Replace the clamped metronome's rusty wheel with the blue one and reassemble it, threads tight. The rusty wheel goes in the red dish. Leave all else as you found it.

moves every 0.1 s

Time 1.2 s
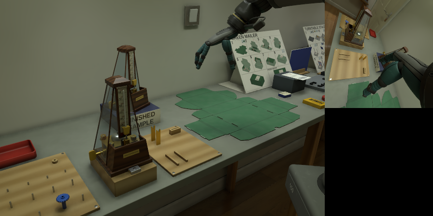C523 R537548448500600500401500515081t513490603i518589604m503590605e607500382

hold
B500502498
B502506494
B504513488
B506520481
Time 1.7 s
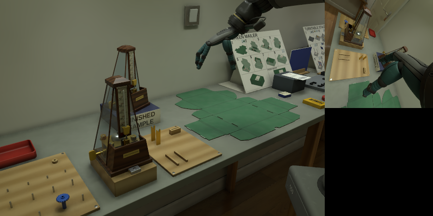C523 R538548447500600500401500517081t513490603i518589604m503590605e606500380

R499500499 B507527475
B510534469
B512540463
B514545457
B515550452
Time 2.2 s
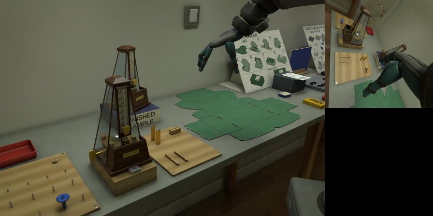C523 R538548439500600500404500529081t513490603i518589604m503590605e598500365

B517555448
B519560444
B521564440
B522567436
B523569434
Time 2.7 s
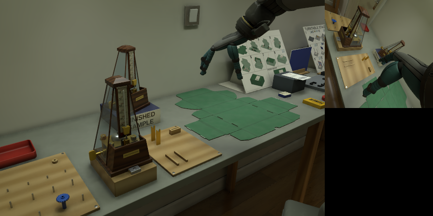C523 R537548426500600500412500548081t513490603i518589604m503590605e581500343

B523571432
B524573431
B524574429
B525575429
B525574430
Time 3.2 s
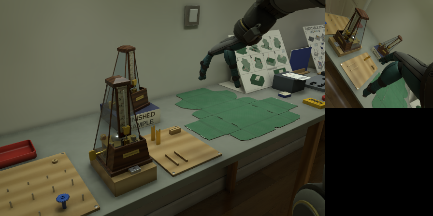C523 R533548412500600500427500568081t513490603i518589604m503590605e555500320

B524573431
B523570433
B522568435
B522566438
B520563440
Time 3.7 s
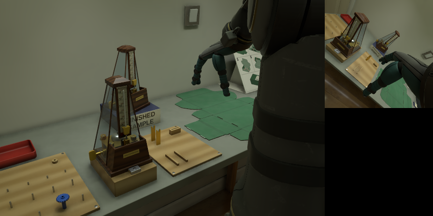C523 R525548400500600500445500583081t513490603i518589604m503590605e525500305

B519558444
B517553449
B515549454
B513544459
B511537465
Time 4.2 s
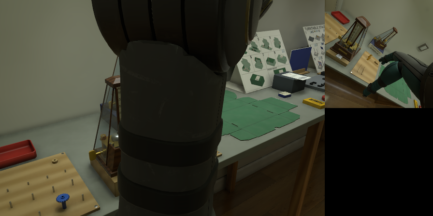C523 R518548393500600500459500591081t513490603i518589604m503590605e501500299

B509531471
B507525477
B505518483
B503511489
hold
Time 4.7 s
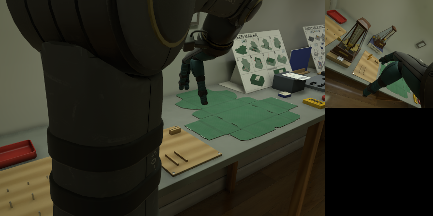C523 R515548390500600500465500594081t513490603i518589604m503590605e491500298

hold
hold
hold
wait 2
Ri499500500m500493500
Ri497500500m500474495
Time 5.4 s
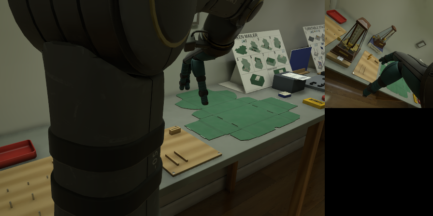C523 R515548390500600500465500594081t513490603i518589604m503588605e490500298

Ri496500500m501456478
Ri496500500m502457461
Rm501475464
Rm501492483
Rm500498494
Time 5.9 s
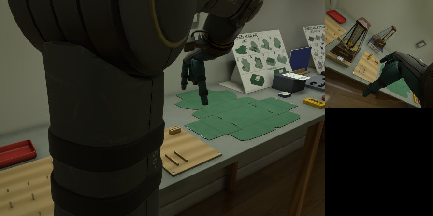C523 R515548390500600500465500594061t513489603i513589604m505537566e490500298

Rm500500497
Rt500503501i500493502
R499500500t500509501i500487501
R497501500500499498500t500511501i500485501
R493502499499497497500t500512500i500489500
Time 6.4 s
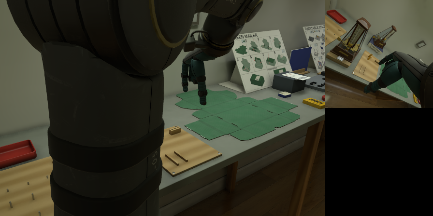C523 R515549390500600500465500594046t513497605i513576605m505537563e490500297

R488504497499495494500t500511500i500489500
R479507494498493491500t500512500i500489500
R470509491497490486500t500512500i500496500
R463511489496488483500t500505500i500498500
R460512489495486482500t501513498i502483496m500500498
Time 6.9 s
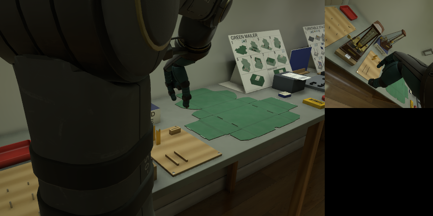C523 R506552387516599498455509589025t513514605i513565606m505537563e487500292

R459513488495486482500t500499500i500497500m500499500
R459513488496486481500t500503500i500497500
R460513487496486481500t499499500i499506501m500500501
R460513487496486481500
R460514488495486482500
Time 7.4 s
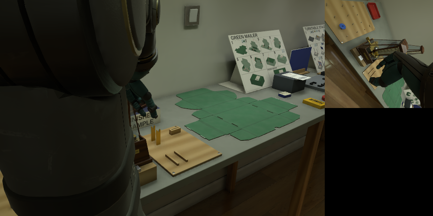C523 R489557381544590498443530577018t513517604i513560605m505536563e484500286

R460514488496486482500
R461514489496486482500
R461514490496486482500
R462515492495486482500
R462515495495486482500
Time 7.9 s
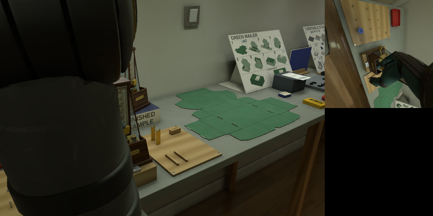C523 R472563377567574505440551562019t513517604i513561605m505537563e483500288

R463516498496486481500
R464516501496486482500
R465517504496486482500
R466517507496486482500
R467518510496486481500
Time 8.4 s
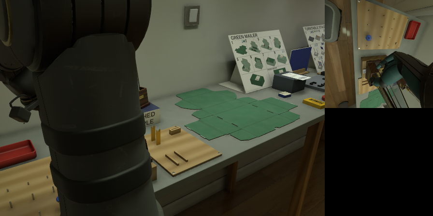C523 R457569377583553516446571545019t513517604i513561605m505537563e483501305

R467518513496486481500
R468519516496486482500
R469519518496486482500e478528551
R471519520496486482500
R475520522496486481500
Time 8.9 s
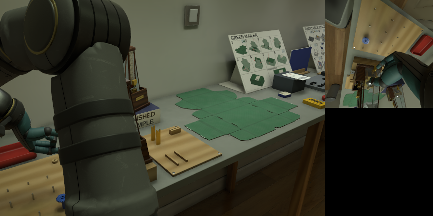C523 R443577385590531532460587530019t513517604i513561605m505537563e475511329

R484521522496486481500
R495523521496485481500
R508523520496485482500
R517524518496486483500
R522521515497488485500
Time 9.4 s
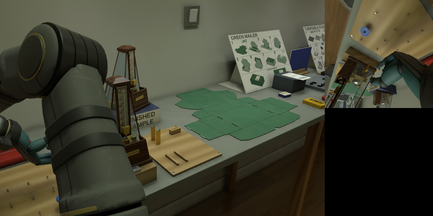C523 R441586394587508549481597518019t513517604i513561605m505537563e467521338

R521517511498491488500
R515509506
R507504503499498497500
hold
hold
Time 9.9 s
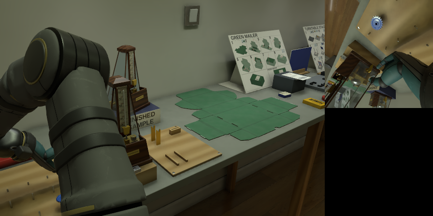C523 R447590397583500556491599514019t513517604i513561605m505537563e468522339

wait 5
R501499501
R502499501
hold
hold
hold
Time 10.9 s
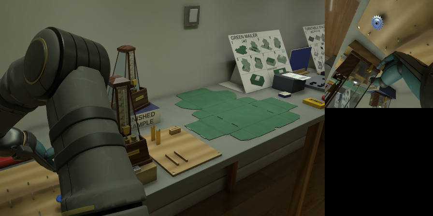C523 R447590397583500556490598514019t513517604i513561605m505537563e468522339

R507499505
R513499509
R515500509
R511502506
R507504501
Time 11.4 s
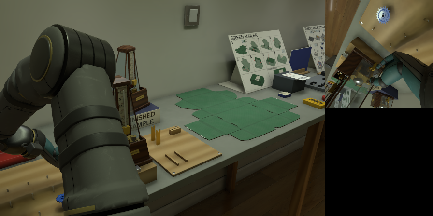C523 R451590400583500556490598514019t513517604i513561605m505537563e470521339

R505505497
R506504494
R506503493
R507500491
R507499490e507495497
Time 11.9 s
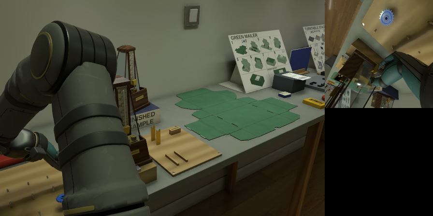C523 R452591399582500557490598515020t513517604i511563605m505537563e471520338

R508496490
R508495490i502498500
R507495491i502496500
R505497494i503494500
Ri502493500
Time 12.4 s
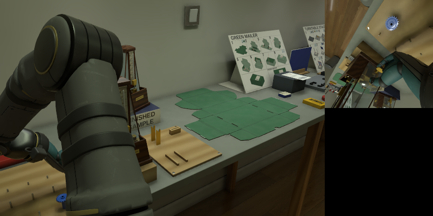C523 R454590396583500556490598515021t513517604i513565606m505537563e473518337

Ri501493500
hold
Ri500495499
Ri500495499
hold
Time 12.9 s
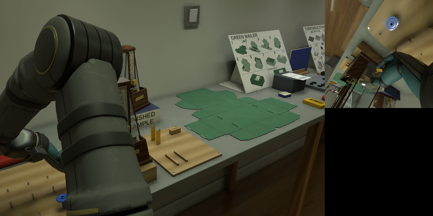C523 R454590396583500556490599514019t512517604i513561606m505537563e472518337

R501498500
R500493500
R499488500
R496486504i499497499
R493488509
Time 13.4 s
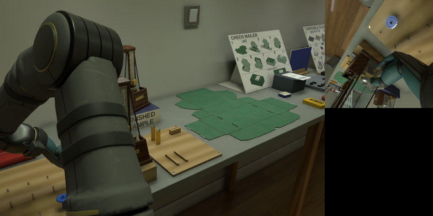C523 R454586396583500556490599514018t512517604i513560605m505537563e473517336

R491496514
R491504515
R494512511i499501500
R497517506i499503501
R502518499i499505501
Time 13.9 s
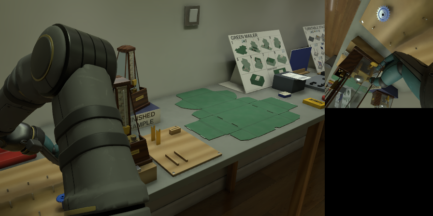C523 R451589400583500556491599514016t513517604i513556604m505537563e470521339

R506516493i499506501
R510509488i499507501
R512501485i500506501
R511491487
R508485491i501501500
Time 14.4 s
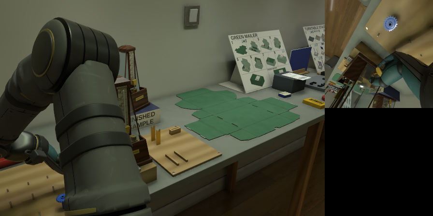C523 R454591396583500556490598515021t513517604i512566606m505537563e471519338

R502482498i501499500
R497483504i501496500
R493488511i501494499
R491494515i501493499
R491503515i500493499e496512511
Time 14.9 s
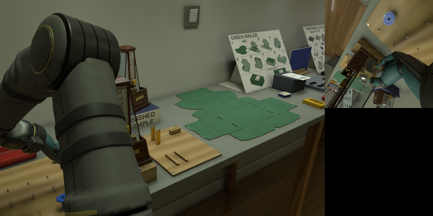C523 R452586398583500556491599514019t512517604i514561605m505537563e472518336

R492510513i499496499
R496516507
R501518501i498503501
R506516494i498505501
R510511489i498507502
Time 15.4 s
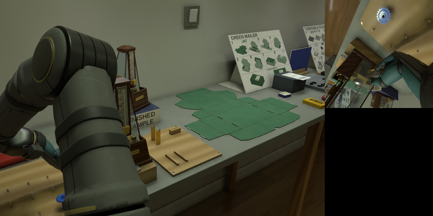C523 R451592399583500556490598515017t512517604i512558605m505537563e470522340

R512502486i499506501
R511494486i500504501
R507486491
R503482497i501499500
R498483504i501497499
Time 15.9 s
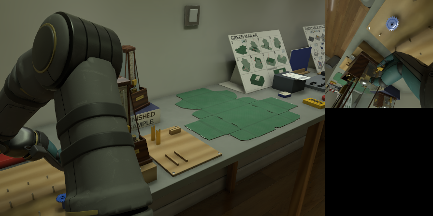C523 R454588395583500556490598514022t512517604i512567606m505537563e473518336

R494486510i501495499
R491494514i501493499
R490501515i500493499
R492510513
R496516509
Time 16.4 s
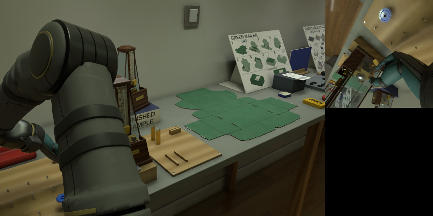C523 R451587400583500556491599514017t512517604i514557604m505537563e471520338

R501518502
R506516495i498504501
R510509490i499506501e506497500
R511503487i499506501
R508499490i500504501
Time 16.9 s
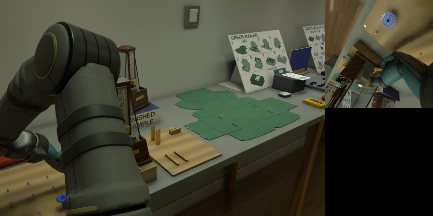C523 R454592397583500556491598515019t512517604i512562605m505537563e471521339

Ri500501500
hold
hold
hold
R498506506t500504500i500495500
R495512510
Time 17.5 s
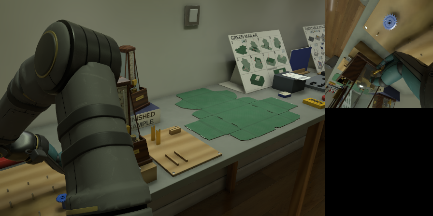C523 R453592397583500556490598515016t513519604i512560605m505537563e472520339

R495512510
Rt500503500i500495500
R500501502
Rt500503500
Ri501496500
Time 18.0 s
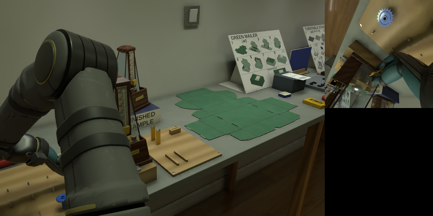C523 R452595399583500556491598514009t513523604i513554605m505537563e470523341

Rt500503500i501495500
Rt500503500i501495500
Rt500503500i500495500
Rt500503500i500495500
Rt500503500i500495500
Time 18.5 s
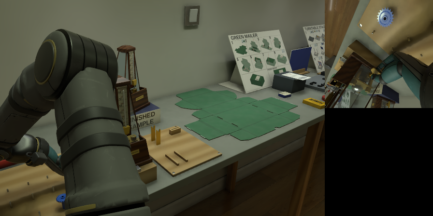C523 R452595399583500556490598514002t513527604i513547606m505537563e470523341

Rt500503501i501495500
Rt500503500i501496499
Rt500504500
Rt500505500i500499500
Rt500503499i500496499m500500499
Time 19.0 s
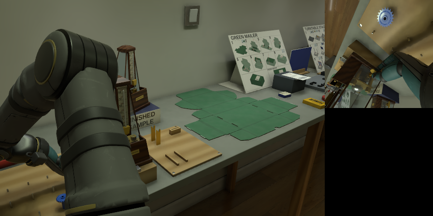C523 R452595399583500556490598514000t513531605i514545606m505537563e470523341

Rt500506498i501491497m500500498
R501500500499500500500t501508497i502488495m500500497
R500499500494500497500m500500497
R498499499489500493500t501509497i502489496m500500497
R497499498485500490500m500500497
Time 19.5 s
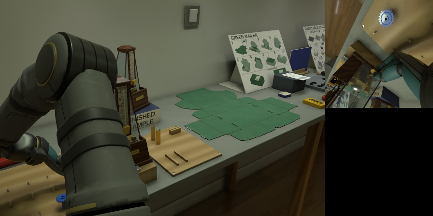C523 R452595399583500556495600506000t513532604i514543606m505537558e470524342

R496499497485500489500t501508497
R496499497489500492500m500500497
hold
hold
Rt501510497m500500498
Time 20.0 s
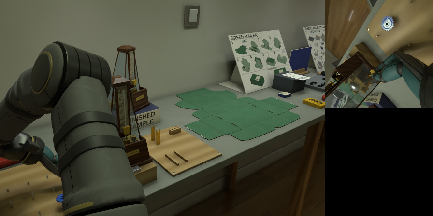C523 R451595398583500556504600494000t513531604i514542605m505537555e467527343

hold
R500500500
R498500498m500501499
R495500496
R493499495501503504500
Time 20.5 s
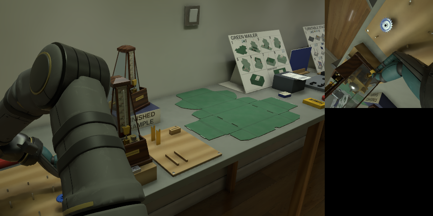C523 R450595398583500556504600494000t513531604i514542605m505538553e467527343

R492498496502506508500
R491497496504510513500
R490496497505513515500
R488496498505514517500
R488495501505514517500
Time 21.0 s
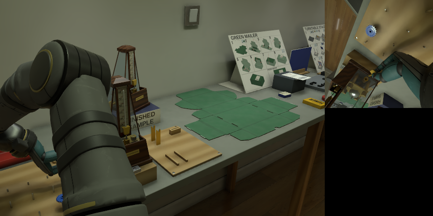C523 R445594396589514542483599502000t513531604i514542605m505538553e467527343

R489495505505514517500
R489495507505514517500
R489495509505514517500
R489494510505514517500
R490494510506514517500e507502504
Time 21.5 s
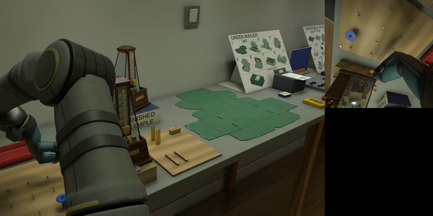C523 R440593398590535525461591515000t513531604i514542605m505538553e469527343

R490494510506514517500e508501504
R490495510505514517500
R490495510505514517500
R491496510505514517500
R491496509506514518500
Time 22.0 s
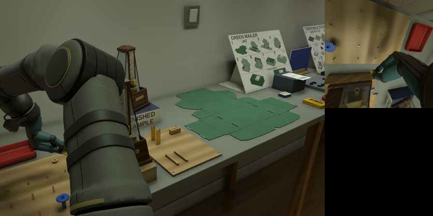C523 R435591402582556510444576533000t513531604i514542605m505538553e472527345

R492497509505514518500
R492498509505514517500
R493499510505514517500
R493499510506514517500
R493500510506514517500
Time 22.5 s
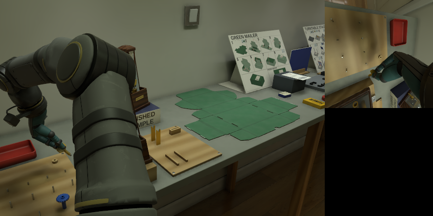C523 R431591406566575499436557552000t513531604i514542605m505538553e476525344

R493500509505514517500
R493501510505514517500
R494501510505514517500
R494502510505514517500
R494502510505514518500
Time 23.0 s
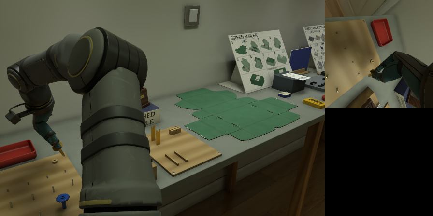C523 R427593410544590494437536569000t513531604i514542605m505538553e480523344

R495503510506514518500
R495504510506514517500
R495505509505514517500t502510497i501491497
R495506509505514517500
R496506510505514517500
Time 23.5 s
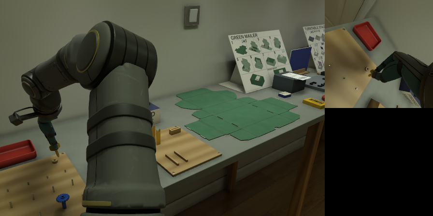C523 R424595414518598495447514584000t513531604i514542605m505538553e483521342

R496505510505514517500
R496504508505512515500
R496504506504509512500e501498498
hold
R500501502501503503500
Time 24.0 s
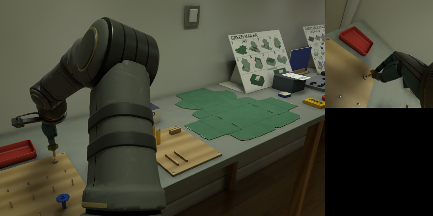C523 R422597417499600499458501591000t513531605i514541605m505538553e484520341

hold
hold
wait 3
R500501500
R500503500499500499500
R499505500498500499500
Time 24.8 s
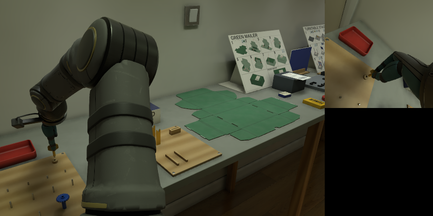C523 R422597417499600499459501591000t513531605i514541605m505538553e484520341

R500506500
R500506500
R501506500
R500505500
hold
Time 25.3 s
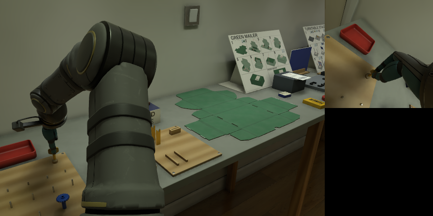C523 R422600417500600498459502591000t513531605i514541605m505538553e483521342

hold
hold
Rt503511496i501492497
Rt502505499i500502501m500500503
Rt499485503i498525503m499503520
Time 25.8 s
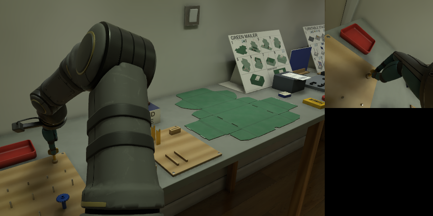C523 R422600417500600498459502591000t513531604i514542605m505538554e483521342

Rt499460498i498549496m498526540
Rt499445488i502559486m498557537
Rt500457485i504544484m499569516
Rt500473485i503524485m500549498
Rt500488491i503509493
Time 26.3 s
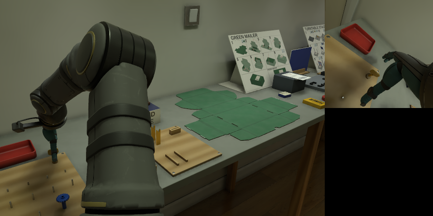C523 R422600417500600498459502591081t513475594i516605594m503603594e483521342

Rt500494495i502505496m500508496
hold
hold
hold
hold
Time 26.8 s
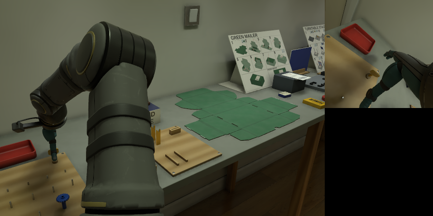C523 R422600417500600498459502591081t513469589i517610590m503611591e483521342

hold
Re504502502
R500500500e512507507
Re520513512
Re525518516
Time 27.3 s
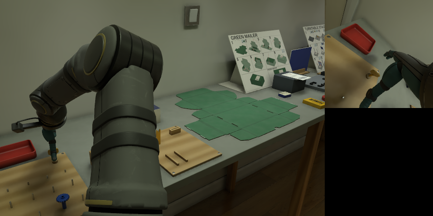C523 R421601417500600498459502591081t513469589i517610590m503611590e486523344

Re527522517
Re527527517
Re527532517
Re525537517
Re523541516
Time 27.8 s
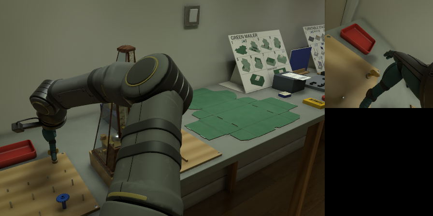C523 R421601417500600498459502591081t513469589i517610590m503611590e497535352

Re518544515
Re512534510
hold
hold
hold
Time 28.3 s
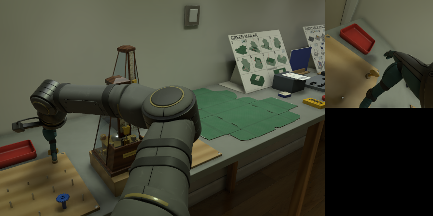C523 R422600417500600498459502591081t513469589i518610590m503611590e502547356

R500486499501506501500
R501471498501512503500t500502503i500497503m500497503
R504461492502518504500t500508507i500492507m500491507e501478492
R508462484502520504500t500511508i500487509m500488509e506477489
R515471471502522504500t500510507i500486510m500488509e514475485
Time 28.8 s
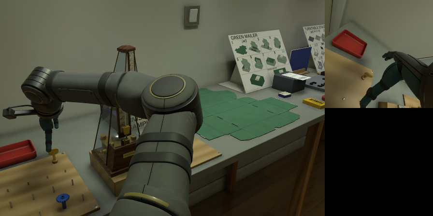C523 R423590415496600500476499597081t513475595i517603596m503603597e503541353

R521479459502522504500i500486508m500488507e520473481
R524484453502522504500t500504502i500487506m500488505e522474479
R525485453502522504500t500504502i500485503m500488503e519476478
R525485456502522504500t500506503m500489502e517478478
R528486459501523504500t500507504i500491501m500490501e517481478
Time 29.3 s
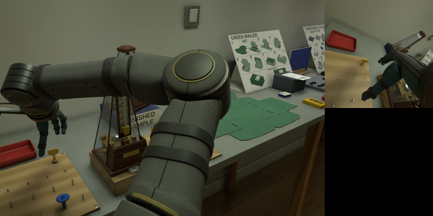C523 R432582396490599506509495599081t513485601i517581605m503585605e512530344

R531487462501522504500t500507503i500490500m500488500e518484478
R534489465501522504500t500510502i500487500m500488500e519487477
R537490467501522504500t500511502i500489500m500488500e521490476
R540491469501522504500t500511501i500488500m500488500e523494476
R544491472501522504500t500513500i500488500m500488500e525498476
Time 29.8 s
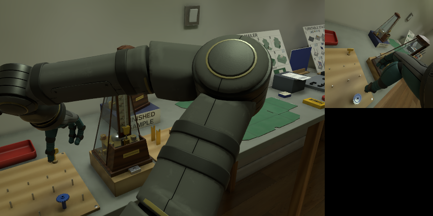C523 R446577381486598513542494591054t513499605i517564605m503567605e521524334

R546492475502522503500t500511500i500495500m500489500e527501476
R546493482502523503500t500510500i500495500m500495500
R543494488502521504500t500511500m500496500
R533496496502515503500t500511500
R524497502502509502500m500499500
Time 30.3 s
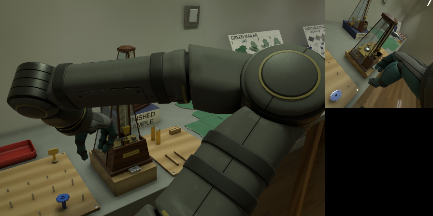C523 R465573373486597521568494573027t513516605i517555605m503556605e532526324

R528497509505506502500t500503499i500497499m500498499
R540496516508506503500t500502500i501500500m500499500
R549495526511507504500t500502500i500499500
R550496536513507504500t500506499i500498499m500499499
R544500547514508504500t500502500i500501500m500501500e515516484
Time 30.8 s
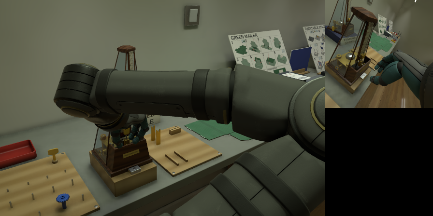C523 R482572382484593534575489565020t513522604i518553605m503554605e542532313

R535506551514508504500t500502500m500501500
R514512544511507503500
R495514532508505502500
R488511517
hold
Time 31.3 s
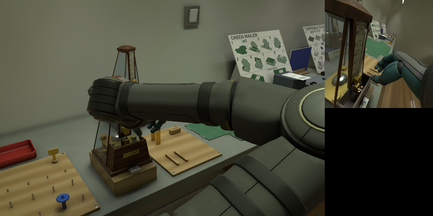C523 R488576399484586549581484556019t513524604i518555605m503555605e541534317

R498501502
hold
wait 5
R499500501
hold
hold
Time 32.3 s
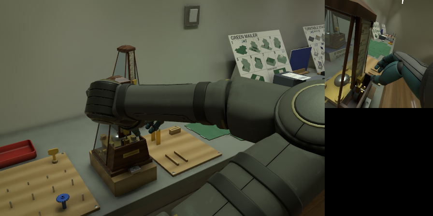C523 R487576399484585549582483556019t513524604i518555605m503555605e540533318

hold
R497509505
R495517510
R494522514
R495520513t500502500i500498500m500498500
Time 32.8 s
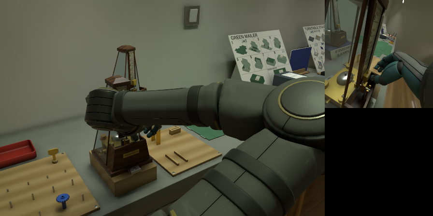C523 R486581403484586549582483555019t513524604i518555605m503555605e539534321

R497515510t500504499i500497499m500499500
R498510506t500501500i500498500m500499500
Rt500505499i500497500m500499500
Rt501511497i500493498m500496499
Rt500501500i500499500m500499500
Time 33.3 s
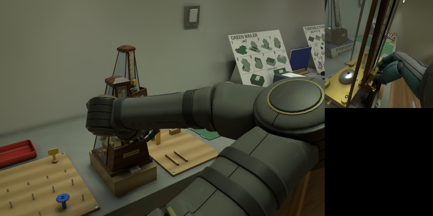C523 R485585405484585549582483556006t513532603i518549604m503552605e538534325

Ri500500501m500499501
Rt499498502i500499501m500497501
Ri500496500m500496500
Rt500503501i500495500m500494500
Rt500505500i500496500m500495500
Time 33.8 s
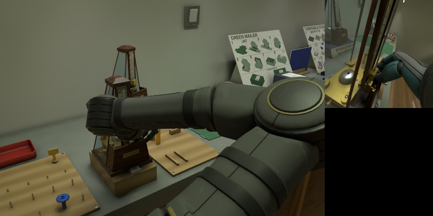C523 R485585405484585549582483555004t513531605i518547606m503548606e538535324

R500500500t500505500i500501500m500495500
Rt500505500m500500499
Rt500504498i500495498m500497498
Rt501511495i499490497m500494497
Rt502517492i499486495m501491496
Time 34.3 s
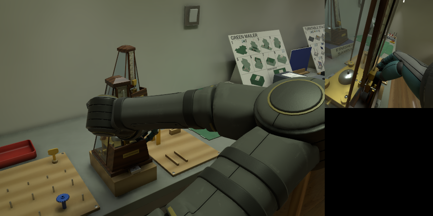C523 R485585405484585549582483555000t513534604i518546605m503546605e538534324

Rt502518491i499486494
Rt502518492
hold
R499497500
R499494500i496488495
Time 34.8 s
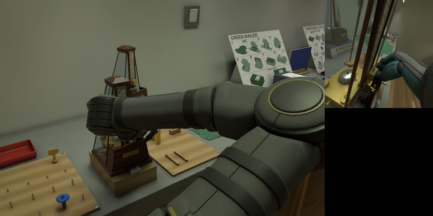C523 R485584404484586549582483555000t514534604i520544605m504545605e538534324

R500493500
R502493498
R506495492
R512496485e511503483
R522496478e518506469
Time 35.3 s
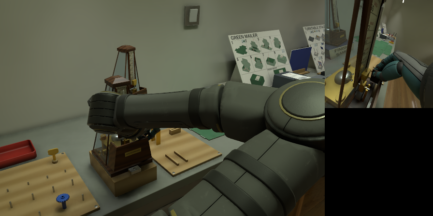C523 R487582401484585549582483555000t513534604i517545605m504545605e539534321

R534496479
R544496495
R550497516
R549497534
R546498541
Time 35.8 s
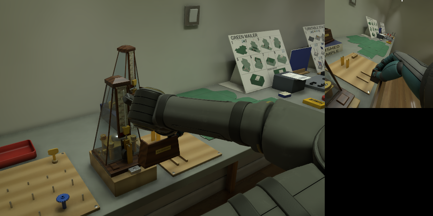C523 R507580404484586549581484556000t513534604i517545605m504545605e547538307

R541500543
R538502545e501511516
R532504549
R525506553
R517508556
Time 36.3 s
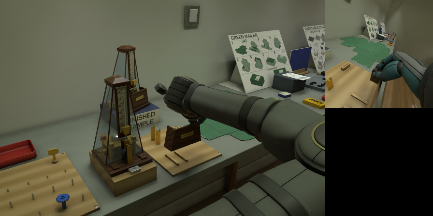C523 R522582424484586549582484556000t513534604i517545605m504545605e546542314

R511509557
R506510558e481515545
R504513556e479519544
R502523548e480522539
R502532536e484523530
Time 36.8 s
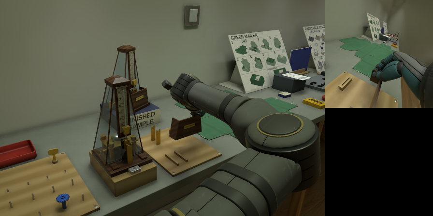C523 R525588447484586549581484556000t513534604i517545605m504545605e539549333

R499530516
R498522500
R497513493
R498510495
hold
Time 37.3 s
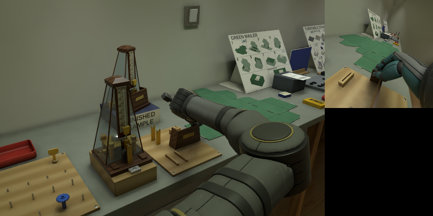C523 R525597448484585549582483555000t513534604i517545605m504545605e538554335

hold
hold
hold
Rt502510497i500493498m500497499
Rt499500500i500499500m500499500
R500501500t500499500i500501500m500501500
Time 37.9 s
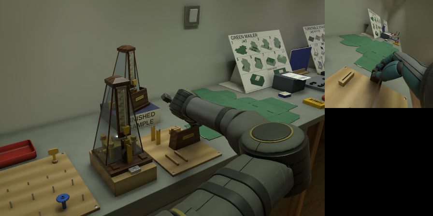C523 R525597448484585549582483555000t513533604i518545606m504546606e538554335

Rt500499500i500502500m500502500
Rt500499499i500502499m500503499
Rt500498500i500503500m500503500
Rt500493500i500507500m500506500
hold
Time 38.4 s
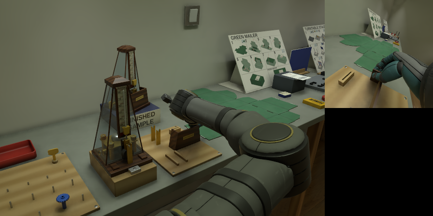C523 R525597448484585549582483556008t513529604i517549605m504550605e538554335

Rm499504500
Ri500502500
hold
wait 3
R503485491500500501500
R505469482501500502500t500497500i500503500m500503500
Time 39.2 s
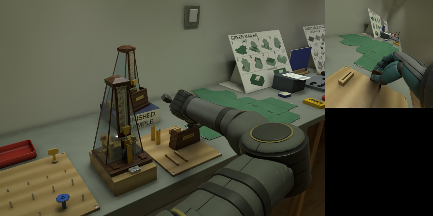C523 R525597448484585549582484556016t513525604i518554605m503554605e538553335

R504455471501500503500t500492500i500508500m500508500e515478470
R498452465501500504500t500487500i500513500m500513500e514477467
R487454460501499505500t500483500i500516500m500516500e512478466
R477458458501499505500t500484500i500515500m500515500e509478467
R473460457500499504500e506479469
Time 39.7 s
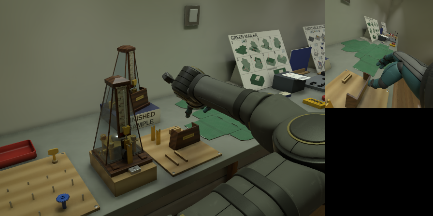C523 R522577433478583551582487556052t512507605i518572606m503572605e544544321

R473460457500500504500e504481471
R475459458500500504500
R474459459501500505500
R471460462500499505500
R467460464500499504500
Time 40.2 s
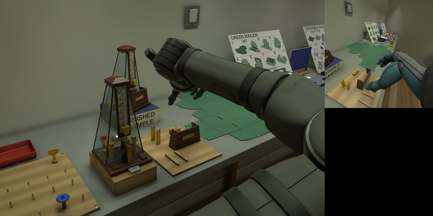C523 R511560415473581552583492556062t512502604i518576606m503576605e545536309

R463461467500499504500e495487492
R459461470501500504500
R456463473501500505500
R454464477501500505500
R449470480500499505500
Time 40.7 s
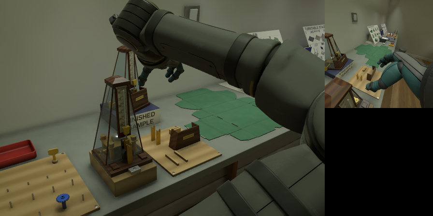C523 R493543402468578553583496556062t512502604i518576606m503576605e541529307

R448478485500499505500
R456495495
R471510504
R486513507500500501500
R495508505
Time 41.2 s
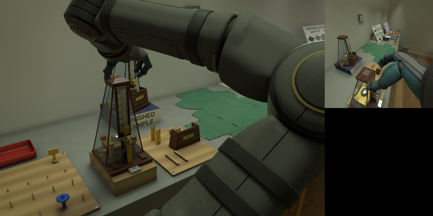C523 R476541399464577553583500556062t512502604i518576606m503576605e534523313

hold
hold
hold
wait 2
R495511508
R489521515e493499513
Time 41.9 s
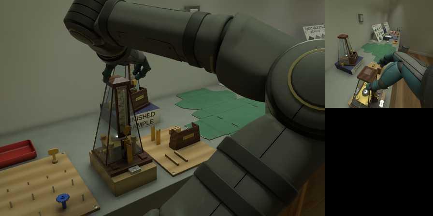C523 R475543401464577553583500556062t512502604i518576606m503576605e534523313

R486528520e490499518
R487526519t500502500i500498500m500498500
R491519514t500504500i500499500m500499500
R494512509t500502500m500499500
Rt500504500i500499500m500499500
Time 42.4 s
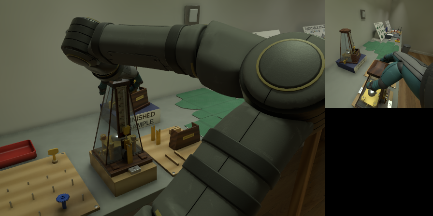C523 R471552407464577553583500556058t513504604i518575606m503575605e530522320

Rt500499500
Rt500499500
Rt500503500i500499500m500497500
Rt500509500i500493500m500492500
Rt500512500i500489500m500488500
Rt500510500i500489500m500489500
Rt500501500i500501500m500500499
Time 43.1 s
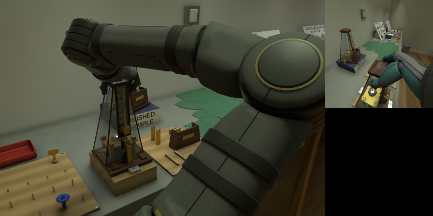C523 R471552407464577553583500556043t513510605i518566606m503567606e530522320

Rt500505500i500501500m500499499
hold
Rt500506499i500498499m500497499
Ri500497499
hold
Ri500498500
Rm500497500
Rt500508500i500497500m500496500
Rt501515498i500493499m500494499
Rt501521496i500488498m500492498
Rm500491498
Rt501522495i499488498m500490498
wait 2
R498499504498500499500
R496498507496500497500
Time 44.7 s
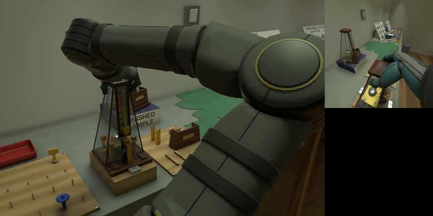C523 R471552407464577553583500556042t512513604i517566605m503568605e530522320

R496497507
R497496504
R499495502
R500492501
R501487500
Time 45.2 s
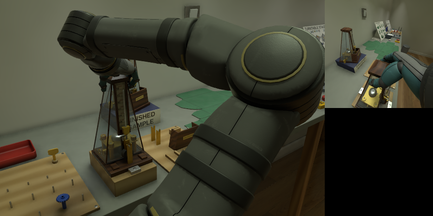C523 R470550409466579550583500556042t512513604i517566605m503568605e527521322

R501483499
R501478499
R500475499
R501471499
R500467499
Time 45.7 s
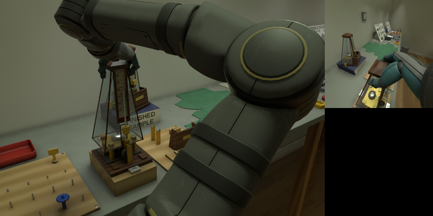C523 R470541409466579550583500556042t512513604i517566605m503568605e526519321

R501462500501500501500
R498462503e491495503
R488475518e481495514
R477492534e471496526
R470502544e464498531
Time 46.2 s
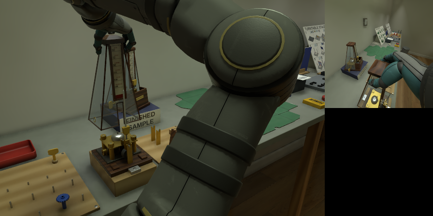C523 R467529413465579551583500556042t512513604i517566605m503568605e520517325

R470503544501500500500e463502532
R472501541e463507531
R472501540
R473507540
R474516538502500501500
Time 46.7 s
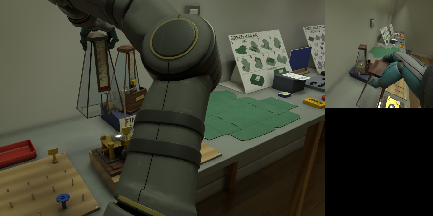C523 R454530432465579551583500556042t512513604i517566605m503568605e503519339

R480531530
R487545521e496518516
R496553508e511514510
R502554499e519511504
R504552494e519508501
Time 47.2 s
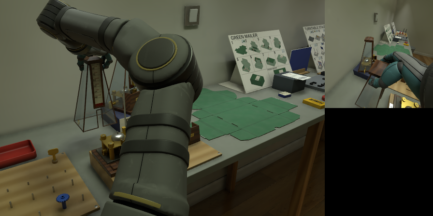C523 R449549440464577552583500556042t512513604i517566605m503568605e501526345

R503548495e514509502
R501538498
R501527499500500501500
R501517500
R501512499
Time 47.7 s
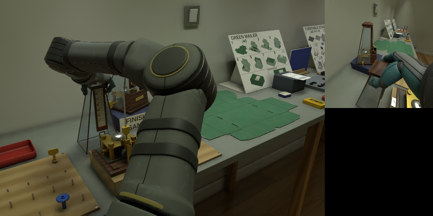C523 R449565439464577553583500556042t512513604i517566605m503568605e505529346

R500507500
R500503500
hold
Rt501516497i500491499m501492498
R500501500t500505500i500497500m500497500
Rt500499500i500501500m500501500
R500501500i500501500
Rt500499500i500502500m500502500
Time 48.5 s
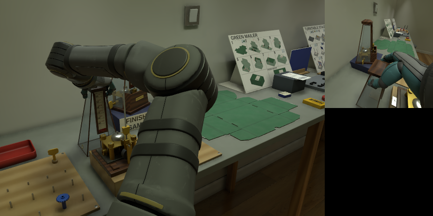C523 R449566439464577553583500556045t513511604i517568605m503569605e505529346

Rt500498500i500502500m500502500
Rt499493500i500506500m500506500
Rt500491500i500508500m500508500
Rt500494500i500505500m500505500
Rt500498500m500501500
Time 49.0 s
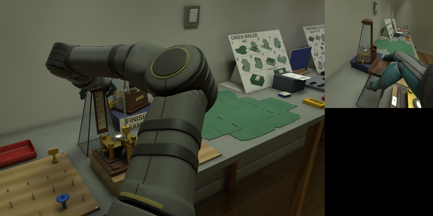C523 R449567439464577552583500556061t512503604i518575605m503576605e505529346

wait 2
R506488493
R511476485
R518463476e518480477
R520458471e521479473
R521455469e521480470
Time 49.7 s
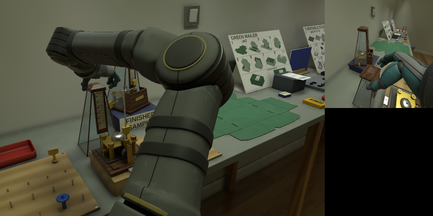C523 R454556432464577553583500556060t512503604i518575605m503576605e510523340

R520455469e519482470
R517462474
R514470480
R508483488
hold
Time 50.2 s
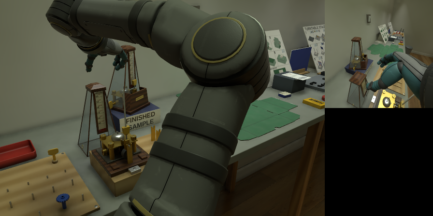C523 R461541421464577553583500556060t512503604i518575605m503576605e516518329

hold
R500500501
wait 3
Ri500501500m500499500
Rt500497500i499504500m500489497
Rt500492500i497509500m501471485
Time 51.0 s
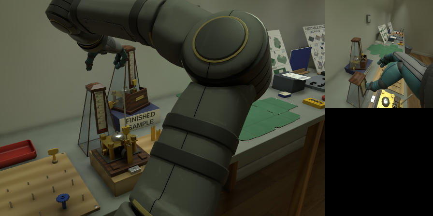C523 R461541421464577552583500556060t512502604i517577605m503573605e517517329

Rt500489499i496511499m502466469
Rt500490499i496509499m502474462
hold
hold
hold
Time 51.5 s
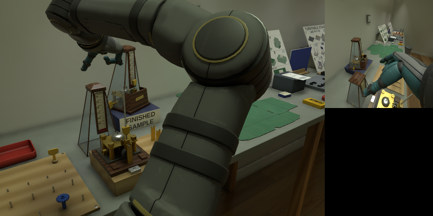C523 R461541421464577553583500556060t512490603i513588604m505536564e517517329

Rm500500499
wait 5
R501500500t500502501i500499500
R503500496500500499500t500511501i500494501
R507499490t500516501i500489500
R515499479499500499500i500491500
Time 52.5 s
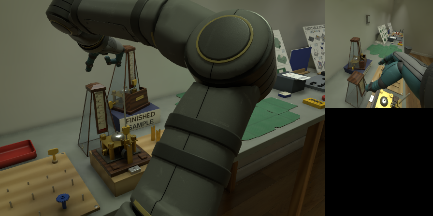C523 R463541419464577553583499556042t512502605i513577606m505536563e517517328

R523498468498500499500t500511500i500494499e525501476
R528499460497500498500t500512500i500492499e530504471
R530498458497500498500t500513500i500490500e531508470
R530499457496500498500i500489500e530510469
R530500457496500498500t500501500i500498500e529514470
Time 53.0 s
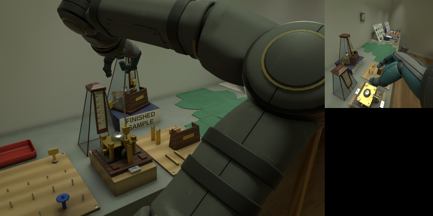C523 R475540401466580550582500557020t512517605i513564606m505536563e529519316

R529509458496500497500t501508498i501491498m500500498
R526521463496500497500t500502500i500496500m500501500
R517540477496500497500t501504499i501493499m500500499
R507555493496500497500t500498501i500500501m500500501
R498561505496500497500
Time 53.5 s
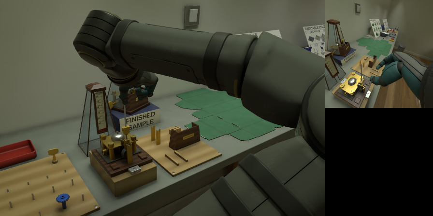C523 R483555390470584546582499557015t513520604i513558605m505536562e539526306

R493559511496500498500
R491553512496500498500
R492547512
R493532511498500499500
R494517510
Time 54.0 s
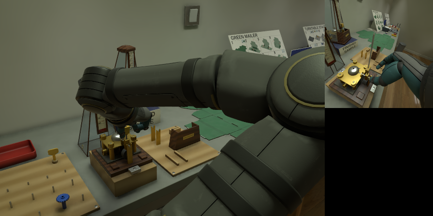C523 R480575395472586542582500557017t513519605i513559606m505536562e536524312

R496505507
hold
R499500501
hold
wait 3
R498507504
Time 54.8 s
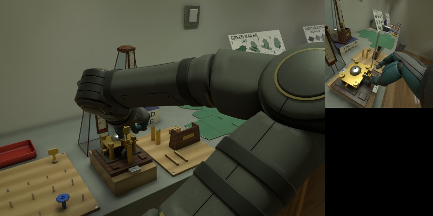C523 R479576396472586542582500557017t513519605i513559606m505536562e534523315

R495513507
R494517509e494501515
R495515508t500502500i500498500e494502514
R497511506e496502510
R498507504e497501506
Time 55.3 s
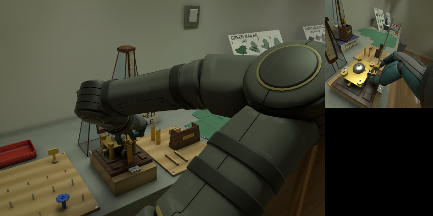C523 R477582399472586542582500557014t513520605i513558606m505536562e532524319

hold
hold
hold
Rt500503500i500496500
Rt500506500i500494500
Ri500494500
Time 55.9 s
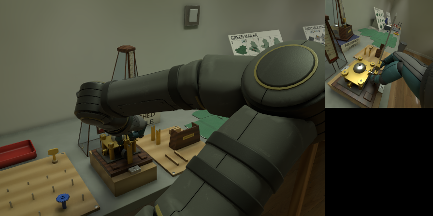C523 R477582399472586542582500557008t513524605i513553606m505536562e532524320

Rt500505500i500493500
Rt500505500i500494500
Rt499505500
Rt500503499i501495499
Rt501508497i502490496m500500498
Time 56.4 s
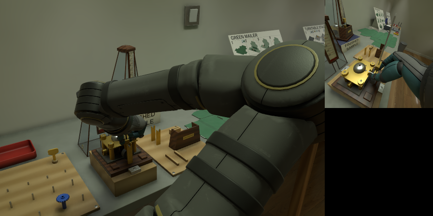C523 R477582399472586542582500557002t513528605i513549606m505537562e532524320

Rt501511496i502487495m500500497
Rt501512496i502487495
Rt501513495i502487495m500500497
Rt501514495
Rm500500497
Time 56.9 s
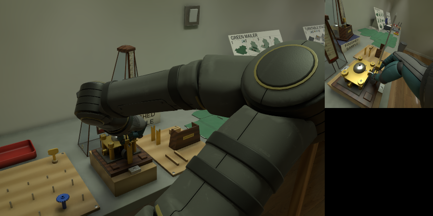C523 R477583399472586542582500557001t513529604i513548606m505537558e532524320

hold
hold
R500498500m500500497
R500496501
R500492501
R500487501500500499500t502513496m500501498
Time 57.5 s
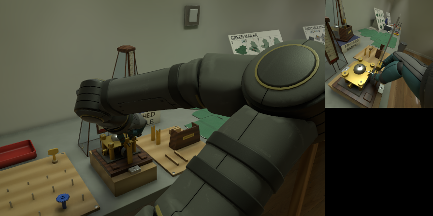C523 R477581399472586542582500557001t513529604i513548606m506537554e532524320

R500479501
R499470501
R499461501
R500458504
R506470516
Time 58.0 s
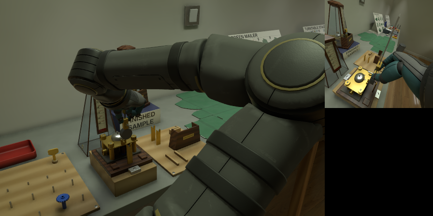C523 R477567400472587542583499557002t513528604i513548606m506538553e532522317

R511489531e498505511
R516508541
R518517545
R518518545
R518516545
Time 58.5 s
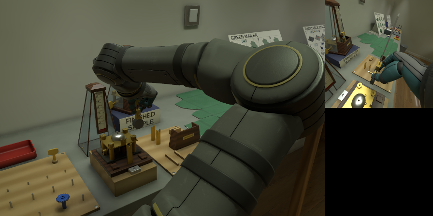C523 R483570417472587541582499557002t513528604i513548606m506538553e530525324

R518514544
R518513544
R518512544e495519525
R517512545e494521525
R518512545e492522526
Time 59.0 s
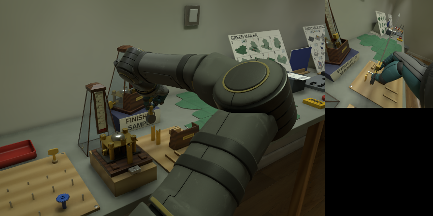C523 R491575437472587541582500557002t513528604i513548606m506538553e528532334

R516515541e491521523
R510530524e497520516
R503545506
R499545494
R498532492
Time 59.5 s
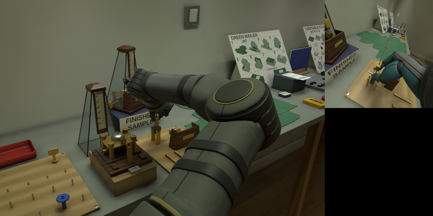C523 R494590444473587541582499557002t513528604i513548606m506538553e527539341

R499515494
hold
hold
hold
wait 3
R500501500499502500500
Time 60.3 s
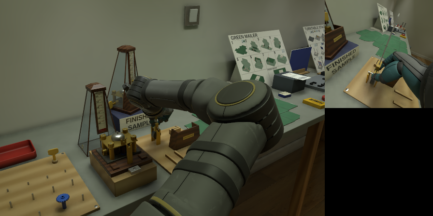C523 R494592442472587542582499557002t513528604i513548606m506538553e527540340

R500502501499504500500
R500503501
R500504500
R500505500
R500506500
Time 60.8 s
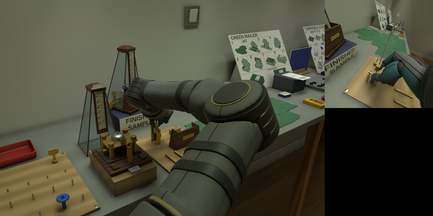C523 R494594443474587542584500554002t513528604i513548606m506538553e526541342

R500504500
hold
hold
hold
hold
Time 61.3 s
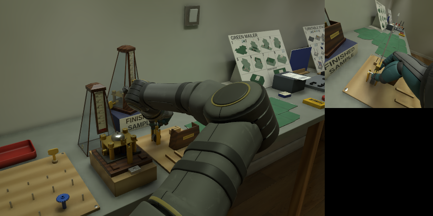C523 R494595443474587542584500554002t513528604i513548606m506538553e526541342

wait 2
Rt501507498i501493498
Rt500501500i500499500
Rt500499500i500501500
Rt500498500i500501500
Rt500498500i500502500
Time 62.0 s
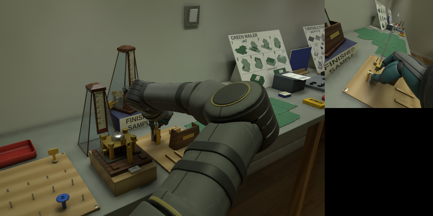C523 R494595443474587542584500554005t513526605i513550606m506538553e526541342

Rt500497500i499503500
Rt500492499i499509499m500499503
Rt500494500
Rt500497500m500499506
Ri500502500m500500504
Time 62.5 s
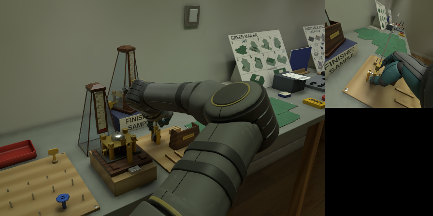C523 R494595443474587542584500554015t513520604i512559605m506536558e526541342

hold
Rm500500502
hold
Rm500500502
Rm500500502
hold
R503495495499497498500m500500502
R509487487497492496500
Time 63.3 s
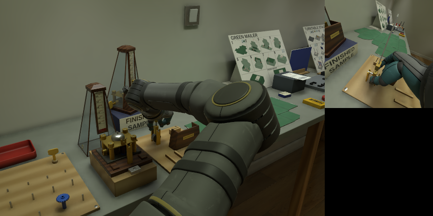C523 R494595442474588541583499555015t513520604i512559605m506536562e527541341

R512477477496486493500e517484475
R510471470495482491500e518481469
R503468466494481490500e516479467
R496466464494480490500e511478468
R490468465494480491500t500502500i500498500e508480471
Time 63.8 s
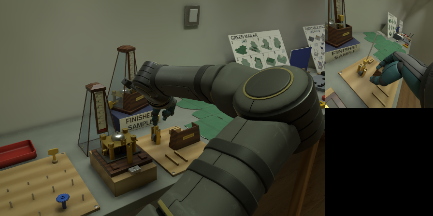C523 R497582428478593527565494575015t513520604i512559605m506536563e533532329

R485473468494480491500t500507499i501494499m500500499e505485476
R477480473494480491500t500502500i500498500e500489486
R469487478494480490500m499500500e496492496
R460494483494480490500t500498500e491494506
R453500487494481490500e486496514
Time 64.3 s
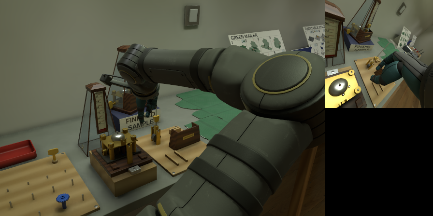C523 R485575417486598513539493592011t513523604i513556605m505536562e533527323

R449503489494481491500t500499500e483497519
R449503489494481491500e481497520
R450503488494480491500e480497520
R451503487494480491500e478498520
R459503489495484493500e482500517
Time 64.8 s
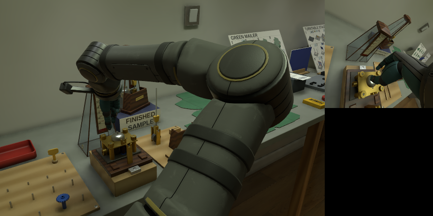C523 R463577411498600502510498599012t513522604i513556605m505536562e525526332

R476504494497491496500
R491512498
R500523500
R501525500
R501517501500500500500
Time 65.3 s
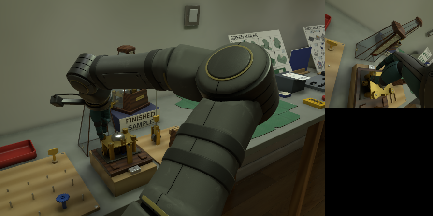C523 R459584410500600500505500600012t513522604i513556605m505536562e522527335

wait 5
R500500500
hold
hold
R508500493t500503499i500497499
R513499486t501514496i502487496m500500498
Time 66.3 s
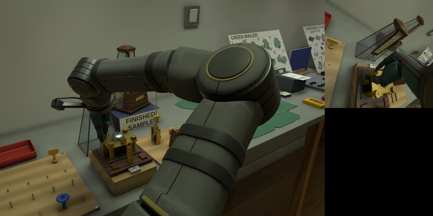C523 R461585409500600500505500600009t513524604i513555605m505536562e522527335

R500499485t500504499i500496499m501500500e505497493
R481499492t501514496i502484495m500500498e491499506
R474500511t503522490i505476488m500500497e482504519
R479501526t503522490i505475488e482509522
R492500527t499485505i499508502m500500502e494510514
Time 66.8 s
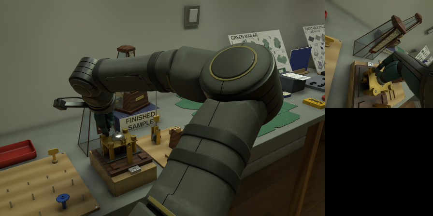C523 R461585411501600500507500600000t508542598i515543602m505536559e522527336

R496502497499500499500i498512504m500500502e502499497 B500500500
Rt505478507i498514505m500500502
Rt503478506i499504501m500500502
Rt498470509
Rt496466509
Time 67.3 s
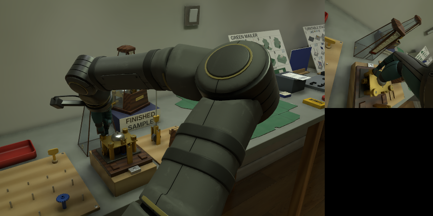C523 R461583409502600500508499600000t517539600i513554606m505536562e522526335

Rt495466507
R500508498t495465506
R500509498499500499500t495467504
Rt498504499i500499500
R500499500t500515498i500501500
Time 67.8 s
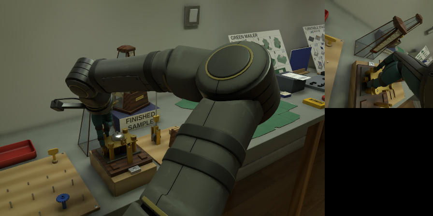C523 R461585409503600500508500600021t511512606i512554606m505536563e522526335

R500496500t501511499i500499500
R500493500500499501500i500503500
R500490500500498502500t500503499
R499492501500497502500i500503499
R497496502i500501500
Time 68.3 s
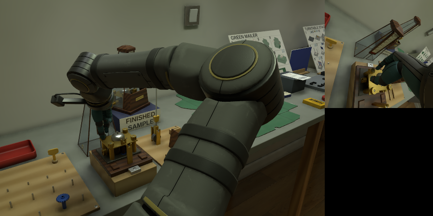C523 R461582408501600500505500600012t512522604i513557605m505536563e523526334

R496500502t500501500
R497502502
R499505501
R500508501
R500510500
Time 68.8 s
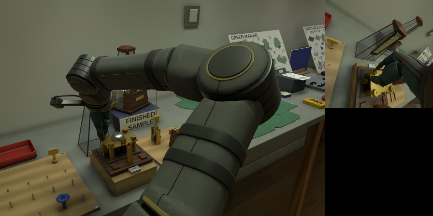C523 R460584409501600500505500600012t512522604i513558606m505536563e522526335

R500510500
R500508500
hold
hold
R501504501
R501502502t501499501
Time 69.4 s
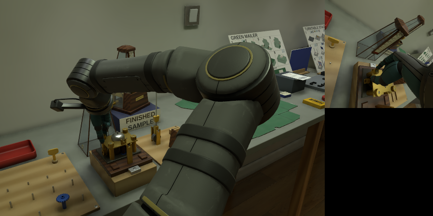C523 R460585409501600500505500600012t512523604i513558606m505536563e522527335

R500500503t502499501
R500499503
R500500503
hold
hold
Rt501501499
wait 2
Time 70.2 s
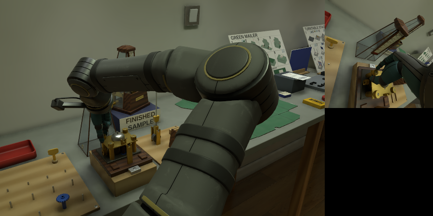C523 R460585410501600500505500600013t513522604i513558606m505536563e522527335

R500500500
Rt500501500
R499500500t500502500i500498500
R495499501t500503500i501494499m500500499
R492499501t500513497i502485496m500500498
R493499502t500501500i499500500m500501500
R496499502t499498501i499505501m500500501e499504504
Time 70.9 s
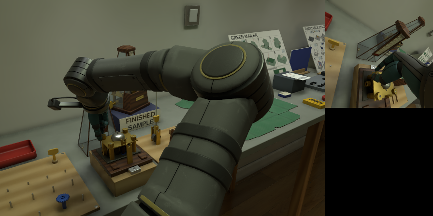C523 R458585410501600500505500600002t513528603i514549604m505536561e520527336

R499499504500500501500t499495502i499507502m500500501e501504504
R501500506t500497501
R504500506t500499500i500501500
R506500505
R507500503
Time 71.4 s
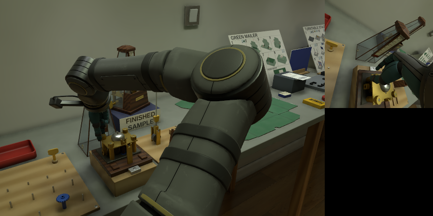C523 R458585412500600500505500600011t514522605i513555606m505537563e521528337

R507500502t499503499
Rt497504499
Rt496505499
Rt495506498
Rt494507498
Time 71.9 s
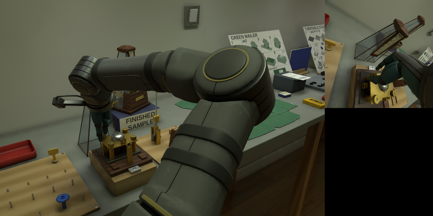C523 R459585412500600500505500600013t516520605i513555606m505537563e522528337

Rt494508498
Rt495509498
R502500502t496510498
Rt497511498
hold
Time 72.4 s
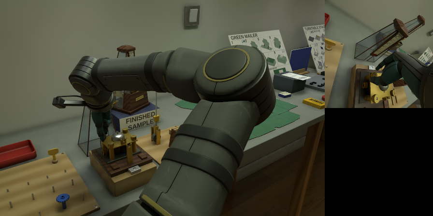C523 R460585412500600500505500600013t511520605i513555606m505537563e522528337

Rt499512498
hold
Rt501513497
Rt502513497
Rt504513497
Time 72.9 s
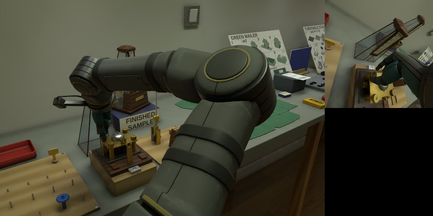C523 R460585412500600500505500600012t508522605i513555606m505537563e522528337

R501500503t505513497
R505500503t505514497
R510500502t506514497
R510500493
R505499482
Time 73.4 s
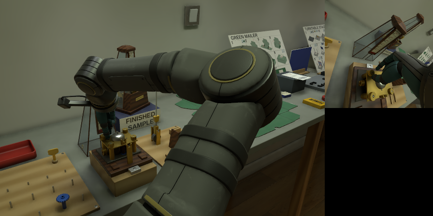C523 R463585412500600500505500600003t512531603i513555606m505537563e523528335

R490499479t504505498e501494493
R477500486t502499500e490497505
R476500506t499491502e483503516
R484500522t498490503i501495499e483507519
R506500525t498492502i501492499e496509511
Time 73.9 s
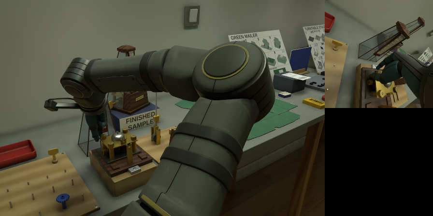C523 R456585409500600500505500600006t514529603i513557606m505536562e520527337

R523500517t498495501i500498500
R525500495
R517500478i500501500
R499500476t490505499
R478500484
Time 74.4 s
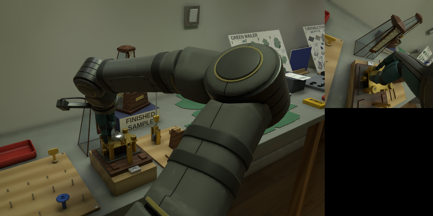C523 R462585408500600500505500600010t513523605i513555606m505536562e524526333

R475500506t499501500e483502516
R484500522e484509520
R506500525t501500500i501493499e497510512
R523500516i500498500e509506498
R524500495e516498486
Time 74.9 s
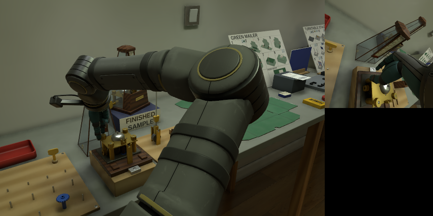C523 R458585413500600499505501600012t518521605i513555606m505536562e521528337

R517500478t495504499e516493480
R498500476t491507499e505492489
R478500484t497503500e491494502
R476500506e483501515
R484500522t501500500e483507519
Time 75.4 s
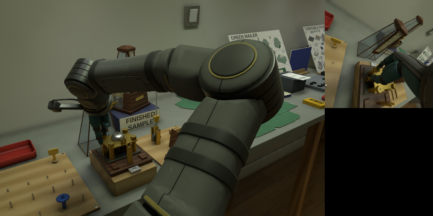C523 R458585407500600500505500600012t512524605i512561607m505536562e522526335

R506500525i501493499e496508510
R523500516i500498500e509505498
R524500495e516498486
R518500479t494503499i500501500e516494481
R504500483t490507499
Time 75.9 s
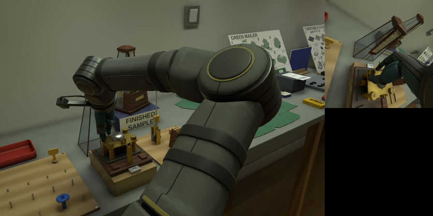C523 R463585410500600500505500600012t515521605i513555606m505536562e524527334

R490500496t496503500
R487500506t500501500
hold
R498500502
hold
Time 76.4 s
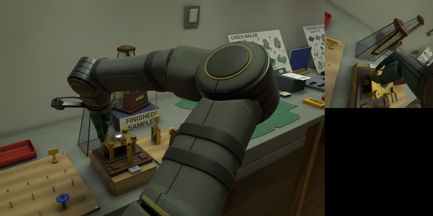C523 R460585410500600500505500600009t512524604i513556606m505536562e522526335

R500500501
R501500500
R506500495
R511499489
R500499488
R484500492
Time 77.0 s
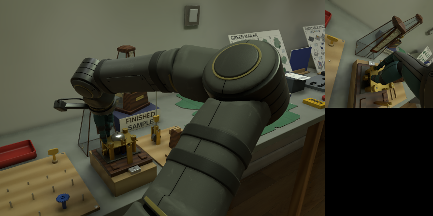C523 R462585407500600500505500600009t512524604i513556606m505536562e524525332

R477500508i500499500e484503516
R484500523i501494499e485509520
R506500525i501492499e497510512
R523500517i500498500e509506498
R524500495e516498486
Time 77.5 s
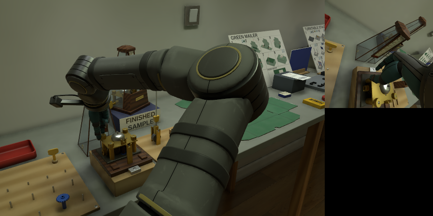C523 R458585413500600499505501600011t518521605i513554606m505536562e520527337

R517500478i500501500e515493480
R498500476t490506499e504491488
R478500484e491494502
R475500506t500501500e483501515
R484500522t501500500e484507519
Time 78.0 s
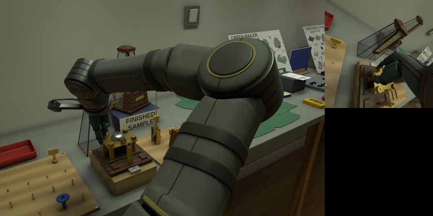C523 R458585407500600500505500600012t512524604i512561606m505536562e521525335

R506500525i501494499e496508510
R524500516i500498500e509505498
R524500495e516498486
R517500478e516493480
R498500476t490507499e504492488
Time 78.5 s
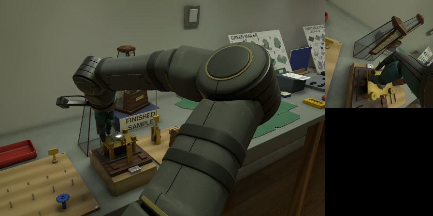C523 R462585410500600500505500600012t515521605i513555606m505536562e523526334

R478500484t496504499e491494502
R475500505t500501500e483500515
R483500522i501496499e484507519
R506500525i501493498e496509511
R524500517i500499500e509506498
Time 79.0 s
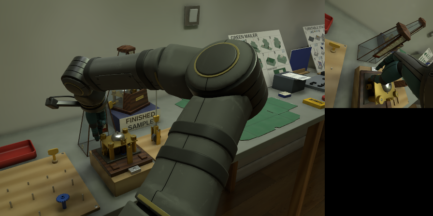C523 R457585412500600499505501600009t513524605i513555605m505536562e519527337

R525500495e516498486
R517500478t494503499e515492480
R498500476t490507499e504491488
R478500484e490494502
R475500505t500501500e483501515
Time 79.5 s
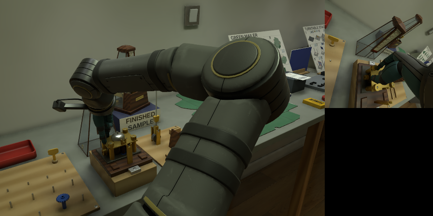C523 R461585407500600500505500600011t512524605i512560607m505536562e523525333

R484500522e484507519
R505500525i501493499e496509511
R523500517i500498500e509506498
R524500495e516499486
R517500478t495503499e516492480
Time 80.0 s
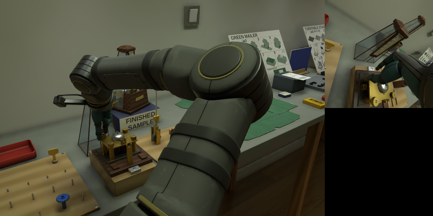C523 R461585412500600499505501600015t520518606i513555606m505536562e521527336

R498500476t491507498e504491488
R478500484t497503499e491494502
R476500506
R484501521t501499501i501495499
R501500518t501499500i501494498
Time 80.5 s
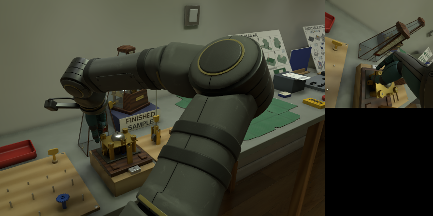C523 R456585409500600500505500600010t512524604i512556606m505536562e519525336

R511500504i501499499
R512499494i500501500
hold
R502500498
hold
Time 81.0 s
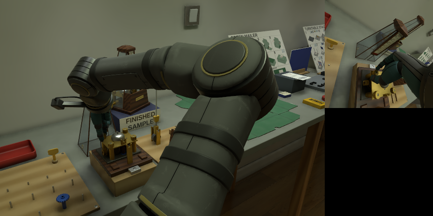C523 R459585410500600500505500600010t513524604i513556606m505536562e521525334

hold
Rt500501500i500497500
Rt499504500i500494500
hold
Rt500504500
Rt501500500i500497499
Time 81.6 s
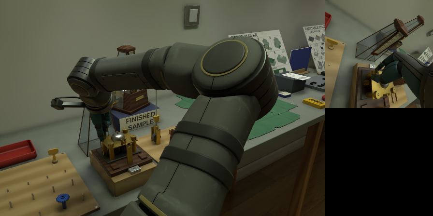C523 R459585410500600500505500600005t513526604i513551606m505536562e521525334

Rt501505498i502492497m500500499
Rt501510497i502487496m500500497
Rt501513496i502486495
R500499500500499500500m500500497
R501499500500493500500t501513496m500500497
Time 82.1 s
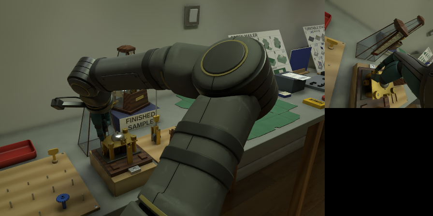C523 R459585410500600500504500600003t513527604i513549605m505537559e521525334

R501498500500486500500
R501498500500481500500m500500497e516512498
R500497500500479500500
R500498500500481500500
R500498500500484500500m500500498
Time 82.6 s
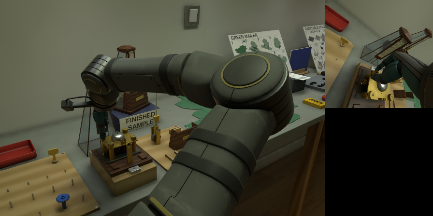C523 R460584410500600500477500597003t513527604i513549605m505537556e526529334

R501499500500490500500
R500499500500495500500
R500499500m500501498
hold
hold
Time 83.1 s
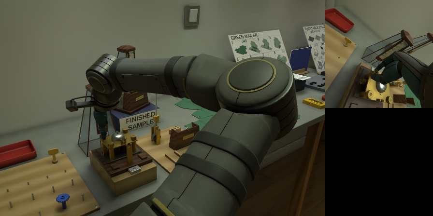C523 R460584410500600500471500596003t513527604i513549605m506538553e528531333

R500496500t500511496
R500490500500499500500t500510497i502488496
R500479500500497500500i502489496
R498473499500495500500t500509497e501499498
R484482491500494500500i502490496e497499502
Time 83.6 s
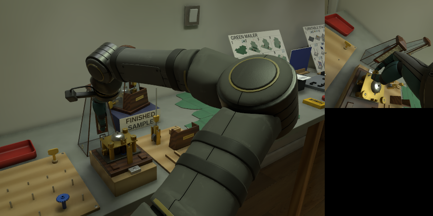C523 R459577410500600500467500594004t513527604i513549605m506538553e528530333

R468499483500494500500i502490497e491498506
R459515478500493500500i501491497e487497509
R462522479500493500500t501510497e487499510
R468528482500493500500e490502511
R473533485500493500500
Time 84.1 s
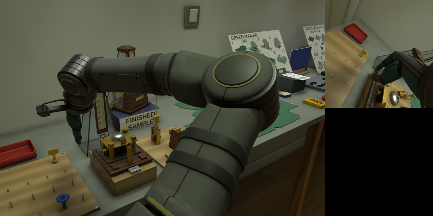C523 R444584401501600500458500591004t512527604i513549605m506538553e524530336

R478538488500493500500
R482540490499494500500
R482539490499494501500
R482537490500494501500e492513514
R487531493500494501500
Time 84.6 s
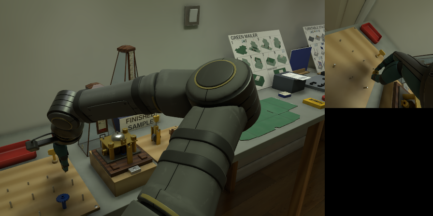C523 R435601397500600500449500586004t512527604i513549605m506538553e520533342

R495525498500496500500t502509498
R502515501
R504508502500499500500i501491497
R503504502
R502505501
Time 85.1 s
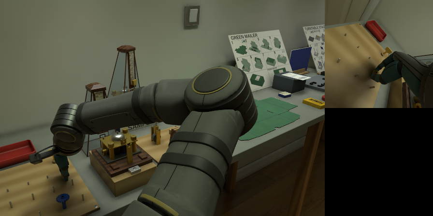C523 R435607397500600500447500585004t514527604i513549605m506538553e519536344

hold
hold
hold
R500500500t500505499i501496499
R500499500t500499500i500499500
Ri500501500
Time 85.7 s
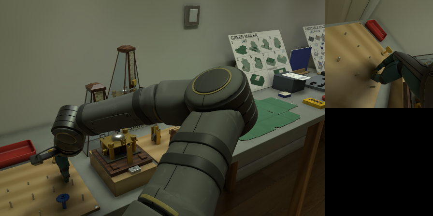C523 R436607397500600500447500585005t513526605i513549606m506538553e519536344

R500498501t500499500i500502500
Rt500498500i500502500
Rt500497500i499503500
Rt500495500i500507500m500499503
Rt500498500m500498504
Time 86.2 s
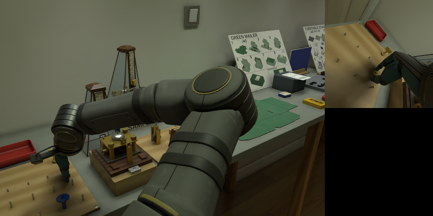C523 R436607397500600500447500585011t513522605i513554606m506538553e519536344

Rm500499506
Rm500500505
Rm500500505
Rt499500500m500500502
Rm500500502
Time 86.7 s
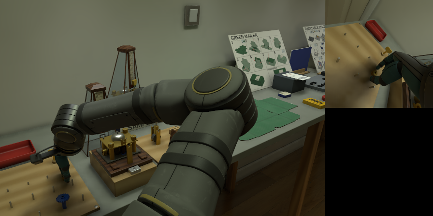C523 R436607397500600500447500585013t513521605i513558606m506536561e519536344

hold
hold
R501481500500496500500
R503462501500492500500e510494490
R513447505500488500500e518496485
R523445510500487500500e523504485
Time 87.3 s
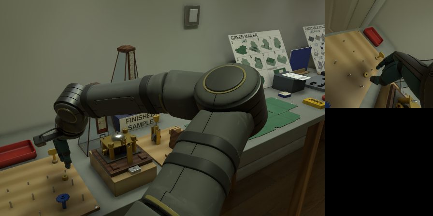C523 R438594398500600500439500579013t512521605i513558606m506536562e522535341

R531446514500486500500e524508486
R535448514500486500500t500501500i499498500e522512489
R543457510500485500500e524515487
R553468504500486500500e528519483
R560486496500487500500e532523477
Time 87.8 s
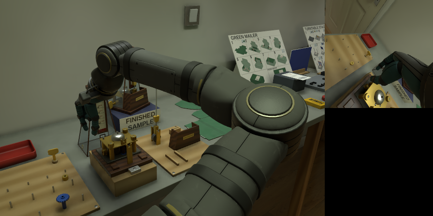C523 R456575402500600500424500565012t513522605i512557606m506536562e533540335

R558502491500490500500e532525474
R535522493500493499500
R509533497
R494529501499499499500
hold
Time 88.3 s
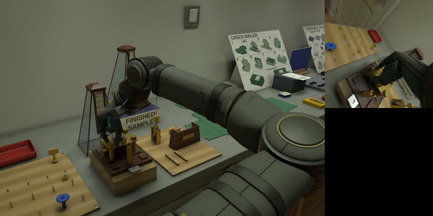C523 R466584400500600500419500558012t513522605i512556606m506536562e541548329

hold
R500500500
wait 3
Rt500505500i501493500
hold
Rt500505500i501492500
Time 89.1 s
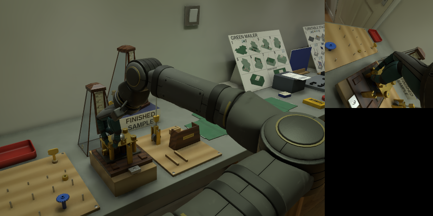C523 R466585400500600500419500559005t513526605i513552606m506536562e541548329

Rt500505500i500497499
Rt500505500i500498499
Rt501513496i503484494m500500499
Rt503525488i506471486m500500498
Rt505534480i508463477m500500497
R500500500500497500500m500500497
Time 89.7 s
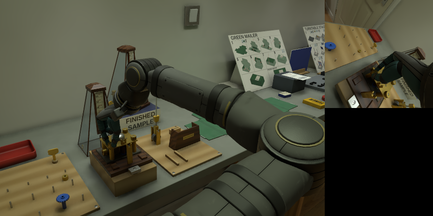C523 R466585400500600500419500559001t513529604i513549606m506536560e541548329

R500500500500493500500m500500497
R500500500500488500500m500500497
R500500500500485500500
R500500500500482500500m500500497
R500500500500481500500
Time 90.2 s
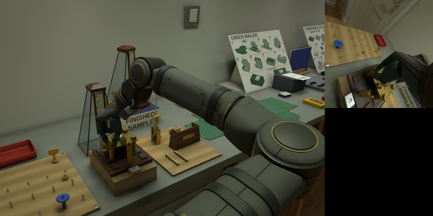C523 R466585400500600500409500541001t514529604i513549606m506537555e540551332

R500500500500480500500e493516514
R500500500500479500500m500501498
R500500500500478500500
R500499500500477500500
R500499500500481500500
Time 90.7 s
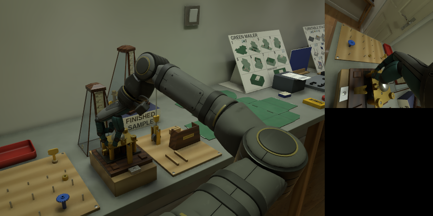C523 R466585400500600500400500510002t514529604i513549606m506538553e537557338

hold
Rt501518493i504480492
R500500500500499500500t500501500i500500501
Rt500499500i500501500
Rt500499499i500501499
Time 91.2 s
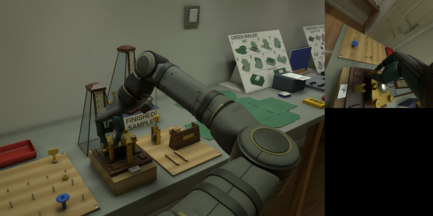C523 R466585400500600501400500503005t513527604i513551606m506538553e535558339

Rt500499500i500501499
Rt500498500i500502500
Rt500496500i500504499m500500503
Rt500497500i500503499m500500504
Rt500499500
Rm500498504
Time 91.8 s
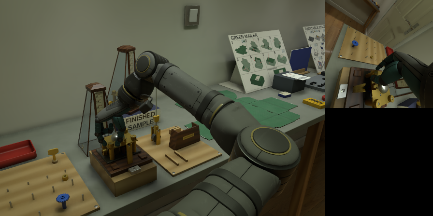C523 R466585400500600500400500503010t513523604i513555605m506537557e535558339

R500499500500505500500i500500501m500499504
R500499500500512500500m499500504
R500500500500520500500i500499500
R500500500500523500500m500500502
R500500501500524500500e510489485
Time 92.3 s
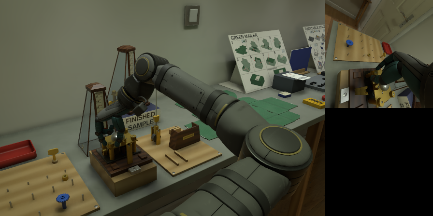C523 R466585400500600500402500522009t513524604i513555605m505537561e538555336

R500499501500524500500m500500501
R500500501500525500500
R500500500500525500500e505484487
R500500500500520500500
hold
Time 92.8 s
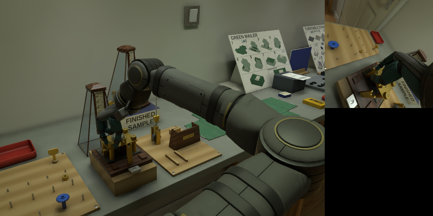C523 R466585400500600500417500555009t513524604i513555605m505536562e541549330

hold
R500500500500501500500
hold
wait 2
R509500503
R516500503
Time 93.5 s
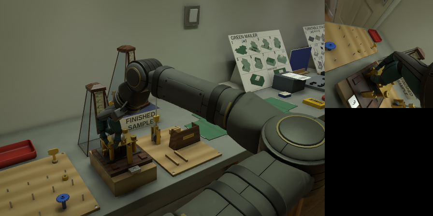C523 R467585400500600500419500559009t513524604i513555605m505536562e541548329

R511499492
R496499481
R479499487
R472500501i501491499
R483500521i501491499e485501523
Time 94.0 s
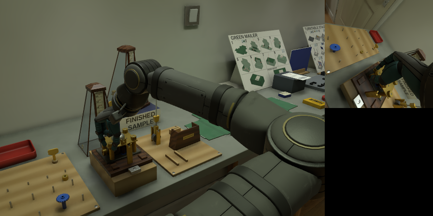C523 R465584397500600501419500559010t513524604i513556605m505536562e541546328

R501501528i500498500
R519500516
R528500499500500500500t493505499
R517501482t490508499i500501500
R499500473t497503500
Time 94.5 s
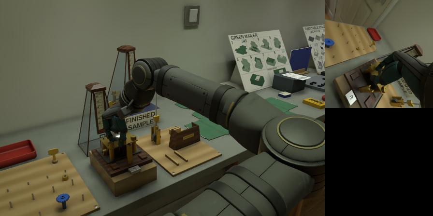C523 R470585401500600500419500559009t513524604i513554605m505537562e542549328

R480500485
R472500501t501499500i501492499e488495516
R484500520e485500522
R501500528i500498500e490506517
R519500516
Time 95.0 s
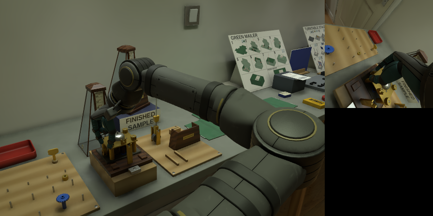C523 R463585401500600499419500558013t519520605i513554605m505537562e539547332

R528500499t493505500
R518500482t491509499
R500500473t497503500
R480500485t500501500
R472500500t501499500e488495516
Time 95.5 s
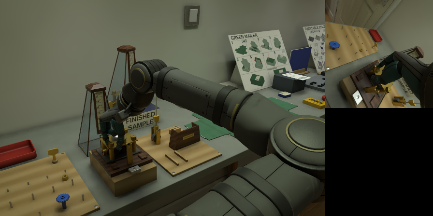C523 R467585397500600500419500559011t512525605i512561607m505537562e543547326

R483500520i501492498e485500522
R501500528i500498499e489506518
R519500516
R528500499t493505499
R517500482t491509498
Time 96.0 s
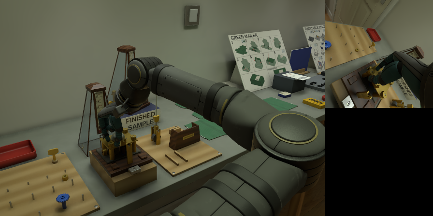C523 R468585403500600500419500559011t514521605i513554605m505537562e540548330

R499500473t497503499
R480500485t500501500
R472500500t501499500e488495516
R484500520i501493499
R501500528i501498500
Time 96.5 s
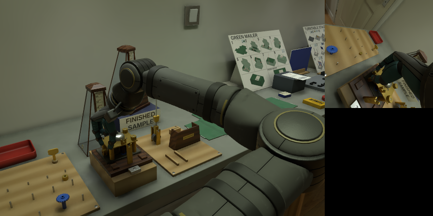C523 R463584399500600500419500558009t513524604i513555605m505536562e540547330

R519500516
R528500500
R518501482t490508499i499500500
R500500473t497503500e511499482
R480500484t500501500e499495499
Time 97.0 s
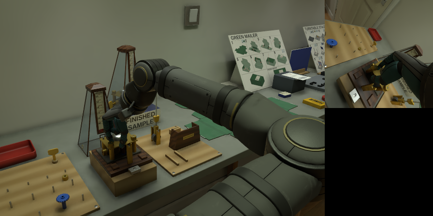C523 R470585399500600500419500559012t511524604i511562606m505537562e543548326

R472500501i501492499e488495516
R483500520i501492499e485498522
R501500528i501498499e489505518
R519500516
R528500500i500501500
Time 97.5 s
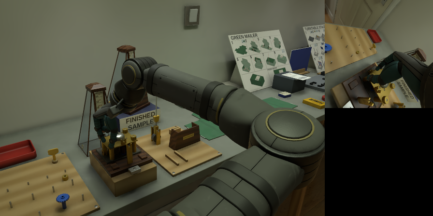C523 R465585403500600500419500559015t520517605i513554605m505537562e539548332

R517500482t491508499
R499500473t497503500
R480500484t500501500
R473500499i501493499
R487499510i501493499
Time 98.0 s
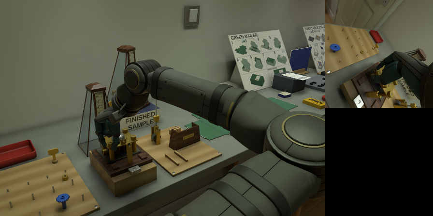C523 R465585397500600500419500558009t512524605i513556605m505537562e541546328

R504500512i500498500
R512500506
R509500503t499500500
hold
hold
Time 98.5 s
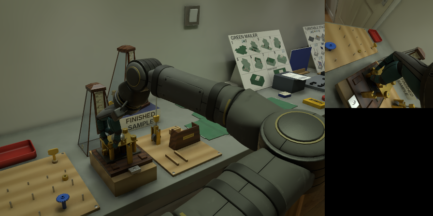C523 R466585400500600500419500558009t513524605i513554605m505537562e541547329

hold
R509500503e503505498
R516500503e506508495
R511500492
R496500481
R479500487
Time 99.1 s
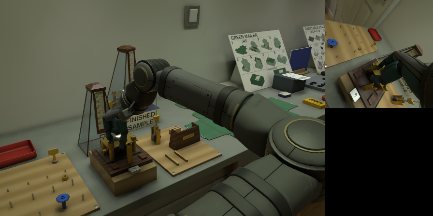C523 R470585399500600500419500559012t513524605i511562606m505537562e543548326

R471500500i501492499
R483499520i501491498
R501500528i500498500
R519500516e502508501
R528500500t493504499i500501500e513510486
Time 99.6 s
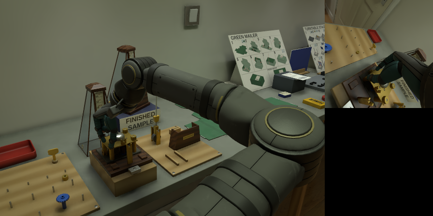C523 R465584402500600499419501559015t520518606i513554606m505537562e539547332

R517500482t490508499
R499500473t497503499
R480500484t500501500
R472500500
R484500520t501499500i501493499
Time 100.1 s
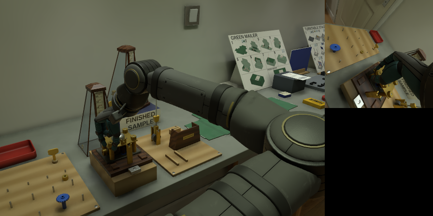C523 R465585397500600500419500559009t512525605i513556605m505537562e541546328

R501500528i500498500
R519500516e502509502
R528500500t494504499
R517500482t491508499
R499500473t498503500
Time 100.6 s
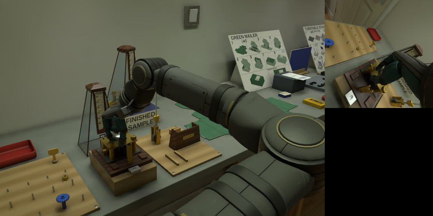C523 R470585401500600500419500559010t513523605i513554605m505537562e542548328

R480500484t500501500
R472500501
R484500520i501493499
R501500528i500498500e490507518
R519500516
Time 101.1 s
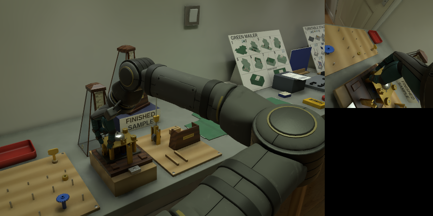C523 R463584401500600499419501558012t519520605i513554606m505537562e539546331

R528500500
R518500483t490508499
R500500473t497503499
R480500484t500501500
R471500500i501493498
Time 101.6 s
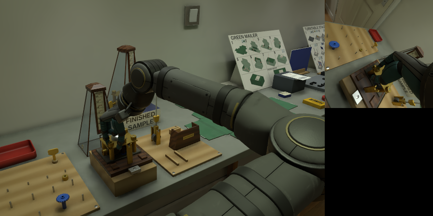C523 R467585397500600500419500559011t512525604i512561607m505537562e543547326

R483500520t501499500i502492498
R501500528i500498499e490506517
R519500516e503510501
R528500499t493504499i500501500
R517500482t491508499
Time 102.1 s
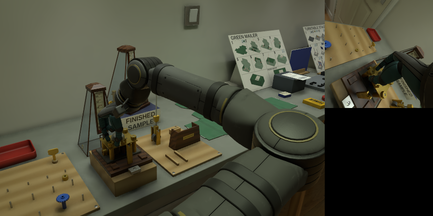C523 R468585403500600500419500559011t514521605i513554605m505537562e540548330

R499500472t498503499
R480500485t500501500
R472500501
R484500521i501494499
R501500528i500498500e490506517
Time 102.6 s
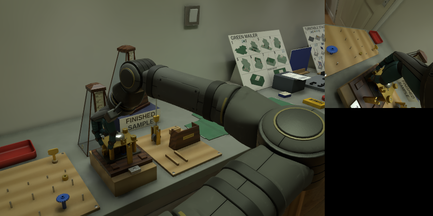C523 R463585399500600500419500558009t512524604i513555605m505537562e540545330

R520500516e503510501
R528500500e513509486
R516500481t494508498e515503479
R499500472t499503499
R480500484t500501500
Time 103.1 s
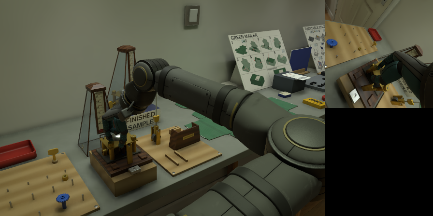C523 R469584398500600500419500559011t512525604i512562606m505537562e543547326

R473500500t501499500
R487500511i501494499
R505500512i500499500
R513500506
hold
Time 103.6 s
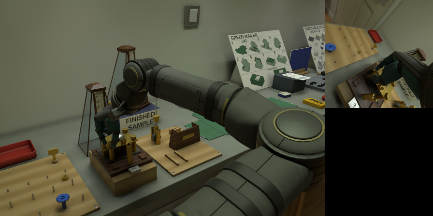C523 R466585400500600500419500558009t513524604i513555605m505537562e541546329

hold
hold
R509500503
R515500503
R510500493e508504490
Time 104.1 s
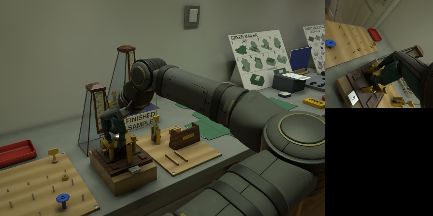C523 R469585400500600500419500559009t513524604i513555606m505537562e542547328

R496500482e506500490
R480500487e497496502
R472500500i501492499
R483499520i501492499
R500500528i500498499
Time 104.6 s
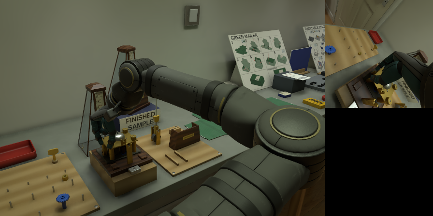C523 R463585400500600499419500558011t516521605i513554605m505537562e540546330

R519500516
R527500499t494505499i500501500
R518500482t490508499
R499499473t497503500e512500482
R481500485t500501500
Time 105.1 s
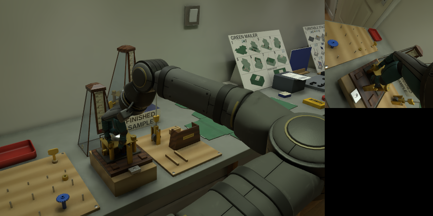C523 R468585398500600500419500559013t512524604i511563606m505537562e543547326

R472500501i501492499
R484500520i501493499
R501500528i500498500
R519500516
R527500501t494505499
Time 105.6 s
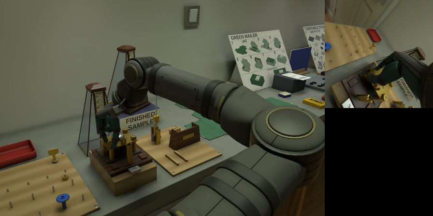C523 R467585403500600500419500559013t517520605i513554605m505537562e539546331

R514500492t491508499
R496500489t497503500
R487500494t499500500e498498502
Rt501499500e498500503
hold
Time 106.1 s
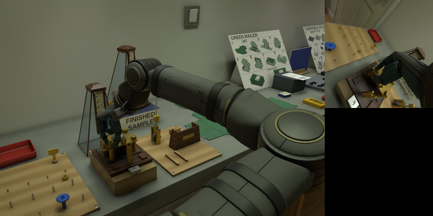C523 R466585400500600500419500558009t512524604i513554606m505537562e541546329

hold
hold
Rt500505500i501494500
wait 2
Ri500496499
Rt501507498i501491497m500500499
Rt501512496i502487495m500500497
R500500500500496500500t501513495i502486494
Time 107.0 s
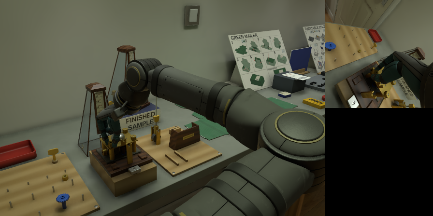C523 R466585400500600500419500558003t513527604i513550606m505537561e541546329

R500499500500489500500m500500497
R500498500500482500500i502487495m500500497
R500497500500479500500t500512496
R500497500500480500500m500500497
R500497501500483500500
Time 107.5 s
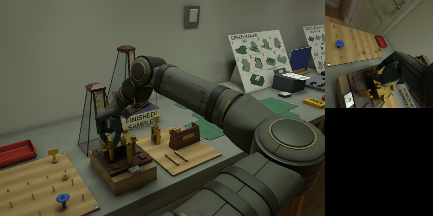C523 R466584400500600500408500538003t514528604i513550605m505537557e540551333

R500497500500487500500
Rm500500498
hold
hold
R500496501500500500500m500501498
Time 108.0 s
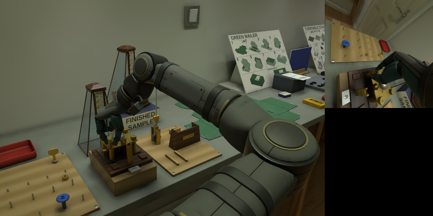C523 R466584400500600500404500527003t513528604i513550605m505537554e539553335

R500491501t500510497i502488496e499500501
R500480501500503500500i502489496e498493500
R497473500500506500500t500509497e497487499
R481480498500508500500i502490497e493485503
R463496497500508500500t500507498i501492498
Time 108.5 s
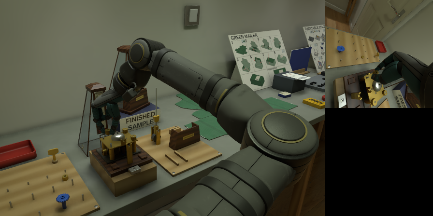C523 R463576400500600500406500534004t512527604i514550605m505538553e537549335

R454512496500508500500t500505499i500495499
R456520497500508500500t500503499i500496499m500499502
R464527499500508500500t501504499i501495498
R469532501500508500500t501506499i501494498e489501511
R476538502500508501500t501507498i501493498e491502509
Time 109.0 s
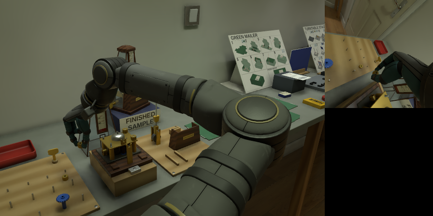C523 R446586399501600500411501545004t512527604i513550605m505537554e531545340

R481541503500508501500t501508498i501493498m500501500e492505509
R484541503500507500500t501509497i502491497m500501499e492503508
R485539503501507500500e490503509
R489533502501506500500t501509498i501490497m500500499e492502507
R496526501501505500500
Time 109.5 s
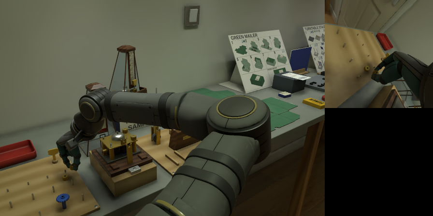C523 R439603400500600500416500554004t513527604i514549605m505538553e527547344

R501515500500503500500t501508498i501492497m500500499
R504508499t501505499i501495499m500500501
R503505500t501504499i501496499
R502505500i500496499m500499503
R501504500
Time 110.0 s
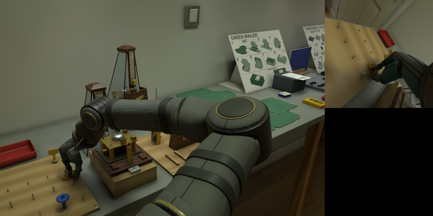C523 R440607400500600500417500556004t513527605i513550606m505537555e527547344

hold
hold
hold
Rt500502499i500498499
R500499501t500499500i500499500
R500498501i500501500
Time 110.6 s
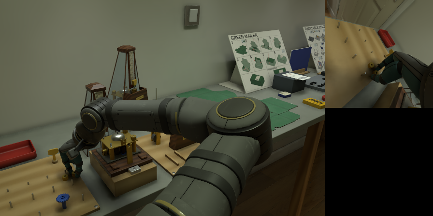C523 R440607400500600500417500556005t513526605i513551606m505537556e527548344

Rt500499500i500502500
R500498500t500498500i500503500
Rt500497500
Rt500495500i499506500m500500502
Rt500497500m500500504
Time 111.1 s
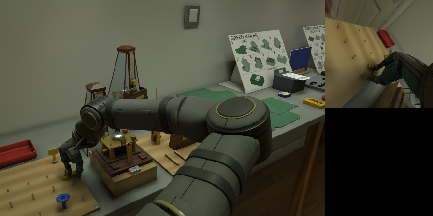C523 R440607400500600500417500556012t513522605i513556606m505537557e527547344

Rm500500504
Ri500501500m500500504
Rm500500502
Rm500500502
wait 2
R500481501500498500500
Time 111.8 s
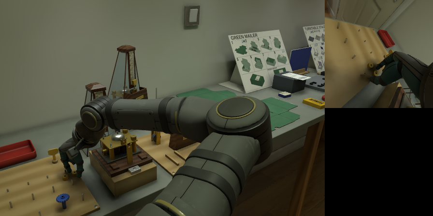C523 R440607400500600500417500556014t513521605i512558606m506536562e527547344

R502463501500495500500e502496497
R508447503500493500500e505495494
R515444504500493500500t500501500i500498500e506497494
R521443507500492500500
R525445509500492500500
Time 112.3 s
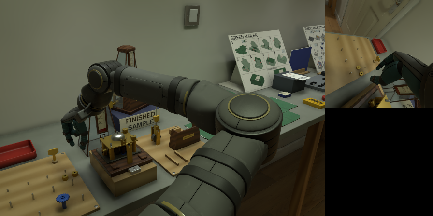C523 R446584402500600500412500547012t513522605i513557606m506536562e529545342

R534456517500491500500
R544470526500492500500
R552489534499492500500e501515505
R554502537499493500500e499518507
R551508536500493500500e495517510
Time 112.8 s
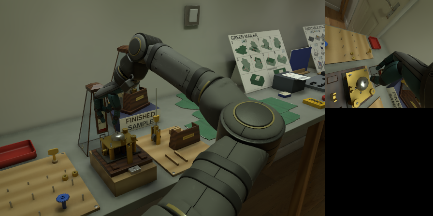C523 R466576414499600500407500536012t513522605i513556606m506536562e530548342

R544508531500495500500e493511509
R525517517e498511505
R505528503500499499500e504512500
R495526496e507511497
R495515497
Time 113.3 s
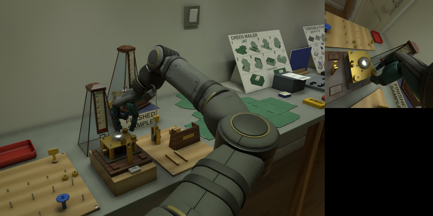C523 R473584419500600500405500532012t513522605i513556606m506536562e530554344

hold
hold
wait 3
Rt500505500i501493500
hold
Rt500505500i501492500
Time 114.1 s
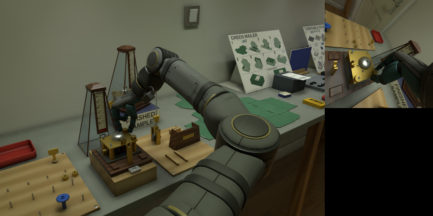C523 R473585419500600500405500533006t513526605i513552606m506536562e530554344

Rt500505500i500497499
Rt500501500i500495499
Rt502514495i503483493m500500499
Rt503527488i506471485m500500497
Rt504527487i506470484
R500499499500497500500t504527487i505471484m500500497
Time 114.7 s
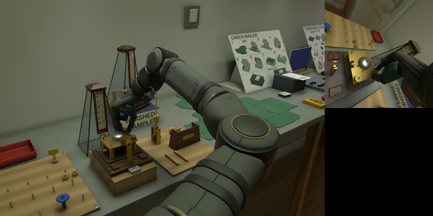C523 R473585419500600500405500533001t512529604i513549606m506537560e530554344

R500499499500492500500t505528486i506469483m500500497
R499499499500488500500t505530484i507467480
R499499499500484500500t506532483i508465478m500500497
R499499498500482500500
R499499498500481500500m500500497
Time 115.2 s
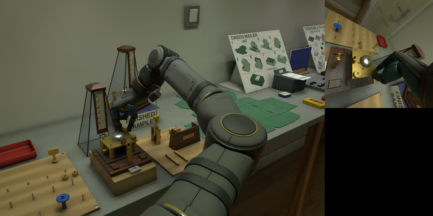C523 R473585419500600500401500513001t512529604i513548606m506537556e526555347

R499499498500480500500t506532482
R500499498500478500500
R500499498500477500500t507532482m500501498
R500499498500476500500
R500499499500481499500
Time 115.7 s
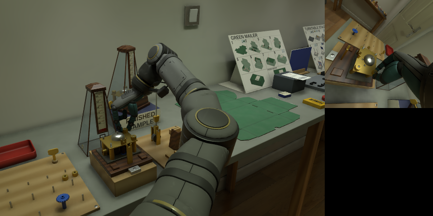C523 R472585419499600500402499481001t510529604i513548606m506538553e517555352

R500499499500488499500
Rt504517493i503481491
Rt499500500i500501500
Rt500499500i499501500
Rt501499500i497501500
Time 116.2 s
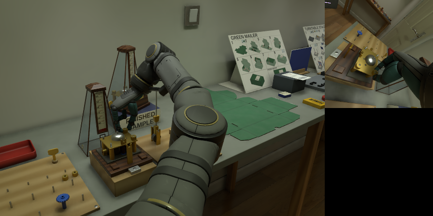C523 R473585419500600500403500474004t508527604i514551606m506538553e513555354

Rt502499500i499501500
Rt502498500i499502500
Rt503496500i499504499m500500503
Rt503496500m500500504
Rt502498500m500499507
Rt501500501i500501500m500500504
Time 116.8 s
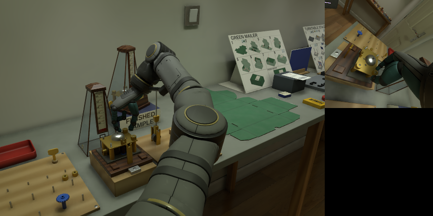C523 R473585419500600500403500474010t512523604i513555605m506537557e513555354

R500499500500504500500m499501503
R500500500500512500500i500499500m499500502e516504494
R500500500500520500500m500500502
R500500500500524501500
R500499500500524501500m500500501
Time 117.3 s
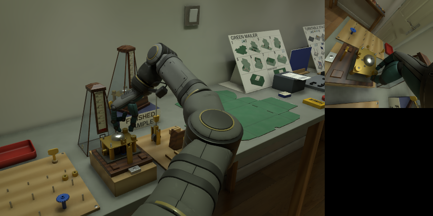C523 R473585419500600500400500493010t512524605i513555605m505537561e520556351

R500499500500524501500m500500501
R500499500500524500500
R500499500500525500500e520497485
R500500500500520500500m500499501
R500500500500512501500
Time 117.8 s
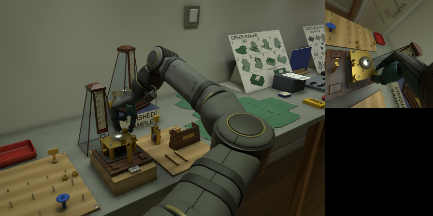C523 R472585419500600500404500529009t512524605i513555605m505537562e529554344

hold
hold
hold
R508500505
R515500507
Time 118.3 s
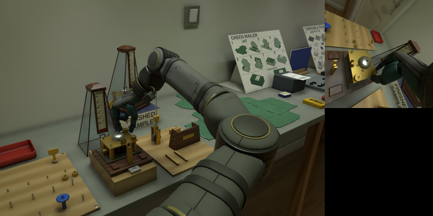C523 R474585420499600500405499532009t512524605i513555605m505536562e530554344

R513500495500500499500
R502499481
R485499482
R474499493i501492499
R478500515i501492499
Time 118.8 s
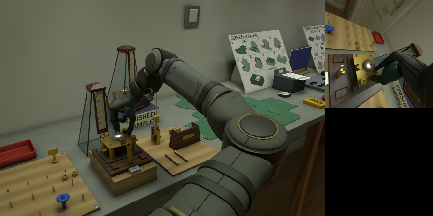C523 R471584416500600500405500532009t512524605i513555605m505536562e532553342

R491500527i500498500e476503520
R513500521
R526501507t493506499i500501500
R522501486t492510498
R508499473t498503499
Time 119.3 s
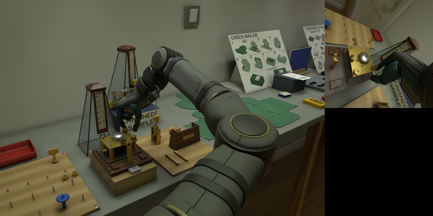C523 R476585420500600501405500533009t512525604i512557606m505536562e530554344

R486499479
R473500493t501499500
R478500515i501493499e480501517
R492500527i500498499
R514500520
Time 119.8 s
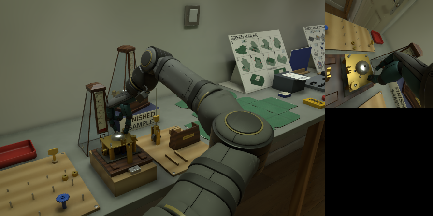C523 R470584420500600500405501532015t521517605i513554605m505536562e528554345

R527500507t493505499
R522501487t491509499i500501501
R507499474t498503500
R486499480
R474500493i501492499e494500506
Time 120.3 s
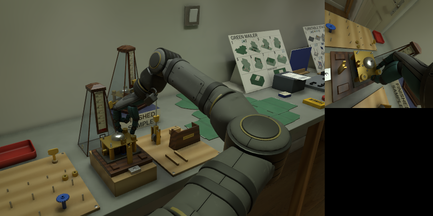C523 R473584416500600500405500532010t512524605i512558606m505536562e533553341

R479500515i501493499
R492500527i500498500
R514500521
R526500507t493505499i500501500
R522501487t491509498
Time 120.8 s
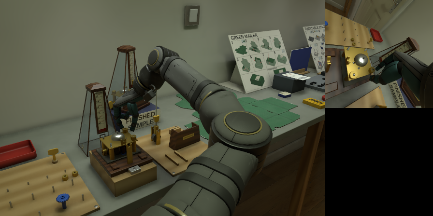C523 R475585421500600500405500532010t513523605i513554606m505536562e528554345

R507499474t498503499
R486499480e510500491
R474500493t501499500i501493499
R479500515i501493498
R492500527i500498499
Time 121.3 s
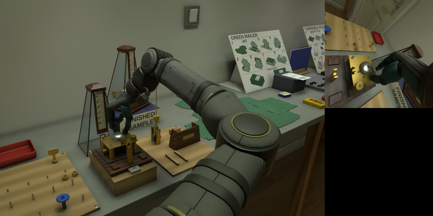C523 R469585418501600500405501532011t516522605i513554605m505536562e530554343

R514499521
R526500507t493505499
R522501487t490509499
R508500474t497503500e523502481
R487499479t500501500e511501491
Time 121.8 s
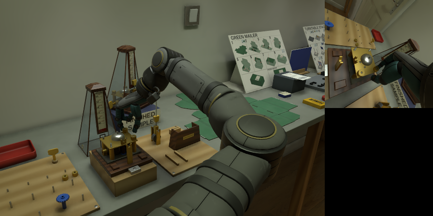C523 R475585417500600500405500532012t512524605i512562606m505536562e532554342

R474500493
R478500515t501500500i501493499
R492501527i500498500
R514500521
R527500507t492504499
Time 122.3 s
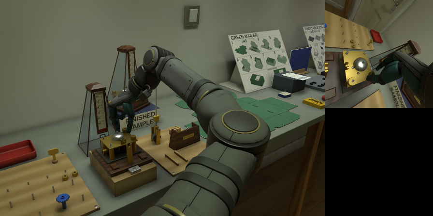C523 R472585422500600500405500532013t517519605i513554605m505536562e527554346

R522500488t490508498
R507499474t497503499e523501480
R486499479t500501500e510501492
R475500491
R485500506i501493499
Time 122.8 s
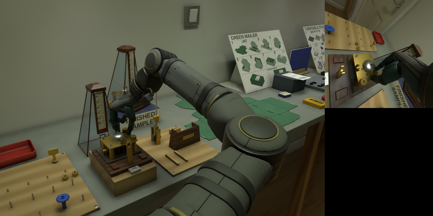C523 R471585416500600500405500532009t512524604i512555605m505536562e532554342

R501500512i500498500
R510500510
Rt499500500i500501500
hold
hold
hold
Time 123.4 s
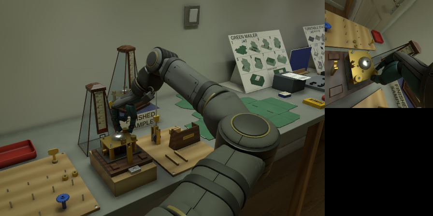C523 R473585419500600500405500532009t513524605i513555605m505536562e530554344

R508499505
R515499507
R512499495
R502500481
R485500482
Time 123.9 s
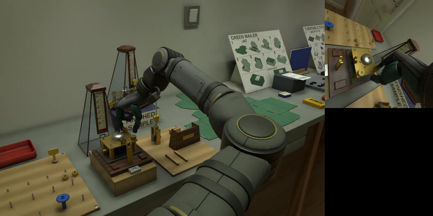C523 R475585417500600500405500532013t513524605i511562606m505536562e532554342

R474500493i501492499
R478500515i501492499e481502516
R492500527i500498500
R513500521
R526500507t493505499
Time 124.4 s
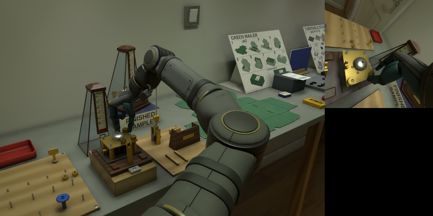C523 R472584422500600500405500532013t516520605i513554605m505536562e527554346

R521501486t492509498
R508499473t498503499
R486499479
R474500493
R479500515t501499500i502493498e480502518
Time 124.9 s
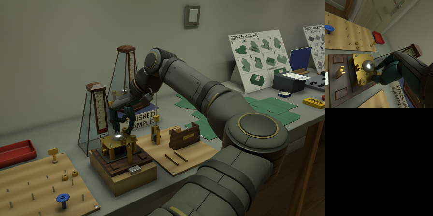C523 R471584416500600500405500532008t512525604i512555606m505536562e532553342

R492500527i501498499
R513500521
R526500507t492505500i499501501
R522501487t491509499
R508500473t497503499
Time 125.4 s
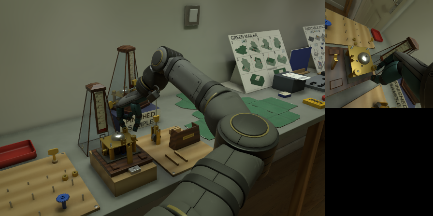C523 R476585419500600500405500532010t512524604i512558606m505536562e530554344

R486499479t500501500
R474500493t501499500i501492498
R478500515i501493498
R492500527i501498499
R514500521e489506510
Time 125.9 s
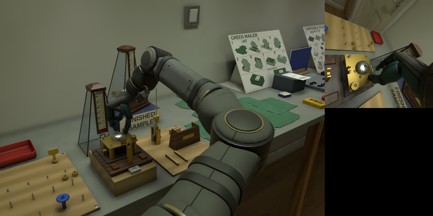C523 R470584420501600500405501532015t521518605i513554605m505536562e528553345

R527500507t493505499
R522501488t491509499i499501501
R507499474t497503500
R486499479t500501500
R474500493i501493499
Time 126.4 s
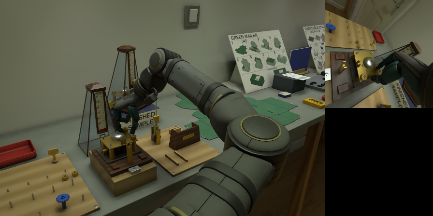C523 R473584416500600500405500532010t512525605i512557606m505536562e533554341

R479500515i501493499
R492500527t501499500i501498499
R513500521
R526501507t494505499i500501500
R521501486t495508498e520505485
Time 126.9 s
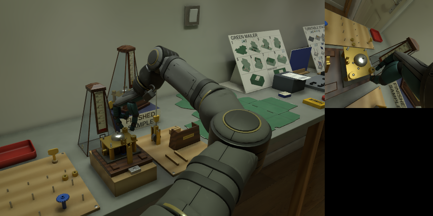C523 R475585422500600500405500532010t513523605i513554605m505536562e528553345

R508499473t499503499
R486499479t500501500
R474500494i501493499
R479500515i501494499
R492500527i500498499
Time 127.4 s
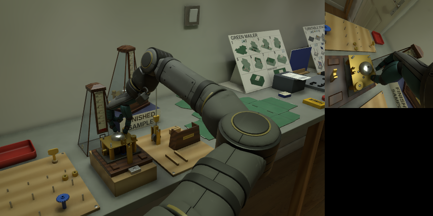C523 R469585418501600500405501532010t516522605i513554605m505536562e530553343

R514500521
R527500507t493504499i500501500
R521501487t493508499e520506484
R508499473t499502500e523503481
R486499480
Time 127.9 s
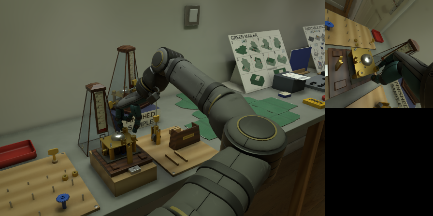C523 R475585417500600501405500532012t512524605i512562606m505536562e532554342

R475500492i501493499
R484500507i500494500
R500500512i500498500
R510500509
R508500505
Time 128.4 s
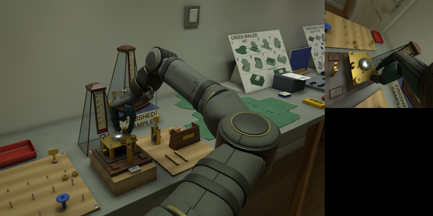C523 R472585419500600500405500532009t513524605i513554605m505536562e530553343

Ri500501500
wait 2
Rt500504500i500497500
Rt500506500i500495500
Rt500506500i500495500
Rt500503499i500497499
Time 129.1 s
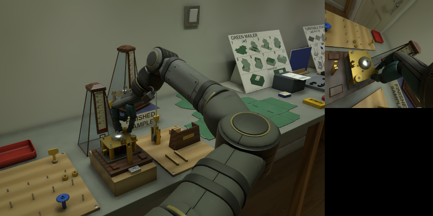C523 R473585419500600500405500532004t513527605i513552606m505536562e530553344

Rt500508497i501493497m500500499
Rt501513495i502488495m500500497
R500500500500499501500t501514495i502487495
R499499500500492501500i502488496m500500497
R499498500500485500500m500500497
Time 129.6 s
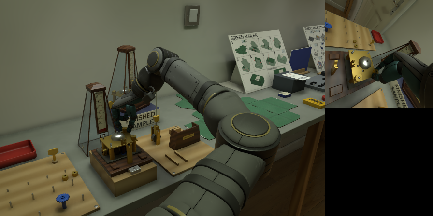C523 R473585419500600500405500530002t513529604i513551605m506536559e530554344

R499497500500480500500
R499497500500479500500m500500497
R500498500500481500500
R500499500500484500500
R500499500500490500500m500500498
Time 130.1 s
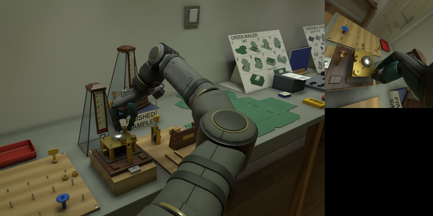C523 R473584419500600500400500502002t513529604i513551605m506536556e523555349

hold
hold
Rt501512496m500501498
hold
R499499500
R500496500t501511497i502489497
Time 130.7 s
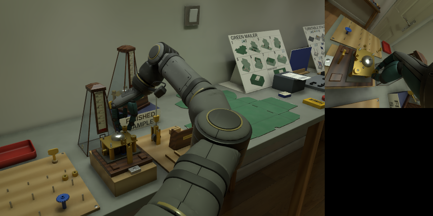C523 R473584419500600500400500498003t513529604i513551605m506538553e521555350

R500490500500501500500t501510497i502490497
R500478500500505500500e499493500
R497470498500509500500t501509497i501491497
R482478489500513499500
R465492479500514500500
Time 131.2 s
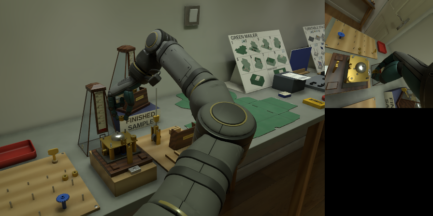C523 R470575417500600500400500509003t513529604i513551605m506538553e522551349

R456502472500514500500
R456503472500514501500e513494489
R459503473500514500500e508493492
R460503475500514501500e504489493
R461510476500515501500e502487494
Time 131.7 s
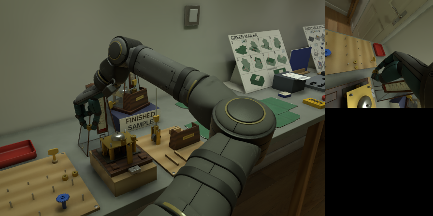C523 R451577405500600500405500530003t513529604i513551605m506538553e527548344

R463519478499515501500e500487495
R467528480499515501500e498489497
R470535482500514500500t500508497e495489499
R474539485500514500500
R476540486500514500500
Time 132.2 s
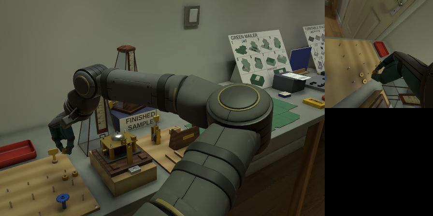C523 R437590397500600500414500550003t513528604i513551605m506538553e526542343

R477538486500514501500
R477536486500513501500e482485505
R484532490500511500500e483489505
R492527495500509500500e488495505
R500517500e495498502
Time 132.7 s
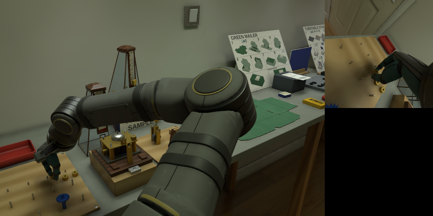C523 R430605393500600500423500564003t513528604i513551605m506538553e519537344

R504509503
R504505503
R502505502
hold
R500502500
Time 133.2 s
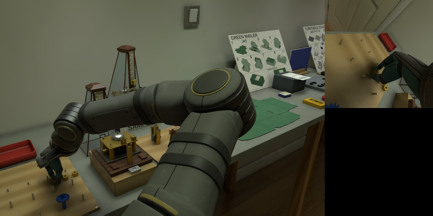C523 R431607394500600500424500565003t513528604i513551605m506538553e519537345

hold
hold
R500499500t500506499i501493498
Rt500502499i500498499
R500498500t500499500i500501500
R500497501i500501500
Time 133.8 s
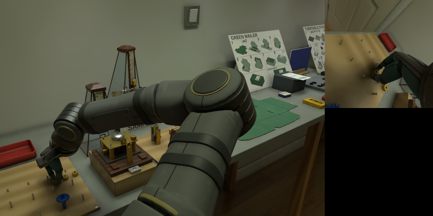C523 R431607394500600500424500565005t513527604i513552605m506538553e519537345

Rt500498500i500502500
Rt500498500i500502500
Rt500496500i500504500m500500501
Rt500496500i500504500m500500502
Rm500499507
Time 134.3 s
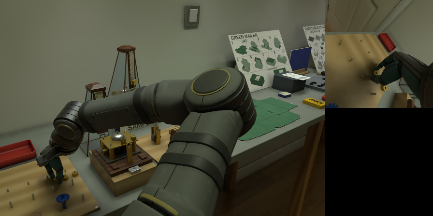C523 R431607394500600500424500565011t513523604i513556605m506537553e519537345

Rt500498500m500499507
Rm500499506
Rm499500504
hold
hold
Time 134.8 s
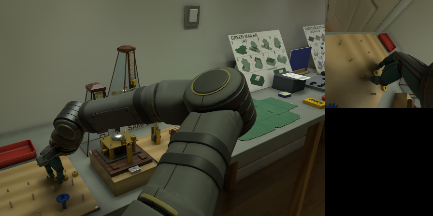C523 R431607394500600500424500565013t513521604i513558605m505536562e519537345

R501482499500505500500
R503464500500510500500
R514451506500514500500e506478481
R526451513500515500500e512483479
R536454518500515500500e516488479
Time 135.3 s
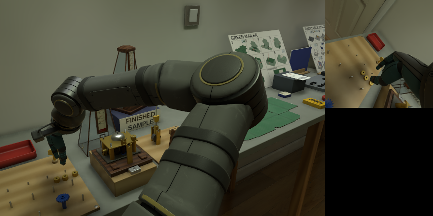C523 R436591396500600500436500576013t513521604i513558605m505536562e521530339

R539456520500515500500e514489479
R541459519500516500500t500504499i500496499e513490480
R543463519500516500500t500501500i500499500
R550475517500516500500t500503500i500497500
R557488516500516500500t501506499i501494499m500500498
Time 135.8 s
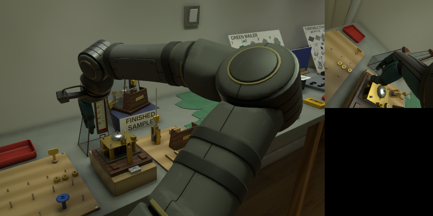C523 R455575404500600500455499589009t513524604i513555605m505536562e527526330

R561499513500516500500t500499500i500501500m501500500e519501477
R561504512500515500500t500497501m500500501e518503479
R558504511500513499500e517505482
R551505510500510499500
R529516506
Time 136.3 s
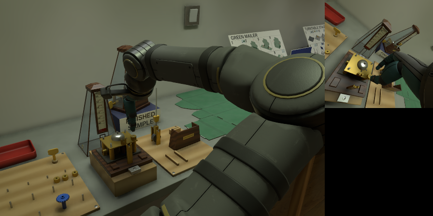C523 R480577409500600501474499597012t513522605i513557605m505536563e535527321

R506529501500503500500
R492527499
hold
hold
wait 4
Rt500507500i500496500
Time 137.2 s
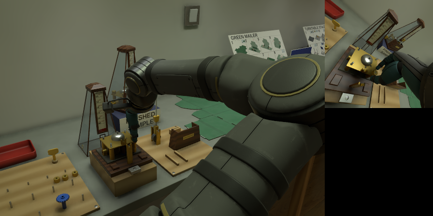C523 R480584409500600501475499597012t513522605i513557605m505536563e535527321

hold
Rt500506500i500496500
Rt500504500i500496500
Rt500501499i500496500
Ri500497500
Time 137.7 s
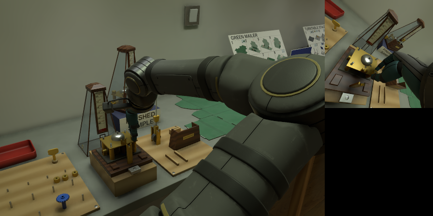C523 R480584409500600501475499597004t513527605i513552606m505536563e535527321

Rt501516495i502488496m500500499
Rt503529487i504476488m500500497
Rt505537479i507468480
Rt505536480m500500497
R500500501499497500500m500500497
R500500501499493500500
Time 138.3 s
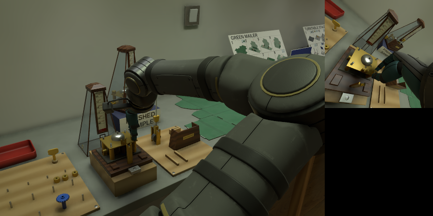C523 R480584409500600500475500597001t512529604i513549605m505537559e535528321

R500500501500488500500m500500497
R500500501500485500500
R500500501500483500500e511521505
R500500501500481500500t506536479m500500498
R499500500500480500500
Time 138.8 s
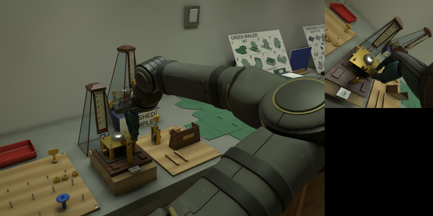C523 R480584409500600500454500589001t513529604i513549605m505537556e539535323

R499500500500478500500
R499500500500477500500t505536480m500501498
R499500501500477500500
R499500501500481500500
hold
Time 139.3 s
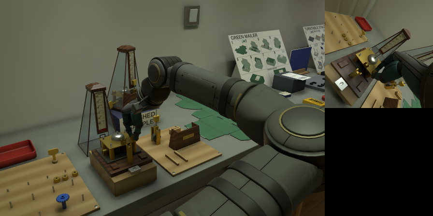C523 R480584409500600500428500570001t513529604i513549605m505538553e542544327

R499500500500495500500t502520492i503483493
Rt500501500i500500501
Rt500499500i500501500
Rt500499500i500501500
Rt500499499i500501499
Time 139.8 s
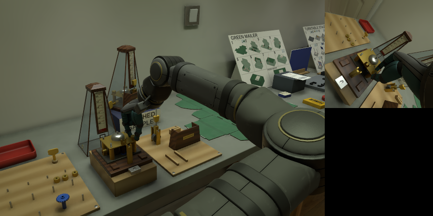C523 R479584409500600500425500566005t513527605i513551605m505538553e542545327

Rt500498499i500502499
Rt501497499i500503499
Ri500502500
R500500501500505500500t500498500m500499502e500499499
R500500501500513500500m500500505e500491494
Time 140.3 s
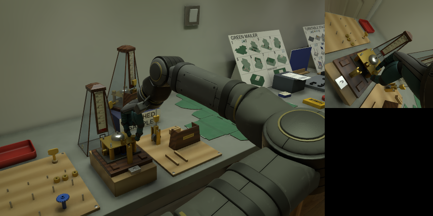C523 R479585409500600500426500567010t513524604i513554605m505537553e542545327

R500500500500520500500m500499506
R500500500500523500500t499500500m500498504
R500500500500524500500m500499503
R500499501500525500500t500501500m500500502
R500499500500525500500m500500502e487473493
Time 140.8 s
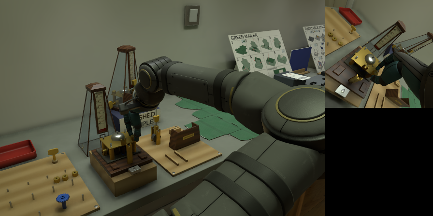C523 R480585409500600500452500588009t513523604i513555605m505536560e539535323

R500500500500525500500m500500502
R500500500500520500500
Rm500501501
Rm500501501
R500500501500501500500
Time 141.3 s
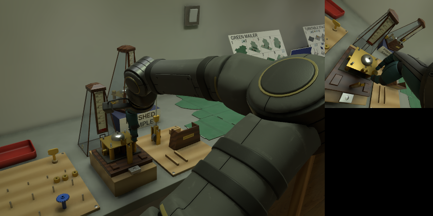C523 R480585409500600500475500597009t513524604i513555605m505536562e535527321

hold
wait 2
R508500496
R513500491
R503500487
R485500488
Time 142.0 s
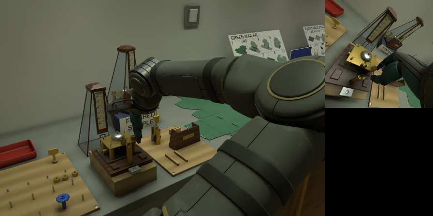C523 R482585407500600500476500597010t513524604i513557605m505536562e536527318

R476500503i500497500e490497514
R479500518
R500500526i501492499
R518500521i500498500
R525500500
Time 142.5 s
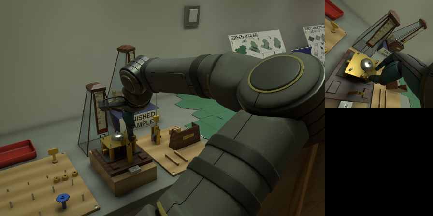C523 R478585412500600500475500597012t518521605i513554605m505536562e533528324

R521500483t494504500i500501500
R503500476t490507499e507494479
R482500480t497503500
R475500500
R478500518t501500500i501494499
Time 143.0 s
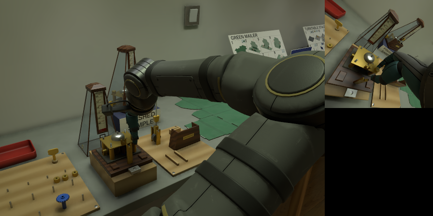C523 R478585406500600500476500597011t512524605i512560606m505536562e534526319

R500500526i501492499
R518500521i500498500
R525500500e513507490
R522500482t494503499e515501477
R504500476t490506499
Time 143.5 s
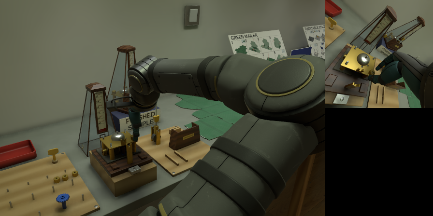C523 R482585410500600500476500597011t515522605i513554605m505536562e535528321

R482500480
R474500501t499501500
R478500518t501500500
R500500526i501493499
R519500521i500498499e505512508
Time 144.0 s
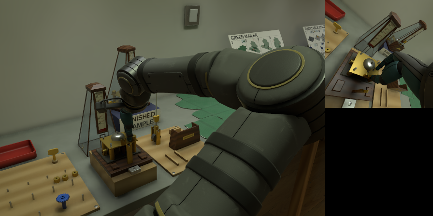C523 R476585411500600500476500597009t513524604i513555606m505536562e532526324

R525500500e513508490
R522500482t494504499
R503500475t490507499i500501500
R482500480
R475500501t499501500
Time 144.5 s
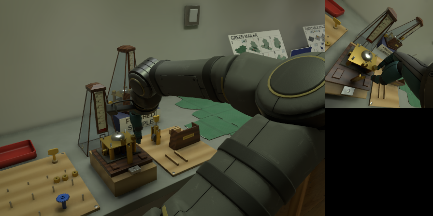C523 R481584406500600501476500597011t512524604i512561606m505536562e535526318

R478500518t501500500i501493499
R500500526t501499500i501492499
R518500521i500498500e505513509
R525500500
R522500482t494504499
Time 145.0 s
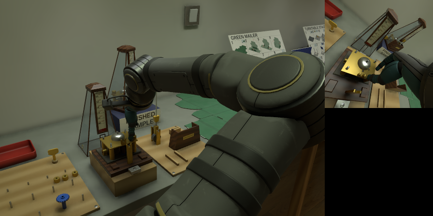C523 R480584412500600500475500597015t521518605i513554605m505536562e534528323

R503500475t490507499
R482500480t497503499
R475500501t500501500
R478501518e488503524
R500500526i501493499e497511521
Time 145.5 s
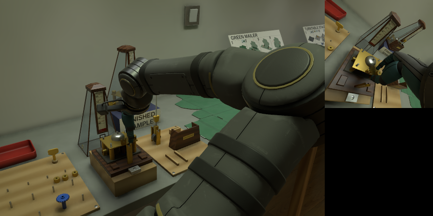C523 R477585408500600500476500597009t512524604i512556605m505536562e532525321

R518500521i500498500
R525500500
R522500482t494504499
R504500476t490507499
R482500480
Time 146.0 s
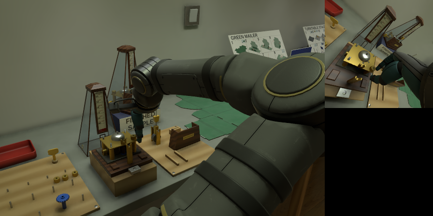C523 R483585407500600500476500597009t513524604i513554606m505536562e535526318

R474500501t499501500
R477501516t501499500i501494499e488503523
R496500516i501493498
R511500506i501498499
R514499497
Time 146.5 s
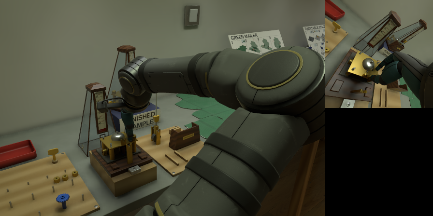C523 R477585410500600500476500597009t513524604i513554605m505536562e532526323

Ri500501501
hold
hold
hold
R509500496
R514500492
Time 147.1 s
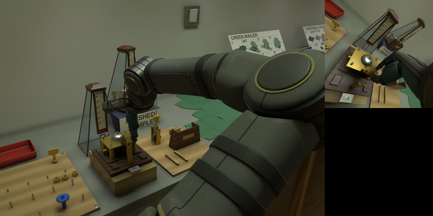C523 R480585409500600500476500597009t513524604i513555606m505536562e534526321

R503500488
R485500489
R475500503i500498499
R478500518
R500500526i501492498e496510522
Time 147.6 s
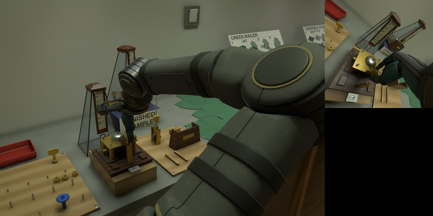C523 R476585408500600500476500597010t513524604i513556605m505536562e532524321

R519500521i500498500
R525500500
R521500482t494504499i500501500
R503501476t490508499
R482500480t497503500
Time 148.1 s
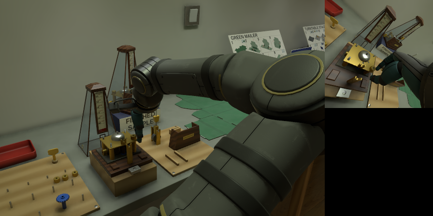C523 R483585407500600500476500597009t513523604i513554605m505536562e535526318

R475500501e490496512
R478500518
R500500526t501500500i501492499
R518501521i500498500
R525500500
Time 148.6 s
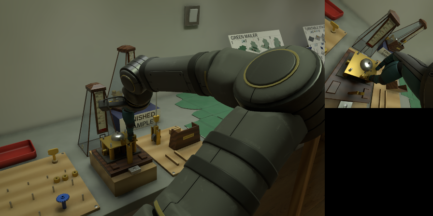C523 R478585412500600500475500597012t519520605i513554605m505536562e532526324

R521500482t494504499
R503500475t490507498e507494479
R482500480t497503499
R475500501
R479500518
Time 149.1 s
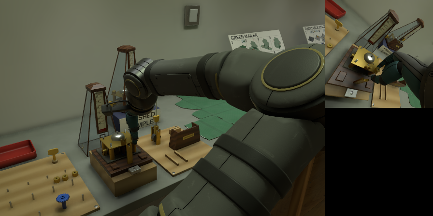C523 R478585406500600500476500597011t512524604i512560606m505536562e533524319

R500500526i501493499
R519500521i500498500
R525500500
R522500482e514500477
R503500476t490507499
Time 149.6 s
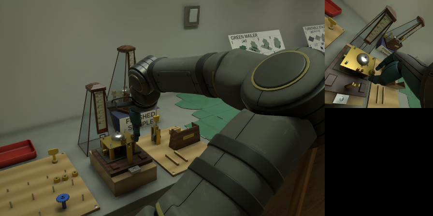C523 R482585410500600500476500597011t515522605i513554605m505536562e534526320

R482500480t497503500
R475500501t500501500
R478500518t501500500
R500500526i501492498
R518500521i500498499
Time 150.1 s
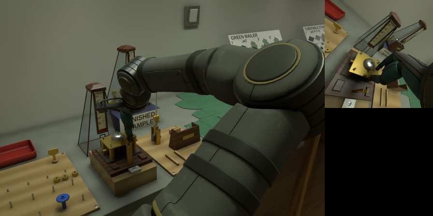C523 R476585411500600500476500597009t513524604i513554605m505536562e531524323

R525500500e513508490
R522500482
R504500476t490507499
R482500480t497503499
R474500501
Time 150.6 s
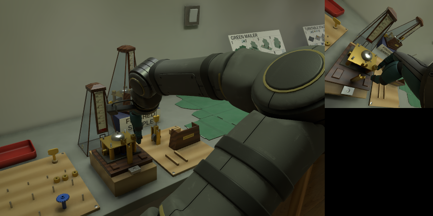C523 R482584406500600501476500597011t512524604i512560606m505536562e534524317

R478501518t501500500
R500500526i501493499
R519500521i500498500e506513509
R525500500e513508490
R522500482t493503500e514501477
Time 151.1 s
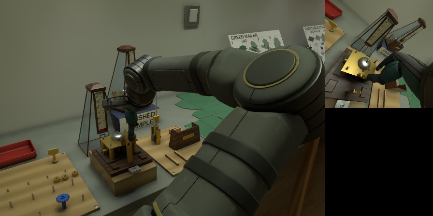C523 R479585412499600500475500597012t524520605i513554605m505536562e532526323

R505500475t490504500
R483500480t495503499
R475500501
R476500517t499500500i501495499
R494500516i501492499
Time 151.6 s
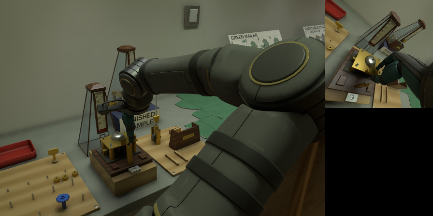C523 R477585408500600500476500597009t512525604i512556605m505536562e531523321

R510500506t501499500i501498500
R513500497
R509499497i500501500
R502500499
hold
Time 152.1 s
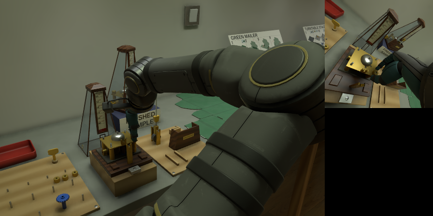C523 R479585409500600500476500597009t513524604i513555605m505536562e532524320

hold
Rt499504500i500495500
hold
Rt500504500i500495500
Rt501500500i500499500
Rt501505499i501494498m500500499
Rt501510497i502489496m500500497
Rt501513496i502487495
Rm500500497
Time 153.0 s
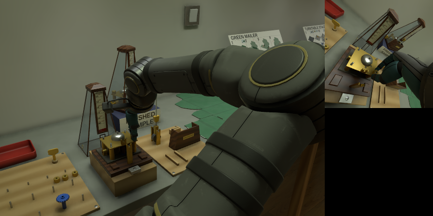C523 R479585409500600500476500597003t512527604i513549605m505537560e532524320

R500499500500496500500t501513496i502487496m500500497
R500499500500488500500
R500498500500482500500t502513496m500500497e517523505
R500498500500479500500i502487495
R501497500500480500500
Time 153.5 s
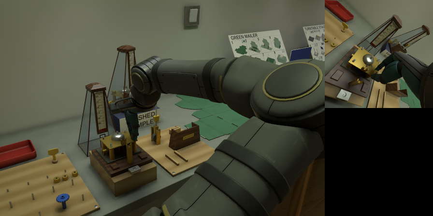C523 R479584409500600500459500591003t514528604i513549606m505537556e536530322

R500497500500482500500m500500498
R500497500500487500500
hold
R500499500t498512496m500501498
hold
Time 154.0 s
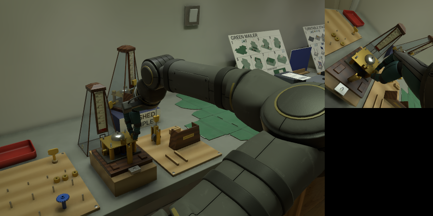C523 R480584409500600500444500583003t514528604i513549605m505537554e539536323

hold
R500496500
R500490500t501510497i502489496
R500478501
R497471498i502490496
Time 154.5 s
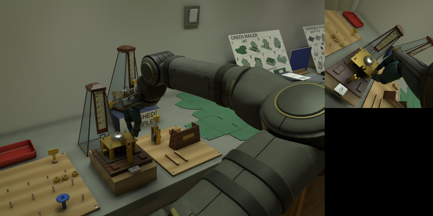C523 R480581409500600500444500583003t512528604i513549605m505538553e539535323

R483478488500501500500t501509497e495488496
R467493476e493485494
R458502469i501491497e491483494
R458503469499501500500e489482495
R461501471e488482496
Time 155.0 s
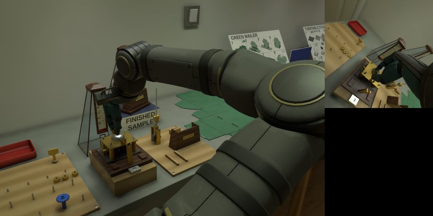C523 R467576400500600500445500583004t512527604i513549605m506538553e536528321

R463503473500501500500e487482497
R465513474500501500500e486483498
R469525476e484485501
R477538482500501501500e484487503
R485546488500501501500e483490507
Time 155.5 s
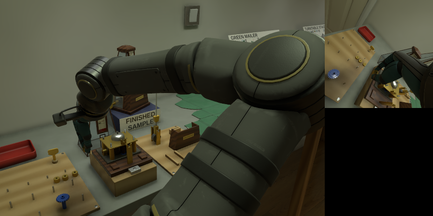C523 R453583389501600500446500584004t512527604i513549605m506538553e529521320

R491549492e483491510
R493548493499501500500e481493512
R495542494e482495513
R496535496500501500500e485498513
R499523499
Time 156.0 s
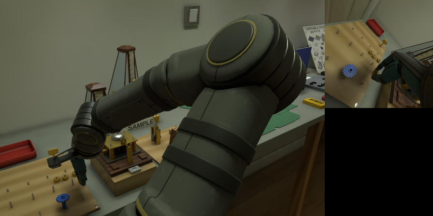C523 R449603386500600500448500585004t512527604i513549605m506538553e521518325

R501513502
R502507502
R502505502
hold
R500502500
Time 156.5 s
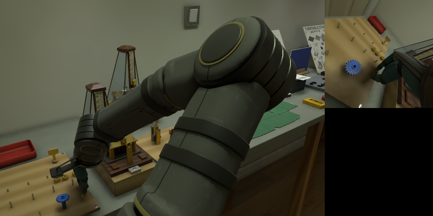C523 R450607386500600500448500585004t512527604i513549605m506538553e521519328

hold
R500500500
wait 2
Rt501507498i501493498
R500499501t500502499i500498499
R500498501t500499500i500501500
R500497501t500499500i500501500
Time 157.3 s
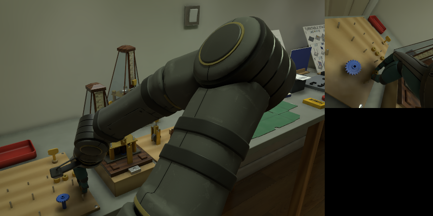C523 R450607386500600500448500585005t512526604i513551605m506538553e521519328

Rt500498500i500502500
Rt500498500i500502500
Rt500495500i499506500m500500501
R500500500t501497500i500505500m500500502
Rt501498500m500499506
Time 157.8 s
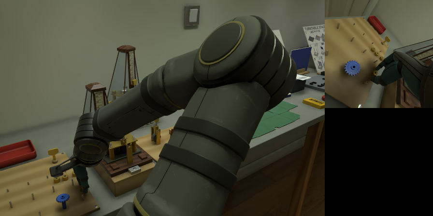C523 R450607386500600500448500585012t512522604i513556605m506538553e521519327

Rm500500505
Rt500499500m500500505
Rm500500502
Rm500500502
Rm500500502
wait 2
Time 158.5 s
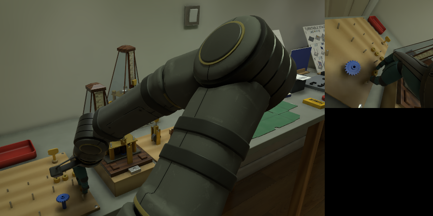C523 R450607386500600500448500585013t513521604i513557605m506537561e521519327

Rm500500501e510511504
Re521523509
Re528534512
Re528539512
Re525542511
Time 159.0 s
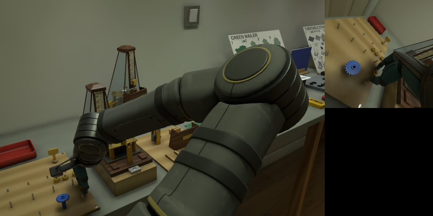C523 R450607386500600500448500585013t513521604i513557605m506537562e529528331

Re523543510
Re519544510
Re513534507
hold
hold
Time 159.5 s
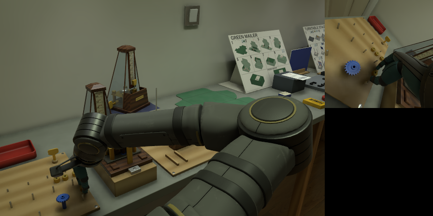C523 R450607386500600500448500585013t513521604i513557605m506537562e536544334

hold
R500484500t500498500i500502500
R500467501t500492500i500508500e502491493
R504453504500499500500t500487500i499513500e503489490
R507449508t500484500i499516500e503491491
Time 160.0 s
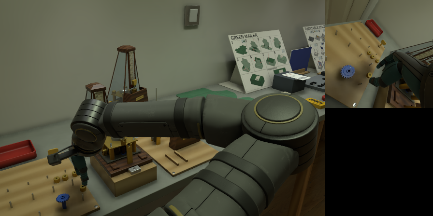C523 R450598387500600500448500585024t513514604i513565605m506537562e537542332

R511448514500498500500t500483500i500517500e503493492
R514450518e501496495
R520455524500498500500
R525464530t500497500
R532486539500498500500
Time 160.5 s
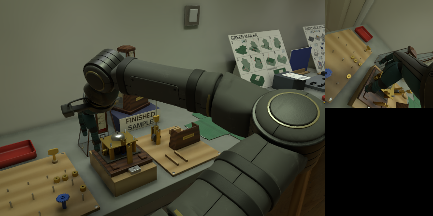C523 R457577395500600500445500584049t513497604i513581606m506537562e537540330

R536507543
R532518538e503518507
R523515527e502516506
R512508514e501510504
R505503506e500504502
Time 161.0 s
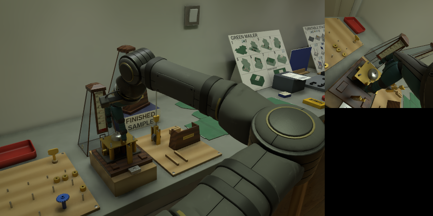C523 R469581409500600500444500583050t513497604i513581606m506537562e539546332

hold
hold
R500500500500499500500
hold
hold
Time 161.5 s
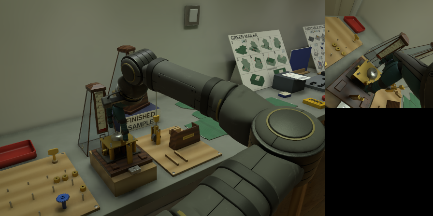C523 R469581409500600500444500583050t513497604i513581606m506537562e539547332

hold
R500506500
R500511501
R500515501
R500514500t500502500i500498500
R499511500t500504501i500496501
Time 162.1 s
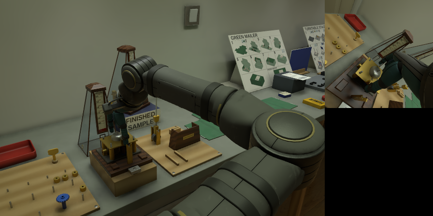C523 R469585409500600500444500583049t513497604i513581606m506537562e539548332

R500507500t500502500i500499500
Rt500505500i500496500
Rt500510501i500491501m500500498
Rt500498500i500502500m500500501
Rt500502500i500498500m500499500
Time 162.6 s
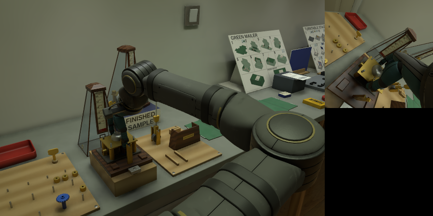C523 R470587409500600500444500583043t513502605i513577606m506537562e539548332

Rt500508500i500492500m500500499
Rt501515500i501485500m500500497
hold
Rt501514500m500500497
hold
Rm500500497
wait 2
R500498500m500500498
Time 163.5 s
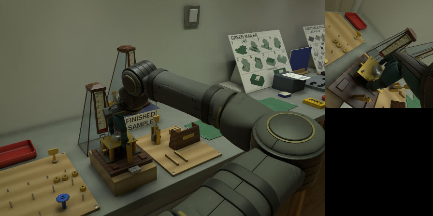C523 R470587409500600500444500583039t513504605i513575606m506537556e539548332

R500496500
R500493500
R500491501m500501498
R499488501
R500484500
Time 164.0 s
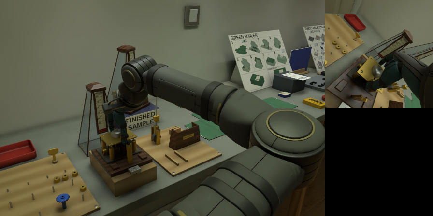C523 R469584409500600500444500583040t513504605i513575606m506538553e539547332

R501475500
R505469501e498494500
R522478505499500501500
R540494510
R551504512
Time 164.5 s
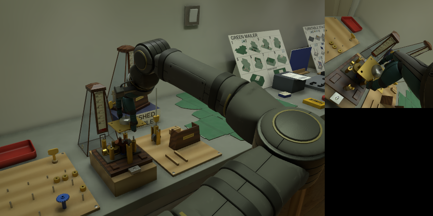C523 R478576411499600499444500583040t513504605i513575606m506538553e540547331

R550505512e512515489
R546503511499500501500
R545502511
R545503511
R544506510
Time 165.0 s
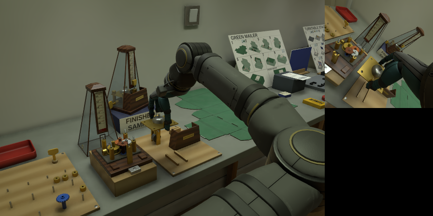C523 R499578416498600498444500583040t513504605i513575606m506538553e544552327

R540516510499500501500e504515498
R535527509e505521497
R524539508
R514546505500501500500
R503550503
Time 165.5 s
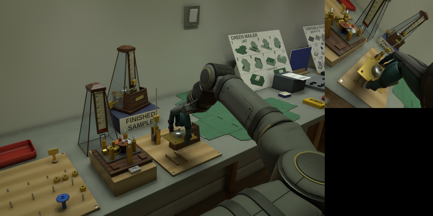C523 R511593419497600497444500583040t513504605i513575606m506538553e546560326

R497547501500500501500e503522498
R495537500e501518499
R496525499e501514498
R498515499e501507498
R499509500e500504500
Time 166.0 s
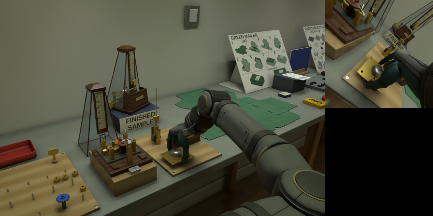C523 R509606419496600497444500583040t513504605i513575606m506538553e547567325

R499504500e500501500
Re500500500
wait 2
R500500500t500507500i500493500
Rt500499500i500499500
Ri500501500
Rt500498500i500501500
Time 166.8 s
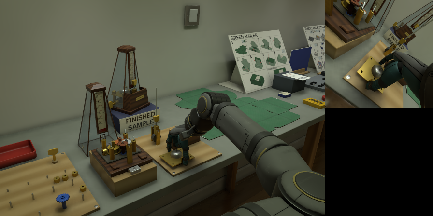C523 R509607419496600497444500583043t513502605i513578606m506538553e547567325

Ri500502500
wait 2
Rt500498500i500501500m500499504
Rt500497500i500502500m500498506
Rt500497500i500502500m500498506
Rm500500505
Rt500499499i500501499m500501504
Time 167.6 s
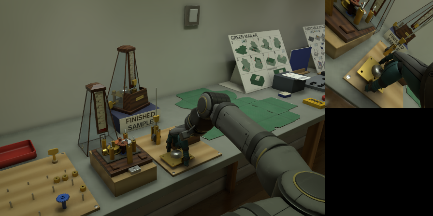C523 R509607419496600497444500583047t513498605i513581606m506536559e547567324

R500491500500499500500
R500476500500497500500t500499500
R497461500500495499500t500504500i500495500e497485505
R491452498501494499500t500510500i500489500e496482507
R484450496501493499500t500511500i500486500e495481507
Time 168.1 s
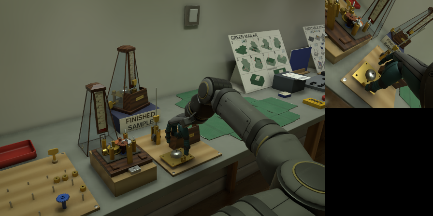C523 R508596419496600498440500580042t513502605i513576605m506537562e546563326

R477451494501493500500t500511500i500487500
R471454492501492500500t500510500i500494500
R467458490502492500500t500508500i500495500
R460470487502492499500t500500499i500496500e494486506
R451487483502492499500t500498500i500499500e496493504
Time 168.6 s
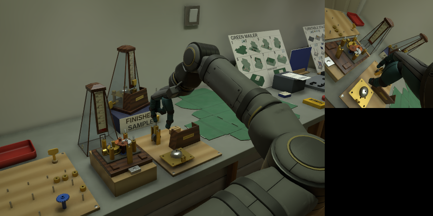C523 R496577415497600500431498572022t513515605i513562605m506537562e543554328

R446504480501493499500t500499500e497499504
R446516480501493500500t500507499i500495499m500500499e498504504
R455518483501494500500t500502500i499500500m500500501
R466514487501495500500t500504500i500497500m499500500
R480508492500497500500t500500501i500502501m500500501
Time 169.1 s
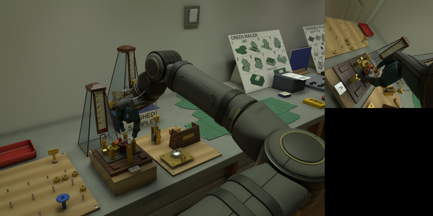C523 R475581407499600502424498565019t513517604i513561605m505537562e542554330

R490503496
Rt500499500
hold
hold
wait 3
R500506501
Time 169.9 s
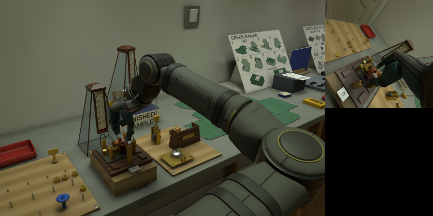C523 R473582406498600501424498564020t513516604i513562606m506537563e542554331

R499512501500499500500
R499516501
R499515501t500501500i500498500
R500511500t500502500
R500507500
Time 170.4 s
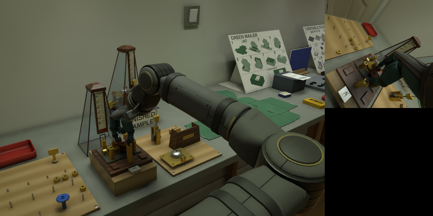C523 R473588407498600501423498564018t513517604i513560606m506537563e542556331

R500504500
hold
hold
Rt500503500i500496500
Rt500505500i500494500
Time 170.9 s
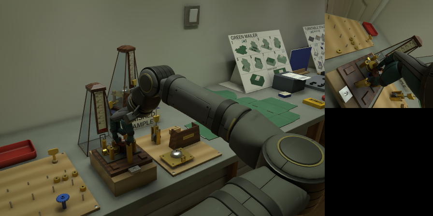C523 R473589407498600501423498564015t513519605i513558606m506537563e542557331

Ri500494500
Rt500505500
Rt500502500i500496499m500500499
Rm500500498
Rt500501499
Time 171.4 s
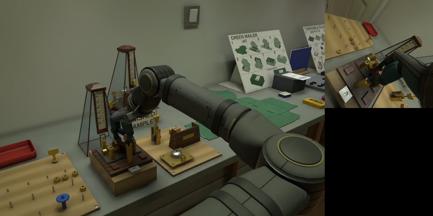C523 R472589407498600501423498564013t513521605i513555606m506537561e542557331

hold
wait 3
R500498500
R500496500
R500492500
R500489500
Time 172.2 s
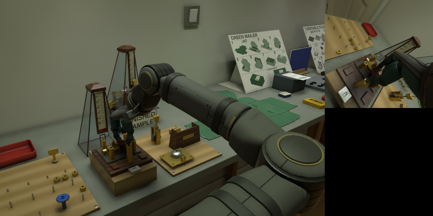C523 R472587407498600501423498564013t513521604i513555606m506537561e542556331

R500484500e499498501
R500479500
R500468500
R497460501501501500500
R479469503501503501500
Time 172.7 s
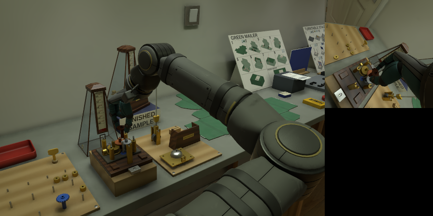C523 R472575407498600502423497564013t513520604i513555606m506537561e541552332

R459486505501505502500e482485517
R443502507502506502500e476488523
R439507507502506502500e473489524
R440507507503506502500e470487523
R440507507503506502500e467488523
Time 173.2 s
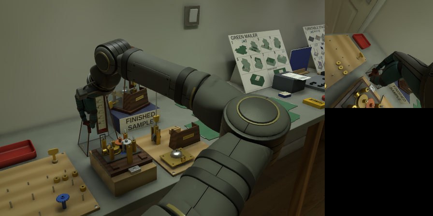C523 R448575410496600505429494571013t513520604i513555606m506537561e531546340

R441508508503506502500e464489523
R441510509502507502500e460491523
R442513511502507502500e458495522
R443515512503507502500
R445517514503506502500
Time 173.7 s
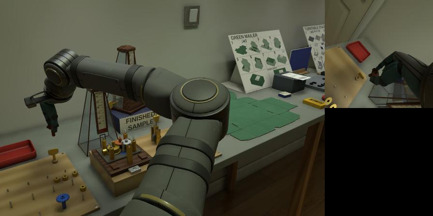C523 R423580414494599508437490577013t513520604i513555606m506537561e513542350

R446519515503506502500
R447521516503507503500
R447523516503507503500e448514513
R448524517503507502500e446519510
R449524517502506502500
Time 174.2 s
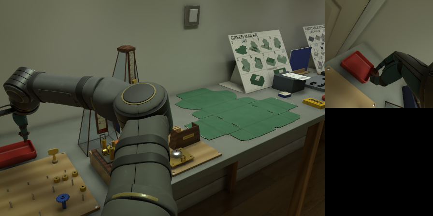C523 R399590421492599512445485582013t513520604i513555606m506537561e491546357

R457521514502505501500
R467516511502504501500
R481510506502503501500
hold
hold
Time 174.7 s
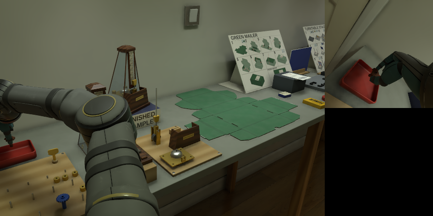C523 R388595425491599515449483585013t513520604i513555606m506537561e475551357

hold
hold
hold
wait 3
R501498501
Rt499502500m500500499
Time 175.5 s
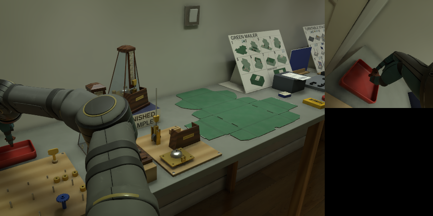C523 R388595425491598515449483585013t513520604i513555606m506537561e475551357

hold
hold
R500513500
R499524500
R499526500
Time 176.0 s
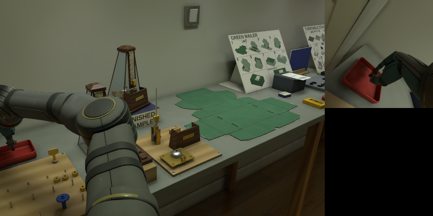C523 R388600425491599515449483585013t512520605i513554606m506537560e475553357

R500516500i500499500
Rt500501500
R501502500t500499500i500501500
Rt500498500i500501500
Rt500498500i500502500
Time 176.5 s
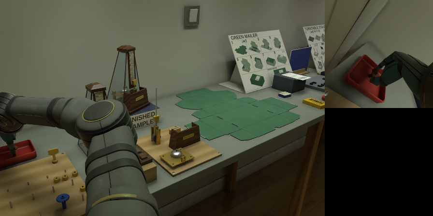C523 R388603425491598515449483585015t512519605i513556606m506537560e475554357

Rt500497500i500503500
Rt500496500i500507500m500500501
Rt501498500i500505500m500500502
Rt501500500
hold
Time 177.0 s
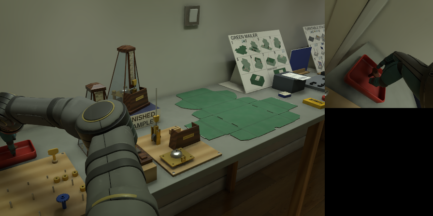C523 R388603425491598515449483585021t513516605i513562606m506537562e475554357

hold
hold
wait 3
R501486499499499500500e502498500
R502472498499497499500i500501500e503493499
R503457497498496499500
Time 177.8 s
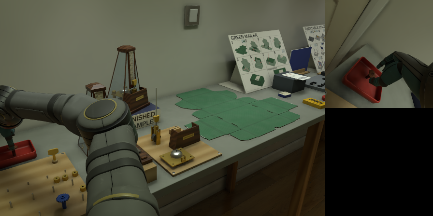C523 R388597425491599514448484584021t513516605i513562606m506537562e475553357

R506454494498495499500
R521464484498495499500
R538480472498495498500e552479499
R549495466498495498500e563483498
R549502466498495498500e561488494
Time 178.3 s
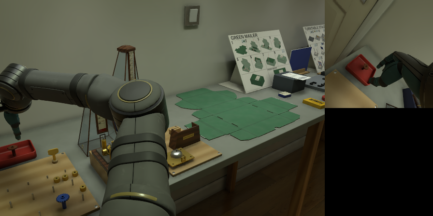C523 R400586415493599511441487580021t513516605i513563606m506537562e489545356

R546504467498495499500
R544502468498495499500
R542500467497495498500
R540500466497495498500e544494482
R538500464497496498500e542496480
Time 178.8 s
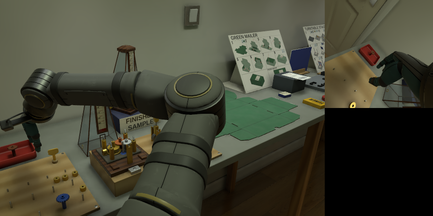C523 R419587401494599508435490576021t513516605i513563606m506537562e511540350

R537501462497496499500e541498478
R535502460497496498500e538498476
R533502459497495498500e537500474
R532503458498495498500e535503473
R531503458498495499500
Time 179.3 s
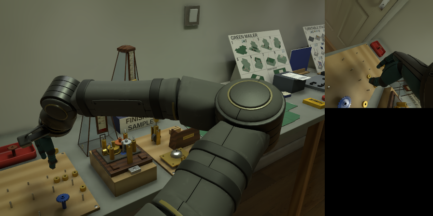C523 R434588383496600505430494572021t513516605i513563606m506537562e528539340

R532503458498495499500
R530504461497495498500
R524512469497495498500
R515520481
R504521494
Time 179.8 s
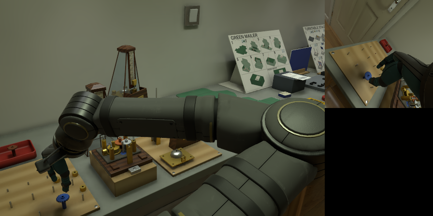C523 R444593370498600502426497567021t513516605i513563606m506537562e540542328

R497515504
R495508506
hold
hold
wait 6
R499500501
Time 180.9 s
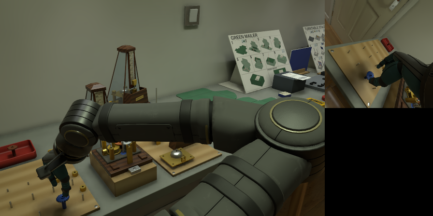C523 R443596371498600502426497567021t513516605i513563606m506537562e539543329

hold
hold
hold
R501506500
R502512500e502507501
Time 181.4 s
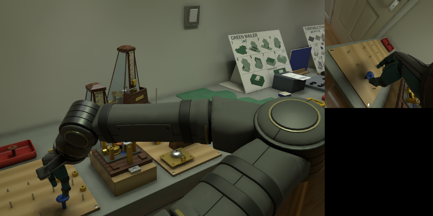C523 R443597371498600502426497567021t513516605i513563606m506537562e539543329

R502516501
R501515501t500502500i500498500
R500511501
R500507500500499500500
hold
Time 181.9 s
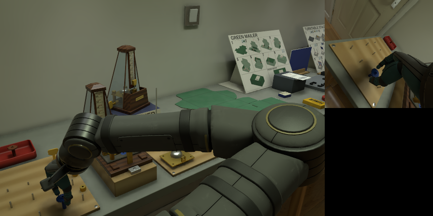C523 R443602371498600502425497566018t513518605i513561606m506537562e539545330

hold
R500500501
Rt500503500i500495500
Rt500505500i500493500
Rt500505500i500493500
Rt500505500
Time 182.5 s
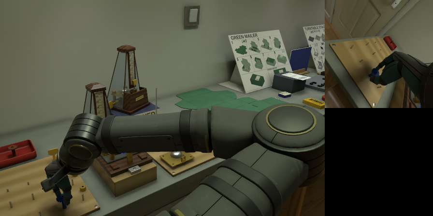C523 R443602371498600502425497566012t513521605i512556606m506537562e539545330

Rt500502499i501496499
Rm499500499
hold
Ri500498499m500500498
hold
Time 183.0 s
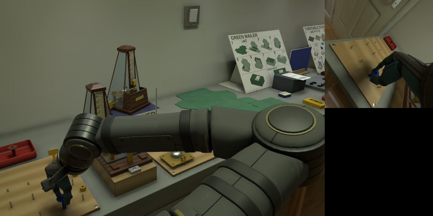C523 R443602371498600502425497566013t513521604i513555606m505537560e539545330

hold
R500498500
R500495500
R500491500
R500484500
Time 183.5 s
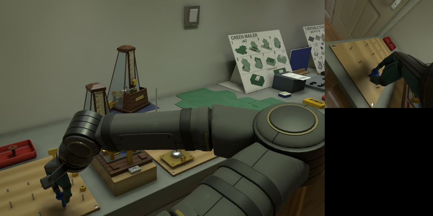C523 R443600371498600502425497566013t513521604i513555605m506537560e539545330

R500471501
R502457503
R513452515e504499493
R525453527e508507493
R533458537499499500500
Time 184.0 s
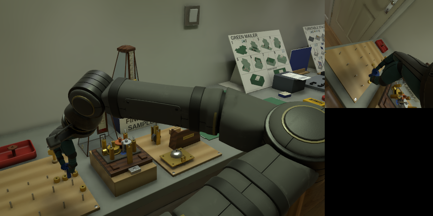C523 R448582377498600502425497566013t513521604i513555605m506537560e541543327

R536461540
R537469543500498500500
R539479547e500510505
R540492550e498513509
R539501551e496513512
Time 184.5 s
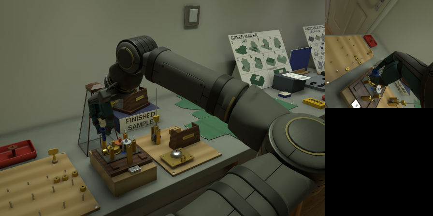C523 R465572396497600501424497565013t513521604i513555605m506537560e542548328

R535505546500499499500e495512513
R529507538
R515512520
R502517503
R495514494501500500500
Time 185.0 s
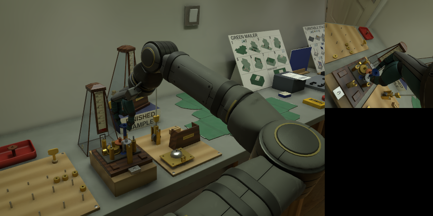C523 R473577407498600501423498564013t513521604i513555605m506537560e540552332

hold
R498502498
hold
hold
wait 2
R499501500
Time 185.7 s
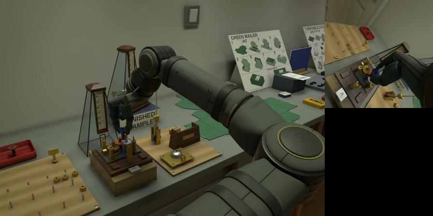C523 R473578406498600502423497564013t513521604i513555605m506537560e541553331

R498503501
R498505501
R499506501
R500506500
R500506500
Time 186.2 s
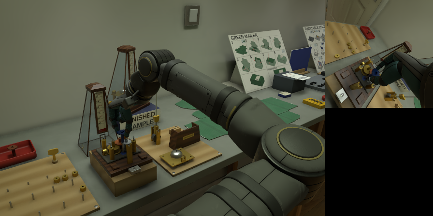C523 R472580406498600502423497564013t513521604i513555605m506537560e541553331

R500505500
hold
hold
hold
R500506500
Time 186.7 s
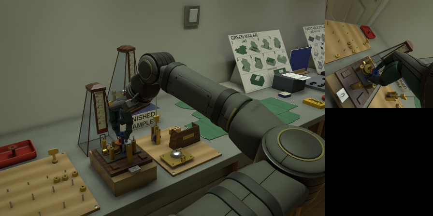C523 R472581406498600502423497564013t513521604i513555605m506537560e542554331

R500512500
R500515500e501509501
R499515500
R499512500
R500509500
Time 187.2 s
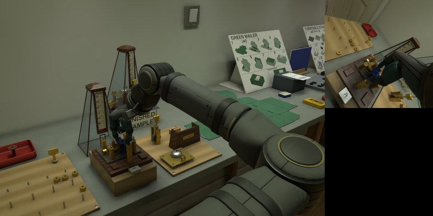C523 R472587406498600501423497564013t513521604i513555605m506537560e542557331

hold
R500503501
hold
hold
R500499500
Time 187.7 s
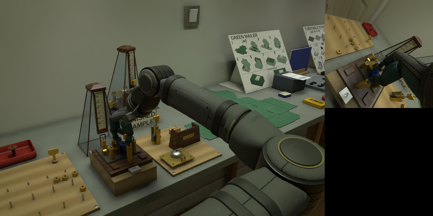C523 R472589406498600501423497564013t513521604i513555605m506537560e542557331

hold
hold
R500500500t501502500
Rt500501500i500499500
Rt500499500i500501500
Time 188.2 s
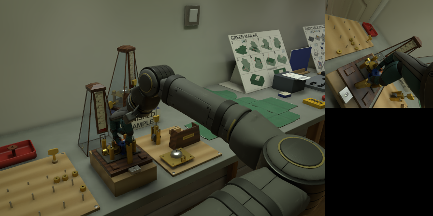C523 R472588406498600502423497564013t513521604i513556606m506537560e542557331

Rt500499500i500502500
Rt500498500i500502500
Rt500497500i500503500
Rt500497500i500505500m500500501
Rt500498500i500504500
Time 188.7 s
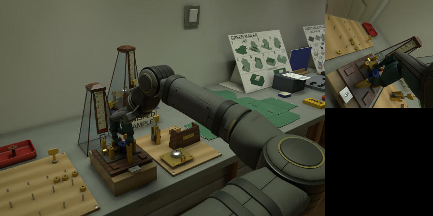C523 R472588406498600502423497564019t513517604i513560606m506537560e542557331

Rm500500502
hold
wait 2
R500481501500502500500t500495500i500505500
R504466502500505500500t500489500i500511500
R522464509499507499500t500485500i500515500e499485497
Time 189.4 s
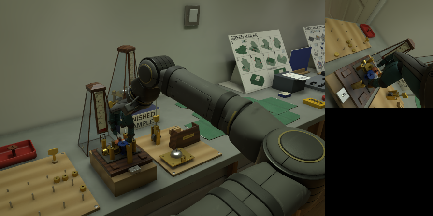C523 R473581407498600502425497566030t513510605i513569606m506537562e542554331

R542478516499508499500t500484500i500515500e503496494
R557492522499509499500e506504492
R560501522499509499500
R558513521500509499500
R553526519500509499500
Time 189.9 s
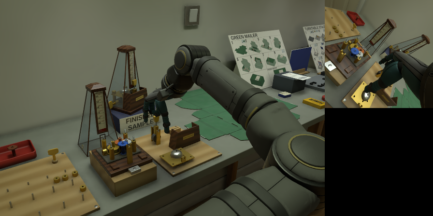C523 R497580415499600501435499576050t513497605i513582606m506537562e544554328

R543543515500509499500e508521491
R532553510499508499500e507524492
R521550506499507499500e505523495
R513539504500505499500
R507522502
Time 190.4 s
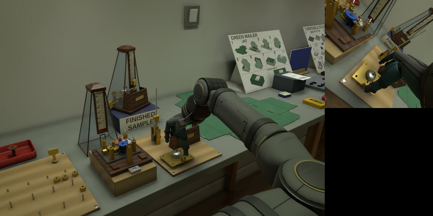C523 R509600419500600500443500582050t513496605i513582606m506537562e546563325

R503510501500501500500
hold
hold
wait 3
R499505500
R499511500
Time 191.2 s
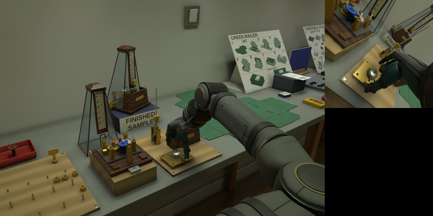C523 R509601419500600500443500582050t513496605i513582606m506537562e547564324

R500515500
R500514500t500503500i500498500
R500510500
R500506500t500508501i500493501m500500499
R500503500t500501500i499500500m500500501
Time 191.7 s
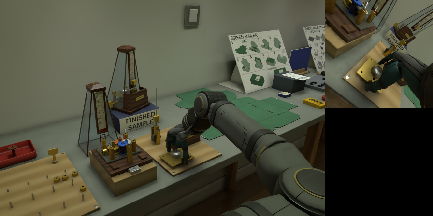C523 R509607419500600500443500582045t513500605i513579606m506537562e547566324

Rt500499500i500501500
Rt500500499i500501499
Rt500503499i500494499
Ri500492500
Rt500505500i500501500
Ri500498501m500500499
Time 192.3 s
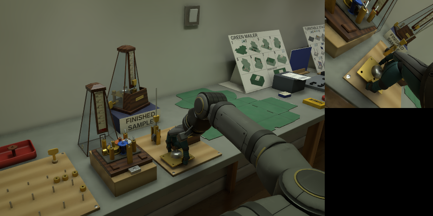C523 R509607419500600500443500582042t513502604i512576605m506537563e547566324

Rt500510501i501492500m500500498
Rt500512500i501485500m500500497
Rt500512500m500500497
Rm500500497
Rm500500497
hold
Rm500500497
hold
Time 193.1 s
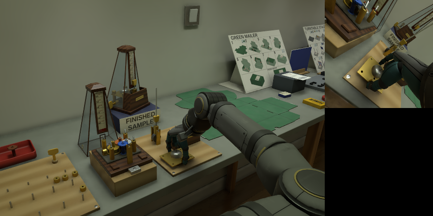C523 R509607419500600500443500582039t513504605i513575606m506537556e547566324

hold
R499483500t501512500m500500498
R499465500e499487501
R495449500e497479504
R489444499500500501500e495476506
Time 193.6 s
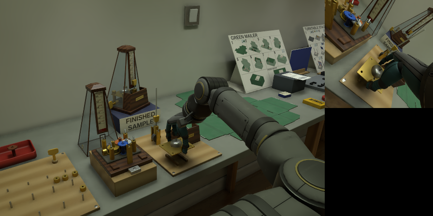C523 R508595419500600500443500582039t513504605i513575606m506537554e547562325

R482444497499500501500e494475505
R476447494499500501500e492475508
R464456491499500501500e492477506
R453468489499500502500e491479507
R444485486e492485507
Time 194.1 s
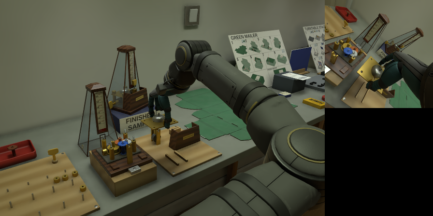C523 R494576416498600499443500582039t513504605i513575606m506537554e543552327

R441499485499500502500e492490508
R441505485e491492510
R444506486499500502500e489492512
R452505488e489492511
R464507491499500501500e491495509
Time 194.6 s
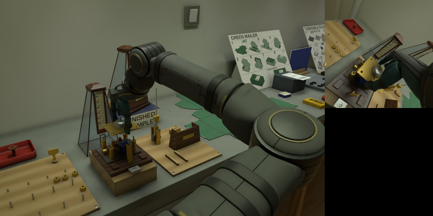C523 R470578409496600497444500583039t513504605i513575606m506537554e539547332

R485511496e497501504
R502514501
R509511502
R506506502
hold
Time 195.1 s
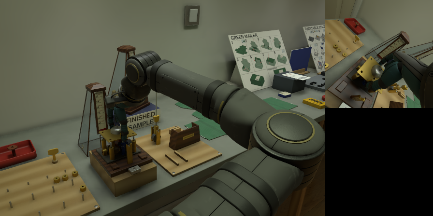C523 R470582409496600497443500582039t513504605i513575606m506537554e539548332

hold
hold
hold
hold
R500500500500500499500
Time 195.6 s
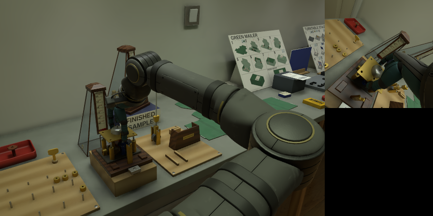C523 R470582409496600497443500582039t513504605i513575606m506537554e539548332

R500502500501500498500
R500503499502500497500
R500504499
R500505500
R499506501
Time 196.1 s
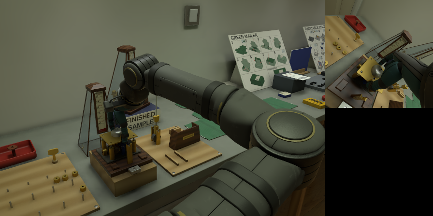C523 R470584409499600499444500583039t513504605i513575606m506537554e539548332

R499506500
R500505500
R500505500
R500504500
R500503500
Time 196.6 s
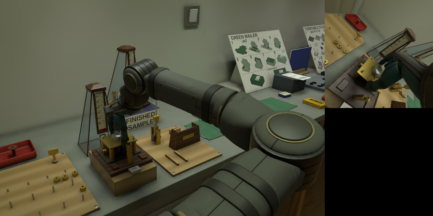C523 R470587409499600499443500582039t513504605i513575606m506537554e539548332

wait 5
Rt500506500i500494500
Rt499500500i500499500
Rt500499500i500501500
Rt500498500i500501500
Rt500498500i500502500
Rt500497500i500503500
Rt500497500i500504500
Rt500497500m500499504
Rm500500505
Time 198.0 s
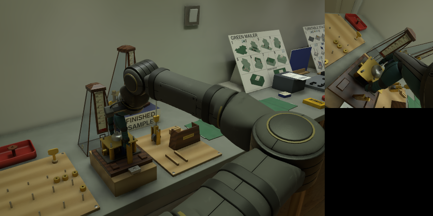C523 R470587409499600499443500582048t513498604i513581605m506537554e539548332

Rm500500505
Rm500500505
hold
hold
R500482500500498500500
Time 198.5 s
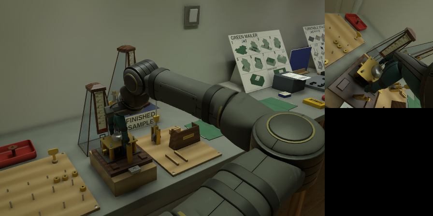C523 R470587409499600499443500582049t513497604i513581605m506536561e539548332

R496466499500497499500t500503500i500498500m500500501e495491503
R479461492500495499500t500508500i500492500e489485507
R460472484500495499500t500512500i500489500e485485511
R446492478500494500500t500511500i500489500e482487514
R442510477501494500500t500511500i500489500e481492516
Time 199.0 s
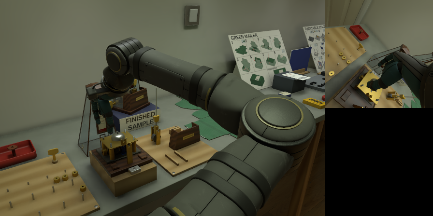C523 R459575405500600499438501579033t513508605i513570605m506536562e535543335

R447530483501494500500t500509500i500488500e482500518
R454546488501494500500t500509500i500495500e482507520
R466556495500495500500t500504500i500497500e486514519
R476558499500495500500t500502499i500494499m500500499e489519517
R490545501t500501500i500497500m499500500e496518510
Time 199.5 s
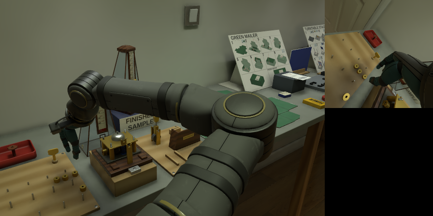C523 R440594400500600500432501573017t513518604i513560605m506536562e527546343

R501529501500497501500t500502500i500498500e501512503
R505513501t500507499i501495499m500500499e505505498
Rt500501500i500499500m500501500e503501498
Ri500501500
Rm500500501
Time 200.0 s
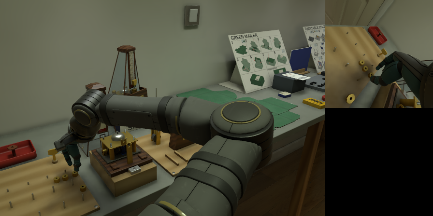C523 R440602400500600500430500571013t513521604i513557605m505537562e528549344

Rt500499500
hold
hold
R501505500
R502510500501500499500
R502513500
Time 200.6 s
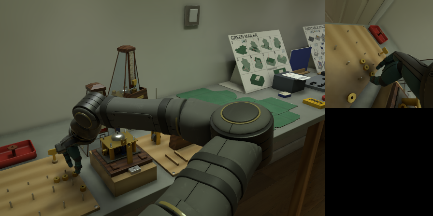C523 R441604400500600500430500571014t513520604i513558605m505536562e528549344

R500512501t500502500i500498500
R500509501t500503500i500497500
R500506501t500502500i500499500
Rt500503500i500497500
R500501500t500500501i499500500
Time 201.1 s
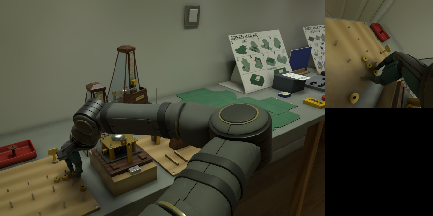C523 R441607401501600500430500572010t513523604i513555605m505536562e528550344

hold
Rt500504500i500495500
Rt500506499
Rt500507500i501495500
Rt500503499i500497499
Rt500506498i501494498m500500499
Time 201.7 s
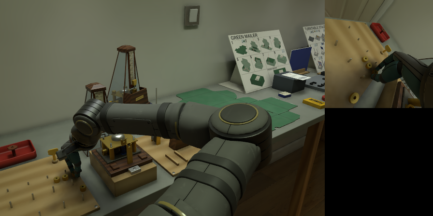C523 R441607401500600500430500572004t513527605i513552606m505536562e528550344

Rt501510496i502490496m500500497
Ri502490497
Rt501510497m500500497
Rm500500497
hold
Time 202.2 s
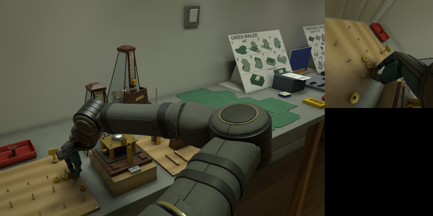C523 R441607401500600500430500572003t513528604i514550605m505537558e528550344

Rm500500497
hold
R500491500
R500475500t502510497m500500498e501496498
R503460500500499500500
R509450498500497500500
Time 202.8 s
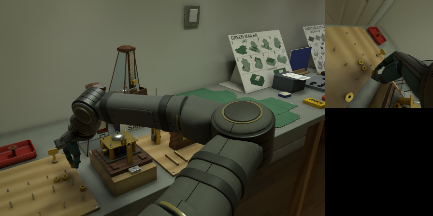C523 R441598401500600501430500571003t513528604i514550605m505537554e528549343

R517448496500495500500m500501498
R523449494499494500500e514494485
R531454495499493500500
R538460497499492500500
R547472501500492500500
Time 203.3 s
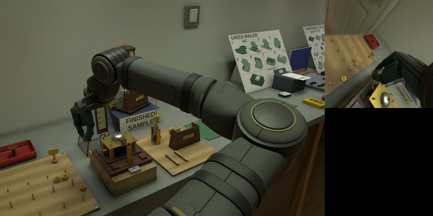C523 R454578399500600500423500564003t513528604i514550605m505538553e534546337

R552487504500493500500
R546502505500494500500e518519485
R529512504
R510515502
R498512501
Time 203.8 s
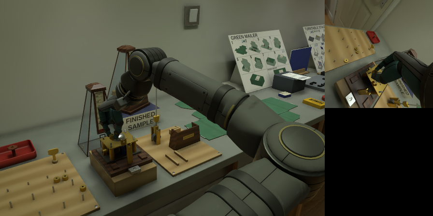C523 R468580400500600500419500559003t513528604i514550605m505538553e541552331

R494507500
R495503500
hold
hold
R500500500
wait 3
R500501500
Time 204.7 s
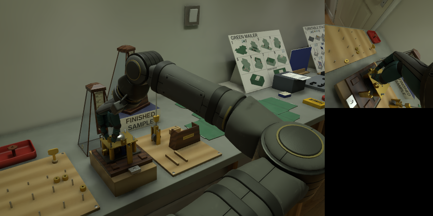C523 R466581400500600500419500559003t513528604i514550605m505538553e541552331

R501503501
R501505501
R501506501
R500506500
R500506500
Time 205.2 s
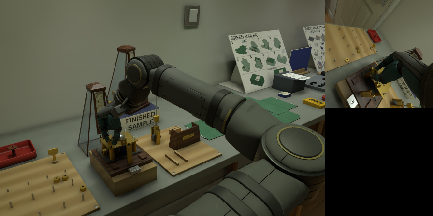C523 R467583400500600500419500559003t513529604i514551605m505538553e541553331

R500505500
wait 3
Rt502507498i501492497
Rt500502499i500497499
Rt500499500i500501500
Rt500499500i500501500
Rt500498500i500502500
Rt500498500
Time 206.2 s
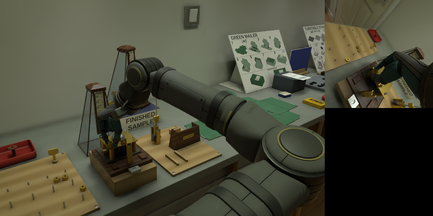C523 R467584400500600500419500559007t513526604i514554605m505538553e542553331

Ri500501500
hold
Rt500499500m500499504
Rm500498506
Ri499501500m500499507
Rm500500505
Rt499499501m500501503
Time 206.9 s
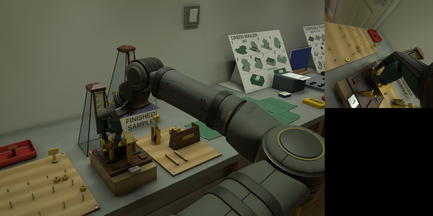C523 R467584400500600500419500559008t513525604i513555606m505536560e542553331

Rm500500502
R500500499t500499500m500500502
R500500491
R501501485
R510501494
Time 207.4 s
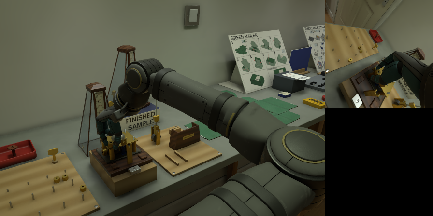C523 R467584397500600501419500559010t513524604i513557606m505536562e543553329

R516501510e502507499
R506500523i500497499e493505512
R491500525i500491498
R475500509
R474500491i500499500
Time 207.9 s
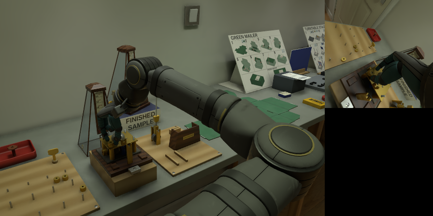C523 R465585403500600500419500559011t510521604i513553605m505536562e540554333

R491500477
R509500475t506505500
R523500490t508509499e514510483
R526500510t502503500e506509494
R509500523e494506511
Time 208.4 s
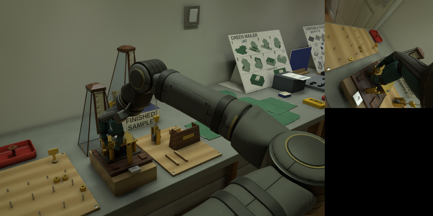C523 R469584399500600501419500558012t514525604i513562606m505536562e543554328

R492500526
R476500509i500494499
R474500491t499500500i500498500
R491500477500500500500
R509499475t506504500
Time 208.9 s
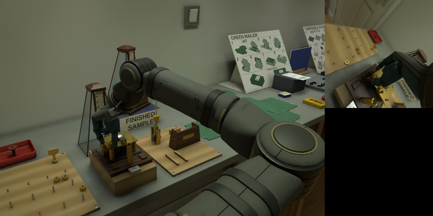C523 R464585399500600500419500559013t509520605i513554605m505536562e540553333

R523499490t509508499
R526500510t503503500e506509494
R509500524t500501500e494506511
R492501527
R476500509i500494499
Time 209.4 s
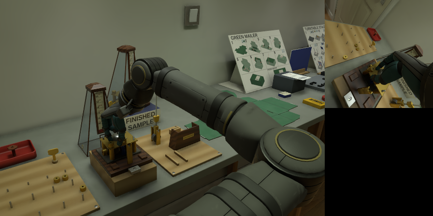C523 R467585403500600500419500558008t513524605i513555606m505536562e541554332

R473500490i500499500
R491499477
R509499475t506503500e515504480
R523499490t510507499
R526500509t503503499
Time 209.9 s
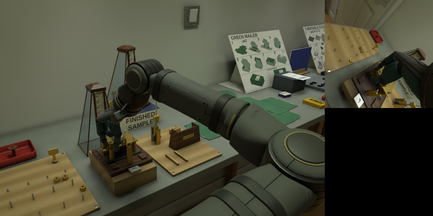C523 R467584397500600500419500558010t514524604i513557606m505536562e543554329

R508500523t500501500
R492501526i499494498
R476500509i500493498
R474500491i500498499e494496507
R491499477
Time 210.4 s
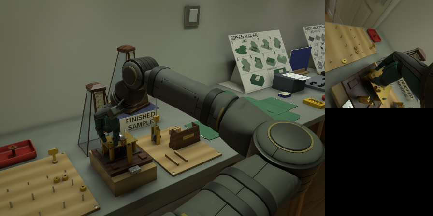C523 R464585401501600500419500559014t505518605i513554605m505536562e540553333

R509499475i500501501
R523500490t509508499
R526500510t503503499
R508500523t500501500
R492500526t499499500i499493498
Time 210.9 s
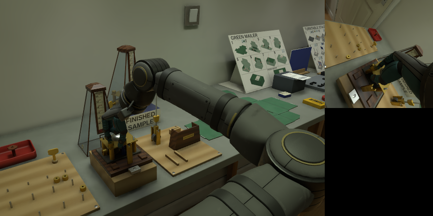C523 R469585401500600500419500558010t513525604i513557606m505536562e543554329

R476500509i500493498e486496518
R474500491i500498499e493496508
R491500478e507501491
R509499475t506504500i500501501
R523500490t508508500
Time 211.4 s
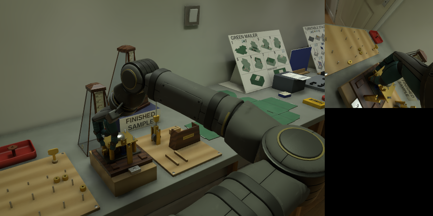C523 R465585397500600500419500559010t512522605i513555605m505536562e542553331

R526500509t502503500
R508500523
R493500526
R486500510i500493498
R491500493i500498499
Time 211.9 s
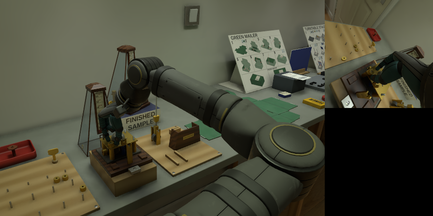C523 R466585403500600500419500558008t513524605i513554605m505536562e540553333

R498500487
R500499491
hold
hold
hold
R501500491e504503495
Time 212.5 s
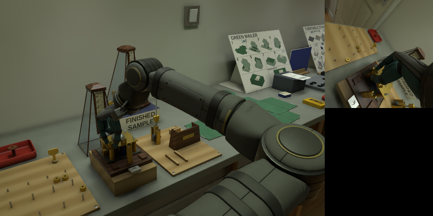C523 R466585400500600500419500559008t513524605i513554605m505536562e541553331

R503500484e507503490
R511500493e507506491
R516500510
R506500524
R492500527
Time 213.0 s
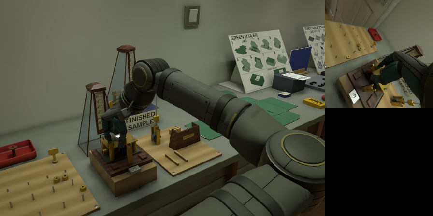C523 R469585401500600500419500558010t513524605i513557606m505536562e543555329

R476500509i500493499
R474500490i500498500
R491499477e507498490
R509499475i500501500e515506481
R523499490t508508499
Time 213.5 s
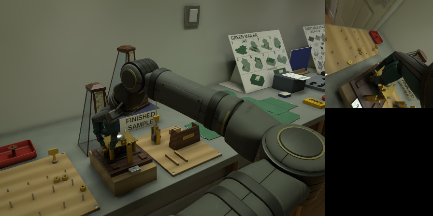C523 R465585397500600500419500559010t512523605i513554605m505536562e542553331

R526500510t503503499
R508500523t500501500
R492501526t499499500i499494499
R476500509i500493499
R474500491i500498500
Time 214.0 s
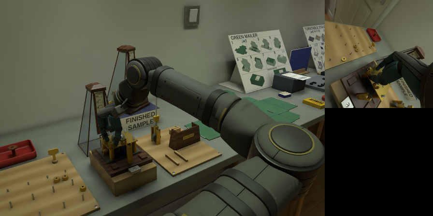C523 R465585403500600500419500559011t510522604i513554605m505536562e540553333

R491499478e506498491
R509500475t506504500e515504480
R523500490t509508500e514510483
R526500509t503503500
R508500523t500501500
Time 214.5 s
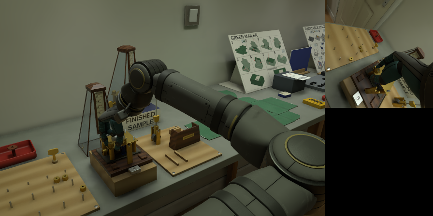C523 R469584398500600500419500558012t514524605i513562607m505536562e543554329

R492500526
R476500509i500493499
R474500491i500498500
R491499477
R509499475i500501500e515504480
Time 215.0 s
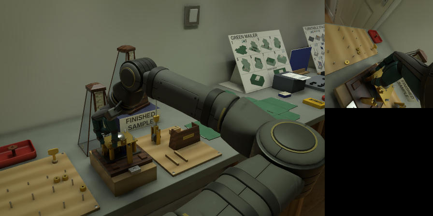C523 R464585399500600500419500559013t509520605i513554606m505536562e540552332

R523499490t509508499e514508482
R526500510t503503500e506510494
R508500524t500501500
R491501526i499494499
R476500509i500493499
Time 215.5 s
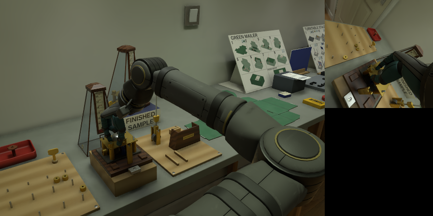C523 R467585403500600500419500558009t513524605i513555606m505536562e541554332

R474500490i500498500
R492499477
R508500474t506504500e515504480
R518499486t509508499
R519500500t503503500
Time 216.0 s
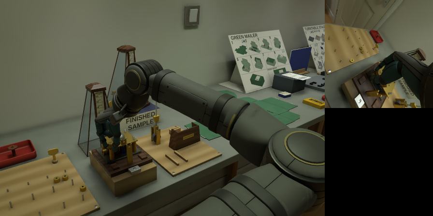C523 R467585396500600500419500558008t513524604i513555606m505536562e543553329

R512500507
R507500507t499499500i499499499
hold
hold
Ri499491498
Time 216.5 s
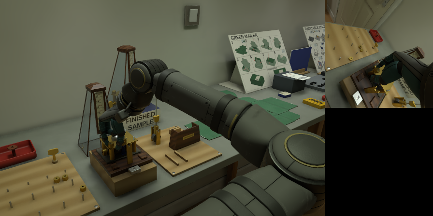C523 R468585397500600500419500558013t513524604i513562606m505536562e543554328

Ri500489498
Ri500488497
Ri501487497
R505500502i501486497
R509500506i501485497
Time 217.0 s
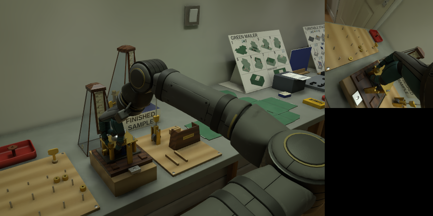C523 R468585398500600500419500558012t513524604i512561606m505536562e543554328

R510500511i501484496
R500500518i501482496
R484500518i502483496
R472500505e487495517
R474500489i499506502e495497506
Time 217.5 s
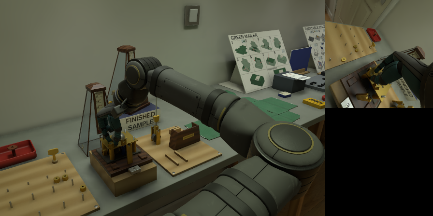C523 R465585403501600500419501559006t510521605i514544602m505536562e540553333

R494499476i498510503
R510499474t507505500i499509503
R519499487t510508500
R519500502t503503500
Rt500501500i500501500
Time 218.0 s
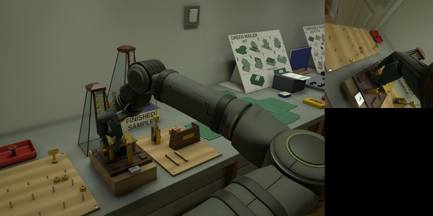C523 R468584396500600500419500558009t514525605i514556606m505536562e543554328

Rt499499500
hold
R505500505i497498499
hold
Ri497497499
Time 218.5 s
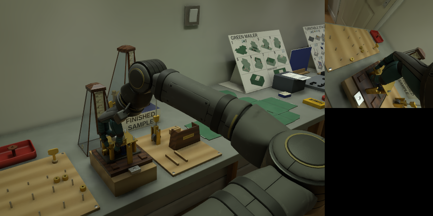C523 R468584396500600500418500558010t513524605i514557606m505536562e543554328

R506500507i498496499
R507500508
R508500509i497495498
R509500510
R509501509i497493498
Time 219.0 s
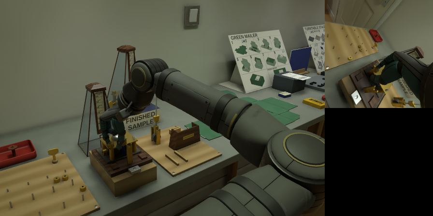C523 R469584399500600500419500558012t513524605i512561606m505536562e543554329

Ri500488498
Ri500488498
hold
Ri500490498
Ri500490497
Ri500489497
R499500499500498500500
R496499502500494500500
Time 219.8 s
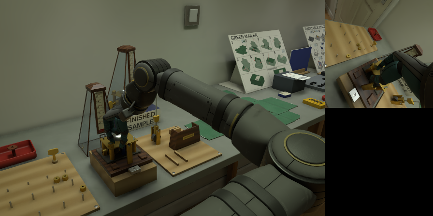C523 R470585400500600500419500559010t513524605i512556605m505536562e543554329

R492499505500489500500i500489497
R489500502499484500500
R488500497500482500500i500493498
R491499495500481500500e492511513
R495499495500483500500i499496499
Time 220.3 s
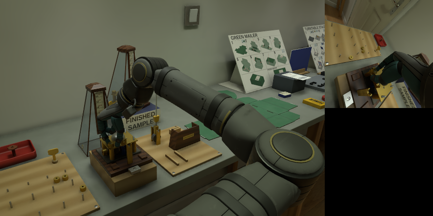C523 R466585400500600500408500540007t513524605i513550604m505536562e540557334

R499499498500488500500i499497499
Ri499498499
Ri499499500
Ri499500500
Rt500501500
Rt499506500i499502500
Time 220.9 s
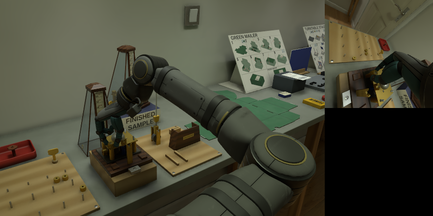C523 R466584400500600500405500530007t513524605i513551605m505536562e539559336

hold
Rt500506500i500502501
Rt501506498i501495499
Rt501513495i502488496m500500498
Rt502519492i503482493m500500497
Rt502520492i503482493
Rt502520491i503482492m500500497
Rt502522490i504480491
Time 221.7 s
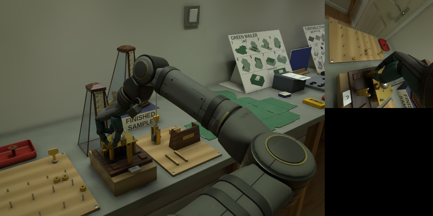C523 R466585400500600500405500531002t514529604i513550604m506536558e539559336

Rt501520492i503483493m500500497
Rt502522490i504481491
Ri504481492m500500497
R500500500500503500500t501517494i503486495
R500500500500508500500t501519492i503484493m500500498
R500500501500512500500t501521491i503481492m500500498
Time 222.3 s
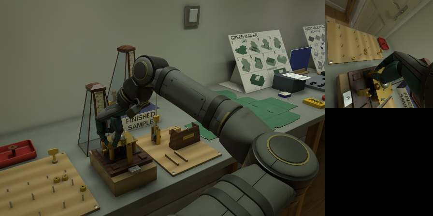C523 R466585400500600500407500536002t513529604i514550605m506537554e539558335

R499500501500514500500t501519493i503483493m500501498
R499499501500514500500t501516494i499486494
R499499501500514500500t503519492i496487493
R501499502500515500500t505522491i500484493
R501499503500515500500t506523490i501483492e503491493
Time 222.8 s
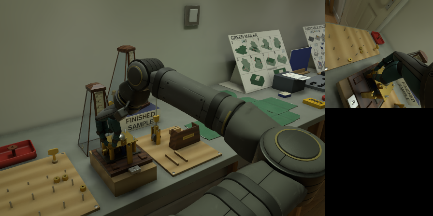C523 R466585399500600500416500554001t510529604i517548604m506538553e541554332

R501499503500515500500t507523490
R500499503500515500500
R499499502500514500500t508522490i496484491
R499499502500514500500t505521491i495487493
R500499503501515500500e500491496
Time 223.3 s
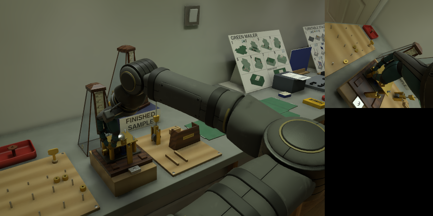C523 R466585399500600499430501571000t509530603i521545603m506538553e542549329

R501499503501515500500t506521491i498485492
R500499503501515500500i495488493
R500499504500515500500
R500499505500512500500
Ri496494497
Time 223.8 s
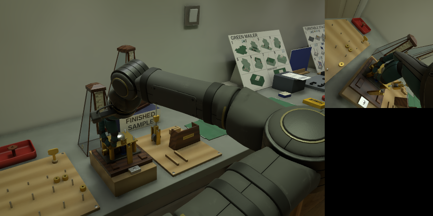C523 R466585399500600500446501584000t508532602i520539600m506538553e541545327

hold
hold
Rt507520491i500490495
hold
hold
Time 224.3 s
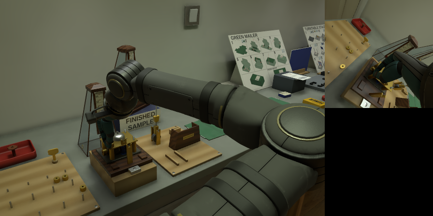C523 R465585398500600499446500584000t513534603i515538600m506538553e541544327

R501500502500500500500
Rt503520492
hold
Ri502490495
Rt503520491
R500500501500500500500
hold
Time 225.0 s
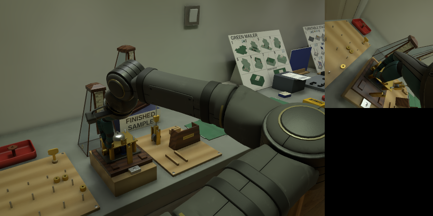C523 R465585398500600499446501584000t512535603i515538601m506538553e541544327

Rt503519490
Rt504518490i503491494
hold
R500500501t505517491i503492495
hold
Rt504516491i502493495
hold
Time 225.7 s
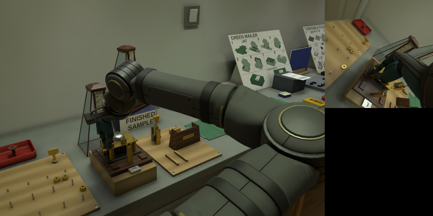C523 R464585397500600499446501584000t509535602i515538600m506538553e541544327

Rt504515491i503495496
Rt504509494i503499499m500500501
Rt502495500i500510504m500500505
Rt500482504i496521507m500499507
Rt500481504i497521506m500500505
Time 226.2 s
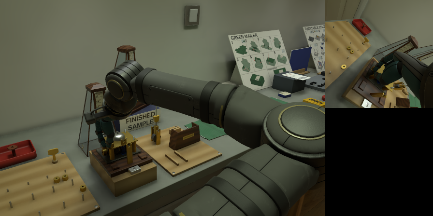C523 R464585398500600499446500584000t511531601i518548604m506537557e541544327

R503500504501495500500t500487503i497512503m500500505
R506499508501489500500t500496501i498504500
R507499508501483500500t501500501i499499500
R504499505500481500500t501502500i498498499
R501499501500480500500t501502500
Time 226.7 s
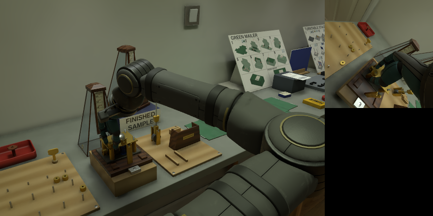C523 R466585400500600500433500574015t511520604i515559606m506537562e542548328

R500499500500480500500i499498499
R499500500500480500500t501501500
R499500500500480500500t501501500e497517510
R499500500500479500500
R500500500500478500500t500501500i499499500
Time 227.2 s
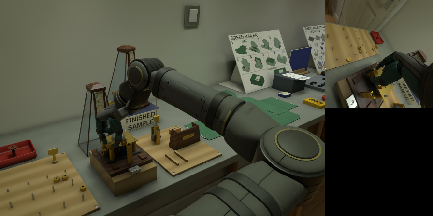C523 R466585400500600500414500550013t512521604i514557605m506537562e541555332

R500500501500483500500t500502500
hold
hold
hold
hold
R500500501499500499500t500501500i500498500
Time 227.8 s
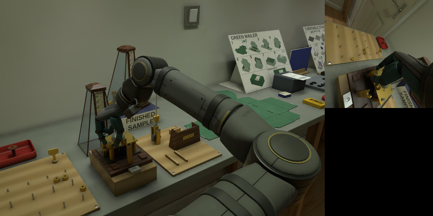C523 R466585400500600500407500537011t512523604i513556605m506537562e540557334

Rt500503500i500496500
Ri500496500
R501499500500500500500t500503500i500495500
Rt500498500i500495500
Ri501495500
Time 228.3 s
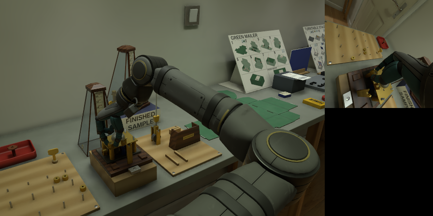C523 R466584400500600500407500537007t513524604i513551606m506537562e539557335

R500500500t500503500i500496499
Rt501510498i502491497m500500498
Rt502515496i503486494m500500497
R500500500t502514495i503485493
Rt501515495i502484493m500500497
R500500500500505500500
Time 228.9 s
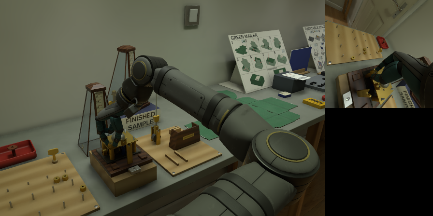C523 R466585400500600500407500537003t513528604i513549605m506537558e539557335

R500499500500511500500t500510497i502489496m500500497
R500499500500516500500t500506498i501493498e505493492
R500500500500517500500m500500497
R500500500500517500500t501506499
R500500500500516500500m500500498
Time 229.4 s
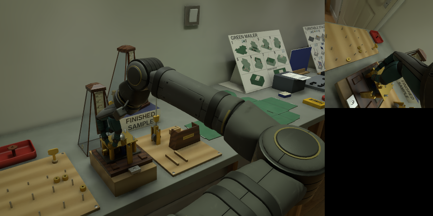C523 R466585400500600500418500557004t511527604i513549605m506537555e541554332

R500500500500512500500
hold
Rt503507498i501492498
Ri501493498
Rt504507498
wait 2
Rt502503499i501496499
Rt499500500i499500500
Rt500499500i500501500
Rt500499500i499502500
Rt501498500i500502500
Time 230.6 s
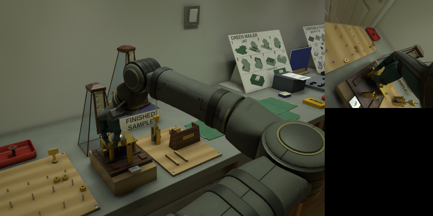C523 R466585400500600500423500563007t511525604i513552606m506537554e541551330

Rt501498500i500502500
Rt500498500
Rt501500500i500502500m500499502
R500499501500498500500m500499504
R500499501500494500500
R502500498500493500500t501500500
R506500494m499500502
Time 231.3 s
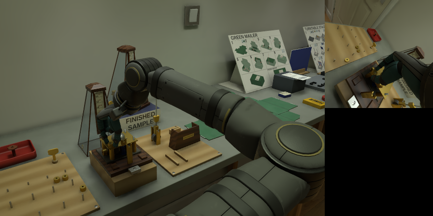C523 R466584400500600500420500559008t512524604i513554606m506536558e541552331

R510500492500498500500
R511500493m500500502
R510500496m500500502
R508500500i500492498m500500502
R507500502i501488498m500500502
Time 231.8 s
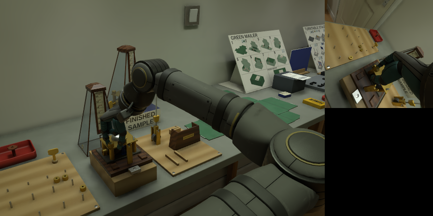C523 R469584398500600500418500558014t512524604i512565607m505536560e544553328

R506501504i501485497
R506501503i501483497m500501501
Ri502482496
Ri502483496
Ri502484496
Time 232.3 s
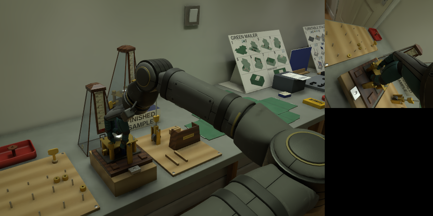C523 R471585399500600500419500558010t514525604i512558606m505537562e544553328

hold
Rt499498501i503485496
Rt498497501i501491498
Ri500498500
R498490502t499495501i499510503e498499503
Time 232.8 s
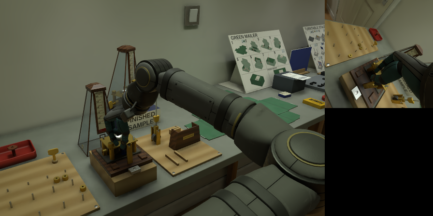C523 R471585399500600500419500558003t513525605i514544603m505537562e544553327

R495473504500499500500t499495500i499512502e493492508
R481463506t499493500i499514502e485485516
R461468506500499500500t500498500e476479524
R445487504500499500500i499503501e472483528
R439507501e471489528
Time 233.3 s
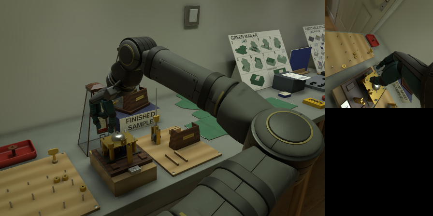C523 R460574400500600500418501557016t512519605i513559605m505537562e537547335

R442523497500499500500i500499500
R447532493
R453537488
R459540485501499501500e485504514
R464542484e486507513
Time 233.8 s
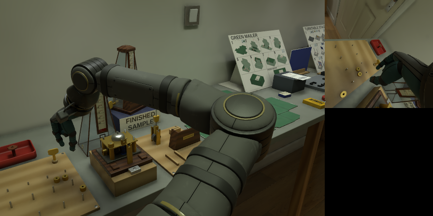C523 R437587397501600500417501556015t512520605i513558605m505537562e527546344

R469543486500499501500e486509513
R479537491500499500500e489508510
R494526497
R504514502
R507506503
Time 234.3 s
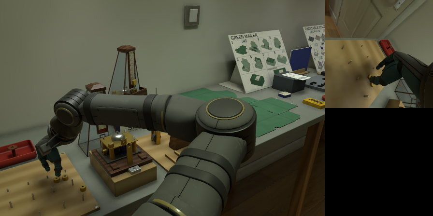C523 R430601394501600500417501555015t512520605i513558605m505537562e523549347

hold
hold
hold
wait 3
R500505500
R500510500
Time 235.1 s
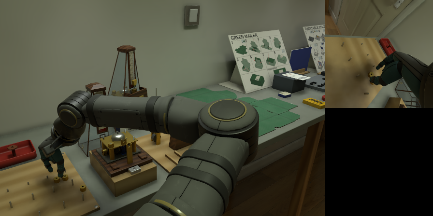C523 R431603394500600500417500555015t512520605i513558605m505537562e524550347

R500514500
R500513500t501502500
R500509500t501507499i500495499
R500506500t501502500i500498500
hold
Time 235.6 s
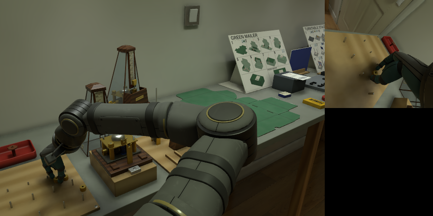C523 R431607394500600500417500555010t513524605i513556605m505537562e524551348

Rt500499500
hold
Rt500506500i500495500
hold
Rt499506500i500495500
Rt500502499
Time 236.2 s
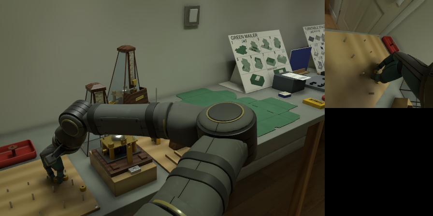C523 R431607394500600500417500555004t513528605i513552606m505537562e524551348

Rt500506498i501494498m500500499
Rt501509497i502490497m500500497
Rt501511496i502489496
Rm500500497
Rm500500497
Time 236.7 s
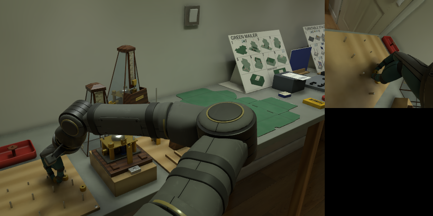C523 R431607394501600500417500555002t513529604i514550605m505537559e524551348

hold
Rm500500497
hold
R501490500
R501472500m500500498e502494497
R507456504500498501500e505492494
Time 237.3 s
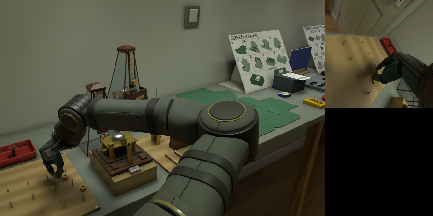C523 R431602394500600500417500555003t513529604i514551605m505537554e524550347

R517448510500496501500e509494492
R528448516500494500500e511497491
R535451520500493500500t502510497m500501499
R539456522500492500500
R542460524500492500500
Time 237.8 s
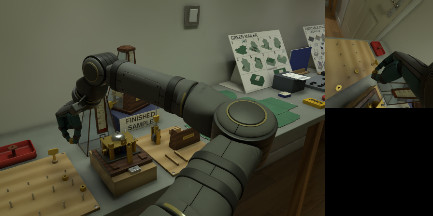C523 R444581402500600500412500547003t514529604i514550605m505538553e528549344

R546470527500492500500
R550483531499492500500e503511501
R553496533499493500500e501514504
R554503534500493499500e498514506
R548508530500493499500
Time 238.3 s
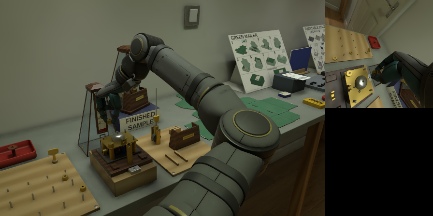C523 R466576415499600500407500536003t514529604i514550605m505538553e529552344

R539510524501494499500
R523512515500496499500
R506514504
R495512498500499500500
R494507496
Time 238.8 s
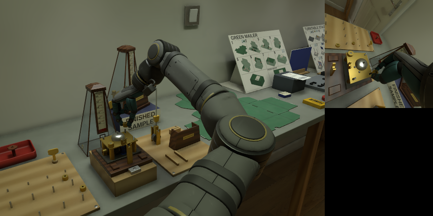C523 R473581419500600500405500532003t514529604i514550605m506538553e528555345

hold
hold
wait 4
R500501500
R499504500
R499506500
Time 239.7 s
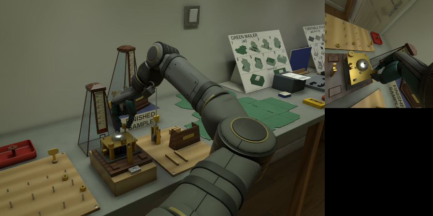C523 R473582419500600500405500532003t514529604i514550605m506538553e529556345

R500507500
R500506500
R500507501
R499505501
hold
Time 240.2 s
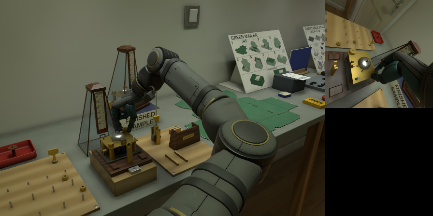C523 R473585419500600500405500532003t514528604i514550605m506538553e529557345

hold
R499500500
hold
hold
Rt500506499i500495499
Rt501500500i500499500
Rt500499500i500501500
Rt500499500i500502500
Rt500499500i500502500
hold
hold
Rt500500499
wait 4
R504500491
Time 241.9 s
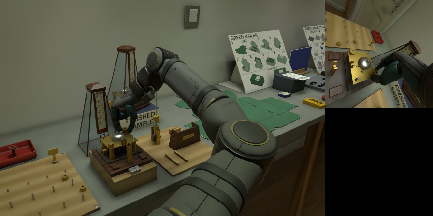C523 R472585419500600500405500532008t514525604i513552605m506538553e530557345

R508500486
R513499496m500500502
R513499514e493502506
R499500524500501499500i500498499e481501516
R485501523i499494498
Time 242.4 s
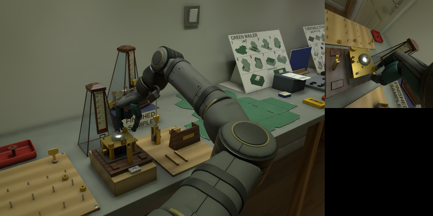C523 R475585421500600500405500532009t514525604i513556605m505538555e530558345

R475501502i500492498
R478499483500500500500t500499501i500499500m500500502
R499499475t500500501i500501501
R516499478t506504500
R524499497t508508499m500500502
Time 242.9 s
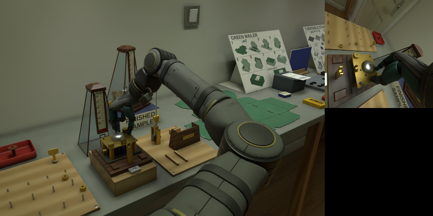C523 R473585415500600500405500532010t512523605i513554606m506538557e531557343

R522500517t503503500
R501501525t500501500i499500500m500498504
R485501522t499499500m500499503e478500517
R475500502i500494498
R478499483i500499499m500500502
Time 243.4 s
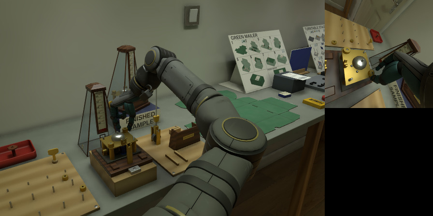C523 R471585421500600500405500532011t510522605i513554605m506537561e526557347

R499499475
R516499478t506504500
R524499497t508508500
R522500517t502503500
R501500525
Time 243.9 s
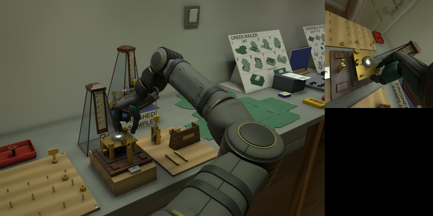C523 R475584418500600500405500532012t514525605i513561606m506537562e532557343

R485501522e477500519
R474500502i500494500
R477500483i500498500
R499499475
R516499478
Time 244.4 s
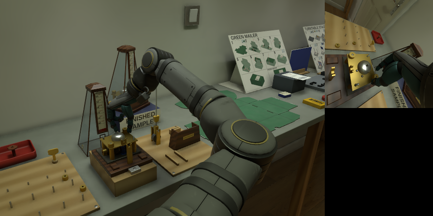C523 R470585417500600500405500532013t509520605i513554605m506537562e529557345

R524499497t508508499i500501500
R522500517t502503499
R501501525
R485501522t500499500i500495499
R474500501i500494499e490501508
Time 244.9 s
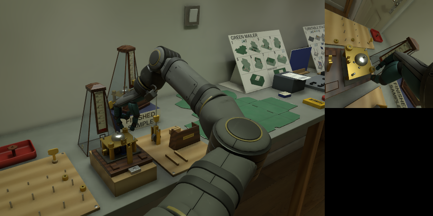C523 R472585422500600499405500532009t513524604i513555605m506537562e528557346

R478499483i500498500
R499499475
R516499479t506504500
R524499498t508508500
R522500517t502503500
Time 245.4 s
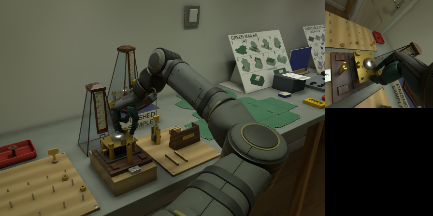C523 R475584416500600500405500532010t513524605i513557606m506537562e532558342

R501501525t500501500
R485501521
R474500501i500495499e491500506
R478499483e505502497
R499499476i500500499
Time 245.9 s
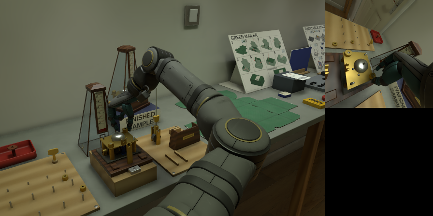C523 R470585419501600500405501532014t505519605i513554605m506537562e527557346

R516499479i500501500
R524499497t509508499i500501500
R522500516t503503499
R501500525t500501500
R486501522t499499500i499494499
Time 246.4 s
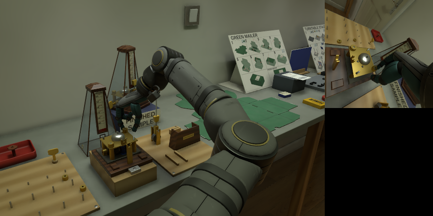C523 R475585421500600499405500532010t513525604i513557605m506537562e530557345

R484500505i500494499
R494500490i500498500
R503500486e513504491
hold
hold
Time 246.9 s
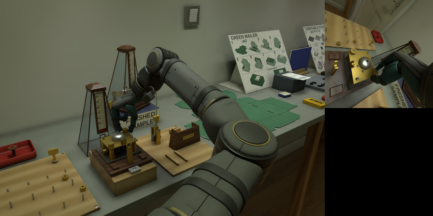C523 R473585419500600500405500532009t513524604i513554605m506537562e530558345

hold
hold
R503499492
R507499486
R513499496
R513500514
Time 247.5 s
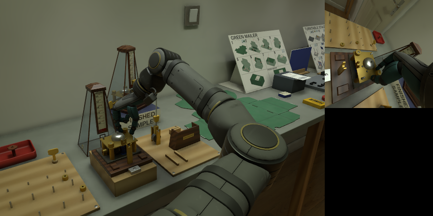C523 R475584416500600500405500532010t513524604i513556606m506537562e533558342

R499500524
R485501522
R474500502i500494499e490500507
R478499483i500499500e506502495
R499499476
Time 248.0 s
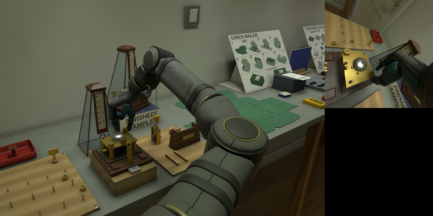C523 R470585420500600500405500532013t507520604i513554605m506537562e528557346

R516499479t506504500
R524499498t508508500
R522500517t503503500
R501500525t500501500
R485501521
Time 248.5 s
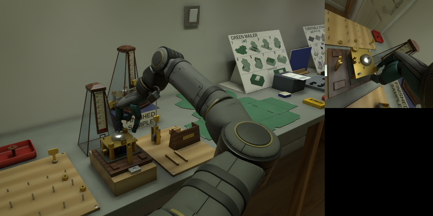C523 R476585420500600500405500532011t514524604i513559606m506537562e530557345

R474500501i500495499e491499506
R478500483e507502494
R499499476e518504487
R516499479t506504500
R524499497t509507500i500501500
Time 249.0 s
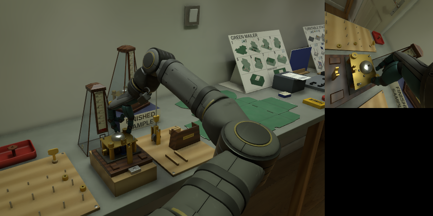C523 R471584416500600500405500532011t511522605i513554605m506537562e531558343

R522500516t503503500
R501500525t500501500
R485501522i499494499
R474500501i500494499
R478500483i500498500e507501494
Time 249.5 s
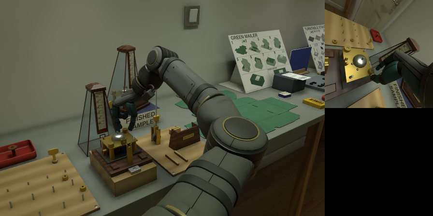C523 R471585422500600499405500532009t512524605i513555605m506537562e526557347

R499499475e519505486
R516499479t507504500e521505483
R524499497t510507499e510502492
R522500517t503503500e495501504
R501500525
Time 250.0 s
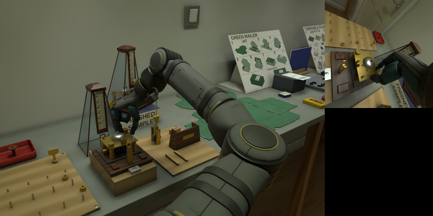C523 R475584417500600500405500531011t514525604i513560606m506537562e531558343

R485501522t499499500
R474501501i500495499
R478500483
R499499475
R516499478t506504500i500501500
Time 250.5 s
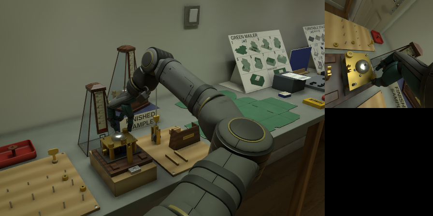C523 R470585418501600500405501532015t506518605i513554605m506537562e529557345

R521499492t508508500
R518499506t502503500e502504498
R509500510
Ri500498500
Ri499495499
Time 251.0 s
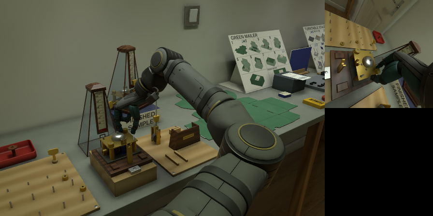C523 R475584417500600500405500531011t513524605i513560606m506537562e532558343

Ri499493499
Ri499491498
Ri499490498
Ri500489498
Ri500488497
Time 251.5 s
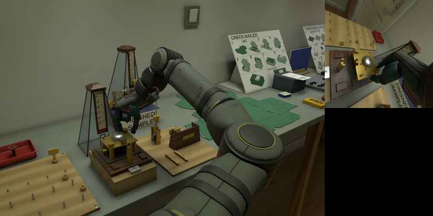C523 R475584417500600500405500531011t513524605i512560606m506537562e531558343

Ri501487497
R505500503i501486497
R508500507i501486497
R508500513i501485496
R497501517i501483496
R482501514i502483495
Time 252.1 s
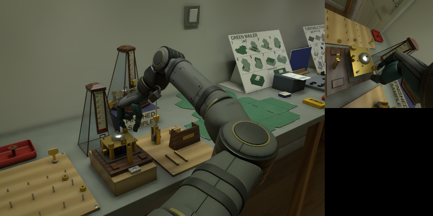C523 R476585421500600500405500532007t513524605i513552605m506537562e529557345

R472500498
R477499483i499504501
R499499476i498510503e519502485
R516499478i499510503e521506484
R521499492t508508499i499506502
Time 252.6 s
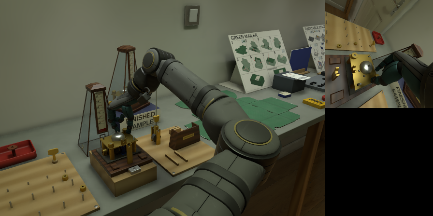C523 R471585416500600500405500532010t511522605i513552604m506537562e531557343

R518500506t503503499
R509501509t501501500
Rt499499500
R505501506
hold
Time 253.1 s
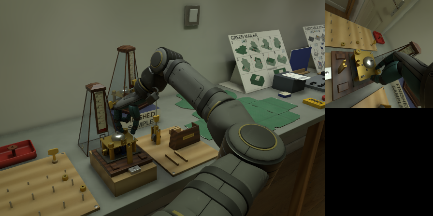C523 R475584416500600499405500531010t513524604i514556606m506537562e532558343

Ri498498499
hold
R504501507i498497499
R505501509
R506501511i498496499
R506501511i498492498
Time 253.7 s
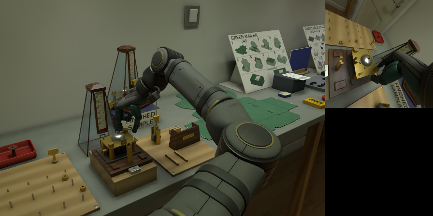C523 R476585419500600500405500531012t513524604i512561606m506537562e531558344

R502500509i499489498
R497500507500500500500i500489498
R492500503500495500500i500491498
R489500499500491500500
R491499495500487500500
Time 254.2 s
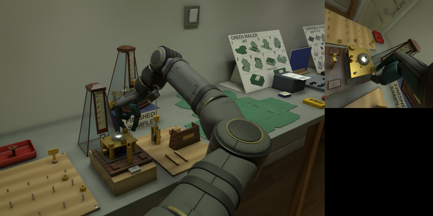C523 R474585421500600500403500526007t513524604i513550604m506537562e528558346

R493499493500486500500i499499500
R497499494i498500500
R499500497500495500500i498500500
Ri498501500
Ri498501500
Ri499502500
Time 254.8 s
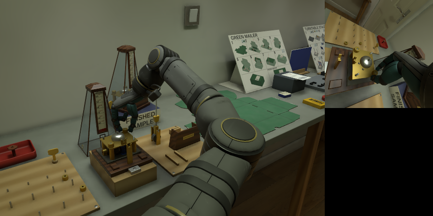C523 R473585419500600500401500515008t513524604i513553605m506537562e526558347

Rt500503500i500498500
Rt500505500i500496500
hold
Rt500501500i500499500
Rt501508497i501493497m500500499
Rt502516494i503485494m500500497
Rt502521492i504480491
Rm500500497
Rm500500497
hold
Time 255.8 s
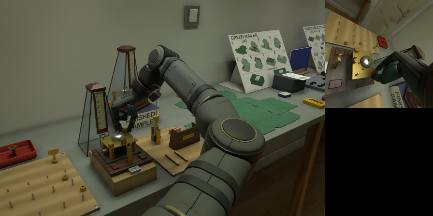C523 R473585419500600500401500515002t513528604i513549605m506537558e526558347

R500499500500501500500m500500497
R500499500500505500500
R500500500500510500500
R500500500500514500500m500500498e510501493
R500499500500516500500
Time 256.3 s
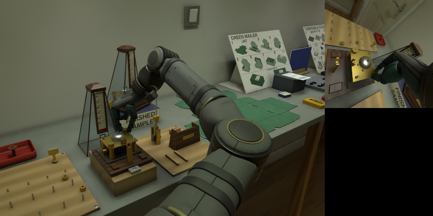C523 R473585419500600500404500527002t512528604i513549605m506537554e528557346

R500499500500517500500
R500499500500517500500m500501499
R500500500500516500500
R500500500501514500500
R500500501501510500500
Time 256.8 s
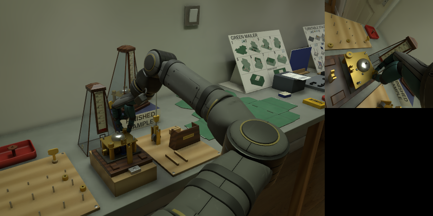C523 R473585419500600500413500549002t510528604i513549605m506538553e532556342

R500499501500505500500
Rt506520492i503482492
hold
hold
Rt506519492
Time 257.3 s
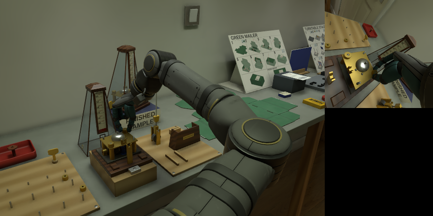C523 R473585419500600500414500551001t510529604i520548605m506538553e533555341

Rt507519492i497482491
hold
Rt509519492
Rt507515495i499485494
Rt503505499i500495499
Rt499500500i501500500
Rt500499500i501501500
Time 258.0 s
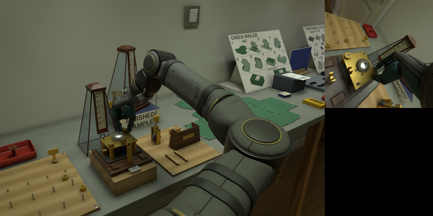C523 R473585419500600500414500551004t509527604i517549605m506538553e533555341

Rt500499500i501502500
R500500500
Rt501499500
Rt501499499
R500500500500499500500
R500500500500493500500
R500500500500487500500m500500501
R500500500500484500500t501499501i497502500m500499504
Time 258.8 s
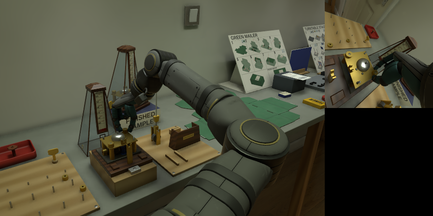C523 R473585419500600500411500545007t510525603i518551605m506538553e532556342

R500500500500485500500t502499501m500499505
R500500500500490500500i497502500m500499506
Ri498502500m499500505
Ri498501500
Rt501500500i498501500m500500502
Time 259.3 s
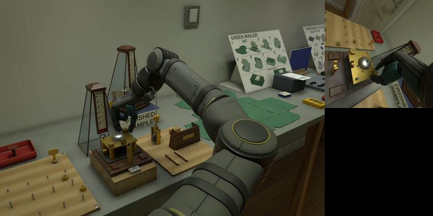C523 R473585419500600500405500532009t512524604i514554605m505537561e530557344

Rm500500501
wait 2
R503499491e508504494
R507499486e512505491
R513499496
R513500514
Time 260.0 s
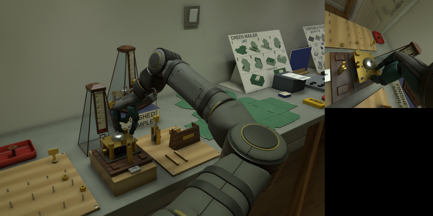C523 R475584416500600500405500532010t513524604i513557606m505537562e533558342

R499500524
R484501522i499493499
R474500501i500494499
R478499483i500498499
R499499476e519502485
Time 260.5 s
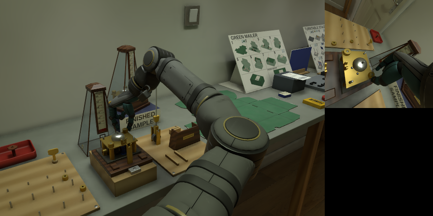C523 R470585420500600500405500532013t507519604i513554605m505537562e528556346

R515499478t506505500i500501500e522505482
R521499492t507508500e513505490
R518500506t502503500
R509501510
R505501508t499499500
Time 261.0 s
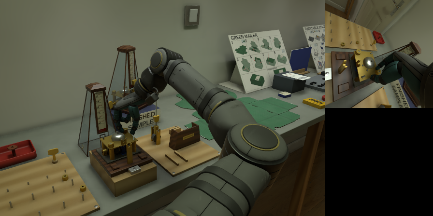C523 R475584416500600500405500532010t513525605i514557606m505537562e532558343

hold
Ri499495499
Ri499493499
R504500504i499492499
R507500509i499491499
R507501514i499489498
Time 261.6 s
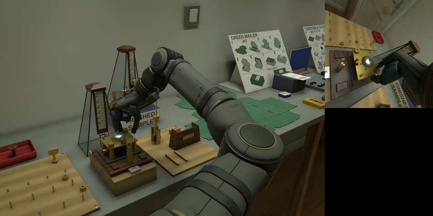C523 R475584418500600500405500532013t513524605i512562607m505537562e531558343

R495501517i500487497
R480500513i501487497
R472499498
R478499483i499503501
R499499476i499506501e519504485
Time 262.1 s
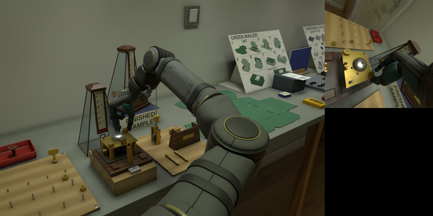C523 R470585420500600500405500532011t507519605i513549604m505537562e528556346

R516500478t506505500
R521500492t507508499
R518500506t502503499
R509500510t500501500
hold
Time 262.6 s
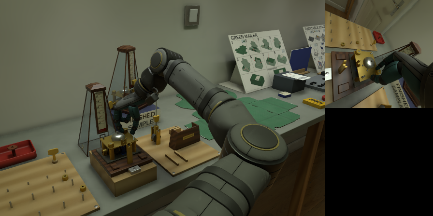C523 R475584416500600500405500532009t513525604i514557605m505537562e532558342

Ri499498500
Ri499494499
Ri499493499
R504501504i499491499
R507501508i499490499
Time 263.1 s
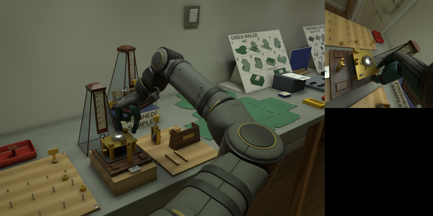C523 R475584418500600500405500532012t513524605i512562607m505537562e532558343

R507500512i500488498
R495500516i501486497
R480500513i502486497
R471500499i501492498
R477500483i500503501e506500495
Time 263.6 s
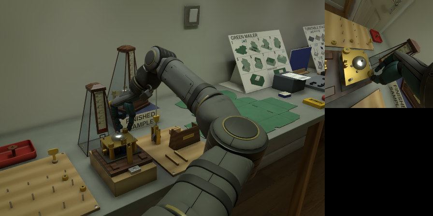C523 R470585421500600500405500532007t510522605i514547604m505537562e527557347

R499499476i499506501e519504485
R516499477i499506501e522507483
R521499492t508508499e514504488
R518500506t503503499i500502500e501501500
R509501510t501501500
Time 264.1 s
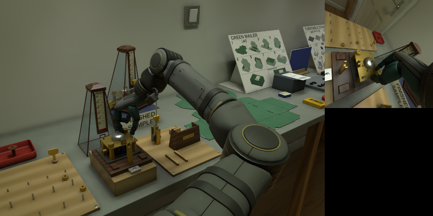C523 R475584416500600500405500532008t514525604i514555605m505537562e533558342

Rt499499500i499500500
hold
hold
R492499510501504499500t500498500i498501500
R483494513501507499500t500497500i497503500
R487478510500509500500t500497500
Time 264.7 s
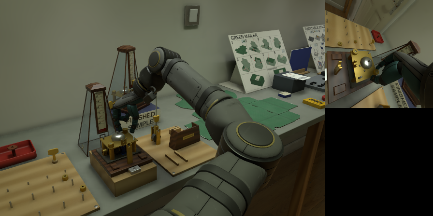C523 R473584419500600500406500534012t513522604i513557606m505537562e530557344

R495463500500510500500
R489465485500510500500i501500500e505482491
R474481474500509500500
R463499469500508500500
R462508471500508500500
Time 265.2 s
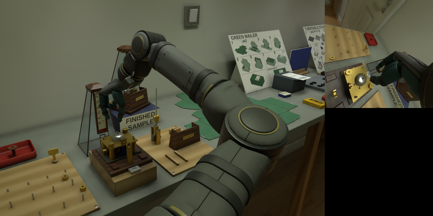C523 R464574413500600500412500547014t513521604i513558606m505537562e531550341

R466510473500508500500
R467507474500508501500e502492495
R471507473500509501500
R474511472500509501500
R482519470500509500500
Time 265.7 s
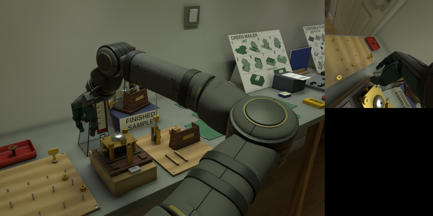C523 R451578401500600500419500558014t513521604i513558606m505537562e533545338

R489527470499509500500
R499532472499509500500e512497485
R504535474499508500500e513500485
R506534476500508500500e513500485
R505533477500508500500
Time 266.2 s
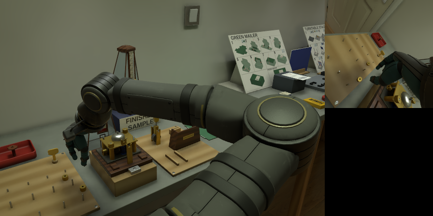C523 R449591388500600500427500569014t513521604i513558606m505537562e537543332

R503530485500507500500
R501526494500505500500
R500518503500503500500
R500510506
R500504506
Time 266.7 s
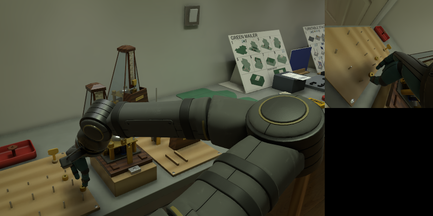C523 R450601386500600500433500574014t513521604i513558606m505537562e537542331

hold
hold
hold
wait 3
R500505500
R500510500
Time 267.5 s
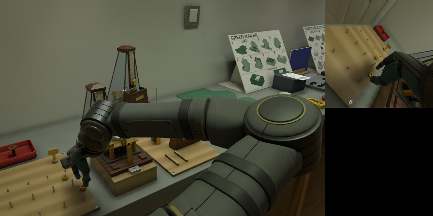C523 R450603386500600500432500574014t513521604i513558606m505537562e537542332

R500513500
R500513500t500502500i499498500
R500509500t500504500i500495499
R500506500t500501500i500498500
hold
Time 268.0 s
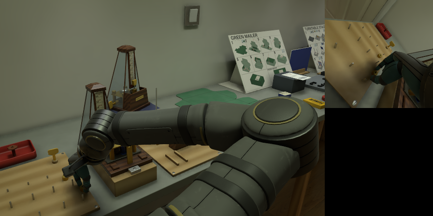C523 R450607386500600500432500574010t513523604i513555605m505537562e537543332

Rt500499500i500501500
hold
Rt500504500i500494500
Rt500505500i500495500
Ri500495500
Rt500504500i500496500
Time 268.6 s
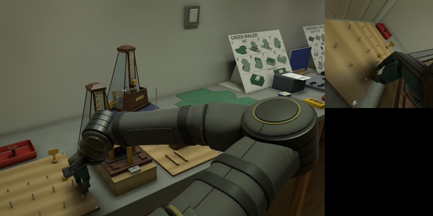C523 R450607386500600500432500574005t513526605i513551606m505537562e537543333

Rt500501500i500498500
Rt500505499i501494498m500500499
Rt501509497i502490496m500500497
Rt501511496i502490496
Rt501512496i501490496m500500497
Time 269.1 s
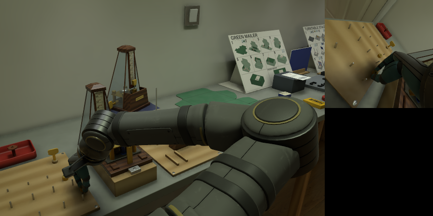C523 R450607386500600500432500574003t513527604i514549605m505537559e537543333

Ri501490497m500500497
hold
Rm500500497
hold
hold
R500483500i502489496m500500498e502498497
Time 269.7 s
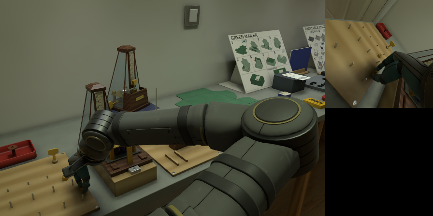C523 R450607386500600500432500574003t512528604i513549606m505537555e537543333

R501466501499501500500e503493493
R504451504500505500500e501487490
R508446507500510500500t502511497m500501498e499483489
R511445511500513500500
R515446514500515500500
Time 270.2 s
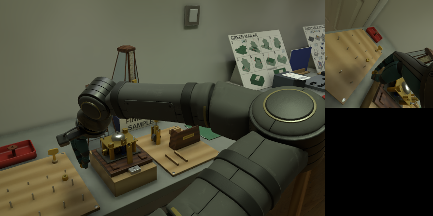C523 R452588388500600500440500580004t513527604i513549605m505538553e537538329

R523453520500515500500
R532462526500516500500
R543480533500515500500e505500492
R548496536500515500500
R550505537500514500500
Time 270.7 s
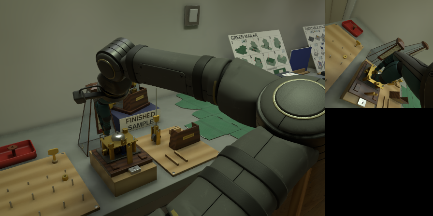C523 R466574399500600500459500591004t513527604i513549605m505538552e538535325

R547506534500514500500
R537508527500512500500
R525512519500509500500e502505501
R509514507e501504502
R497513499e501502501
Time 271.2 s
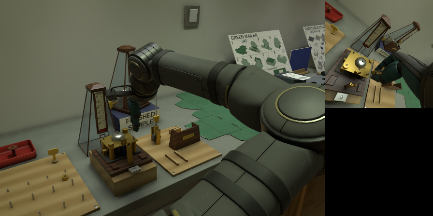C523 R481579410499600499475500597004t513527604i513549605m505538552e539537324

R493508496501501499500e500499500
R495504497
hold
R500500500
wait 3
R500501500
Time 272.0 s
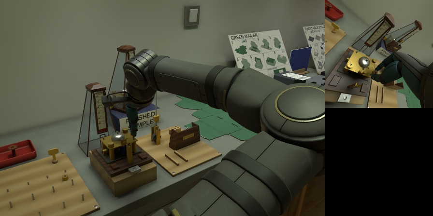C523 R480581409500600500475500597004t513527604i513549605m505538552e539536324

R500502500
R500504501
R500505501
R500506501
R500506500
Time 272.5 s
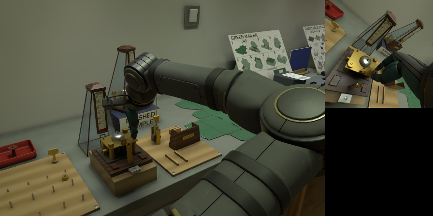C523 R480583409500600500475500597004t513527604i513549605m505538552e539537324

R500505500
hold
hold
hold
Rt502508498i501492498
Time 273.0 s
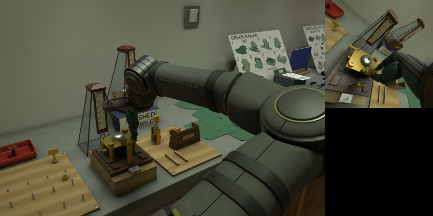C523 R480584409500600500475500597004t513527604i513549605m505538552e539537324

Rt500503499i500497499
Rt500499500i500501500
Rt500499500
R500500500t500498500i500502500
Rt500498500i500502500
Rt500498500
Rt500499500i500503500m500500501
Rm500497503
Rm500499506
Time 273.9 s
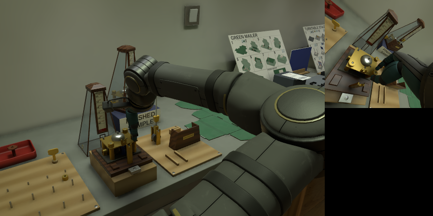C523 R480584409500600500475500597009t513524604i513555606m505536554e539537324

Rm500498505
Rm500500504
hold
Rm500500502
Rm500500502
Rm500500502
R499500499
R494501493m500501501
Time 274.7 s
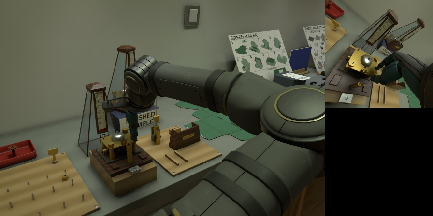C523 R480584409500600500475500597009t513524604i513555606m505536561e539537324

R492502486m500501501
R504501488
R519501497i499499500
R520500515499500500500i499498499
R511501527i499493498e495508517
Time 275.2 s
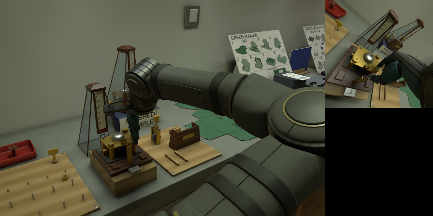C523 R482585407500600500475500597012t513524604i513560606m505537562e541537321

R487500523i500493498e488504524
R473501509i500499500
R478500488
R490499474t506505500
R511499478t509509499
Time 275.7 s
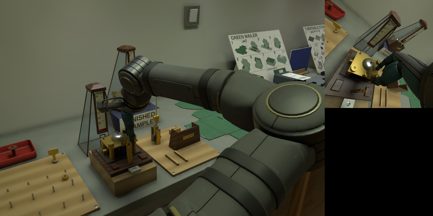C523 R476585408500600500475500597012t511521605i513555605m505537562e538536326

R526500491t503503500
R522500512t500501500e506509498
R510501526t499499500e496509515
R487500523i500493499
R473500510i500498500
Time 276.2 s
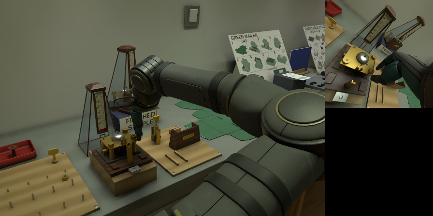C523 R481585412500600499475501597009t513524604i513555605m505537562e539538326

R479500488
R491500474t506505500
R511499477t510509500e514500477
R525499490t503504500e515507481
R521500512t500501500
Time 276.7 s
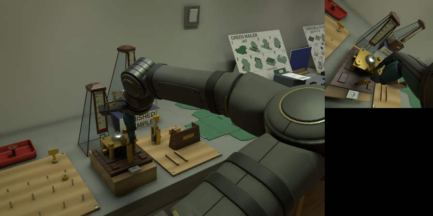C523 R479584406500600500475500597011t514525605i513560607m505537562e541537322

R511501526
R488500523i500493498
R473500510t500499500i500498499
R478500488
R490500474t506504500i500501501e507496486
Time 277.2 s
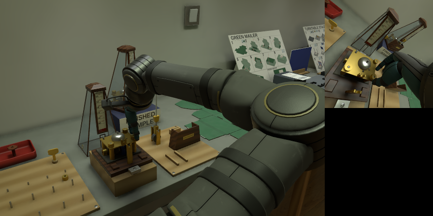C523 R477585411500600499475501597015t505517605i513554605m505537562e537536327

R511499477t510508499
R526500491t503504499
R522500513t500501500
R510501526i499494498
R487500523i500493498
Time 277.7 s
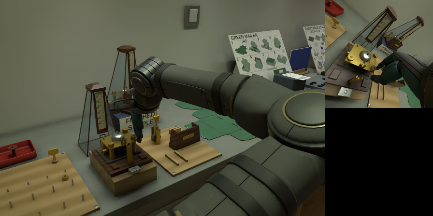C523 R483585409500600500475500597009t513524604i513556606m505537562e540538323

R473500509i500498499e486497519
R479499488e496495501
R491499474i500501501e507496485
R511499478t510508499e514500477
R526500491t503503499
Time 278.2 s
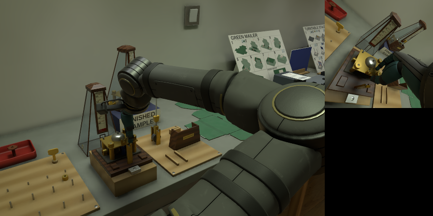C523 R478585406500600500475500597010t512523605i513555606m505537562e540536323

R521500512
R510501526i499494498
R487500523t499499500i500493498
R473500510i500498499
R478500488e496495502
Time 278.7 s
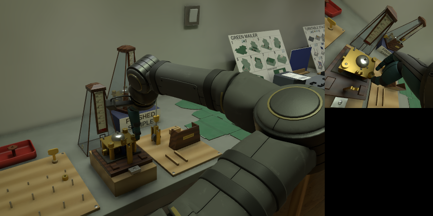C523 R480585412500600499475501597013t507520604i513554605m505537562e538537327

R490500474t506505500i500501500
R511500477t510509500
R526500491t503504500
R522500512t500501500
R512501525i499494499
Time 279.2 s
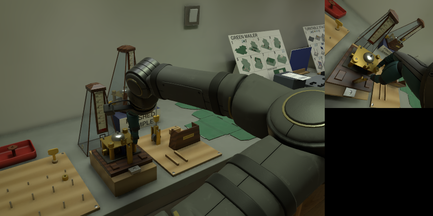C523 R482585407500600500475500597011t514525604i513560606m505537562e541537322

R496500516t499499500i500493499e493503515
R488500501i500498500
R490499491
R494499493
hold
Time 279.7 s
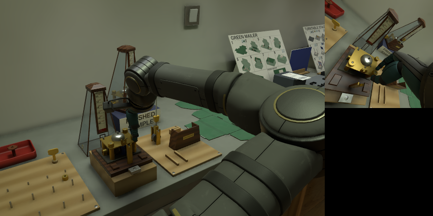C523 R480585409500600500475500597009t512524604i513554605m505537562e539537325

hold
hold
R495500493
R492500486
R504500488
R518500497
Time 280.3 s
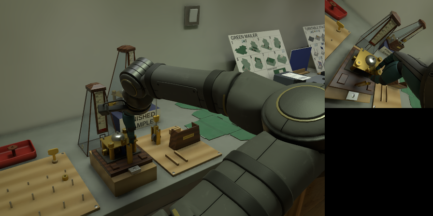C523 R478585406500600500475500597010t512524604i513556606m505537562e540536323

R520500514
R510500526i499493499e495508516
R488500523i500493499
R473500510i500498500
R479500488i500501500
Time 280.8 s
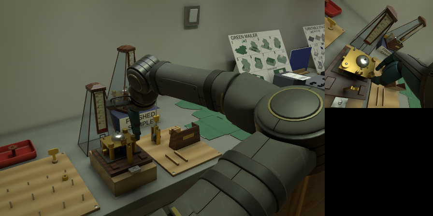C523 R480585412500600499476501597013t507520605i513554605m505537562e538537327

R490499474t506505500i500501500
R511499477t510509500e514500477
R526500491t503504500
R522500513t500501500
R511501526t499499500i499494499
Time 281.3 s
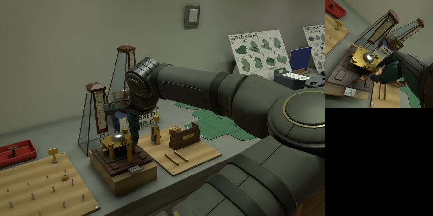C523 R482585407500600500475500597011t514525605i513560606m505537562e541537322

R487500523i500493499
R473500509i500498500e486497519
R478500488e496495502
R491500474i500501500e507496486
R511499478t509508499
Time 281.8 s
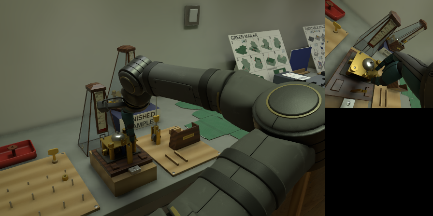C523 R476585408500600500475500597012t510521605i513554606m505537562e538536326

R526500491t503504500
R521500512t501501500
R510501526t499500500i499494499
R487500523i500493499
R474500510i500498500e486498519
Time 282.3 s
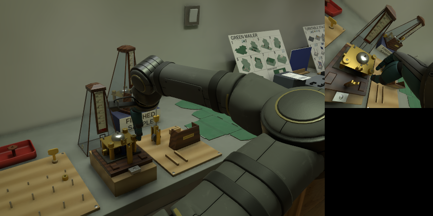C523 R481585412500600499475501597009t512524605i513555605m505537562e539537326

R478499488e496496502
R491499474t507504500
R510499477t511508500
R526500491t504504500
R521500512t500501500
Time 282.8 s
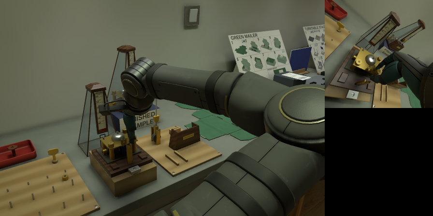C523 R479584406500600500475500597011t514525605i513560607m505537562e540536322

R511501526
R488500522i500493499e488503523
R473500510i500498499
R478500488
R490500474i500501500
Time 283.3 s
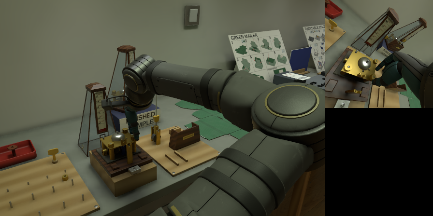C523 R477585411500600499475501597015t505517605i513553605m505537562e537537327

R511499477t510508499
R526500491t503503499
R522500513e506509499
R510501526t499500500i499494499e496509515
R487500523i500493499
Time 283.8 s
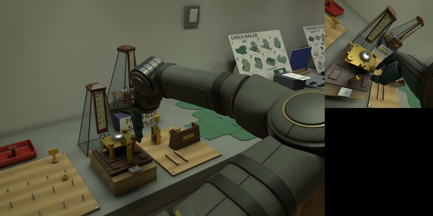C523 R483585409500600500475500597009t513524604i513556606m505537562e540538323

R473500509i500498499
R478499488
R489499474t507504500i500501500
R504499477t511508500
R515500488t504503500e512504484
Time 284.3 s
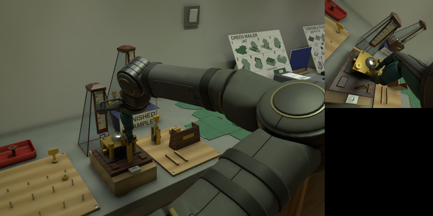C523 R477585406500600500475500597009t513524604i513554605m505537562e539535323

R514500498t500501500
hold
Rt499499500i499497499
hold
R506501501i498495499
R507501501
R513501501i497494499
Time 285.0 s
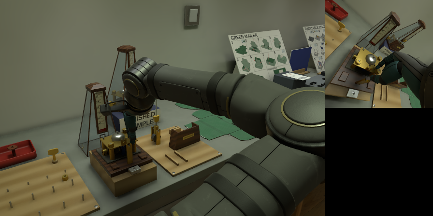C523 R479584405500600500474500597011t513524605i514558606m505537562e541537322

R518501504i498493499
R516501516
R508501526i498487498
R485500523i500493498
R473500510i500501500
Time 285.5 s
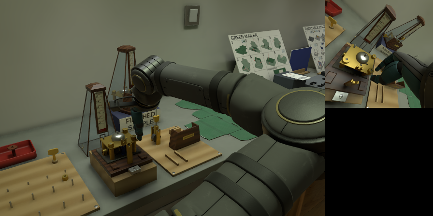C523 R482585412500600499475501597007t513524604i513550605m505537562e539538326

R478500488i500504500e496495502
R490499474t506504500
R511499477t509509499
R526500491t503504500
R522500512t500501500
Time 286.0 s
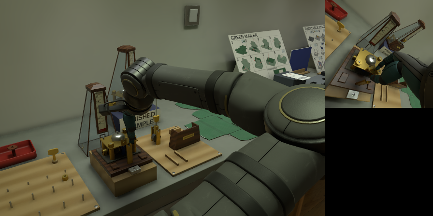C523 R479584405499600500474500597010t514525604i514557606m505537562e540536322

R512501527i499497500
R489500523i499493499e488503523
R473500510i499498500
R478500488
R489500474t507504500
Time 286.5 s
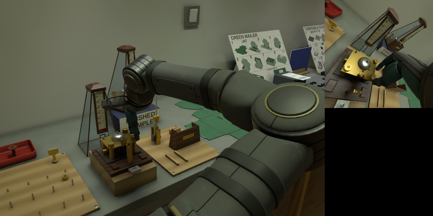C523 R478585411500600499475501597015t504517605i513554605m505537562e537537327

R504499477t511508500
R515499488t503503500
R514500498
Rt499500500
hold
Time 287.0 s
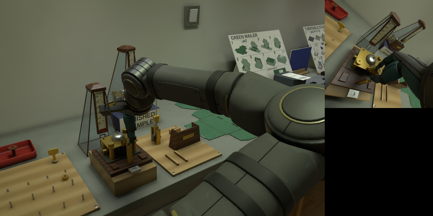C523 R478584405500600500474500597010t513524605i514557606m505537562e540536322

hold
R504489513500501500500t499498500i498498499
R499477522500500500500t500497500e489499517
R485466514500499500500t500497500i498499499e486493516
R466467494500498500500i500501500e485487511
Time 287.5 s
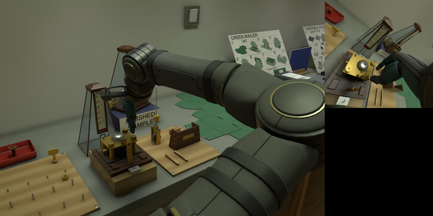C523 R477577410499600500474500596012t513522605i512556605m505537562e538535325

R451483481500497499500i500502500e483484509
R444502480t500499500e479486514
R442511483500498500500e476489518
R443511485500498500500
R447516485500497501500
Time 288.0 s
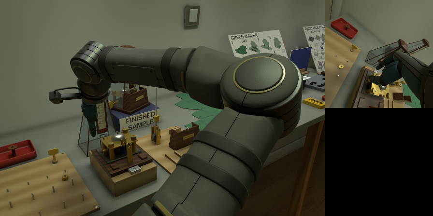C523 R453577402500600500470500595014t513521605i512558605m505537562e528529332

R451526486500497500500
R459538488500497501500e477502521
R465545489e479507522
R472548491500498500500e482511521
R478545492500498500500
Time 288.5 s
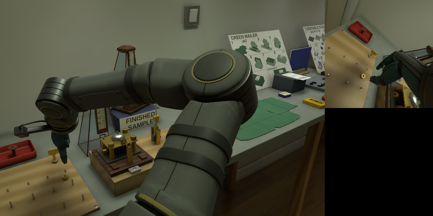C523 R436594397500600500467500594014t513521605i512558605m505537562e518530341

R490534496500498500500
R501521500
R506509502
hold
hold
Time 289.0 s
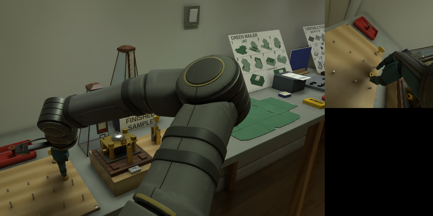C523 R436602397500600500466500594014t513521605i512558605m505537562e516532343

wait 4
R500505500
R501510500
R501514500
R500513500t500502500
R500509500t501506499i501496499
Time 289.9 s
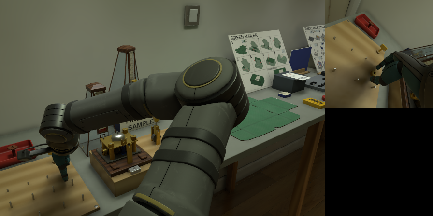C523 R436606396500600500466500594014t513521605i512558605m505537562e516533344

R500506501t500502500i500498500
hold
hold
Rt500499500
Rt500503500i500498500
Rt500505500i500495500
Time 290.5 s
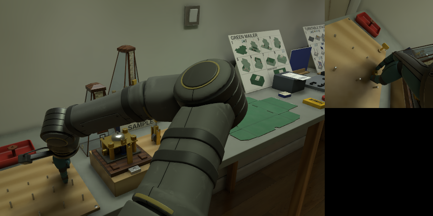C523 R436607397500600500466500594009t513524605i513555605m505537562e516534345

Rt500505500
Rt500505500i501495500
Rt500502499i500498499
Rt500506498i501494498m500500499
Rt501510497i502491497m500500497
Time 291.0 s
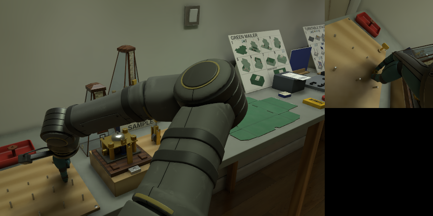C523 R436607397500600500466500594004t513528604i513551605m505537562e516534345

Rt501511497i502490497
Rm500500497
Ri501490497m500500497
hold
Rm500500497
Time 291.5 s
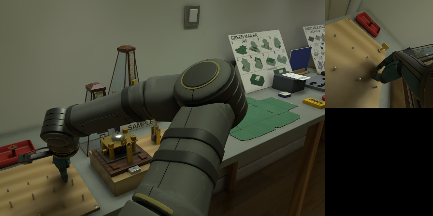C523 R436607397500600500466500594003t513529604i513551605m506537557e516534345

hold
hold
R500483500m500500498
R501466501e505490491
R507452504500505500500e507485486
R514449508500510500500m500501498e507484485
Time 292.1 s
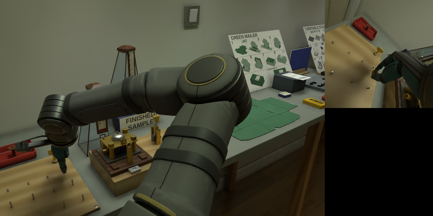C523 R436598397500600500467500594003t513529604i513551605m506537554e517531342

R523450512500514500500e506483483
R528453516500516500500e507485483
R534458519500516500500e507488484
R538464521500517500500e507491486
R543478524500517500500e508495489
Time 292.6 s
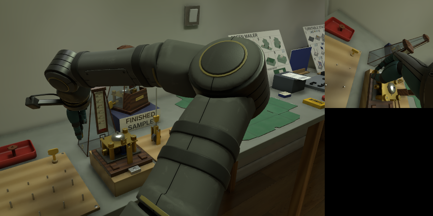C523 R449579404500600500489500599003t513529604i513551605m506538552e520525335

R544493525500516500500e508500493
R533507519500511500500
R517514510500506500500
R502514502
R496510498500501499500
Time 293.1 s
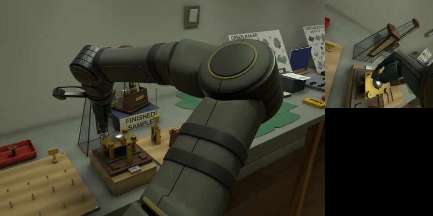C523 R461580410499600500504500600003t513529604i513551605m506538552e522525334

R496505498
hold
hold
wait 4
R500501500
R500503500
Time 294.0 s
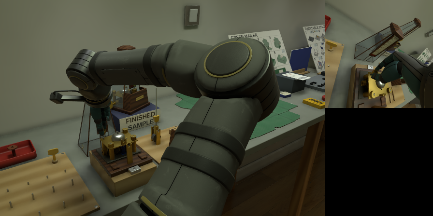C523 R460581410500600500505500600003t513529604i513551605m506538552e521525334

R500505500
R500505500
R500506500
R500506500
R500505500
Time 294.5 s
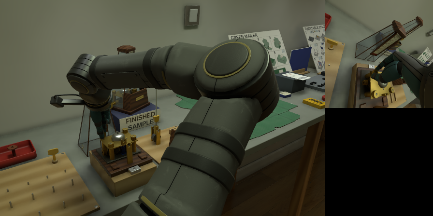C523 R460584410500600500505500600003t513529604i513551605m506538552e521526335

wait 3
Rt501508498i501493498
Rt500503499i500497499
Rt500499500i500501500
Rt500499500i500501500
Rt500498500i500502500
Rt500498500i500502500
hold
Rt500498500m500499503
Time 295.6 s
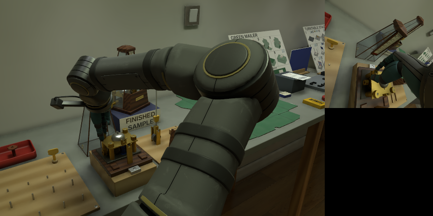C523 R460584410500600500505500600008t513525605i513554605m506538552e521526335

Rm500498506
Rm500499507
Rm500500505
Rm500500504
hold
hold
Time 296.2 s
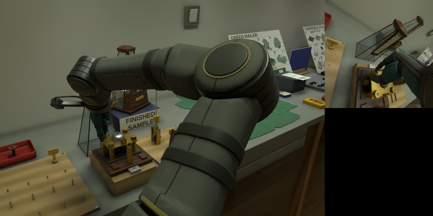C523 R460584410500600500505500600009t513524605i513555605m506536561e521526335

R493501495m499501501
R489501490
R500501488e506498494
R517500492e515501488
R523501508
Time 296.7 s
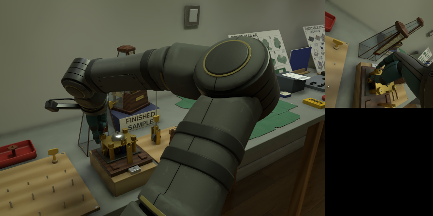C523 R458584407500600500504500600012t513524605i514561606m505537562e522525333

R517501522i499493499
R494500525i500493499
R478500517500500500500i500498500
R476500495
R484499478i500501500e499494495
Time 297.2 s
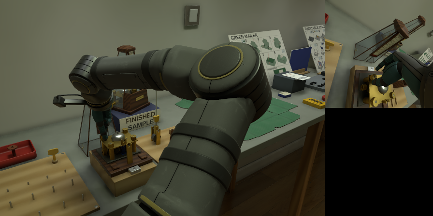C523 R458585413500600499505501600016t505517605i513554606m505537562e519527337

R504500475t510509499e513494485
R522500484t503504500
R525500505t500501500
R517500522i499494499
R495499525i499493499
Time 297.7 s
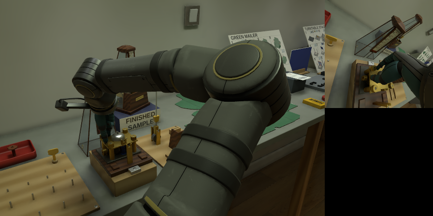C523 R463585409500600500505500600010t513524605i513556606m505537562e524526333

R477500517i500498500
R476500495e488499508
R484500478t507504500e499494495
R504500475t511508499e512494484
R522500484t504504499e519496481
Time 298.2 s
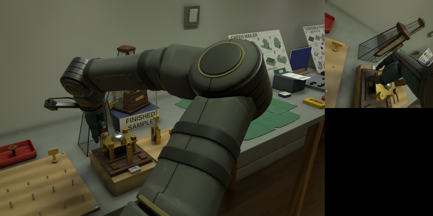C523 R457585408500600500505500600010t513523605i513555606m505537562e521525335

R524500505t500501500
R517500522i499494498
R494500525i500493498
R477500517i499498499
R476500495
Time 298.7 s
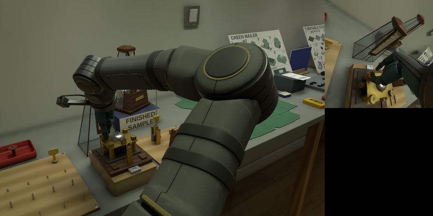C523 R460585413500600499505501600013t507520605i513554605m505537562e521527337

R484499478i500501501e499494495
R504500475t510509499
R522500484t503503499
R524500506
R517500522t499499500i499493498
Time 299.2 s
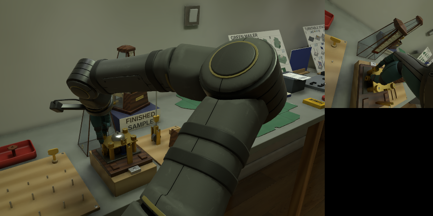C523 R461585407500600500505500600011t514525604i513560607m505537562e524525332

R494500525i499493498
R478500517i499498499
R476500495e488500509
R484500478t507505500i500501500e499495495
R503500475t510509500e512494484
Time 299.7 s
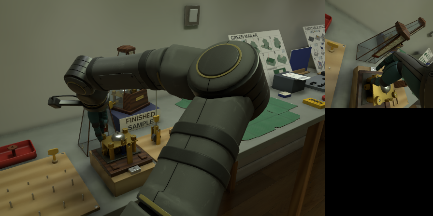C523 R457585410500600500505500600012t510521605i513554605m505537562e520526337

R522500483t503504500e519496480
R524499505t500501500
R517500522t499499500i499493499
R494499526i500493499
R477500517i500498500
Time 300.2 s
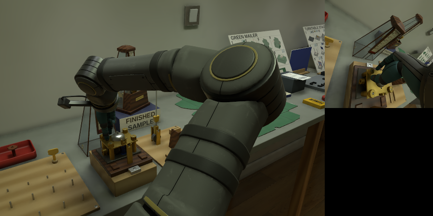C523 R462585412500600500505500600009t512524605i513555605m505537562e522527335

R476500495
R484500478t507505500e499494495
R504500475t511509500e513494484
R522500483t503504500e520497481
R524499505t500501500e514503492
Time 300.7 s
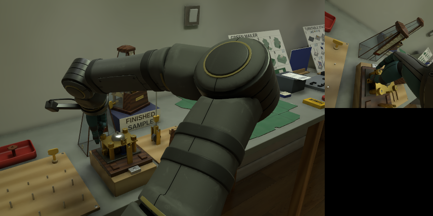C523 R458584407500600501504499600011t514525605i513561606m505537562e522525333

R518501520
R501500517i500493499
R489500504i500498500
R488499495
R492499495t501500500
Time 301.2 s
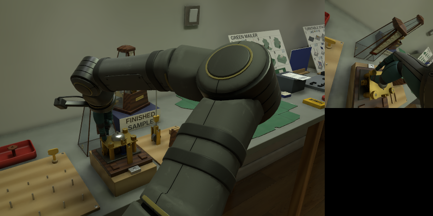C523 R460585410500600500505500600009t512524605i513554606m505537562e522526335

hold
hold
hold
R493500494
R489500489
R500500487
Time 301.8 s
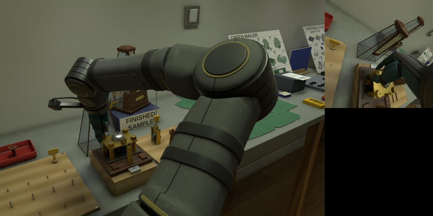C523 R458585408500600500505500600009t513524605i513555606m505537562e521525335

R517500492
R523500508i500498499e513505494
R518500522e504510507
R495500525i500493499
R478500517i500498500
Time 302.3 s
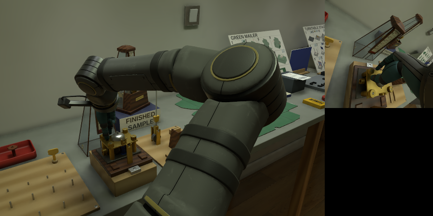C523 R462585412500600500505500600009t513524605i513555605m505537562e523527335

R476500495
R484500478i500501500
R504500475t510509499
R522500484t503503499e519497481
R524499506t500501500e515505492
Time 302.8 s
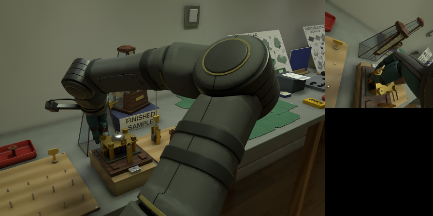C523 R458584407500600501504499600011t514525604i514561606m505537562e522524333

R517501522t499499500i499493499e504510507
R495499525i499492498e489509517
R478500517i500498499
R476500495
R484500478t506505500i500501501
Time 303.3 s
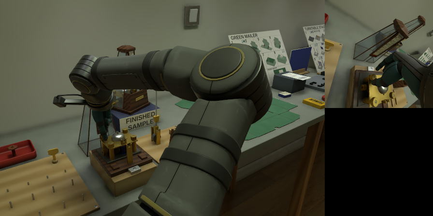C523 R458585413500600499505501600016t505517605i513554605m505537562e520527337

R504500475t510509500
R522500484t503504500
R524499505t501501500e514504493
R517500522t499499500
R494500525i500493498
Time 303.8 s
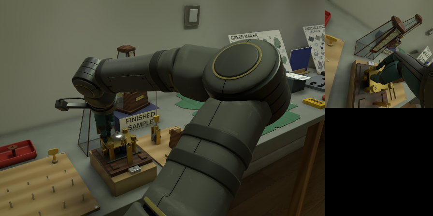C523 R463584409500600500505500600009t514524605i513556606m505537562e524526333

R477501517i500498499
R476500494
R484499478t507505500e499493495
R504500475t510509499i500501500e512493484
R522500484t503504499e519497481
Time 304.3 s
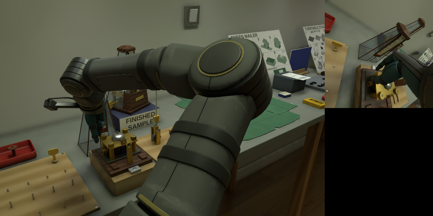C523 R457585408500600500505500600009t513524605i513554605m505537562e521525335

R524500506t500501500e513503491
R518500522i499494499e503508505
R495499525t499499500i499493499
R478500517i499498500
R475500495
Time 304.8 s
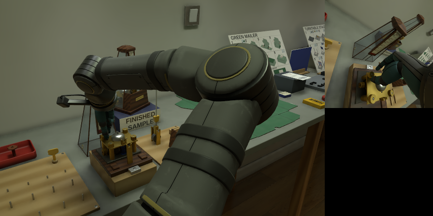C523 R461585413500600499505501600013t507520604i513554605m505537562e521527337

R483500478t506504500
R503500475t511508500
R522500484t504504500e520497481
R525499505t500501500
R518501522i500494499
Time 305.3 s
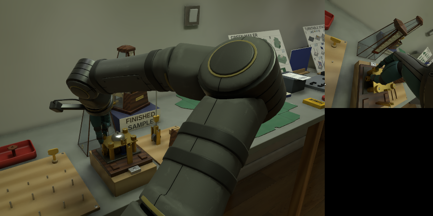C523 R461585407500600500505500600011t514524604i512559606m505537562e524525332

R494499525i501494499
R477500517i500498500
R476500494
R483500478t507504500e498494496
R496500476t512507500
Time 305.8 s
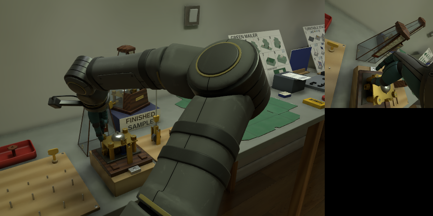C523 R457585410500600500505500600012t509521605i513554606m505537562e519526336

R510499485t505504500
R512499494t501501500
Rt499500500i500499499
hold
Ri499497499
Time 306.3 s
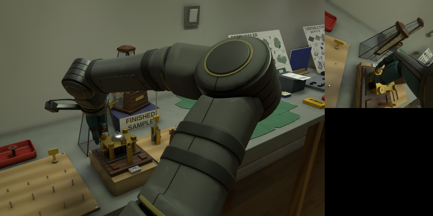C523 R458585406500600500504500600010t513524605i515558606m505537562e522525333

Ri498496499
R508500500i497495499
R513500499
R519500500i497494498
R521500511i498493498
R519501524
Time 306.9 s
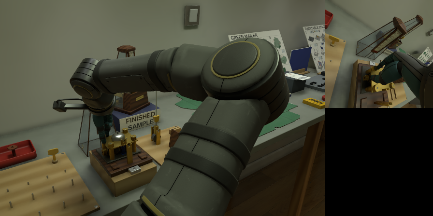C523 R463585408500600500504500600009t513524605i512555605m505537562e524525332

R495499525i499490498
R476500517i499500500e481507521
R475500495i500503501
R483500478
R497500476t511508500
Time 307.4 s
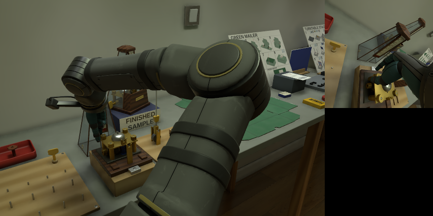C523 R456585409500600500505500600010t511522605i513554605m505537562e520526337

R511500484t504504499
R512499494t501501500
hold
Rt499499500i499495499
Ri499493499
hold
R505500500500500500500i499491498
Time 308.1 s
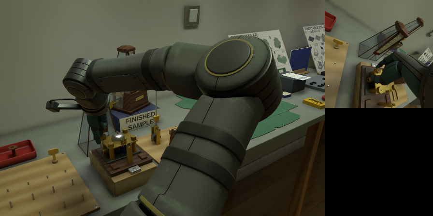C523 R458584407500600500504500600012t513524604i514560607m505537562e522524333

R505500504500495500500i499490498
R506499509500489500500t500498500i498491497
R506496512500483500500
R505492511500480499500i498494498e514517503
R502486506500478500500i499496499
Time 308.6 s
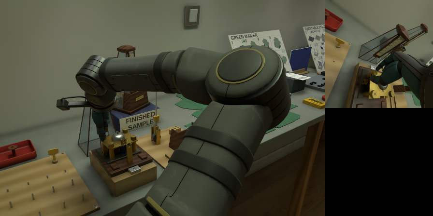C523 R460583410500600500486500599010t513522604i513552604m505537562e526528333

R500483501500477500500i499502500
R501482497500477500500i499504501
R502485495500477500500i500505501
R505490493500478500500i500503501
R507494490500478500500
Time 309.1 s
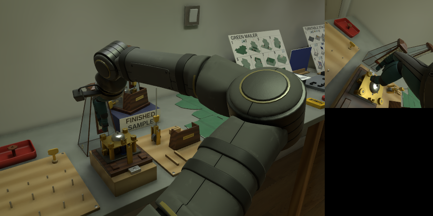C523 R460577409500600500454500589012t513522604i513556605m505537562e532535333

R509498487500478500500
R510500484500477500500e517524496
R511501484499477500500
R510501485499478500500
R508502489499482500500
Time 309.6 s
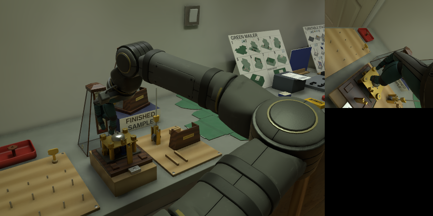C523 R465576402500600500427500568012t513522604i513556605m505537562e539544331

R505504493500486500500
R502503497500492500500
R500504499
R500514499
R501525498
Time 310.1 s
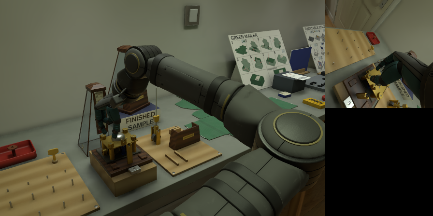C523 R466579400500600500419500558012t513522604i513556605m505537562e540548331

R501523498
hold
R500503500
hold
hold
R500500501
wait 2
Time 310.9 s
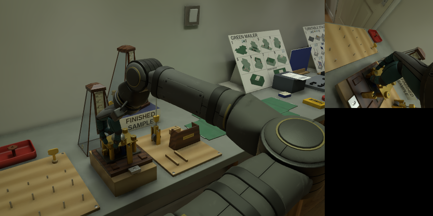C523 R466585400500600500419500558012t513522604i513556605m505537562e541549330

hold
R501500491t500502500i500498500e504503495
R504500485t501508498i501493498
R512500494t500502500i500499500
R517499510t500509498i501491498m500500499
R506500524t501516494i502481493m500500497
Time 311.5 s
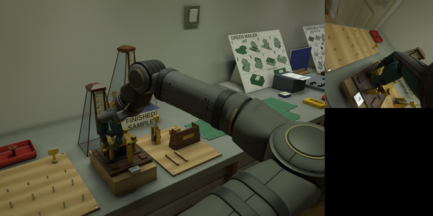C523 R468585397499600500418500558008t513527604i514559606m505537562e543551327

R492500527t502521491i503471488
R478501510t499491503i499498500m500500501e486496518
R474499490t499484505i498512504e494494506
R491500477e507498490
R510501473t506487503e515502479
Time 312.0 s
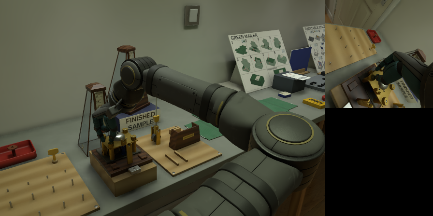C523 R463584401500600500419500559000t502534600i513553605m505537562e540549332

R524501486t514485505e515507481
R526502502t515479507
R509502520t514485504
R491502525t502499500
R475500509t498504499i500495499
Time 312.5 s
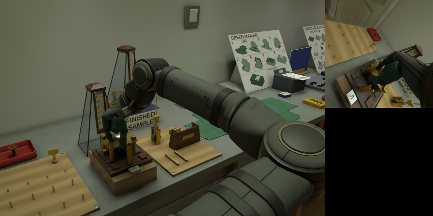C523 R468585402500600500419500558016t516518605i513557606m505537562e541551331

R474500491t496505499i500499500
R492499477e506499491
R509499474t504508499e515502479
R519499486t505510499e514507482
R519500501t502503500
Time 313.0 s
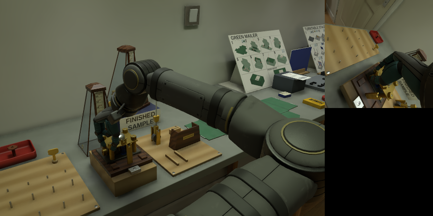C523 R466585396500600500419500559010t512524604i513556606m505537562e543550327

R511500507
Rt500499500
Ri499496499
R505500504
Ri499494498
R504500505500502500500i499493498
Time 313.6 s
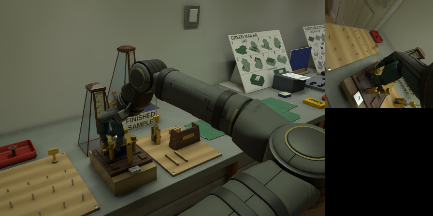C523 R468585397499600500418500558011t513524604i514559606m505537562e543551327

R499499508500507502500
R495497511500514504500t500498500i498493498
R495491511500519505500
R497485506500522506500i499495498
R500480502501522507500i499500500
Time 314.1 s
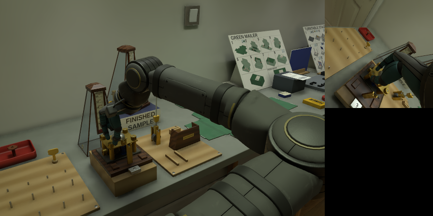C523 R466581400493600500433495575010t513522604i513552604m505537562e542547327

R503479501501523507500t500496500i500506501e502483485
R506483504500522507500i500507501
R510488507500522507500
R514493511500522508500
R517497513500522508500
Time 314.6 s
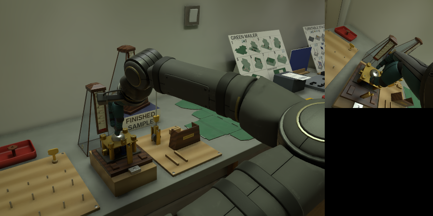C523 R470575403483598505463489592017t513519604i513559605m505537562e543540320

R519499514500522507500
R520500514500521507500
R519500514500521507500
R519500514500522507500e498491494
R518500515500522507500e496491496
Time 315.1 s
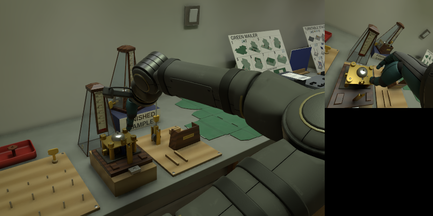C523 R478575409475596512496487599017t513519604i513559605m505537562e542535316

R518500515500522507500e496491498
R517501515501522507500e494490499
R517501515501522506500e494491501
R516502515500522506500
R516503515500522507500
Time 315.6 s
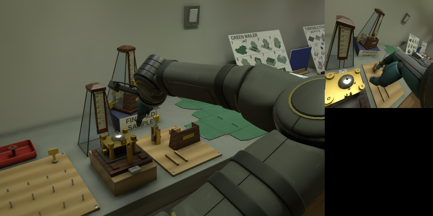C523 R485575416470593521530488595017t513519604i513559605m505537562e540532316

R515504516500522507500
R515505516500522507500
R514505517500522507500
R514506517500522507500
R513506517500522507500
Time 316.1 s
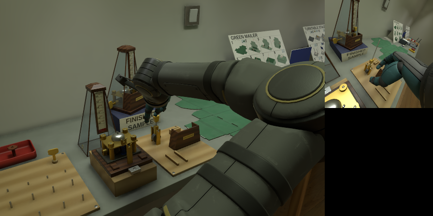C523 R492578423469590531560493580017t513519604i513559605m505537562e536529321

R513506517500521507500e492502516
R512506517501521506500e492504518
R511507516500521506500
R507507513500517505500
R504506510500511503500
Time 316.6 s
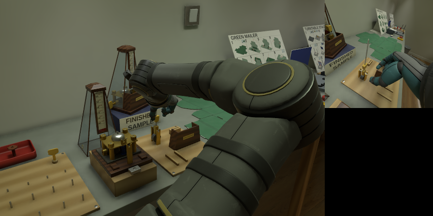C523 R497581430471587540581500558017t513519604i513559605m505537562e533530328

R502506508
R502507510
R500517520500500500500
R498525528
R497523524
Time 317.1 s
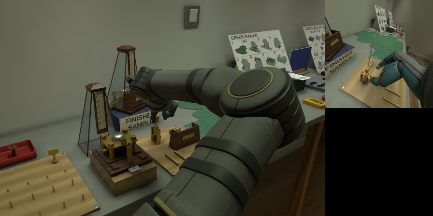C523 R497587438472587541583500556017t513519604i513559605m505537562e530534334

R498512513
hold
hold
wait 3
R497506503
R495512506
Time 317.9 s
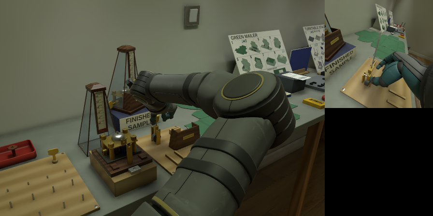C523 R496589440472587541583500556017t513519604i513559605m505537562e529536337

R493517507e496511510
R494515507t500502500i500499500e497512509
R496511505t500503500i500498500
R498507504t500507499i500494499m500499499
Rt500500501i500501500m500499501
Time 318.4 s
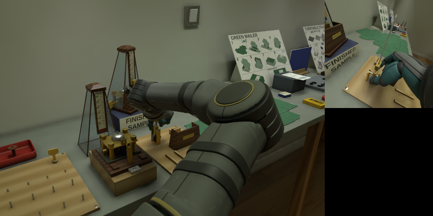C523 R494595442472587541582500557012t513522604i513557605m505537562e527540341

Rt500504499i500496499m500499500
Rt500498501i500501501m500500501
Rt500501500
Rt500503501i500498501
Rt500505500i500495500
Rt500505500i500494500
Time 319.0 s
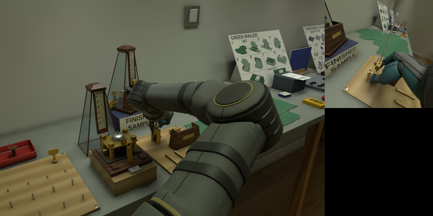C523 R494595443472587541583500557008t513525605i513555606m505536562e527540341

Rt500505500i500494500
Rt500505500i500494500
Rt500501499i500498499
Rt500506498i501494498m500500499
Rt501511496i502489496m500500497
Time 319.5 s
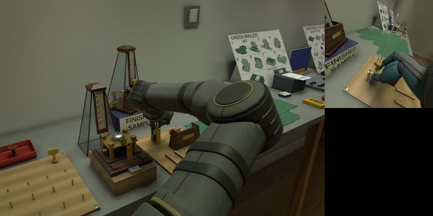C523 R494595443472587541583500557002t513528604i513550605m505536562e527540341

Rt501514495i502487495
Rm500500497
Rm500500497
hold
Rm500500497
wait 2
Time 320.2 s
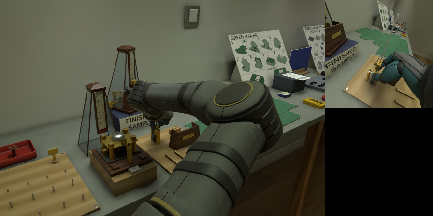C523 R494595443472587541583500557001t513529604i513549605m505537556e527540341

R500498500m500500498
R500495500
R500492501
R500487501m500501498
R499479501
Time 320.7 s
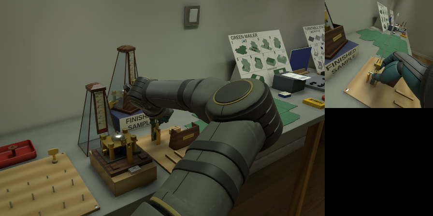C523 R494593443472587541582500557001t512529604i513549605m505537554e527540341

R499470501
R499460501
R498456498e497486493
R493460483e502482486
R486470466e507479478
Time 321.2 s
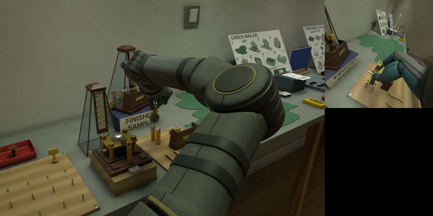C523 R493576440472586541582500557001t512529604i513549605m505538553e526534338

R482481454e509477472
R480489451
R481492452
R481490454t503513496
R482488455
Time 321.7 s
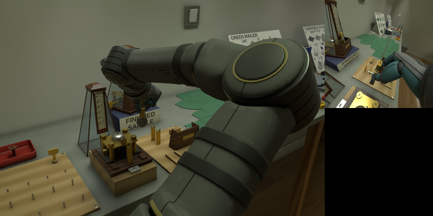C523 R484571420472586542583500556001t513529604i513549605m505538553e528524326

R483487456e505488477
R483486456
R483486457
R483488459
R486494465
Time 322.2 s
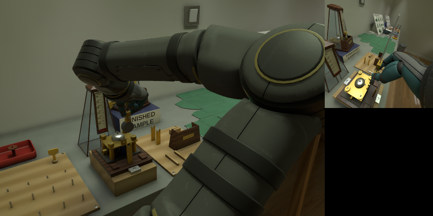C523 R477565401472586542582500557001t513529604i513549605m505538553e530519316

R493516481
R500538498
R503545506
R503536505e500505510
R502520501
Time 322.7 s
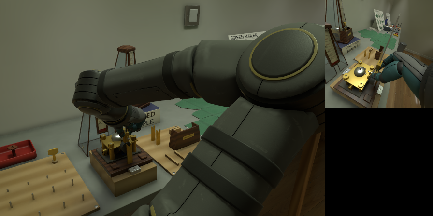C523 R476579399472587541582500557001t513529604i513549605m505538553e530519317

hold
hold
hold
hold
hold
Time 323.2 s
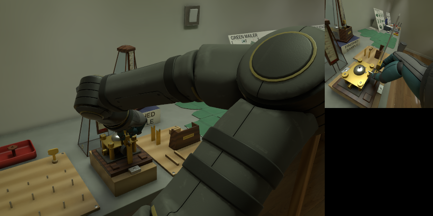C523 R477580399472587541582500557001t513529604i513549605m505538553e530520318

hold
R499500500501502497500
R498501500503503494500
R498503500502503493500
R499504500
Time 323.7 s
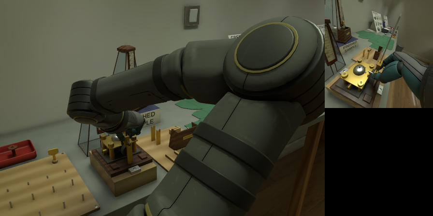C523 R476581399478587544584494554001t513529604i513549605m505538553e527518319

R500506500
R500506501500500500500
R500505501
hold
R500500500
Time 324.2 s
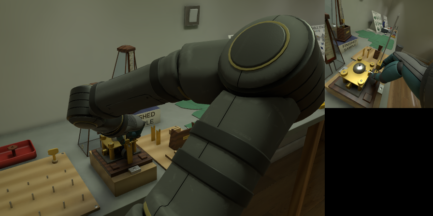C523 R476583399479587544584493554001t513529604i513549605m505538553e526518320

hold
hold
hold
hold
Rt502512496i501492497
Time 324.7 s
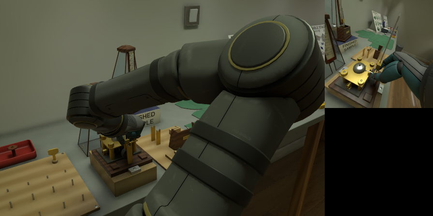C523 R476583399479587544584493554001t513529604i513549605m505538553e526518320

Rt500496501i500511501m500500509
Rt499471501i500536497m499513533
Rt500452494i503554489m498548543
Rt499452488i504547484m498572526
Rt499466486i503527487
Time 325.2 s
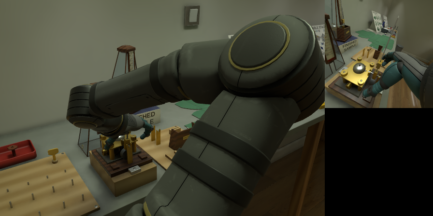C523 R476583399479587544584493554081t512482599i516603595m503592598e526518320

Rt500481488i503511493m500531493
Ri502504497m501510495
Rt501496496
hold
hold
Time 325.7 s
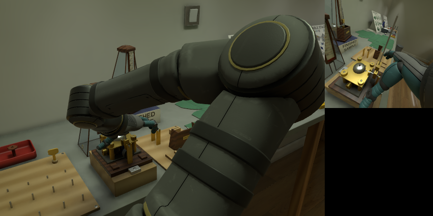C523 R476583399479587544584493554081t513469590i518610590m504610591e526518320

Rt500500499
hold
hold
hold
hold
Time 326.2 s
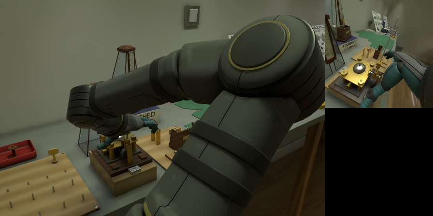C523 R476583399479587544584493554081t513469589i518610590m504610591e526518320

hold
hold
hold
hold
R506490493501500501500
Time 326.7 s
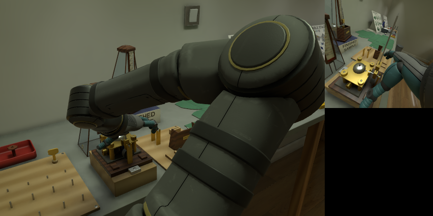C523 R476582399479587544584493554081t513469589i518610590m504610591e526518320

R511479486t500502503i500497502m500497502
R516467479502500502500t500508507i500491507m500492507
R516460478502499502500t500511509i500488509m500488509
R511453484502499503500t500510507i500489508m500488508
R505448493i500488508m500487508
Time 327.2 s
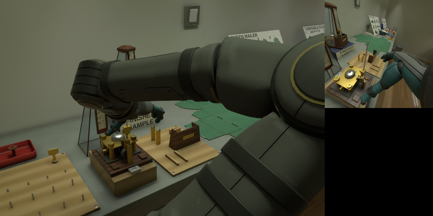C523 R482567391475585546584494555081t513480598i518598599m504597601e534520307

R500447500501500503500t500504502i500488506m500488505
R498447503501500502500t500504502i500487505m500488503
R498447504502499503500t500505503i500487502m500489501
R495449507503499503500t500507504
R486458520503499503500t500507503i500494500m500494500
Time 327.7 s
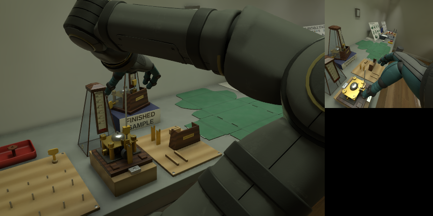C523 R481543393471583548583497555080t513487602i518579605m504581605e535520305

R476470535503500503500t500510502i500497500m500495500
R469490546502500503500t500512501e466483533
R467505549502500503500t500504501i500497500m500499500e465487535
R468511548503499502500t500505501i500494500m500497500e466492534
R469509546503499502500t500500499i500500501m500499500e467496533
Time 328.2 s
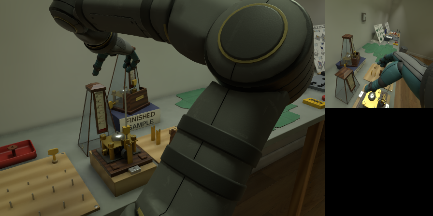C523 R468541412468580550583498555064t513498605i518574605m504576605e521514318

R471510544503499502500t500502499i500502500e470501533
R472516542503500503500t500501499e473507534
R475527539503500503500t500499500
R477534534502500503500t500506500i500496500m500498500
R484534525502499502500t500503500i500501500m500501500
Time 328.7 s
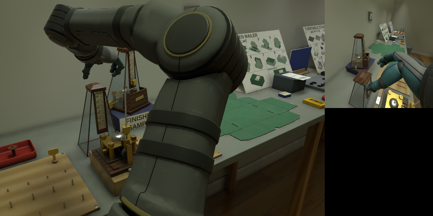C523 R456550428465577553583500556060t513502605i518575605m504575605e510516332

R490528515t500502500i500501500
R496517507
hold
hold
R500501500500500501500
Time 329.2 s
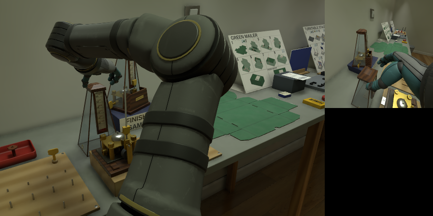C523 R455555431464577553583499556062t513502605i518576605m504577605e508519336

hold
hold
hold
R495510507
R491521514500501500500e491513517
R487528519e488518522
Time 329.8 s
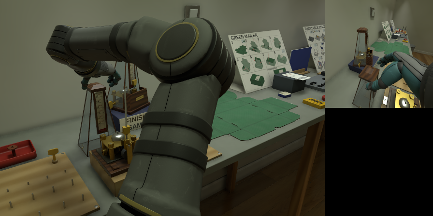C523 R453558433464576553583500556062t513502605i518576605m504577605e507521338

R488526518t500502500i500498500m500498500
R491519513t500504500i500496500
R495512509t500501500i500499500
Rt500505500i500496500m500497500
Rt500499500i500501500m500499500
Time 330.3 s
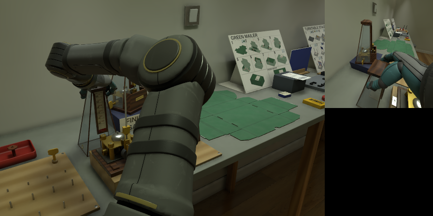C523 R450567439464576554583500556056t513505605i518573605m504575605e503526344

R500500500t500499500
Rt500502500i500497500m500497500
Rt500508500i500490500m500492500
Rt500511500i500488500m500488500
Rt500510500i500495500m499490500
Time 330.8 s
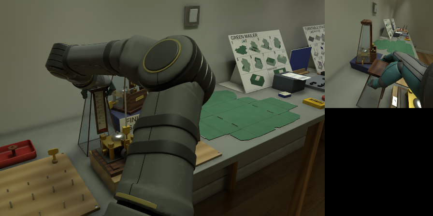C523 R450567439464576554583500556044t513510605i518566605m504567606e503526344

Rt500502500m499500500
Rt500511499i499494499m500499499
Rt501519497i499489498m500495498
Rt501521496i500487498m500493499
Rt501522496i500485498m500491499
hold
hold
Ri499486497
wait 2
R500494500
R500487500
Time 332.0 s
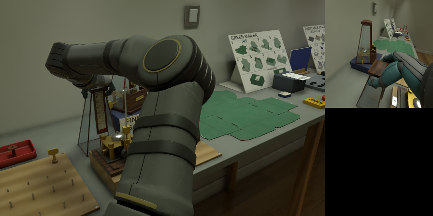C523 R450566439464576553583500556042t512511605i517565605m503567606e503526344

R500471500
R500458500500500499500
R500448500499500499500e493491495
R500445500e490493497
R501444500e489494497
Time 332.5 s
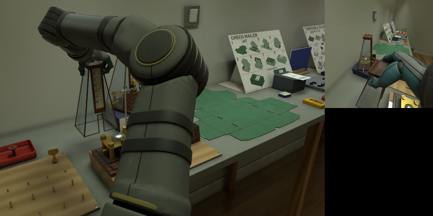C523 R450547439465577553583500556042t512511605i517565605m503567606e501522342

R503445498e487493496
R508448488500500499500
R517454476499500499500
R527470462
R533487453e540478458
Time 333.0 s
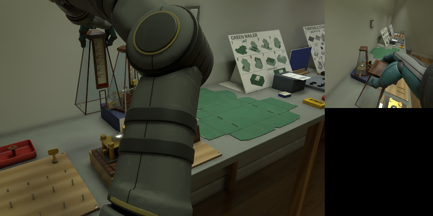C523 R456528430465578552583500556042t512511605i517565605m503567606e501516336

R534501450e544483455
R533507452499500499500
R529506458
R525504464
R517505476
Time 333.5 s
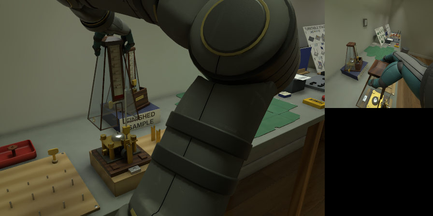C523 R468530411466579552583499556042t512511605i517565605m503567606e518511318

R510508488
R503507496499500500500
R501504500
R500501500
hold
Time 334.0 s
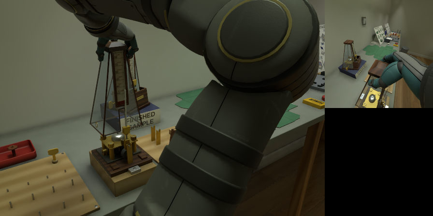C523 R470532409466579551583499556042t512511605i517565605m503567606e521512315

hold
hold
hold
R500503501499500499500
R500507501498501498500
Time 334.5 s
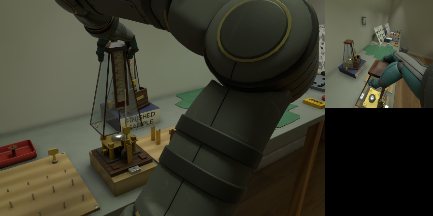C523 R470533409467579551583499556042t512511605i517565605m503567606e521512315

R500512501
R500514501
R501516500
R501517500
R500518500e505504503
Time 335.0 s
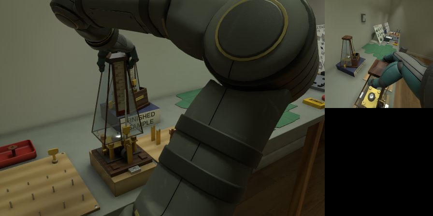C523 R470539409468580551583499555042t514511605i518565605m504567606e521512315

R500519501e504504503
R499524501
R500527502
R500528501
R500527501
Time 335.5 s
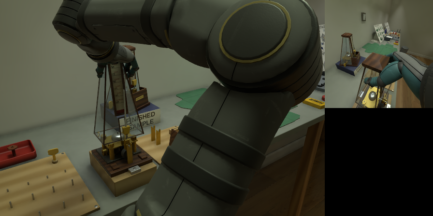C523 R470545409468579552583498555048t523508605i519568605m504569606e522513316

R500524500t492524496
R501522500
R502519498498500501500
R503516497500500502500
R503504495502500502500t499526495
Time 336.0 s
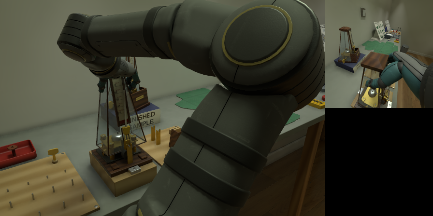C523 R470552409467579551583499555050t516506605i517568605m503570606e523514316

R504502495502500502500t502527495
R502501497
Rt502527495
hold
hold
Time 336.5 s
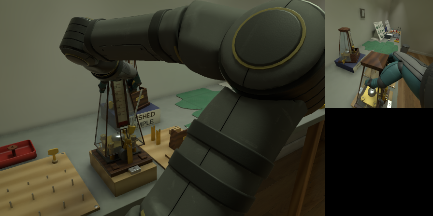C523 R471552408466578552583500555050t519507605i517568605m503570606e524514314

Rt501526495
hold
R500500500t501517499i500489499m500493499
Rt499504500i500497500m500498500
Rt499499500i500501500m500501500
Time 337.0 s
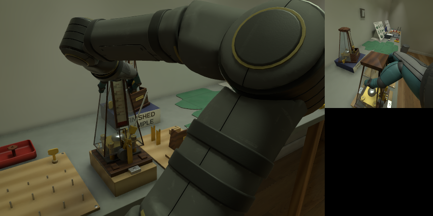C523 R471552408466578552583500555052t520505605i517568605m503570606e524514314

Rt499499500i500502500m500502500
Rt500499500i500502500m500502500
Rt498496500i500506500m500505500
Rt496497500m501505499
Rt495499500m501503499
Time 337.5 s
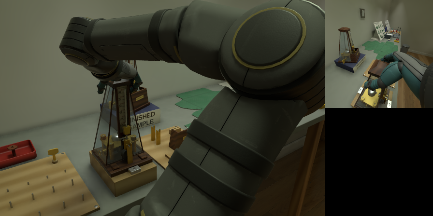C523 R471552408466578552583500555060t517502605i517574606m503575606e524514314

Rt496500500i501502500
Rt497501500
hold
hold
hold
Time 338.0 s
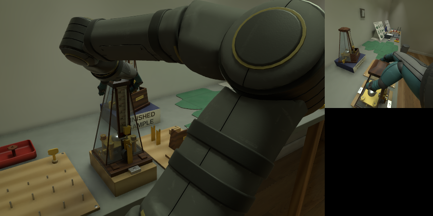C523 R471552408466578552583500555060t513503605i518576606m504576605e524514314

hold
R501501501
hold
hold
hold
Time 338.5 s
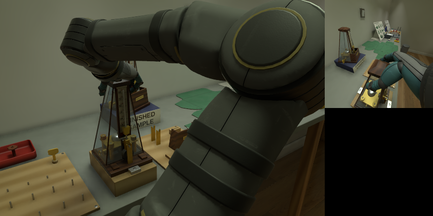C523 R471553408466578552583500555060t513503605i518576606m504576605e525514314

hold
hold
Re506507507
Re514518516
R500500501501500500500e519528524
R500500501e519533528
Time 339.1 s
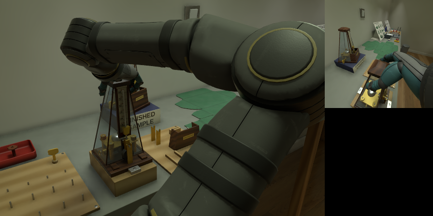C523 R471553408466578553583499555060t513503605i518576606m504576605e528519319

Re516535528
Re512536528
Re508531523
hold
hold
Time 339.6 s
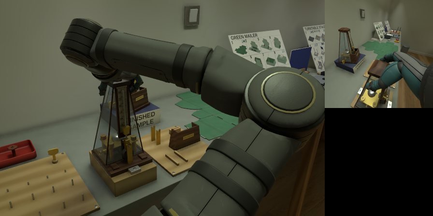C523 R471553408466578553583499555060t513503605i518576606m504576605e534533329

hold
R504489493499500499500t499499500i500501500m500501500
R510477485t499503500i500498500m500497500
R515464476499500498500t500509500i500492500m500492500
R521460475500500497500t500512500i500489500m500488500
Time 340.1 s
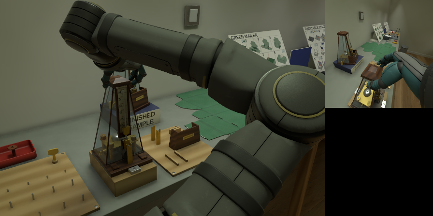C523 R475544402467579552583498555050t513508605i518571606m504571605e535532326

R534467488499500496500t500511500i500489500m500488500e513502481
R549480506499500496500t500511500i500488500m500488500e517511483
R555496524499500496500t500510500i500494500m500495500e517517488
R554508534499500496500t500503500i500494500m500495500e514517493
R549516536499500496500t500504500i500496500m500496500
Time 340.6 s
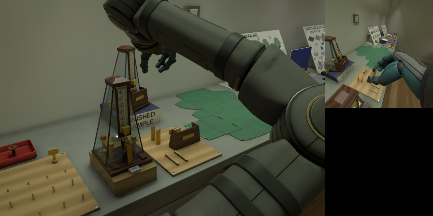C523 R495539407471581551583494556024t513521605i518558606m504558605e541535319

R547521536499500496500t500502499i500496499m500498499
R543526534500500496500t501510498i500493498m500496499
R539531533500499496500t500501500i500498500m500499500
R534537533500499496500t500507498i500495499m500497499e506520505
R529541532500500496500t499497501i500503501m500501501e505522508
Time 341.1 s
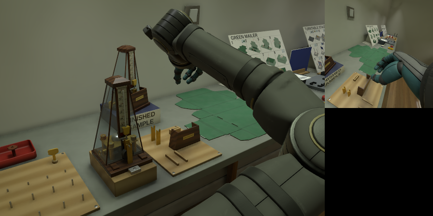C523 R513552422476583550582490557012t513527603i518551605m504554604e544542319

R523546531500500496500
R518548530500500497500m500501501
R515550529499500497500
R514550528499500497500
R515550528500500496500e497522515
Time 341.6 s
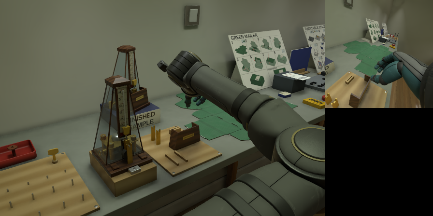C523 R521574435480585549581487557019t512524605i518555605m504555606e544550325

R515548527500500496500e496523515
R513541523
R510531517500500498500
R506518510
hold
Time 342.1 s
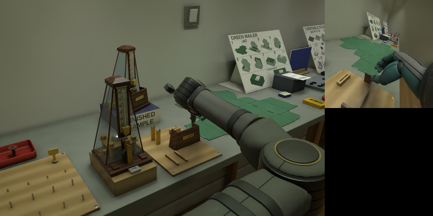C523 R526588443482586549581484557019t512524605i518555605m504555606e543558330

hold
hold
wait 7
R498507504
R497515509
R496521512
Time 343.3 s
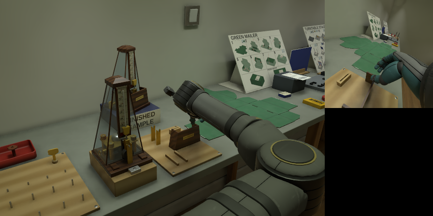C523 R526591445482585549581484557019t512524605i518555605m504555606e542559331

R495520512t500501500i500499500m500499500
R497515508t501506499i500496499m500498499
R497510505t500502500i500499500m500499500
Ri500499500m500499500
hold
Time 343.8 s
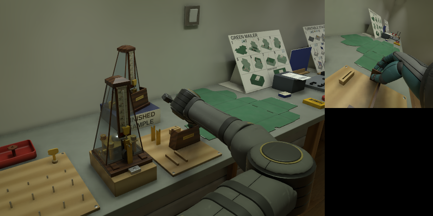C523 R524597448482585549581484557014t513526605i518553605m504553605e540561334

hold
Rt500503500i500497500m500497500
Rt500505500i500495500m500495500
Rt500505500i500495500m500495500
Rt500505500i500495500m500495500
Rt500505500i500495500m500495500
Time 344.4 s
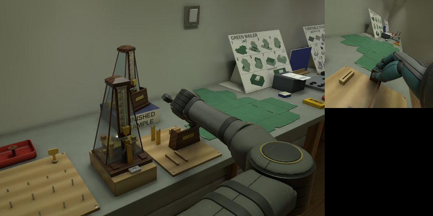C523 R525597448482585549581484557003t513532605i518547606m504547606e540561334

Rt500505500i500494500m500494500
R500500501t500502499i500497499m500499499
Rt501509496i499494497m500498498
Rt502517493i499490495m500495497
Rt503522491i499489494m500494497
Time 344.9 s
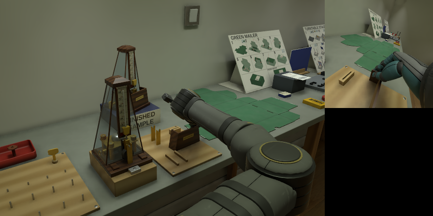C523 R525597448482585549581484557000t513532605i518543606m504544605e540561335

Ri499490494
Rt503522491i498488494m500493497
R500497500t502521491
R501486498i498486494e501498499
R502473496
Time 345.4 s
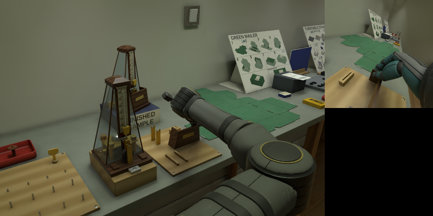C523 R525594448483585549581484557000t512534604i518545606m502545605e540561334

R503459492
R502454486
R497462469499501500500
R491476453e518487467
R487492443500501500500e521495461
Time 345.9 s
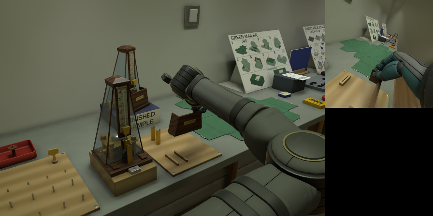C523 R524579436483586549581484556000t512534604i517544606m502545605e544553327

R485502442500501500500e519501462
R482505445
R479504448
R474502452
R468501455
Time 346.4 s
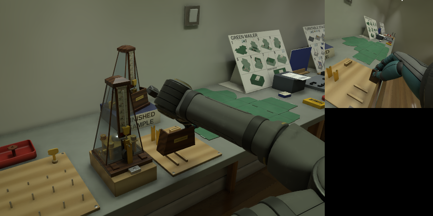C523 R515580413484585550582483555000t512534604i517544606m502545605e550553312

R461502460
R457502464e498495503
R454502468e494495514
R455502472
R461502479
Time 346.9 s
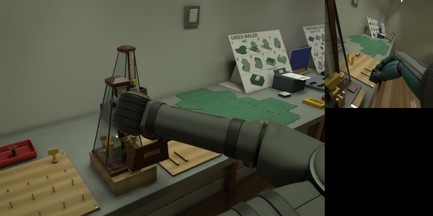C523 R496581398484585550582484555000t512534604i517544606m502545605e549550313

R470503487
R482502497
R491502504
R497502506
hold
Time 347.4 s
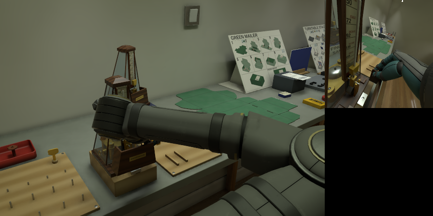C523 R490582397483586549582484555000t512534604i517544606m502545605e546548319

hold
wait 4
R496499506500501497500
R492499512500501494500
R489499517t501520491i499485493m502492496
R489500517
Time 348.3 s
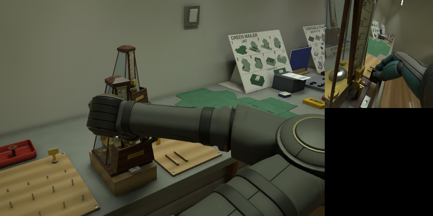C523 R488582400488586549581480555000t512534604i518544606m503545605e543545324

R492500514
R493501510
R495501507
R497502504
R499503502
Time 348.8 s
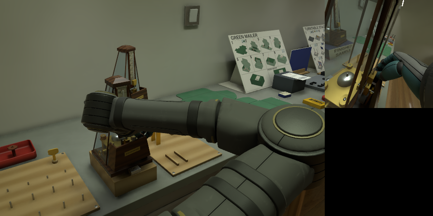C523 R485582404488586549581480555000t512534604i518544605m505545606e540545329

R500504501
R500504501
R499504501
hold
R499502500
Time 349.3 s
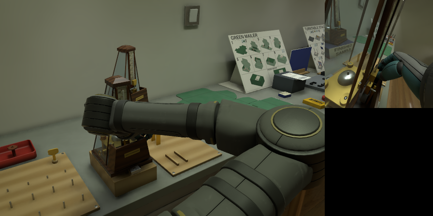C523 R485584405488586549581480555000t512534604i518544606m505545606e540545329

R500501500t503520491m499492496
hold
hold
Rt502515494i499489495m500494497
Rt501505498i499496498m501498499
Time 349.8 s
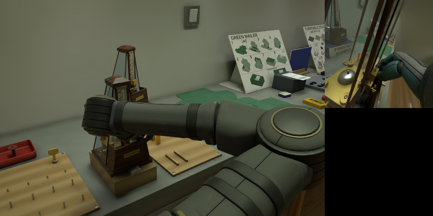C523 R485584405488586549581480555000t512534604i519544605m503545606e540545329

Rt500499500i500501500m501501500
Rt500499500i499502500m500502500
Rt500499500i500502500m500502500
Rt500498500i500502500m500502500
Rt500495500i500506500m500505500
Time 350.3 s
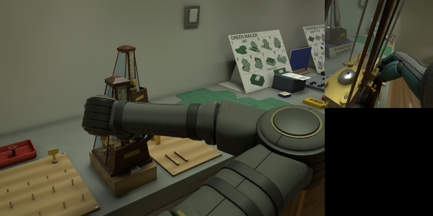C523 R485584405488586549581480555004t512531605i518547606m504548606e540545329

Rt500494500i500506500m500506500
hold
hold
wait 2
R500497499i499500500
R502481489e503498493
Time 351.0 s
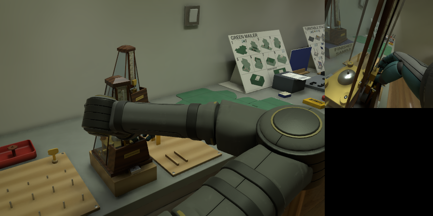C523 R485584405488586549581480555015t512525605i518553606m504554606e540545329

R504465477e507494484
R502469461e509493479
R498485452e506484475
R496499462499500499500e503485482
hold
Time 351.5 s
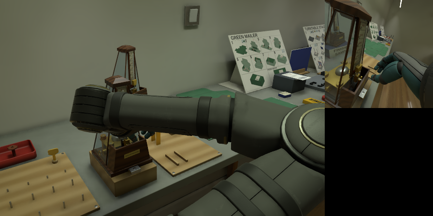C523 R485575390489586550581479555015t512525605i517553606m504554606e543541321

R499501495
hold
hold
Ri500501500
Rt500496501i500506501m500497498
Rt500486502i499517502m500487487
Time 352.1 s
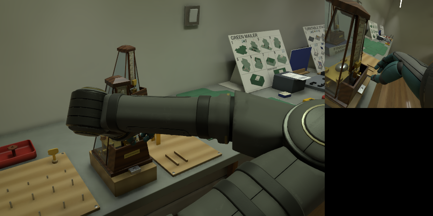C523 R485575388489587549581479555018t512523605i517557606m504551604e543540320

Rt500474501i497528500m501484473
Rt501470498i496528497m501488465
Rt501477496i497519496m501495474
hold
Rm500499495
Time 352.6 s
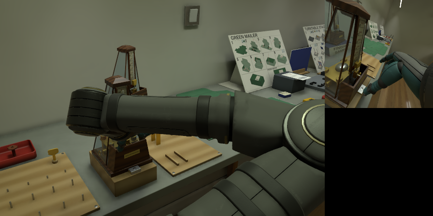C523 R485575388489587549581479555059t513491603i513588604m505536566e543540320

Rm500501496
hold
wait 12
R498514502498500506500t500504501i499497501
R497527503495500512500t500508502i499492502
R496539504493500516500t500511503i500489503m500500499
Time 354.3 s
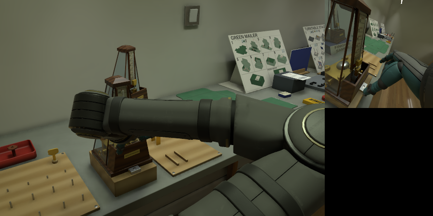C523 R484579389484587547582485555056t513493604i513586605m505537562e544542320

R496541504494500515500t500505501i500496501m501500500
R494535506496499510500t500503500i500498500
R494526509t500509501i500492501m500500499
R494515509t500518501i500482501m500500497
R496507507t500498499i500501499m499500500
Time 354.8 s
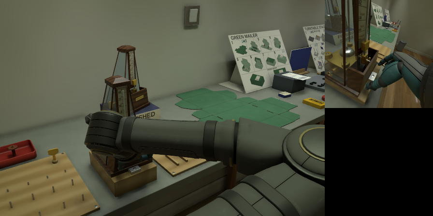C523 R482593391472586542583500556035t513506606i513572607m505537561e546549322

R496501505t500501500i500501500m500499500
R497499504t500491498i500510498m500500502
R498499504t500495499i500505499
R498500503
hold
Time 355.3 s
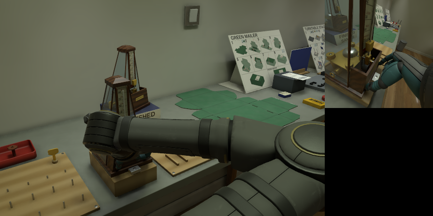C523 R481593393472586542583500556044t513501605i513578605m505537562e544549324

hold
R500500501
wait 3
R508488486e508501484
R514475474e512501472
R509460475
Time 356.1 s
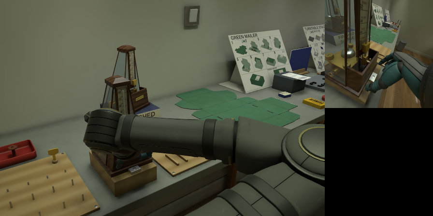C523 R482590389472586542583500556045t513500604i513579605m505537562e546549320

R498457488
R492468498
R494483501
hold
hold
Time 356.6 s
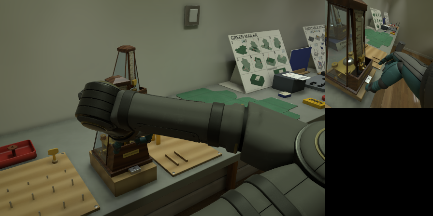C523 R482578386472586542583500556045t513500604i513579605m505537562e546546319

hold
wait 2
Re498491496
Re495475488
Re490460480
Re485453475
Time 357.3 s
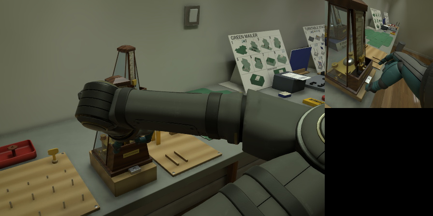C523 R482578386472586542583500556045t513500604i513579605m505537562e545539315

Re480453473
Re476455472
Re472458473
Re469460474
Re468465475
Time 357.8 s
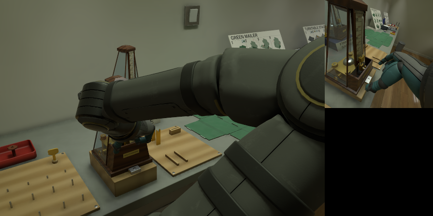C523 R482578386472586542583500556045t513500604i513579605m505537562e534519304

Re475475482
hold
hold
hold
R497500500499498499500t500503500i500498500
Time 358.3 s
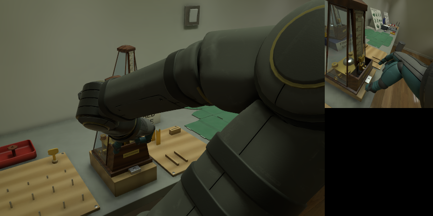C523 R482578386472586542583500556045t513500604i513579605m505537562e528513299

R491500498499496498500t500508500i500492500
R480500496499490496500t500512500i500489500
R470500493499484494500t500511500i500489500
R463499491498479492500t500510500i500489500
R461499491498478491500t500509500i500488500
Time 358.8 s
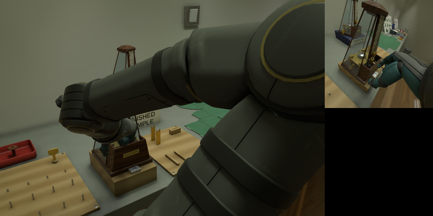C523 R471578383471589534570495572023t513514605i513563606m505537562e527512302

R461500493498478491500t500508500i500489500
R461501496498478492500t500509500i500494500
R463501501498478492500t500501500i500496499
R465502506498478492500t501508498i502489497m500500498e481492513
R467502512498478492500t500503500i500499500m500499500
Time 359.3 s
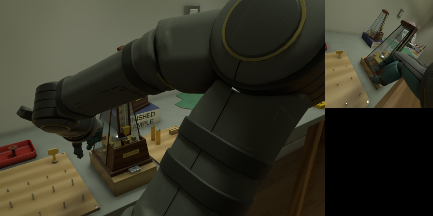C523 R455579382474594522541490590006t513524604i514550604m505537561e521510308

R468503517498478492500t500506499i500495499m500500499
R470504523498478492500t500499501i499505501m500500501
R472505527498479492500
R473505531498479492500
R473505533498479492500
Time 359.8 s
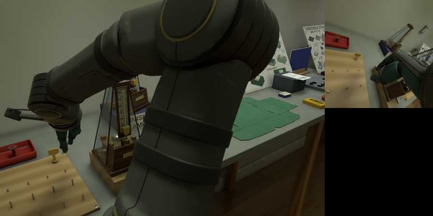C523 R442581393481598511509490599008t513524605i513554605m505537562e510508317

R473505534498478492500
R473505533498478492500e496525545
R473506532498478492500
R473507532498478491500
R473507532499478491500
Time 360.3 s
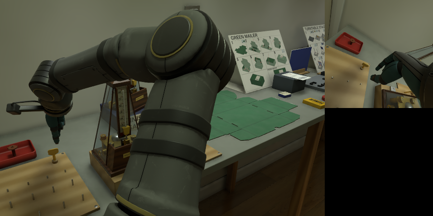C523 R430584407491600503475495597008t513524605i513554605m505537562e507518335

R474506531499479492500
R477508527499481493500
R482509521499484494500
R489509512
R495509505
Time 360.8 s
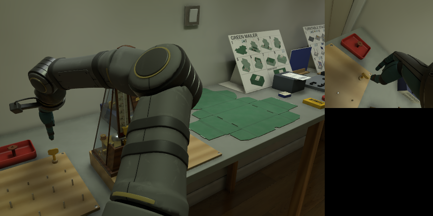C523 R422587416500600500453500588008t513524605i513554605m505537562e500529348

R499517502500499500500e500509506
R499525502e500511507
R499522502
hold
hold
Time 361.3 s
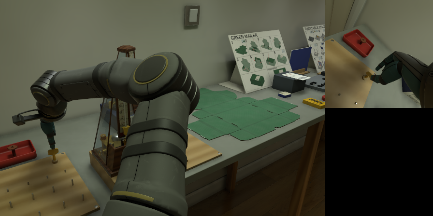C523 R421595417500600500452500588008t513524605i513554605m505537562e499533350

R501500500
hold
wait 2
R501505499500499500500
R501511499500498500500
R501515499
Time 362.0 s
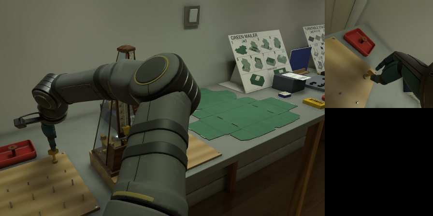C523 R422597416500600500451500587008t513524605i513554605m505537562e499533350

R501514500t500502500i500498500
R500510500t500505499
R501506500t500502500i500499500
Rt500504499i500498499
R500501500t500499500i500499500
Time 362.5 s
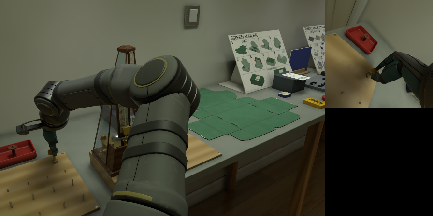C523 R422601416500600500451500587004t513528604i513552605m505537562e499534351

R500500500
Rt499503501i500498501
Ri500496500
Rt500505500i501495500
Rt500507499i500495500
Rt500506499i500495500
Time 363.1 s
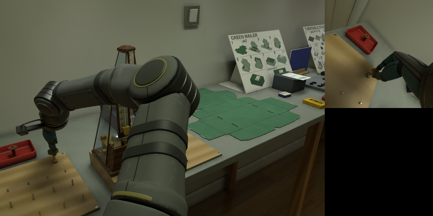C523 R422601416500600500451500587000t513533605i513547606m505537562e499534351

Rt500505500i501495500
Rt501503499i501495498
Rt501507497i501492496m500500497
Rt501510496i501491496
Rt501512496
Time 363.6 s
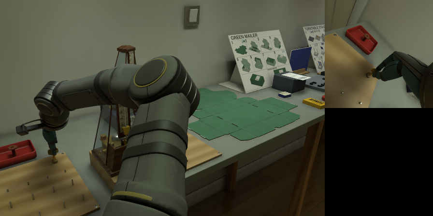C523 R422601416500600500451500587000t512534605i514545605m505537560e499534351

Rt501512496i502489496m500500497
hold
R500498500
R500497500m500500497
R500494500
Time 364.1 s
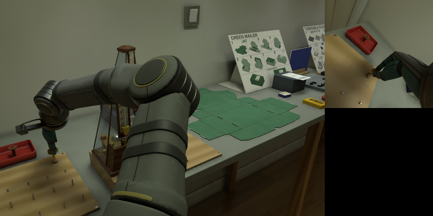C523 R422600416500600500451500587000t512535604i514545606m505537556e499534351

R501491500
R501489500500499499500m500500498
R501490499499496496500
R500489499499493491500
R500487498498490486500t502511496m500501499
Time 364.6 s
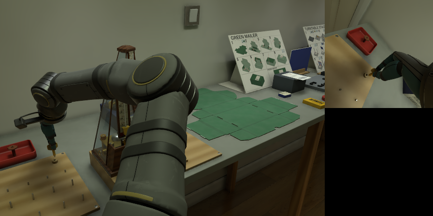C523 R422596416507600499446504584000t512535604i514545606m505537554e499533350

R500485497498487483500
R501486495498486481500
R502488494498486481500e483502502
R504490493498486481500
R506494491497486481500
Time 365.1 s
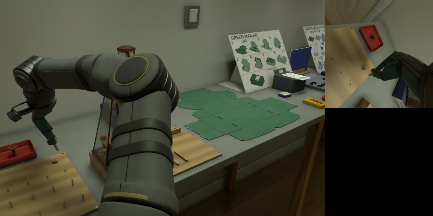C523 R424591414534594501434523571000t512535604i514545606m505538553e492533351

R508496490497486481500
R509499488497486481500
R510501488498487481500
R510503487498487481500
R510503487498486481500
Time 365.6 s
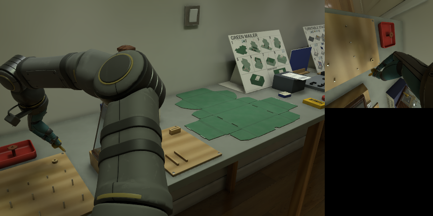C523 R429590408559581507431546556000t512535604i514545606m505538553e486532351

R511503487497486481500
R511502487497486481500
R511502487498487481500e494499499
R511502487498486481500
R511503487498486481500
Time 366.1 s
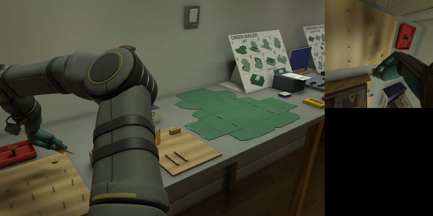C523 R434591403577561519437567539000t512535604i514545606m505538553e483531350

R512503488497486481500t503511496
R512503489497487481500
R513504490497487482500
R514504490497487482500
R515504492498486482500
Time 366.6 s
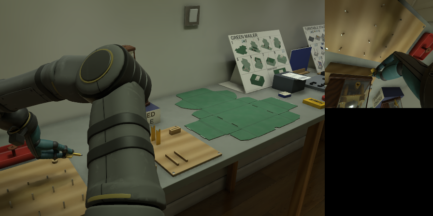C523 R440592399585540534451584525000t513534605i514545606m505538553e481530349

R515504493498486481500
R515506494498486481500
R516506495497487481500e499501500
R517506496497487481500e500502501
R516505497498488483500
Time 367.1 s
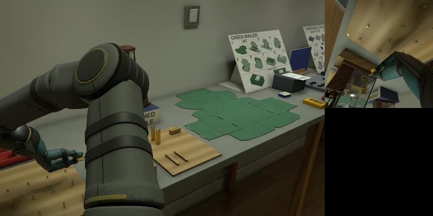C523 R446594397585516551474596513000t513534605i514545606m505538553e480529348

R514504498498489486500
R510503499499493490500
R505501499499496495500
R502500500
hold
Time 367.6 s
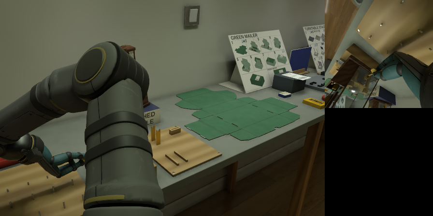C523 R449594397581508558483598510000t513534605i514545606m505538553e480529348

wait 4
R500500501
R500499502
R501499503
R502499503
R504500503
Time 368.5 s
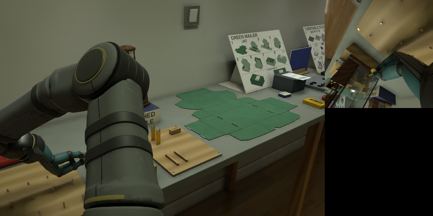C523 R449594398581508558483598510000t513534605i514545606m505538553e480529348

R505500504
R506500504
R506499504
R506499504
R506499504
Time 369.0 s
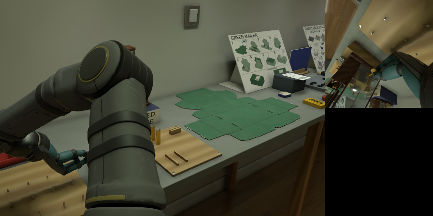C523 R452594399581508558483598510000t513534605i514545606m505538553e481528348

R505500503
hold
hold
hold
R501500501506500504500
R501500500513500509500
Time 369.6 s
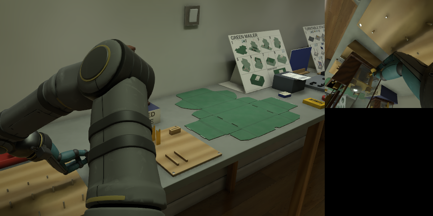C523 R452594400581508558481597513000t513534605i514545606m505538553e482528347

R501500500518500513500e510490494
R501500500519500514500
R501499501519500513500
R501499500519500513500
R501500500519499513500
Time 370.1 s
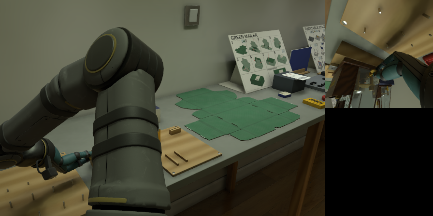C523 R453594399580507560463584540000t512534604i514545606m505538553e485523345

R500500500518499513500
R499500499512500509500
R498499499t505511497
R498499499502500501500
R498499499
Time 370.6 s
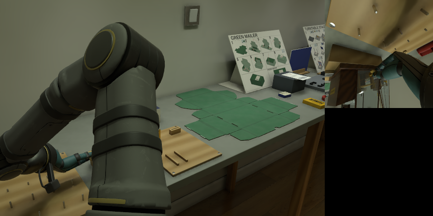C523 R452594399579506561455573551000t512534605i514545606m505538553e485522343

hold
hold
R500500500
hold
hold
hold
R500500500
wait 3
Rt503508497i501492497
Rt501502499i500498499
Rt500499500i500501500
Rt500499500i500501500
Rt501498500i500502500
Rt501498500i500502500
Rt500494500i499506500m500500502
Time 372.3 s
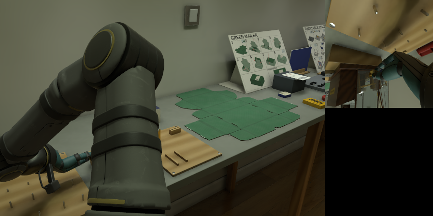C523 R452594399579505562455573551000t512531605i514547606m505538553e485522343

Rt500490500i499511500m500498503
Rt500487499i499514499m500497505
Ri499509499m500499505
Ri500505500m500500505
Rm500501504
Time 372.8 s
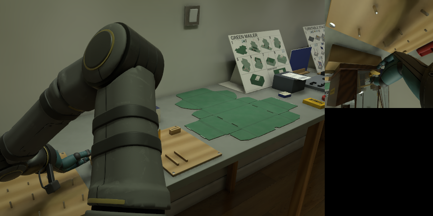C523 R452594399579505562455573551018t512518604i513561605m505536559e485522343

hold
hold
hold
R499498500494501495500
R499497499488502489500
R498497499483502485500
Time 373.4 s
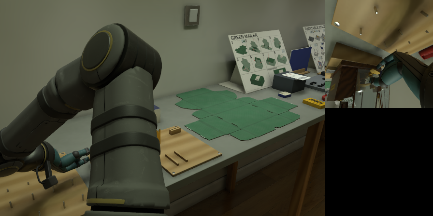C523 R452594399580505560462581545019t512517604i513562606m505536562e484522343

R499497499482502485500
R499497499482502485500
R500497499483502485500
R500497499483502484500e491513508
R499496500484501485500
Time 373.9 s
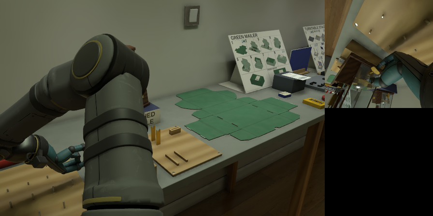C523 R452592398582501557483596522019t512517604i513562606m505536562e480526346

R497495504488501490500
R495493507
R496488507
R499484503
R503483496
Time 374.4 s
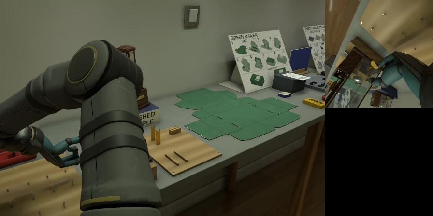C523 R450588400583501556490598514021t512517604i513565606m505536562e478528347

R507485491
R510493487i500496499
R511500486i500494499
R510509488i501494499
R507515492e502504505
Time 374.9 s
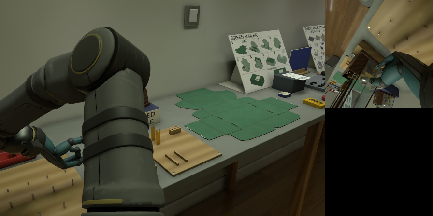C523 R454587395583500556490598515018t512517604i513558604m506536562e481523344

R502518500e498510509
R497517507i500502501e495514510
R493511512i500504501
R491504515i499505501
R491495514i499506501
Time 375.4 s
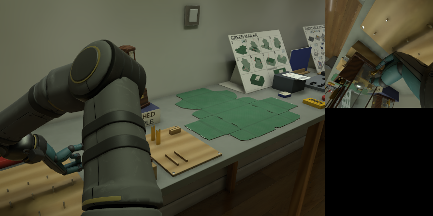C523 R452592398583500556490598514018t512517604i514559605m506536562e479528347

R493488512i499507501
R497483506
R501482499i499500500
R506485492
R509489488i499495500
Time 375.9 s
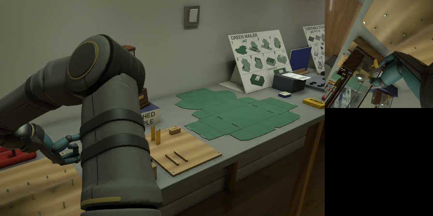C523 R451586399582501557489598514022t512517604i511568606m506536562e479526346

R508494490i500494500
Ri501492499
Ri502493499
hold
hold
hold
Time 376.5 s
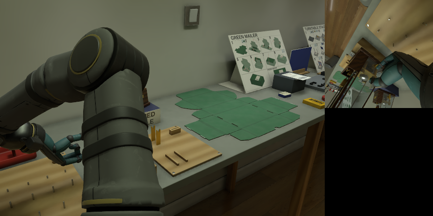C523 R453585397583500556490598515018t512517604i513559605m506536562e480523344

hold
R504504496i500501500
R506509493e504501502
R506515493i500502501e503505505
R503518498i500503501
R498517505i500505501
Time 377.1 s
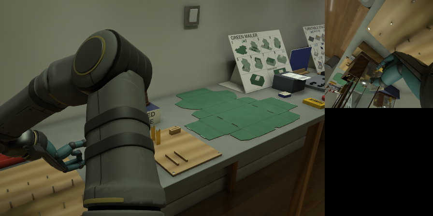C523 R454589395583500556490598515017t512517604i513558605m506536562e481525345

R494513511
R491505515i500506501
R490497515
R492489512i499505500
R496484507
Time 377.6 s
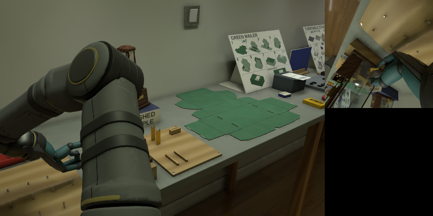C523 R451591400583500556490598514021t512517604i514565606m506536562e478528347

R501482500
R505483494i499497499
R509489488i499495499
R511496485i500493499
R511506486i501492500e508496498
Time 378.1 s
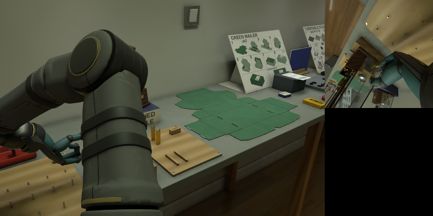C523 R452586398582500557489598515022t512517604i511566605m506536562e480524344

R508512489i501492500
R504517496i501496500
R499518503
R495514510i501503501
R492508514i500505501
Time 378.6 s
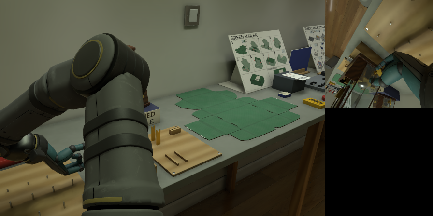C523 R453591396583500556490598515016t512517604i513555604m506536562e480526346

R492499515i500507501
R493492513i499507501
R496486508
R499484502i498502500
R501487499
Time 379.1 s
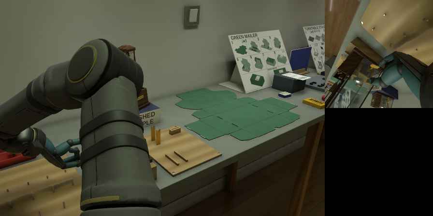C523 R451589400583501556490598514023t512517604i513569606m506536562e478527346

Ri499493499
Ri499488499
Ri499484499
Ri499482499
Ri500480498
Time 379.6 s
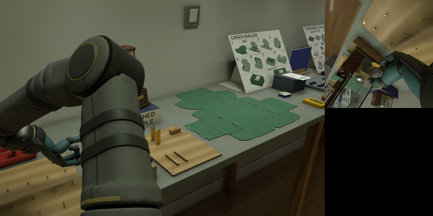C523 R451588400583501556490599514025t512517604i512573606m506536562e478526346

Ri501478498
R500496501i501477497
Ri501476496
Ri502474496
Ri502473495
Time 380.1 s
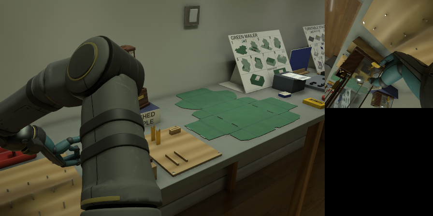C523 R451588400583501556490599513024t512517604i512570605m506536562e478526346

R500494500i503472495
Ri503471494
R501493499i503471493
Ri504469493
Ri504468492
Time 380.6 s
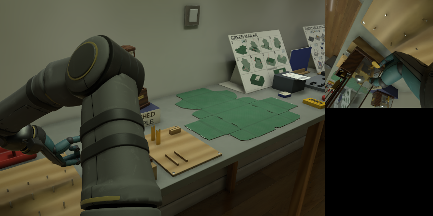C523 R451588400583501556490599514023t512517604i511569606m506536562e479526346

Ri505467491
Ri505465490
Ri506464490
Ri506463489
hold
Ri503462488
hold
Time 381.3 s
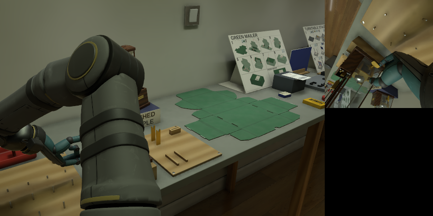C523 R451588400583501556490598514023t512517604i511569606m506536562e479526346

hold
hold
hold
hold
hold
R501494499501500500500
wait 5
R499501500
R495507498t501493500i506469491e497508505
R486506487498500504500t500487500i505475494e497505503
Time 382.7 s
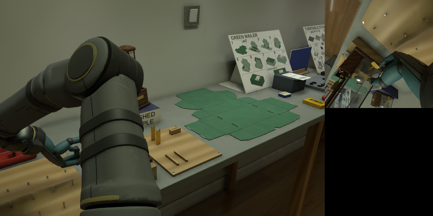C523 R451589400583500556490599514022t513516604i512565605m506536562e478527346

R478499474495500509500t500487500i504481495e499498498
R475484462492500512500t500492500i502486497e504486490
R479474461491500513500i499514503e510480486
R486469468491500512500i497525504
R493472476493500509500i497523502
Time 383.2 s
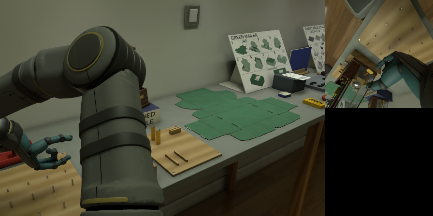C523 R442583387581518556475597505033t513503604i515562605m506536562e480522343

R497483487495500506500i498514500
hold
R500498499
hold
hold
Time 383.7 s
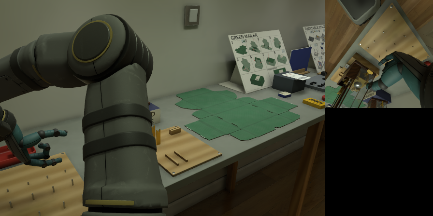C523 R441579384580524555470595501040t513503604i513575605m506536562e482519340

hold
hold
hold
hold
hold
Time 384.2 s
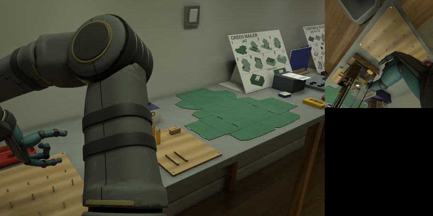C523 R441579383580524555470595501040t513503604i513575605m506536562e482519340

done
